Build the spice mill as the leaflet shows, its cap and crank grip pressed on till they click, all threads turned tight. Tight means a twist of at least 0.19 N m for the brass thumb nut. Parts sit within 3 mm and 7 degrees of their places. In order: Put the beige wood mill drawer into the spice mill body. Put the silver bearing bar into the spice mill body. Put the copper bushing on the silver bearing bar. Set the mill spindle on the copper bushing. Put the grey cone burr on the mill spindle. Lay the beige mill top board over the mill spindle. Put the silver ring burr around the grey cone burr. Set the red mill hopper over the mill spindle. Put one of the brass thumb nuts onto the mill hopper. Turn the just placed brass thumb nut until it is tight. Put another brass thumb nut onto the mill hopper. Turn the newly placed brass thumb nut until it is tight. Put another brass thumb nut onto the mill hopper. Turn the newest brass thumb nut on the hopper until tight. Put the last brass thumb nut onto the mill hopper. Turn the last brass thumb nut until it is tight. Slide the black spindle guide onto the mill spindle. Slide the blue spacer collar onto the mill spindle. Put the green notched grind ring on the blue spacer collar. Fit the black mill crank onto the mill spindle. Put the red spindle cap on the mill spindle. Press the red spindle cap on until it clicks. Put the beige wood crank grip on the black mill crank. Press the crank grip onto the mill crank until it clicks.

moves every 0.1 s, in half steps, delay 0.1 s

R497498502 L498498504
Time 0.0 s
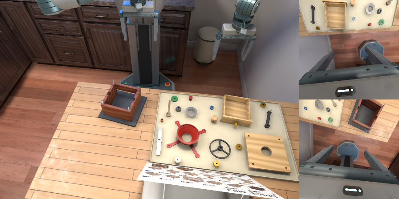C553 R485658458500600500400500505128e401603451 L589677443500600500400500505128e633587513

hold
L499496503
L503496501498498501500
L509494499498496501500
L513494499497494502500
L518492498497494502500e507508512
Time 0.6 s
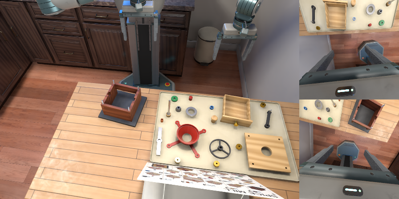C553 R485658457500600500400500505128e401603451 L590677443499600500400499504128e634588514

L521492496495492503500e509506518
L526490496493492504500e510508520
L527490495492490505500e513512525
L533490496492488505500e515518528
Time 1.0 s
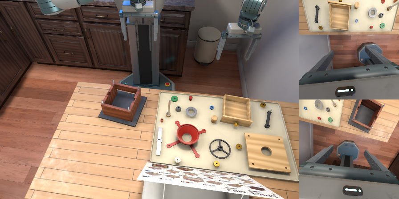C553 R485657457500600500400500505128e401603451 L594676442497600496400497499128e636589517

L535492495493488507500e517522530
L539492494491486508500e517526530
R499498503 L539494494492486510500e518530531
L541494493490486511500e518534531
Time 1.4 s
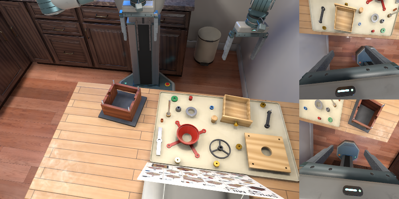C553 R485658458500600500400500505128e401603451 L600675441493599491401492492128e639593523

L540498491490486511500e519536533
L540500491489484512500e519542533
L539504490490484514500
L536506489490484514500
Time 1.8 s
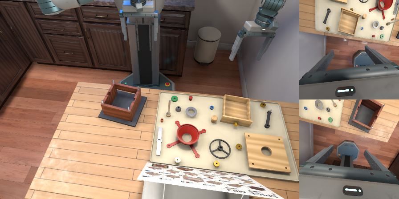C553 R485657458500600500400500505128e401603451 L608675439486598485403484484128e642600529

L534510486490486514500e516558521
L530514483489486516500e513558518
L526516481489488516500e512564516
L519518478488488519500e510566508
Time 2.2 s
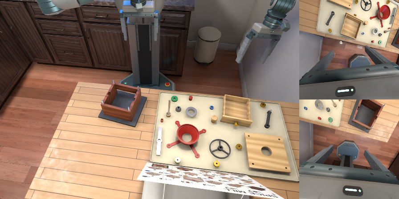C553 R485658458500600500400500505128e401603451 L613677436479595477406474478128e646610534

L512522474488490519500e508574502
L506524468488492519500e506578491
L496526464490494518500
L489526457490494518500e500588474
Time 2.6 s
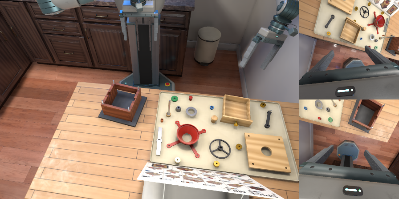C553 R485657458500600500400500505128e401603451 L616681430469590470411462474128e647621535

L479526452490496518500e495590465
L470522446490498518500e490586459
L461520439490502518500e486580448
L453516433490504518500e481574441
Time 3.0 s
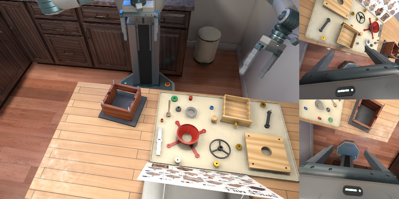C553 R485658458500600500400500505128e401603451 L612686420459584465417449475128e646638529

L443512429489504516500e479562433
L436508425488506515500e474556426
L428502420487508513500e471548424
L421498417485512510500e467540419
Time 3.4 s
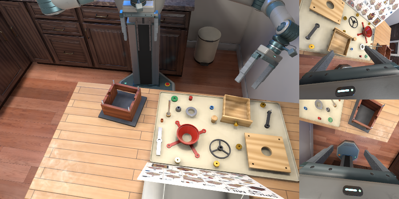C553 R485658458500600500400500505128e401603451 L603688409451578462421441481128e643646521

L415496414481516507500e465528415
L411494412479518504500e465518418
L407488410475520502500e463508415
L407484410473520498500e461500416
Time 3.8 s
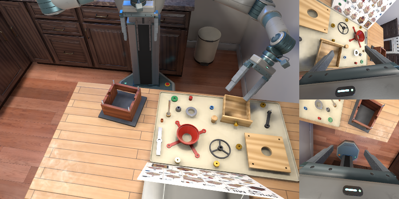C553 R485658458500600500400500505128e401603451 L589688394444572459423437494128e638651508

L408478414473520496500e460492419
L410474417472518494500e461484423
L414470420473518491500e458480422
L421470424475518487500e456472424
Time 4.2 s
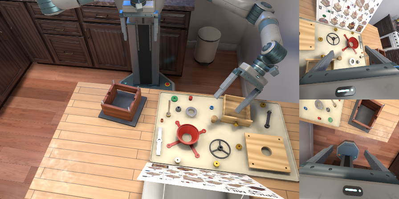C553 R485658458500600500400500505128e402603451 L574685379440567456422439513128e632650494

L437476434481518481500e453468423
L459488446488518474500e453460426
L490504461499518465500e452460431
L522516479511516458500
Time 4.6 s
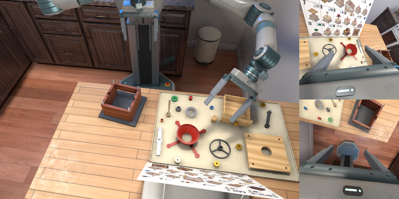C553 R485658458500600500400500505128e402603451 L564682368443569456418450528128e625644482

L547522496520512454500
L560518509526510455500
L567512517527506457500
L568502521528504458500
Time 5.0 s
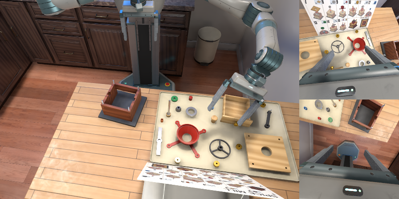C553 R485658458500600500400500505128e402603451 L573686367462587470409471530128e616636471

L565494525526502462500
L562484527525502465500
L558480527523500469500
L553476528522498472500
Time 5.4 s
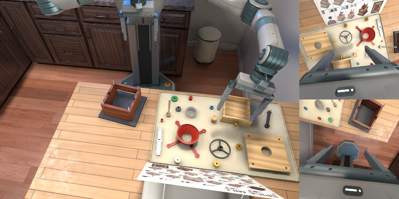C553 R485658458500600500400500505128e402603451 L583686370478596482405484528128e612631467

L548474527520498475500
L542472525518498479500
L534474524515498483500
L527476521514498484500
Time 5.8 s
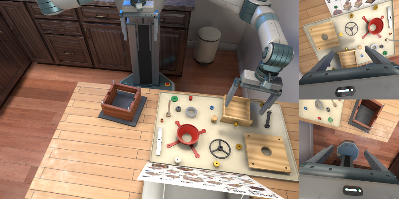C553 R485658458500600500400500505128e402603451 L592682374492599493404494526128e608626463

L521478518510498486500
L514482515508498490500
L510486512506498494500
L505492508
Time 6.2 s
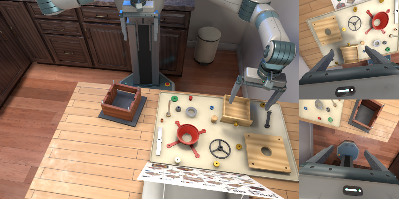C553 R485658458500600500400500505128e402603451 L595679376499600499403499525128e605623462

hold
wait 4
L496496505
L494494506
hold
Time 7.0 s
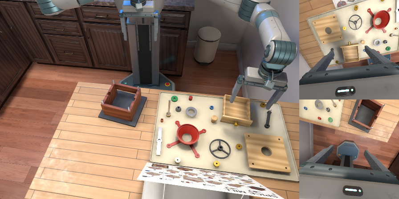C553 R485658458500600500400500505128e402603451 L596678377500600500403500525128e605622461

hold
hold
R486478504 L498516504500500500460
R470458505 L498540504499500498460
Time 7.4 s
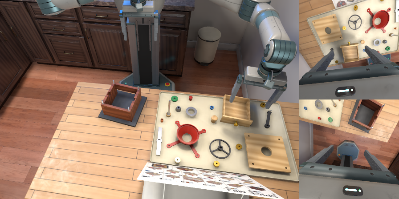C553 R485658458500600500400500505128e401603451 L596678377500600500403500525125e605622462

R432454508500506500500 L498570504499500498460
R396466512500510500500 L498590504499500498460
R368486513500516500500 L498600504500500500469
R359500513500518500500e365514545 L497600502
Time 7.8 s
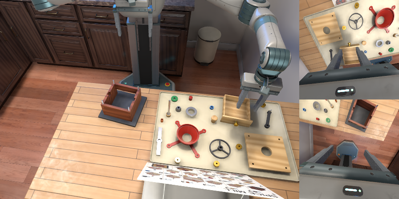C553 R476651458500600500400500508128e393600454 L596688377500600500403500524048e606627462

R357508513500518500500e363522553 L497584502
R358510515501518502500e364516565 L499562503
R358510515501518502500e363502582 L499534503
R356510516501518502500e366504592
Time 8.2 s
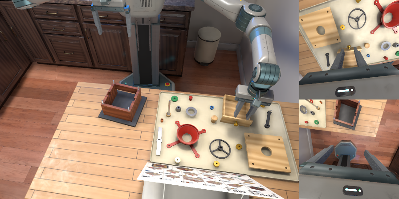C553 R450653460501600500402501519128e364603467 L596704377500600500403500525039e606636462

R357510517500518500500e372516598 L498502504
R357512517500518500500e381530599
R358512515500518500500e390538603
R357512513501518502500e398540608
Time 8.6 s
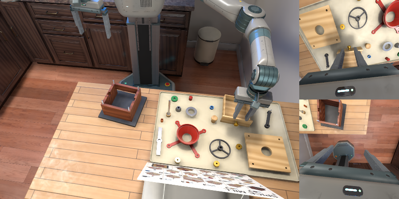C553 R429654462501600500404501528128e347605480 L596705377500600500403500525039e606636462

R357512513501518502500e409542610
R358510515499518503500e416538615
R358510515499518503500e426538615
R359510513499518503500e435538614
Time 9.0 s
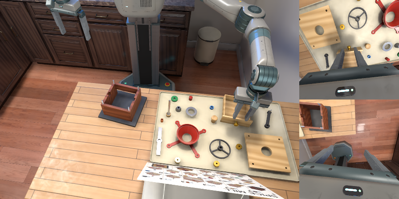C553 R402657465501600500408501539128e327613505 L596705377500600500403500525039e606636462

R359512513501518502500e444536614
R359512513500518500500
R362514514500516500500
R368516513499516503500
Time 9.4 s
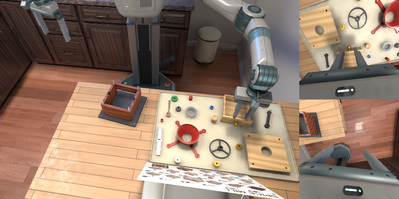C553 R378659467501600500413501549128e318619525 L595705377500600500403500525039e606636462

R393518511499512503500
R423520509
R457516506
R481508503
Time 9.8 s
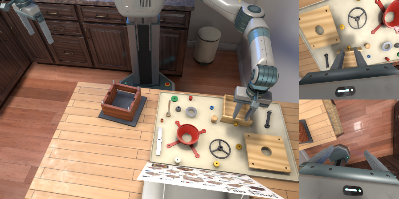C553 R361662468501600500416501554128e315623536 L595705377500600500403500525039e605636462

hold
hold
hold
hold
hold
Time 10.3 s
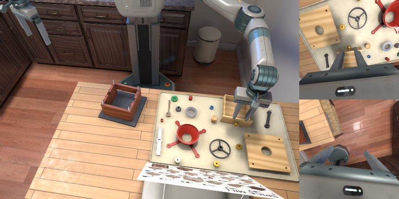C553 R359663468500600500416500554128e315623536 L595705377500600500403500525039e605636462

R502496503 L504498502
hold
hold
R502498503
hold
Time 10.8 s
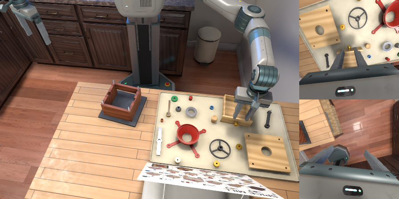C553 R359663468500600500416500554128e315623536 L596705377500600500403500525039e606636462

hold
L501516502
L502536503
L502560503
L502576503
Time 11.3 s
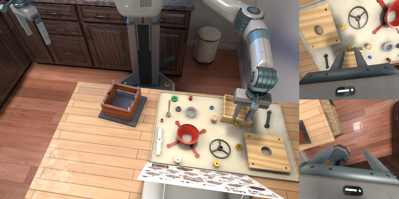C553 R359663469500600500416500554128e315623536 L596710377500600500403500524039e605638462

L499584503
L500582504
L501566509
L502546515
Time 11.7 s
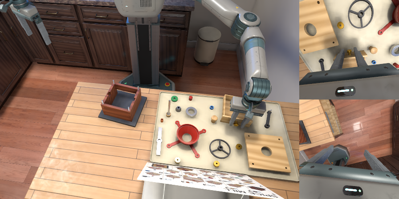C553 R359663469500600500416500554128e315623536 L596723377500600501403500525039e604644462

L504524514
hold
hold
hold
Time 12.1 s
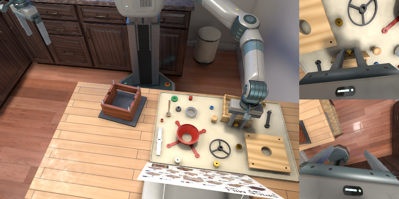C553 R359663469500600500416500554128e315623536 L597727379500600500403500525039e605647463

L499498503500498500461
hold
L499498503
hold
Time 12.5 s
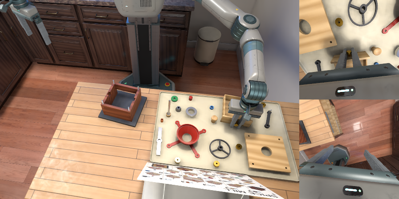C553 R359663469500600500416500554128e315623536 L596727379500600500403500524018e605647463

L499484503
L497460507
L491440520498508501500e525468513
L478438540500522500500
L466450562500536500500
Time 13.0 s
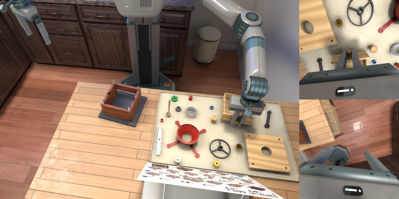C553 R359663468500600500416500554128e315623536 L595720381500600499404501528018e609643466

L458468572500544500500
L456482576501548502500
L454492577503550501500
L455496578503550501500
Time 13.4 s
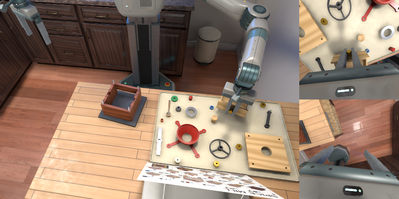C553 R359663469500600500416500554128e315623536 L589716391501600499413501549018e616642472

L454496577503550501500
L455496578503550501500
L455498578503550501500
L454498577503550501500e519496523
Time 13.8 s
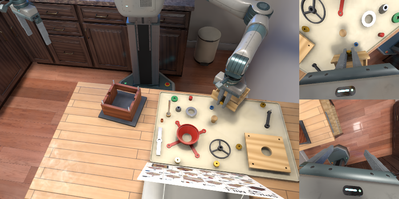C553 R359663469500600500416500554128e315623536 L581716404500600499431501572018e622641478

L454498577503550501500e519492523
L450498574500550500500
L450498574500550500500
L447496574500550500500
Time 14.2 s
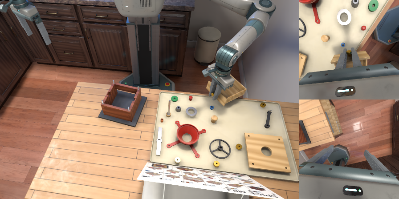C553 R359663469500600500416500554128e315623536 L573716417500600499455501589018e626641483

L448496571503548501500
L447496569503548501500
L444498569502548499500
L453498556502542499500
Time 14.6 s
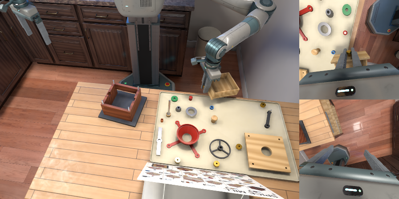C553 R359663469500600500416500554128e315623536 L563716430500600499485501599018e628641485

L470498535
hold
L499498506
hold
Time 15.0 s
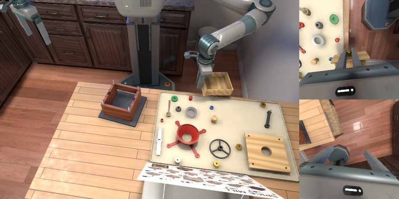C553 R359663469500600500416500554128e315623536 L559716434500600500497500600018e627641485

hold
hold
L481498522500516500500
L461496544500532500500
L443496560500546500500
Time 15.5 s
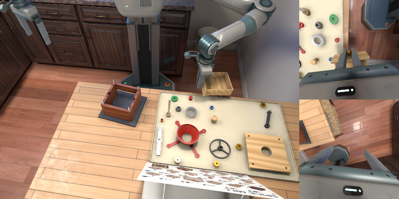C553 R359663469500600500416500554128e315623536 L559716435500600500498500600018e627641485

L439496565500550500500
L438498563500550500500e478502473
L437498561500550500500e476504470
L435496558500550500500e469502463
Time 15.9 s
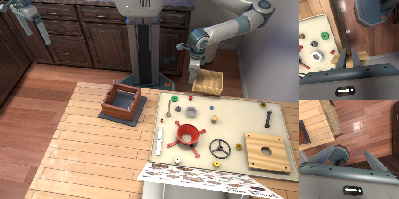C553 R359663469500600500416500554128e315623536 L549715445500600500526500597018e625642482

L434496556502550499500
L430496554502550499500
L429498552500548500500
L427498549500548500500
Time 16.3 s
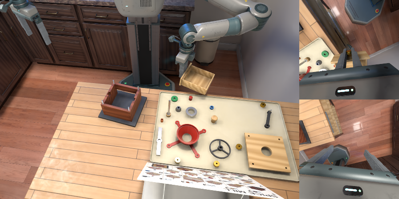C553 R359663469500600500416500554128e315623536 L538715454501600500553500585018e619643476

L428498548500548500500
L426496544500550500500
L424496541500550500500
L422496538500550500500
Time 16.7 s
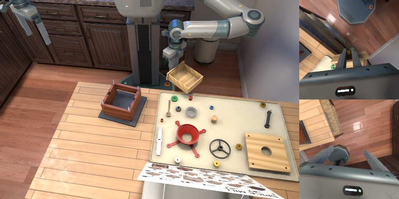C553 R359663469500600500416500554128e315623536 L524715462501600500577500564018e606646464

L421496536500550500500
L420496531500550500500
L418496528500550500500
L417496522501548502500
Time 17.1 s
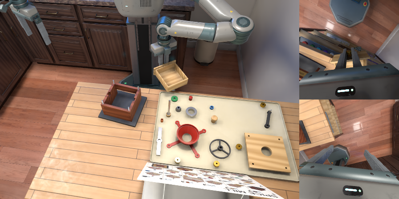C553 R359663469500600500416500554128e315623536 L512715468501600500591500542018e595647457

L416498520501548502500
L415498516500548500500
L416498513498550501500e400490462
L414498510498550501500e400490466
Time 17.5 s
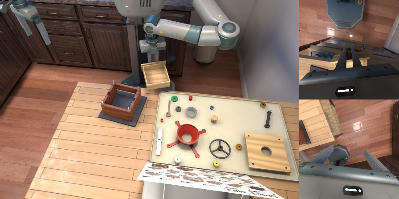C553 R359663469500600500416500554128e315623536 L497715471501600500599499515018e579648449

L417502510499548503500
L427516508498544501500
L442530506498538501500
L462540496498526501500
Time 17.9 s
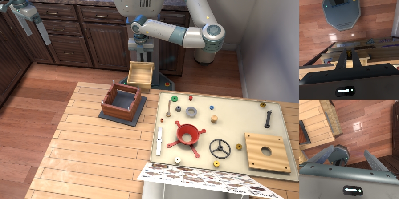C553 R359663469500600500416500554128e315623536 L482716473501600500599499483018e560648443

L479542485
L488540477
L493532474
L494520480
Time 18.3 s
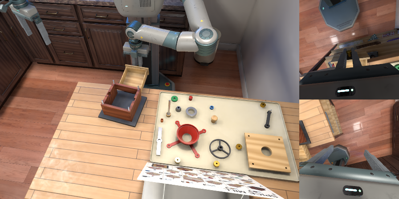C553 R359663469500600500416500554128e315623536 L477724470500600500597500475018e558652444

hold
hold
hold
hold
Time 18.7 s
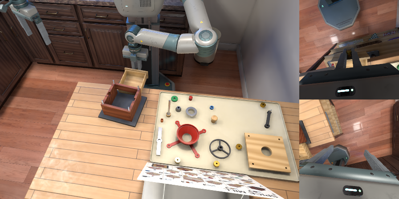C553 R359663469500600500416500554128e315623536 L476726468500600499597500475018e558652444

hold
hold
L504500502
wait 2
L502498499502500499500
L501496494
L499496491
L498496489
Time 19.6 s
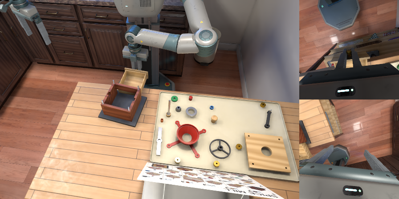C553 R359663469500600500416500554128e315623536 L477726467500600500597500475018e558652444

L496496490
L494498494
L492498495
L494498494
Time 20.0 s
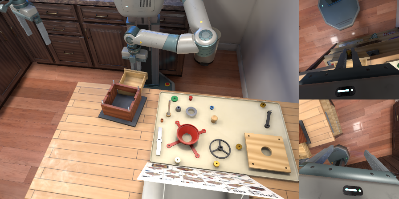C553 R359663469500600500416500554128e315623536 L475725465501600500597499475018e557652444

L498498489
L501498487
L502498489
L504498495
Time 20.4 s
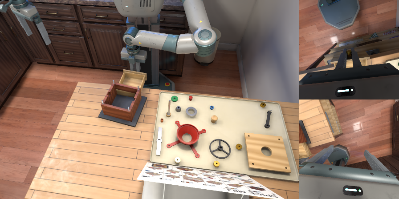C553 R359663469500600500416500554128e315623536 L475725464501600500597499475018e557651444

hold
hold
hold
L503498482501504502500
L501498461501508502500
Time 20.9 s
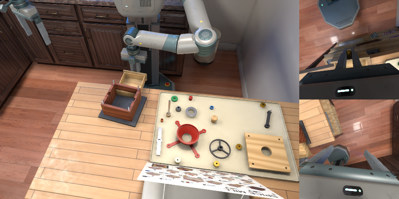C553 R359663469500600500416500554128e315623536 L475725463501600500597499474018e557651444

L495498439502508499500
L489498427500506500500
L479498414500504500500
L475498405
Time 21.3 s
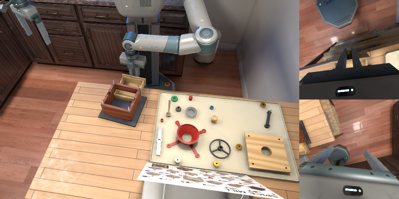C553 R359663469500600500416500554128e315623536 L473725451501600501595499470018e557649443

L474500410
L478500421
L485500443
L490500461
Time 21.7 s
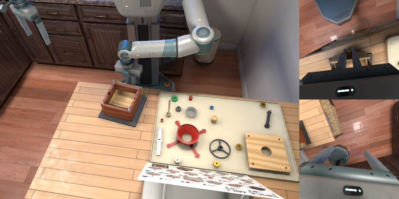C553 R359663469500600500416500554128e315623536 L469725438501600502595499470018e554648443

L492500472
L495500477
L498500485
hold
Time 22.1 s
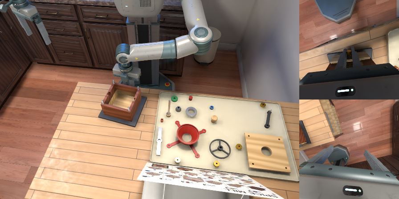C553 R359663469500600500416500554128e315623536 L468725433501600501595499470018e551648442

hold
hold
hold
L503498501
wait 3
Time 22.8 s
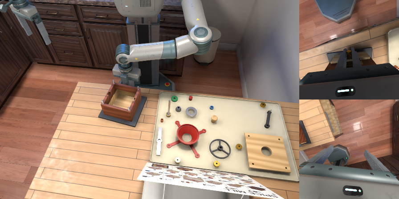C553 R359663469500600500416500554128e315623536 L468725433501600501595500470018e551648442

L501498502500500500515
hold
hold
hold
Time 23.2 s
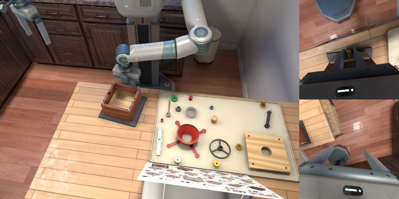C553 R359663469500600500416500554128e315623536 L468725433501600501595499470034e551648442

L501498502
L502496506
L502492511
L503472512
L504446510
L503412505
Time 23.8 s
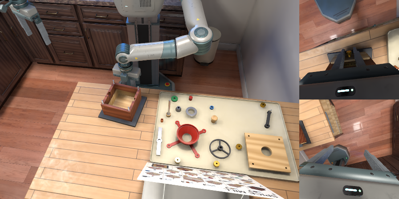C553 R359663468500600500416500554128e315623536 L468724434501600501595499470033e551647442

L502386503
L503386501500492500500
L504400500500480500500
L508426495500466500500
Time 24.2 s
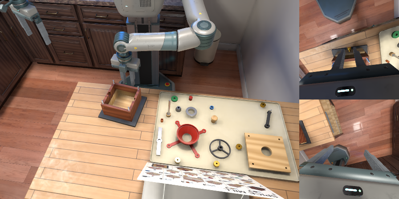C553 R359663469500600500416500554128e315623536 L468708434501600501596500471033e552638441

L511446491500458500500
L515460486500454500500e504474500
L517468482500452500491e510480501
L519472478500452500500e510480501
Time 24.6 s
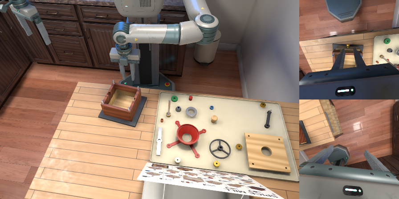C553 R359663469500600500416500554128e315623536 L469697432501600501600500495033e554631441

L521478477500452500500
L522482474500452500500
L523486473500450500500
L525492472500452500500
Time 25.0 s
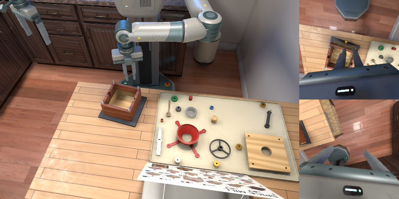C553 R359663469500600500416500554128e315623536 L472693428500600501598499520024e556629441

L525496472498452501500
L523504476498462501500
L517510482500470500500
L512510490
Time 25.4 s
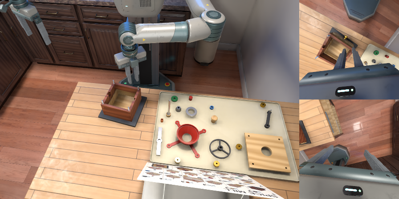C553 R359663469500600500416500554128e315623536 L476693423500600501589500546024e559629442

L507506496499492498500
hold
hold
hold
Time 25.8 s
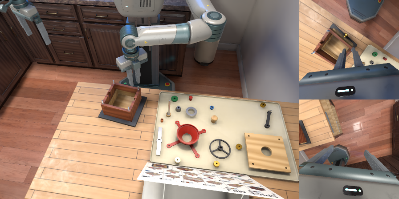C553 R359663469500600500416500554128e315623536 L477694421500600501585499553024e560630442

hold
B505504497
B517512492
B530521485
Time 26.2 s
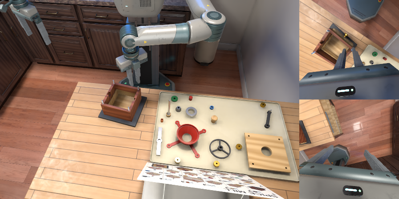C553 R359663469500600500416500554128e316623536 L477694421500600501585499552024e560630441

B540528480
B545531478
L503500501501500502500 B544530479
B536525482
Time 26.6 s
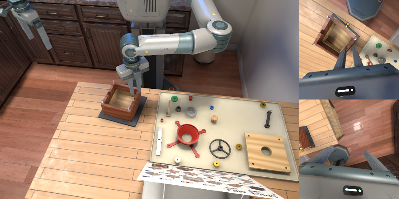C553 R365663456500600500420500559128e326623526 L480695402500600501588499547024e563630415

B525517488
B511508494
hold
hold
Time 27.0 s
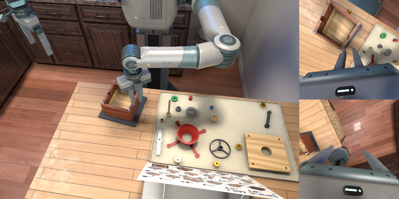C553 R367663451500600500421500562128e330623524 L480695393500600501590500544024e564630406

hold
hold
hold
hold
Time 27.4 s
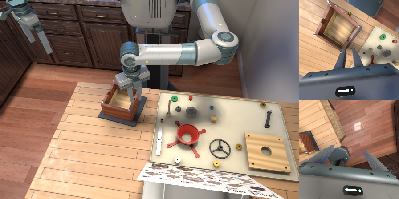C553 R366663453500600500421500562128e329623524 L479694395500600501590500544024e564630407

hold
hold
hold
L503498501
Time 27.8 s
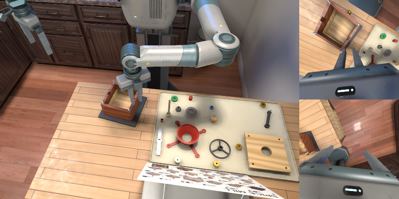C553 R367663452500600500421500562128e330623524 L480694394500600501590500544024e564630407

hold
hold
L506500498500490500500
L507502493500480500500
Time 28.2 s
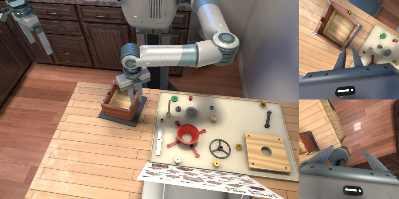C553 R367663452500600500421500562128e330623523 L480694394500600501590500544024e564630407

L512506485500468500500
L516510480500460500500
L518514477500454500500
L518514477498450501500
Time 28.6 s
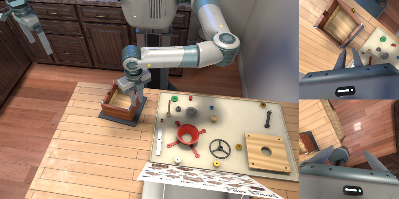C553 R367663452500600500421500562128e330623523 L481695392500600501582499558024e565631407

L518514477498450501500
L518512477498450501500
L518512477500450500500
L519512474500450500500
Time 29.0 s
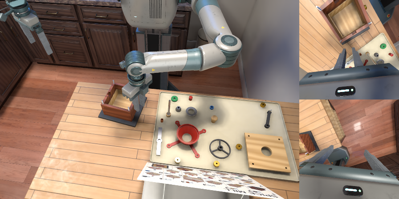C553 R367663452500600500421500562128e330623523 L484698388499600501562500579024e567633407

L519514474500450500500e506506501
L518514477500452500500e506506501
L518514477500452500500e503506501
L518514477500450500500e503508501
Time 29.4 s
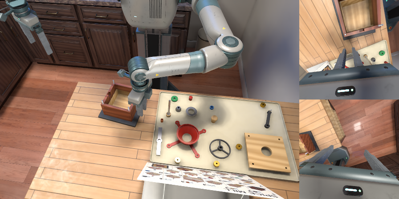C553 R367663452500600500421500562128e330623524 L487701383499600501533500594024e569635407

L518514477500450500500
L518514477500450500500
L520512475499450498500
L520512475497450499500
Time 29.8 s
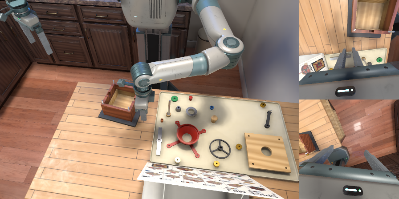C553 R367663452500600500421500562128e330623523 L489704378499600501504499600024e570636408

L520512475498450501500
L518514477498452501500
L518514477500452500500
L517514475500450500500
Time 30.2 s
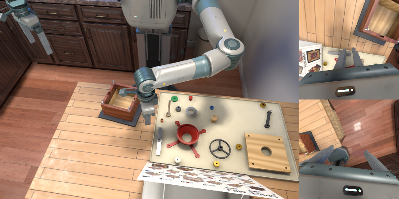C553 R367663452500600500421500562128e330623523 L492706374499600500475500597024e571638408

L518514477500450500500
L518514477500450500500
L518514477500452500500e498508501
L518512477500450500500e498504501
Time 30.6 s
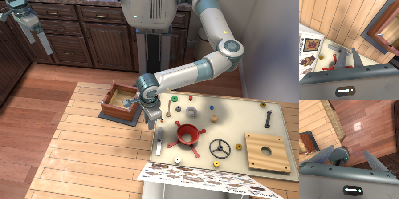C553 R367663452500600500421500562128e330623523 L495708370499600500452500587024e572640408

L520514475500450500500
L518514477500450500500
L518514477500450500500
L518514477500452500500
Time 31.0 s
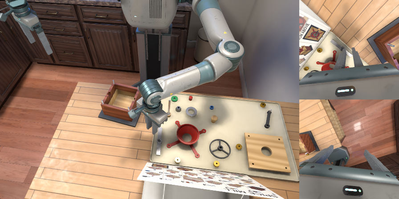C553 R367663452500600500421500562128e330623524 L498711365500600500426499567024e572641408

L518514477499452498500
L518514477499452498500
L517514478498450501500
L518516477498450501500
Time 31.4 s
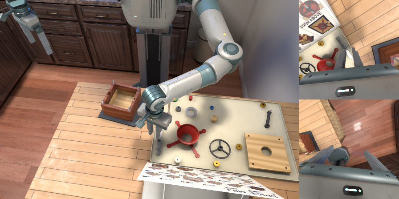C553 R367663452500600500421500562128e330623524 L500714361500600500412500547024e571642408

L518516477500450500500
L518518477500454500500e487508499
L517522478500466500500e487506499
L518524479498478501500
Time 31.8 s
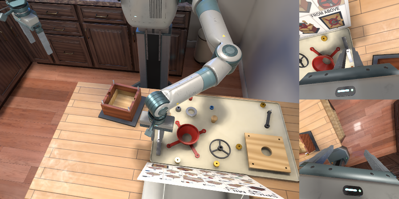C553 R367663452500600500421500562128e330623524 L503717357500600500402500519024e571645409

L513518487
hold
L503502498
hold
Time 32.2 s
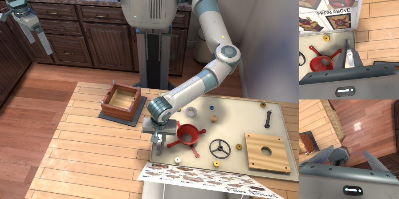C553 R367663452500600500421500562128e330623524 L505720354499600500400499510024e570646409

hold
hold
L504514502
L504530502
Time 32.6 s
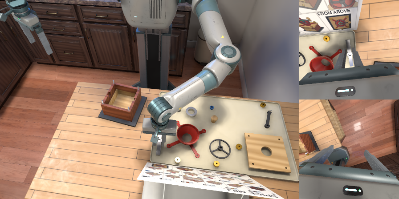C553 R367663452500600500421500562128e330623524 L504721354500600500400500510024e570646409

L504540502
L503538501
L503524501500500500500
hold
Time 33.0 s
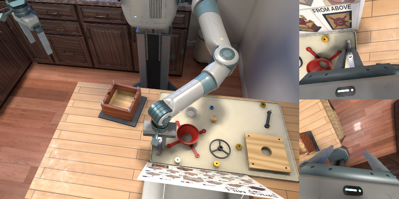C553 R367663452500600500421500562128e330623524 L505727354500600500400500510024e569649409

L501502502
hold
L502498503500500500475
hold
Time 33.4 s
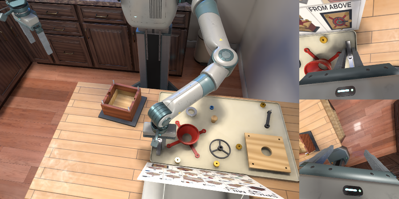C553 R367663452500600500421500562128e330623524 L505728354500600500400500510024e569650409

hold
hold
L501484502
L500458504
L493434511500506500500
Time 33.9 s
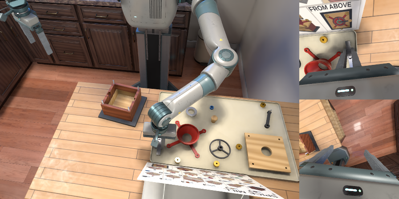C553 R367663452500600500421500562128e330623524 L505728354500600500400500510017e569650409

L483420525500520500500
L471422537500534500500
L463432547500544500500e494462494
L458440550502548499500
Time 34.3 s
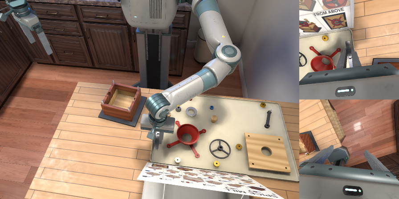C553 R367663452500600500421500562128e330623524 L502716357500600499402500519017e571644409

L458448553502550499500
L456450554502550499500
L456452554500550500500
L454450555501550502500
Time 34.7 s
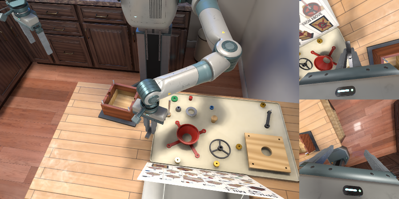C553 R367663452500600500421500562128e330623524 L495707365500600500411501546017e569639408

L455452557501550502500
L455452557503550501500
L454454555500550500500
L454454555500550500500
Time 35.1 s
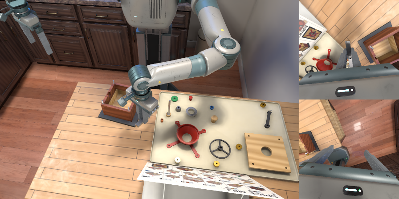C553 R367663452500600500421500562128e330623523 L486699375500600500431500572017e565634407

L454458558500550500500e465476496
L452466559502550499500e463476497
L451478562502550499500
L450492563500550500500
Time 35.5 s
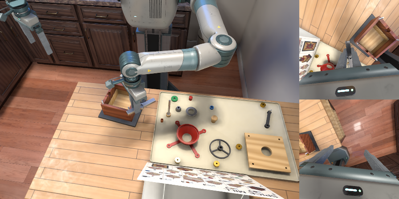C553 R367663452500600500421500562128e330623524 L478692384500600500455500589017e559630406

L448498564500550500500
L446506565500550500500
L448512564502550499500
L450520563501548502500
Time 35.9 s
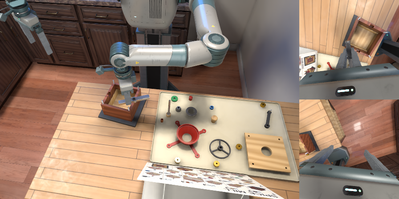C553 R367663452500600500421500562128e330623523 L468693395500600500483500599017e552631406

L450522563501550502500
L451526562501548502500
L452528559500548500500
L458530550500542500500
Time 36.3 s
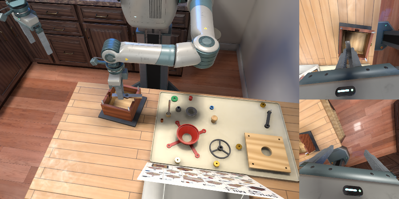C553 R367663452500600500421500562128e330623523 L461696404500600500508500600017e546634407

L467532542500532500500
L480526529500520500500
L491514515
hold
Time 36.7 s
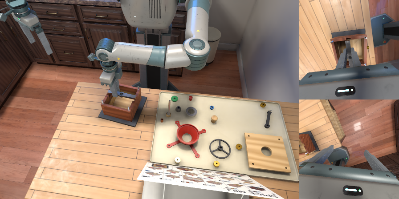C553 R367663452500600500421500562128e330623523 L454702411500600500529500596017e539637408

hold
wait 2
L502500503
L500504504
L500508504
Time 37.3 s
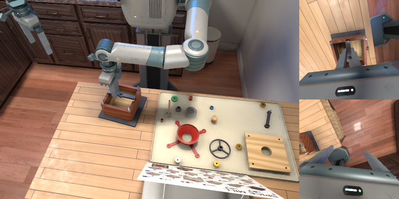C553 R367663452500600500421500562128e330623523 L454703412500600500530500595017e539638408

L500510504
L501512502
L501512502
L501496502
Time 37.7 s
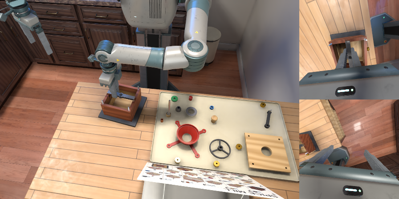C553 R367663452500600500421500562128e330623523 L453705412501600500530500595017e538639408

hold
hold
hold
hold
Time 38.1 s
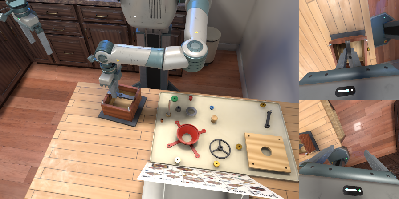C553 R367663452500600500421500562128e330623523 L453705412500600500530500595017e539639408

hold
hold
L504496502
L504498502
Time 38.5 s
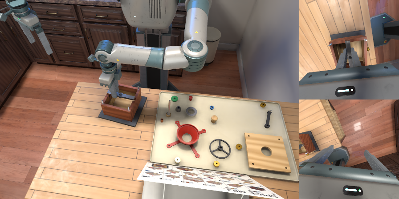C553 R367663452500600500421500562128e330623523 L453704412500600500530500595017e538639408

L504502502498500501500
L504506502
L504510502
L502496503
hold
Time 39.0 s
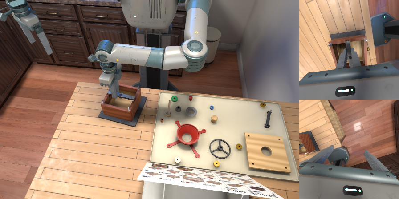C553 R367663452500600500421500562128e330623523 L454705412501600499530500595017e538639408

L501494502502500503500
hold
hold
hold
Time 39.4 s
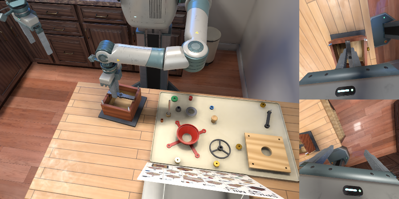C553 R367663452500600500421500562128e330623523 L454705412500600500530500595017e539639408

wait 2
L501498502
L501502502
L501506502
L503510501
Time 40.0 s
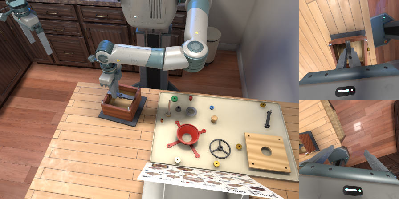C553 R367663452500600500421500562128e330623523 L453705412500600500530500595017e539639408

L503510501
L504510502
L504510502
L502510503
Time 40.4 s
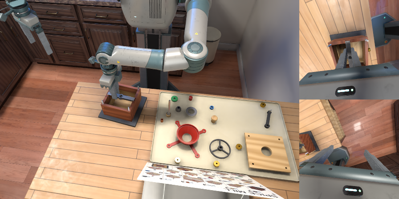C553 R367663452500600500421500562128e330623523 L453708412500600500530500595017e539641408

L502510503
L502510503
hold
L503502501
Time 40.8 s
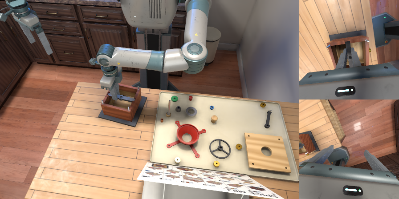C553 R367663452500600500421500562128e330623523 L453709412500600500530500595017e539642408

hold
L503498501
hold
hold
L502500503500500500515
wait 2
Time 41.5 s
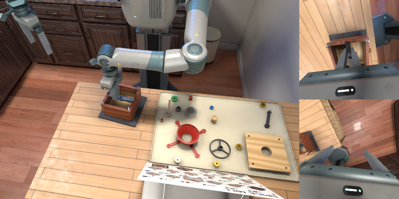C553 R367663452500600500421500562128e330623523 L453710412500600500530500595029e539642408

hold
L503484501
L504462500
L522444493500496500500
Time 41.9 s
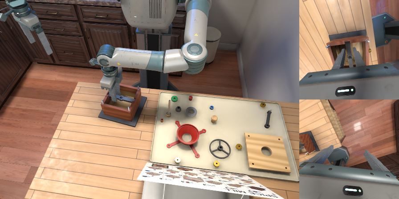C553 R367663452500600500421500562128e330623523 L453708412500600500530500595032e539641408

L552438481500490500500
L584446468500484500500
L608464458500480500500
L619482453500476500500e609488497
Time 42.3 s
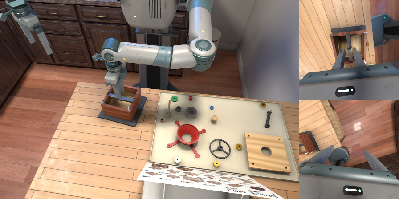C553 R367663452500600500421500562128e330623523 L462700408500600500524500597032e545637407

L623492451500476500500
L621504452500474500500
L616522455500476500500
L611542455500476500500
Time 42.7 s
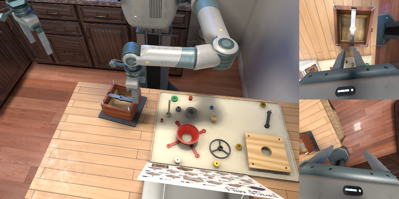C553 R367663452500600500421500562128e330623523 L482699400499600500510500599032e565636407

L608558458499476498500
L602568459501476497500
L597572462499476498500
L582568469500480500500e559530522
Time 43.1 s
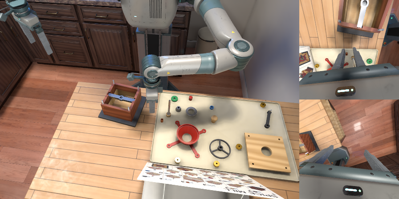C553 R367663452500600500421500562128e330623524 L499709392500600500496500600032e581641410

L562558478500486500500
L539540487500492500500
L520522494
hold
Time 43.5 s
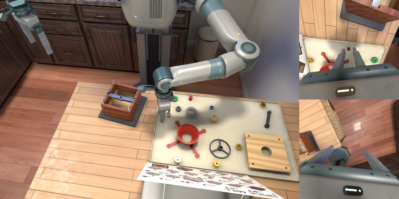C553 R367663452500600500421500562128e330623524 L509718388500600500488500599032e590646414

hold
hold
L501512502
L501526502
L501534502
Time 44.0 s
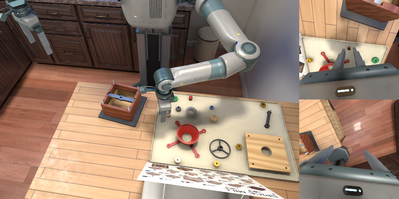C553 R367663452500600500421500562128e330623524 L509720388500600500488500599032e591647414

L501532502
L501520502
hold
hold
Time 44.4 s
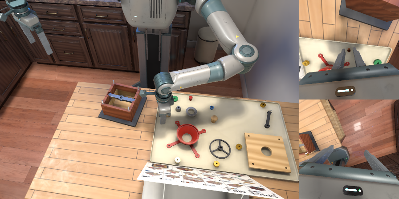C553 R367663452500600500421500562128e330623524 L509725388500600500488500599032e590650414

hold
L503498501500500500468
hold
hold
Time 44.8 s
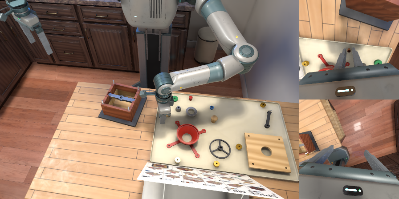C553 R367663452500600500421500562128e330623524 L509725388500600500488500599012e590650414

hold
L501486502
L499460503
L485432510
L459410521
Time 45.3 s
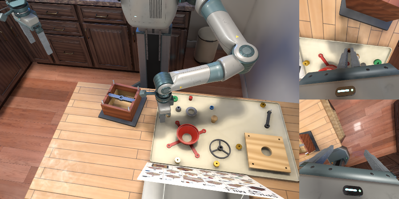C553 R367663452500600500421500562128e330623524 L509722388500600500488500599012e590647414

L432404534
L411406542e422452471
L400414547e411450471
L395420550e398456474
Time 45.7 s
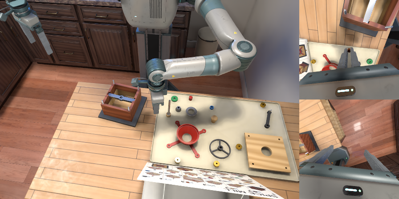C553 R367663452500600500421500562128e330623524 L500708392500600500488500599012e583642411

L388434552e392466479
L385456554
L382484556
L382508556
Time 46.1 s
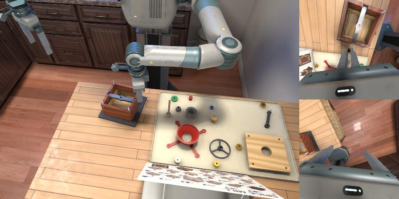C553 R367663452500600500421500562128e330623523 L478697401500600500488500599012e561635407

L396524549
L422536538
L454530524
L480520513
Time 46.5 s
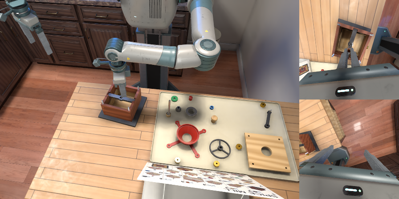C553 R367663452500600500421500562128e330623523 L461701409501600500488500599012e546638407

hold
hold
hold
hold
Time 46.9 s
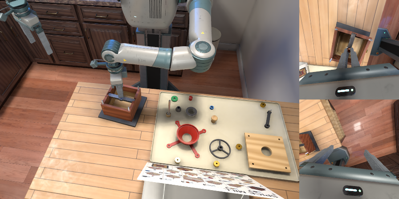C553 R367663452500600500421500562128e330623523 L460703410500600500488500599012e545639407

hold
L504500502
L504504502
L504508502
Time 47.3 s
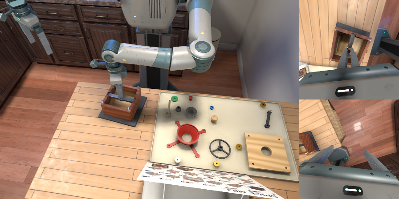C553 R367663452500600500421500562128e330623523 L460703410500600500488500599012e545639407

L501510502
L501510502
L501510502
L504510502
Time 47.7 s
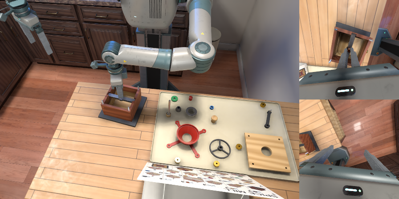C553 R367663452500600500421500562128e330623523 L460704410500600500488500599012e545640407

L504508502
L504506502
hold
hold
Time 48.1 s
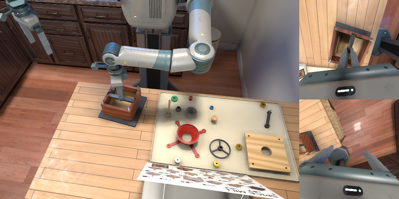C553 R367663452500600500421500562128e330623523 L460706410500600500488500599012e545641408

L501498502500500500516
hold
hold
hold
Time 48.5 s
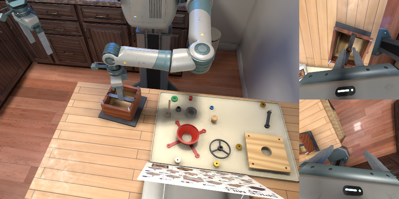C553 R367663452500600500421500562128e330623523 L460706410500600500488500599028e545641408

L504494502
L507476500
L516454499
L547440492498496501500e543460494
L580440485498490501500
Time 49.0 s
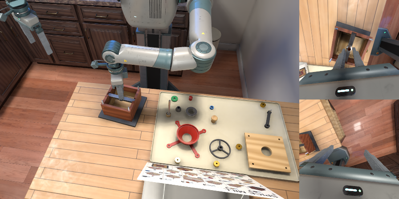C553 R367663452500600500421500562128e330623523 L462701410500600500488500599028e547638407

L613452476500486500500
L628466473500484500500
L634478472502484499500
L634482472502482499500
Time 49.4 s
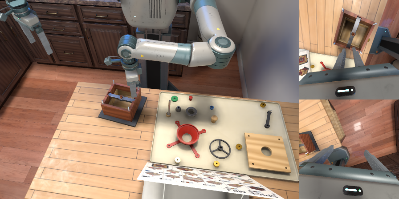C553 R367663452500600500421500562128e330623523 L479694405500600499480500598028e561634407

L634484472502482499500
L632486473500482500500
L632488473500484500500e617492535
Re500500496 L626492475500484500500e605490535
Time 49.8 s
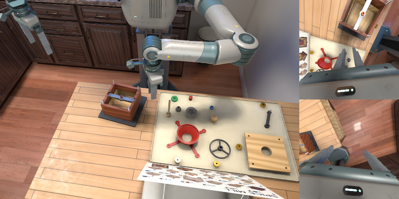C553 R367663452500600500421500562128e330623524 L501692400499600500470500595028e583634410

L600502479499488498500
L570514487499492498500
L538512493
L518508498502498499500
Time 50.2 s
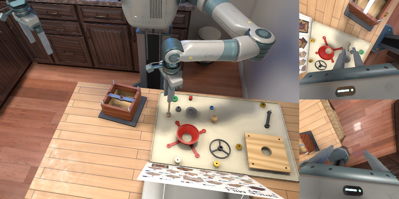C553 R367663452500600500421500562128e330623524 L517693396500600499464500593028e600633416

hold
hold
hold
L501518502
L501538502
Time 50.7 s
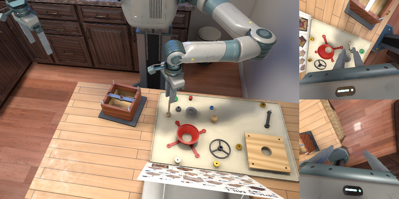C553 R367663452500600500421500562128e330623524 L518694396500600500463500593028e600634417

L502564503
L502578503
L502588503
L501586502
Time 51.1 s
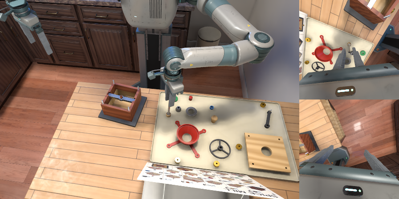C553 R367663452500600500421500562128e330623524 L518704396500600500463500593028e600641417

L501574502
L501556502
L504534502
hold
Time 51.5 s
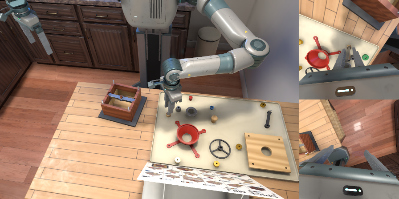C553 R367663452500600500421500562128e330623524 L518717396500600501463500593028e600647418

hold
hold
L501498502498500501472
hold
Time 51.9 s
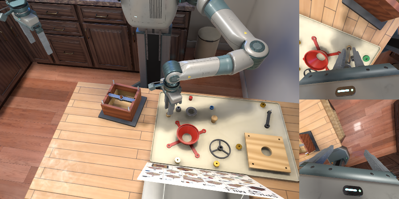C553 R367663452500600500421500562128e330623524 L518718396500600500463500593025e600647418

hold
L501498502500500500500
L501494502
L501476502
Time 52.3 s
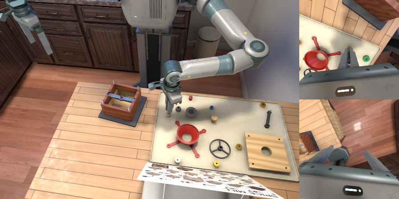C553 R367663452500600500421500562128e330623524 L518718396500600500463500593008e600647418

L499452503
L478426507500502500500e480458484
L454412513500504500500e458452475
L426412518500506500500e431454466
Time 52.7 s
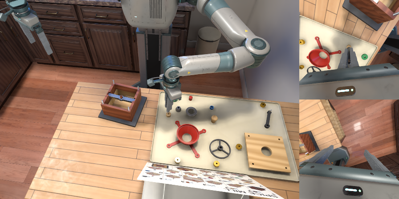C553 R367663452500600500421500562128e330623524 L515708397500600500464500593008e598642416

L406420524500508500500e414456462
L396430526500510500500e398464463
L390436527500510500500e396466467
L388440529500510500500e392468471
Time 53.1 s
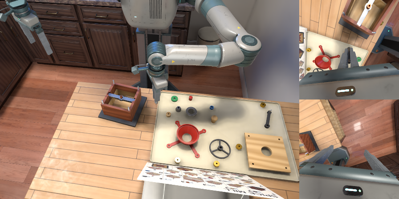C553 R367663452500600500421500562128e330623523 L500697400500600500468500595008e587636411

L388446529500508500500
L384462531501508502500
L382482530501508502500
L382500530499510503500
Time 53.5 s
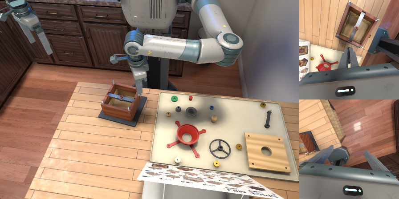C553 R367663452500600500421500562128e330623523 L481689405501600500473500596008e567631407

L388510529498510501500
L411516523
L438520518498504501500
L469516510
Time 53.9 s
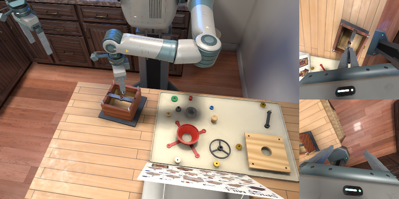C553 R367663452500600500421500562128e330623523 L461691410501600500478500598008e546632407

L489508505
hold
hold
hold
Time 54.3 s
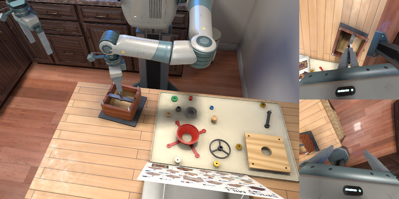C553 R367663452500600500421500562128e330623523 L460693410500600500478500598008e544633407

hold
L504500502
L504504502
L504508502
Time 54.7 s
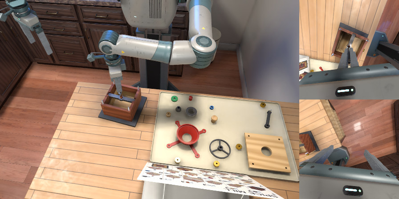C553 R367663452500600500421500562128e330623523 L460693410500600500478500598008e545633407

L503510501
L503512501
L503512501
L502512503
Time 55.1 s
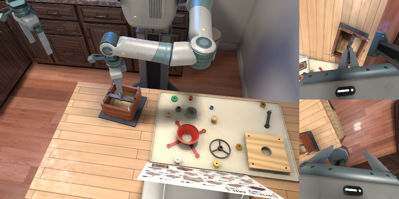C553 R367663452500600500421500562128e330623523 L460695410500600500478500598008e545635407

L502510503
L502510503
L501510502
L503508501
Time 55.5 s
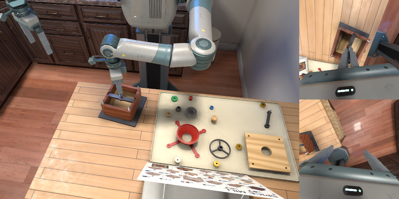C553 R367663452500600500421500562128e330623523 L460697410500600500478500598008e545636407

hold
L504502502
hold
hold
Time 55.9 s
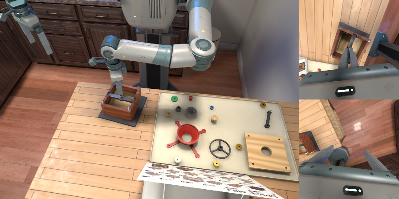C553 R367663452500600500421500562128e330623523 L460698410500600500478500598008e545637407

L502500503500500500514
hold
L501498502
hold
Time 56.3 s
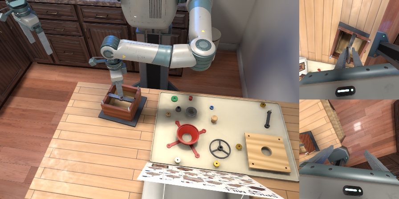C553 R367663452500600500421500562128e330623523 L460698410500600500478500598022e545637407

L503484501
L504460502e499470498
L504428502
L502396503
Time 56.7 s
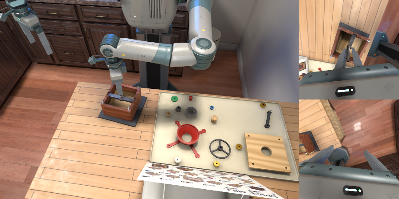C553 R367663452500600500421500562128e330623523 L460695410500600500478500598022e545635407

L506376501
L513368501500502500500e499418503
L538402500e533418503
L572464497500504500500e567450500
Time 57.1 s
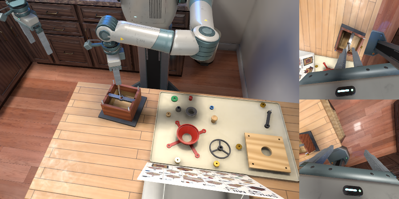C553 R367663452500600500421500562128e330623523 L461675410500600499479501598022e545623407

L601524495e600500498
L617560494503504501500e610538499
L617572494503504501527e611550503
L616576495502504499500
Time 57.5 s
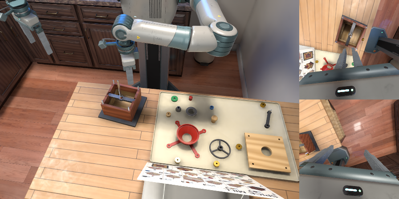C553 R367663452500600500421500562128e330623523 L479680408499600500481500598034e564622407

L614576496500504500500
L614576496499504498500
L617578494499504498500
L617578494500504500500
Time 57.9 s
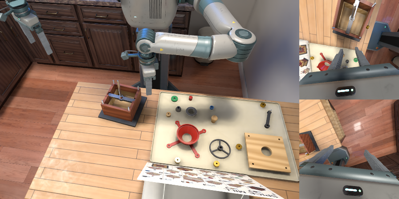C553 R367663452500600500421500562128e330623523 L498693407500600500484500599049e583630410

L617576494500504500500
L616576495500504500500e604540545
L613576495500506500500e599532548
L608576495e592532551
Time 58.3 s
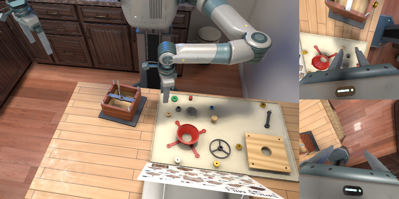C553 R367663452500600500421500562128e330623523 L515704406499600500486500599049e597636415

L595572497
L573560499499502498500
L548544501
hold
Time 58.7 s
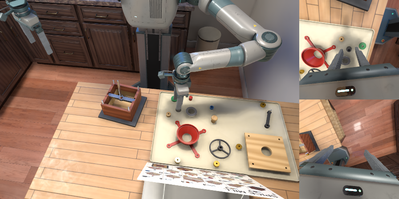C553 R367663452500600500421500562128e330623524 L530716405500600500488500599049e612642423

L509508499
L503500501500500500500
hold
hold
L501518502
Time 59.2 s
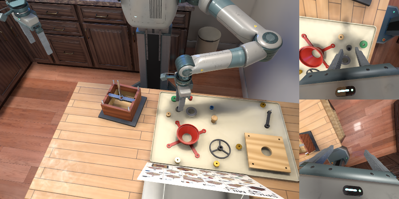C553 R367663452500600500421500562128e330623523 L531718405500600500488500599049e614643425

L501538502
L501552502
L501550502
L501534502
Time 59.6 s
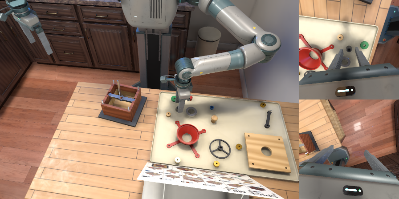C553 R367663452500600500421500562128e330623523 L531723405500600500488500599049e613646425

hold
hold
hold
L501498502500500500460
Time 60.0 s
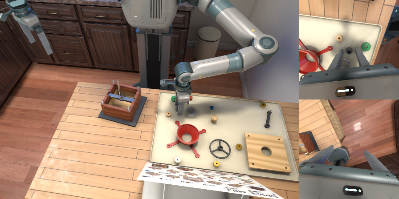C553 R367663452500600500421500562128e330623523 L531728405500600500488500599049e613648425

L501498502500500500460
L501498502500500500460
L501498502500500500490
L501494502500500500490
L496474500500500500490
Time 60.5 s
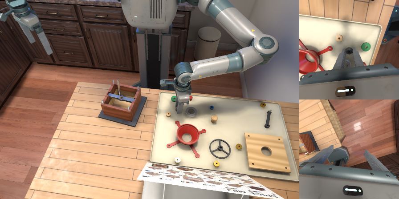C553 R367663452500600500421500562128e330623524 L531728405500600500488500599028e613648425

L487448501
L462420503
L435406506
L411402509e420452449
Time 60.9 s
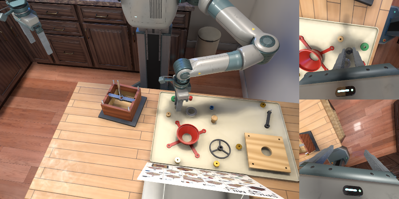C553 R367663452500600500421500562128e330623524 L527719405500600500488500599028e609644422

L397406509e406452446
L390410510e396452448
L388412510e392456453
L388412510e391450458
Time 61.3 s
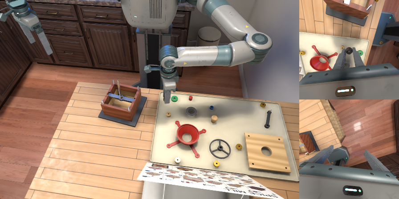C553 R367663452500600500421500562128e330623523 L510703406501600500488500599028e592635413

L388412510
L388412510
L389412511
L389414511
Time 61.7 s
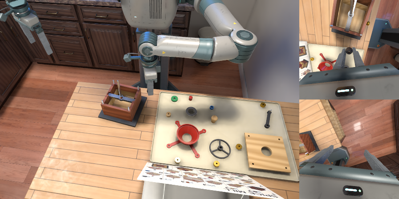C553 R367663452500600500421500562128e330623523 L491689407501600500488500599028e573626408

L388416510
L388422510
L389432509
L408464508
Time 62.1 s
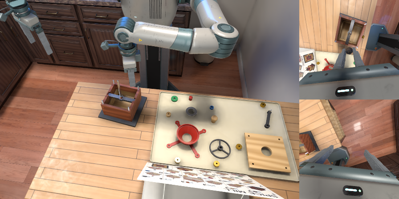C553 R367663452500600500421500562128e330623523 L471675409501600500488500599028e553618407

L433492507
L463508505
hold
hold
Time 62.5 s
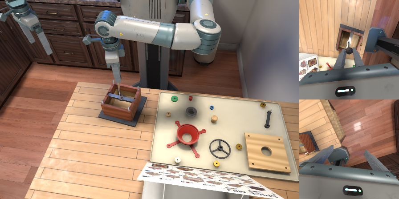C553 R367663452500600500421500562128e330623523 L460673410501600500488500599028e544617408

hold
hold
hold
L504500502
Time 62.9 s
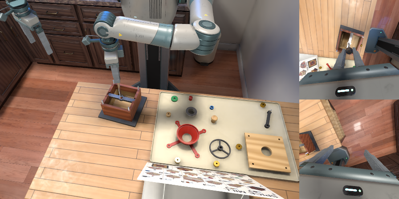C553 R367663452500600500421500562128e330623523 L460674410500600500488500599028e544618408

L504504502
L505510504
L504512502
L504512502
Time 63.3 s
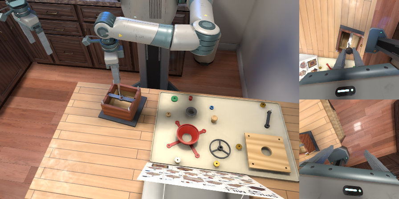C553 R367663452500600500421500562128e330623523 L460675410500600500488500599028e544619407

L504512502
L502512503e497504499
L502512503e497504499
L502512503e497504499
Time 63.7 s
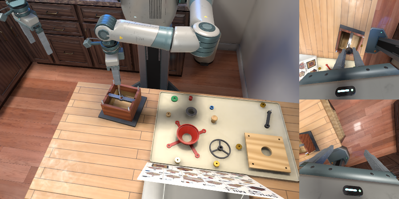C553 R367663452500600500421500562128e330623523 L460677410500600500488500599028e544620407

L504512502
L503512501
L503512501
L501510502
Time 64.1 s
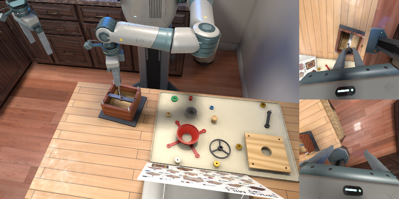C553 R367663452500600500421500562128e330622523 L460679410500600500488500599028e545620407

L502506503
hold
hold
hold
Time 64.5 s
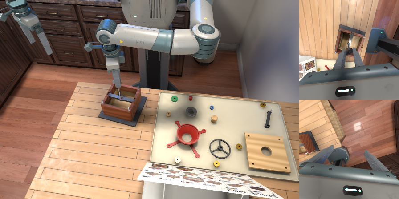C553 R367663452500600500421500562128e330622523 L460681410500600500488500599028e545621407

L503518501
L503542501
L504564502
L504574502
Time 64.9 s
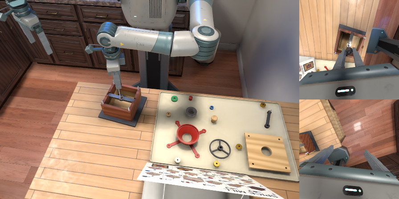C553 R367663452500600500421500562128e330622523 L460685410500600500488500599028e545623407

L504574502
L504570502
L504554502
L504538502
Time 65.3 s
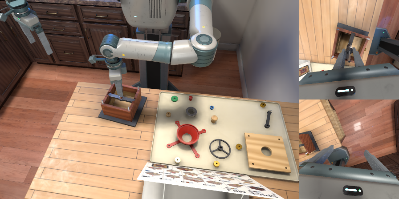C553 R367663452500600500421500562128e330622523 L460698410500600500488500599028e545631407

L503526501498498501500
L501520502
L502512503
hold
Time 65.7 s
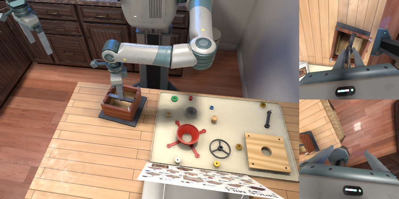C553 R367663452500600500421500562128e330622523 L460703410500600500487500599028e545636407

hold
L503500501500500500515
hold
hold
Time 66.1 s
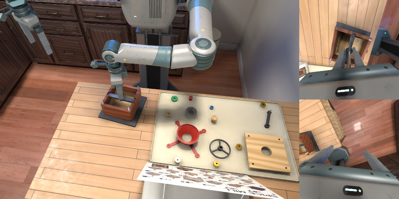C553 R367663452500600500421500562128e330622523 L460703410500600500487500599028e545636407

hold
hold
hold
L502494503
L502474503
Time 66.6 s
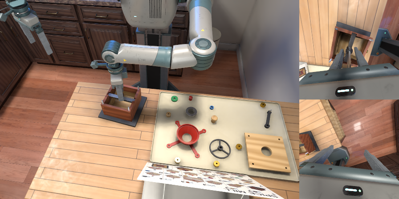C553 R367663452500600500421500562128e330623523 L460704410500600500487500599043e545636407

L502448503e494466499
L504416502500496500500e499446498
L508392505500492500500e500430500
L512374504500486500500
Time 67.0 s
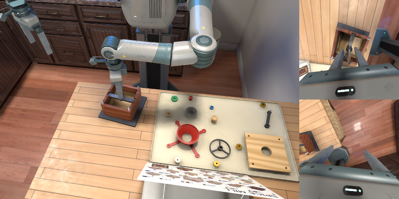C553 R367663452500600500421500562128e330622523 L460697410500600500487500599043e545631407

L522374505500482500460
L546402506500480500460
L571444504500480500460
L589502491503480501489
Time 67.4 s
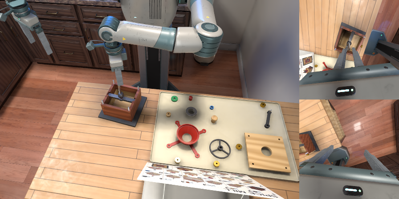C553 R367663452500600500421500562128e330623523 L465676410500600499476501597000e551618407

L592546473503478501500
L590576455502478499500
L582582443500480500500
L576580433500480500500
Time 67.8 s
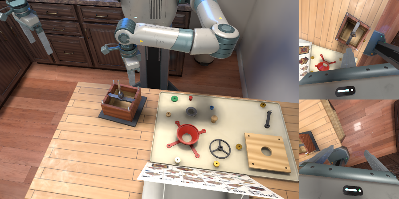C553 R367663452500600500421500562128e330623523 L478681407500600500466500594000e563623407

Re500500496 L572576423500480500500e559542507
L569572414499478498500
L563568408497478499500
L557566407497480499500
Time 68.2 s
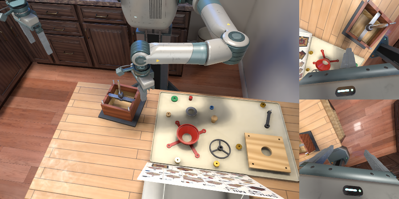C553 R367663452500600500421500562128e330623523 L489694394500600501455499589000e574630408

L550562411498482501500
L541554427500486500500
L530544450500490500500
L516526473
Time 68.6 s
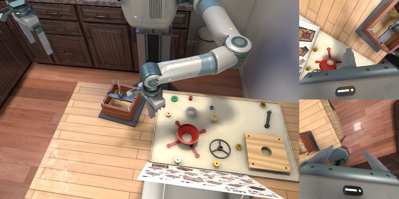C553 R367663452500600500421500562128e330623523 L498705379500600501445499584000e578636409

L508512490
hold
hold
B500501501
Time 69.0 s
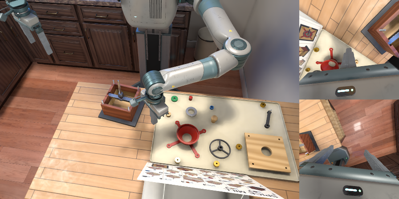C553 R367663452500600500421500562128e330623523 L500709375500600500443500582000e578638409

B504507508
B511517521
B519530537
B525542550
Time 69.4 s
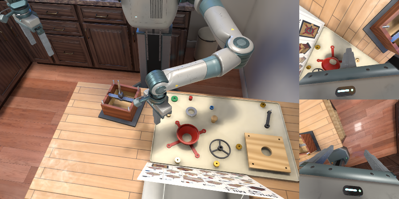C553 R373663445501600499419501559128e337623508 L509708373501600500440501580000e591638409

B529550558
B531553562
L498496508498500501500 B530553563
L492492510 B527549558
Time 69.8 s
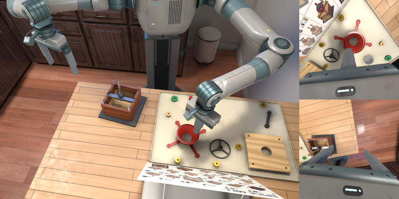C553 R414663408500600500410500544128e365623465 L560710361500600501427499568000e634638413

B523541549
B518530538
B511517524
hold
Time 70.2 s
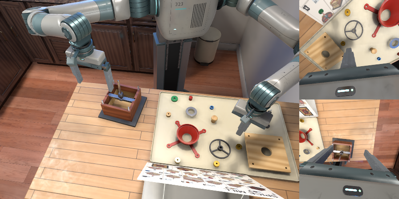C553 R444662389500600500405499532128e384623444 L595709360499600500419500559000e657638419

hold
hold
hold
hold
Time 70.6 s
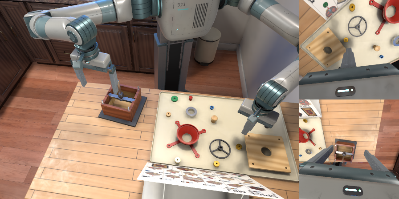C553 R445663388500600500405500531128e387624441 L596708361500600500418500558000e659638420

hold
hold
hold
hold
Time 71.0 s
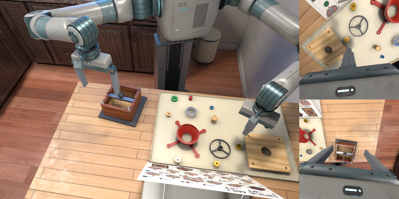C553 R447663387500600500405500531128e387623441 L598709360500600500418500557000e660638420

hold
hold
hold
R527504497500500500460 L525500494500494500500
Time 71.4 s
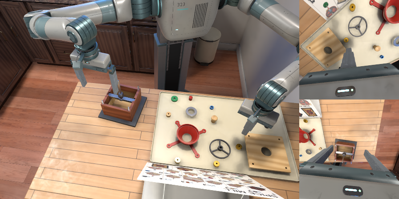C553 R446663387500600500405500531128e387623441 L597709361500600500418500558000e659638420

R551514491500498500460 L545500485500488500500
R585526481500496500460 L578502474500478500500
R610534475500496500460 L601506465500472500500
R625538473500496500460 L618508458500466500500
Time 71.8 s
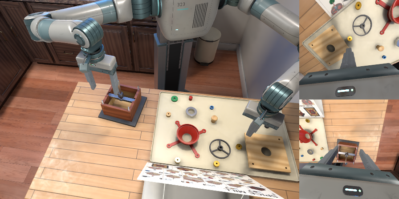C553 R455666385500600500405500530070e392623431 L606709357500600500414500551000e663639422

R631540471500496500460 L621508456500464500500
R631540471500496500460e581504396 L622506458500464500500e516500514
R629540472499496498483e588500399 L621506456497464499500e511496507
R629540472499496498500e593506403 L620508457497466499500
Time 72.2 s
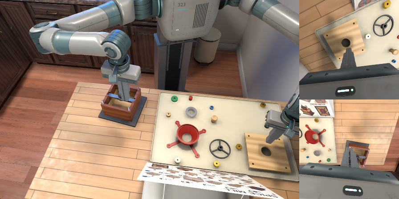C553 R474672380500600501404499528003e401624418 L623711350500600501406499535000e666639424

R629540472499496498500e599514406 L615512460499468498500
R631540471499496498500e604518410 L594514469499476498500
R633540470497496499500e612516415 L566518477499486498500
R631540471497494499500 L536514489
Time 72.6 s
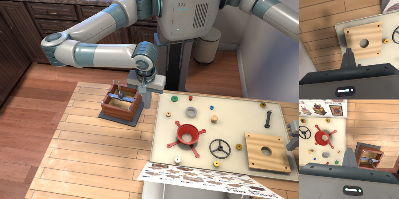C553 R499680374500600501403500525000e421626398 L644713343499600501401499516000e666639425

R628540471
R628538471499496498500
R628540471499496498500
R628540471499496498500
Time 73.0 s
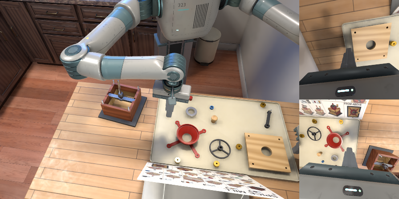C553 R520687368500600500403499523000e441629387 L647715341500600500401500514000e666640425

R630540470499494498500
R630540470
R630540470499496498500
R628540471497496499500
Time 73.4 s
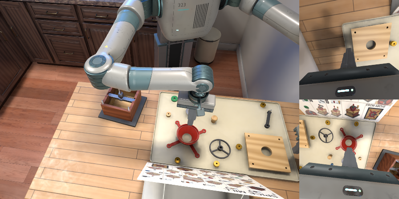C553 R540693363500600501402499520000e457632381 L647715341500600500401500514000e666640425

R628540471497496499500
R628542471497494499500
R627540469
R627540469499496498500
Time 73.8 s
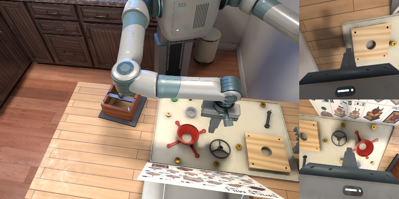C553 R562701358499600501402499518000e479636378 L647715341500600500401500514000e667640425

R626540467499496498500
R623542470499496498500
R615542472497496499500
R592540477
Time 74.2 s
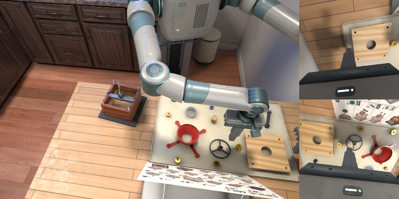C553 R583708352499600501401499516000e503639380 L647715341500600500401500514000e667640425

R565534483496498498500
R534522490
hold
hold
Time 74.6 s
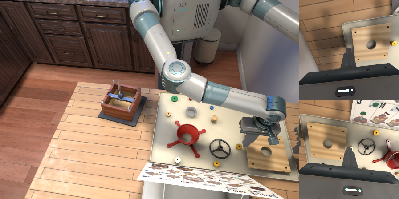C553 R597714349499600500401499514000e519642384 L647715341500600500401500514000e667640425

hold
hold
hold
hold
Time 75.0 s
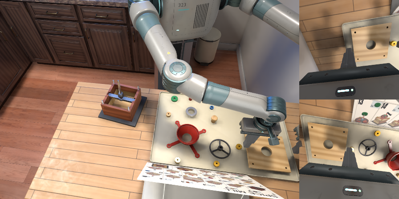C553 R598715349500600500401500514000e520642385 L647715341500600500401500514000e666640425

R496498500
R493498500 L494496502
hold
hold
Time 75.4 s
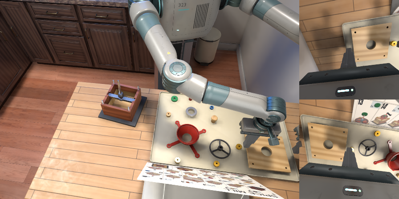C553 R597715348500600500401500514000e520642384 L647715341500600500401500514000e666640425

hold
hold
R497518502 L497518502
R495538503 L497536502
R495550503 L497550502
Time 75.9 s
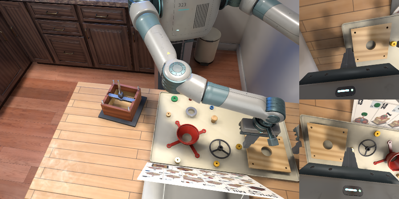C553 R597717348500600500401500514000e519644385 L646717341500600500401500514000e666641425

R498548501 L497546502
R503532501 L489530502
R508514502 L486514504
R511500502 L484502505
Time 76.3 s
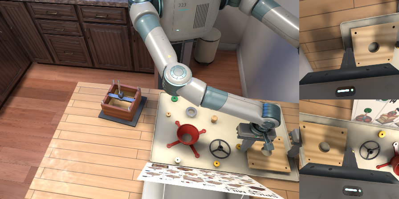C553 R597724348500600500401500514000e521647386 L646724341500600500401500514000e665645424

R511496502 L484498505
R510498501 L486498504
R507498500 L488496503
R507498500
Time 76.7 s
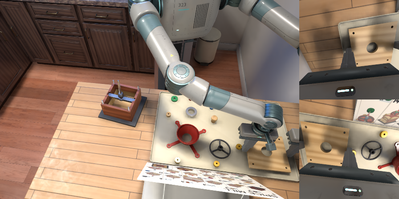C553 R599724348499600500401499514000e523647387 L644724342501600500401501514000e665645424

hold
L487498501
hold
hold
R503478505 L485476502
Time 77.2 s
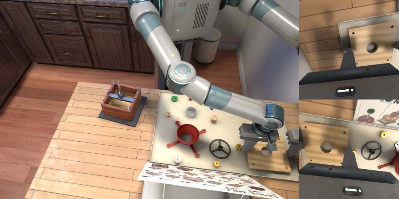C553 R599724348499600500401499514000e524647387 L644724342501600500401501514000e665645424

R498456508 L479456508
R482434516501498497500 L462434519500498504500
R461426527501494497500 L443428534500496504500
R441434537 L425434545499494503500e513470506
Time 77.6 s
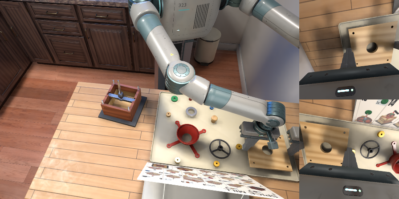C553 R597718349498600500401498514000e519643384 L642718343501600500401501513000e667641425

R433446540500492496500 L415446549499494503500
R439466539 L422466545
R454482532 L435484536
R476492522 L457494522
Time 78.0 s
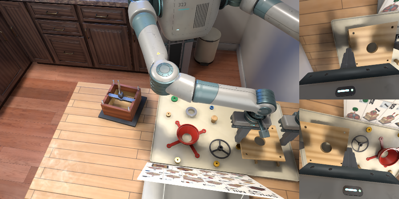C553 R587710354499600499401499511000e507640381 L633710350502600499401502510000e669638427

R493496511
hold
R505496504 L486496504500500504500
hold
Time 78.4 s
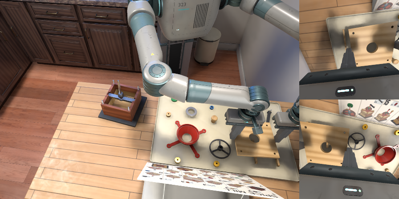C553 R583710356499600500401499510000e502640380 L629710352502600500400502510000e670638427

hold
B498497497
B494489490
B487478479
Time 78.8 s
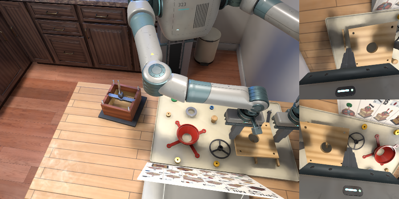C553 R582710356498600500401498511000e501640380 L628710352501600500400501510000e669638427

B480466468
B474457459
B470450452
B468446448
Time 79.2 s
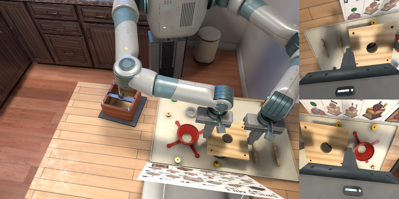C553 R549710359498600500402498521000e475640389 L594710350501600500402501520000e647638421

B467445447
B468447449
B470452453
B475459460
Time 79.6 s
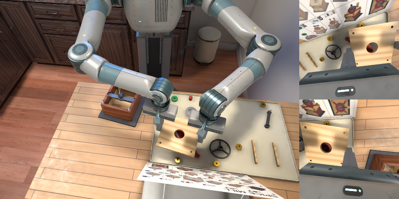C553 R495710370499600500407499537000e423640415 L537710354502600500407502536000e598638415

B481468468
B488479479
B495491490
hold
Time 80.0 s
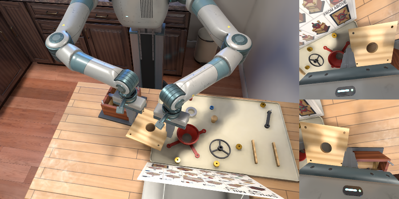C553 R474710378499600500410499543000e406640427 L515710359502600499409502542000e580638415

hold
hold
hold
hold
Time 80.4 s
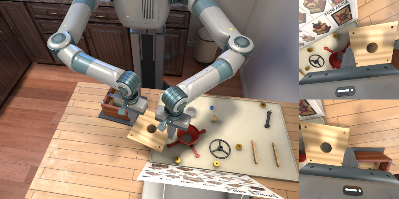C553 R476710377498600501410498543000e407640426 L518711357501600500409501542000e580638415

hold
hold
hold
hold
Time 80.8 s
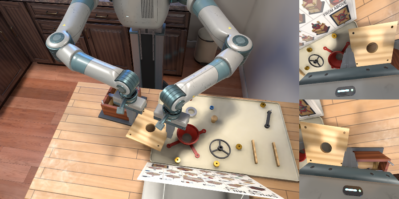C553 R475710377499600501410498543000e406640426 L517710358501600499409501542000e580638415

hold
hold
R506468501 L487468506
R505440504 L486440509
R498410511498498497500 L478410518
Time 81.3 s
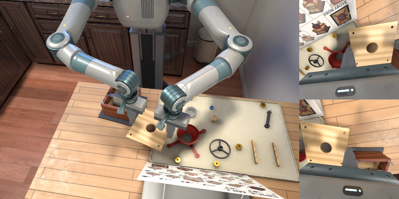C553 R475708377498600501410498543000e406638426 L517708358501600499409501542000e580637415

R487396525498496497500 L470396535502498503500
R472390539498494497500 L458392550502496503500
R462394548500494496500 L447394562502494503500
R454400555500494496500 L440400569502494503500e485452495
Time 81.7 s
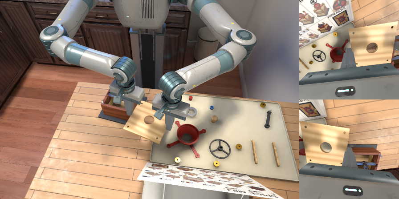C553 R473695380498600500409498541000e402631427 L514694361501600499409501541000e581631415

R451404557501494497500 L437404573502494503500e480450494
R450406560501492497500 L437406576e478448495
R450410563e434446527 L434412580502496503500
R443426571501492497500e425438535 L429426585502494503500
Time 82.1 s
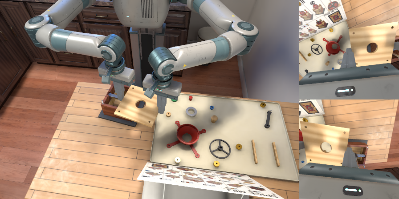C553 R464679389498600500408498538000e391623430 L506679372501600499407502537000e579622414

R436442578 L421444593
R431462586500492496500 L417462600502494503500
R428474588 L414474604502494503500
R428488588500492496500 L413486605502494503500
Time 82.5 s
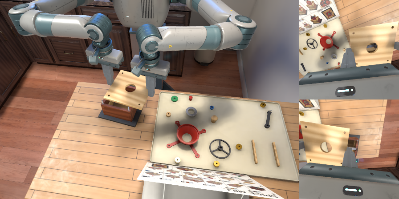C553 R453669401498600500406498535000e377614437 L496669386502600499406502534000e574616413

R432502583501494497500 L417502600
R453532561 L438532575502496506500
R479562534501498497500 L461562544
R499584513 L481584519
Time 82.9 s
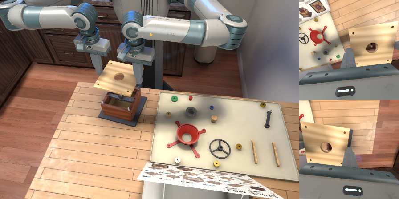C553 R439670416499600500405499531000e362617446 L483670402502600499405502531000e565617411

R508588502 L491590508
R510588501e497550499 L493590504
R508584502 L493584507e501554497
R508576505e497526499 L491576508e499546498
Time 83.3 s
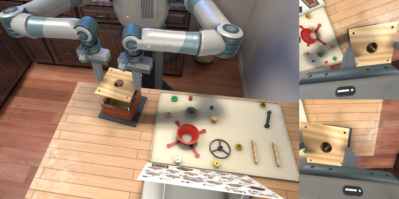C553 R439684416498600501405498531000e361624446 L483684402501600500405501530000e566625410

R508564502e500546500 L491564508e500526500
R508544502 L493544507e496532500
L492522505e497520499
Le496514500
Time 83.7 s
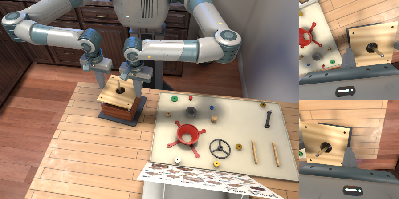C553 R439696417498600501405498531000e361630446 L482696403501600500405501530000e566631410

R510500501
hold
hold
hold
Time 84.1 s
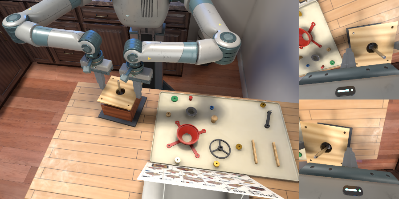C553 R439696417498600501405498531000e361630446 L482697403501600500405501530000e566631410

hold
R507498500 L490498504
R506500501 L488500503
R506502501
L489500505
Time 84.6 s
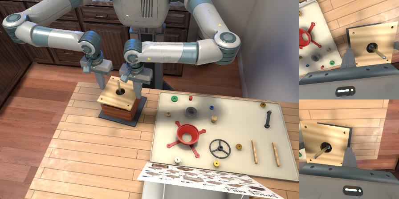C553 R438697417498600501405498531000e360631446 L482697403501600500405501530000e566632410

R509502499 L492502505
R509504499 L492506505
R510508501 L492508505
R510508501 L492508505
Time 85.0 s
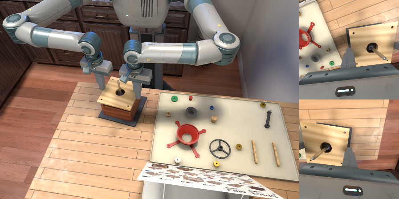C553 R438698416498600501405498531000e360631446 L482698403501600500405501530000e566632410

L492508505501502502500
R509502499
hold
L490498504500500504500
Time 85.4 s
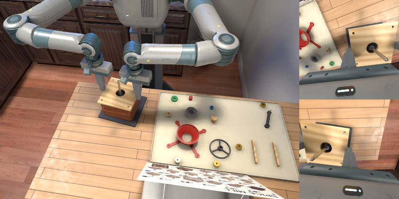C553 R438699417498600501405498531000e360632446 L482699403502600500405502531000e565633410

hold
hold
R509506499 L492506505
R509516499498498497500 L492516505
R508524497 L490524504
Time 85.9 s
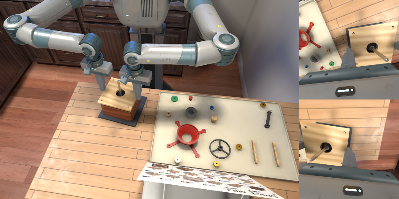C553 R438700417498600501405498531000e360632446 L482700403501600500405502531000e565633410

R508524497 L490524504
R508516497 L490516504
hold
hold
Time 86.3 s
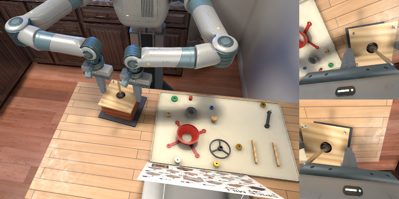C553 R438704417498600501405498530000e360635447 L482704403501600500405501531000e565636411

hold
R503498501 L498498501
R497498502 L504498500
R489498505 L512498497
R483498506 L518498495
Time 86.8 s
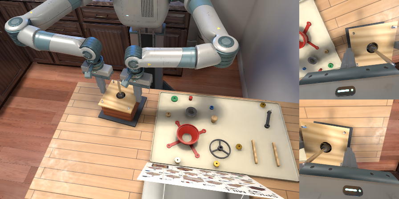C553 R438704416499600500405499530000e360635447 L482704403500600500405500531000e566636411

R480494510 L522494498
R480486510 L522488498500500500540
R480466510 L531474500500506500540
R474446512 L545464500500512500540
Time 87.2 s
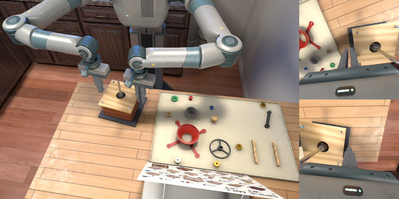C553 R434702418500600500405500530000e356634450 L486703401500600500405500531038e570636412

R450428522500504500500 L571470500501524502538
R422422538500510500500 L598484502500530500500
R397426546500514500500 L620510499500536500500e611504544
R386434551500516500500 L629530499500536500500e616508552
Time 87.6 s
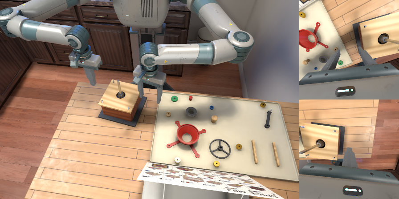C553 R425692421500600499406500533000e350629455 L498699401500600500410500543076e580634414

R380440553501518502500 L631542497500538500500
R379444556501518502500 L631548497499538498500
R378444554501518502500 L629548499499538498500
R378444554501516502500 L629546499499536498500
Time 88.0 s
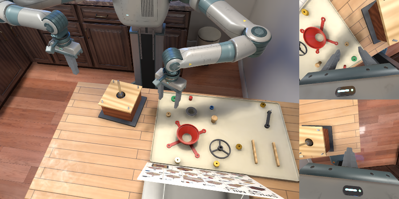C553 R405682430500600499410500543000e335624473 L520706400500600500422500562076e599636424

R378444554503516501500e445480618 L626548501500536500500
R379442556501516502500 L620548499500534500500e579510568
R378442554501518502500 L596546498500526500500
R378444554501518502500 L568538499499516498500
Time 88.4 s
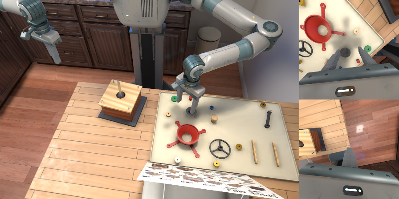C553 R384672439500600500414500551000e325621494 L541715400499600500436499577076e615638436

R378448554500516500500 L536524501
R383454551500516500500
R402466543 L506502501
R427482534501508502500
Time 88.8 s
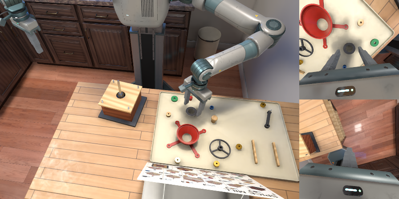C553 R364664448500600499419501559000e320621514 L547719399500600500440500580076e621639441

R457492522
hold
hold
hold
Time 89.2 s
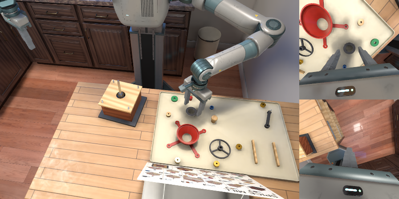C553 R357662451500600500421500561000e319622522 L547719399500600500440500580076e621639441

hold
hold
R504498502
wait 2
R504498502
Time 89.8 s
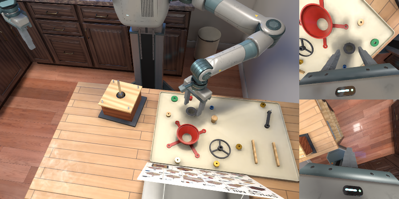C553 R357662451500600500421500561000e319622522 L547719399500600500440500580076e621639441

hold
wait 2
Re500512493 L498514501
L497528502
L498538504
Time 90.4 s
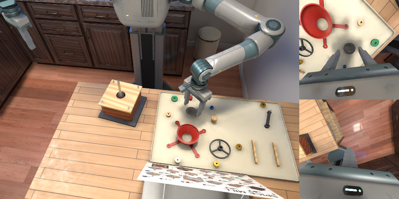C553 R357663451500600500421500561000e319623522 L547721399500600500440500580076e620641441

L499534503
L501524502
hold
hold
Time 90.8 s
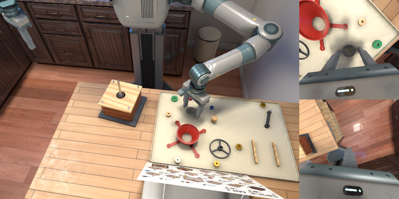C553 R357662451500600500421500561000e319623521 L546726399500600500440500580076e620643441

hold
L501498502500500500460
L501498502500500500460
L501498502500500500460
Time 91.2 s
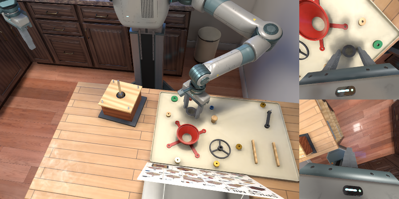C553 R357662451500600500421500561000e319623522 L546726399500600500440500580057e620644441

L501498502500500500490
L501494502500500500490
L495474503500500500490
L483448504
L457422506
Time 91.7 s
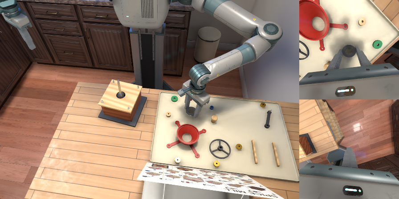C553 R357662451500600500421500561000e319623522 L546725399500600500440500580055e620643440

L427408511
L400408514
L386414515e423462431
L382420516
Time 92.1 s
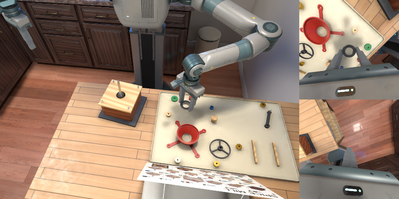C553 R357662451500600500421500561000e319623522 L536712401500600500440500580055e614639435

L379420515
L380422517
L380422517
L380424517
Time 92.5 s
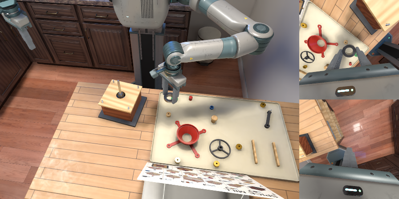C553 R357663451500600500421500561000e319623521 L516698403501600500440501580055e598632423

L379422515
L379422515e385450457
L380422517
L380422517
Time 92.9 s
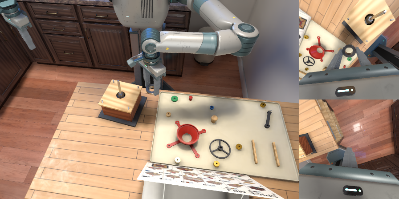C553 R357663451500600500421500561000e319623521 L495686405501600500440500580055e579625414

L380424517
L380424517
L384432515
L403472514
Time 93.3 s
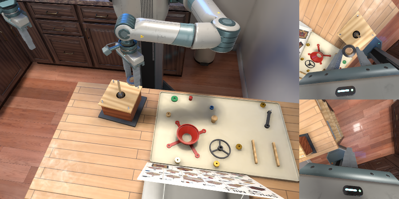C553 R357663451500600500421500561000e319623521 L475673408501600500440500580055e559616410

L428520510
L461568506
L485596502e484556494
L498610501e501566494
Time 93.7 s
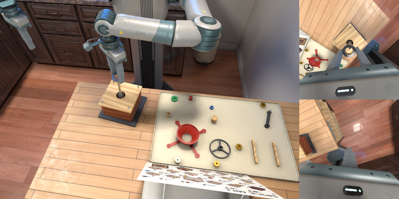C553 R357663451500600500421500561000e319623521 L460676409501600500440500580055e544619409

L502610503e502566496
L502596503e501560497
L502576503
R501498502 L502544503
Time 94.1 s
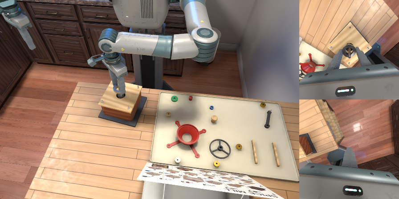C553 R357663451500600500421500561000e319623521 L460694409500600500440500580055e545629408

hold
hold
L503498501
hold
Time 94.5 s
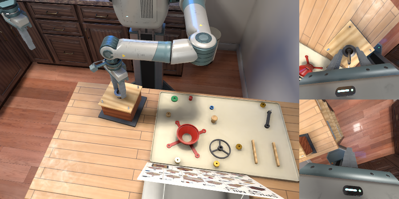C553 R357663451500600500421500561000e319623521 L460698410500600500440500580055e545630408

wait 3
L504498502
hold
hold
L504498502
L505502504
L504506507
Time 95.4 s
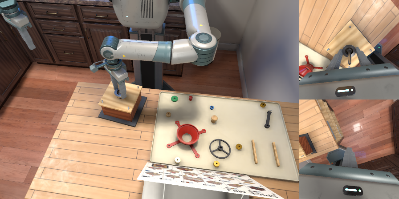C553 R357663451500600500421500561000e319623521 L460698409500600500440500580055e545631408

L503508505
L503508505
L502508503
L502510503
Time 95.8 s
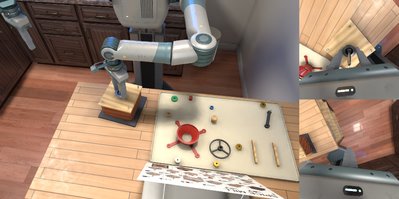C553 R357663451500600500421500561000e319623521 L460700410500600500440500580055e545632408

L501510502
L501512502501500502500
L501498502501500502500
hold
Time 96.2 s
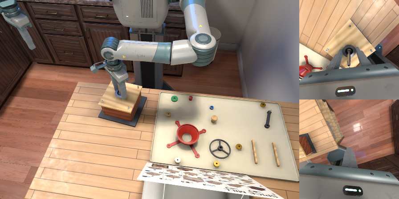C553 R357663451500600500421500561000e319623521 L460700410501600499440501580055e545632408

hold
hold
hold
hold
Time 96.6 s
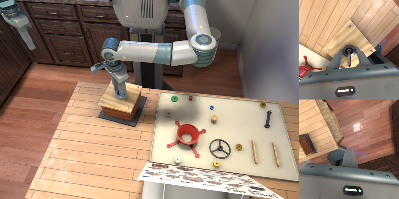C553 R357663451500600500421500561000e319623521 L460700410500600500440500580055e545632408

hold
L501500502
L501502502
L502504503
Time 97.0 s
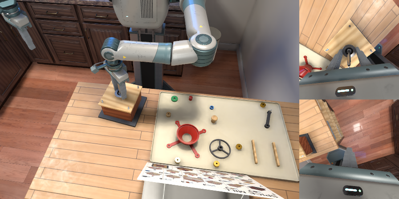C553 R357663451500600500421500561000e319623521 L460700410500600500440500580055e545632408

L504504502
L504504502
L504504502
L503504501
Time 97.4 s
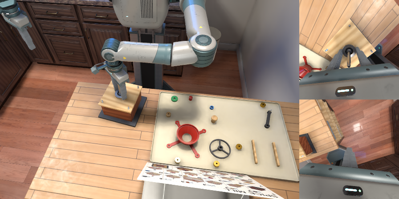C553 R357663451500600500421500561000e319623521 L460701410500600500440500580055e545633408

L501504502
L501504502
hold
hold
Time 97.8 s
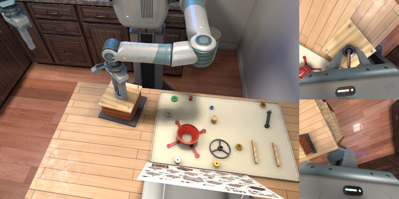C553 R357663451500600500421500561000e319623521 L460702410500600500440500580055e545633408

L503502501
hold
L501502502
hold
L502502503
L502502503500502500500
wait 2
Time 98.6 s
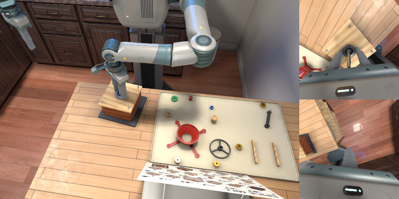C553 R357663451500600500421500561000e319623521 L460702410500600500440500580055e545633408

L501502502
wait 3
L504502502
hold
L503502505
L505502504
L508502505
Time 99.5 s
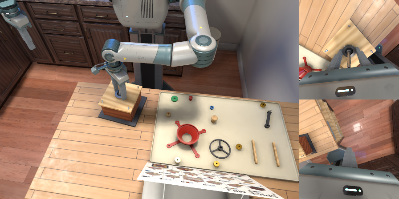C553 R357663451500600500421500561000e319623521 L460702410500600500440500580055e545633408

hold
L508502502
L506502498
L504502500
L502502499
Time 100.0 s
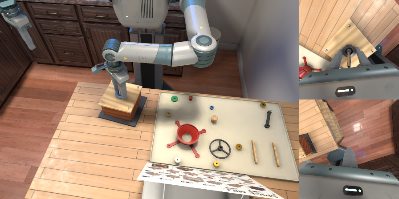C553 R357663451500600500421500561000e319623521 L460702410499600500441500580055e546634408

L501504497
L499504498
L498502501
hold
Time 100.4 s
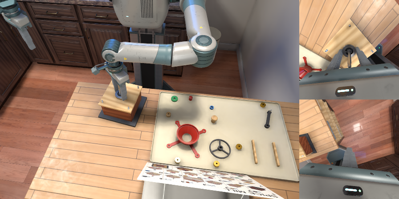C553 R357663451500600500421500561000e319623521 L460702410500600500441500580055e546634408

L498502504
L497502507
L498502508
L501502509
L505502508
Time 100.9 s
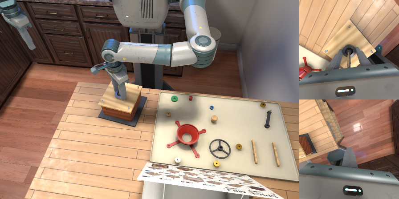C553 R357663451500600500421500561000e319623521 L459702410500600500440500580055e545634408

L505502508
L507502507
L509502506
L509502504
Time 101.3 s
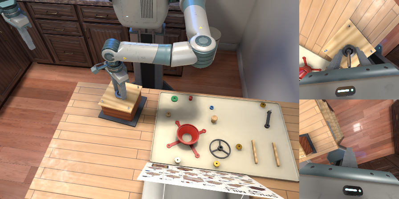C553 R357663451500600500421500561000e319623521 L460702410499600500440500580055e545634408

L512502504
L512502504
L512502504
L511504502
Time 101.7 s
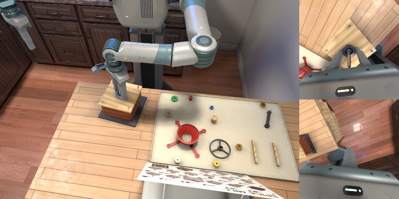C553 R357663451500600500421500561000e319623521 L460702410499600499440500580055e546634408

L510504501
L507502500
L507502500
L506502498
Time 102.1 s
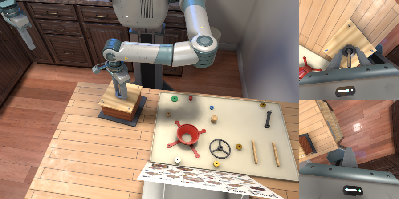C553 R357663451500600500421500561000e319623521 L461702410499600499441500580055e547634408

L504504495
L501504494
L501502494
L500502496
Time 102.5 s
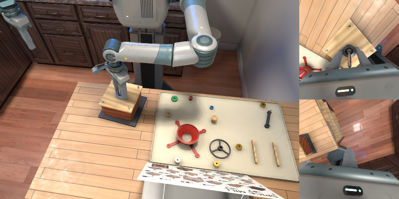C553 R357663451500600500421500561000e319623521 L460702410499600500441500580055e546634408

L498502497
L496502498
L495502503
hold
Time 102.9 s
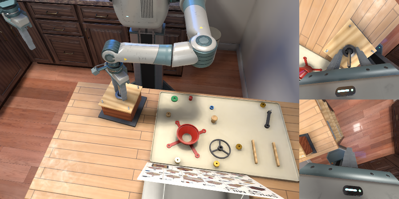C553 R357663451500600500421500561000e319623521 L460702409500600500441500580055e545634408

L494502506
L494502506
L496502509
L499502510
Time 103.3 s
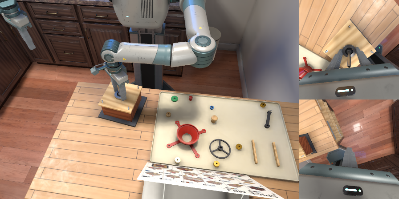C553 R357663451500600500421500561000e319623521 L459702409500600500440500580055e545634408

L500502512
L501502513
L500502514
L500502514
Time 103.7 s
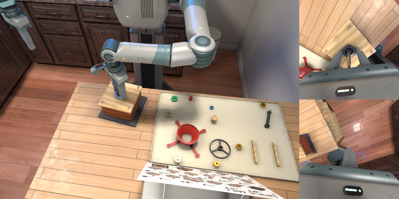C553 R357663451500600500421500561000e319623521 L459702410500600499440500580055e545634408

L501500513
L502502511
L503502508
L503502505
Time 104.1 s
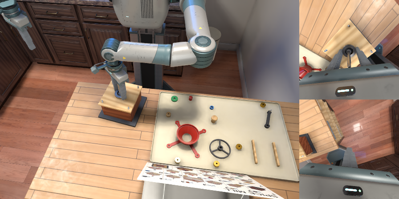C553 R357663451500600500421500561000e319623521 L460702411500600499440501580055e545634408

L504502502
L506502501
L504502500
hold
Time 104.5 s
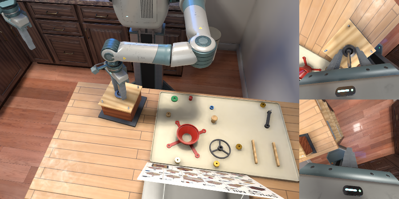C553 R357663451500600500421500561000e319623522 L460702411500600500441500580055e545634408

L503502498
L504502500
L506502501
hold
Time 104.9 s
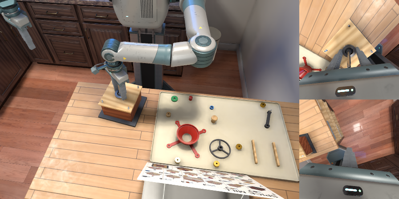C553 R357663451500600500421500561000e319623521 L460702410500600500441500580055e545634408

L506502506
L508502505
hold
L509502504
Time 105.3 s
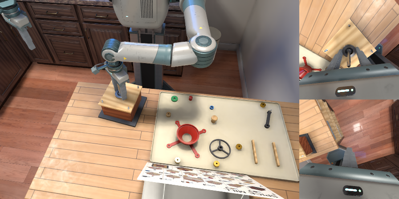C553 R357663451500600500421500561000e319623521 L460702410500600500441500580055e546634408

hold
hold
L509502504
L511502502
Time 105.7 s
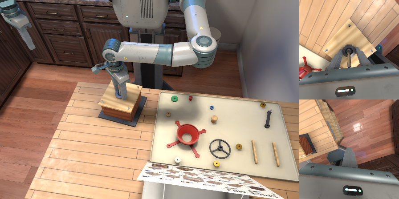C553 R357663451500600500421500561000e319623521 L460702410499600500441500580055e546634408

L513502501
L510502501
L509504499
hold
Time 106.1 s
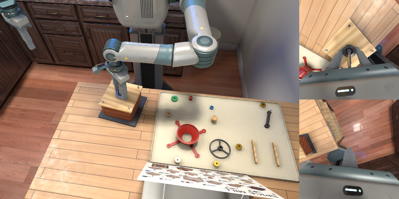C553 R357663451500600500421500561000e319623521 L461702410499600499441500581055e547634408

L510502496
L510502494
L509504492
L508504490
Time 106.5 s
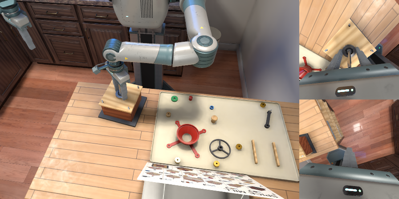C553 R357663451500600500421500561000e319623521 L461702410499600500441499581055e547634408

L507504493
L505502497
L503502501499498498500
L501504502
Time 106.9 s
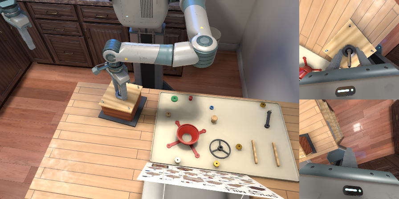C553 R357663451500600500421500561000e319623521 L460702410499600500441499580055e546634408

L500502504
L499502506500498500500
L500502507
hold
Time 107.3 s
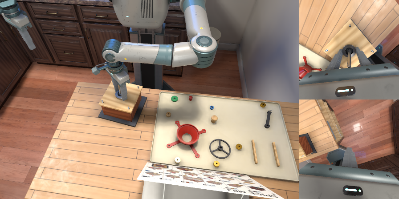C553 R357663451500600500421500561000e319623521 L460702410500600500440500580055e546634408

hold
L500502504
L501502502
L500502500
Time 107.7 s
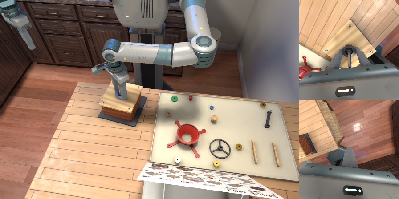C553 R357663451500600500421500561000e319623521 L460702410499600500439500580055e546634408

L499502498
hold
L497502499
L498502497
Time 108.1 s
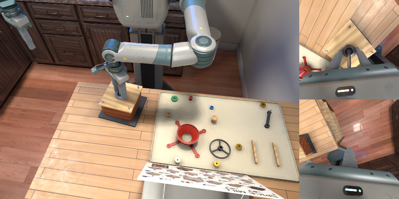C553 R357663451500600500421500561000e319623521 L460702410500600500440500580055e545634408

hold
L497502499
L497502502
hold
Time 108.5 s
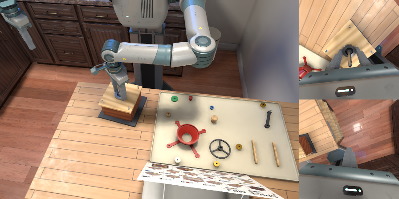C553 R357663451500600500421500561000e319623521 L460702409500600500440500580055e545634408

L497500502500500500500
L496502505
L494502506
L494500506
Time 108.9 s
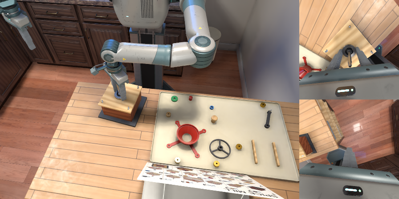C553 R357663451500600500421500561000e319623521 L459702409500600500440500580055e544634408

L493502507
L495502508
L497500507501502502500
L502500506
L503500505
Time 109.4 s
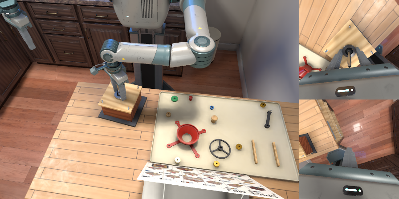C553 R357663451500600500421500561000e319623522 L459702409501600500440501580055e544634408

L505502504
L507502503
L508500502
L510502501500500500500
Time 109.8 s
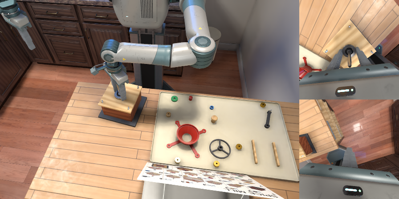C553 R357663451500600500421500561000e319623522 L459702410500600500440500580055e545634408

hold
hold
L503502501
L502502503
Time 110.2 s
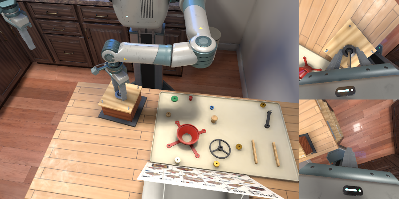C553 R357663451500600500421500561000e319623521 L460702409500600500440500580055e545634408

L502502506
hold
L503502508
L501502509
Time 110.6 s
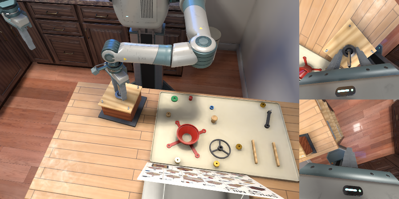C553 R357663451500600500421500561000e319623521 L460702410500600500440500580055e545634408

L502502511
L502502511
L504502510
L504502510
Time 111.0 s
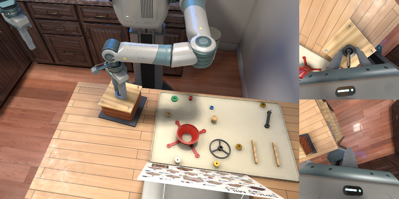C553 R357663451500600500421500561000e319623521 L460702410500600500440500580055e545634408

hold
L506502510
L509502511
hold
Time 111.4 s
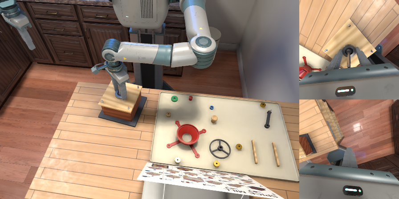C553 R357663451500600500421500561000e319623521 L460702410500600499440500580055e546634408

hold
L508502509
L506502506
L504502502
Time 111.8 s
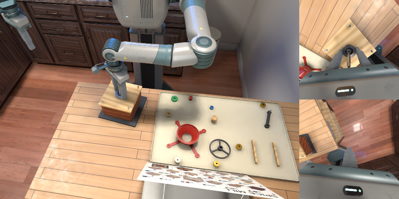C553 R357663451500600500421500561000e319623522 L460702410499600499440500580055e546634408

L502502499
L499502498
L498502497500498500500
hold
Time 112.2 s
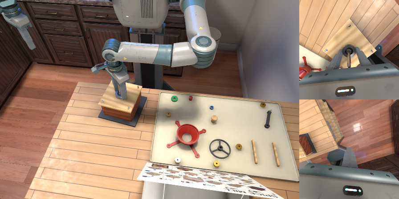C553 R357662451500600500421500561000e319623521 L460702410500600500440500580055e546635408

hold
L500502500500500500500
hold
L504502502
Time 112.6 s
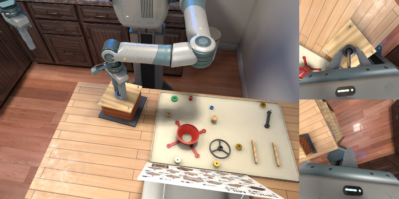C553 R357663451500600500421500561000e319623521 L460702410500600500440500580055e545635408

hold
L504502500
L507502500
L509502499
L511502498
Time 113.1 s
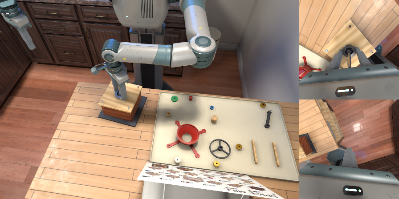C553 R357663451500600500421500561000e319623521 L460702410500600500440500580055e545635408

hold
L508502497
L508502497
hold
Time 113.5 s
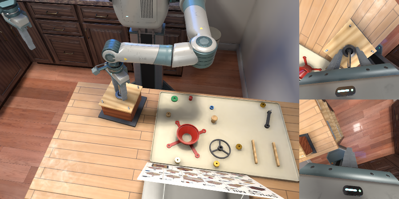C553 R357663451500600500421500561000e319623521 L460702410500600500440500580055e546635408

L508502495
L509502492
hold
L510502489
hold
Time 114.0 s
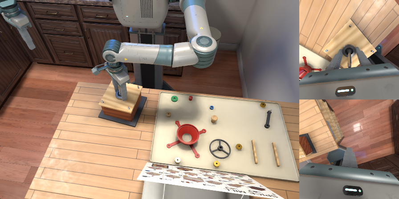C553 R357663451500600500421500561000e319623521 L460702409499600500440499580055e546635408

hold
hold
L503498501500500500515
hold
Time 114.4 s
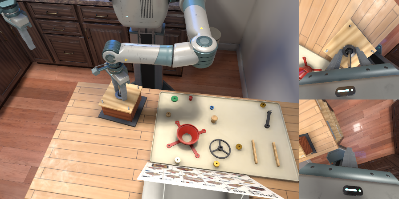C553 R357663451500600500421500561000e319623521 L460702409499600501440499580055e547635408

L500496504
L504480502497498499500
L512458500
L537442510
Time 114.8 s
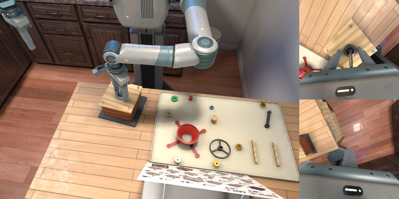C553 R357663450500600500421500561000e319623521 L461702409499600501440499580070e547635408

L570440524499500498500
L601456540
L620476547500500500540
L631492542502500499540
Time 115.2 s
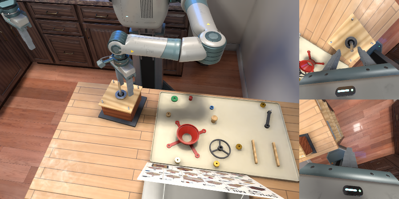C553 R357663451500600500421500561000e319623521 L472692412500600499439500580075e560629409

L635502530502500499531e630498529
L635512504
L631522479
L623528451
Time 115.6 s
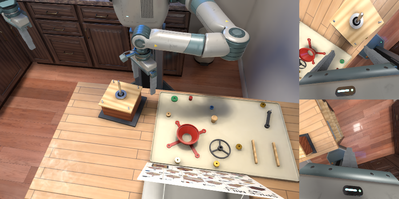C553 R357663451500600500421500561000e319623521 L491692416499600499440500580122e577629413

L613532431
L606532416
L598532407499500498500
L592528402
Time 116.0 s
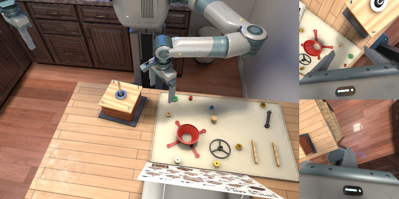C553 R357663451500600500421500561000e319623522 L511697406500600500440500580122e595632421

L586528396
L580524390
L574524385e504502502
L569524385
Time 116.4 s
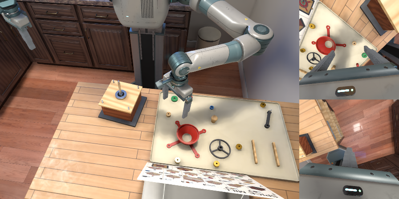C553 R357663451500600500421500561000e319623522 L525702388500600501440500580122e602635425

L563526387
L552526406
L539526430496500498500
L522520460
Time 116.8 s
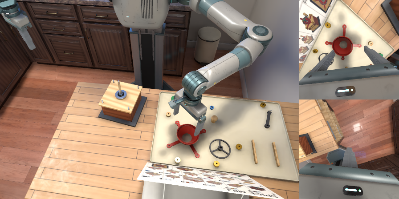C553 R357663451500600500421500561000e319623521 L536707369500600501440499580122e601636424

hold
hold
hold
L501498502
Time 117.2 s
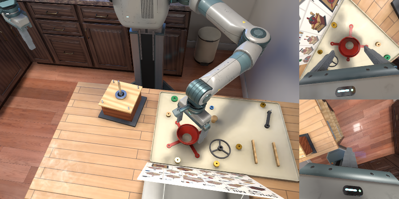C553 R357663451500600500421500561000e319623521 L538710364501600499440501580122e599637424

hold
L501506502
L498526501501500502500
L497544502
L497554502
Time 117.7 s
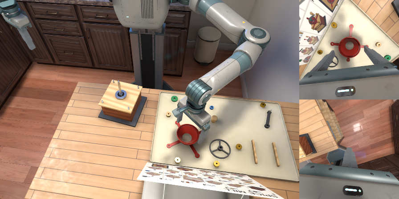C553 R357663451500600500421500561000e319623521 L538711364501600499440501580122e599638424

L498548501
L501530502
hold
hold
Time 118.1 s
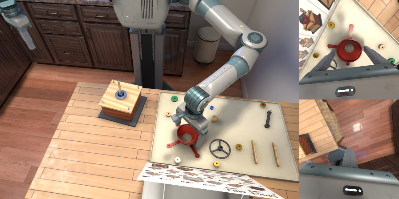C553 R357663451500600500421500561000e319623521 L538720364500600500440500580122e598642424

hold
L501498502500500500460
L501498502500500500460
L501498502500500500460
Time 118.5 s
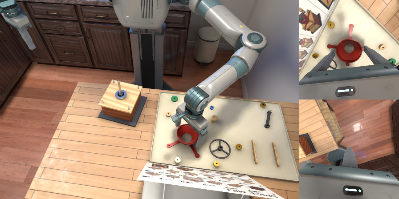C553 R357663451500600500421500561000e319623521 L538720364500600500440500580113e598642424

L501498502498500501490
L499490503498500501490
L494466506498500501490
L481438515e497468495
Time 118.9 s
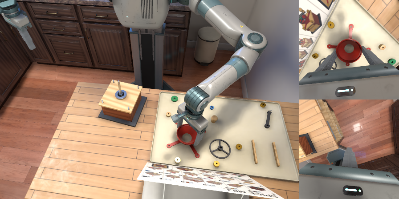C553 R357663451500600500421500561000e319623521 L537720364500600500440500580101e598642424

L456414528500498500500e484458486
L432404543e474456481
L411408554e464462478
Re501498497 L403412559500498500500e455462474
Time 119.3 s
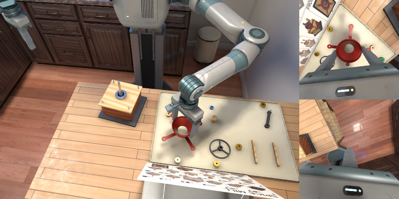C553 R357663451500600500421500561000e319623522 L530706369500600499439501579101e597637422

L398420563e446464470
L398420563501498502500e442462468
L398420563501498502500e433462469
Re500506493 L398422563e432460472
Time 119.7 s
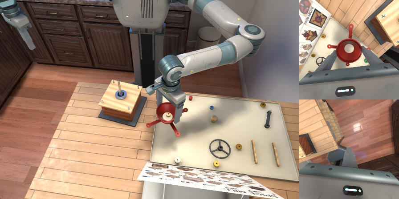C553 R357663451500600500421500561000e319622522 L512693379500600499438501579101e590630418

L396422564500498500500e422458471
L397422565500498500500e416458473
L398420563500496500500e413458475
L399422564e413456479
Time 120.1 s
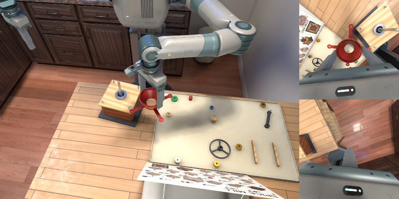C553 R357663451500600500421500561000e319623522 L492679390501600499437501577101e574621413

L399424564501498502500e407450483
L397424565501498502500
L396426564
L398438563
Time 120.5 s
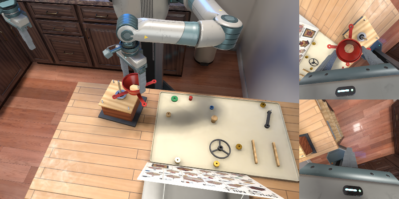C553 R357663451500600500421500561000e319623521 L477668400500600500436500577101e563615411

L403468559500498500500
L422508549
L454554532
L481588515
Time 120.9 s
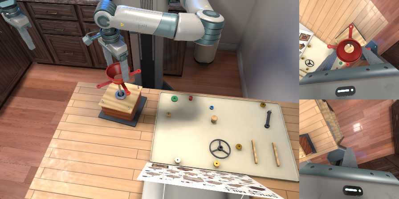C553 R357663451500600500421500561000e319623521 L461664409501600500435501576101e546610410

L499606506e499564491
L504604502e507562493
L504588502e504554495
L502564503e501540497
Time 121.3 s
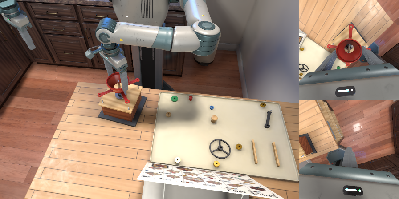C553 R357663451500600500421500561000e319623521 L460684410500600500435500576101e545621408

L500534504
L501512502
hold
hold
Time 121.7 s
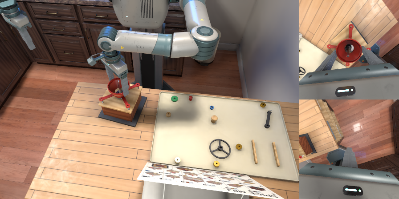C553 R357663451500600500421500561000e319623521 L460688410501600500435500576101e545624408

L504496502
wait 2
L502498503
L504502502
L504506502498500501500
L503508501
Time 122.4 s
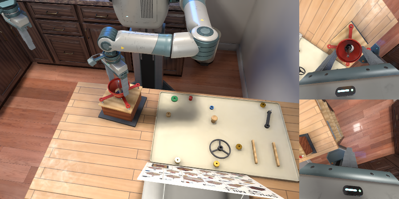C553 R357663451500600500421500561000e319623521 L460689410501600500435500576101e545624408

L501508502
L501508502
L501508502
L503508501
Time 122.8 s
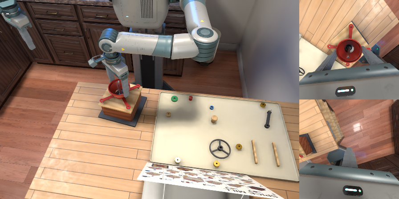C553 R357663451500600500421500561000e319623521 L460691410500600499435501576101e545626408

L503508501
L503512501
L503516501
L503496501
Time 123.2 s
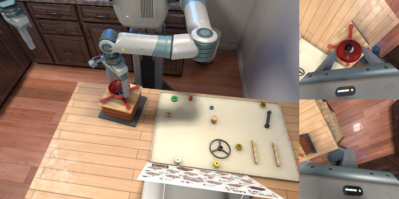C553 R357663451500600500421500561000e319623521 L460691410500600499435501576101e545626408

hold
hold
hold
hold
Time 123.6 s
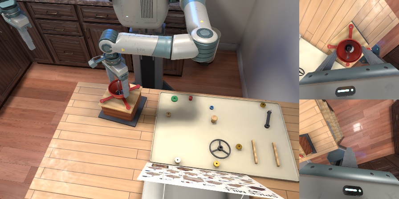C553 R357663451500600500421500561000e319623521 L460691410500600499435501576101e545626408

hold
L502498503
L502502503
L502506503
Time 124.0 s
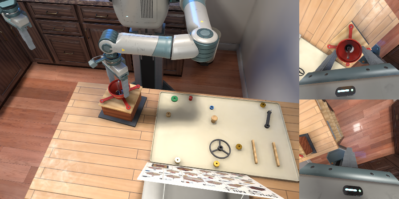C553 R357663451500600500421500561000e319623521 L460691410500600499435501576101e545626408

L502508503
L502512503
L502516503
L503496501500500500500
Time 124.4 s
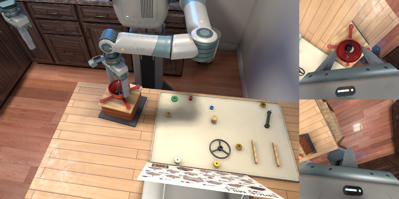C553 R357663451500600500421500561000e319623521 L460691410501600498435502576101e545626408

hold
hold
L503496501501500502500
hold
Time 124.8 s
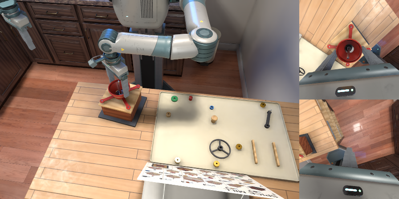C553 R357663451500600500421500561000e319623521 L460691410501600499435502576101e544626408

hold
hold
L502500503
L502502503
L502506503
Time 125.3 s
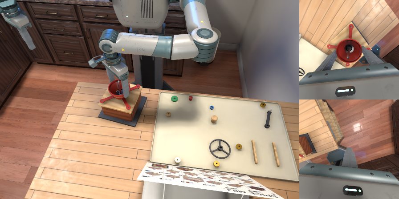C553 R357663451500600500421500561000e319623521 L460691410500600499435501576101e545626408

L502510503
L502514503503500501500
L504516502
L503496501500500500500
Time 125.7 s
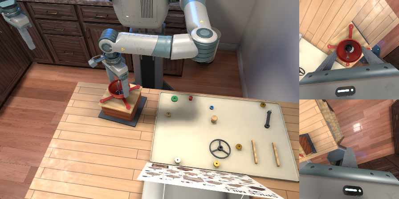C553 R357663451500600500421500561000e319623521 L460691410501600498435502576101e545626408

L503496501501500502500
hold
hold
L501498502500500500500
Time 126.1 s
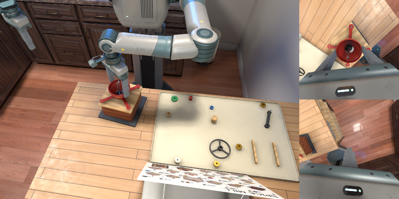C553 R357663451500600500421500561000e319623521 L460691410500600499435501576101e545626408

hold
hold
L502500503
L502504503501500502500
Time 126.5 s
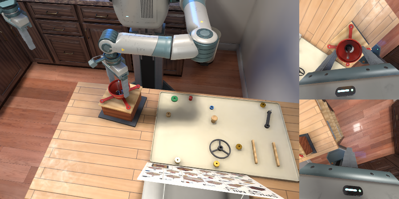C553 R357663451500600500421500561000e319623521 L460691410501600499435501576101e545626408

L502508503
L502510503
L502514503
L502518503503500501500
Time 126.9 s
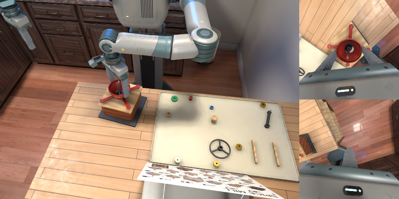C553 R357663451500600500421500561000e319623521 L460691410500600498435501576101e545626408

L503496501500500500500
L503496501503500501500
hold
hold
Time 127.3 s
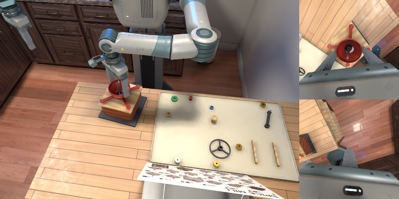C553 R357663451500600500421500561000e319623521 L460691410501600499435502576101e544626408

hold
L502498503498500501500
hold
L502502503500500500500
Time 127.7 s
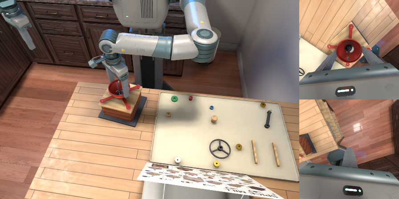C553 R357663451500600500421500561000e319623521 L460691410500600499435501576101e545627408

L502504503
L502508503
L502512503
L502514503
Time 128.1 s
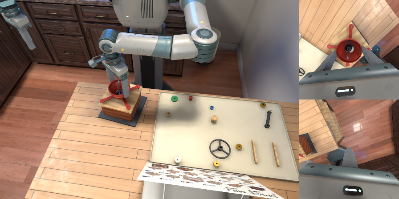C553 R357663451500600500421500561000e319623521 L460691410501600499435501576101e545627408

L503496501500500500500
L503496501501500502500
hold
hold
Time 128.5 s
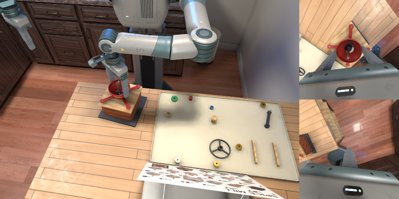C553 R357663451500600500421500561000e319623521 L460691410501600499435501576101e544627408

hold
hold
L502498503500500500500
L502500503
L502502503
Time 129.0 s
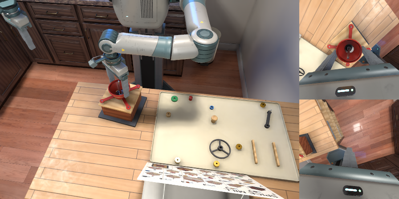C553 R357663451500600500421500561000e319623521 L460691410500600499435501576101e545627408

L502506503
L502510503503500501500
L502512503
L502516503
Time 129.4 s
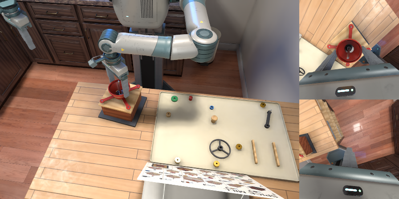C553 R357663451500600500421500561000e319623521 L460691410501600499435501576101e544627408

L503496501500500500500
hold
L503496501501500502500
hold
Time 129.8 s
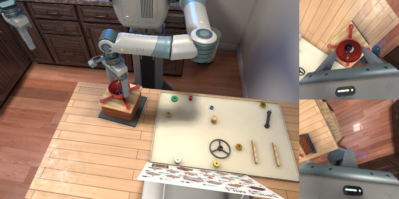C553 R357663451500600500421500561000e319623521 L460691410501600499435501576101e544627408

hold
hold
L502498503
L502502503500500500500
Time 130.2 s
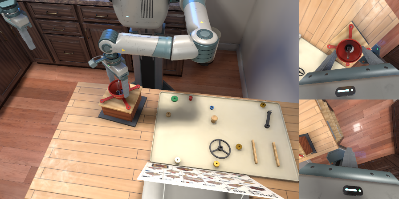C553 R357663451500600500421500561000e319623521 L460691410500600499435501576101e545627408

L502504503
L502508503
L502512503503500501500
L502514503
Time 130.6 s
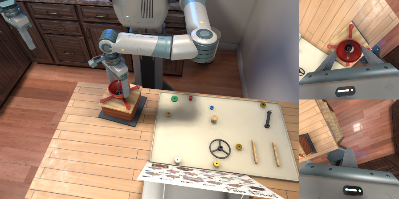C553 R357663451500600500421500561000e319623521 L460691410501600499435501576101e544627408

L503496501500500500500
L503496501501500502500
hold
hold
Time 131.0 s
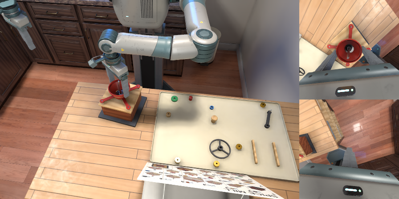C553 R357663451500600500421500561000e319623521 L460691410501600499435501576101e544627408

hold
hold
L502498503
L502500503500500500500
L502502503
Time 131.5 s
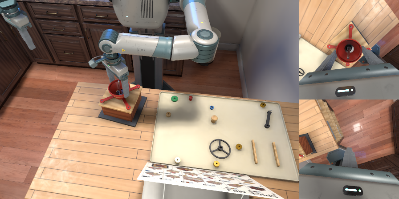C553 R357663451500600500421500561000e319623521 L460691410500600499435501576101e545627408

L502506503
L502510503
L502514503503500501500
L502516503
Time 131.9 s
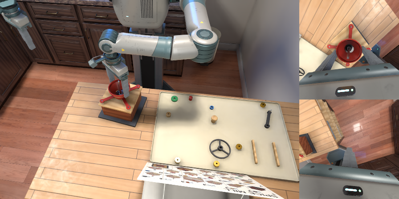C553 R357663451500600500421500561000e319623521 L460691410501600499435501576101e545627408

L503496501501500502500
hold
hold
hold
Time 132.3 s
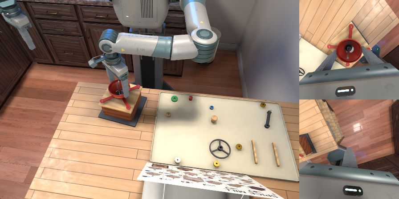C553 R357663451500600500421500561000e319623521 L460691410500600499435501576101e545627408

L502498503500500500500
hold
hold
L502502503
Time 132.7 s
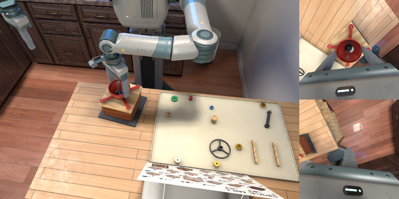C553 R357663451500600500421500561000e319623521 L460691410500600499435501576101e545627408

L502506503
L502508503503502501500
L502512503
L502516503
L503496501500500500500
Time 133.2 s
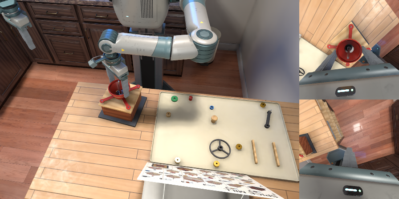C553 R357663451500600500421500561000e319623521 L460691410501600499435501576101e545627408

hold
hold
L501496502501500502500
hold
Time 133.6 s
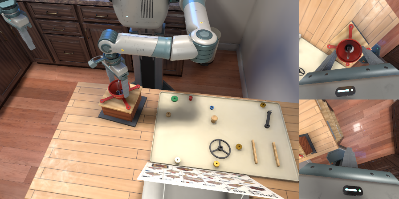C553 R357663451500600500421500561000e319623521 L460691410501600500435501576101e544627408

hold
L502498503
L502500503
L502502503
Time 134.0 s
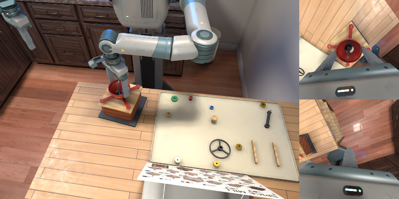C553 R357663451500600500421500561000e319623521 L460691410501600500435501576101e545628408

L502506503
L502510503
L503514505503502501500
L503516505
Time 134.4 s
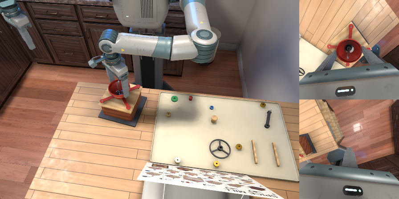C553 R357663451500600500421500561000e319623521 L460691410501600499435501576101e544628408

L503496501500500500500
L503496501501500502500
hold
hold
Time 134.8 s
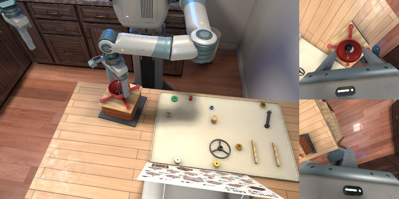C553 R357663451500600500421500561000e319623521 L460691410501600499435501576101e544628408

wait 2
L502498503500502500500
L502500503
L502504503
L502508503
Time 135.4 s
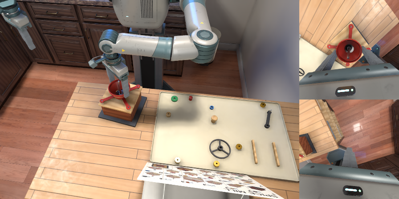C553 R357663451500600500421500561000e319623521 L460691410500600500435501576101e545628408

L502512503
L502514503
L503496501500500500500
L503496501503500501500
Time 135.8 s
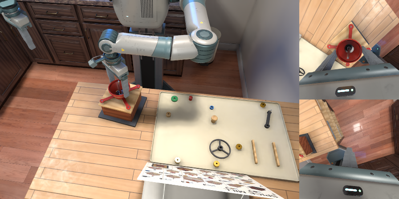C553 R357663451500600500421500561000e319623521 L460691410501600499435501576101e544628408

hold
hold
L502498503
hold
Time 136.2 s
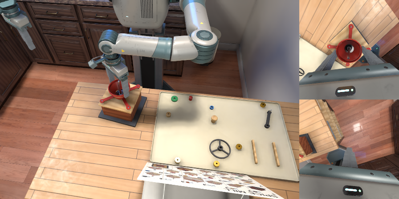C553 R357663451500600500421500561000e319623521 L460691410501600500435500576101e545628408

hold
L502500503
L502502503
L502506503
L502510503
L502514503
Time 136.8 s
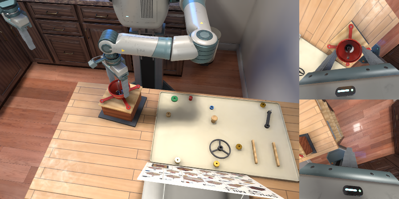C553 R357663451500600500421500561000e319623521 L460691410501600500435501576101e544628408

L503516505
L503496501500500500500
L503496501503500501500
hold
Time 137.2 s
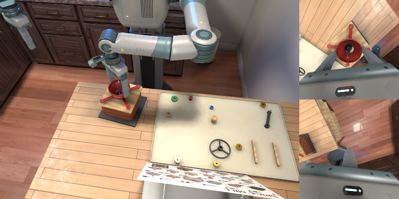C553 R357663451500600500421500561000e319623521 L460691410501600499435502576101e544628408

hold
hold
L502498503
hold
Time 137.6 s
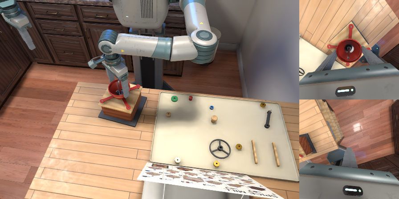C553 R357663451500600500421500561000e319623521 L460691410501600500435500576101e544628408

L502500503501502502500
L502504503
L502508503
L502510503
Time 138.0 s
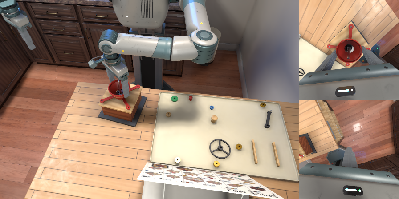C553 R357663451500600500421500561000e319623521 L460691410501600500435500576101e545628408

L502514503
L503518505
L501496502500500500500
hold
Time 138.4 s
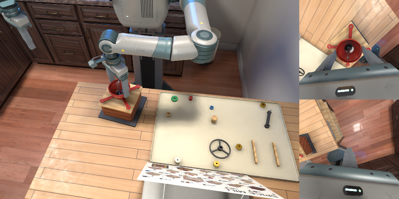C553 R357663451500600500421500561000e319623521 L460691410501600500435501576101e544628408

hold
hold
hold
hold
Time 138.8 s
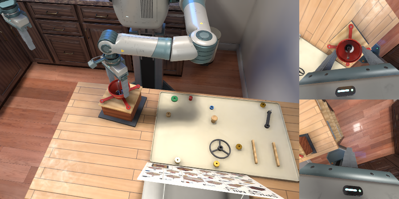C553 R357663451500600500421500561000e319623521 L460691410501600500435500576101e544628408

hold
L504494502501502502500
hold
L506496501
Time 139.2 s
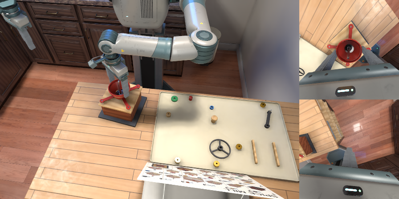C553 R357663451500600500421500561000e319623521 L460691410500600501435500576101e545628408

L504500502
L504502502
L504504502
L504506502
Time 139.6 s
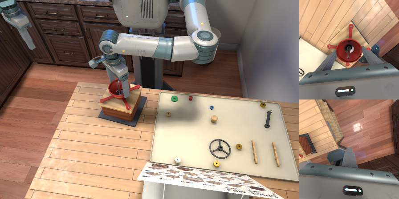C553 R357663451500600500421500561000e319623521 L460691410500600500436500576101e545628408

L502510503
L502514503
L503496501500500500500
hold
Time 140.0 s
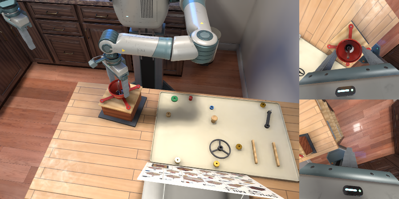C553 R357663451500600500421500561000e319623521 L460691410501600500436501576101e545628408

hold
hold
hold
hold
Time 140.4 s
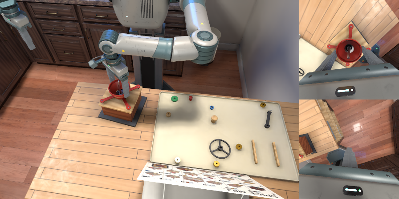C553 R357663451500600500421500561000e319623521 L460691410500600500435500576101e545629408

hold
L504494502
L504490502
L504486502
L504484502
L503486501500494500500
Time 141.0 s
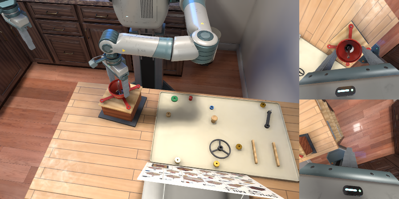C553 R357663451500600500421500561000e319623521 L460691410500600500435500576101e545628408

L503490501500482500500
L503494501500472500500
L503496501500468500500
L503500501500474500500
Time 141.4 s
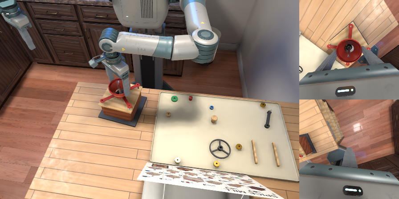C553 R357663451500600500421500561000e319623521 L460689409500600500428500569101e545627408

L503504501
L503508501
L504508502
L504508502
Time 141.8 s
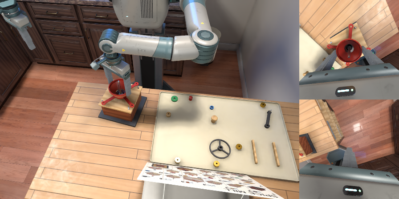C553 R357663451500600500421500561000e319623521 L460690409500600501422500562101e545628408

L502508503
hold
L500502504
L500498507
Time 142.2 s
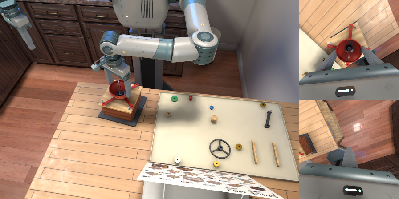C553 R357663451500600500421500561000e319623521 L460692409500600501422500562101e545630408

hold
hold
L500496504
L502494503
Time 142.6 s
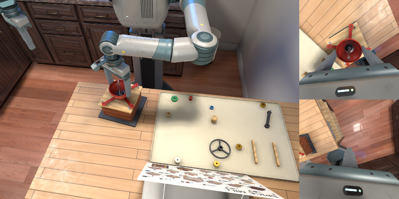C553 R357663451500600500421500561000e319623521 L460693410500600500422500562101e545630408

hold
L503490501
L503486501
L503482501
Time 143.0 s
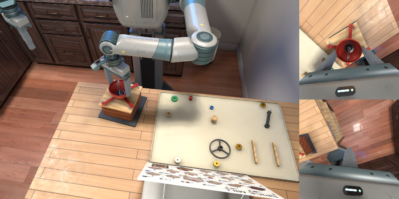C553 R357663451500600500421500561000e319623521 L460692410500600501422500562101e545629408

L503480501
L503482501500502500500
L504486502500512500500
L502490503500524500500
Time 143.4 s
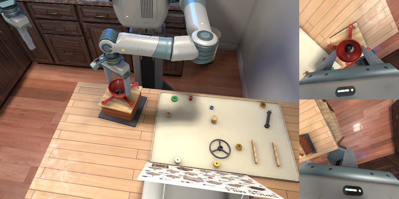C553 R357663451500600500421500561000e319623521 L460690410500600501422500562101e545628408

L502494503500532500500
L501496502500530500500
L504496502500520500500
hold
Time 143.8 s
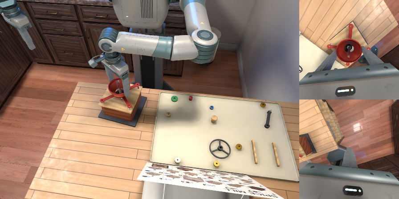C553 R357663451500600500421500561000e319623521 L460689410501600501432500574101e545628408

L504496502
hold
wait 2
L501500502
L501502502
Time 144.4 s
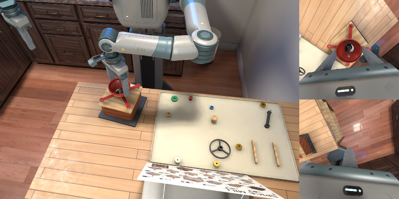C553 R357663451500600500421500561000e319623521 L460689410501600501435500576101e545628408

L501506502502502499500
L502506503
L504508502
L504508502498500501500
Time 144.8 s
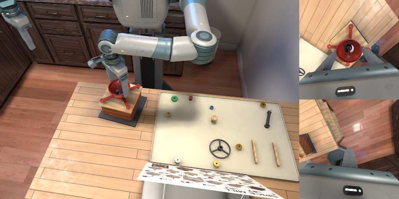C553 R357663451500600500421500561000e319623521 L460691410501600502436500577101e544629408

L503508501
L503510501
L503514501
L503496501
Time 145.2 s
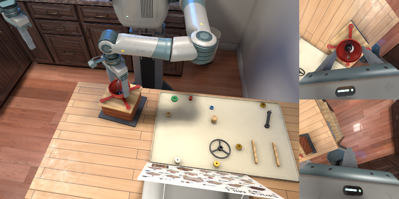C553 R357662451500600500421500561000e319623521 L460691410501600500436501577101e544629408

hold
hold
hold
hold
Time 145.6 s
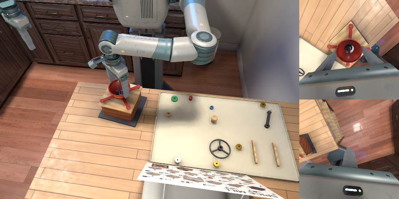C553 R357663451500600500421500561000e319623521 L460691410501600501436500576101e544629408

hold
hold
L504494502
hold
hold
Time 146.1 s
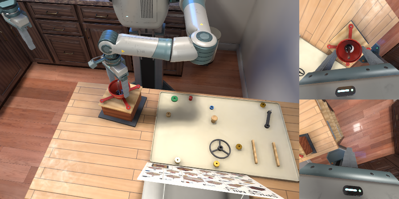C553 R357663451500600500421500561000e319623521 L460691410501600501436500577101e545629408

L504498502
L504500502
L504502502
L504502502
hold
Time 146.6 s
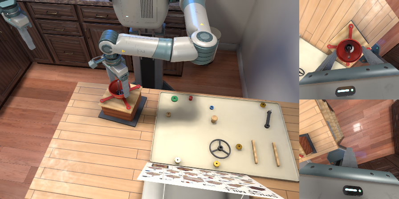C553 R357663451500600500421500561000e319623521 L460691410501600501436500576101e545629408

L503504501
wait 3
L503500501
L503496501
L503494501
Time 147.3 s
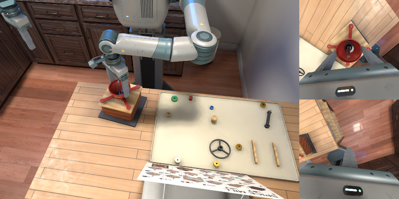C553 R357663451500600500421500561000e319623521 L460691410501600501436500576101e545629408

L502494499502500499500
L502494499500500500500
hold
L503496501
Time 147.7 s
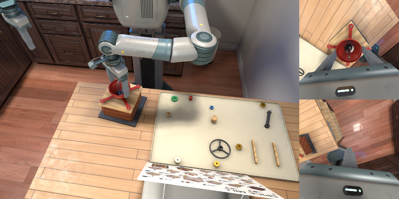C553 R357663451500600500421500561000e319623521 L460691410501600502435499576101e544630408

L503500501
L503502501
L503504501
L502504503
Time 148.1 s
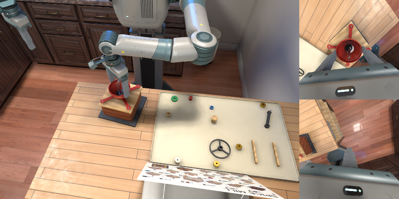C553 R357663451500600500421500561000e319623521 L460692409501600502435499576101e545630408

L502506503
L503506505
L503506505
hold
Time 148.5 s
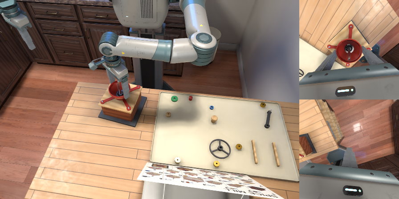C553 R357663451500600500421500561000e319623521 L460693410501600501435500576101e545631408

L502502503
hold
hold
L502496503
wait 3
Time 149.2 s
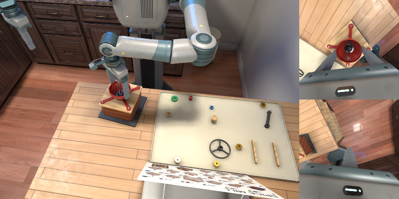C553 R357663451500600500421500561000e319623521 L460694410501600501435500576100e544631408

L503498501500500500515
hold
hold
hold
L502490503
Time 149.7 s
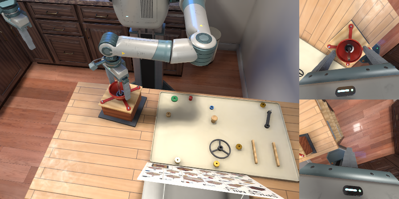C553 R357663451500600500421500561000e319623521 L460694410501600501435500576115e544631408

L502466503
L504434502500498500500
L513400501500494500500
L532392501500490500500
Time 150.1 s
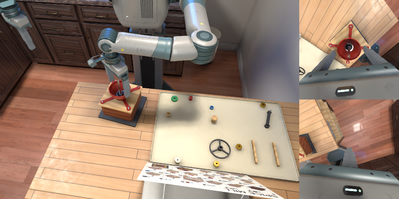C553 R357663451500600500421500561000e319623521 L460687410501600501435500576115e544629408

L570414503500488500500
L604454503500486500460
L630492500500484500460
L639518502500484500460e632514521
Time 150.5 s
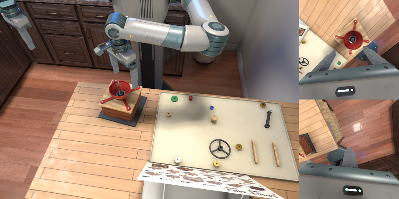C553 R357663451500600500421500561000e319623521 L472675410501600501430500571115e553620409

L641530503502484499500
L639534502502484499460
L639534502502484499462
L639536502500486500500
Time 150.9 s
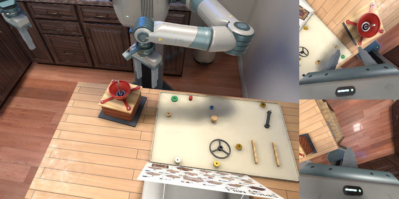C553 R357663451500600500421500561000e319623521 L495679409500600501423500564075e576623413

L641536503500486500500
L641534503500486500500
L641534503500484500500
L639534502500484500500e614512582
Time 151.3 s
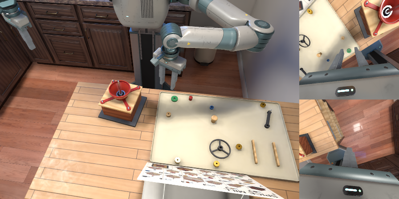C553 R357663451500600500421500561000e319623522 L518686409500600501418499557045e599629423

L640536504501484497500e611512589
L640534504501484497500
L639534502499484498500
L639534502500484500500
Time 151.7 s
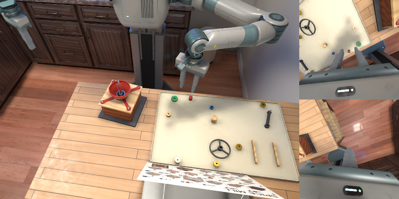C553 R357662451500600500421500561000e319623522 L541692409500600501413499550045e618631438

L640534501500484500500
L640534501500484500500
L639534502499484498500
L639534502499484498500
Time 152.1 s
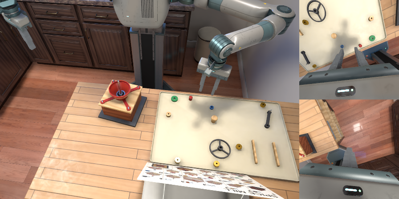C553 R357663451500600500421500561000e319623522 L565698409499600502409499541045e633633455

L639534502499484498500
L639534502499486498500
L639534502499486498500
L639534502499484498500
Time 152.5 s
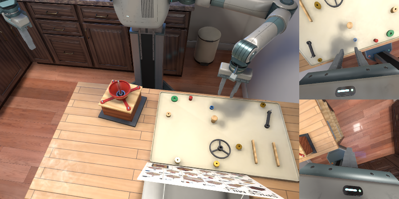C553 R357662451500600500421500561000e319623521 L588704409500600501406499533045e642633472

L639534502499484498500
L639534502499484498500
L639534502499484498500
L636536501499484498500
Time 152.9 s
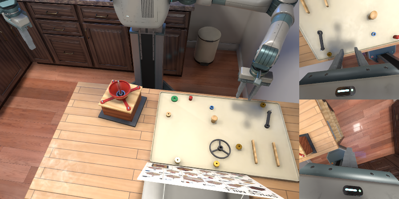C553 R357662451500600500421500561000e319623521 L611710409500600501403499524045e647632484

L634538502499484498500
L623538503499488498500
L596536503497492499500
L565528501
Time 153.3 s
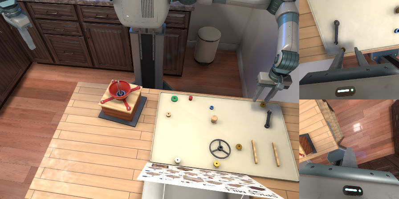C553 R357662451500600500421500561000e319623521 L633717408499600501401499516045e648632489

L533518503499498498500
L513506501
hold
hold
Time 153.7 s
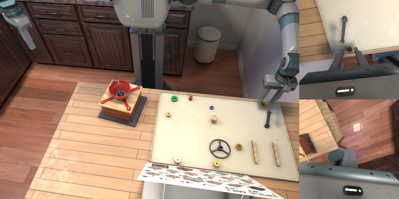C553 R357662451500600500421500561000e319623521 L640720408500600501401499515045e648632490

hold
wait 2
L497498502
hold
hold
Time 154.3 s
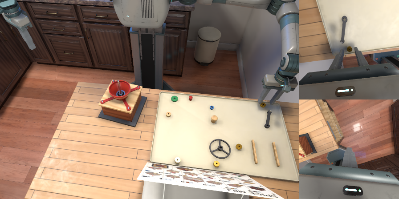C553 R357662451500600500421500561000e319623521 L639720408500600501401500514045e648632490

hold
L498514504
L499528506
L499538506
L499536503
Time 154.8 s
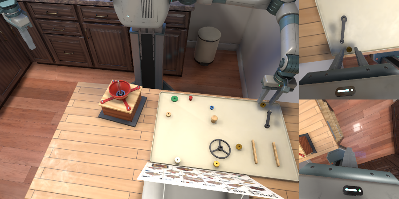C553 R357662451500600500421500561000e319623521 L639723409500600501401500514045e648632490

L499524503
hold
hold
hold
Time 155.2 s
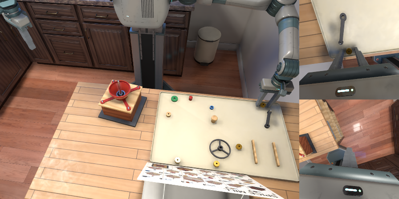C553 R357662451500600500421500561000e319623521 L639727409500600501401500515045e648633489

L499498503500500500460
L500498500500500500460
L500498500500500500464
hold
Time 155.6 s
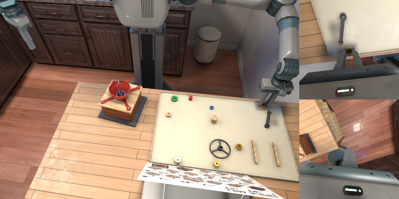C553 R357662451500600500421500561000e319623521 L639727409500600501401500515024e648633489

L498494501
L495474503
L483450504
L449434506500494500500
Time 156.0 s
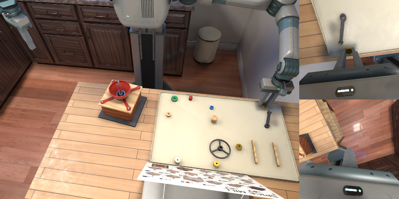C553 R357662451500600500421500561000e319623521 L638724409500600501401500514024e648632490

L411434509500488500500
L380448509500484500500
L367460511500482500500
L360472511501480502500
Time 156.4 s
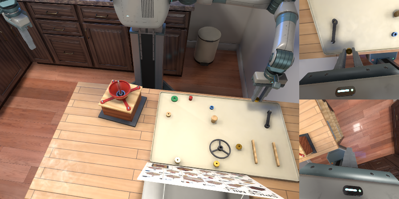C553 R357662451500600500421500561000e319623521 L624715410501600500400501508024e648631490

L358476512501480502500e489506453
L358478512501480502500e486504445
L358476512500480500500
L359476513501478502500
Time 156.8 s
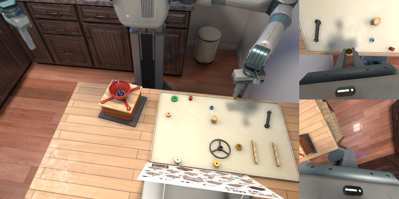C553 R357663451500600500421500561000e319623521 L601712412501600501400501496024e647633484

L359476513501478502500
L359478513501478502500
L358478512500480500500
L358478512500480500500e447508398
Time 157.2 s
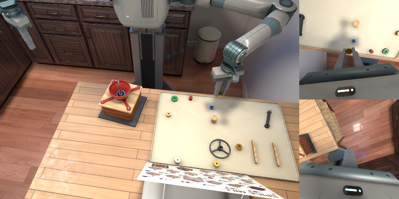C553 R357662451500600500421500561000e319623521 L577708414501600501401501484024e642634471

L358476512499480503500
L361476512501478502500
L359476513501478502500
L360476511500478500500
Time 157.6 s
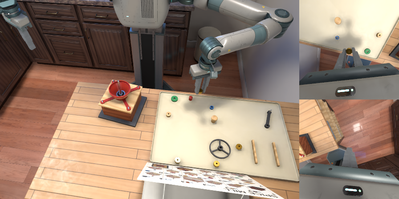C553 R357663451500600500421500561000e319623521 L553704415500600501404501472024e632636453

L360478511500480500500
L360478511498480501500e389500395
L359478513499480503500e384498403
L359476513499480503500e376492408
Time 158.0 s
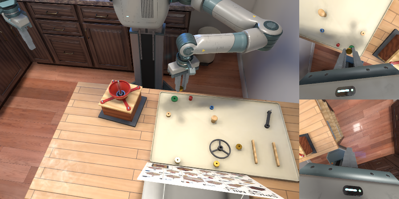C553 R357663451500600500421500561000e319623521 L526700417501600500409501459024e610637431

L359476513501478502500
L361476512500478500500
L363478511500478500500
L364480513498480501500
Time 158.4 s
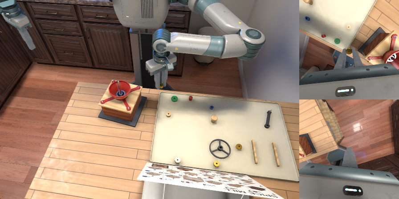C553 R357663451500600500421500561000e319623521 L505697419501600501414501449024e593636420

L370484511499482503500
L392492509499486503500
L422500507
L457504506
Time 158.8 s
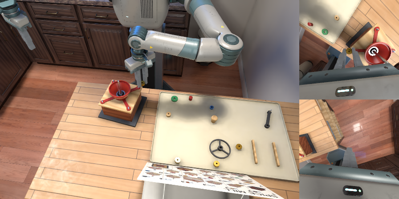C553 R357663451500600500421500561000e319623521 L483695421501600501420501440024e567635411

hold
L497500502
hold
hold
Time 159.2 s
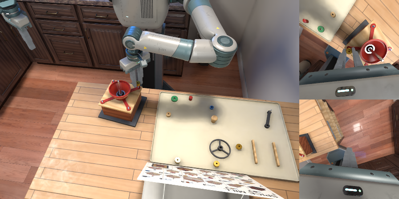C553 R357663451500600500421500561000e319623521 L480696421500600501420500440024e564636410

hold
hold
hold
L506498501
hold
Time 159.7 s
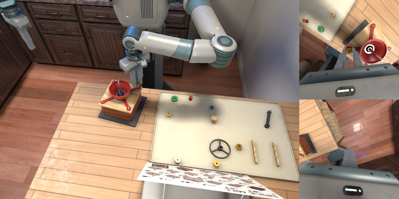C553 R357663451500600500421500561000e319623521 L480696421500600501420501440024e564636410

L506498501
hold
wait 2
L502506503
L502514503
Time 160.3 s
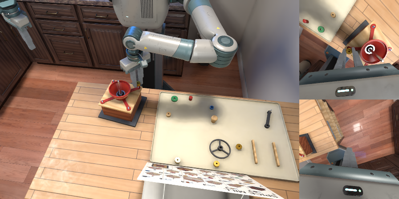C553 R357663451500600500421500561000e319623521 L481696421500600501420500440024e565636410

L502518503
L502518503500508500500
L501512502500546500500
L501506502500590500500e502496499
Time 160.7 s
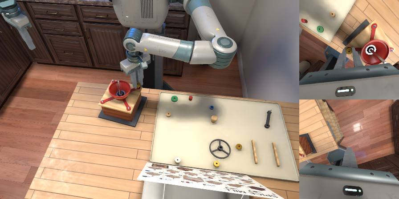C553 R357663451500600500421500561000e319623521 L481699421500600501418501442024e565638410

L502502503501624502500
L501502502501638502500
L501502502501642502500
L501502502501644502500
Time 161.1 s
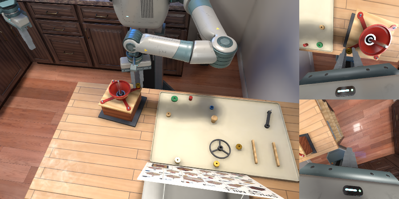C553 R357663451500600500421500561000e319623521 L481699421500600501400500497024e565637410

L501502502501644502500
L499502503501644502500e502492499
L499502503501644502500
L499502503501644502500
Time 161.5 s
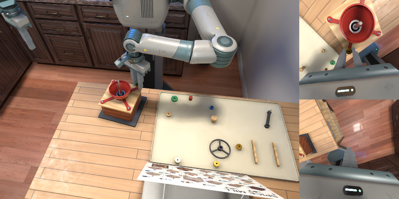C553 R357663451500600500421500561000e319623521 L481699421501600500430500572024e564636410

L499500503501644502500
L499500503501644502500
L499500503501644502500
L500500504503644501500
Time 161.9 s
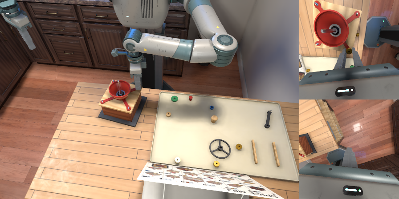C553 R357663451500600500421500561000e319623521 L481699421501600500516500599024e565635410

L500500504503644501500
L500500504503644501500e500496500
L500500504503644501500
L500500504503636501500
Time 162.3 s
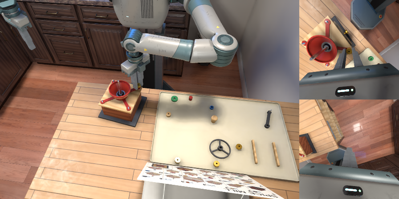C553 R357663451500600500421500561000e319623521 L481699420500600500578500563024e565634410

L500500504503598501500
L500500504503554501500
hold
hold
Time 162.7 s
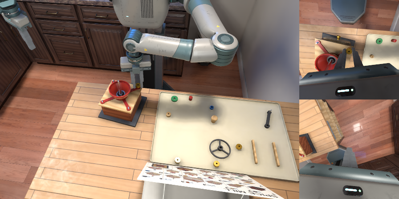C553 R357663451500600500421500561000e319623522 L481699420500600500600500505024e565634410

hold
hold
L501498502500500500500
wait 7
L501498502500500500510
hold
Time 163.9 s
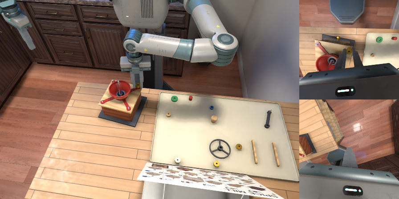C553 R357663451500600500421500561000e319623521 L481699420500600500600500503024e565634410

hold
hold
L507500503
L512500504
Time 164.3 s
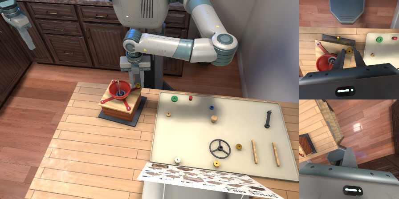C553 R357663451500600500421500561000e319623521 L480699420500600500600500503034e565634410

L516500506
L513500518
L509500530
L515500535
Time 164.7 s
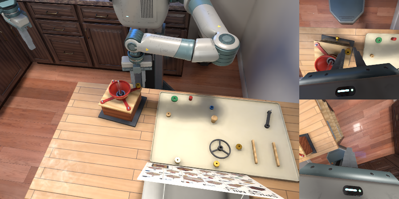C553 R357663451500600500421500561000e319623521 L482699422500600500600500503034e566634410

L523498533
L534498524
L542498511502498499500
L542500495
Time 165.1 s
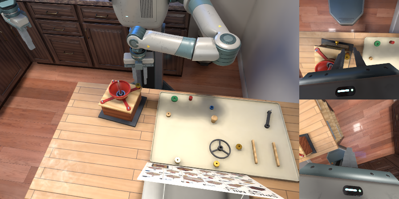C553 R357663451500600500421500561000e319623522 L485699427500600500600500502034e568634411

L534500483
L523500469
L512500459
L503500456
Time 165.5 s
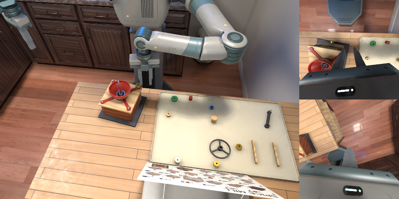C553 R357662451500600500421500561000e319623521 L491699423500600501600500503033e575634413

L498500459
L489498464
L482498471
L468498480
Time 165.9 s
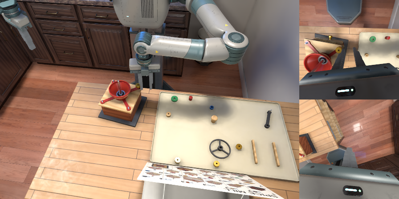C553 R357663451500600500421500561000e319623521 L490699417501600501600499503032e575634413

L461498494
L461498510
L469498522
L480498536
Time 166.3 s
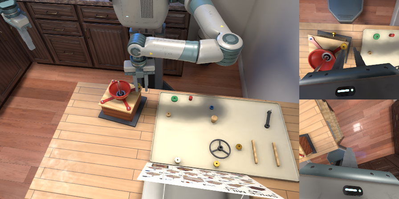C553 R357663450500600500421500561000e319623522 L484699415501600500600499504034e568634411

L491498546
L501498549
L505498544
L513498539
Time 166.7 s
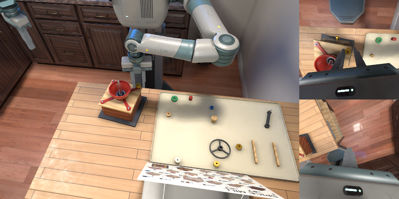C553 R357663451500600500421500561000e319623522 L482699422500600500600500503034e566635411

L522498531
L536498522
L544498510
L543498494
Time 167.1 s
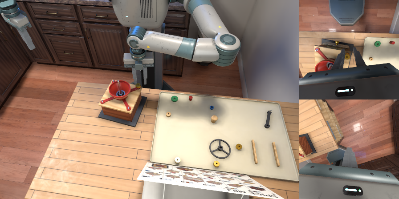C553 R357663451500600500421500561000e319623521 L485699427500600501600500503034e568635411

L536498482
L521498470
L510498460
L504498457
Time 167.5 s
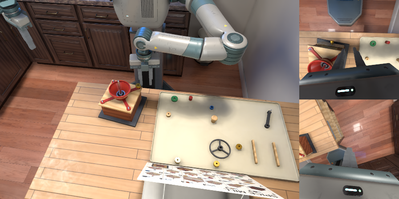C553 R357662451500600500421500561000e319623521 L491699423500600501600499503033e575635413

L498498459
L489498464
L482498471e482494495
L468498480e469494492
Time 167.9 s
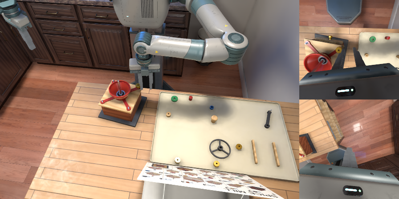C553 R357663451500600500421500561000e319623521 L491699417501600501600499503032e575635413

L460498492
L459498510
L469498522
L480498536
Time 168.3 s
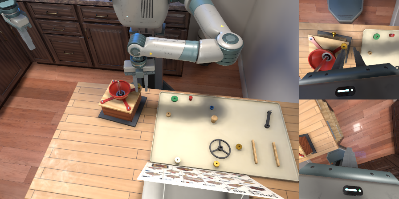C553 R357663451500600500421500561000e319623522 L484699415501600500600499504034e568634411

L491498541
L494498532
L492498517501490502500
L493500507500450500500
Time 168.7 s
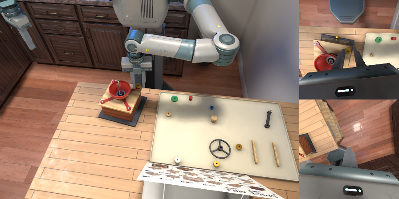C553 R357662451500600500421500561000e319623522 L482699420500600500600500504034e566634411

L494500502500406500500
L498498501500374500500
L501498502500362500500e497500499
L502498503500358500500
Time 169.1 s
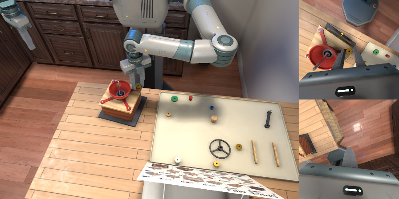C553 R357663451500600500421500561000e319623522 L481699421500600500585500553034e565635410

L504498502502358499500
L502498503502356499500
L503498501502356499500
L501498502499356498500
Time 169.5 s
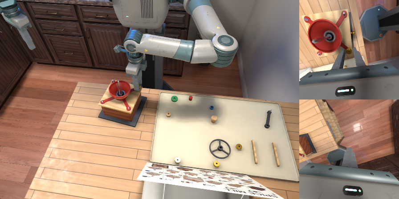C553 R357663451500600500421500561000e319623521 L481699421500600501518499598034e565635410

L503498501499358498500
L502498503499358498500
L502500503500358500500e500502500
L502500503500356500500
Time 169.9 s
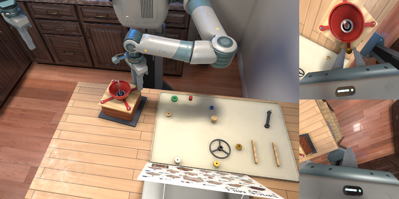C553 R357663451500600500421500561000e319623521 L481699421500600500439500579034e565637410

L503498501500368500500
L503498501500408500500
L503498501500452500500
hold
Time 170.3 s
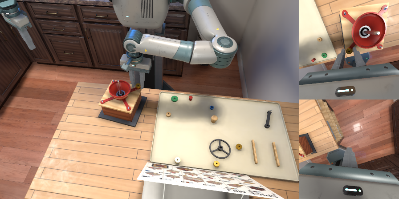C553 R357663451500600500421500561000e319623521 L481699421500600501403500523034e565637410

hold
hold
L502498503500500500480
hold
hold
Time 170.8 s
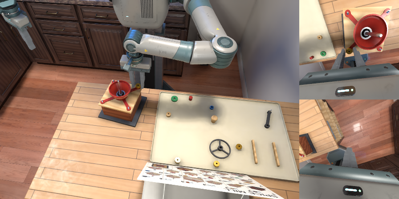C553 R357663451500600500421500561000e319623521 L481699421500600501402500519034e565637410

hold
hold
L501498502500528500500
L501498502500572500500
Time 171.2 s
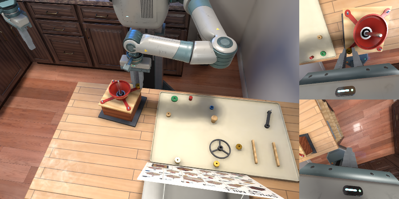C553 R357663451500600500421500561000e319623521 L481699421500600501402500520022e565637410

L501498502501610502500
L501498502501630502500
L501498502501636502500
L501498502501638502500
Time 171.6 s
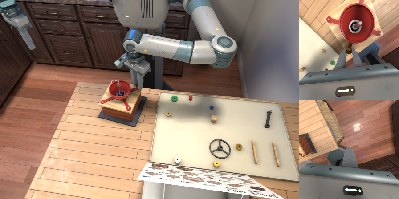C553 R357663451500600500421500561000e319623521 L481699421501600501431500572022e565637410

L501498502501638502500e504494500
L502498503501638502500
L502498503501638502500
L502498503501638502500
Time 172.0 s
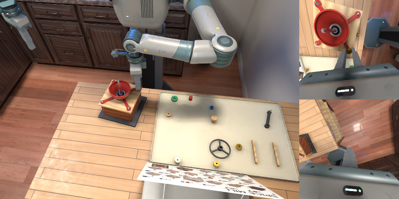C553 R357663451500600500421500561000e319623521 L481699421501600500514500599022e565636410

L502498503501638502500
L502498503501638502500
L502498503501640502500e500494500
L502498503501640502500
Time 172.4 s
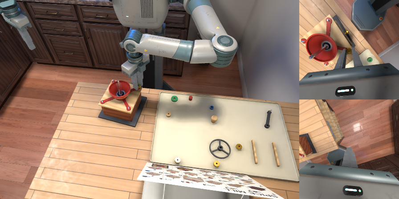C553 R357663451500600500421500561000e319623522 L481699421500600500581500559022e565635410

L502498503501622502500
L502498503500460500500
L503498501
hold
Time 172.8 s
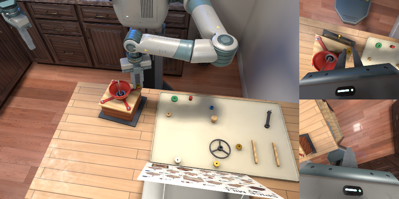C553 R357663451500600500421500561000e319623522 L481699421500600501596500528023e565635410

hold
hold
L503498501500504500500
L503498501500514500500
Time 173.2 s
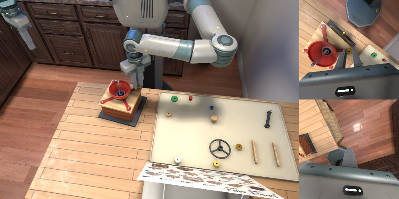C553 R357663451500600500421500561000e319623522 L481699421500600501583500556022e565635410

hold
L503498501500512500500
hold
hold
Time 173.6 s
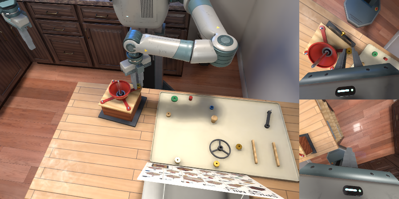C553 R357663451500600500421500561000e319623521 L481699421500600501586499552022e565635410

hold
L504498502498502501518
hold
hold
L502498503500502500500
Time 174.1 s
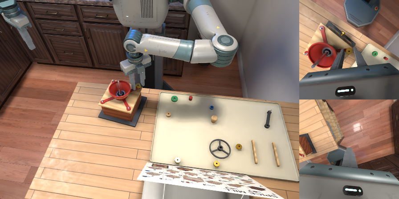C553 R357663451500600500421500561000e319623521 L481699420500600500586500551040e565635410

L501494502
L501474502
L504450500
L522430491500496500500
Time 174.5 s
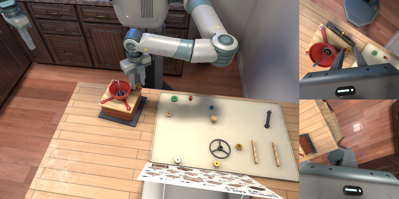C553 R357663451500600500421500561000e319623522 L481697420500600500586500550040e565635410

L545426478500490500500
L577448461500478500500
L601482446500466500500
L614512437500460500500
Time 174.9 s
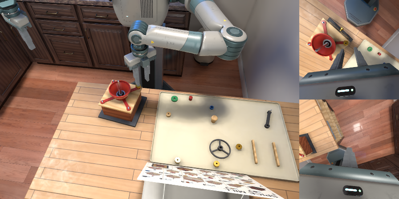C553 R357663451500600500421500561000e319623521 L489687416500600500582500557040e571628411

L617526435500458500504
L617530435500458500500
L616532436500456500500e590514545
L616532433499456498500e587512547
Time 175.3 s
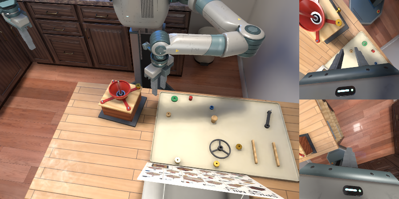C553 R357663451500600500421500561000e319623522 L510692403500600501564500577044e593631420

L616532433497456499500e577510546
L617530435497458499500
L617532435497458499500
L619532434499458498500
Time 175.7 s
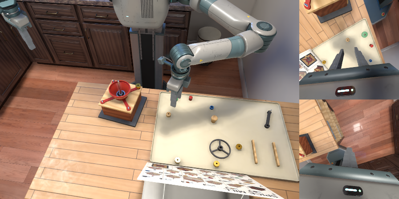C553 R357663451500600500421500561000e319623522 L527697393500600500545500589044e604632426

L617532435500456500500
L616532433500456500500
L616532433497456499500
L617532435497458499500e528506525
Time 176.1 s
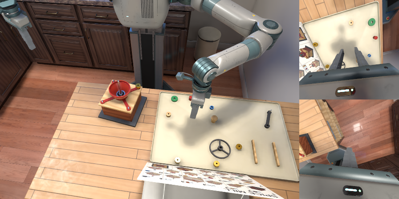C553 R357663451500600500421500561000e319623522 L546702381499600501521499598044e613635433

L616530436497458499500
L616530436499458498500
L616532436499456498500
L616532433499456498500
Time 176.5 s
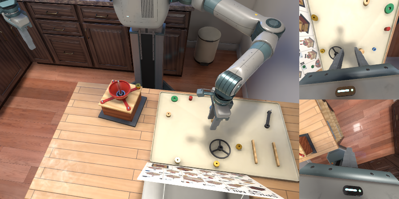C553 R357663451500600500421500561000e319623522 L568709369500600501493499600044e618637438

L616532433497456499500
L613532435497458499500
L605534441497462499500
L585532451497472499500e478510481
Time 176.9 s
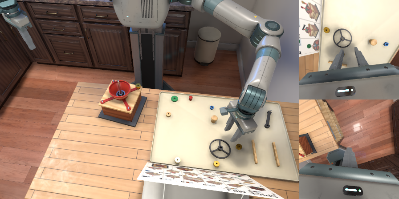C553 R357663451500600500421500561000e319623522 L585714359499600500471500596044e617639438

L561530466
L533520481499494498500
hold
hold
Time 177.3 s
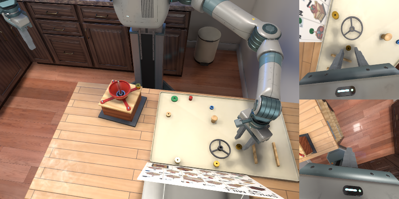C553 R357663451500600500421500561000e319623522 L595719353499600500462500593044e615641436

hold
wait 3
L498498501
hold
hold
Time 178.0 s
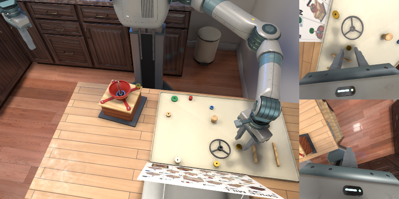C553 R357663451500600500421500561000e319623522 L595719352500600500462500592044e614641435

L496516500
L494532499500502500500
L494544499
L497542499
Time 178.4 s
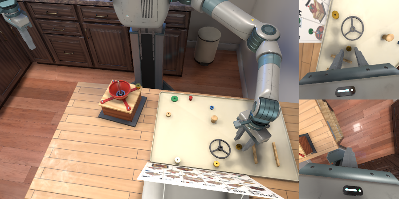C553 R357663451500600500421500561000e319623522 L594722352500600500462500593044e613643435

L501530502
L501514502
hold
L499498503
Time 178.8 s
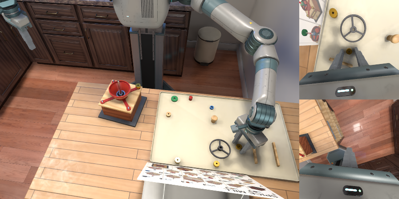C553 R357663451500600500421500561000e319623522 L594727352500600500463500593044e612645434

L499498503500500500460
L499498503500500500460
L501498502500500500461
hold
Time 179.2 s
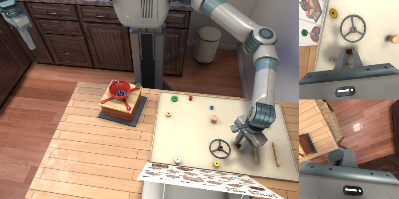C553 R357663451500600500421500561000e319623522 L594727352500600500463500593024e612645434

L499494503
L494474506
L482450513500498500500
L453432527498488501500
L422430545500478500500e516470511
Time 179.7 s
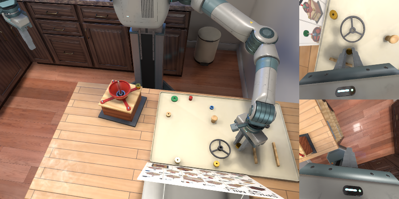C553 R357663451500600500421500561000e319623522 L593724352500600500463500593024e613644435

L397438558501470502500e511476507
L385448566501466502500e504478500
L379456567501464502500
L376460569503462501500
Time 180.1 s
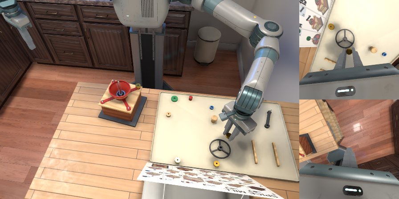C553 R357663451500600500421500561000e319623522 L576712362500600499447501585024e617638437

L376460569503462501500
L376462569501462502500
L376462569501462502500e466488469
L377460568501462502500
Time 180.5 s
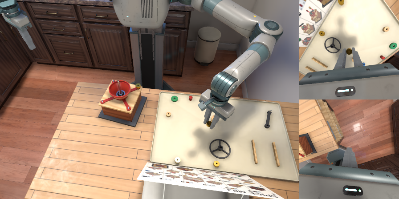C553 R357663451500600500421500561000e319623522 L555706373501600499430501571024e614637434

L376460567501462502500
L377462568501462502500
L377460568501462502500
L377460568501462502500
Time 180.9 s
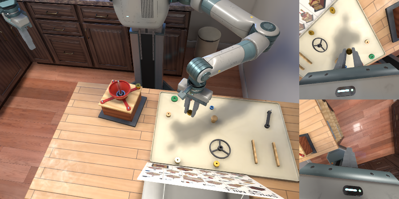C553 R357663451500600500421500561000e319623522 L537701383500600499417501556024e608636430

L377460568501462502500
L377462568501462502500e416480449
L379462567501460502500e410480451
L380460569501460502500e403476452
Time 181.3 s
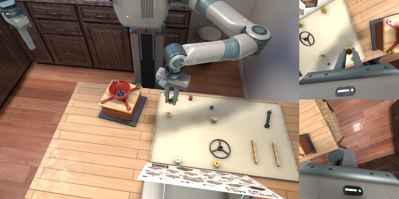C553 R357663451500600500421500561000e319623521 L516694394500600499407501537024e596634422

L380460569501462502500
L380462569501462502500
L380462569501462502500
L379464567501462502500
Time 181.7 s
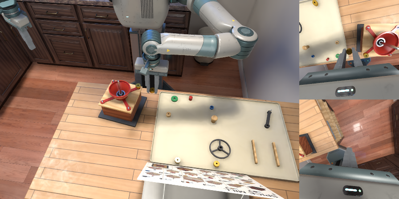C553 R357663451500600500421500561000e319623521 L495688405500600499401500515024e580630414

L377474568501462502500
L376488569501462502500
L377500571501462502500
L379510570501462502500
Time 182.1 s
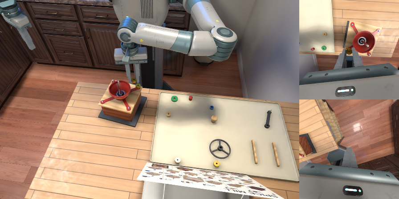C553 R357663451500600500421500561000e319623521 L475683416500600500400500492024e558626409

L387528565499462503500
L399546557498464501500
L427558542498472501500
L454556529501482502500
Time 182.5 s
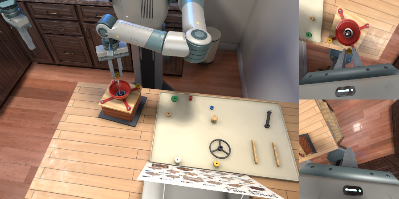C553 R357663451500600500421500561000e319623521 L455688427500600500404500471024e537628408

L480538513501490502500
hold
L501504502
hold
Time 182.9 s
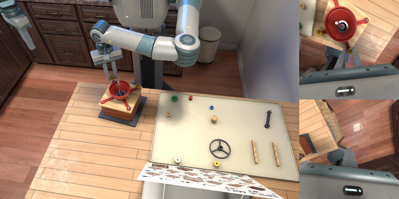C553 R357663451500600500421500561000e319623521 L448695431500600500407500463024e531633409

hold
hold
hold
L504498502
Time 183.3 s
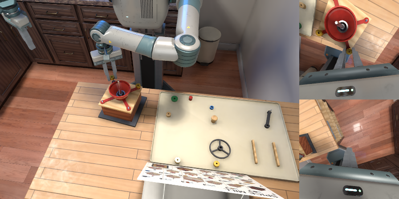C553 R357663451500600500421500561000e319623521 L448695431500600500407500463024e530633409

L507498503
hold
L506498501
hold
hold
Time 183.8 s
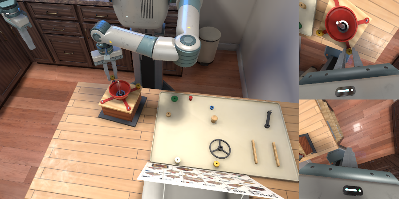C553 R357663451500600500421500561000e319623521 L449695431500600500407500463024e531633409

hold
L503502501
L503506498
L503512498
L504514500
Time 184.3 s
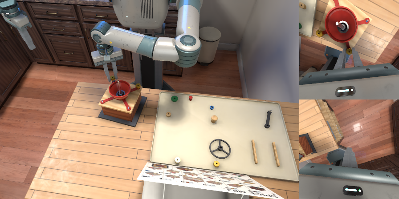C553 R357663451500600500421500561000e319623521 L449696430500600500407500463024e531634409

L503514501
L502512503498508501500
L501510502498546501500e500498500
L501504502498590501500
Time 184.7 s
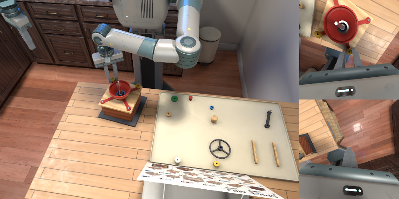C553 R357663451500600500421500561000e319623521 L449699430500600500406500465024e531635409

L501500502500624500500
L501500502500638500500
L503500501500642500500
L503500501500644500500
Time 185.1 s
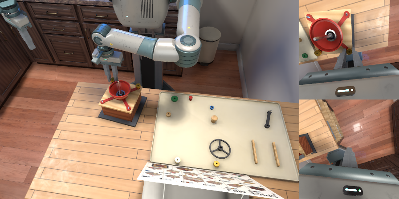C553 R357663451500600500421500561000e319623521 L449699430500600500405500532023e531634409

L503500501500644500500
L504500500500644500500e500494500
L504500500500644500500
L504500500499644498500
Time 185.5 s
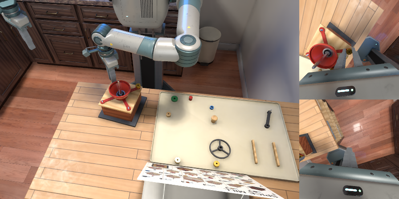C553 R357663451500600500421500561000e319623521 L449699430500600500461500592023e531633409

L504500500499644498500
L505500497499642498500
L505500497498642501500e500492500
L505500497497642499500
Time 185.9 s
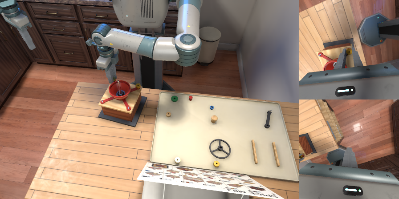C553 R357663451500600500421500561000e319623521 L449699431500600500551500586023e532632409

L505500497497644499500
L504500495497644499500
L504500495497644499500
L504500495497636499500
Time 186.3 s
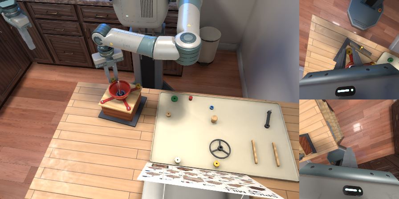C553 R357663451500600500421500561000e319623521 L449699431500600501595500530023e532631409

L503500493498596501500
L501500494498552501500
hold
hold
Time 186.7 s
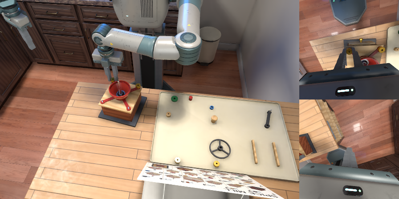C553 R357663451500600500421500561000e319623521 L449699431500600501597500477023e532631409

hold
hold
L503498501500500500500
hold
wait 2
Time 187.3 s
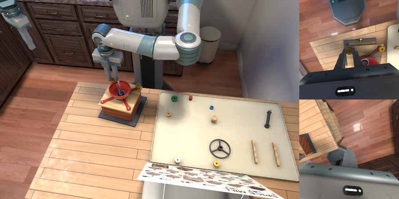C553 R357663451500600500421500561000e319623521 L449699431500600501597500476023e531631409

L503498501500500500500
hold
hold
hold
L503498501500500500500
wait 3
L503498501500500500510
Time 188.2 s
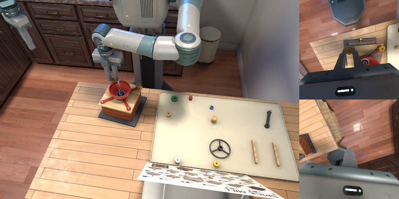C553 R357663451500600500421500561000e319623521 L449699431500600501597500475023e531631409

hold
hold
L502498503
hold
L496500505498498501500
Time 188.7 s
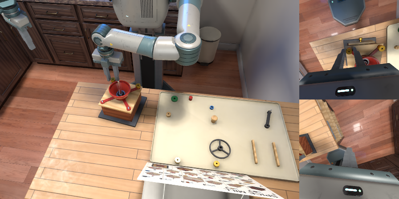C553 R357663451500600500421500561000e319623521 L449699431501600501597500475033e531631409

L489500502497496502500
L487500491
L489498479
L484498475
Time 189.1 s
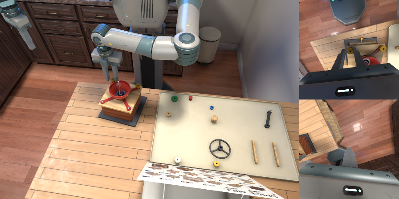C553 R357663451500600500421500561000e319623521 L448699431500600500597500477034e530631409

L478498476
L466498488
L460498500
L461498517
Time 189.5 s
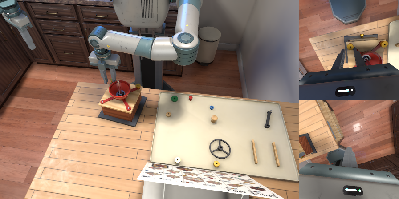C553 R357662451500600500421500561000e319623521 L446699426501600499597499477034e528631409

L472498530
L489496538501498502500
L503498546
L513498546
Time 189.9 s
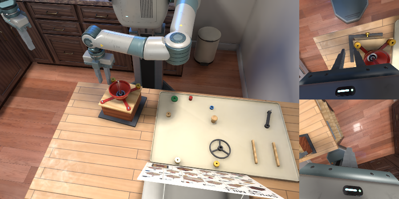C553 R356663451500600500421500561000e319623522 L439699429500600499597500477033e523631410

L515498543
L522498535
L530498528
L538498516
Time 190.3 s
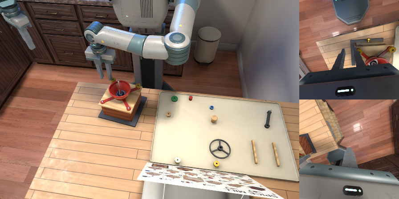C553 R357663451500600500421500561000e319623521 L440699436499600499597501477033e522632410

L543498501
L539496487
L531498478
L517498468
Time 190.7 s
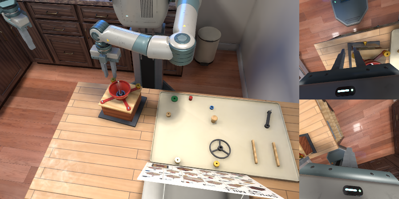C553 R357662451500600500421500561000e319623521 L446699437499600500597501477033e527632410

L505498459
L494496457
L489496460
L484496467
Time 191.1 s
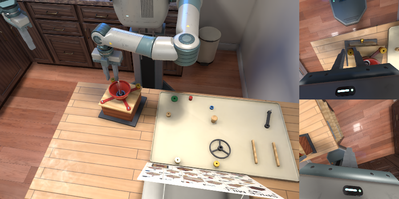C553 R357663451500600500421500561000e319623521 L448699430500600500598500478034e530632409

L478496476
L466496488
L461496501
L461496517
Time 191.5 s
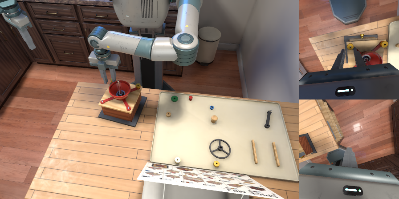C553 R357663451500600500421500561000e319623521 L445699426501600500597499478034e526632410

L472498530
L487498539
L502498544e489498502
L512498545
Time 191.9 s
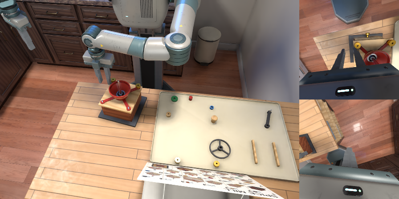C553 R356663451500600500421500561000e319623522 L439699429500600499597500477033e523632410

L517498541
L522498535
L530498528
L537498517
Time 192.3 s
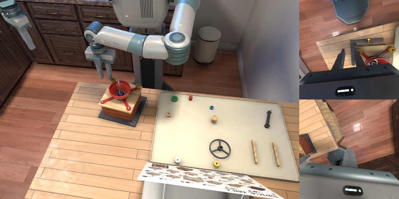C553 R357663451500600500421500561000e319622521 L440699436499600499597501477033e522631410

L543498504
L540498489
L531498478
L519498467
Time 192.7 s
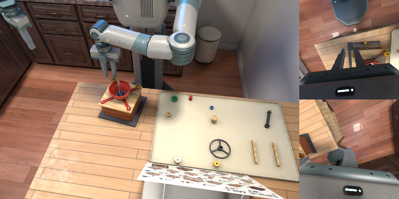C553 R357662451500600500421500561000e319622521 L446699437499600500597501477033e527632410

L505498459
L503498467
L507498481
L510498494
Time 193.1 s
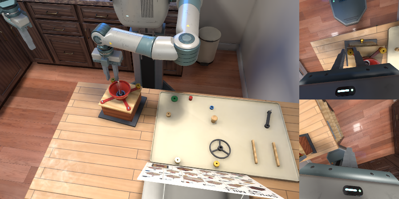C553 R357663451500600500421500561000e319623521 L448699431500600500598500478033e531632409

hold
hold
hold
hold
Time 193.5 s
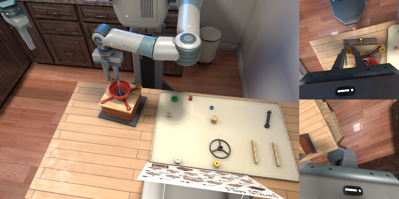C553 R357663451500600500421500561000e319623521 L449699431500600500597500478033e532632409

L501498502
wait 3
L502498503
hold
hold
L501498502500456500500
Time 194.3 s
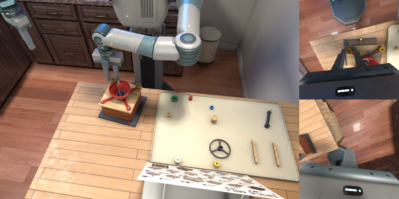C553 R357663451500600500421500561000e319623521 L449699431500600500597500478033e531631409

L501498502500410500500
L501498502500376500500
L504498502500364500500e500504500
L504498502500362500500
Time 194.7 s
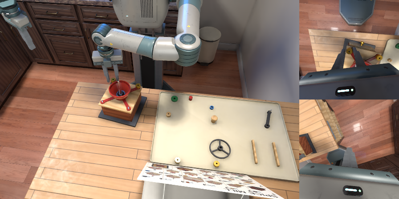C553 R357663451500600500421500561000e319623521 L449699431500600500599500517033e531632409

L504498502500360500500
L501498502500360500500
L501498502500360500500e496500500
L501498502500362500500
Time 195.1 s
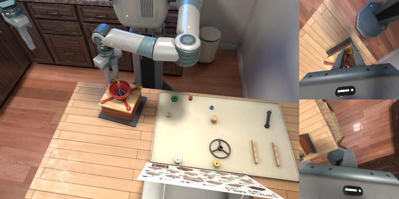C553 R357663451500600500421500561000e319622522 L449699431500600500556500583033e531633409

L504498502498362501500
L504498502498362501500
L504498502500360500500
L501498502501360502500
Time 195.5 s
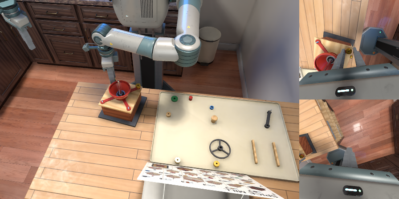C553 R357663451500600500421500561000e319623521 L449699431500600499469501595033e531634409

L501498502501360502500
L501498502501362502500
L504498502500368500500
L504498502500406500500e500504500
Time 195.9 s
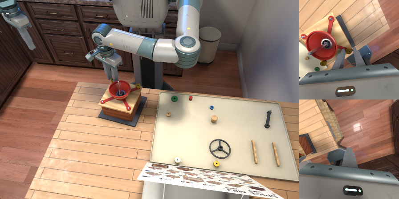C553 R357663451500600500421500561000e319623521 L449699431500600500415500552033e531635409

L504498502500448500500
hold
L501498502
hold
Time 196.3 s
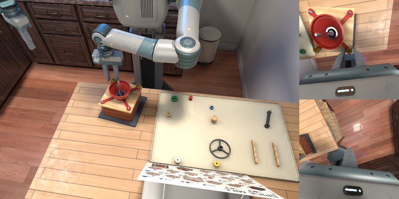C553 R357663451500600500421500561000e319623521 L449699431500600500401500513033e531636409

hold
L502498503500502500480
hold
hold
L501498502
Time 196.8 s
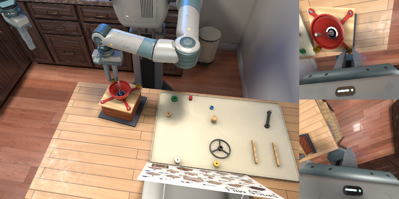C553 R357663451500600500421500561000e319623521 L449699431500600500401500513024e531635409

L501498502498522501500
L501498502498564501500
L501498502500602500500
L501498502500624500500
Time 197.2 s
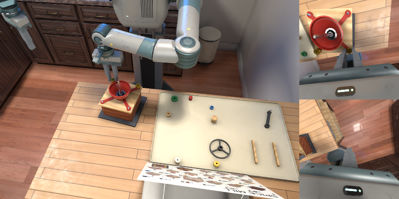C553 R357663451500600500421500561000e319623521 L449699431500600500403500525024e531635409

L501498502500632500500
L499498503500634500500e502492499
L499498503500634500500
L499498503500634500500
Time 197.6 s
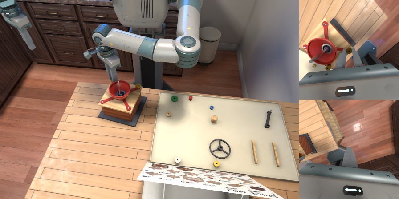C553 R357663451500600500421500561000e319623521 L449699431500600500444500583024e531634409

L499498503500634500500
L499498503500634500500
L500498504500634500500
L500498504500634500500
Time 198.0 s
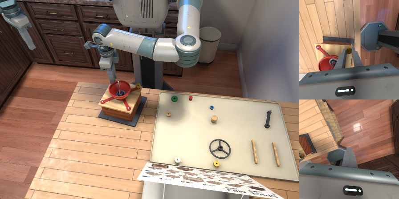C553 R357663451500600500421500561000e319623522 L449699430500600500518500598024e531633409

L500498504500636500500e496492500
L500498504500636500500
L502498503500496500500
hold
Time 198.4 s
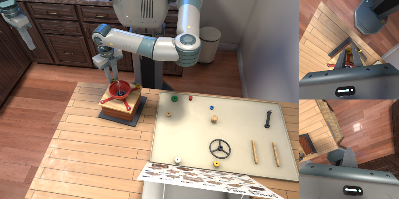C553 R357663451500600500421500561000e319623522 L449699431500600500581500558024e531632409

hold
hold
hold
L504498500500534500500
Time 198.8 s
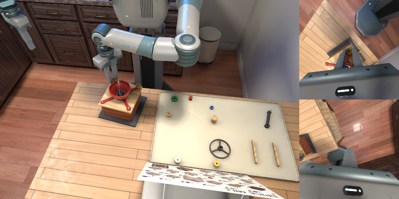C553 R357663451500600500421500561000e319623521 L449699431500600500568500573023e531633409

L504498500500566500500
L504498500500566500500
hold
hold
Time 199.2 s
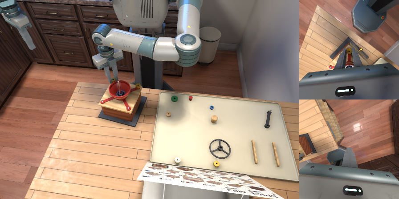C553 R357663451500600500421500561000e319623521 L449699430500600500586500551022e532633409

hold
hold
L504498502498514501500
L504498502498524501500
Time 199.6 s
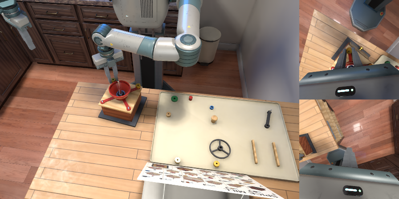C553 R357663451500600500421500561000e319623521 L449699430500600500587500549022e532633409

L504498502498522501500
L504498502500514500500
hold
hold
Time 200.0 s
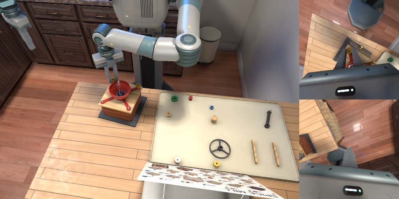C553 R357663451500600500421500561000e319623521 L449699430500600499592501540022e532632409

hold
L502498503500502500518
hold
hold
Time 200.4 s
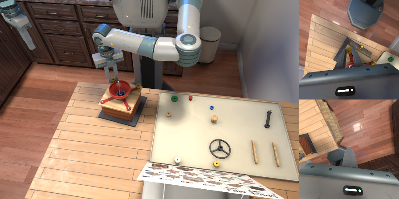C553 R357663451500600500421500561000e319623521 L449699430500600499592500539040e532633409

hold
L503494501
L504472500
L509446499500498500500
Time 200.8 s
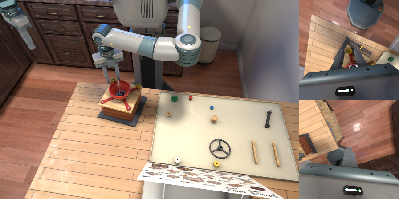C553 R357663451500600500421500561000e319623521 L449698430500600500592500539040e532632409

L526428493500484500500
L547426484500470500500
L570434472500458500500
L583448466500454500504
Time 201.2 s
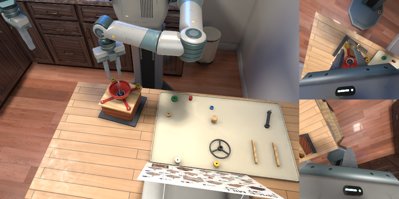C553 R357663451500600500421500561000e319623521 L454688428500600499588501548040e535626408

L590460462500452500500
L593474460500450500500
L594488457500450500500
L591502454500450500500e595502511
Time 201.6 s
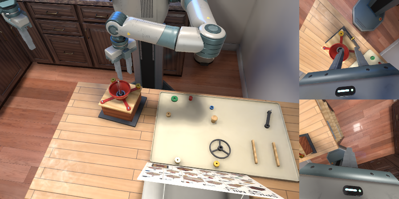C553 R357663451500600500421500561000e319623521 L470681421500600499568501573044e554622409

L591514449502452499500e587506514
L590520448502452499500
L589524446500452500500
L586528445499450498500
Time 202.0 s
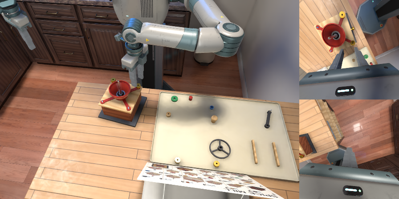C553 R357663451500600500421500561000e319622522 L485684412500600500545500589044e570624411

L583530445499450498500
L582528443499452498500
L581528441500452500500
L581528441500452500500
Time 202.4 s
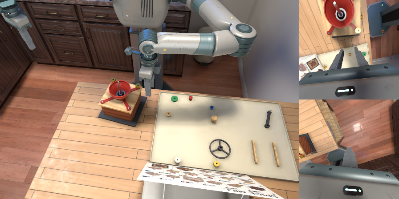C553 R357663451500600500421500561000e319622522 L497689403500600500521500598044e580626414

L581530441498450501500
L580528440498450501500
L579528438500452500500e544510522
L580528435500452500500
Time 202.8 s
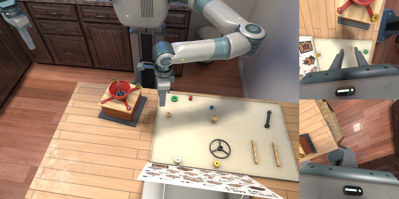C553 R357663451500600500421500561000e319622522 L510694393500600500492500600044e590630418

L577528435499452498500
L576526433497450499500
L576528433497452499500
L576528433498452501500
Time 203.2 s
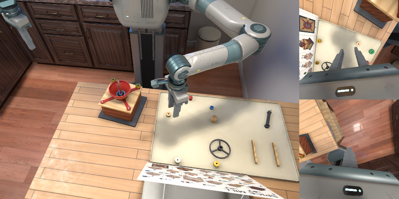C553 R357663451500600500421500561000e319623522 L523699381500600500464500593044e597632422

L575526431500452500500
L574526430500450500500
L571526429499450498500
L570526427497452499500e497508499
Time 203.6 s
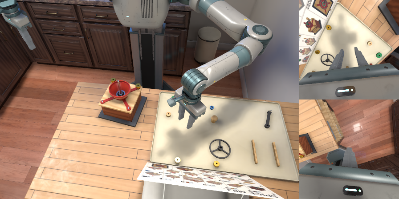C553 R357663451500600500421500561000e319623522 L535704369500600501439499579044e600634424

L568526428497452499500e489508493
L568526428497452499500e486510492
L567526427498450501500e477512486
L566524425498450501500
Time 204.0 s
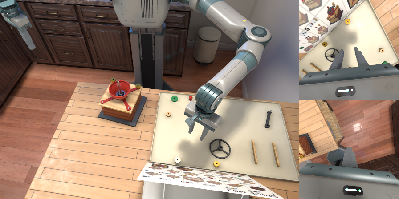C553 R357663451500600500421500561000e319623522 L547709355500600500417500556044e598636423

L568524424499450498500
L566524425499452498500
L564526426499452498500
L560528431497456499500
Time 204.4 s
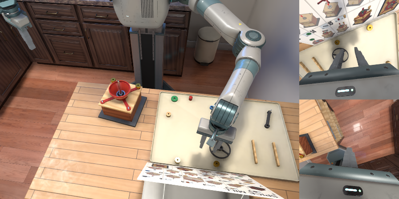C553 R357663451500600500421500561000e319623522 L557713343500600501406500533044e594638421

L551530442497466499500
L539528456497478499500
L523520476
hold
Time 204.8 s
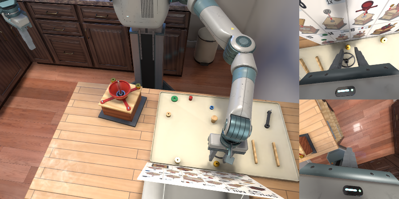C553 R357663451500600500421500561000e319623522 L565718333500600500401499515044e584641417

L504502500
hold
hold
hold
hold
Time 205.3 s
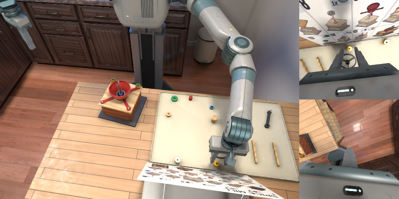C553 R357663451500600500421500561000e319623522 L566719332500600500401500514044e583642416

hold
L499498503
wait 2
L499516503
L499534503
L499544503
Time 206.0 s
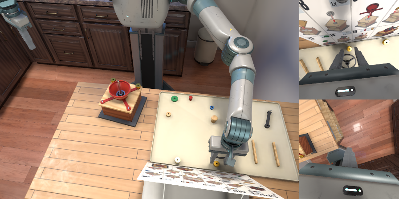C553 R357663451500600500421500561000e319623522 L566719332500600500401500514044e582642416

L501542502
L501526502
hold
hold
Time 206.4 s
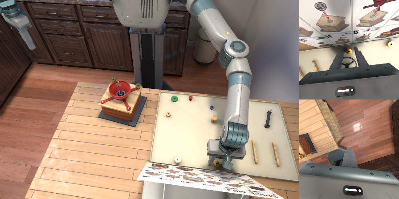C553 R357663451500600500421500561000e319623522 L565727332500600500401500514044e580646416

L502498503
L502498503500500500460
L502498503500500500460
L501498502500500500473
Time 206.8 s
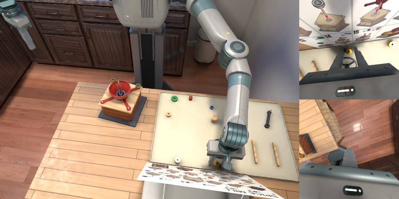C553 R357663451500600500421500561000e319623522 L566727332500600500401500514027e580646416

hold
L498484504
L494460509
L474438519500494500500e522468505
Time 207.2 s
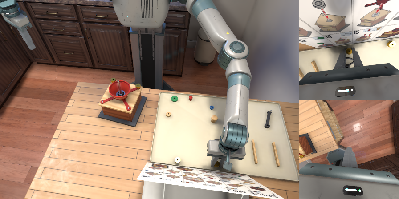C553 R357663451500600500421500561000e319623522 L565726332500600500401500514024e581645416

L444428538501484502500e535458511
L410434557501474502500e533468510
L393446570501466502500e526474507
L382458575501464502500
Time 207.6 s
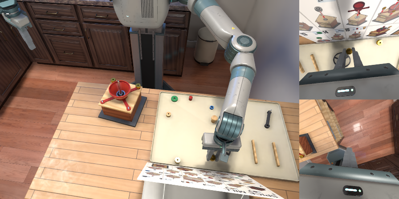C553 R357662451500600500421500561000e319623522 L555715338500600499400500504024e588639418

L379464574501462502500
L377468575503460501500
L379466574503460501500
L377466575501460502500
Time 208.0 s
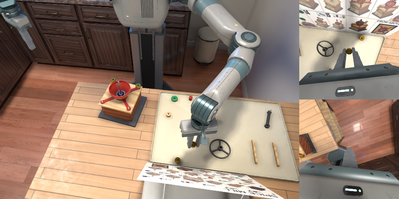C553 R357663451500600500421500561000e319623522 L535709350500600499402500482024e588637418

L377466575501460502500e460488482
L379468574501460502500
L379468574501462502500
L379468574501462502500
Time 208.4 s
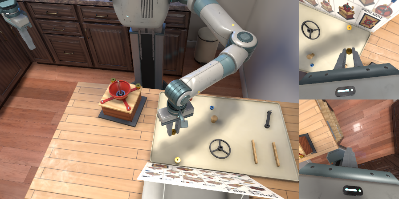C553 R357663451500600500421500561000e319623522 L515704363500600499408500460024e581635415

L379466574501462502500
L381468573501460502500e427486478
L381468573501460502500
L382468572500460500500
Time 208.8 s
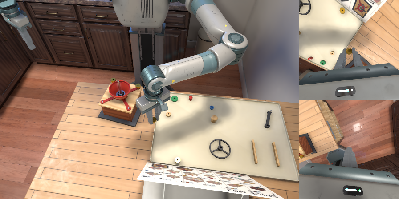C553 R357663451500600500421500561000e319623522 L496700373500600500418500443024e573634412

L383468574500462500500
L399478564500466500500
L422492549501474502500
L454504532501484502500
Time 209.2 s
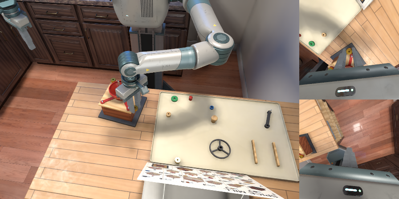C553 R357663451500600500421500561000e319622522 L477695385501600499433500426024e558632409

L479506516
hold
hold
hold
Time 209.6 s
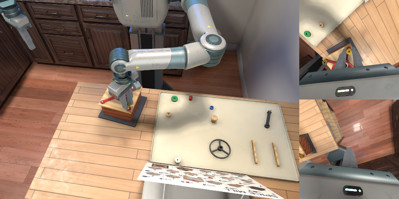C553 R357663451500600500421500561000e319622522 L470696389500600500438500421024e553633409

hold
L502506503
L504512502
L504518502
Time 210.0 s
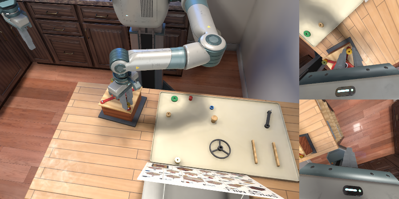C553 R357663451500600500421500561000e319622522 L470696389500600500438500421024e553633409

L503518501500506500500
L503512501500546500500e497498499
L503512501500590500500
L503512501500626500500
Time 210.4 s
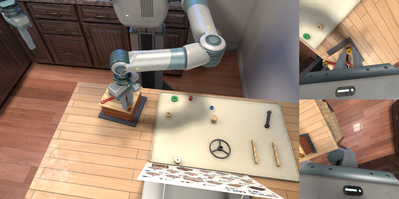C553 R357663451500600500421500561000e319622522 L470697389500600500429500430024e553634409

L503512501500640500500
L504512500500644500500
L504512500500644500500e500498500
L504512500500644500500
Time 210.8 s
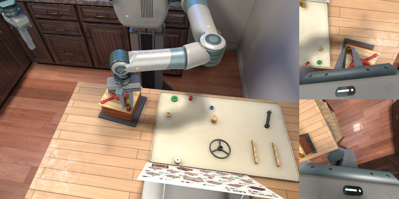C553 R357663451500600500421500561000e319623521 L470697389500600500400500501024e553633409

L504512500497644499500
L503512498498644501500
L503512498498644501500e497500499
L503512498500644500500
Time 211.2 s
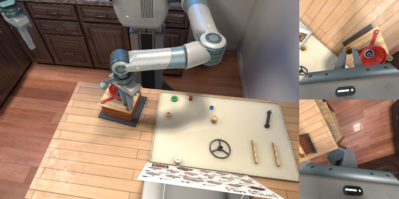C553 R357663451500600500421500561000e319623521 L470697389500600500434500575024e554632409

L501512497498646501500
L502510499500646500500
L501500502498644501500e497494499
L502500499498644501500
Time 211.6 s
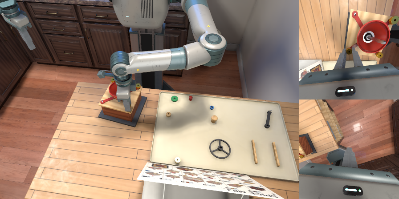C553 R357663451500600500421500561000e319623521 L471699389500600501511499599024e554632409

L502500499498644501500
L502500499498644501500
L502500499498636501500
L502500499498596501500
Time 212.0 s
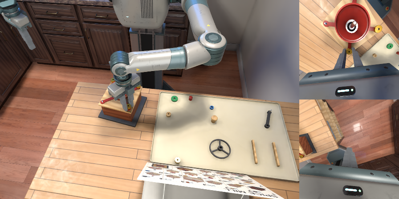C553 R357663451500600500421500561000e319623521 L471699389500600500581500558024e553631408

L502500499498552501500
Le500496500
hold
hold
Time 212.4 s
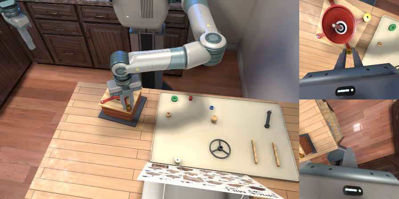C553 R357663451500600500421500561000e319623521 L471699389500600500596500529024e553632408

hold
L503498501500500500500
hold
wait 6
L503498501500500500510
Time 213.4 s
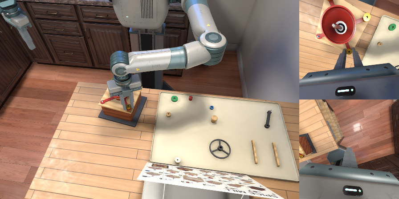C553 R357663451500600500421500561000e319623521 L471699389501600500596499528024e554631408

hold
hold
L502498503
L503498505
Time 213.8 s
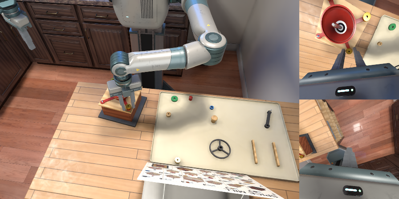C553 R357663451500600500421500561000e319623521 L471699389501600500596499528034e554631408

L509498506
L513500509498498501500
L509500518
L501500528
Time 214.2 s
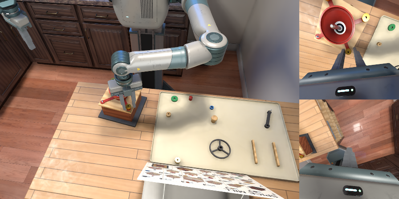C553 R357663451500600500421500561000e319623521 L472699390500600499596500529034e555631409

L505498537
L512498537
L528498532
L539498520
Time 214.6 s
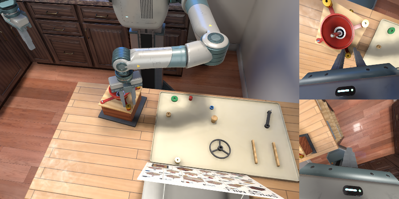C553 R356663451500600500421500561000e319623521 L472699395500600499596500529034e557631409

L544498505
L540500491
L530500476
L522500464
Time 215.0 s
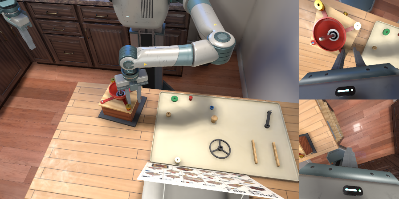C553 R357662451500600500421500561000e319623521 L479699396500600500596500529033e563632410

L514500458
L509500459
L500498462
L490498466
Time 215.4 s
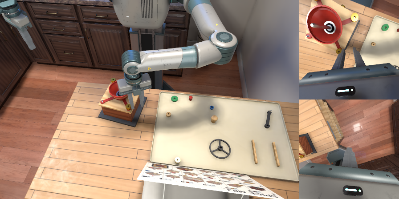C553 R357663451500600500421500561000e319623521 L481699390501600500596499529033e563632410

L476498473
L463498483
L461498499
L464498514
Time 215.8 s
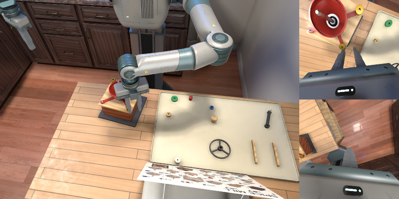C553 R357663451500600500421500561000e319623521 L476699385501600500596499529033e558632409

L473498529e479496497
Re500502496 L481498541
L488498545
L493496542
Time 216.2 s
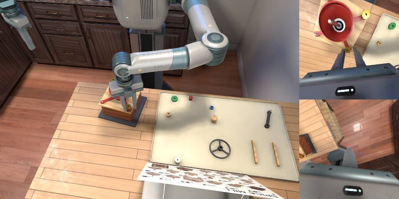C553 R357663451500600500421500561000e319624521 L472699389500600499596500529034e555630409

L504498540
L514498536
L526500531
L539500520
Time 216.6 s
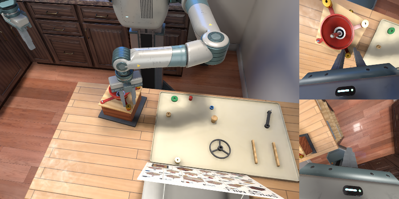C553 R357663451500600500421500561000e319623521 L472699395500600499596501529034e556630409

L543500504
L540498491
L528498477
L522498464
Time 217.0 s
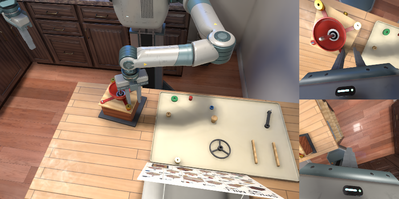C553 R357662451500600500421500561000e319623521 L478699396500600500596500529033e563631410

L515498457
L508498457
L501498461
L489498467
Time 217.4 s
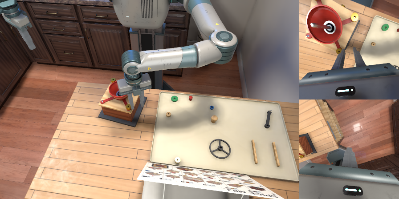C553 R357663451500600500421500561000e319623521 L481699389501600501596499529032e563631410

L475498471
L462498481
L460498500
L464498514
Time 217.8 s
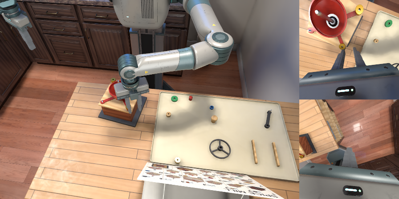C553 R357663451500600500421500561000e319624521 L477699385501600500596499529033e559631409

L472498530
L481498538
L487496527
L487498513501490502500
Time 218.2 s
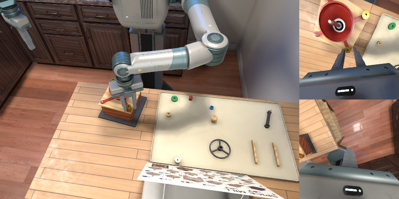C553 R357663451500600500421500561000e319623522 L472699389500600499596500529034e555631409

L490498504501450502500
L496500500501406502500e490504499
L500498500500374500500
L501498502500362500500
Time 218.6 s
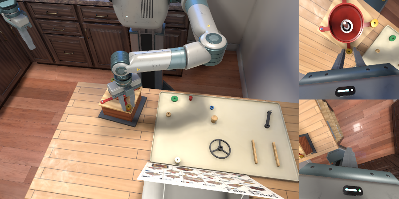C553 R357663451500600500421500561000e319623521 L471699389500600500581500558034e554632409

L502498503500358500500e494500499
Re501504494 L503498501500356500500
L503498501500356500500
L503496501500356500500
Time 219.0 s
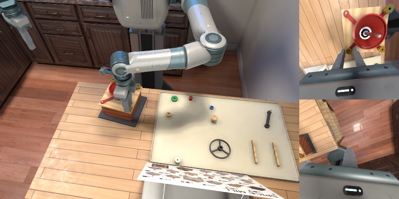C553 R357663451500600500421500561000e319623521 L470699389500600500502500600034e554631409

L502498503500358500500
L502498503498358501500
L502498503498358501500
L504500502500356500500e497504499
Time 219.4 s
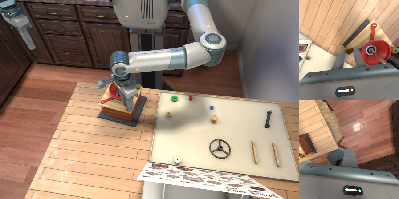C553 R357663451500600500421500561000e319623521 L470699389500600500435500576034e554632408

Re499502498 L503500501501356502500
L503498501501366502500
L501496502500408500500
L502498503500452500500
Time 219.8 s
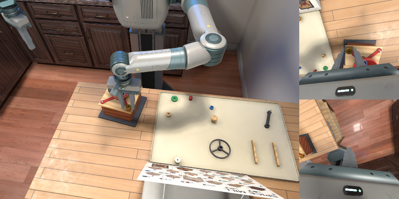C553 R357662451500600500421500561000e319623521 L470699389500600500400500506034e554632409

hold
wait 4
L504498502
hold
hold
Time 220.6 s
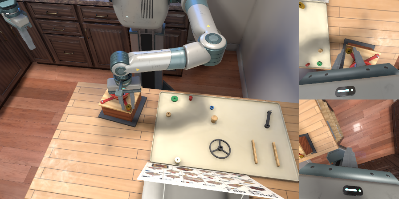C553 R357663451500600500421500561000e319623521 L471699389500600500400500493034e554632409

L504498502
hold
hold
L504498502500500500480
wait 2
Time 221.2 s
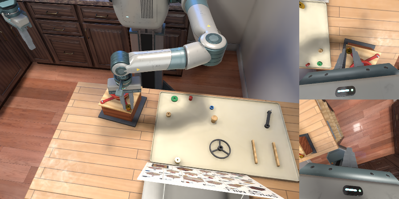C553 R357663451500600500421500561000e319623521 L471699389500600500400500493023e554632409

hold
hold
L504498502500528500500
L504498502500570500500
L504498502500608500500
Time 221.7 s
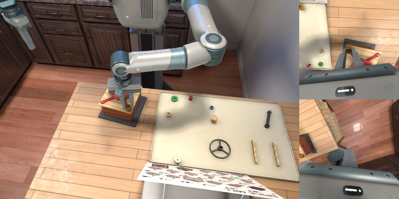C553 R357663451500600500421500561000e319623521 L471699389500600500400500507023e554632409

L504498502500628500500
L504498502500634500500
L504498502500634500500
L504498502500636500500e497494499
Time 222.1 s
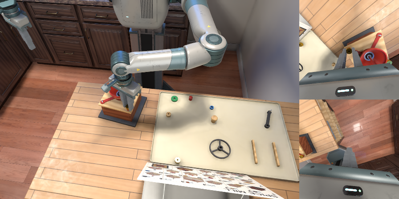C553 R357663451500600500421500561000e319623521 L471699389500600500426500567023e554632409

L504498502500636500500
L502498503500636500500
L502498503500636500500
L502498503500636500500e496498500
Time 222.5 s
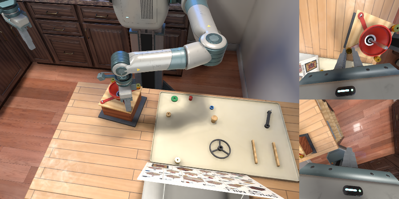C553 R357663451500600500421500561000e319624521 L471699389500600500495500600023e554632409

Re501494497 L502498503500636500500
L502498503500636500500
L502498503500636500500e494496499
L502498503500636500500
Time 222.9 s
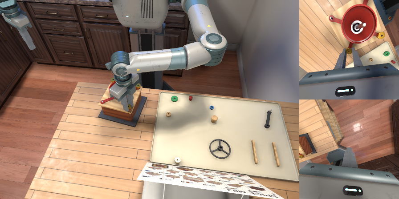C553 R357663451500600500421500561000e319623522 L471699389500600500567500574023e554632409

L502498503500636500500
L502498503500636500500
L502498503500636500500e497496499
L502498503500636500500
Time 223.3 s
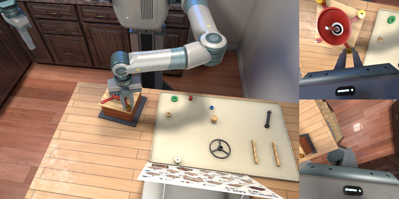C553 R357663451500600500421500561000e319624521 L471699389500600500600500494023e554631409

L503498505500636500500
L505498504500636500500
L504498502500636500500e497498499
L504498502500608500500
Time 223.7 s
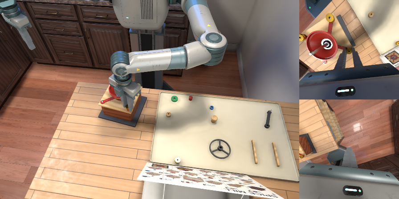C553 R357663451500600500421500561000e319624521 L471699389500600500573500432022e554631409

L504498502500566500500
hold
L504498502500486500500
hold
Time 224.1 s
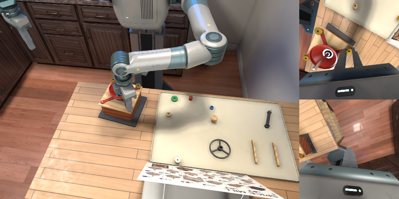C553 R357663451500600500421500561000e319624521 L471699389500600500545500411022e554630409

hold
hold
hold
L501498502500506500500
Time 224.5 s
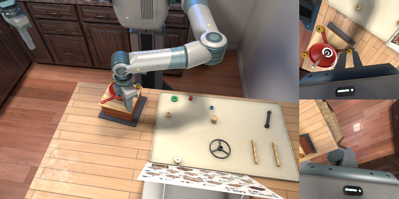C553 R357663451500600500421500561000e319624521 L471699389500600500550500414022e554631409

L501498502500516500500
hold
hold
hold
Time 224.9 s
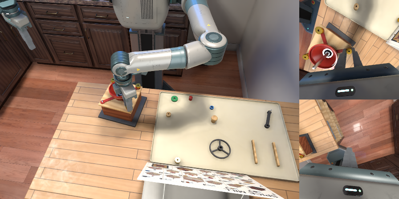C553 R357663451500600500421500561000e319624521 L471699389500600500546500411022e554631409

hold
L503498501500504500518
hold
hold
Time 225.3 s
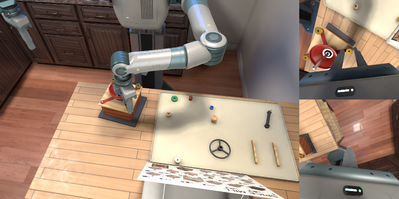C553 R357663451500600500421500561000e319624521 L471699389500600500545500410040e554631409

L502498503
L502494503
L504472502
L506448498498498501500
L512444493498484501500
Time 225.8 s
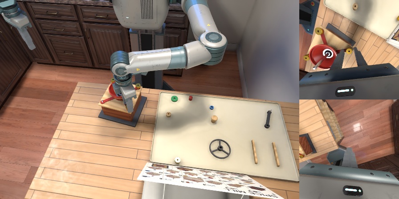C553 R357663451500600500421500561000e319624521 L471697389500600500544500410040e554629409

L517456489500468500500
L523474483500456500500
L525486479500452500504e511486502
L527494478500450500500e513492501
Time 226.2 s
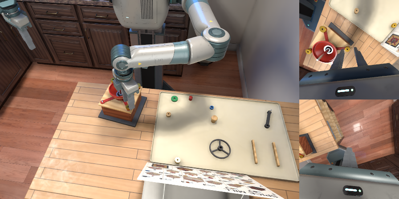C553 R357663451500600500421500561000e319624521 L473690387500600500556500417040e556626409

Re501498494 L527498478500450500500
L527500478500450500500
L528508477500450500500
L527508478500450500500e514502503
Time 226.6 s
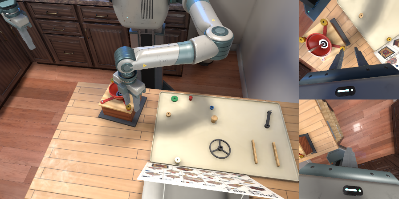C553 R357663451500600500421500561000e319624521 L477690383500600500578500437044e558625409

L527508478500450500500
L527508478500450500500
L527506478498450501500
L528508477498450501500
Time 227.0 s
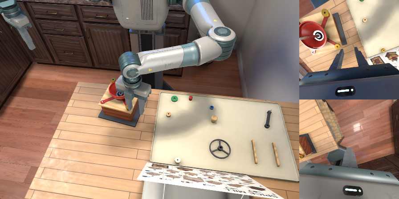C553 R357663451500600500421500561000e319625521 L481692379500600500593500462044e561626410

L527510478500450500500
L527510478500450500500
L525512479500450500500
L527512478500450500500
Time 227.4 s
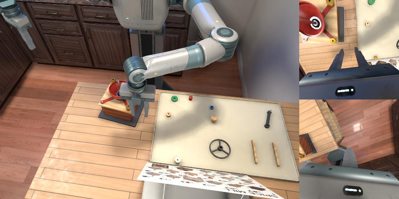C553 R357663451500600500421500561000e319625521 L485694375500600500600500491044e563627410

L527512478500450500500
L527510478500450500500e508504502
L525510479500450500500e506502501
L525512479498450501500e508502502
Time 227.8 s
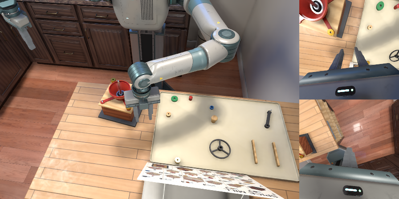C553 R357663451500600500421500561000e319624521 L490696371500600500597500524044e566628410

L525514479498450501500
L527512478500450500500
L527510478500450500500
L527512478500450500500
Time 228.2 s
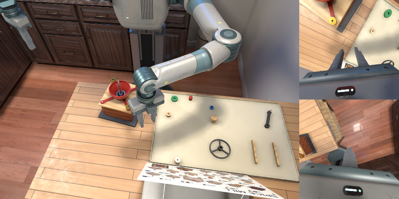C553 R357663451500600500421500561000e319624521 L493698367499600500588500548044e567629411

L526512481500450500500
L525512479500450500500
L525512479500450500500
L525512479500450500500
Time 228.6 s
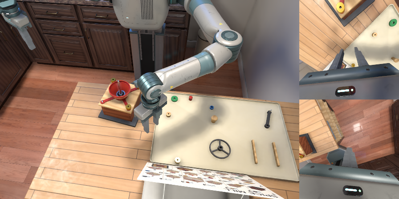C553 R357663451500600500421500561000e319624521 L497700363500600500570500572044e568631411

L525512479500450500500e500502500
L525512479500450500500e501504502
L525512479500450500500e501506502
L527512478500450500500e501506502
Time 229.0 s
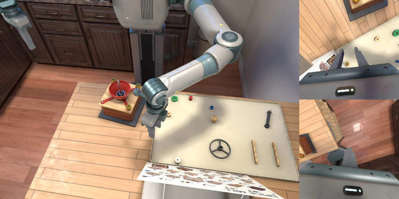C553 R357663451500600500421500561000e319624521 L501703359500600500546500589044e569632411

L528512480499450498500e497508499
L527512478499450498500
L525512479500450500500
L525512479500450500500
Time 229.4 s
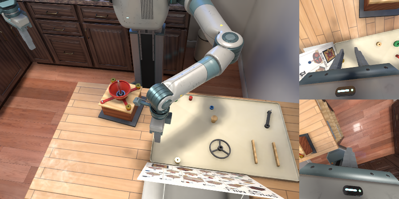C553 R357663451500600500421500561000e319624521 L505705355500600500514500599044e570633411

L526512481500450500500
L527512478500450500500
L525512479498450501500
L527512478498450501500
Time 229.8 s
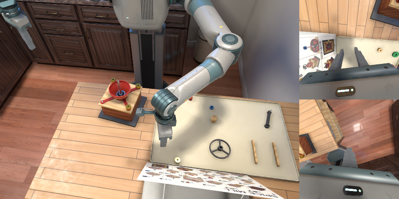C553 R357663451500600500421500561000e319624521 L509708351500600501485499599044e570635411

L525512479500450500500
L527512478500450500500e489506498
L525512479500450500500e489504498
L525512479499450498500e486504497
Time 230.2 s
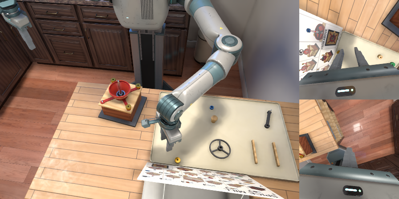C553 R357663451500600500421500561000e319624521 L513710348499600500460499592044e570636411

L526514481499450498500e490508499
L526514481500452500500
L525514479500450500500
L523514481500450500500
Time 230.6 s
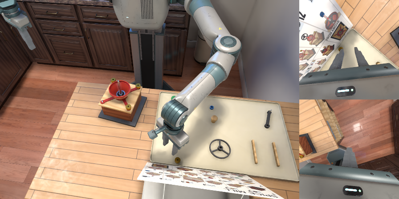C553 R357663451500600500421500561000e319624521 L517712344500600500435500576044e569637411

L523512481498450501500
L524514482498452501500
L524516482498454501500
L525522479500464500500
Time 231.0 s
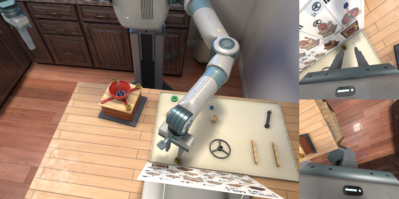C553 R357663451500600500421500561000e319624521 L521715340499600500414500551044e568640411

L523524481500478500500
L519518485
hold
hold
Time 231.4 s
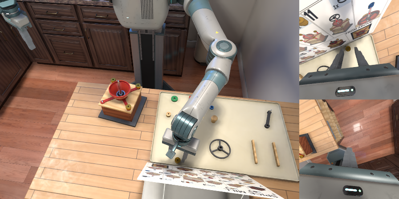C553 R357663451500600500421500561000e319624521 L524719337499600500408499540044e566642411

L502500503
hold
hold
hold
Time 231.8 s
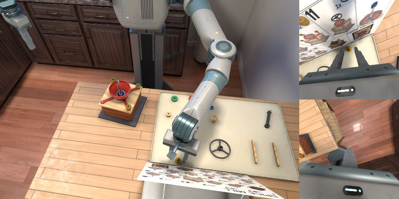C553 R357663451500600500421500561000e319624521 L524719336499600500408499540044e566642411

L504510502500498500500
L505522504
L505532504
L503530505
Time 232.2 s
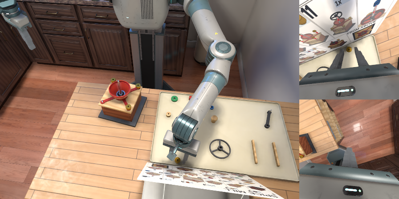C553 R357663451500600500421500561000e319624521 L524722337500600500408500539044e565644411

L502520503
hold
hold
hold
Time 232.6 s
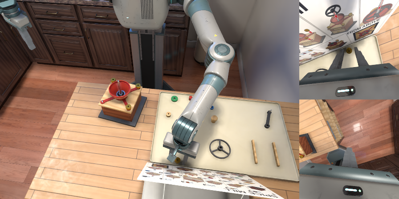C553 R357663451500600500421500561000e319624521 L524725337500600500408500539044e565645411

L502498503500500500460
L502498503500500500460
L502498503500500500464
hold
L502484503e493488497
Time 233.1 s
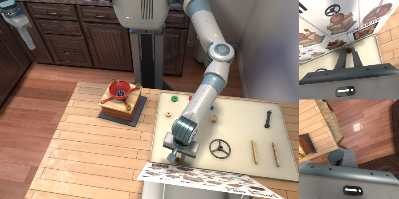C553 R357663451500600500421500561000e319624521 L524725337500600500408500539022e565645411

L499460503e494474494
L481434507500492500500
L449420516500478500500
L414426529500466500500
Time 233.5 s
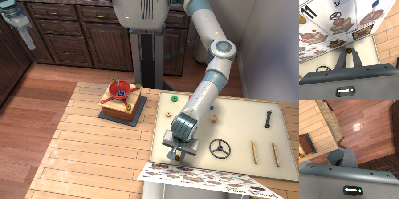C553 R357663451500600500421500561000e319624521 L521717337500600500406500535022e565640411

L388440536500456500500
L376454543500452500500e440480491
L372460553500452500500e437478490
L377464559500452500500
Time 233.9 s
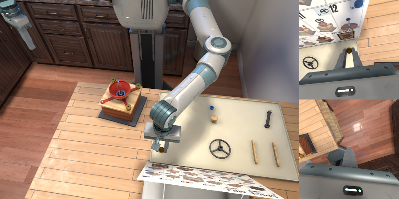C553 R357663451500600500421500561000e319624521 L504709343500600500401500513022e560636409

L379466567501452502500
L382466572501450502500
L387468579501450502500
L390468584501450502500e444484498
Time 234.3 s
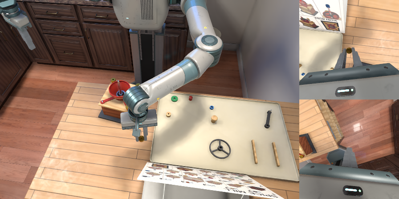C553 R357663451500600500421500561000e319625521 L483703354500600500401500484022e551633408

L393468589501452502500e445482499
L399468595500452500500e443482500
L402470600500450500500e444486502
L406472602500450500500e440488503
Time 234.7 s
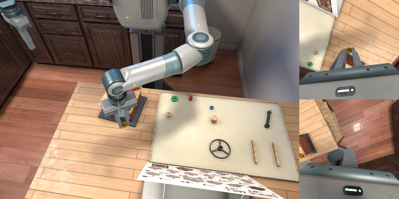C553 R357663451500600500421500561000e319624521 L465698369500600500410500457022e542630408

L407472604501450502500e438488504
Re501500494 L409474607501452502500e435488506
L414476607501452502500e436490507
Re501508494 L425484598501458502500e440494507
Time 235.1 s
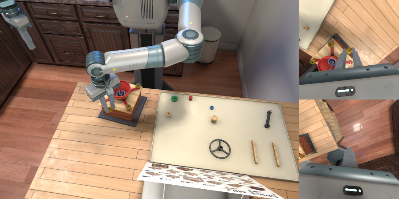C553 R357663451500600500421500561000e319623521 L449694386500600499425500433022e533627409

L441492575501470502500e450500508
L463502550501482502500e461502506
L484504527
hold
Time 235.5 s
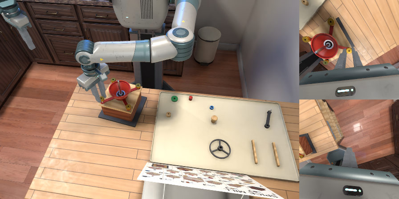C553 R357663451500600500421500561000e319624521 L439693398500600500438500422022e525627410

L500498504
hold
hold
hold
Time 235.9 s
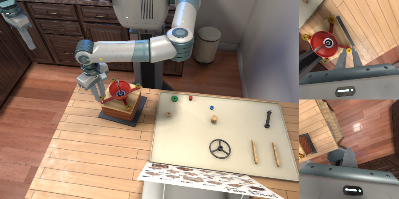C553 R357663451500600500421500561000e319624521 L439694399500600500438500421022e524627410

hold
L506506501
L507512503
L507518503
L504518502500508500500
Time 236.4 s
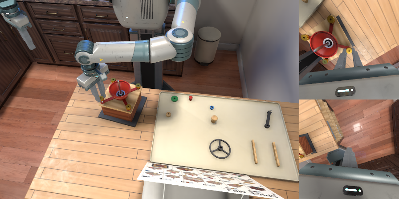C553 R357663451500600500421500561000e319624521 L439695399500600500438500421022e524627410

L503512501499546498500
L501506502499590498500
L503500501498624501500
L503500501500638500500e494504502
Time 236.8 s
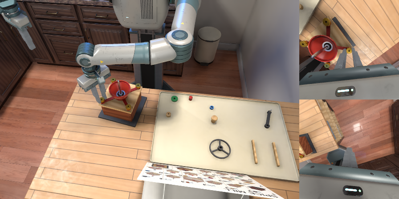C553 R357663451500600500421500561000e319624521 L439697399500600500423500436022e524629410

L503500501500642500500
L503500501498644501500e493498500
L503500501498644501500
L503500501498644501500
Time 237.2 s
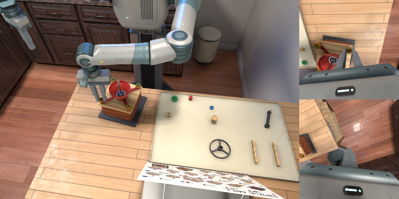C553 R357663451500600500421500561000e319624521 L439697399500600500401500512022e524629410

L503500501500644500500
L503500501500644500500e496504500
L503500501500644500500
L503500501500642500500
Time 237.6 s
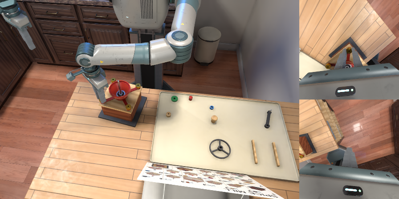C553 R357663451500600500421500561000e319624521 L439697399500600500442500582022e524630410

L503500501500642500500e497500499
L503500501500642500500
L503500501500644500500
L503500501500644500500
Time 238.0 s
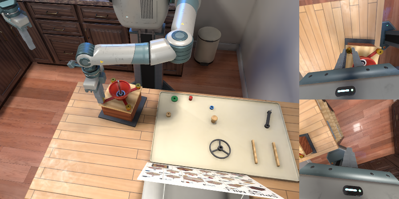C553 R357663451500600500421500561000e319623521 L439697399500600500531500595022e524630410

L503500501500644500500e497502499
L503500501500636500500
L503500501500598500500
hold
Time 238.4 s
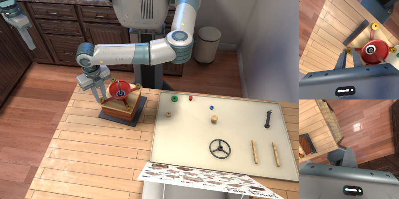C553 R357663451500600500421500561000e319624521 L439697399500600500586500550022e524630410

hold
hold
hold
hold
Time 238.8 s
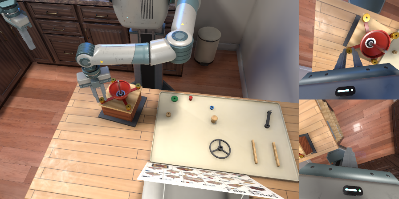C553 R357663451500600500421500561000e319624521 L439697399500600500596500529022e524630410

L503498501500500500500
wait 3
L503498501500500500512
hold
hold
L502498503
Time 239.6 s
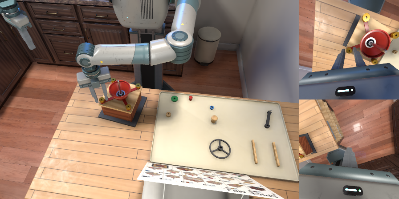C553 R357663451500600500421500561000e319624521 L439697399500600500596500529034e524630410

L499500503
L494508502
L492512495
L496510483
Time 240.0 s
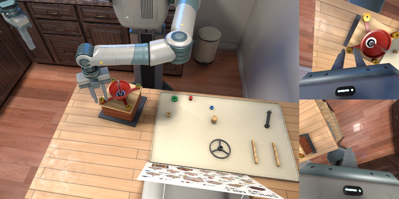C553 R357663451500600500421500561000e319624521 L439698399500600500596500529034e523630410

L502504473
L499500468498498501500
L489500467
L474498474
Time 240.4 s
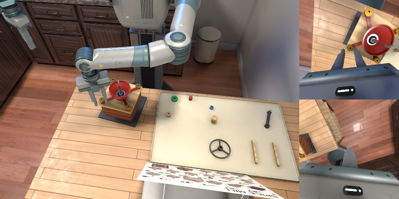C553 R357662451500600500421500561000e319624521 L439699394501600500596499529035e522631411

L464498488
L462498503
L469496518
L477496531
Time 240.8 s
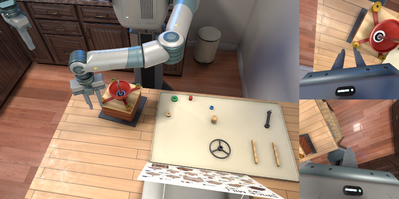C553 R357663451500600500421500561000e319624521 L433699391501600499596499529034e517631412

L482496542501500502500
L489498550
L497496547
L507498541
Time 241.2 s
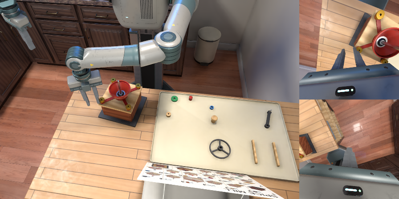C553 R357663451500600500421500561000e319624521 L429699397500600499596501529033e514632412

L518498536e512498497
L533498529e525496494
L541498516
L542498502
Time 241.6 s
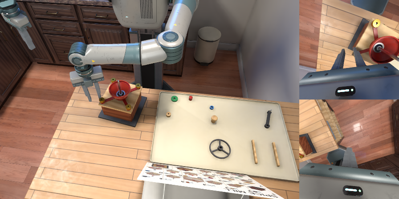C553 R357663451500600500421500561000e319623521 L431699403499600499596501529033e517631412

L537498488
L529498472
L523498462
L515496457
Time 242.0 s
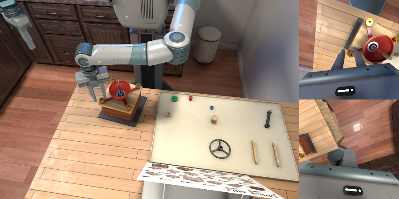C553 R357662451500600500421500561000e319624521 L437699401500600500596500530034e522632411

L509496461
L499496465
L490496469
L475496476
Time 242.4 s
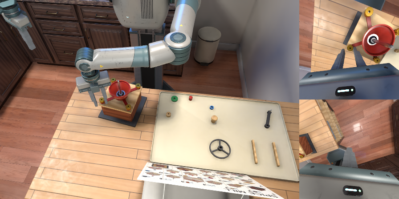C553 R357662451500600500421500561000e319624521 L439699394501600500596499529035e522632410

L464498488
L462498503
L467498516
L474498530
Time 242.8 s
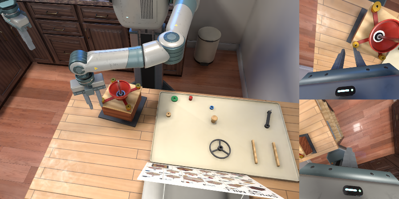C553 R357663451500600500421500561000e319624521 L433699391501600499596500529034e516631412

L482498542
L488498548
L497498544e491498501
L507498541
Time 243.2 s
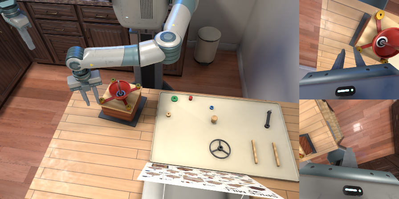C553 R357663451500600500421500561000e319624521 L429699398500600499596501529033e514632412

L518498536
L533498529
L541498516
L542496502
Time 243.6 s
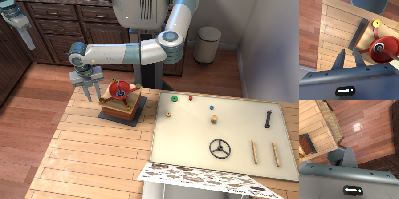C553 R357663451500600500421500561000e319624521 L431699403499600499596501529034e516631412

L537498488
L529498472
L525498465
L520498475
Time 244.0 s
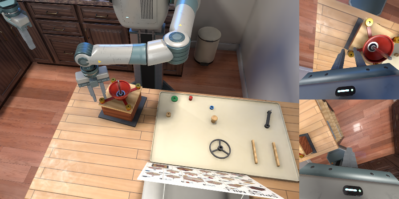C553 R357662451500600500421500561000e319624521 L438699401500600501595500530034e522632410

L515498490498484501500
L511496502498440501500
L508496505500398500500e500500500
L505496504500370500500e496496500
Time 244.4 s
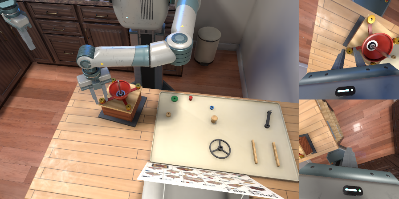C553 R357663451500600500421500561000e319624521 L439699399500600500589500546034e524632410

L504498502500360500500
L503500501500358500500
L503498501500358500500
L503498501500358500500e494506502
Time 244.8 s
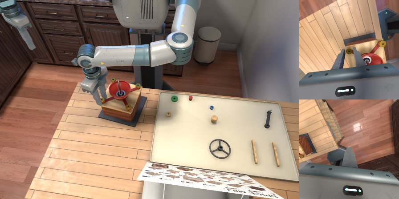C553 R357663451500600500421500561000e319624521 L439699399500600500528500596034e524631410

L502498503500356500500
L502498503500356500500e494502502
L502498503500356500500
L503498501500356500500e498500501
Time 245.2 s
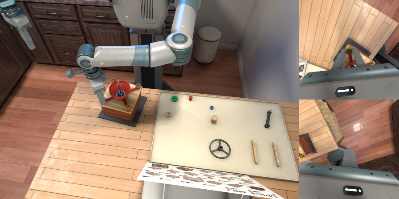C553 R357663451500600500421500561000e319623521 L439699399500600500439500580034e524632410

L503498501501358502500
L503498501501358502500
L504498502500374500500
L504498502500416500500
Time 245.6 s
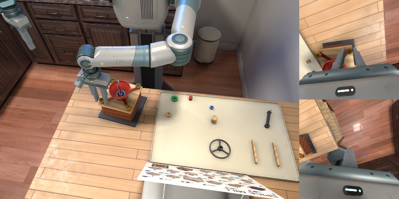C553 R357663451500600500421500561000e319624521 L439699399500600500402500520034e524633410

L502498503
hold
hold
hold
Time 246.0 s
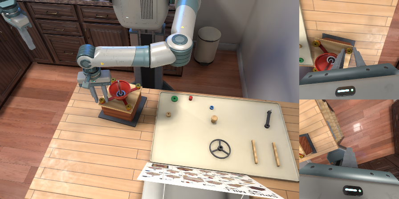C553 R357663451500600500421500561000e319624521 L439699399500600500400500493034e524633410

L503498501500500500479
hold
hold
hold
L501498502500502500500e494496502
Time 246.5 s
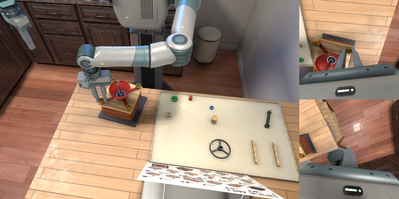C553 R357663451500600500421500561000e319624521 L439699399500600500400500493023e524633410

L501498502500536500500e498494501
L501498502500580500500
L501498502500618500500
L501498502500634500500e498498501
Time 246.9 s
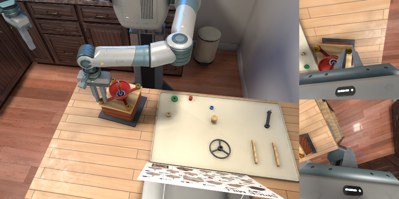C553 R357663451500600500421500561000e319624521 L439699399500600500404500528023e524633410

L501498502500638500500
L503498501500638500500
L503498501500638500500e498498501
L503498501500638500500
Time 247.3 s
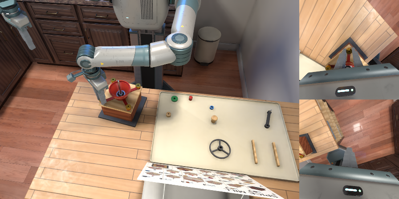C553 R357663451500600500421500561000e319624521 L439699399500600500454500589023e524632410

L501498502500640500500
L501498502500640500500e498496501
L501498502500640500500
L501498502500638500500
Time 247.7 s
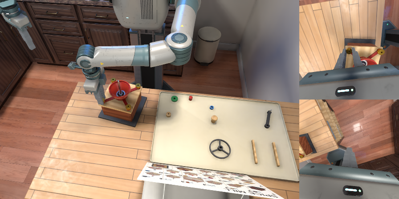C553 R357663451500600500421500561000e319625521 L439699399501600500532500595023e524631410

L503498501501638502500
L503498501501638502500e496500500
L503498501501640502500
L503498501500640500500
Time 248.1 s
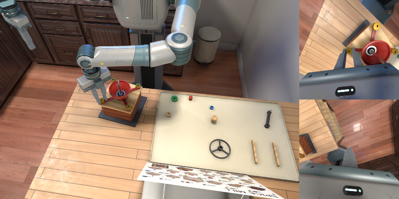C553 R357662451500600500421500561000e319624521 L439699399500600500586500551023e524632410

L503498501500640500500
L501498502498638501500e496500500
L502498503500638500500
L504498502500496500500
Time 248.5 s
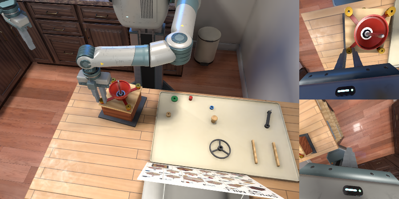C553 R357663451500600500421500561000e319623521 L439699399500600500597500474022e524632410

L504498502
hold
hold
hold
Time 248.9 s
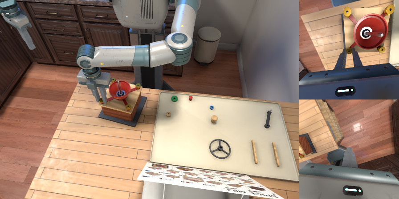C553 R357663451500600500421500561000e319623521 L439699399500600500599500483022e524632410

L503498501500504500500
L503498501500514500500
L503498501500516500500
hold
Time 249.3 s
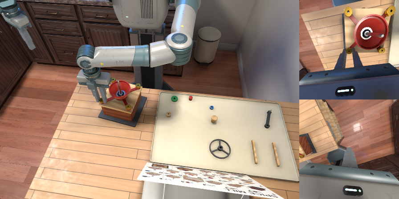C553 R357663451500600500421500561000e319623521 L439699399500600500598500480022e524632410

hold
hold
L504498502500504500518
hold
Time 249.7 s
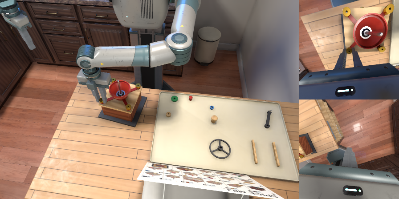C553 R357663451500600500421500561000e319623521 L439699399500600500598500479022e524632410

hold
hold
R502498503 L501494502
L501472502
L504446502
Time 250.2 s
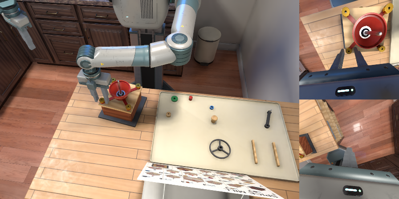C553 R357663451500600500421500561000e319623521 L439699399500600500597500477040e524632410

L518418498498496501500
L537406491498492501500e528444496
L572424478500484500500e560456493
L600458467500476500500e585474491
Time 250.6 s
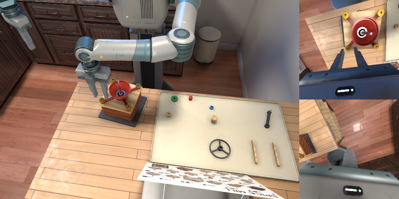C553 R357663451500600500421500561000e319623521 L442686398500600500598500480040e529623409

L624492460500470500500e606500492
L630510455500470500500e611508496
L631520457500470500500
L630526458502470499500
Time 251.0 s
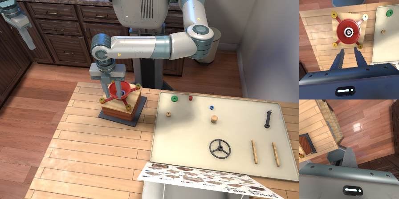C553 R357663451500600500421500561000e319623521 L459684392500600499600500494040e543623408

L628528459502468499500
L627532457500468500500
L629536456500468500500
L629536456500468500500e597520522
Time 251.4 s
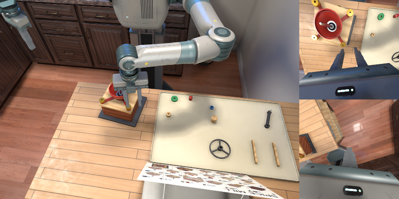C553 R357663451500600500421500561000e319624521 L483690383500600500599500514040e566628410

L630536458500468500500e589516524
L628536459500470500500
L627536457499470498500
L627536457499470498500
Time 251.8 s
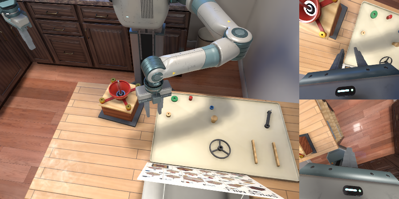C553 R357663451500600500421500561000e319623522 L502695376500600500595500530040e579630414

L629536456499468498500
L630536458500468500500
L629534456500468500500e561514532
L627536457500468500500e551512529
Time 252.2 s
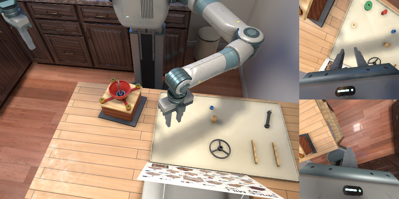C553 R357663451500600500421500561000e319623522 L523702368500600500588500547040e592634419

L627536457499470498500e546510528
L627536457499470498500
L627536457497468499500
L627536457498468501500
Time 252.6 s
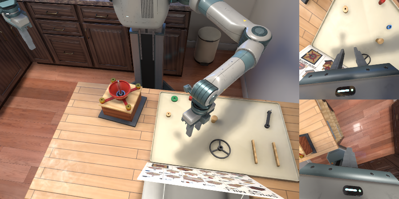C553 R357663451500600500421500561000e319623522 L547709360500600500577500564040e602637426

L625538458498470501500
L617538461500472500500
L595538471499480498500
L567534479499488498500e498512501
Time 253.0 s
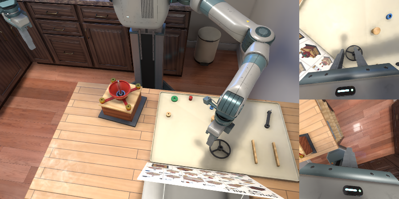C553 R357663451500600500421500561000e319623522 L565715353499600500566500575040e606639428

L537522488
hold
hold
hold
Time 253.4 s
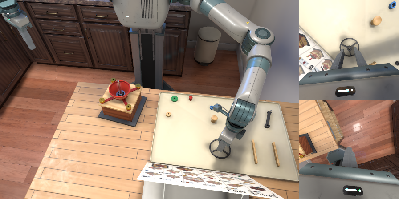C553 R357663451500600500421500561000e319623522 L574719350500600500562500579040e606641429

hold
hold
L499498503
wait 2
L499498503
hold
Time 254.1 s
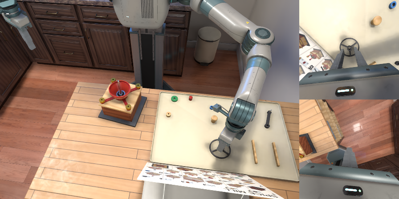C553 R357663451500600500421500561000e319623522 L573719350500600500562500578040e606641429

hold
L500514504
L500530504
L502540506
L502538503
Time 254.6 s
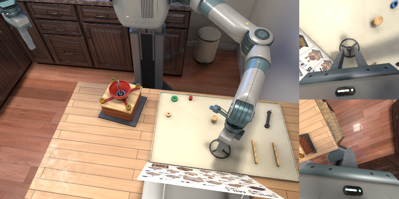C553 R357663451500600500421500561000e319623522 L573722350500600500562500579040e606642429

L502524503
hold
hold
hold
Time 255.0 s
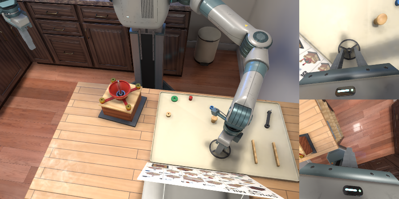C553 R357663451500600500421500561000e319623522 L573727351500600500562500578040e606644429

L499498503500498500460
hold
hold
hold
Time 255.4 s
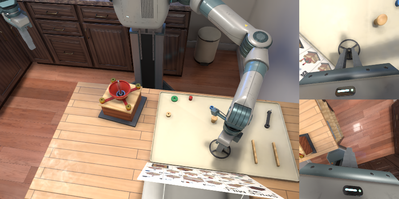C553 R357663451500600500421500561000e319623522 L573726351500600500561500579020e605644429

L498486504
L492462505
L470436517498496501500
L442420532500488500500e504464500
L414420547500482500500e500464496
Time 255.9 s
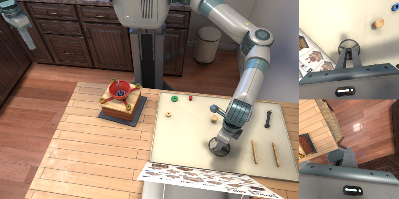C553 R357663451500600500421500561000e319623522 L571720352500600500560500580020e606642429

L396426556500476500500e491468489
L388436562501474502500e487474487
L383440562501472502500
L383440562503472501500
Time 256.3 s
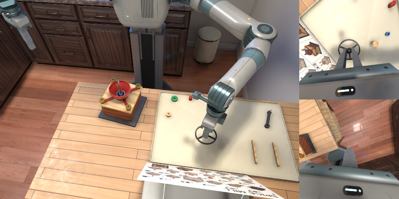C553 R357663451500600500421500561000e319623522 L553708361500600499549501587020e607637429

L381440563503472501500
L381440563501472502500
L384442564501472502500e448476467
L384442564501472502500e441470464
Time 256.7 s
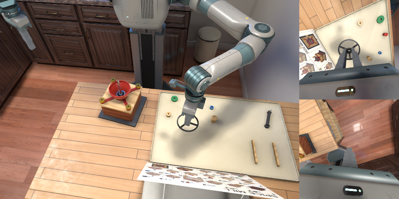C553 R357663451500600500421500561000e319624521 L531698372500600499532501595020e600632424

L383442562501472502500
L383442562500474500500
L383442562500474500500
L384442564501472502500
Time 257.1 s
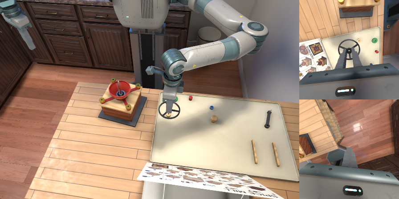C553 R357663451500600500421500561000e319623522 L514689381500600499519501598020e592628419

L386440563501472502500
L386440563501472502500e407462469
L385442561500472500500e399456472
L383444562500472500500
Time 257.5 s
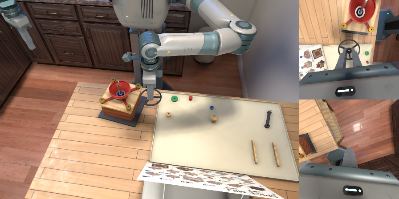C553 R357663451500600500421500561000e319623522 L494680392500600499502501600020e578623414

L381448563501472502500
L383456565501474502500
L383468565501474502500
L396484556501476502500
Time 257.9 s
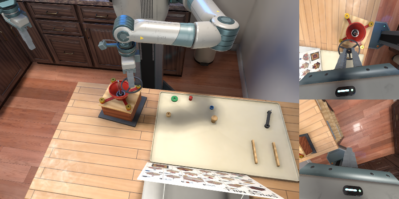C553 R357663451500600500421500561000e319623521 L474671402500600500486500599020e560616410

L417504545501482502500
L448512530
hold
L494504506498498501500
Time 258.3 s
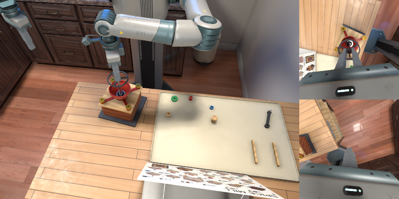C553 R357663451500600500421500561000e319623521 L460672409500600500477500597020e545615409

hold
hold
L502498503500500500500
hold
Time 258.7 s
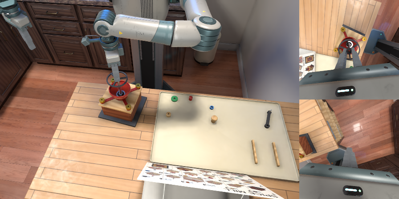C553 R357663451500600500421500561000e319623521 L459672410500600499476500597020e544615409

hold
L506496501
hold
hold
L504498502
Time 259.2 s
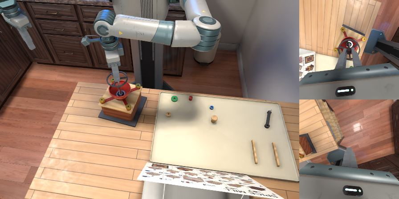C553 R357663451500600500421500561000e319623521 L460672410500600500476500597020e544615409

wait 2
L504500502
L502504503500498500500e500498500
L502510503
L501512502
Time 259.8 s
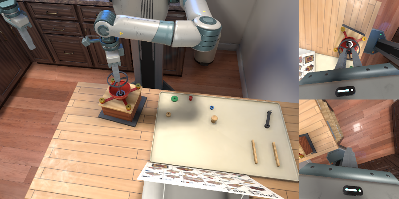C553 R357663451500600500421500561000e319623521 L460673410500600500475500597020e545615409

L501512502
L501512502
L504512502
L504512502
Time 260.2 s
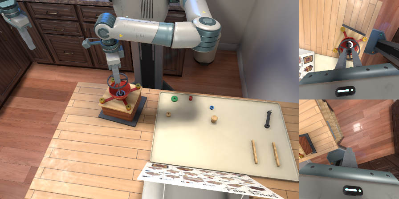C553 R357663451500600500421500561000e319623521 L460675409500600500475500597020e545616409

L504512502
L502512503
L502514503
L502514503
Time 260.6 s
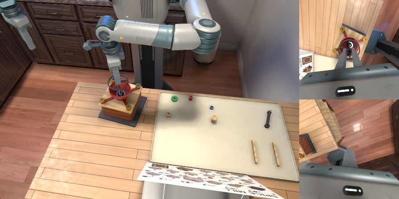C553 R357663451500600500421500561000e319623521 L460678410500600500475500597020e545617409

L504512502
L504512502
L504512502
L502512503
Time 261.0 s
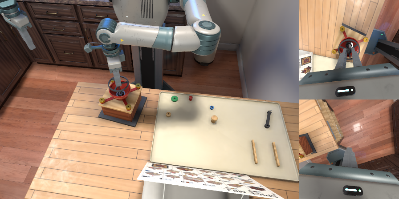C553 R357663451500600500421500561000e319623521 L460680410500600500475500597020e545619409

L502512503
L502512503
L504512502
L504512502
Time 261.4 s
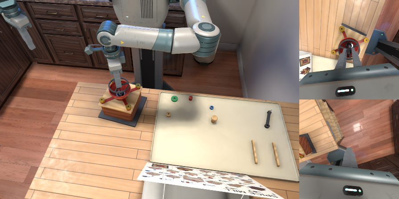C553 R357663451500600500421500561000e319623521 L460683410500600500475500597020e545620408

L504512502
L504512502
L504512502
L504512502
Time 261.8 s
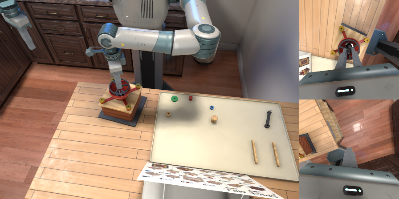C553 R357663451500600500421500561000e319623521 L460686410500600500475500597020e545622408

L502510503
hold
hold
hold
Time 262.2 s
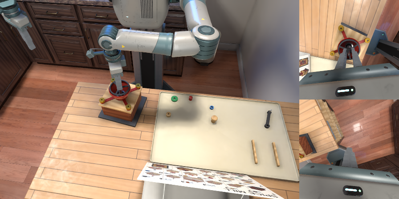C553 R357663451500600500421500561000e319623521 L460687410500600500475500597020e545623408

L503498501
L503502501
L503506501
L502508503
L502508503
L502510503
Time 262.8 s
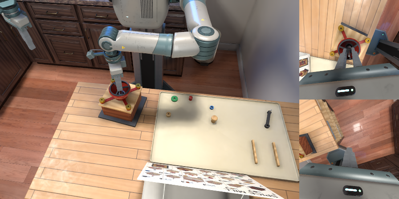C553 R357663451500600500421500561000e319623521 L460689410500600500475500597020e545624408

L501510502
hold
hold
L504500502
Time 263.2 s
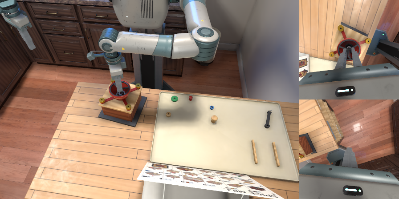C553 R357663451500600500421500561000e319623521 L460690410500600500475500597020e545625408

hold
L503498501
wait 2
L502498503
L502498503
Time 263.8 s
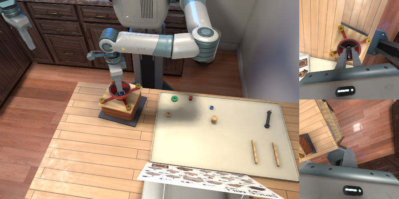C553 R357663451500600500421500561000e319623521 L460690410500600500475500597020e545625408

hold
L502498503498500501514
hold
hold
hold
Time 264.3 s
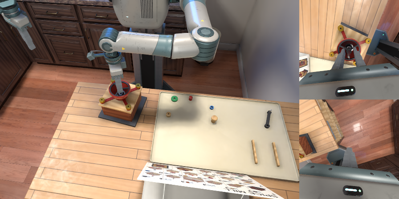C553 R357663451500600500421500561000e319623521 L460690410500600499475501597034e545625408

hold
L503480501
L504456502
L514424508
L530402514501502502500
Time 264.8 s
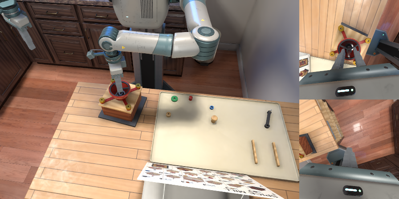C553 R357663451500600500421500561000e319623521 L460686410500600499475501597034e546622408

L562424522
L594472528500504500506
L619518534
L628542535502504499500e622528517
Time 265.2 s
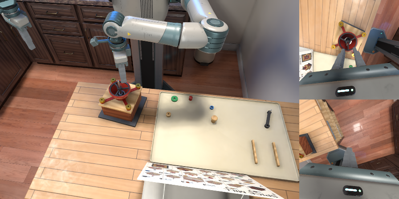C553 R357663451500600500421500561000e319623521 L470676413499600499477501597040e558618410

L631548531502504499500
L630550529502504499500
L629550525502504499500
L630552522502504499500
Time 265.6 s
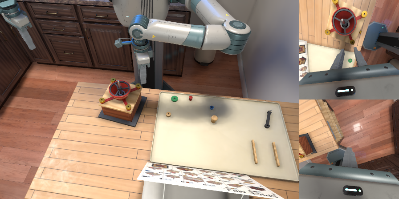C553 R357663451500600500421500561000e319623522 L492684418499600499479501598040e580624414

L632552514500504500500
L631552509500504500500
L633552504499504498500
L632552499501504497500
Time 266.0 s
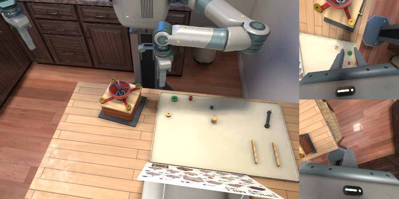C553 R357663451500600500421500561000e319623522 L514693420499600499481500598040e602631425

L631552493501504497500e611522586
L630552489502504499500e606514592
L629552482500504500500e595516594
L628552478500504500500e585516593
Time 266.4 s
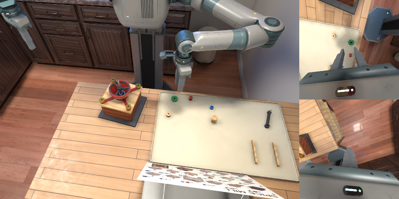C553 R357663451500600500421500561000e319623522 L533701419499600500483500599040e616633436

L627552472499504498500e575512588
L626552467499504498500
L623552462499504498500
L617552461
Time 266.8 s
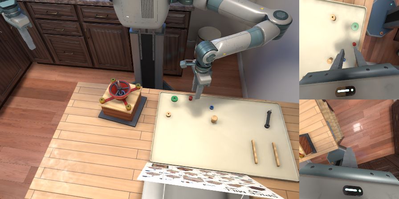C553 R357663451500600500421500561000e319623521 L554710414499600500486500599040e630636452

L597548467
L575544476499502498500
L545530485
hold
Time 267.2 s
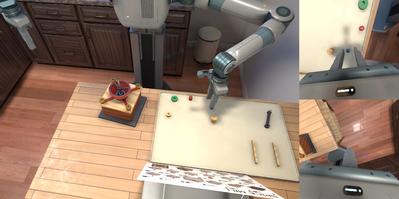C553 R357663451500600500421500561000e319623521 L571719408499600500487499599040e636637461

L506504498
hold
hold
hold
hold
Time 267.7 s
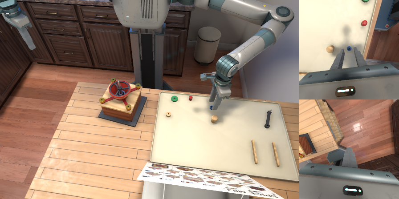C553 R357663451500600500421500561000e319623521 L574721407500600500488500599040e637638462

L499498503
L497498502
hold
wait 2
L502514503
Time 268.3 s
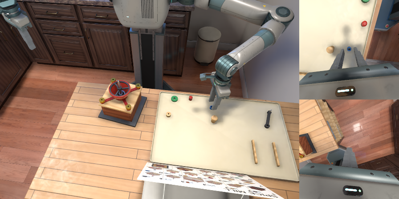C553 R357663451500600500421500561000e319623521 L574721407500600500488500599040e637638462

L502528503
L502538503
L501536502
L501524502
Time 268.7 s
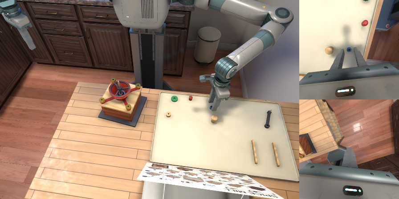C553 R357663451500600500421500561000e319623521 L574726407500600500488500599040e636640461

hold
hold
hold
L499498503498500501460
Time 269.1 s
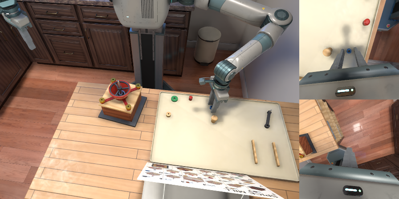C553 R357663451500600500421500561000e319623521 L574728407500600500488500599040e636640461

hold
hold
hold
L500494500
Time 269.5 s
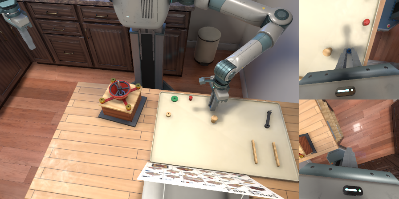C553 R357663451500600500421500561000e319623521 L574728407500600500488500599018e636640462

L494474502
L482450502
L452430502
L421422505e468478447
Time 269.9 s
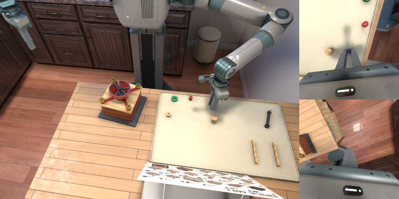C553 R357663451500600500421500561000e319623521 L571722407500600499488501599018e636639461

L393424504
L379432503
L373438505
L371440506
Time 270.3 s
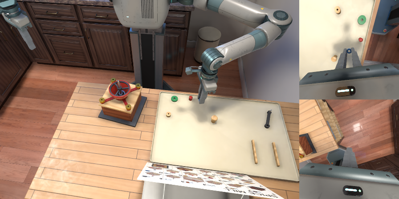C553 R357663451500600500421500561000e319623521 L555711407500600499488501599018e630636451

L369442507
L371440506
L370442504e398474411
L371442506
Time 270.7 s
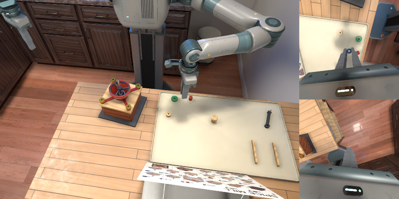C553 R357663451500600500421500561000e319623521 L533701408500600499488501599018e616634436

L371442506
L371442506
L371442506
L373440505
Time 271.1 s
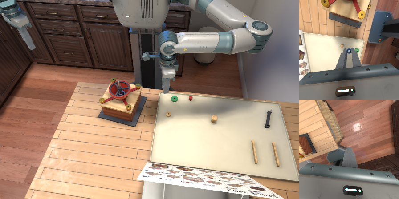C553 R357663451500600500421500561000e319623522 L511692409500600500488500599018e597629422

L373440505e374460450
L373440505e369458458
L373442505e372458465
L373444505e374462473
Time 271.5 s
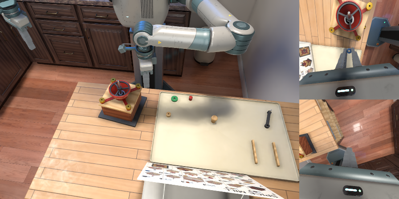C553 R357663451500600500421500561000e319623521 L486681409500600500488500599018e570621412

L373446505e374464480
L378452506e374466488
L402472506
L429492504
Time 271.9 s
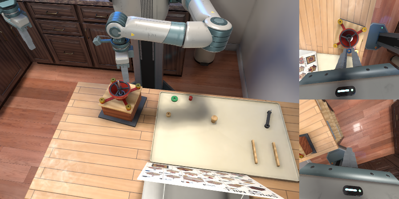C553 R357663451500600500421500561000e319623521 L467673410500600500488500599018e554616409

L463502502
hold
L498500501
hold
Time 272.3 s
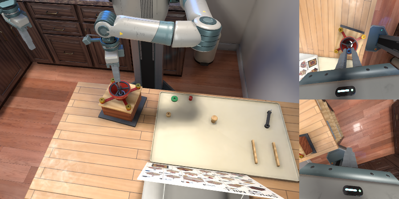C553 R357663451500600500421500561000e319623521 L460673410500600499488500599018e545615409

hold
hold
L502500503
L504504502
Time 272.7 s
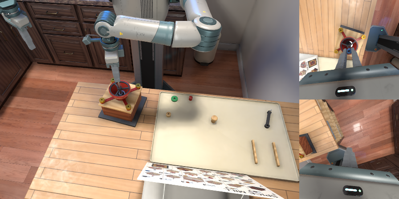C553 R357663451500600500421500561000e319623521 L460673410500600499488501599018e545615409

L504510502
L504512502
L504512502
L504512502
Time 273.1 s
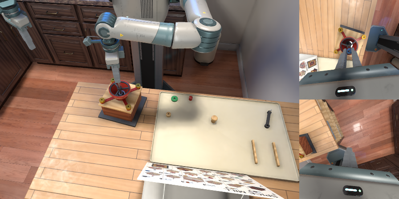C553 R357663451500600500421500561000e319623521 L460675410500600499488500599018e545617409

L501512502
L501512502
L501512502
L504512502
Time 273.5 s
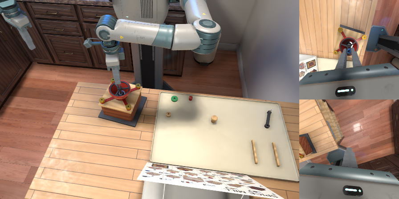C553 R357663451500600500421500561000e319623521 L460677410500600500488500599018e545618409

L504512502
L504512502
L501512502
L501512502
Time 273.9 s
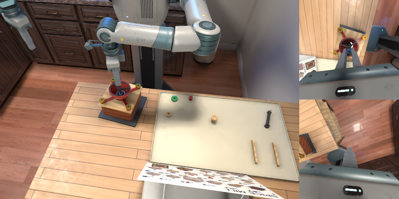C553 R357663451500600500421500561000e319623521 L460680410500600500488500599018e545619409

L501512502
L501512502
L502512503
L502512503
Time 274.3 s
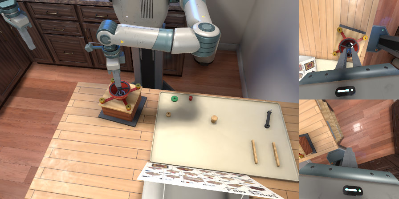C553 R357663451500600500421500561000e319623521 L460683410500600499488500599018e545621408

L504512502
L503512501
L503512501
L501512502
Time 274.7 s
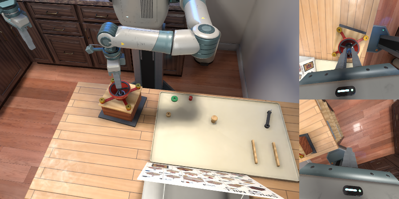C553 R357663451500600500421500561000e319623521 L460685410500600500488500599018e545623408

L501512502
L502512503
L502510503
hold
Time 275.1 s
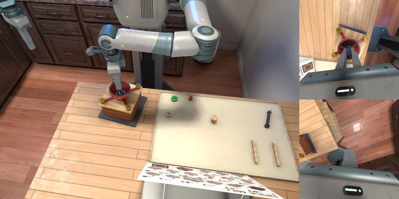C553 R357663451500600500421500561000e319623521 L460687410500600499488500599018e545624408

hold
hold
hold
L503500501
L506500501
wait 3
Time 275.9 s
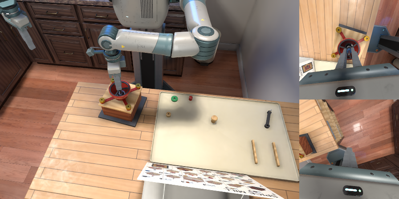C553 R357663451500600500421500561000e319623521 L460687410500600500488500599018e545624408

hold
L503500501500500500516
hold
hold
hold
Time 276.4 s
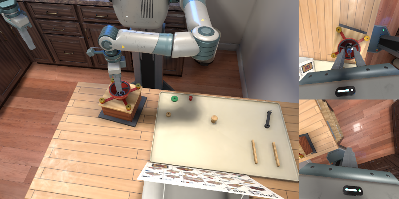C553 R357663451500600500421500561000e319623521 L460688410500600500488500599034e545624408

L502484503
L502458503
L518432505500492500500
L541420509500476500500
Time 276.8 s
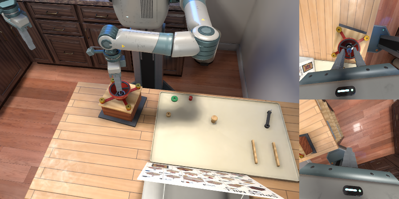C553 R357663451500600500421500561000e319623521 L460686410500600500488500599034e545623408

L573442515500462500500e566462508
L601490521500454500500e594490509
L618536522501450502521e613516514
L625562525503450501500e618538518
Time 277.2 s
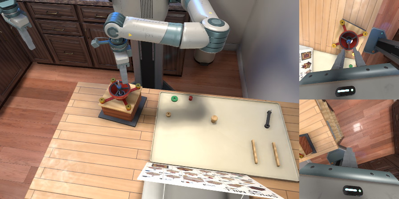C553 R357663451500600500421500561000e319623521 L472677412500600499467501594035e560618410

L625574525502450499500
L620576525502450499500
L618580525502450499500
L617584523500450500500
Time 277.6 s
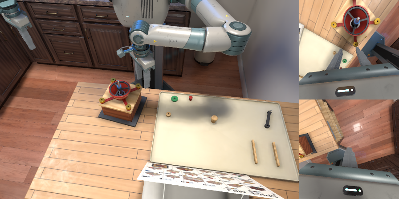C553 R357663451500600500421500561000e319623522 L493689416500600500441500581055e580626414

L614588523500450500500
L614592523500450500500
L608594521500450500500
L604596522502452499500
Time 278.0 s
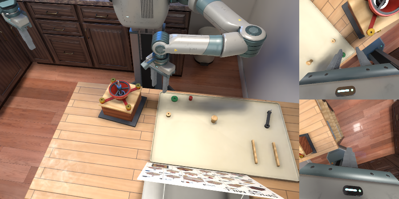C553 R357663451500600500421500561000e319623522 L509702418499600500422500563055e595633421

L588588520502460499500e576542556
L569574515500472500500
L544550510500484500500
L522528505
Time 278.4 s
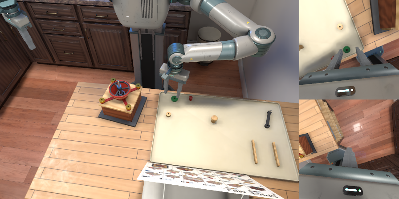C553 R357663451500600500421500561000e319623522 L524718421500600500409500542055e609641431

hold
hold
hold
L502498503
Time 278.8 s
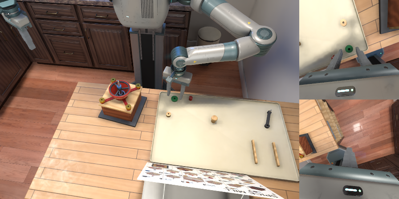C553 R357663451500600500421500561000e319623521 L527721422500600500408500539055e611643433

L502500503
L502512503
L502526503
L502536503
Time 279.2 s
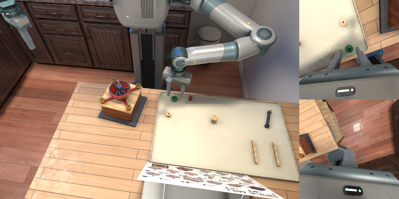C553 R357663451500600500421500561000e319623521 L527722422500600500408500539055e611643433

L501534502
L503522501
hold
L503502501
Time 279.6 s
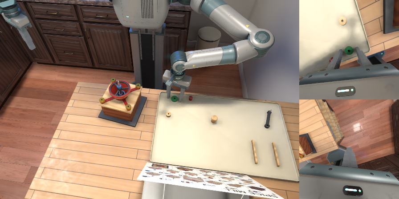C553 R357663451500600500421500561000e319623521 L527728422500600501408500539055e611647433

hold
L501500502500500500460
L501498502500500500460
L501498502500500500462
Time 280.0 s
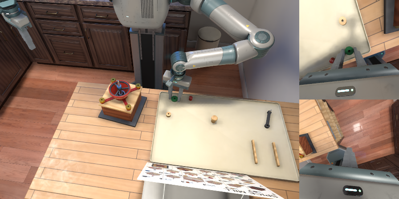C553 R357663451500600500421500561000e319623522 L527728422500600501408500539035e611647433

hold
L501494502
L496474500
L487448499
L466420495498504501500
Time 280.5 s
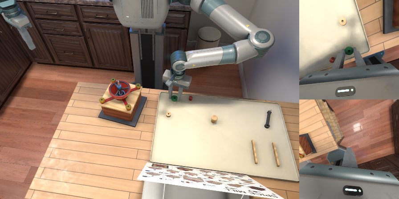C553 R357663451500600500421500561000e319623521 L527726422500600500408500539034e611646433

L444402493500508500500
L421396488500510500500e425444441
L408396485500512500500
L402400484500512500500
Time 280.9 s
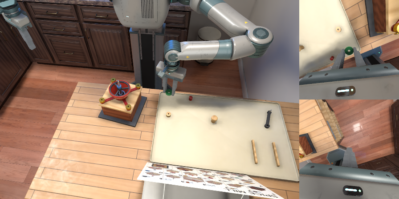C553 R357663451500600500421500561000e319623521 L517710420500600500410500543034e604639427

L399402483500512500500
L398406484500512500500
L396406485500512500500
L395408484500514500500
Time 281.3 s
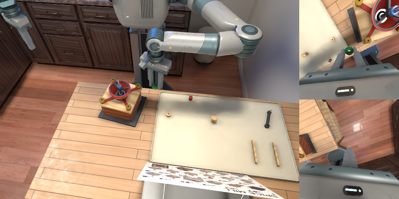C553 R357663451500600500421500561000e319623521 L500694417500600500413500549034e587630417

L395410484500514500500
L392412483498512501500e390440475
L389418483498512501500
L387432482498512501500
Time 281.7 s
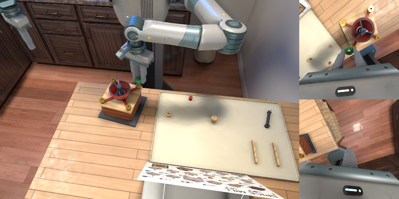C553 R357663451500600500421500561000e319623521 L481679414501600500417500556034e568620411

L389452483499512503500
L408480485499510503500
L433504491
L464512495
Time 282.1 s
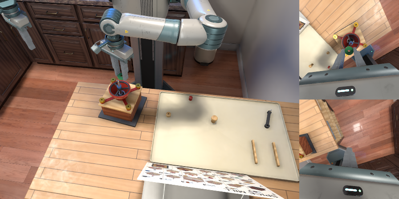C553 R357663451500600500421500561000e319623521 L462672411500600500421500561034e547614409

hold
hold
hold
hold
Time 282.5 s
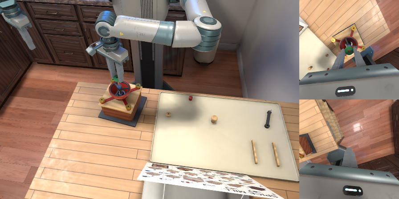C553 R357663451500600500421500561000e319623521 L460674410500600500421500561034e545615409

hold
L501500502
L504504502
L504508502
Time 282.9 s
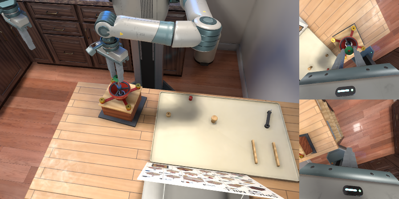C553 R357663451500600500421500561000e319623521 L460674410500600500421500561034e545615409

L505512504
L502512503
L502512503
L502512503
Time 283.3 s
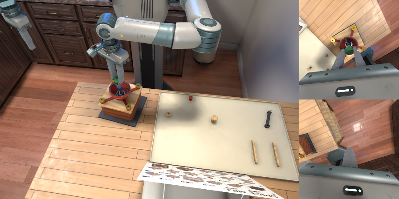C553 R357663451500600500421500561000e319623521 L460676410500600500421500561034e545616409

L504512502
L504512502
L503512501
L503512501
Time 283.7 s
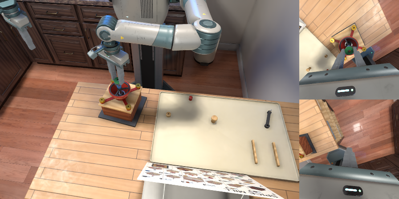C553 R357663451500600500421500561000e319623521 L460678411500600500421500561034e545618409

L503512501
L503510501
L504510502
L502510503
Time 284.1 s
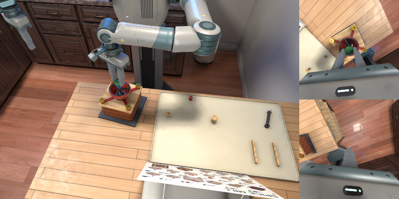C553 R357663451500600500421500561000e319623521 L460681410500600500421500561034e545619409

L502512503
L501512502
L503512501
L503512501
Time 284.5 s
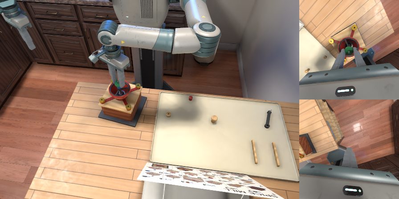C553 R357663451500600500421500561000e319623521 L460683410500600500421500561034e545621408

L503512501
L503510501
hold
hold
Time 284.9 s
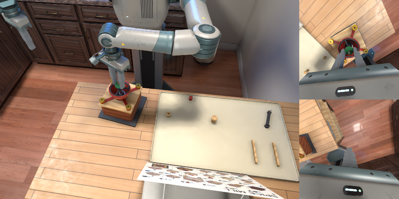C553 R357663451500600500421500561000e319623521 L460685410500600500421500561034e546622408

hold
hold
L504498502500500500515
hold
hold
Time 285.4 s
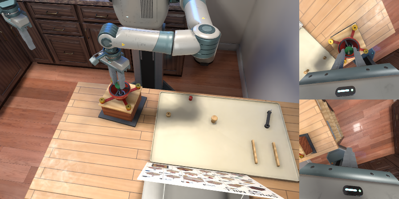C553 R357663451500600500421500561000e319623521 L460685410500600500421500561043e546622408

hold
L502484503
L502460503
L513434501500498500500e505456504
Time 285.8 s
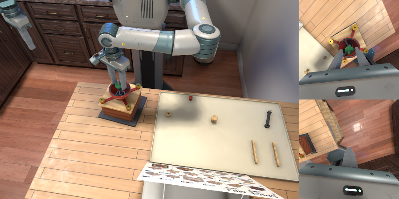C553 R357663451500600500421500561000e319623521 L460683410500600500421500561049e546621408

L529416498500494500500
L553426495500484500500
L574456493500470500500
L586488490500458500500
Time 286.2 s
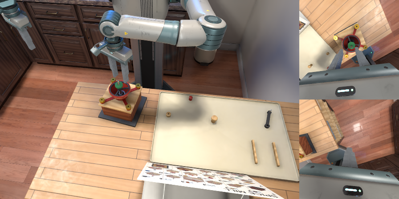C553 R357663451500600500421500561000e319623521 L465672409500600500418500557049e549614409

L591508490500452500500
L591516490500450500482
L589520491500452500500
L589520491502452499500
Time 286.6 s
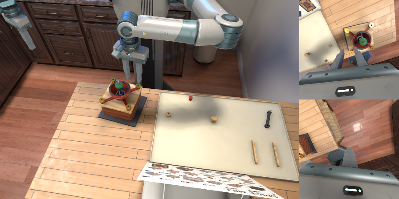C553 R357663451500600500421500561000e319623521 L480673407499600500405500533031e563614411

L589522491502452499500
L589522491502450499500e582510524
L591522490500450500500
L591520490500450500500
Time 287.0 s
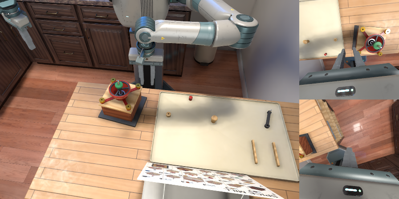C553 R357663451500600500421500561000e319623522 L495677405500600500400500505031e577617414

L591520490500452500500
L589520491500452500500
L589520491500452500500
L589520491499450498500
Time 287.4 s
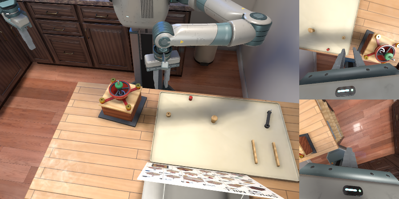C553 R357663451500600500421500561000e319623522 L509681403499600500403499476031e592619420

L589522491499450498500
L591522490500450500500
L591522490500452500500e564510545
L591522490500452500500
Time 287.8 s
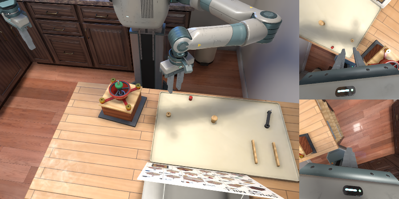C553 R357663451500600500421500561000e319623522 L524684401500600500414499449031e604622427

L589520491500452500500
L588520489500450500500
L588520489500450500500
L588522489500450500500
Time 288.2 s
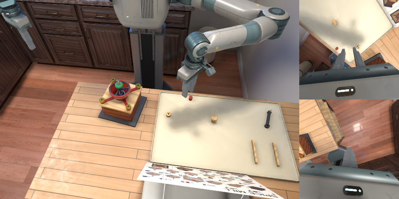C553 R357663451500600500421500561000e319623522 L539688399499600500432500427031e615624435

L589522491500452500500
L589522491499452498500
L589520491499452498500
L589520491500452500500e535506544
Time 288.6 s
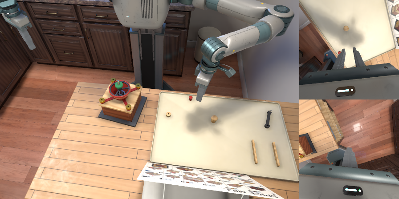C553 R357663451500600500421500561000e319623522 L554692397500600500455500410031e624626444

L589522491500450500500e536504546
L589522491500450500500
L588520489500450500500
L588522489500452500500
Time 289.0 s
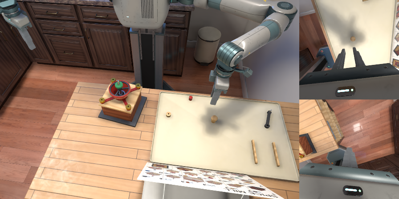C553 R357663451500600500421500561000e319623521 L568696395499600500483500401031e631627452

L588520489499452498500
L589520491499452498500
L589520491499452498500
L589522491500450500500
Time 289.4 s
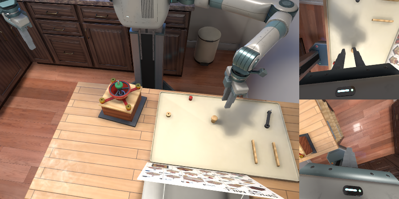C553 R357663451500600500421500561000e319623521 L585700392500600500515500401031e637630461

L588522489500450500500
L588520489500450500500
L588520489499452498500
L586520490499452498500e511502521
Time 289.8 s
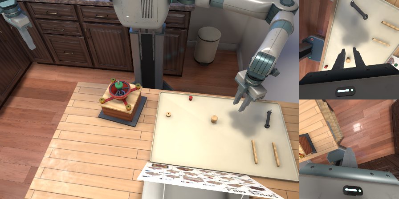C553 R357663451500600500421500561000e319623521 L600704390499600500543501410031e639631466

L586520490499452498500e509500518
L587520492499452498500e507502515
L588520489499452498500e504502507
L588520489500450500500
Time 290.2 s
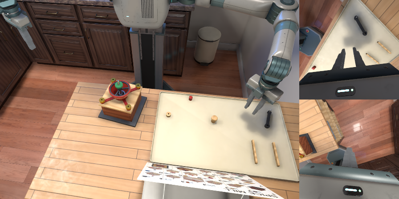C553 R357663451500600500421500561000e319623521 L615708388500600500567500425031e641631469

L588522489500450500500
L586522490500450500500
L585524491499452498500
L576526492499460498500
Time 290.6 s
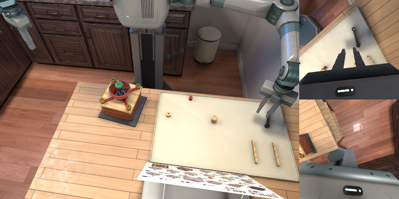C553 R357663451500600500421500561000e319623521 L629712386499600501585501448031e641632469

L565528494
L546524497499488498500
L525514498
hold
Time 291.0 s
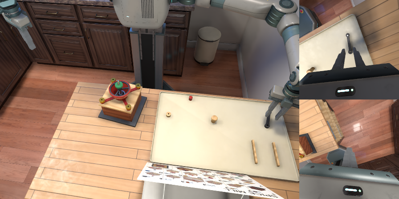C553 R357663451500600500421500561000e319623521 L638716385499600500591501458031e641633469

hold
hold
hold
hold
hold
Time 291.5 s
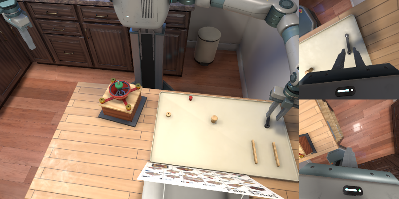C553 R357663451500600500421500561000e319623521 L638717385500600500591500458031e641634469

L497496502
hold
hold
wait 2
L498524501
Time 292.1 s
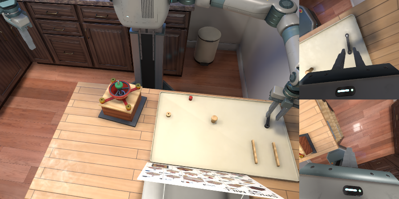C553 R357663451500600500421500561000e319623521 L638716385500600500591500458031e641634469

L497548502
L497564502500502500500
L498558501
L498540501
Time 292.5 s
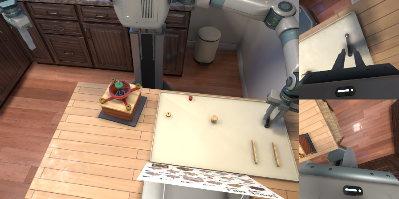C553 R357663451500600500421500561000e319623521 L638725385500600500590500457031e640636467

hold
L499504503
hold
L501498502500500500468
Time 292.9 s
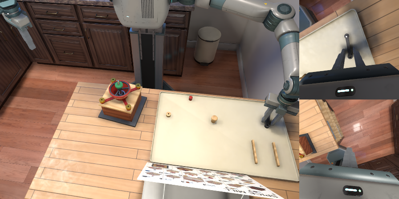C553 R357663451500600500421500561000e319623521 L638728385500600500590500457031e640637467

hold
hold
hold
L497494502
L490472504
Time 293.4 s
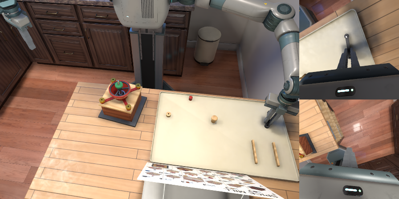C553 R357663451500600500421500561000e319623521 L638728385500600500590500457011e639637467

L480450506500502500500
L464438506500514500500e505476508
L449442509500528500500
L436454512500540500500
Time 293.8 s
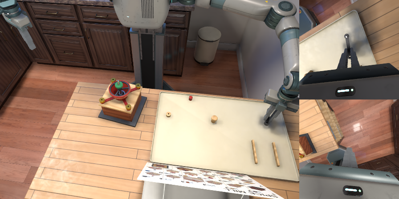C553 R357663451500600500421500561000e319623521 L633720385500600500587500451011e641634469

L434464511500546500500
L432472512500550500500
L434474511500550500500
L432476512501550502500
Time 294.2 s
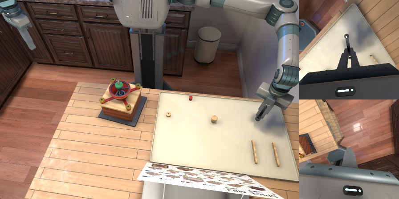C553 R357663451500600500421500561000e319623521 L623715387500600500573499432011e641633469

L432476512501550502500
L429476512501550502500
L429476512500550500500
L429478512500550500500
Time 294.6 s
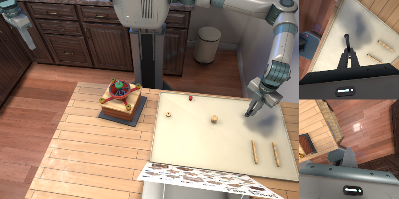C553 R357663451500600500421500561000e319623521 L612711389500600500550500413011e641632468

L432478512500550500500
L432478512501550502500e491490478
L432476512501550502500
L432476512500550500500
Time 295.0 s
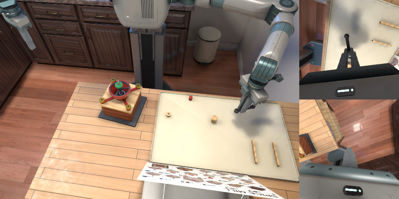C553 R357663451500600500421500561000e319624521 L599708390500600500519500402011e639631465

L432476512500550500500
L432478512500550500500
L432478512501550502500
L432478512500550500500
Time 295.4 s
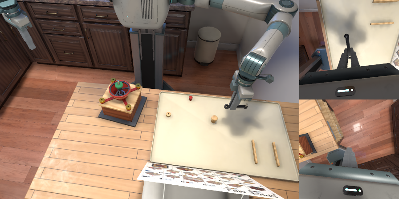C553 R357663451500600500421500561000e319624521 L587704392500600500490500401011e637630461

L431478511500550500500
L432478512500548500500
L432478512500550500500
L432476512501550502500
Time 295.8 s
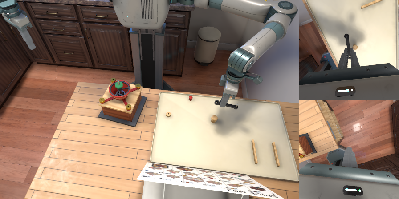C553 R357663451500600500421500561000e319624521 L577701394500600500465500406011e635630458

L432476512501550502500e475488464
L434478511500550500500
L434478511500550500500
L432478512500550500500
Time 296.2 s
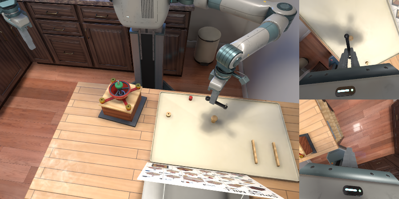C553 R357663451500600500421500561000e319623521 L564697396500600500436500423011e630628450

L435478510500546500500
L454484510500532500500
hold
L493496504501506502500
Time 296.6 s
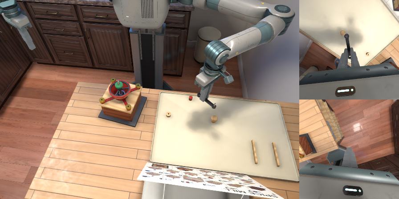C553 R357663451500600500421500561000e319623521 L556695397500600500422500438011e626627446

hold
hold
hold
L479492504500516500500
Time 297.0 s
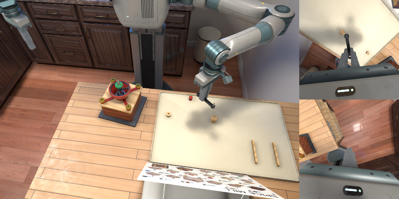C553 R357663451500600500421500561000e319623522 L555695397500600501421500439011e626627445

L457484506497532499500
L438478511497546499500
L432478512500548500500e459486457
L432478512500550500500e456484457
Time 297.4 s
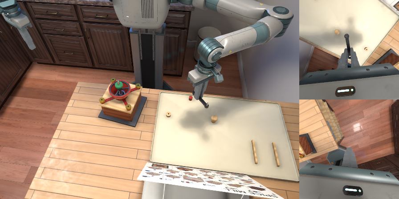C553 R357663451500600500421500561000e319623522 L548692398500600499411500454011e623627442

L432478512500550500500
L434476511500550500500
L435476513500550500500
L434478511501550502500
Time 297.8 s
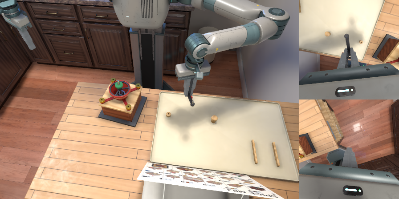C553 R357663451500600500421500561000e319623521 L537689400500600500402500482011e615624435

L432478512501550502500
L432478512500550500500
L434478511498550501500
L434478511498550501500
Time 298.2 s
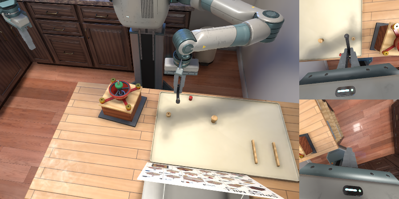C553 R357663451500600500421500561000e319623522 L524685402500600500401500515011e605622427

L435478513500550500500e443482465
L435476513500550500500
L435476513500550500500
L434478511500550500500
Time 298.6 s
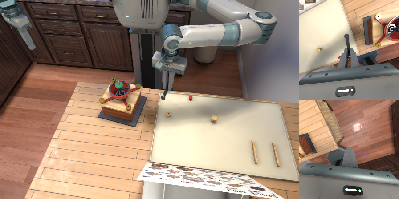C553 R357663451500600500421500561000e319623522 L514682403500600500408500540011e598620423

L434478511498550501500
L432478512499550503500
L434478511499550503500
L435478513500548500500
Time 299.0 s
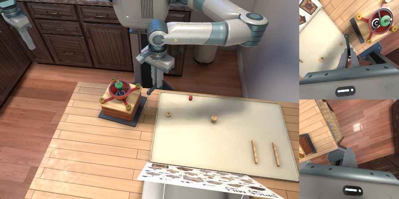C553 R357663451500600500421500561000e319623521 L501678405500600500426500567011e585618417

L435478513500548500500
L435478513500550500500
L434478511498550501500
L434480511498550501500
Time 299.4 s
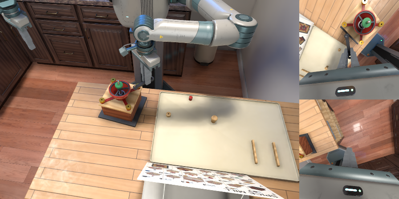C553 R357663451500600500421500561000e319623521 L489675407500600500449500586011e574616413

L434482511498550501500
L432484512500550500500e429488486
L432484512500550500500
L432486512500550500500
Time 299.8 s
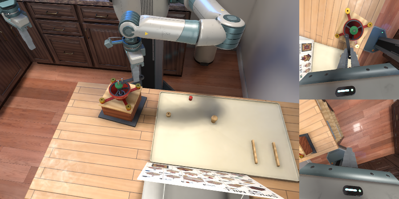C553 R357663451500600500421500561000e319623521 L479672408500600500472500596011e565615411

L432490512498550501500
L432492512499550503500
L432496512499548503500
L435498513500548500500
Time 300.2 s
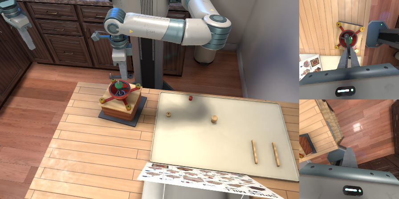C553 R357663451500600500421500561000e319623521 L467671410500600500501500600011e553614410

L436502512500546500500
L445508511498538501500
L456514509498526501500
L475512506
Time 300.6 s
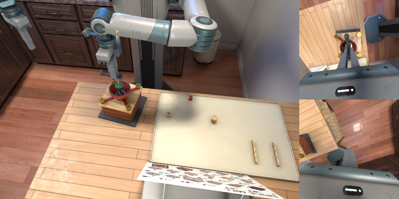C553 R357663451500600500421500561000e319623521 L456672412500600500526500596011e542615409

hold
L499500503501502502500
hold
hold
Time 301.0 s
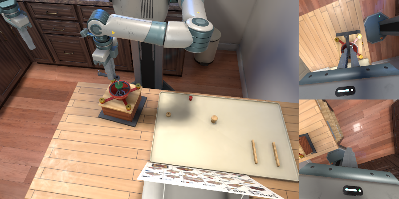C553 R357663451500600500421500561000e319623521 L454673412500600500530500595011e538616409

hold
L504500502
L504504502499500498500
L506508501
L504510502
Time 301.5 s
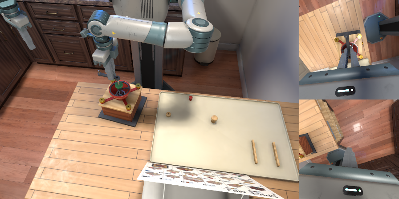C553 R357663451500600500421500561000e319623521 L454674412500600500530500595011e539617409

L503512501
L503512501
L503512501
L502510503
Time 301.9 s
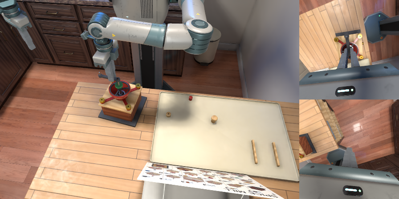C553 R357663451500600500421500561000e319623521 L454676412501600500530500595011e538618409

L502510503
L502510503
L501512502
L501512502
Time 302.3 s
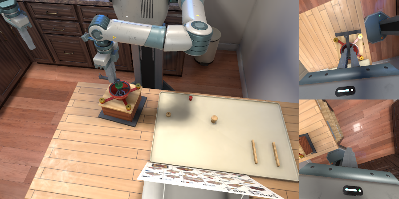C553 R357663451500600500421500561000e319623521 L454679412500600500530500595011e538620409

L501512502
L501512502
L501512502
L503512501
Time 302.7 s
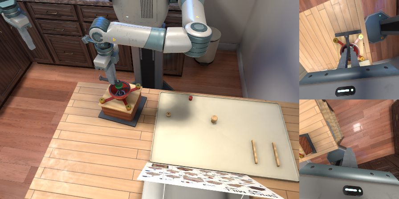C553 R357663451500600500421500561000e319623521 L454681412501600500530500595011e538621409

L504508502
L504504502
hold
hold
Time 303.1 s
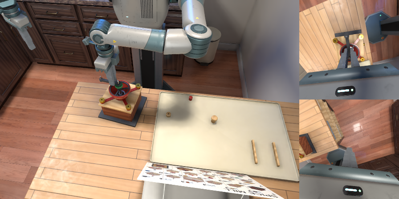C553 R357663451500600500421500561000e319623521 L454682412500600500530500595011e538622408

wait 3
L504498502
hold
hold
L504498502500500500515
hold
hold
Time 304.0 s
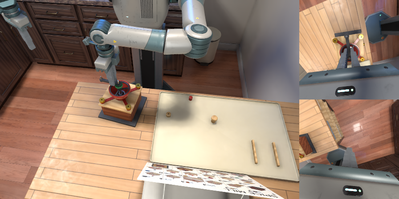C553 R357663451500600500421500561000e319623521 L454683412500600500530500595026e539622408

hold
L503484501e498486501
L503458501
L517436504
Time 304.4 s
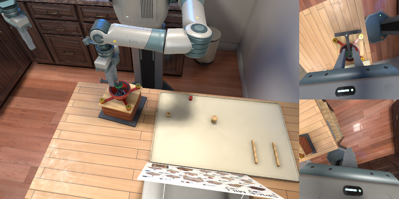C553 R357663451500600500421500561000e319623521 L454680412501600500530500595026e539620409

L543424508500498500500
L579444512500496500500
L607482512500494500500
L626524515500494500500
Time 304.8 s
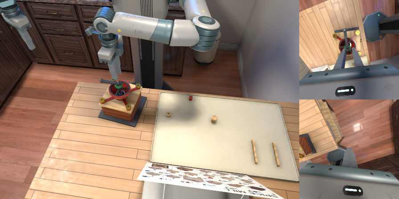C553 R357663451500600500421500561000e319623521 L464671413500600499529500596026e548615409

L630550515500494500500
L628560516500494500513e625538518
L627564517502494499500
L627564517502492499500
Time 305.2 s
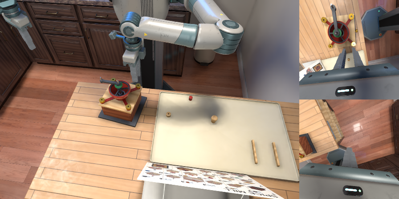C553 R357663451500600500421500561000e319623521 L483679415500600499526501597038e565620410

L627566517
L627568517502494499500
L626568515500494500500
L626566515500492500500
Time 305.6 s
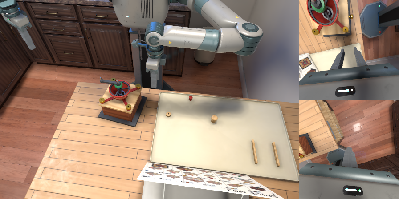C553 R357663451500600500421500561000e319623522 L506692417500600500522500598039e591629419

L626566515500492500500
L627566517
L626568515500494500500e607528586
L623568514500494500500
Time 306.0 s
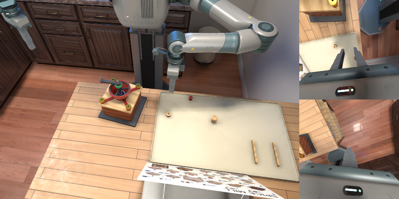C553 R357663451500600500421500561000e319623522 L527703419500600500518500598039e612636432

L621568516500492500500
L606564514
L580556511
L550540508
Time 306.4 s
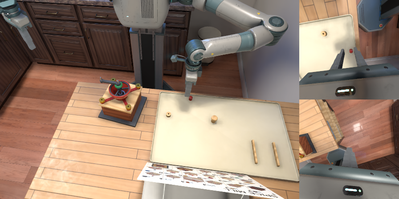C553 R357663451500600500421500561000e319623522 L544713421499600500515500599039e624639444

L527522504
hold
hold
hold
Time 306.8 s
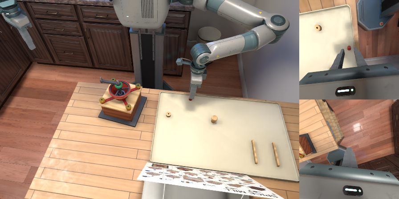C553 R357663451500600500421500561000e319623521 L549717421500600500514500599039e629640450

hold
hold
L498498501
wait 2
L498500501
hold
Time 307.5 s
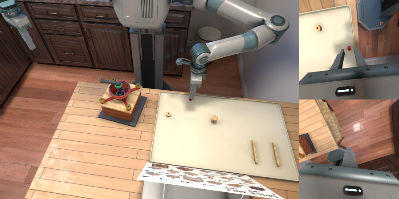C553 R357663451500600500421500561000e319623521 L548717421500600500514500599039e628640450

hold
L501498502
hold
L501508502
L504524502
L504538502
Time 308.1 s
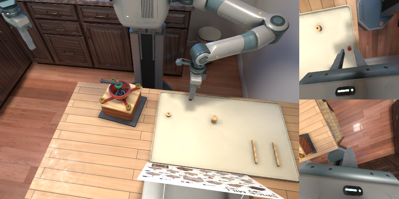C553 R357663451500600500421500561000e319623521 L548719421500600500514500599039e628641450

L502542503
L502532503
L502518503
L501506502
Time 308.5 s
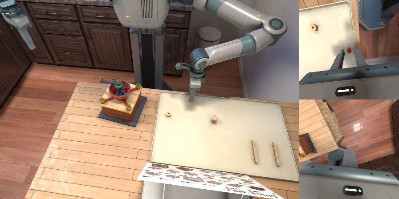C553 R357663451500600500421500561000e319623521 L548725421500600500514500599039e628643450

hold
hold
L501498502500500500461
hold
hold
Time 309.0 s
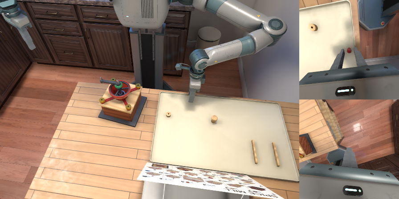C553 R357663451500600500421500561000e319623521 L548725421500600500514500599018e628644450

hold
L497486502
L491462501
L468436499
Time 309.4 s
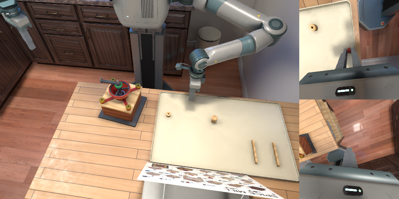C553 R357663451500600500421500561000e319623521 L548724421500600500514500599017e628644450

L439416494e454466442
L408412490
L389416485
L379422484
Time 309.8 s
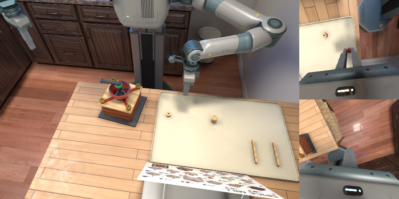C553 R357663451500600500421500561000e319623521 L538711420500600500514500599017e622639442

L377426486
L375426487
L375426487
L375426487e376456427
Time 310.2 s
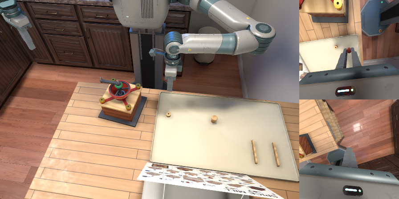C553 R357663451500600500421500561000e319623521 L517699417500600500514500599017e604634426

L375428487e373452438
L374428485
L377428486
L377426486
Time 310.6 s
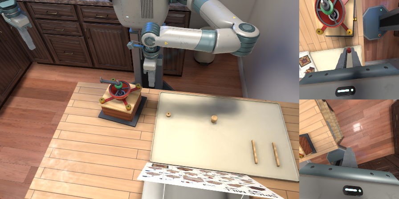C553 R357663451500600500421500561000e319623521 L495687415500600500514500599017e582627415

L377428486
L377428486
L377432486
L393448488
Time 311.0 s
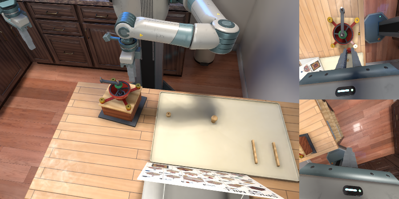C553 R357663451500600500421500561000e319624521 L471673411500600500514499599017e555617409

L416476491
L447496495
L476504499
hold
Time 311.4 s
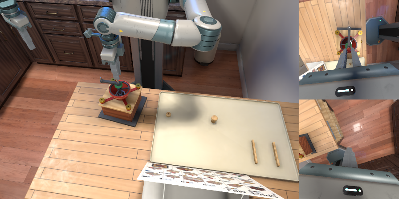C553 R357663451500600500421500561000e319623521 L459670410500600500514500599017e544615409

hold
hold
hold
L503500501
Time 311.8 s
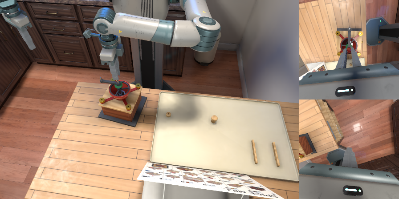C553 R357663451500600500421500561000e319623521 L459671410500600500514500599017e544615409

L503504501
L504508502
L504510502
L504512502
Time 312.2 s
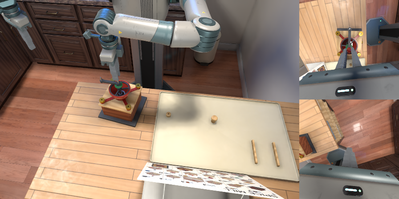C553 R357663451500600500421500561000e319624521 L459672410500600500514500599017e544616409

L504512502
L504514502e497502499
L504512502e497502499
L506512501
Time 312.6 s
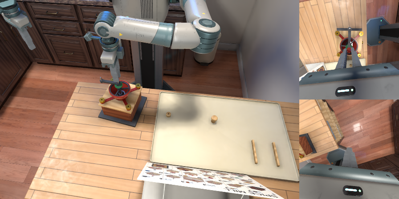C553 R357663451500600500421500561000e319623521 L459674410500600500514500599017e544617409

L506512501
L506512501
hold
hold
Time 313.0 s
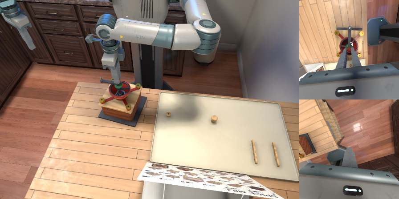C553 R357663451500600500421500561000e319623521 L460677410500600500514500599017e545618409

hold
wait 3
L504498502
hold
hold
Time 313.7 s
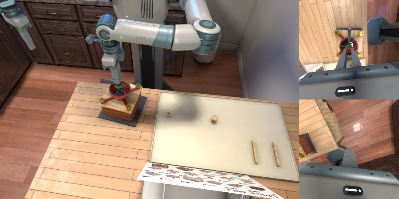C553 R357663451500600500421500561000e319623521 L460677410500600500514500599017e545618409

L504498502
L504498502500500500512
hold
hold
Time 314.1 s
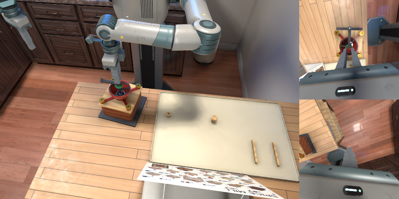C553 R357663451500600500421500561000e319623521 L460677410500600500514500599019e545618409

hold
L501490502
L501476502
L501470502
L502476503
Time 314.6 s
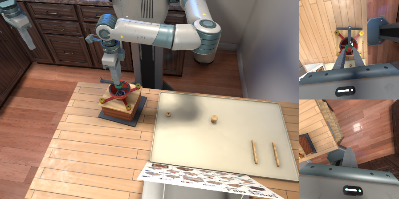C553 R357663451500600500421500561000e319623521 L460675410500600500514500599029e545617409

hold
hold
hold
L503498501500500500471
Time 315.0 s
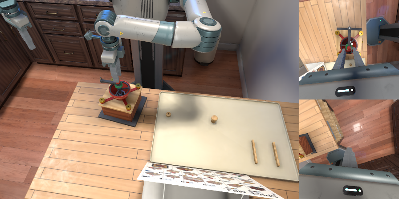C553 R357663451500600500421500561000e319623521 L460673410500600500514500599029e545616409

hold
hold
hold
L502506503
L502518503
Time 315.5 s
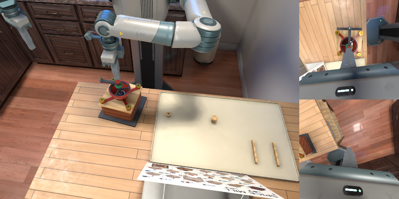C553 R357663451500600500421500561000e319623521 L460673410500600500514500599000e545616409

L502530503
L504534502
L504534502
hold
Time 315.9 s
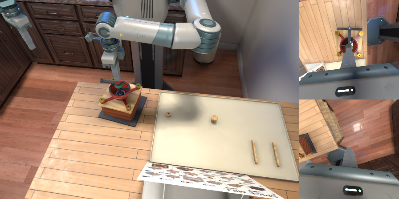C553 R357663451500600500421500561000e319623521 L460675410500600500514500599000e545617409

hold
L503532501
L503524501
L503510501
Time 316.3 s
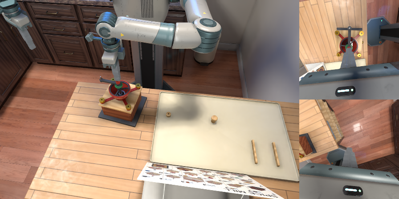C553 R357663451500600500421500561000e319623521 L460675410499600499514501599000e545618409

L503498501
L504488502
L502484503
L503484505
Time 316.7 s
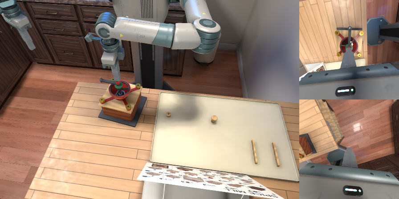C553 R357663451500600500421500561000e319623521 L460674410500600500514500599000e545617409

hold
hold
hold
hold
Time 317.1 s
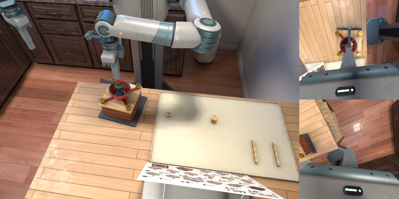C553 R357663451500600500421500561000e319623521 L460673410500600500514500599000e545616409

hold
hold
L525492498500494500540
L550488492500490500540
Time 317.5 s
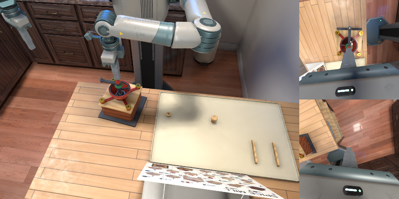C553 R357663451500600500421500561000e319623521 L460673410500600500514500599000e545616409

L583498485500484500540
L606514480500480500522e602510508
L621532478500476500500
L625540477500474500500
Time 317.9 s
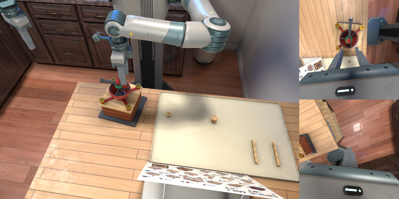C553 R357663451500600500421500561000e319623521 L471673408500600500507500600049e556617409

L626546479500474500500
L626546479500474500500
L625546477500474500500
L626546479500474500500
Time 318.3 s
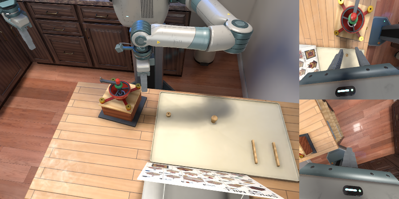C553 R357663451500600500421500561000e319623522 L494681403499600500490500599049e581623415

L625546477499474498500e605524547
L626546479501474497500
L625546477501476497500
L625546477500476500500
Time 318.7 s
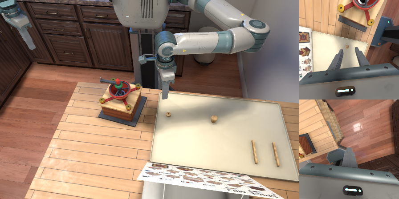C553 R357663451500600500421500561000e319623522 L515689399500600500475500597049e599628423

L625546477500476500500
L628546478500474500500
L625546477499474498500
L625548477499474498500e571518564
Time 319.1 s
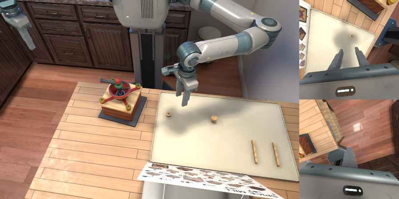C553 R357663451500600500421500561000e319623522 L533696395500600500463500593049e611631431

L625546477499474498500e562512560
L625546477500474500500e556512559
L621546478500476500500e549512554
L613548480500478500500
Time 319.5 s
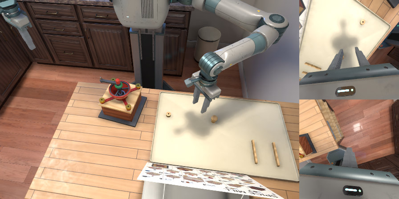C553 R357663451500600500421500561000e319623522 L554704390500600500449500586049e622634442

L590546485499484498500
L565538490
L536524494
hold
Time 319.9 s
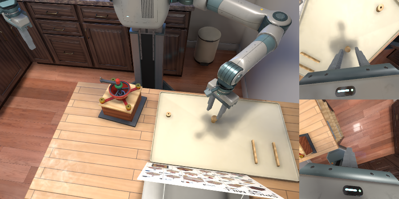C553 R357663451500600500421500561000e319623522 L571712387500600501440499580049e628636449

L504502500
hold
hold
hold
hold
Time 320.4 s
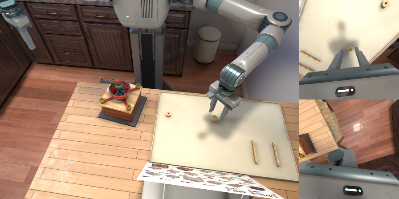C553 R357663451500600500421500561000e319623521 L573714387500600500440500580049e629637450

L499498503
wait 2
L499520503
L500542504
L500556504
L502552503
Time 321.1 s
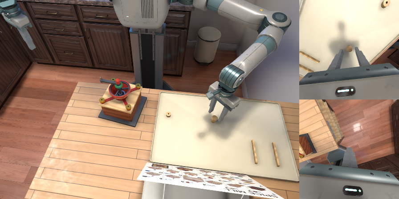C553 R357663451500600500421500561000e319623522 L572716387500600500440500580049e629638450

L501536502
hold
hold
hold
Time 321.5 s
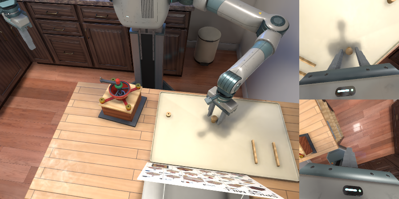C553 R357663451500600500421500561000e319623522 L573724387500600500440500580049e628641450

L499498503498500501460
L499498503498500501460
L501498502500500500460
hold
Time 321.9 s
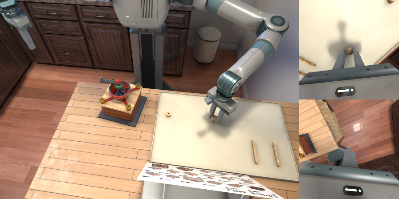C553 R357663451500600500421500561000e319623522 L572724387500600500440500580028e628641450

R502500503 L499494503
R512506504503504493500 L493474504
R523514507505510485500 L483450506500498500500
R538524511507516474500 L453428511498496501500
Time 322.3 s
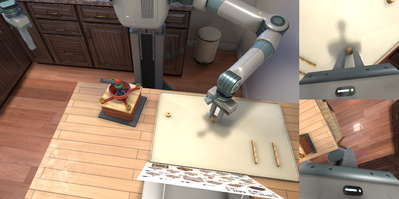C553 R358663451500600500421500561000e319623522 L572723387500600500440500580027e628641450

R549532514508520469500 L424418518500492500500e477472467
R556536514510522463500 L395420524500488500500e462472451
R558538513511524462500 L382426527502486499500e450472439
R560538512512524459500 L376434529503486501500
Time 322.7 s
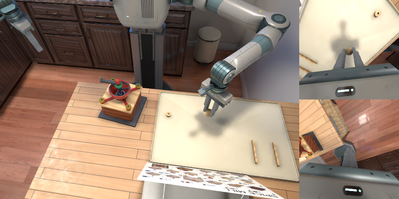C553 R366669453520598504430511571000e318626525 L559709390500600499436501577027e623635443

R561536511512524459500 L376436529501486502500
R563534510510524460500 L377438530501486502500
R564532507510524460500 L377438530501484502500
R565530506510524460500 L376438532501484502500
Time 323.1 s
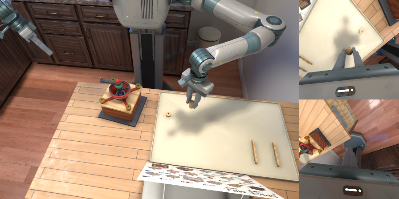C553 R375675454540591507442519579000e318628528 L541700394500600500431500572027e615633435

R566528503510524460500 L374438530500486500500
R567526500510524460500 L374438530500486500500e403462436
R567524498510524460500e499506510 L376438529500486500500
R567520493510524460500 L377438530501486502500
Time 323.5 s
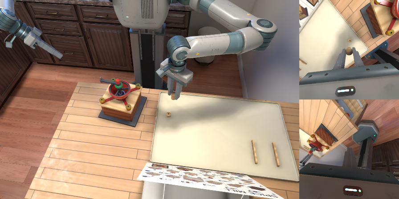C553 R387681454563578505461526589000e318630532 L517688399501600500424501565027e596626421

R567518490510524460500 L377436530501486502500
R567518486513524461500 L377438530499486503500
R566516482513524461500 L376438529498484501500
R562512475513524461500 L376438529500484500500
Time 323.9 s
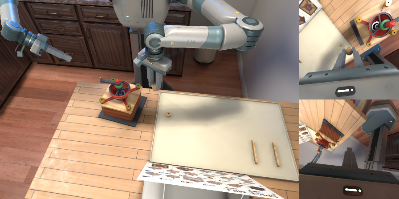C553 R398684452579561500480526594000e318632532 L496678404500600500419500558027e577619414

R561510469510524460500 L376438529500486500500
R555506460510526460500 L376440532501486502500
R551504453510526460500 L376448532499486503500
R540502447511526462500 L371466532499486503500
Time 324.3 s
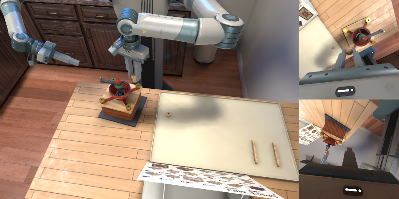C553 R407686447590544493497522597000e318634529 L477669408501600500414501552027e561613411

R531500440511524462500 L368486531498486501500
R516500435511524462500 L367504532500486500500e366490505
R509498433511524462500e507532455 L373512531498486501500
R513500435511526462500 L397516525499488503500
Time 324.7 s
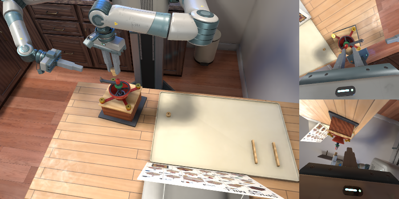C553 R412686437596523482515514598000e319639523 L454665413501600500410501544027e538609410

R526500441510524463500 L426518518
R552508448508520469500 L463514512499496503500
R574512453506514480500
R579514464504508488500 L499502503
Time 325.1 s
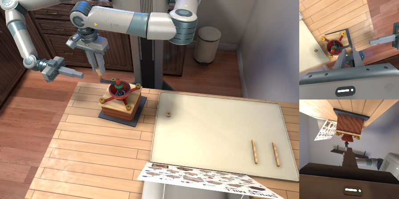C553 R417687426595503469531502595000e321648514 L439669417500600500408500539027e524610412

R567510474
R542506488
R521502496
hold
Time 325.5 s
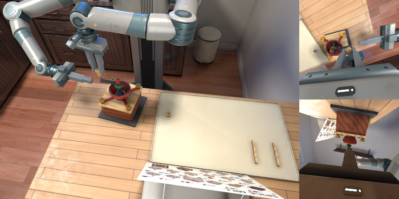C553 R427689421594499467533500594000e323652509 L439669417500600500408500539027e524610412

hold
hold
L503498501
hold
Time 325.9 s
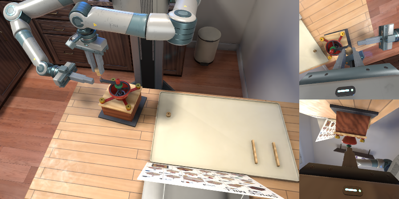C553 R427690421594500467533500594000e323653508 L439669417500600500408500539027e524610412

hold
R503496501
hold
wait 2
R523498495 L503500501
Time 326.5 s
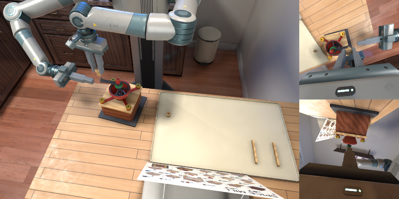C553 R428689421594500467533500594000e323653508 L439669417500600500408500539027e524610412

R545496488 L503502501
R572496478e518520450
R581496475e523524443
R575494476e522520446
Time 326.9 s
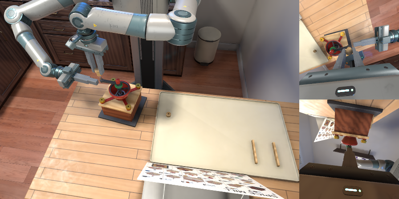C553 R435689418594499467533500594000e325655504 L439669417500600500408500539027e524610412

R558492482
R534484490
R517478496
R506480501
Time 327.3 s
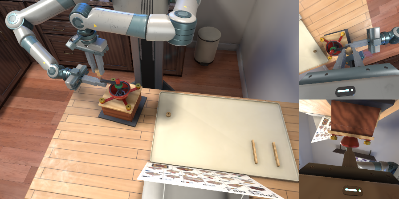C553 R444687415594500467533500594000e328657497 L439669417500600500408500539027e524610412

hold
hold
hold
hold
hold
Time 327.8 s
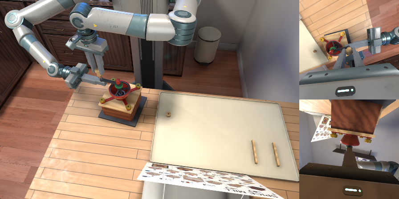C553 R444686415594500467533500594000e328657497 L439669417500600500408500539027e524610412

L504498502
L506498501
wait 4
L504500502
L505502504
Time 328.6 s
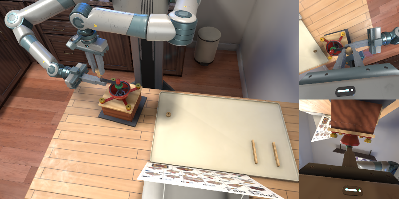C553 R444686415594500467533500594000e328657497 L439669417500600500408500539027e524610412

L507506503
L507508503
L507510503
L507510503
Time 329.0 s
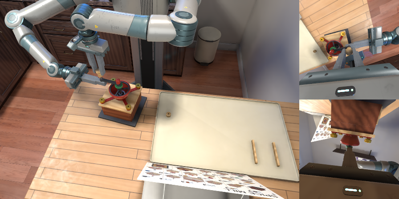C553 R444686415594500467533500594000e328657497 L440671417500600500408500539027e525611411

L504510502
L504510502
L503512501
L501512502
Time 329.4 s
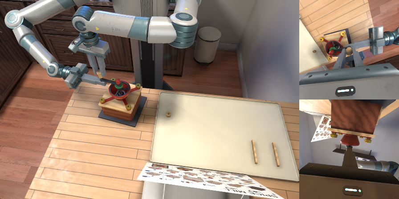C553 R444686415594500467533500594000e328657497 L440673417500600500408500539027e525612411

L500510500
L500510500
hold
L503504501
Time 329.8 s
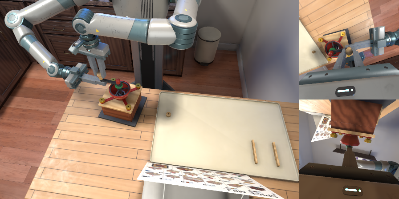C553 R444686415594500467533500594000e328657497 L440675416500600500408500539027e525614411

hold
hold
hold
L502498503500500500513
hold
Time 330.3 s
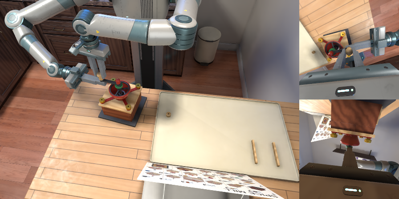C553 R444686415594500467533500594000e328657497 L440675416500600500408500539027e525614411

hold
hold
L503496501
L503484501
L504470502
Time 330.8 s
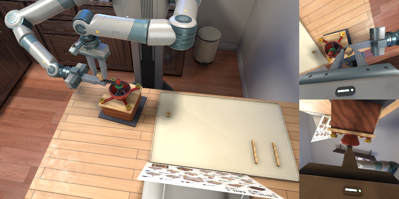C553 R444686415594500467533500594000e328657497 L440675416500600500408500539040e525614411

L504462502
L504464502
L504474502
hold
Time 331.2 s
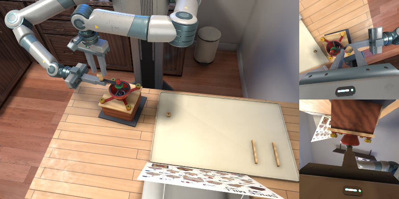C553 R444686415594500467533500594000e328657497 L440669416500600500408500539040e525611411

hold
hold
L502498503500500500460
hold
hold
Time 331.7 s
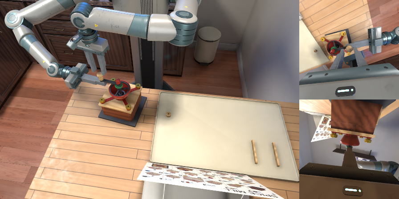C553 R444686415594500467533500594000e328657497 L440669416500600500408500539039e525611411

hold
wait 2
L503504501
L503512501
L503520501
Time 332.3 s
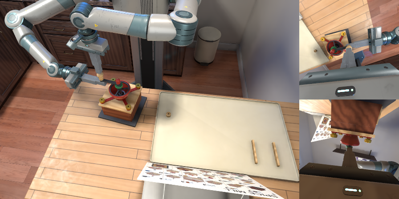C553 R444686415594500467533500594000e328657497 L440669416500600500408500539000e525611411

R503496501 L502524503
R503494501 L502524503
R504488502 L504528502
L506530501
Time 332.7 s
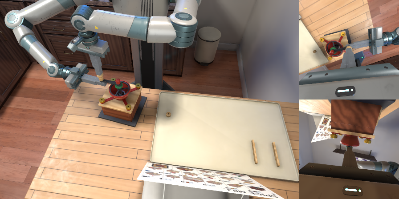C553 R444687415594500467533500594000e328657497 L440671416500600500408500539000e525612411

hold
hold
hold
L507518503
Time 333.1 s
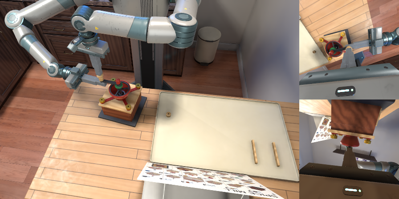C553 R444687415594501467533500594000e328657497 L439672416499600500408500539000e525613411

R504488502 L507506503
L507494503
R503494501 L504486502
L504482502
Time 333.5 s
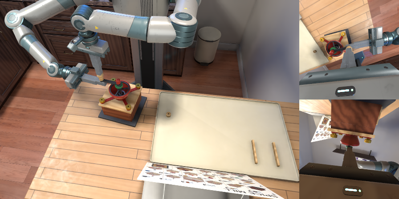C553 R444686415594500467533500594000e328656497 L440671416500600500408500539000e525612411

R501502502 L502486503
hold
hold
hold
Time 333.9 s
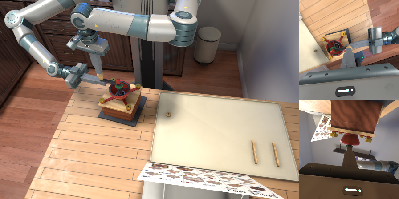C553 R444686415594500467533500594000e328656497 L440669416500600500408500539000e525611411

hold
hold
hold
R502500503
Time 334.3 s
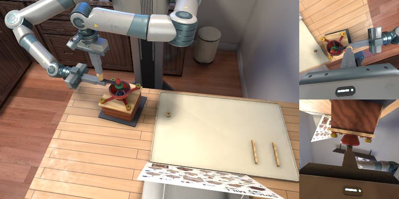C553 R444686415594500467533500594000e328657497 L440669416500600500408500539000e524611411

hold
hold
hold
R502508503 L504476502e498482504
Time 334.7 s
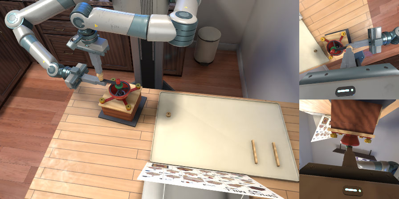C553 R444686415594500467533500594000e328657497 L440669416500600500408500539000e524611411

R502516503 L507454503500500500540
R498520504 L522434505500500500540
R488516507 L543430508500500500540
R468510513 L569444511500500500524
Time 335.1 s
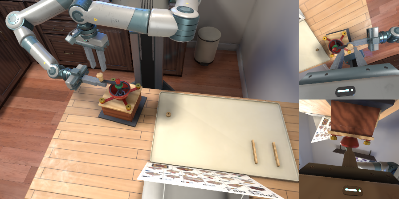C553 R443689415594500467533500594000e328658497 L443661417500600500408500539058e527605412

R445506521 L584462513
R422502530 L581480512
R407500536e474462559 L566488510
R399498538e475460561 L540492508
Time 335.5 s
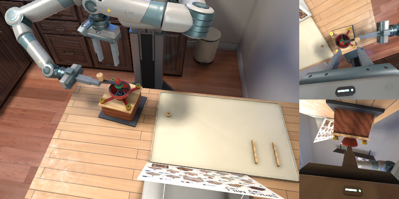C553 R432690419594500467533500594000e324654506 L455656418500600500408500539064e539603411

R398498537e478462559
R414498533500500500500e485474547
R432498527e489478535 L504498502
R461498517
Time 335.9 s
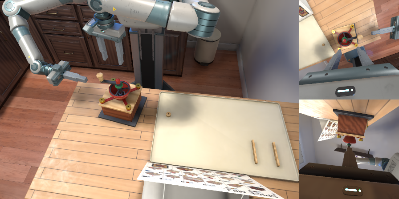C553 R416690425594500467533500594000e321649515 L457655419500600500408500539064e541603411

hold
hold
hold
hold
R501498502500500500540
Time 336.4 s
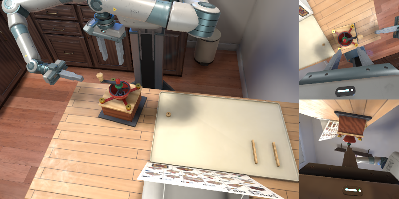C553 R413690426594500467533500594000e321648516 L458655419500600500408500539064e541603411

R501498502500500500540
R504498502500500500540
R504498502500500500530
hold
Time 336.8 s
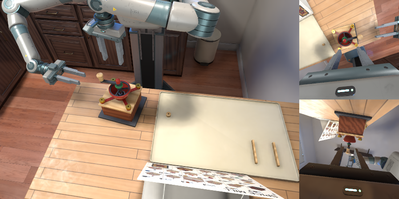C553 R413690426594500467533500594043e321648516 L457655419500600500408500539064e541603411

hold
hold
hold
hold
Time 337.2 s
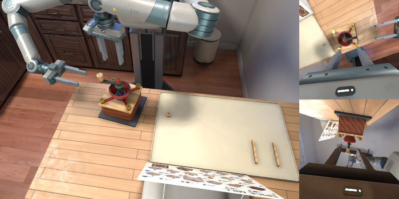C553 R413690426594500467533500594064e321648516 L458655419500600500408500539064e541603411

hold
hold
hold
hold
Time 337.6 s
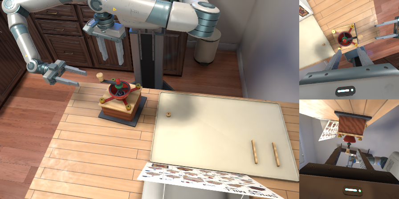C553 R413690426594500467533500594064e321648516 L458655419500600500408500539064e541603411

done
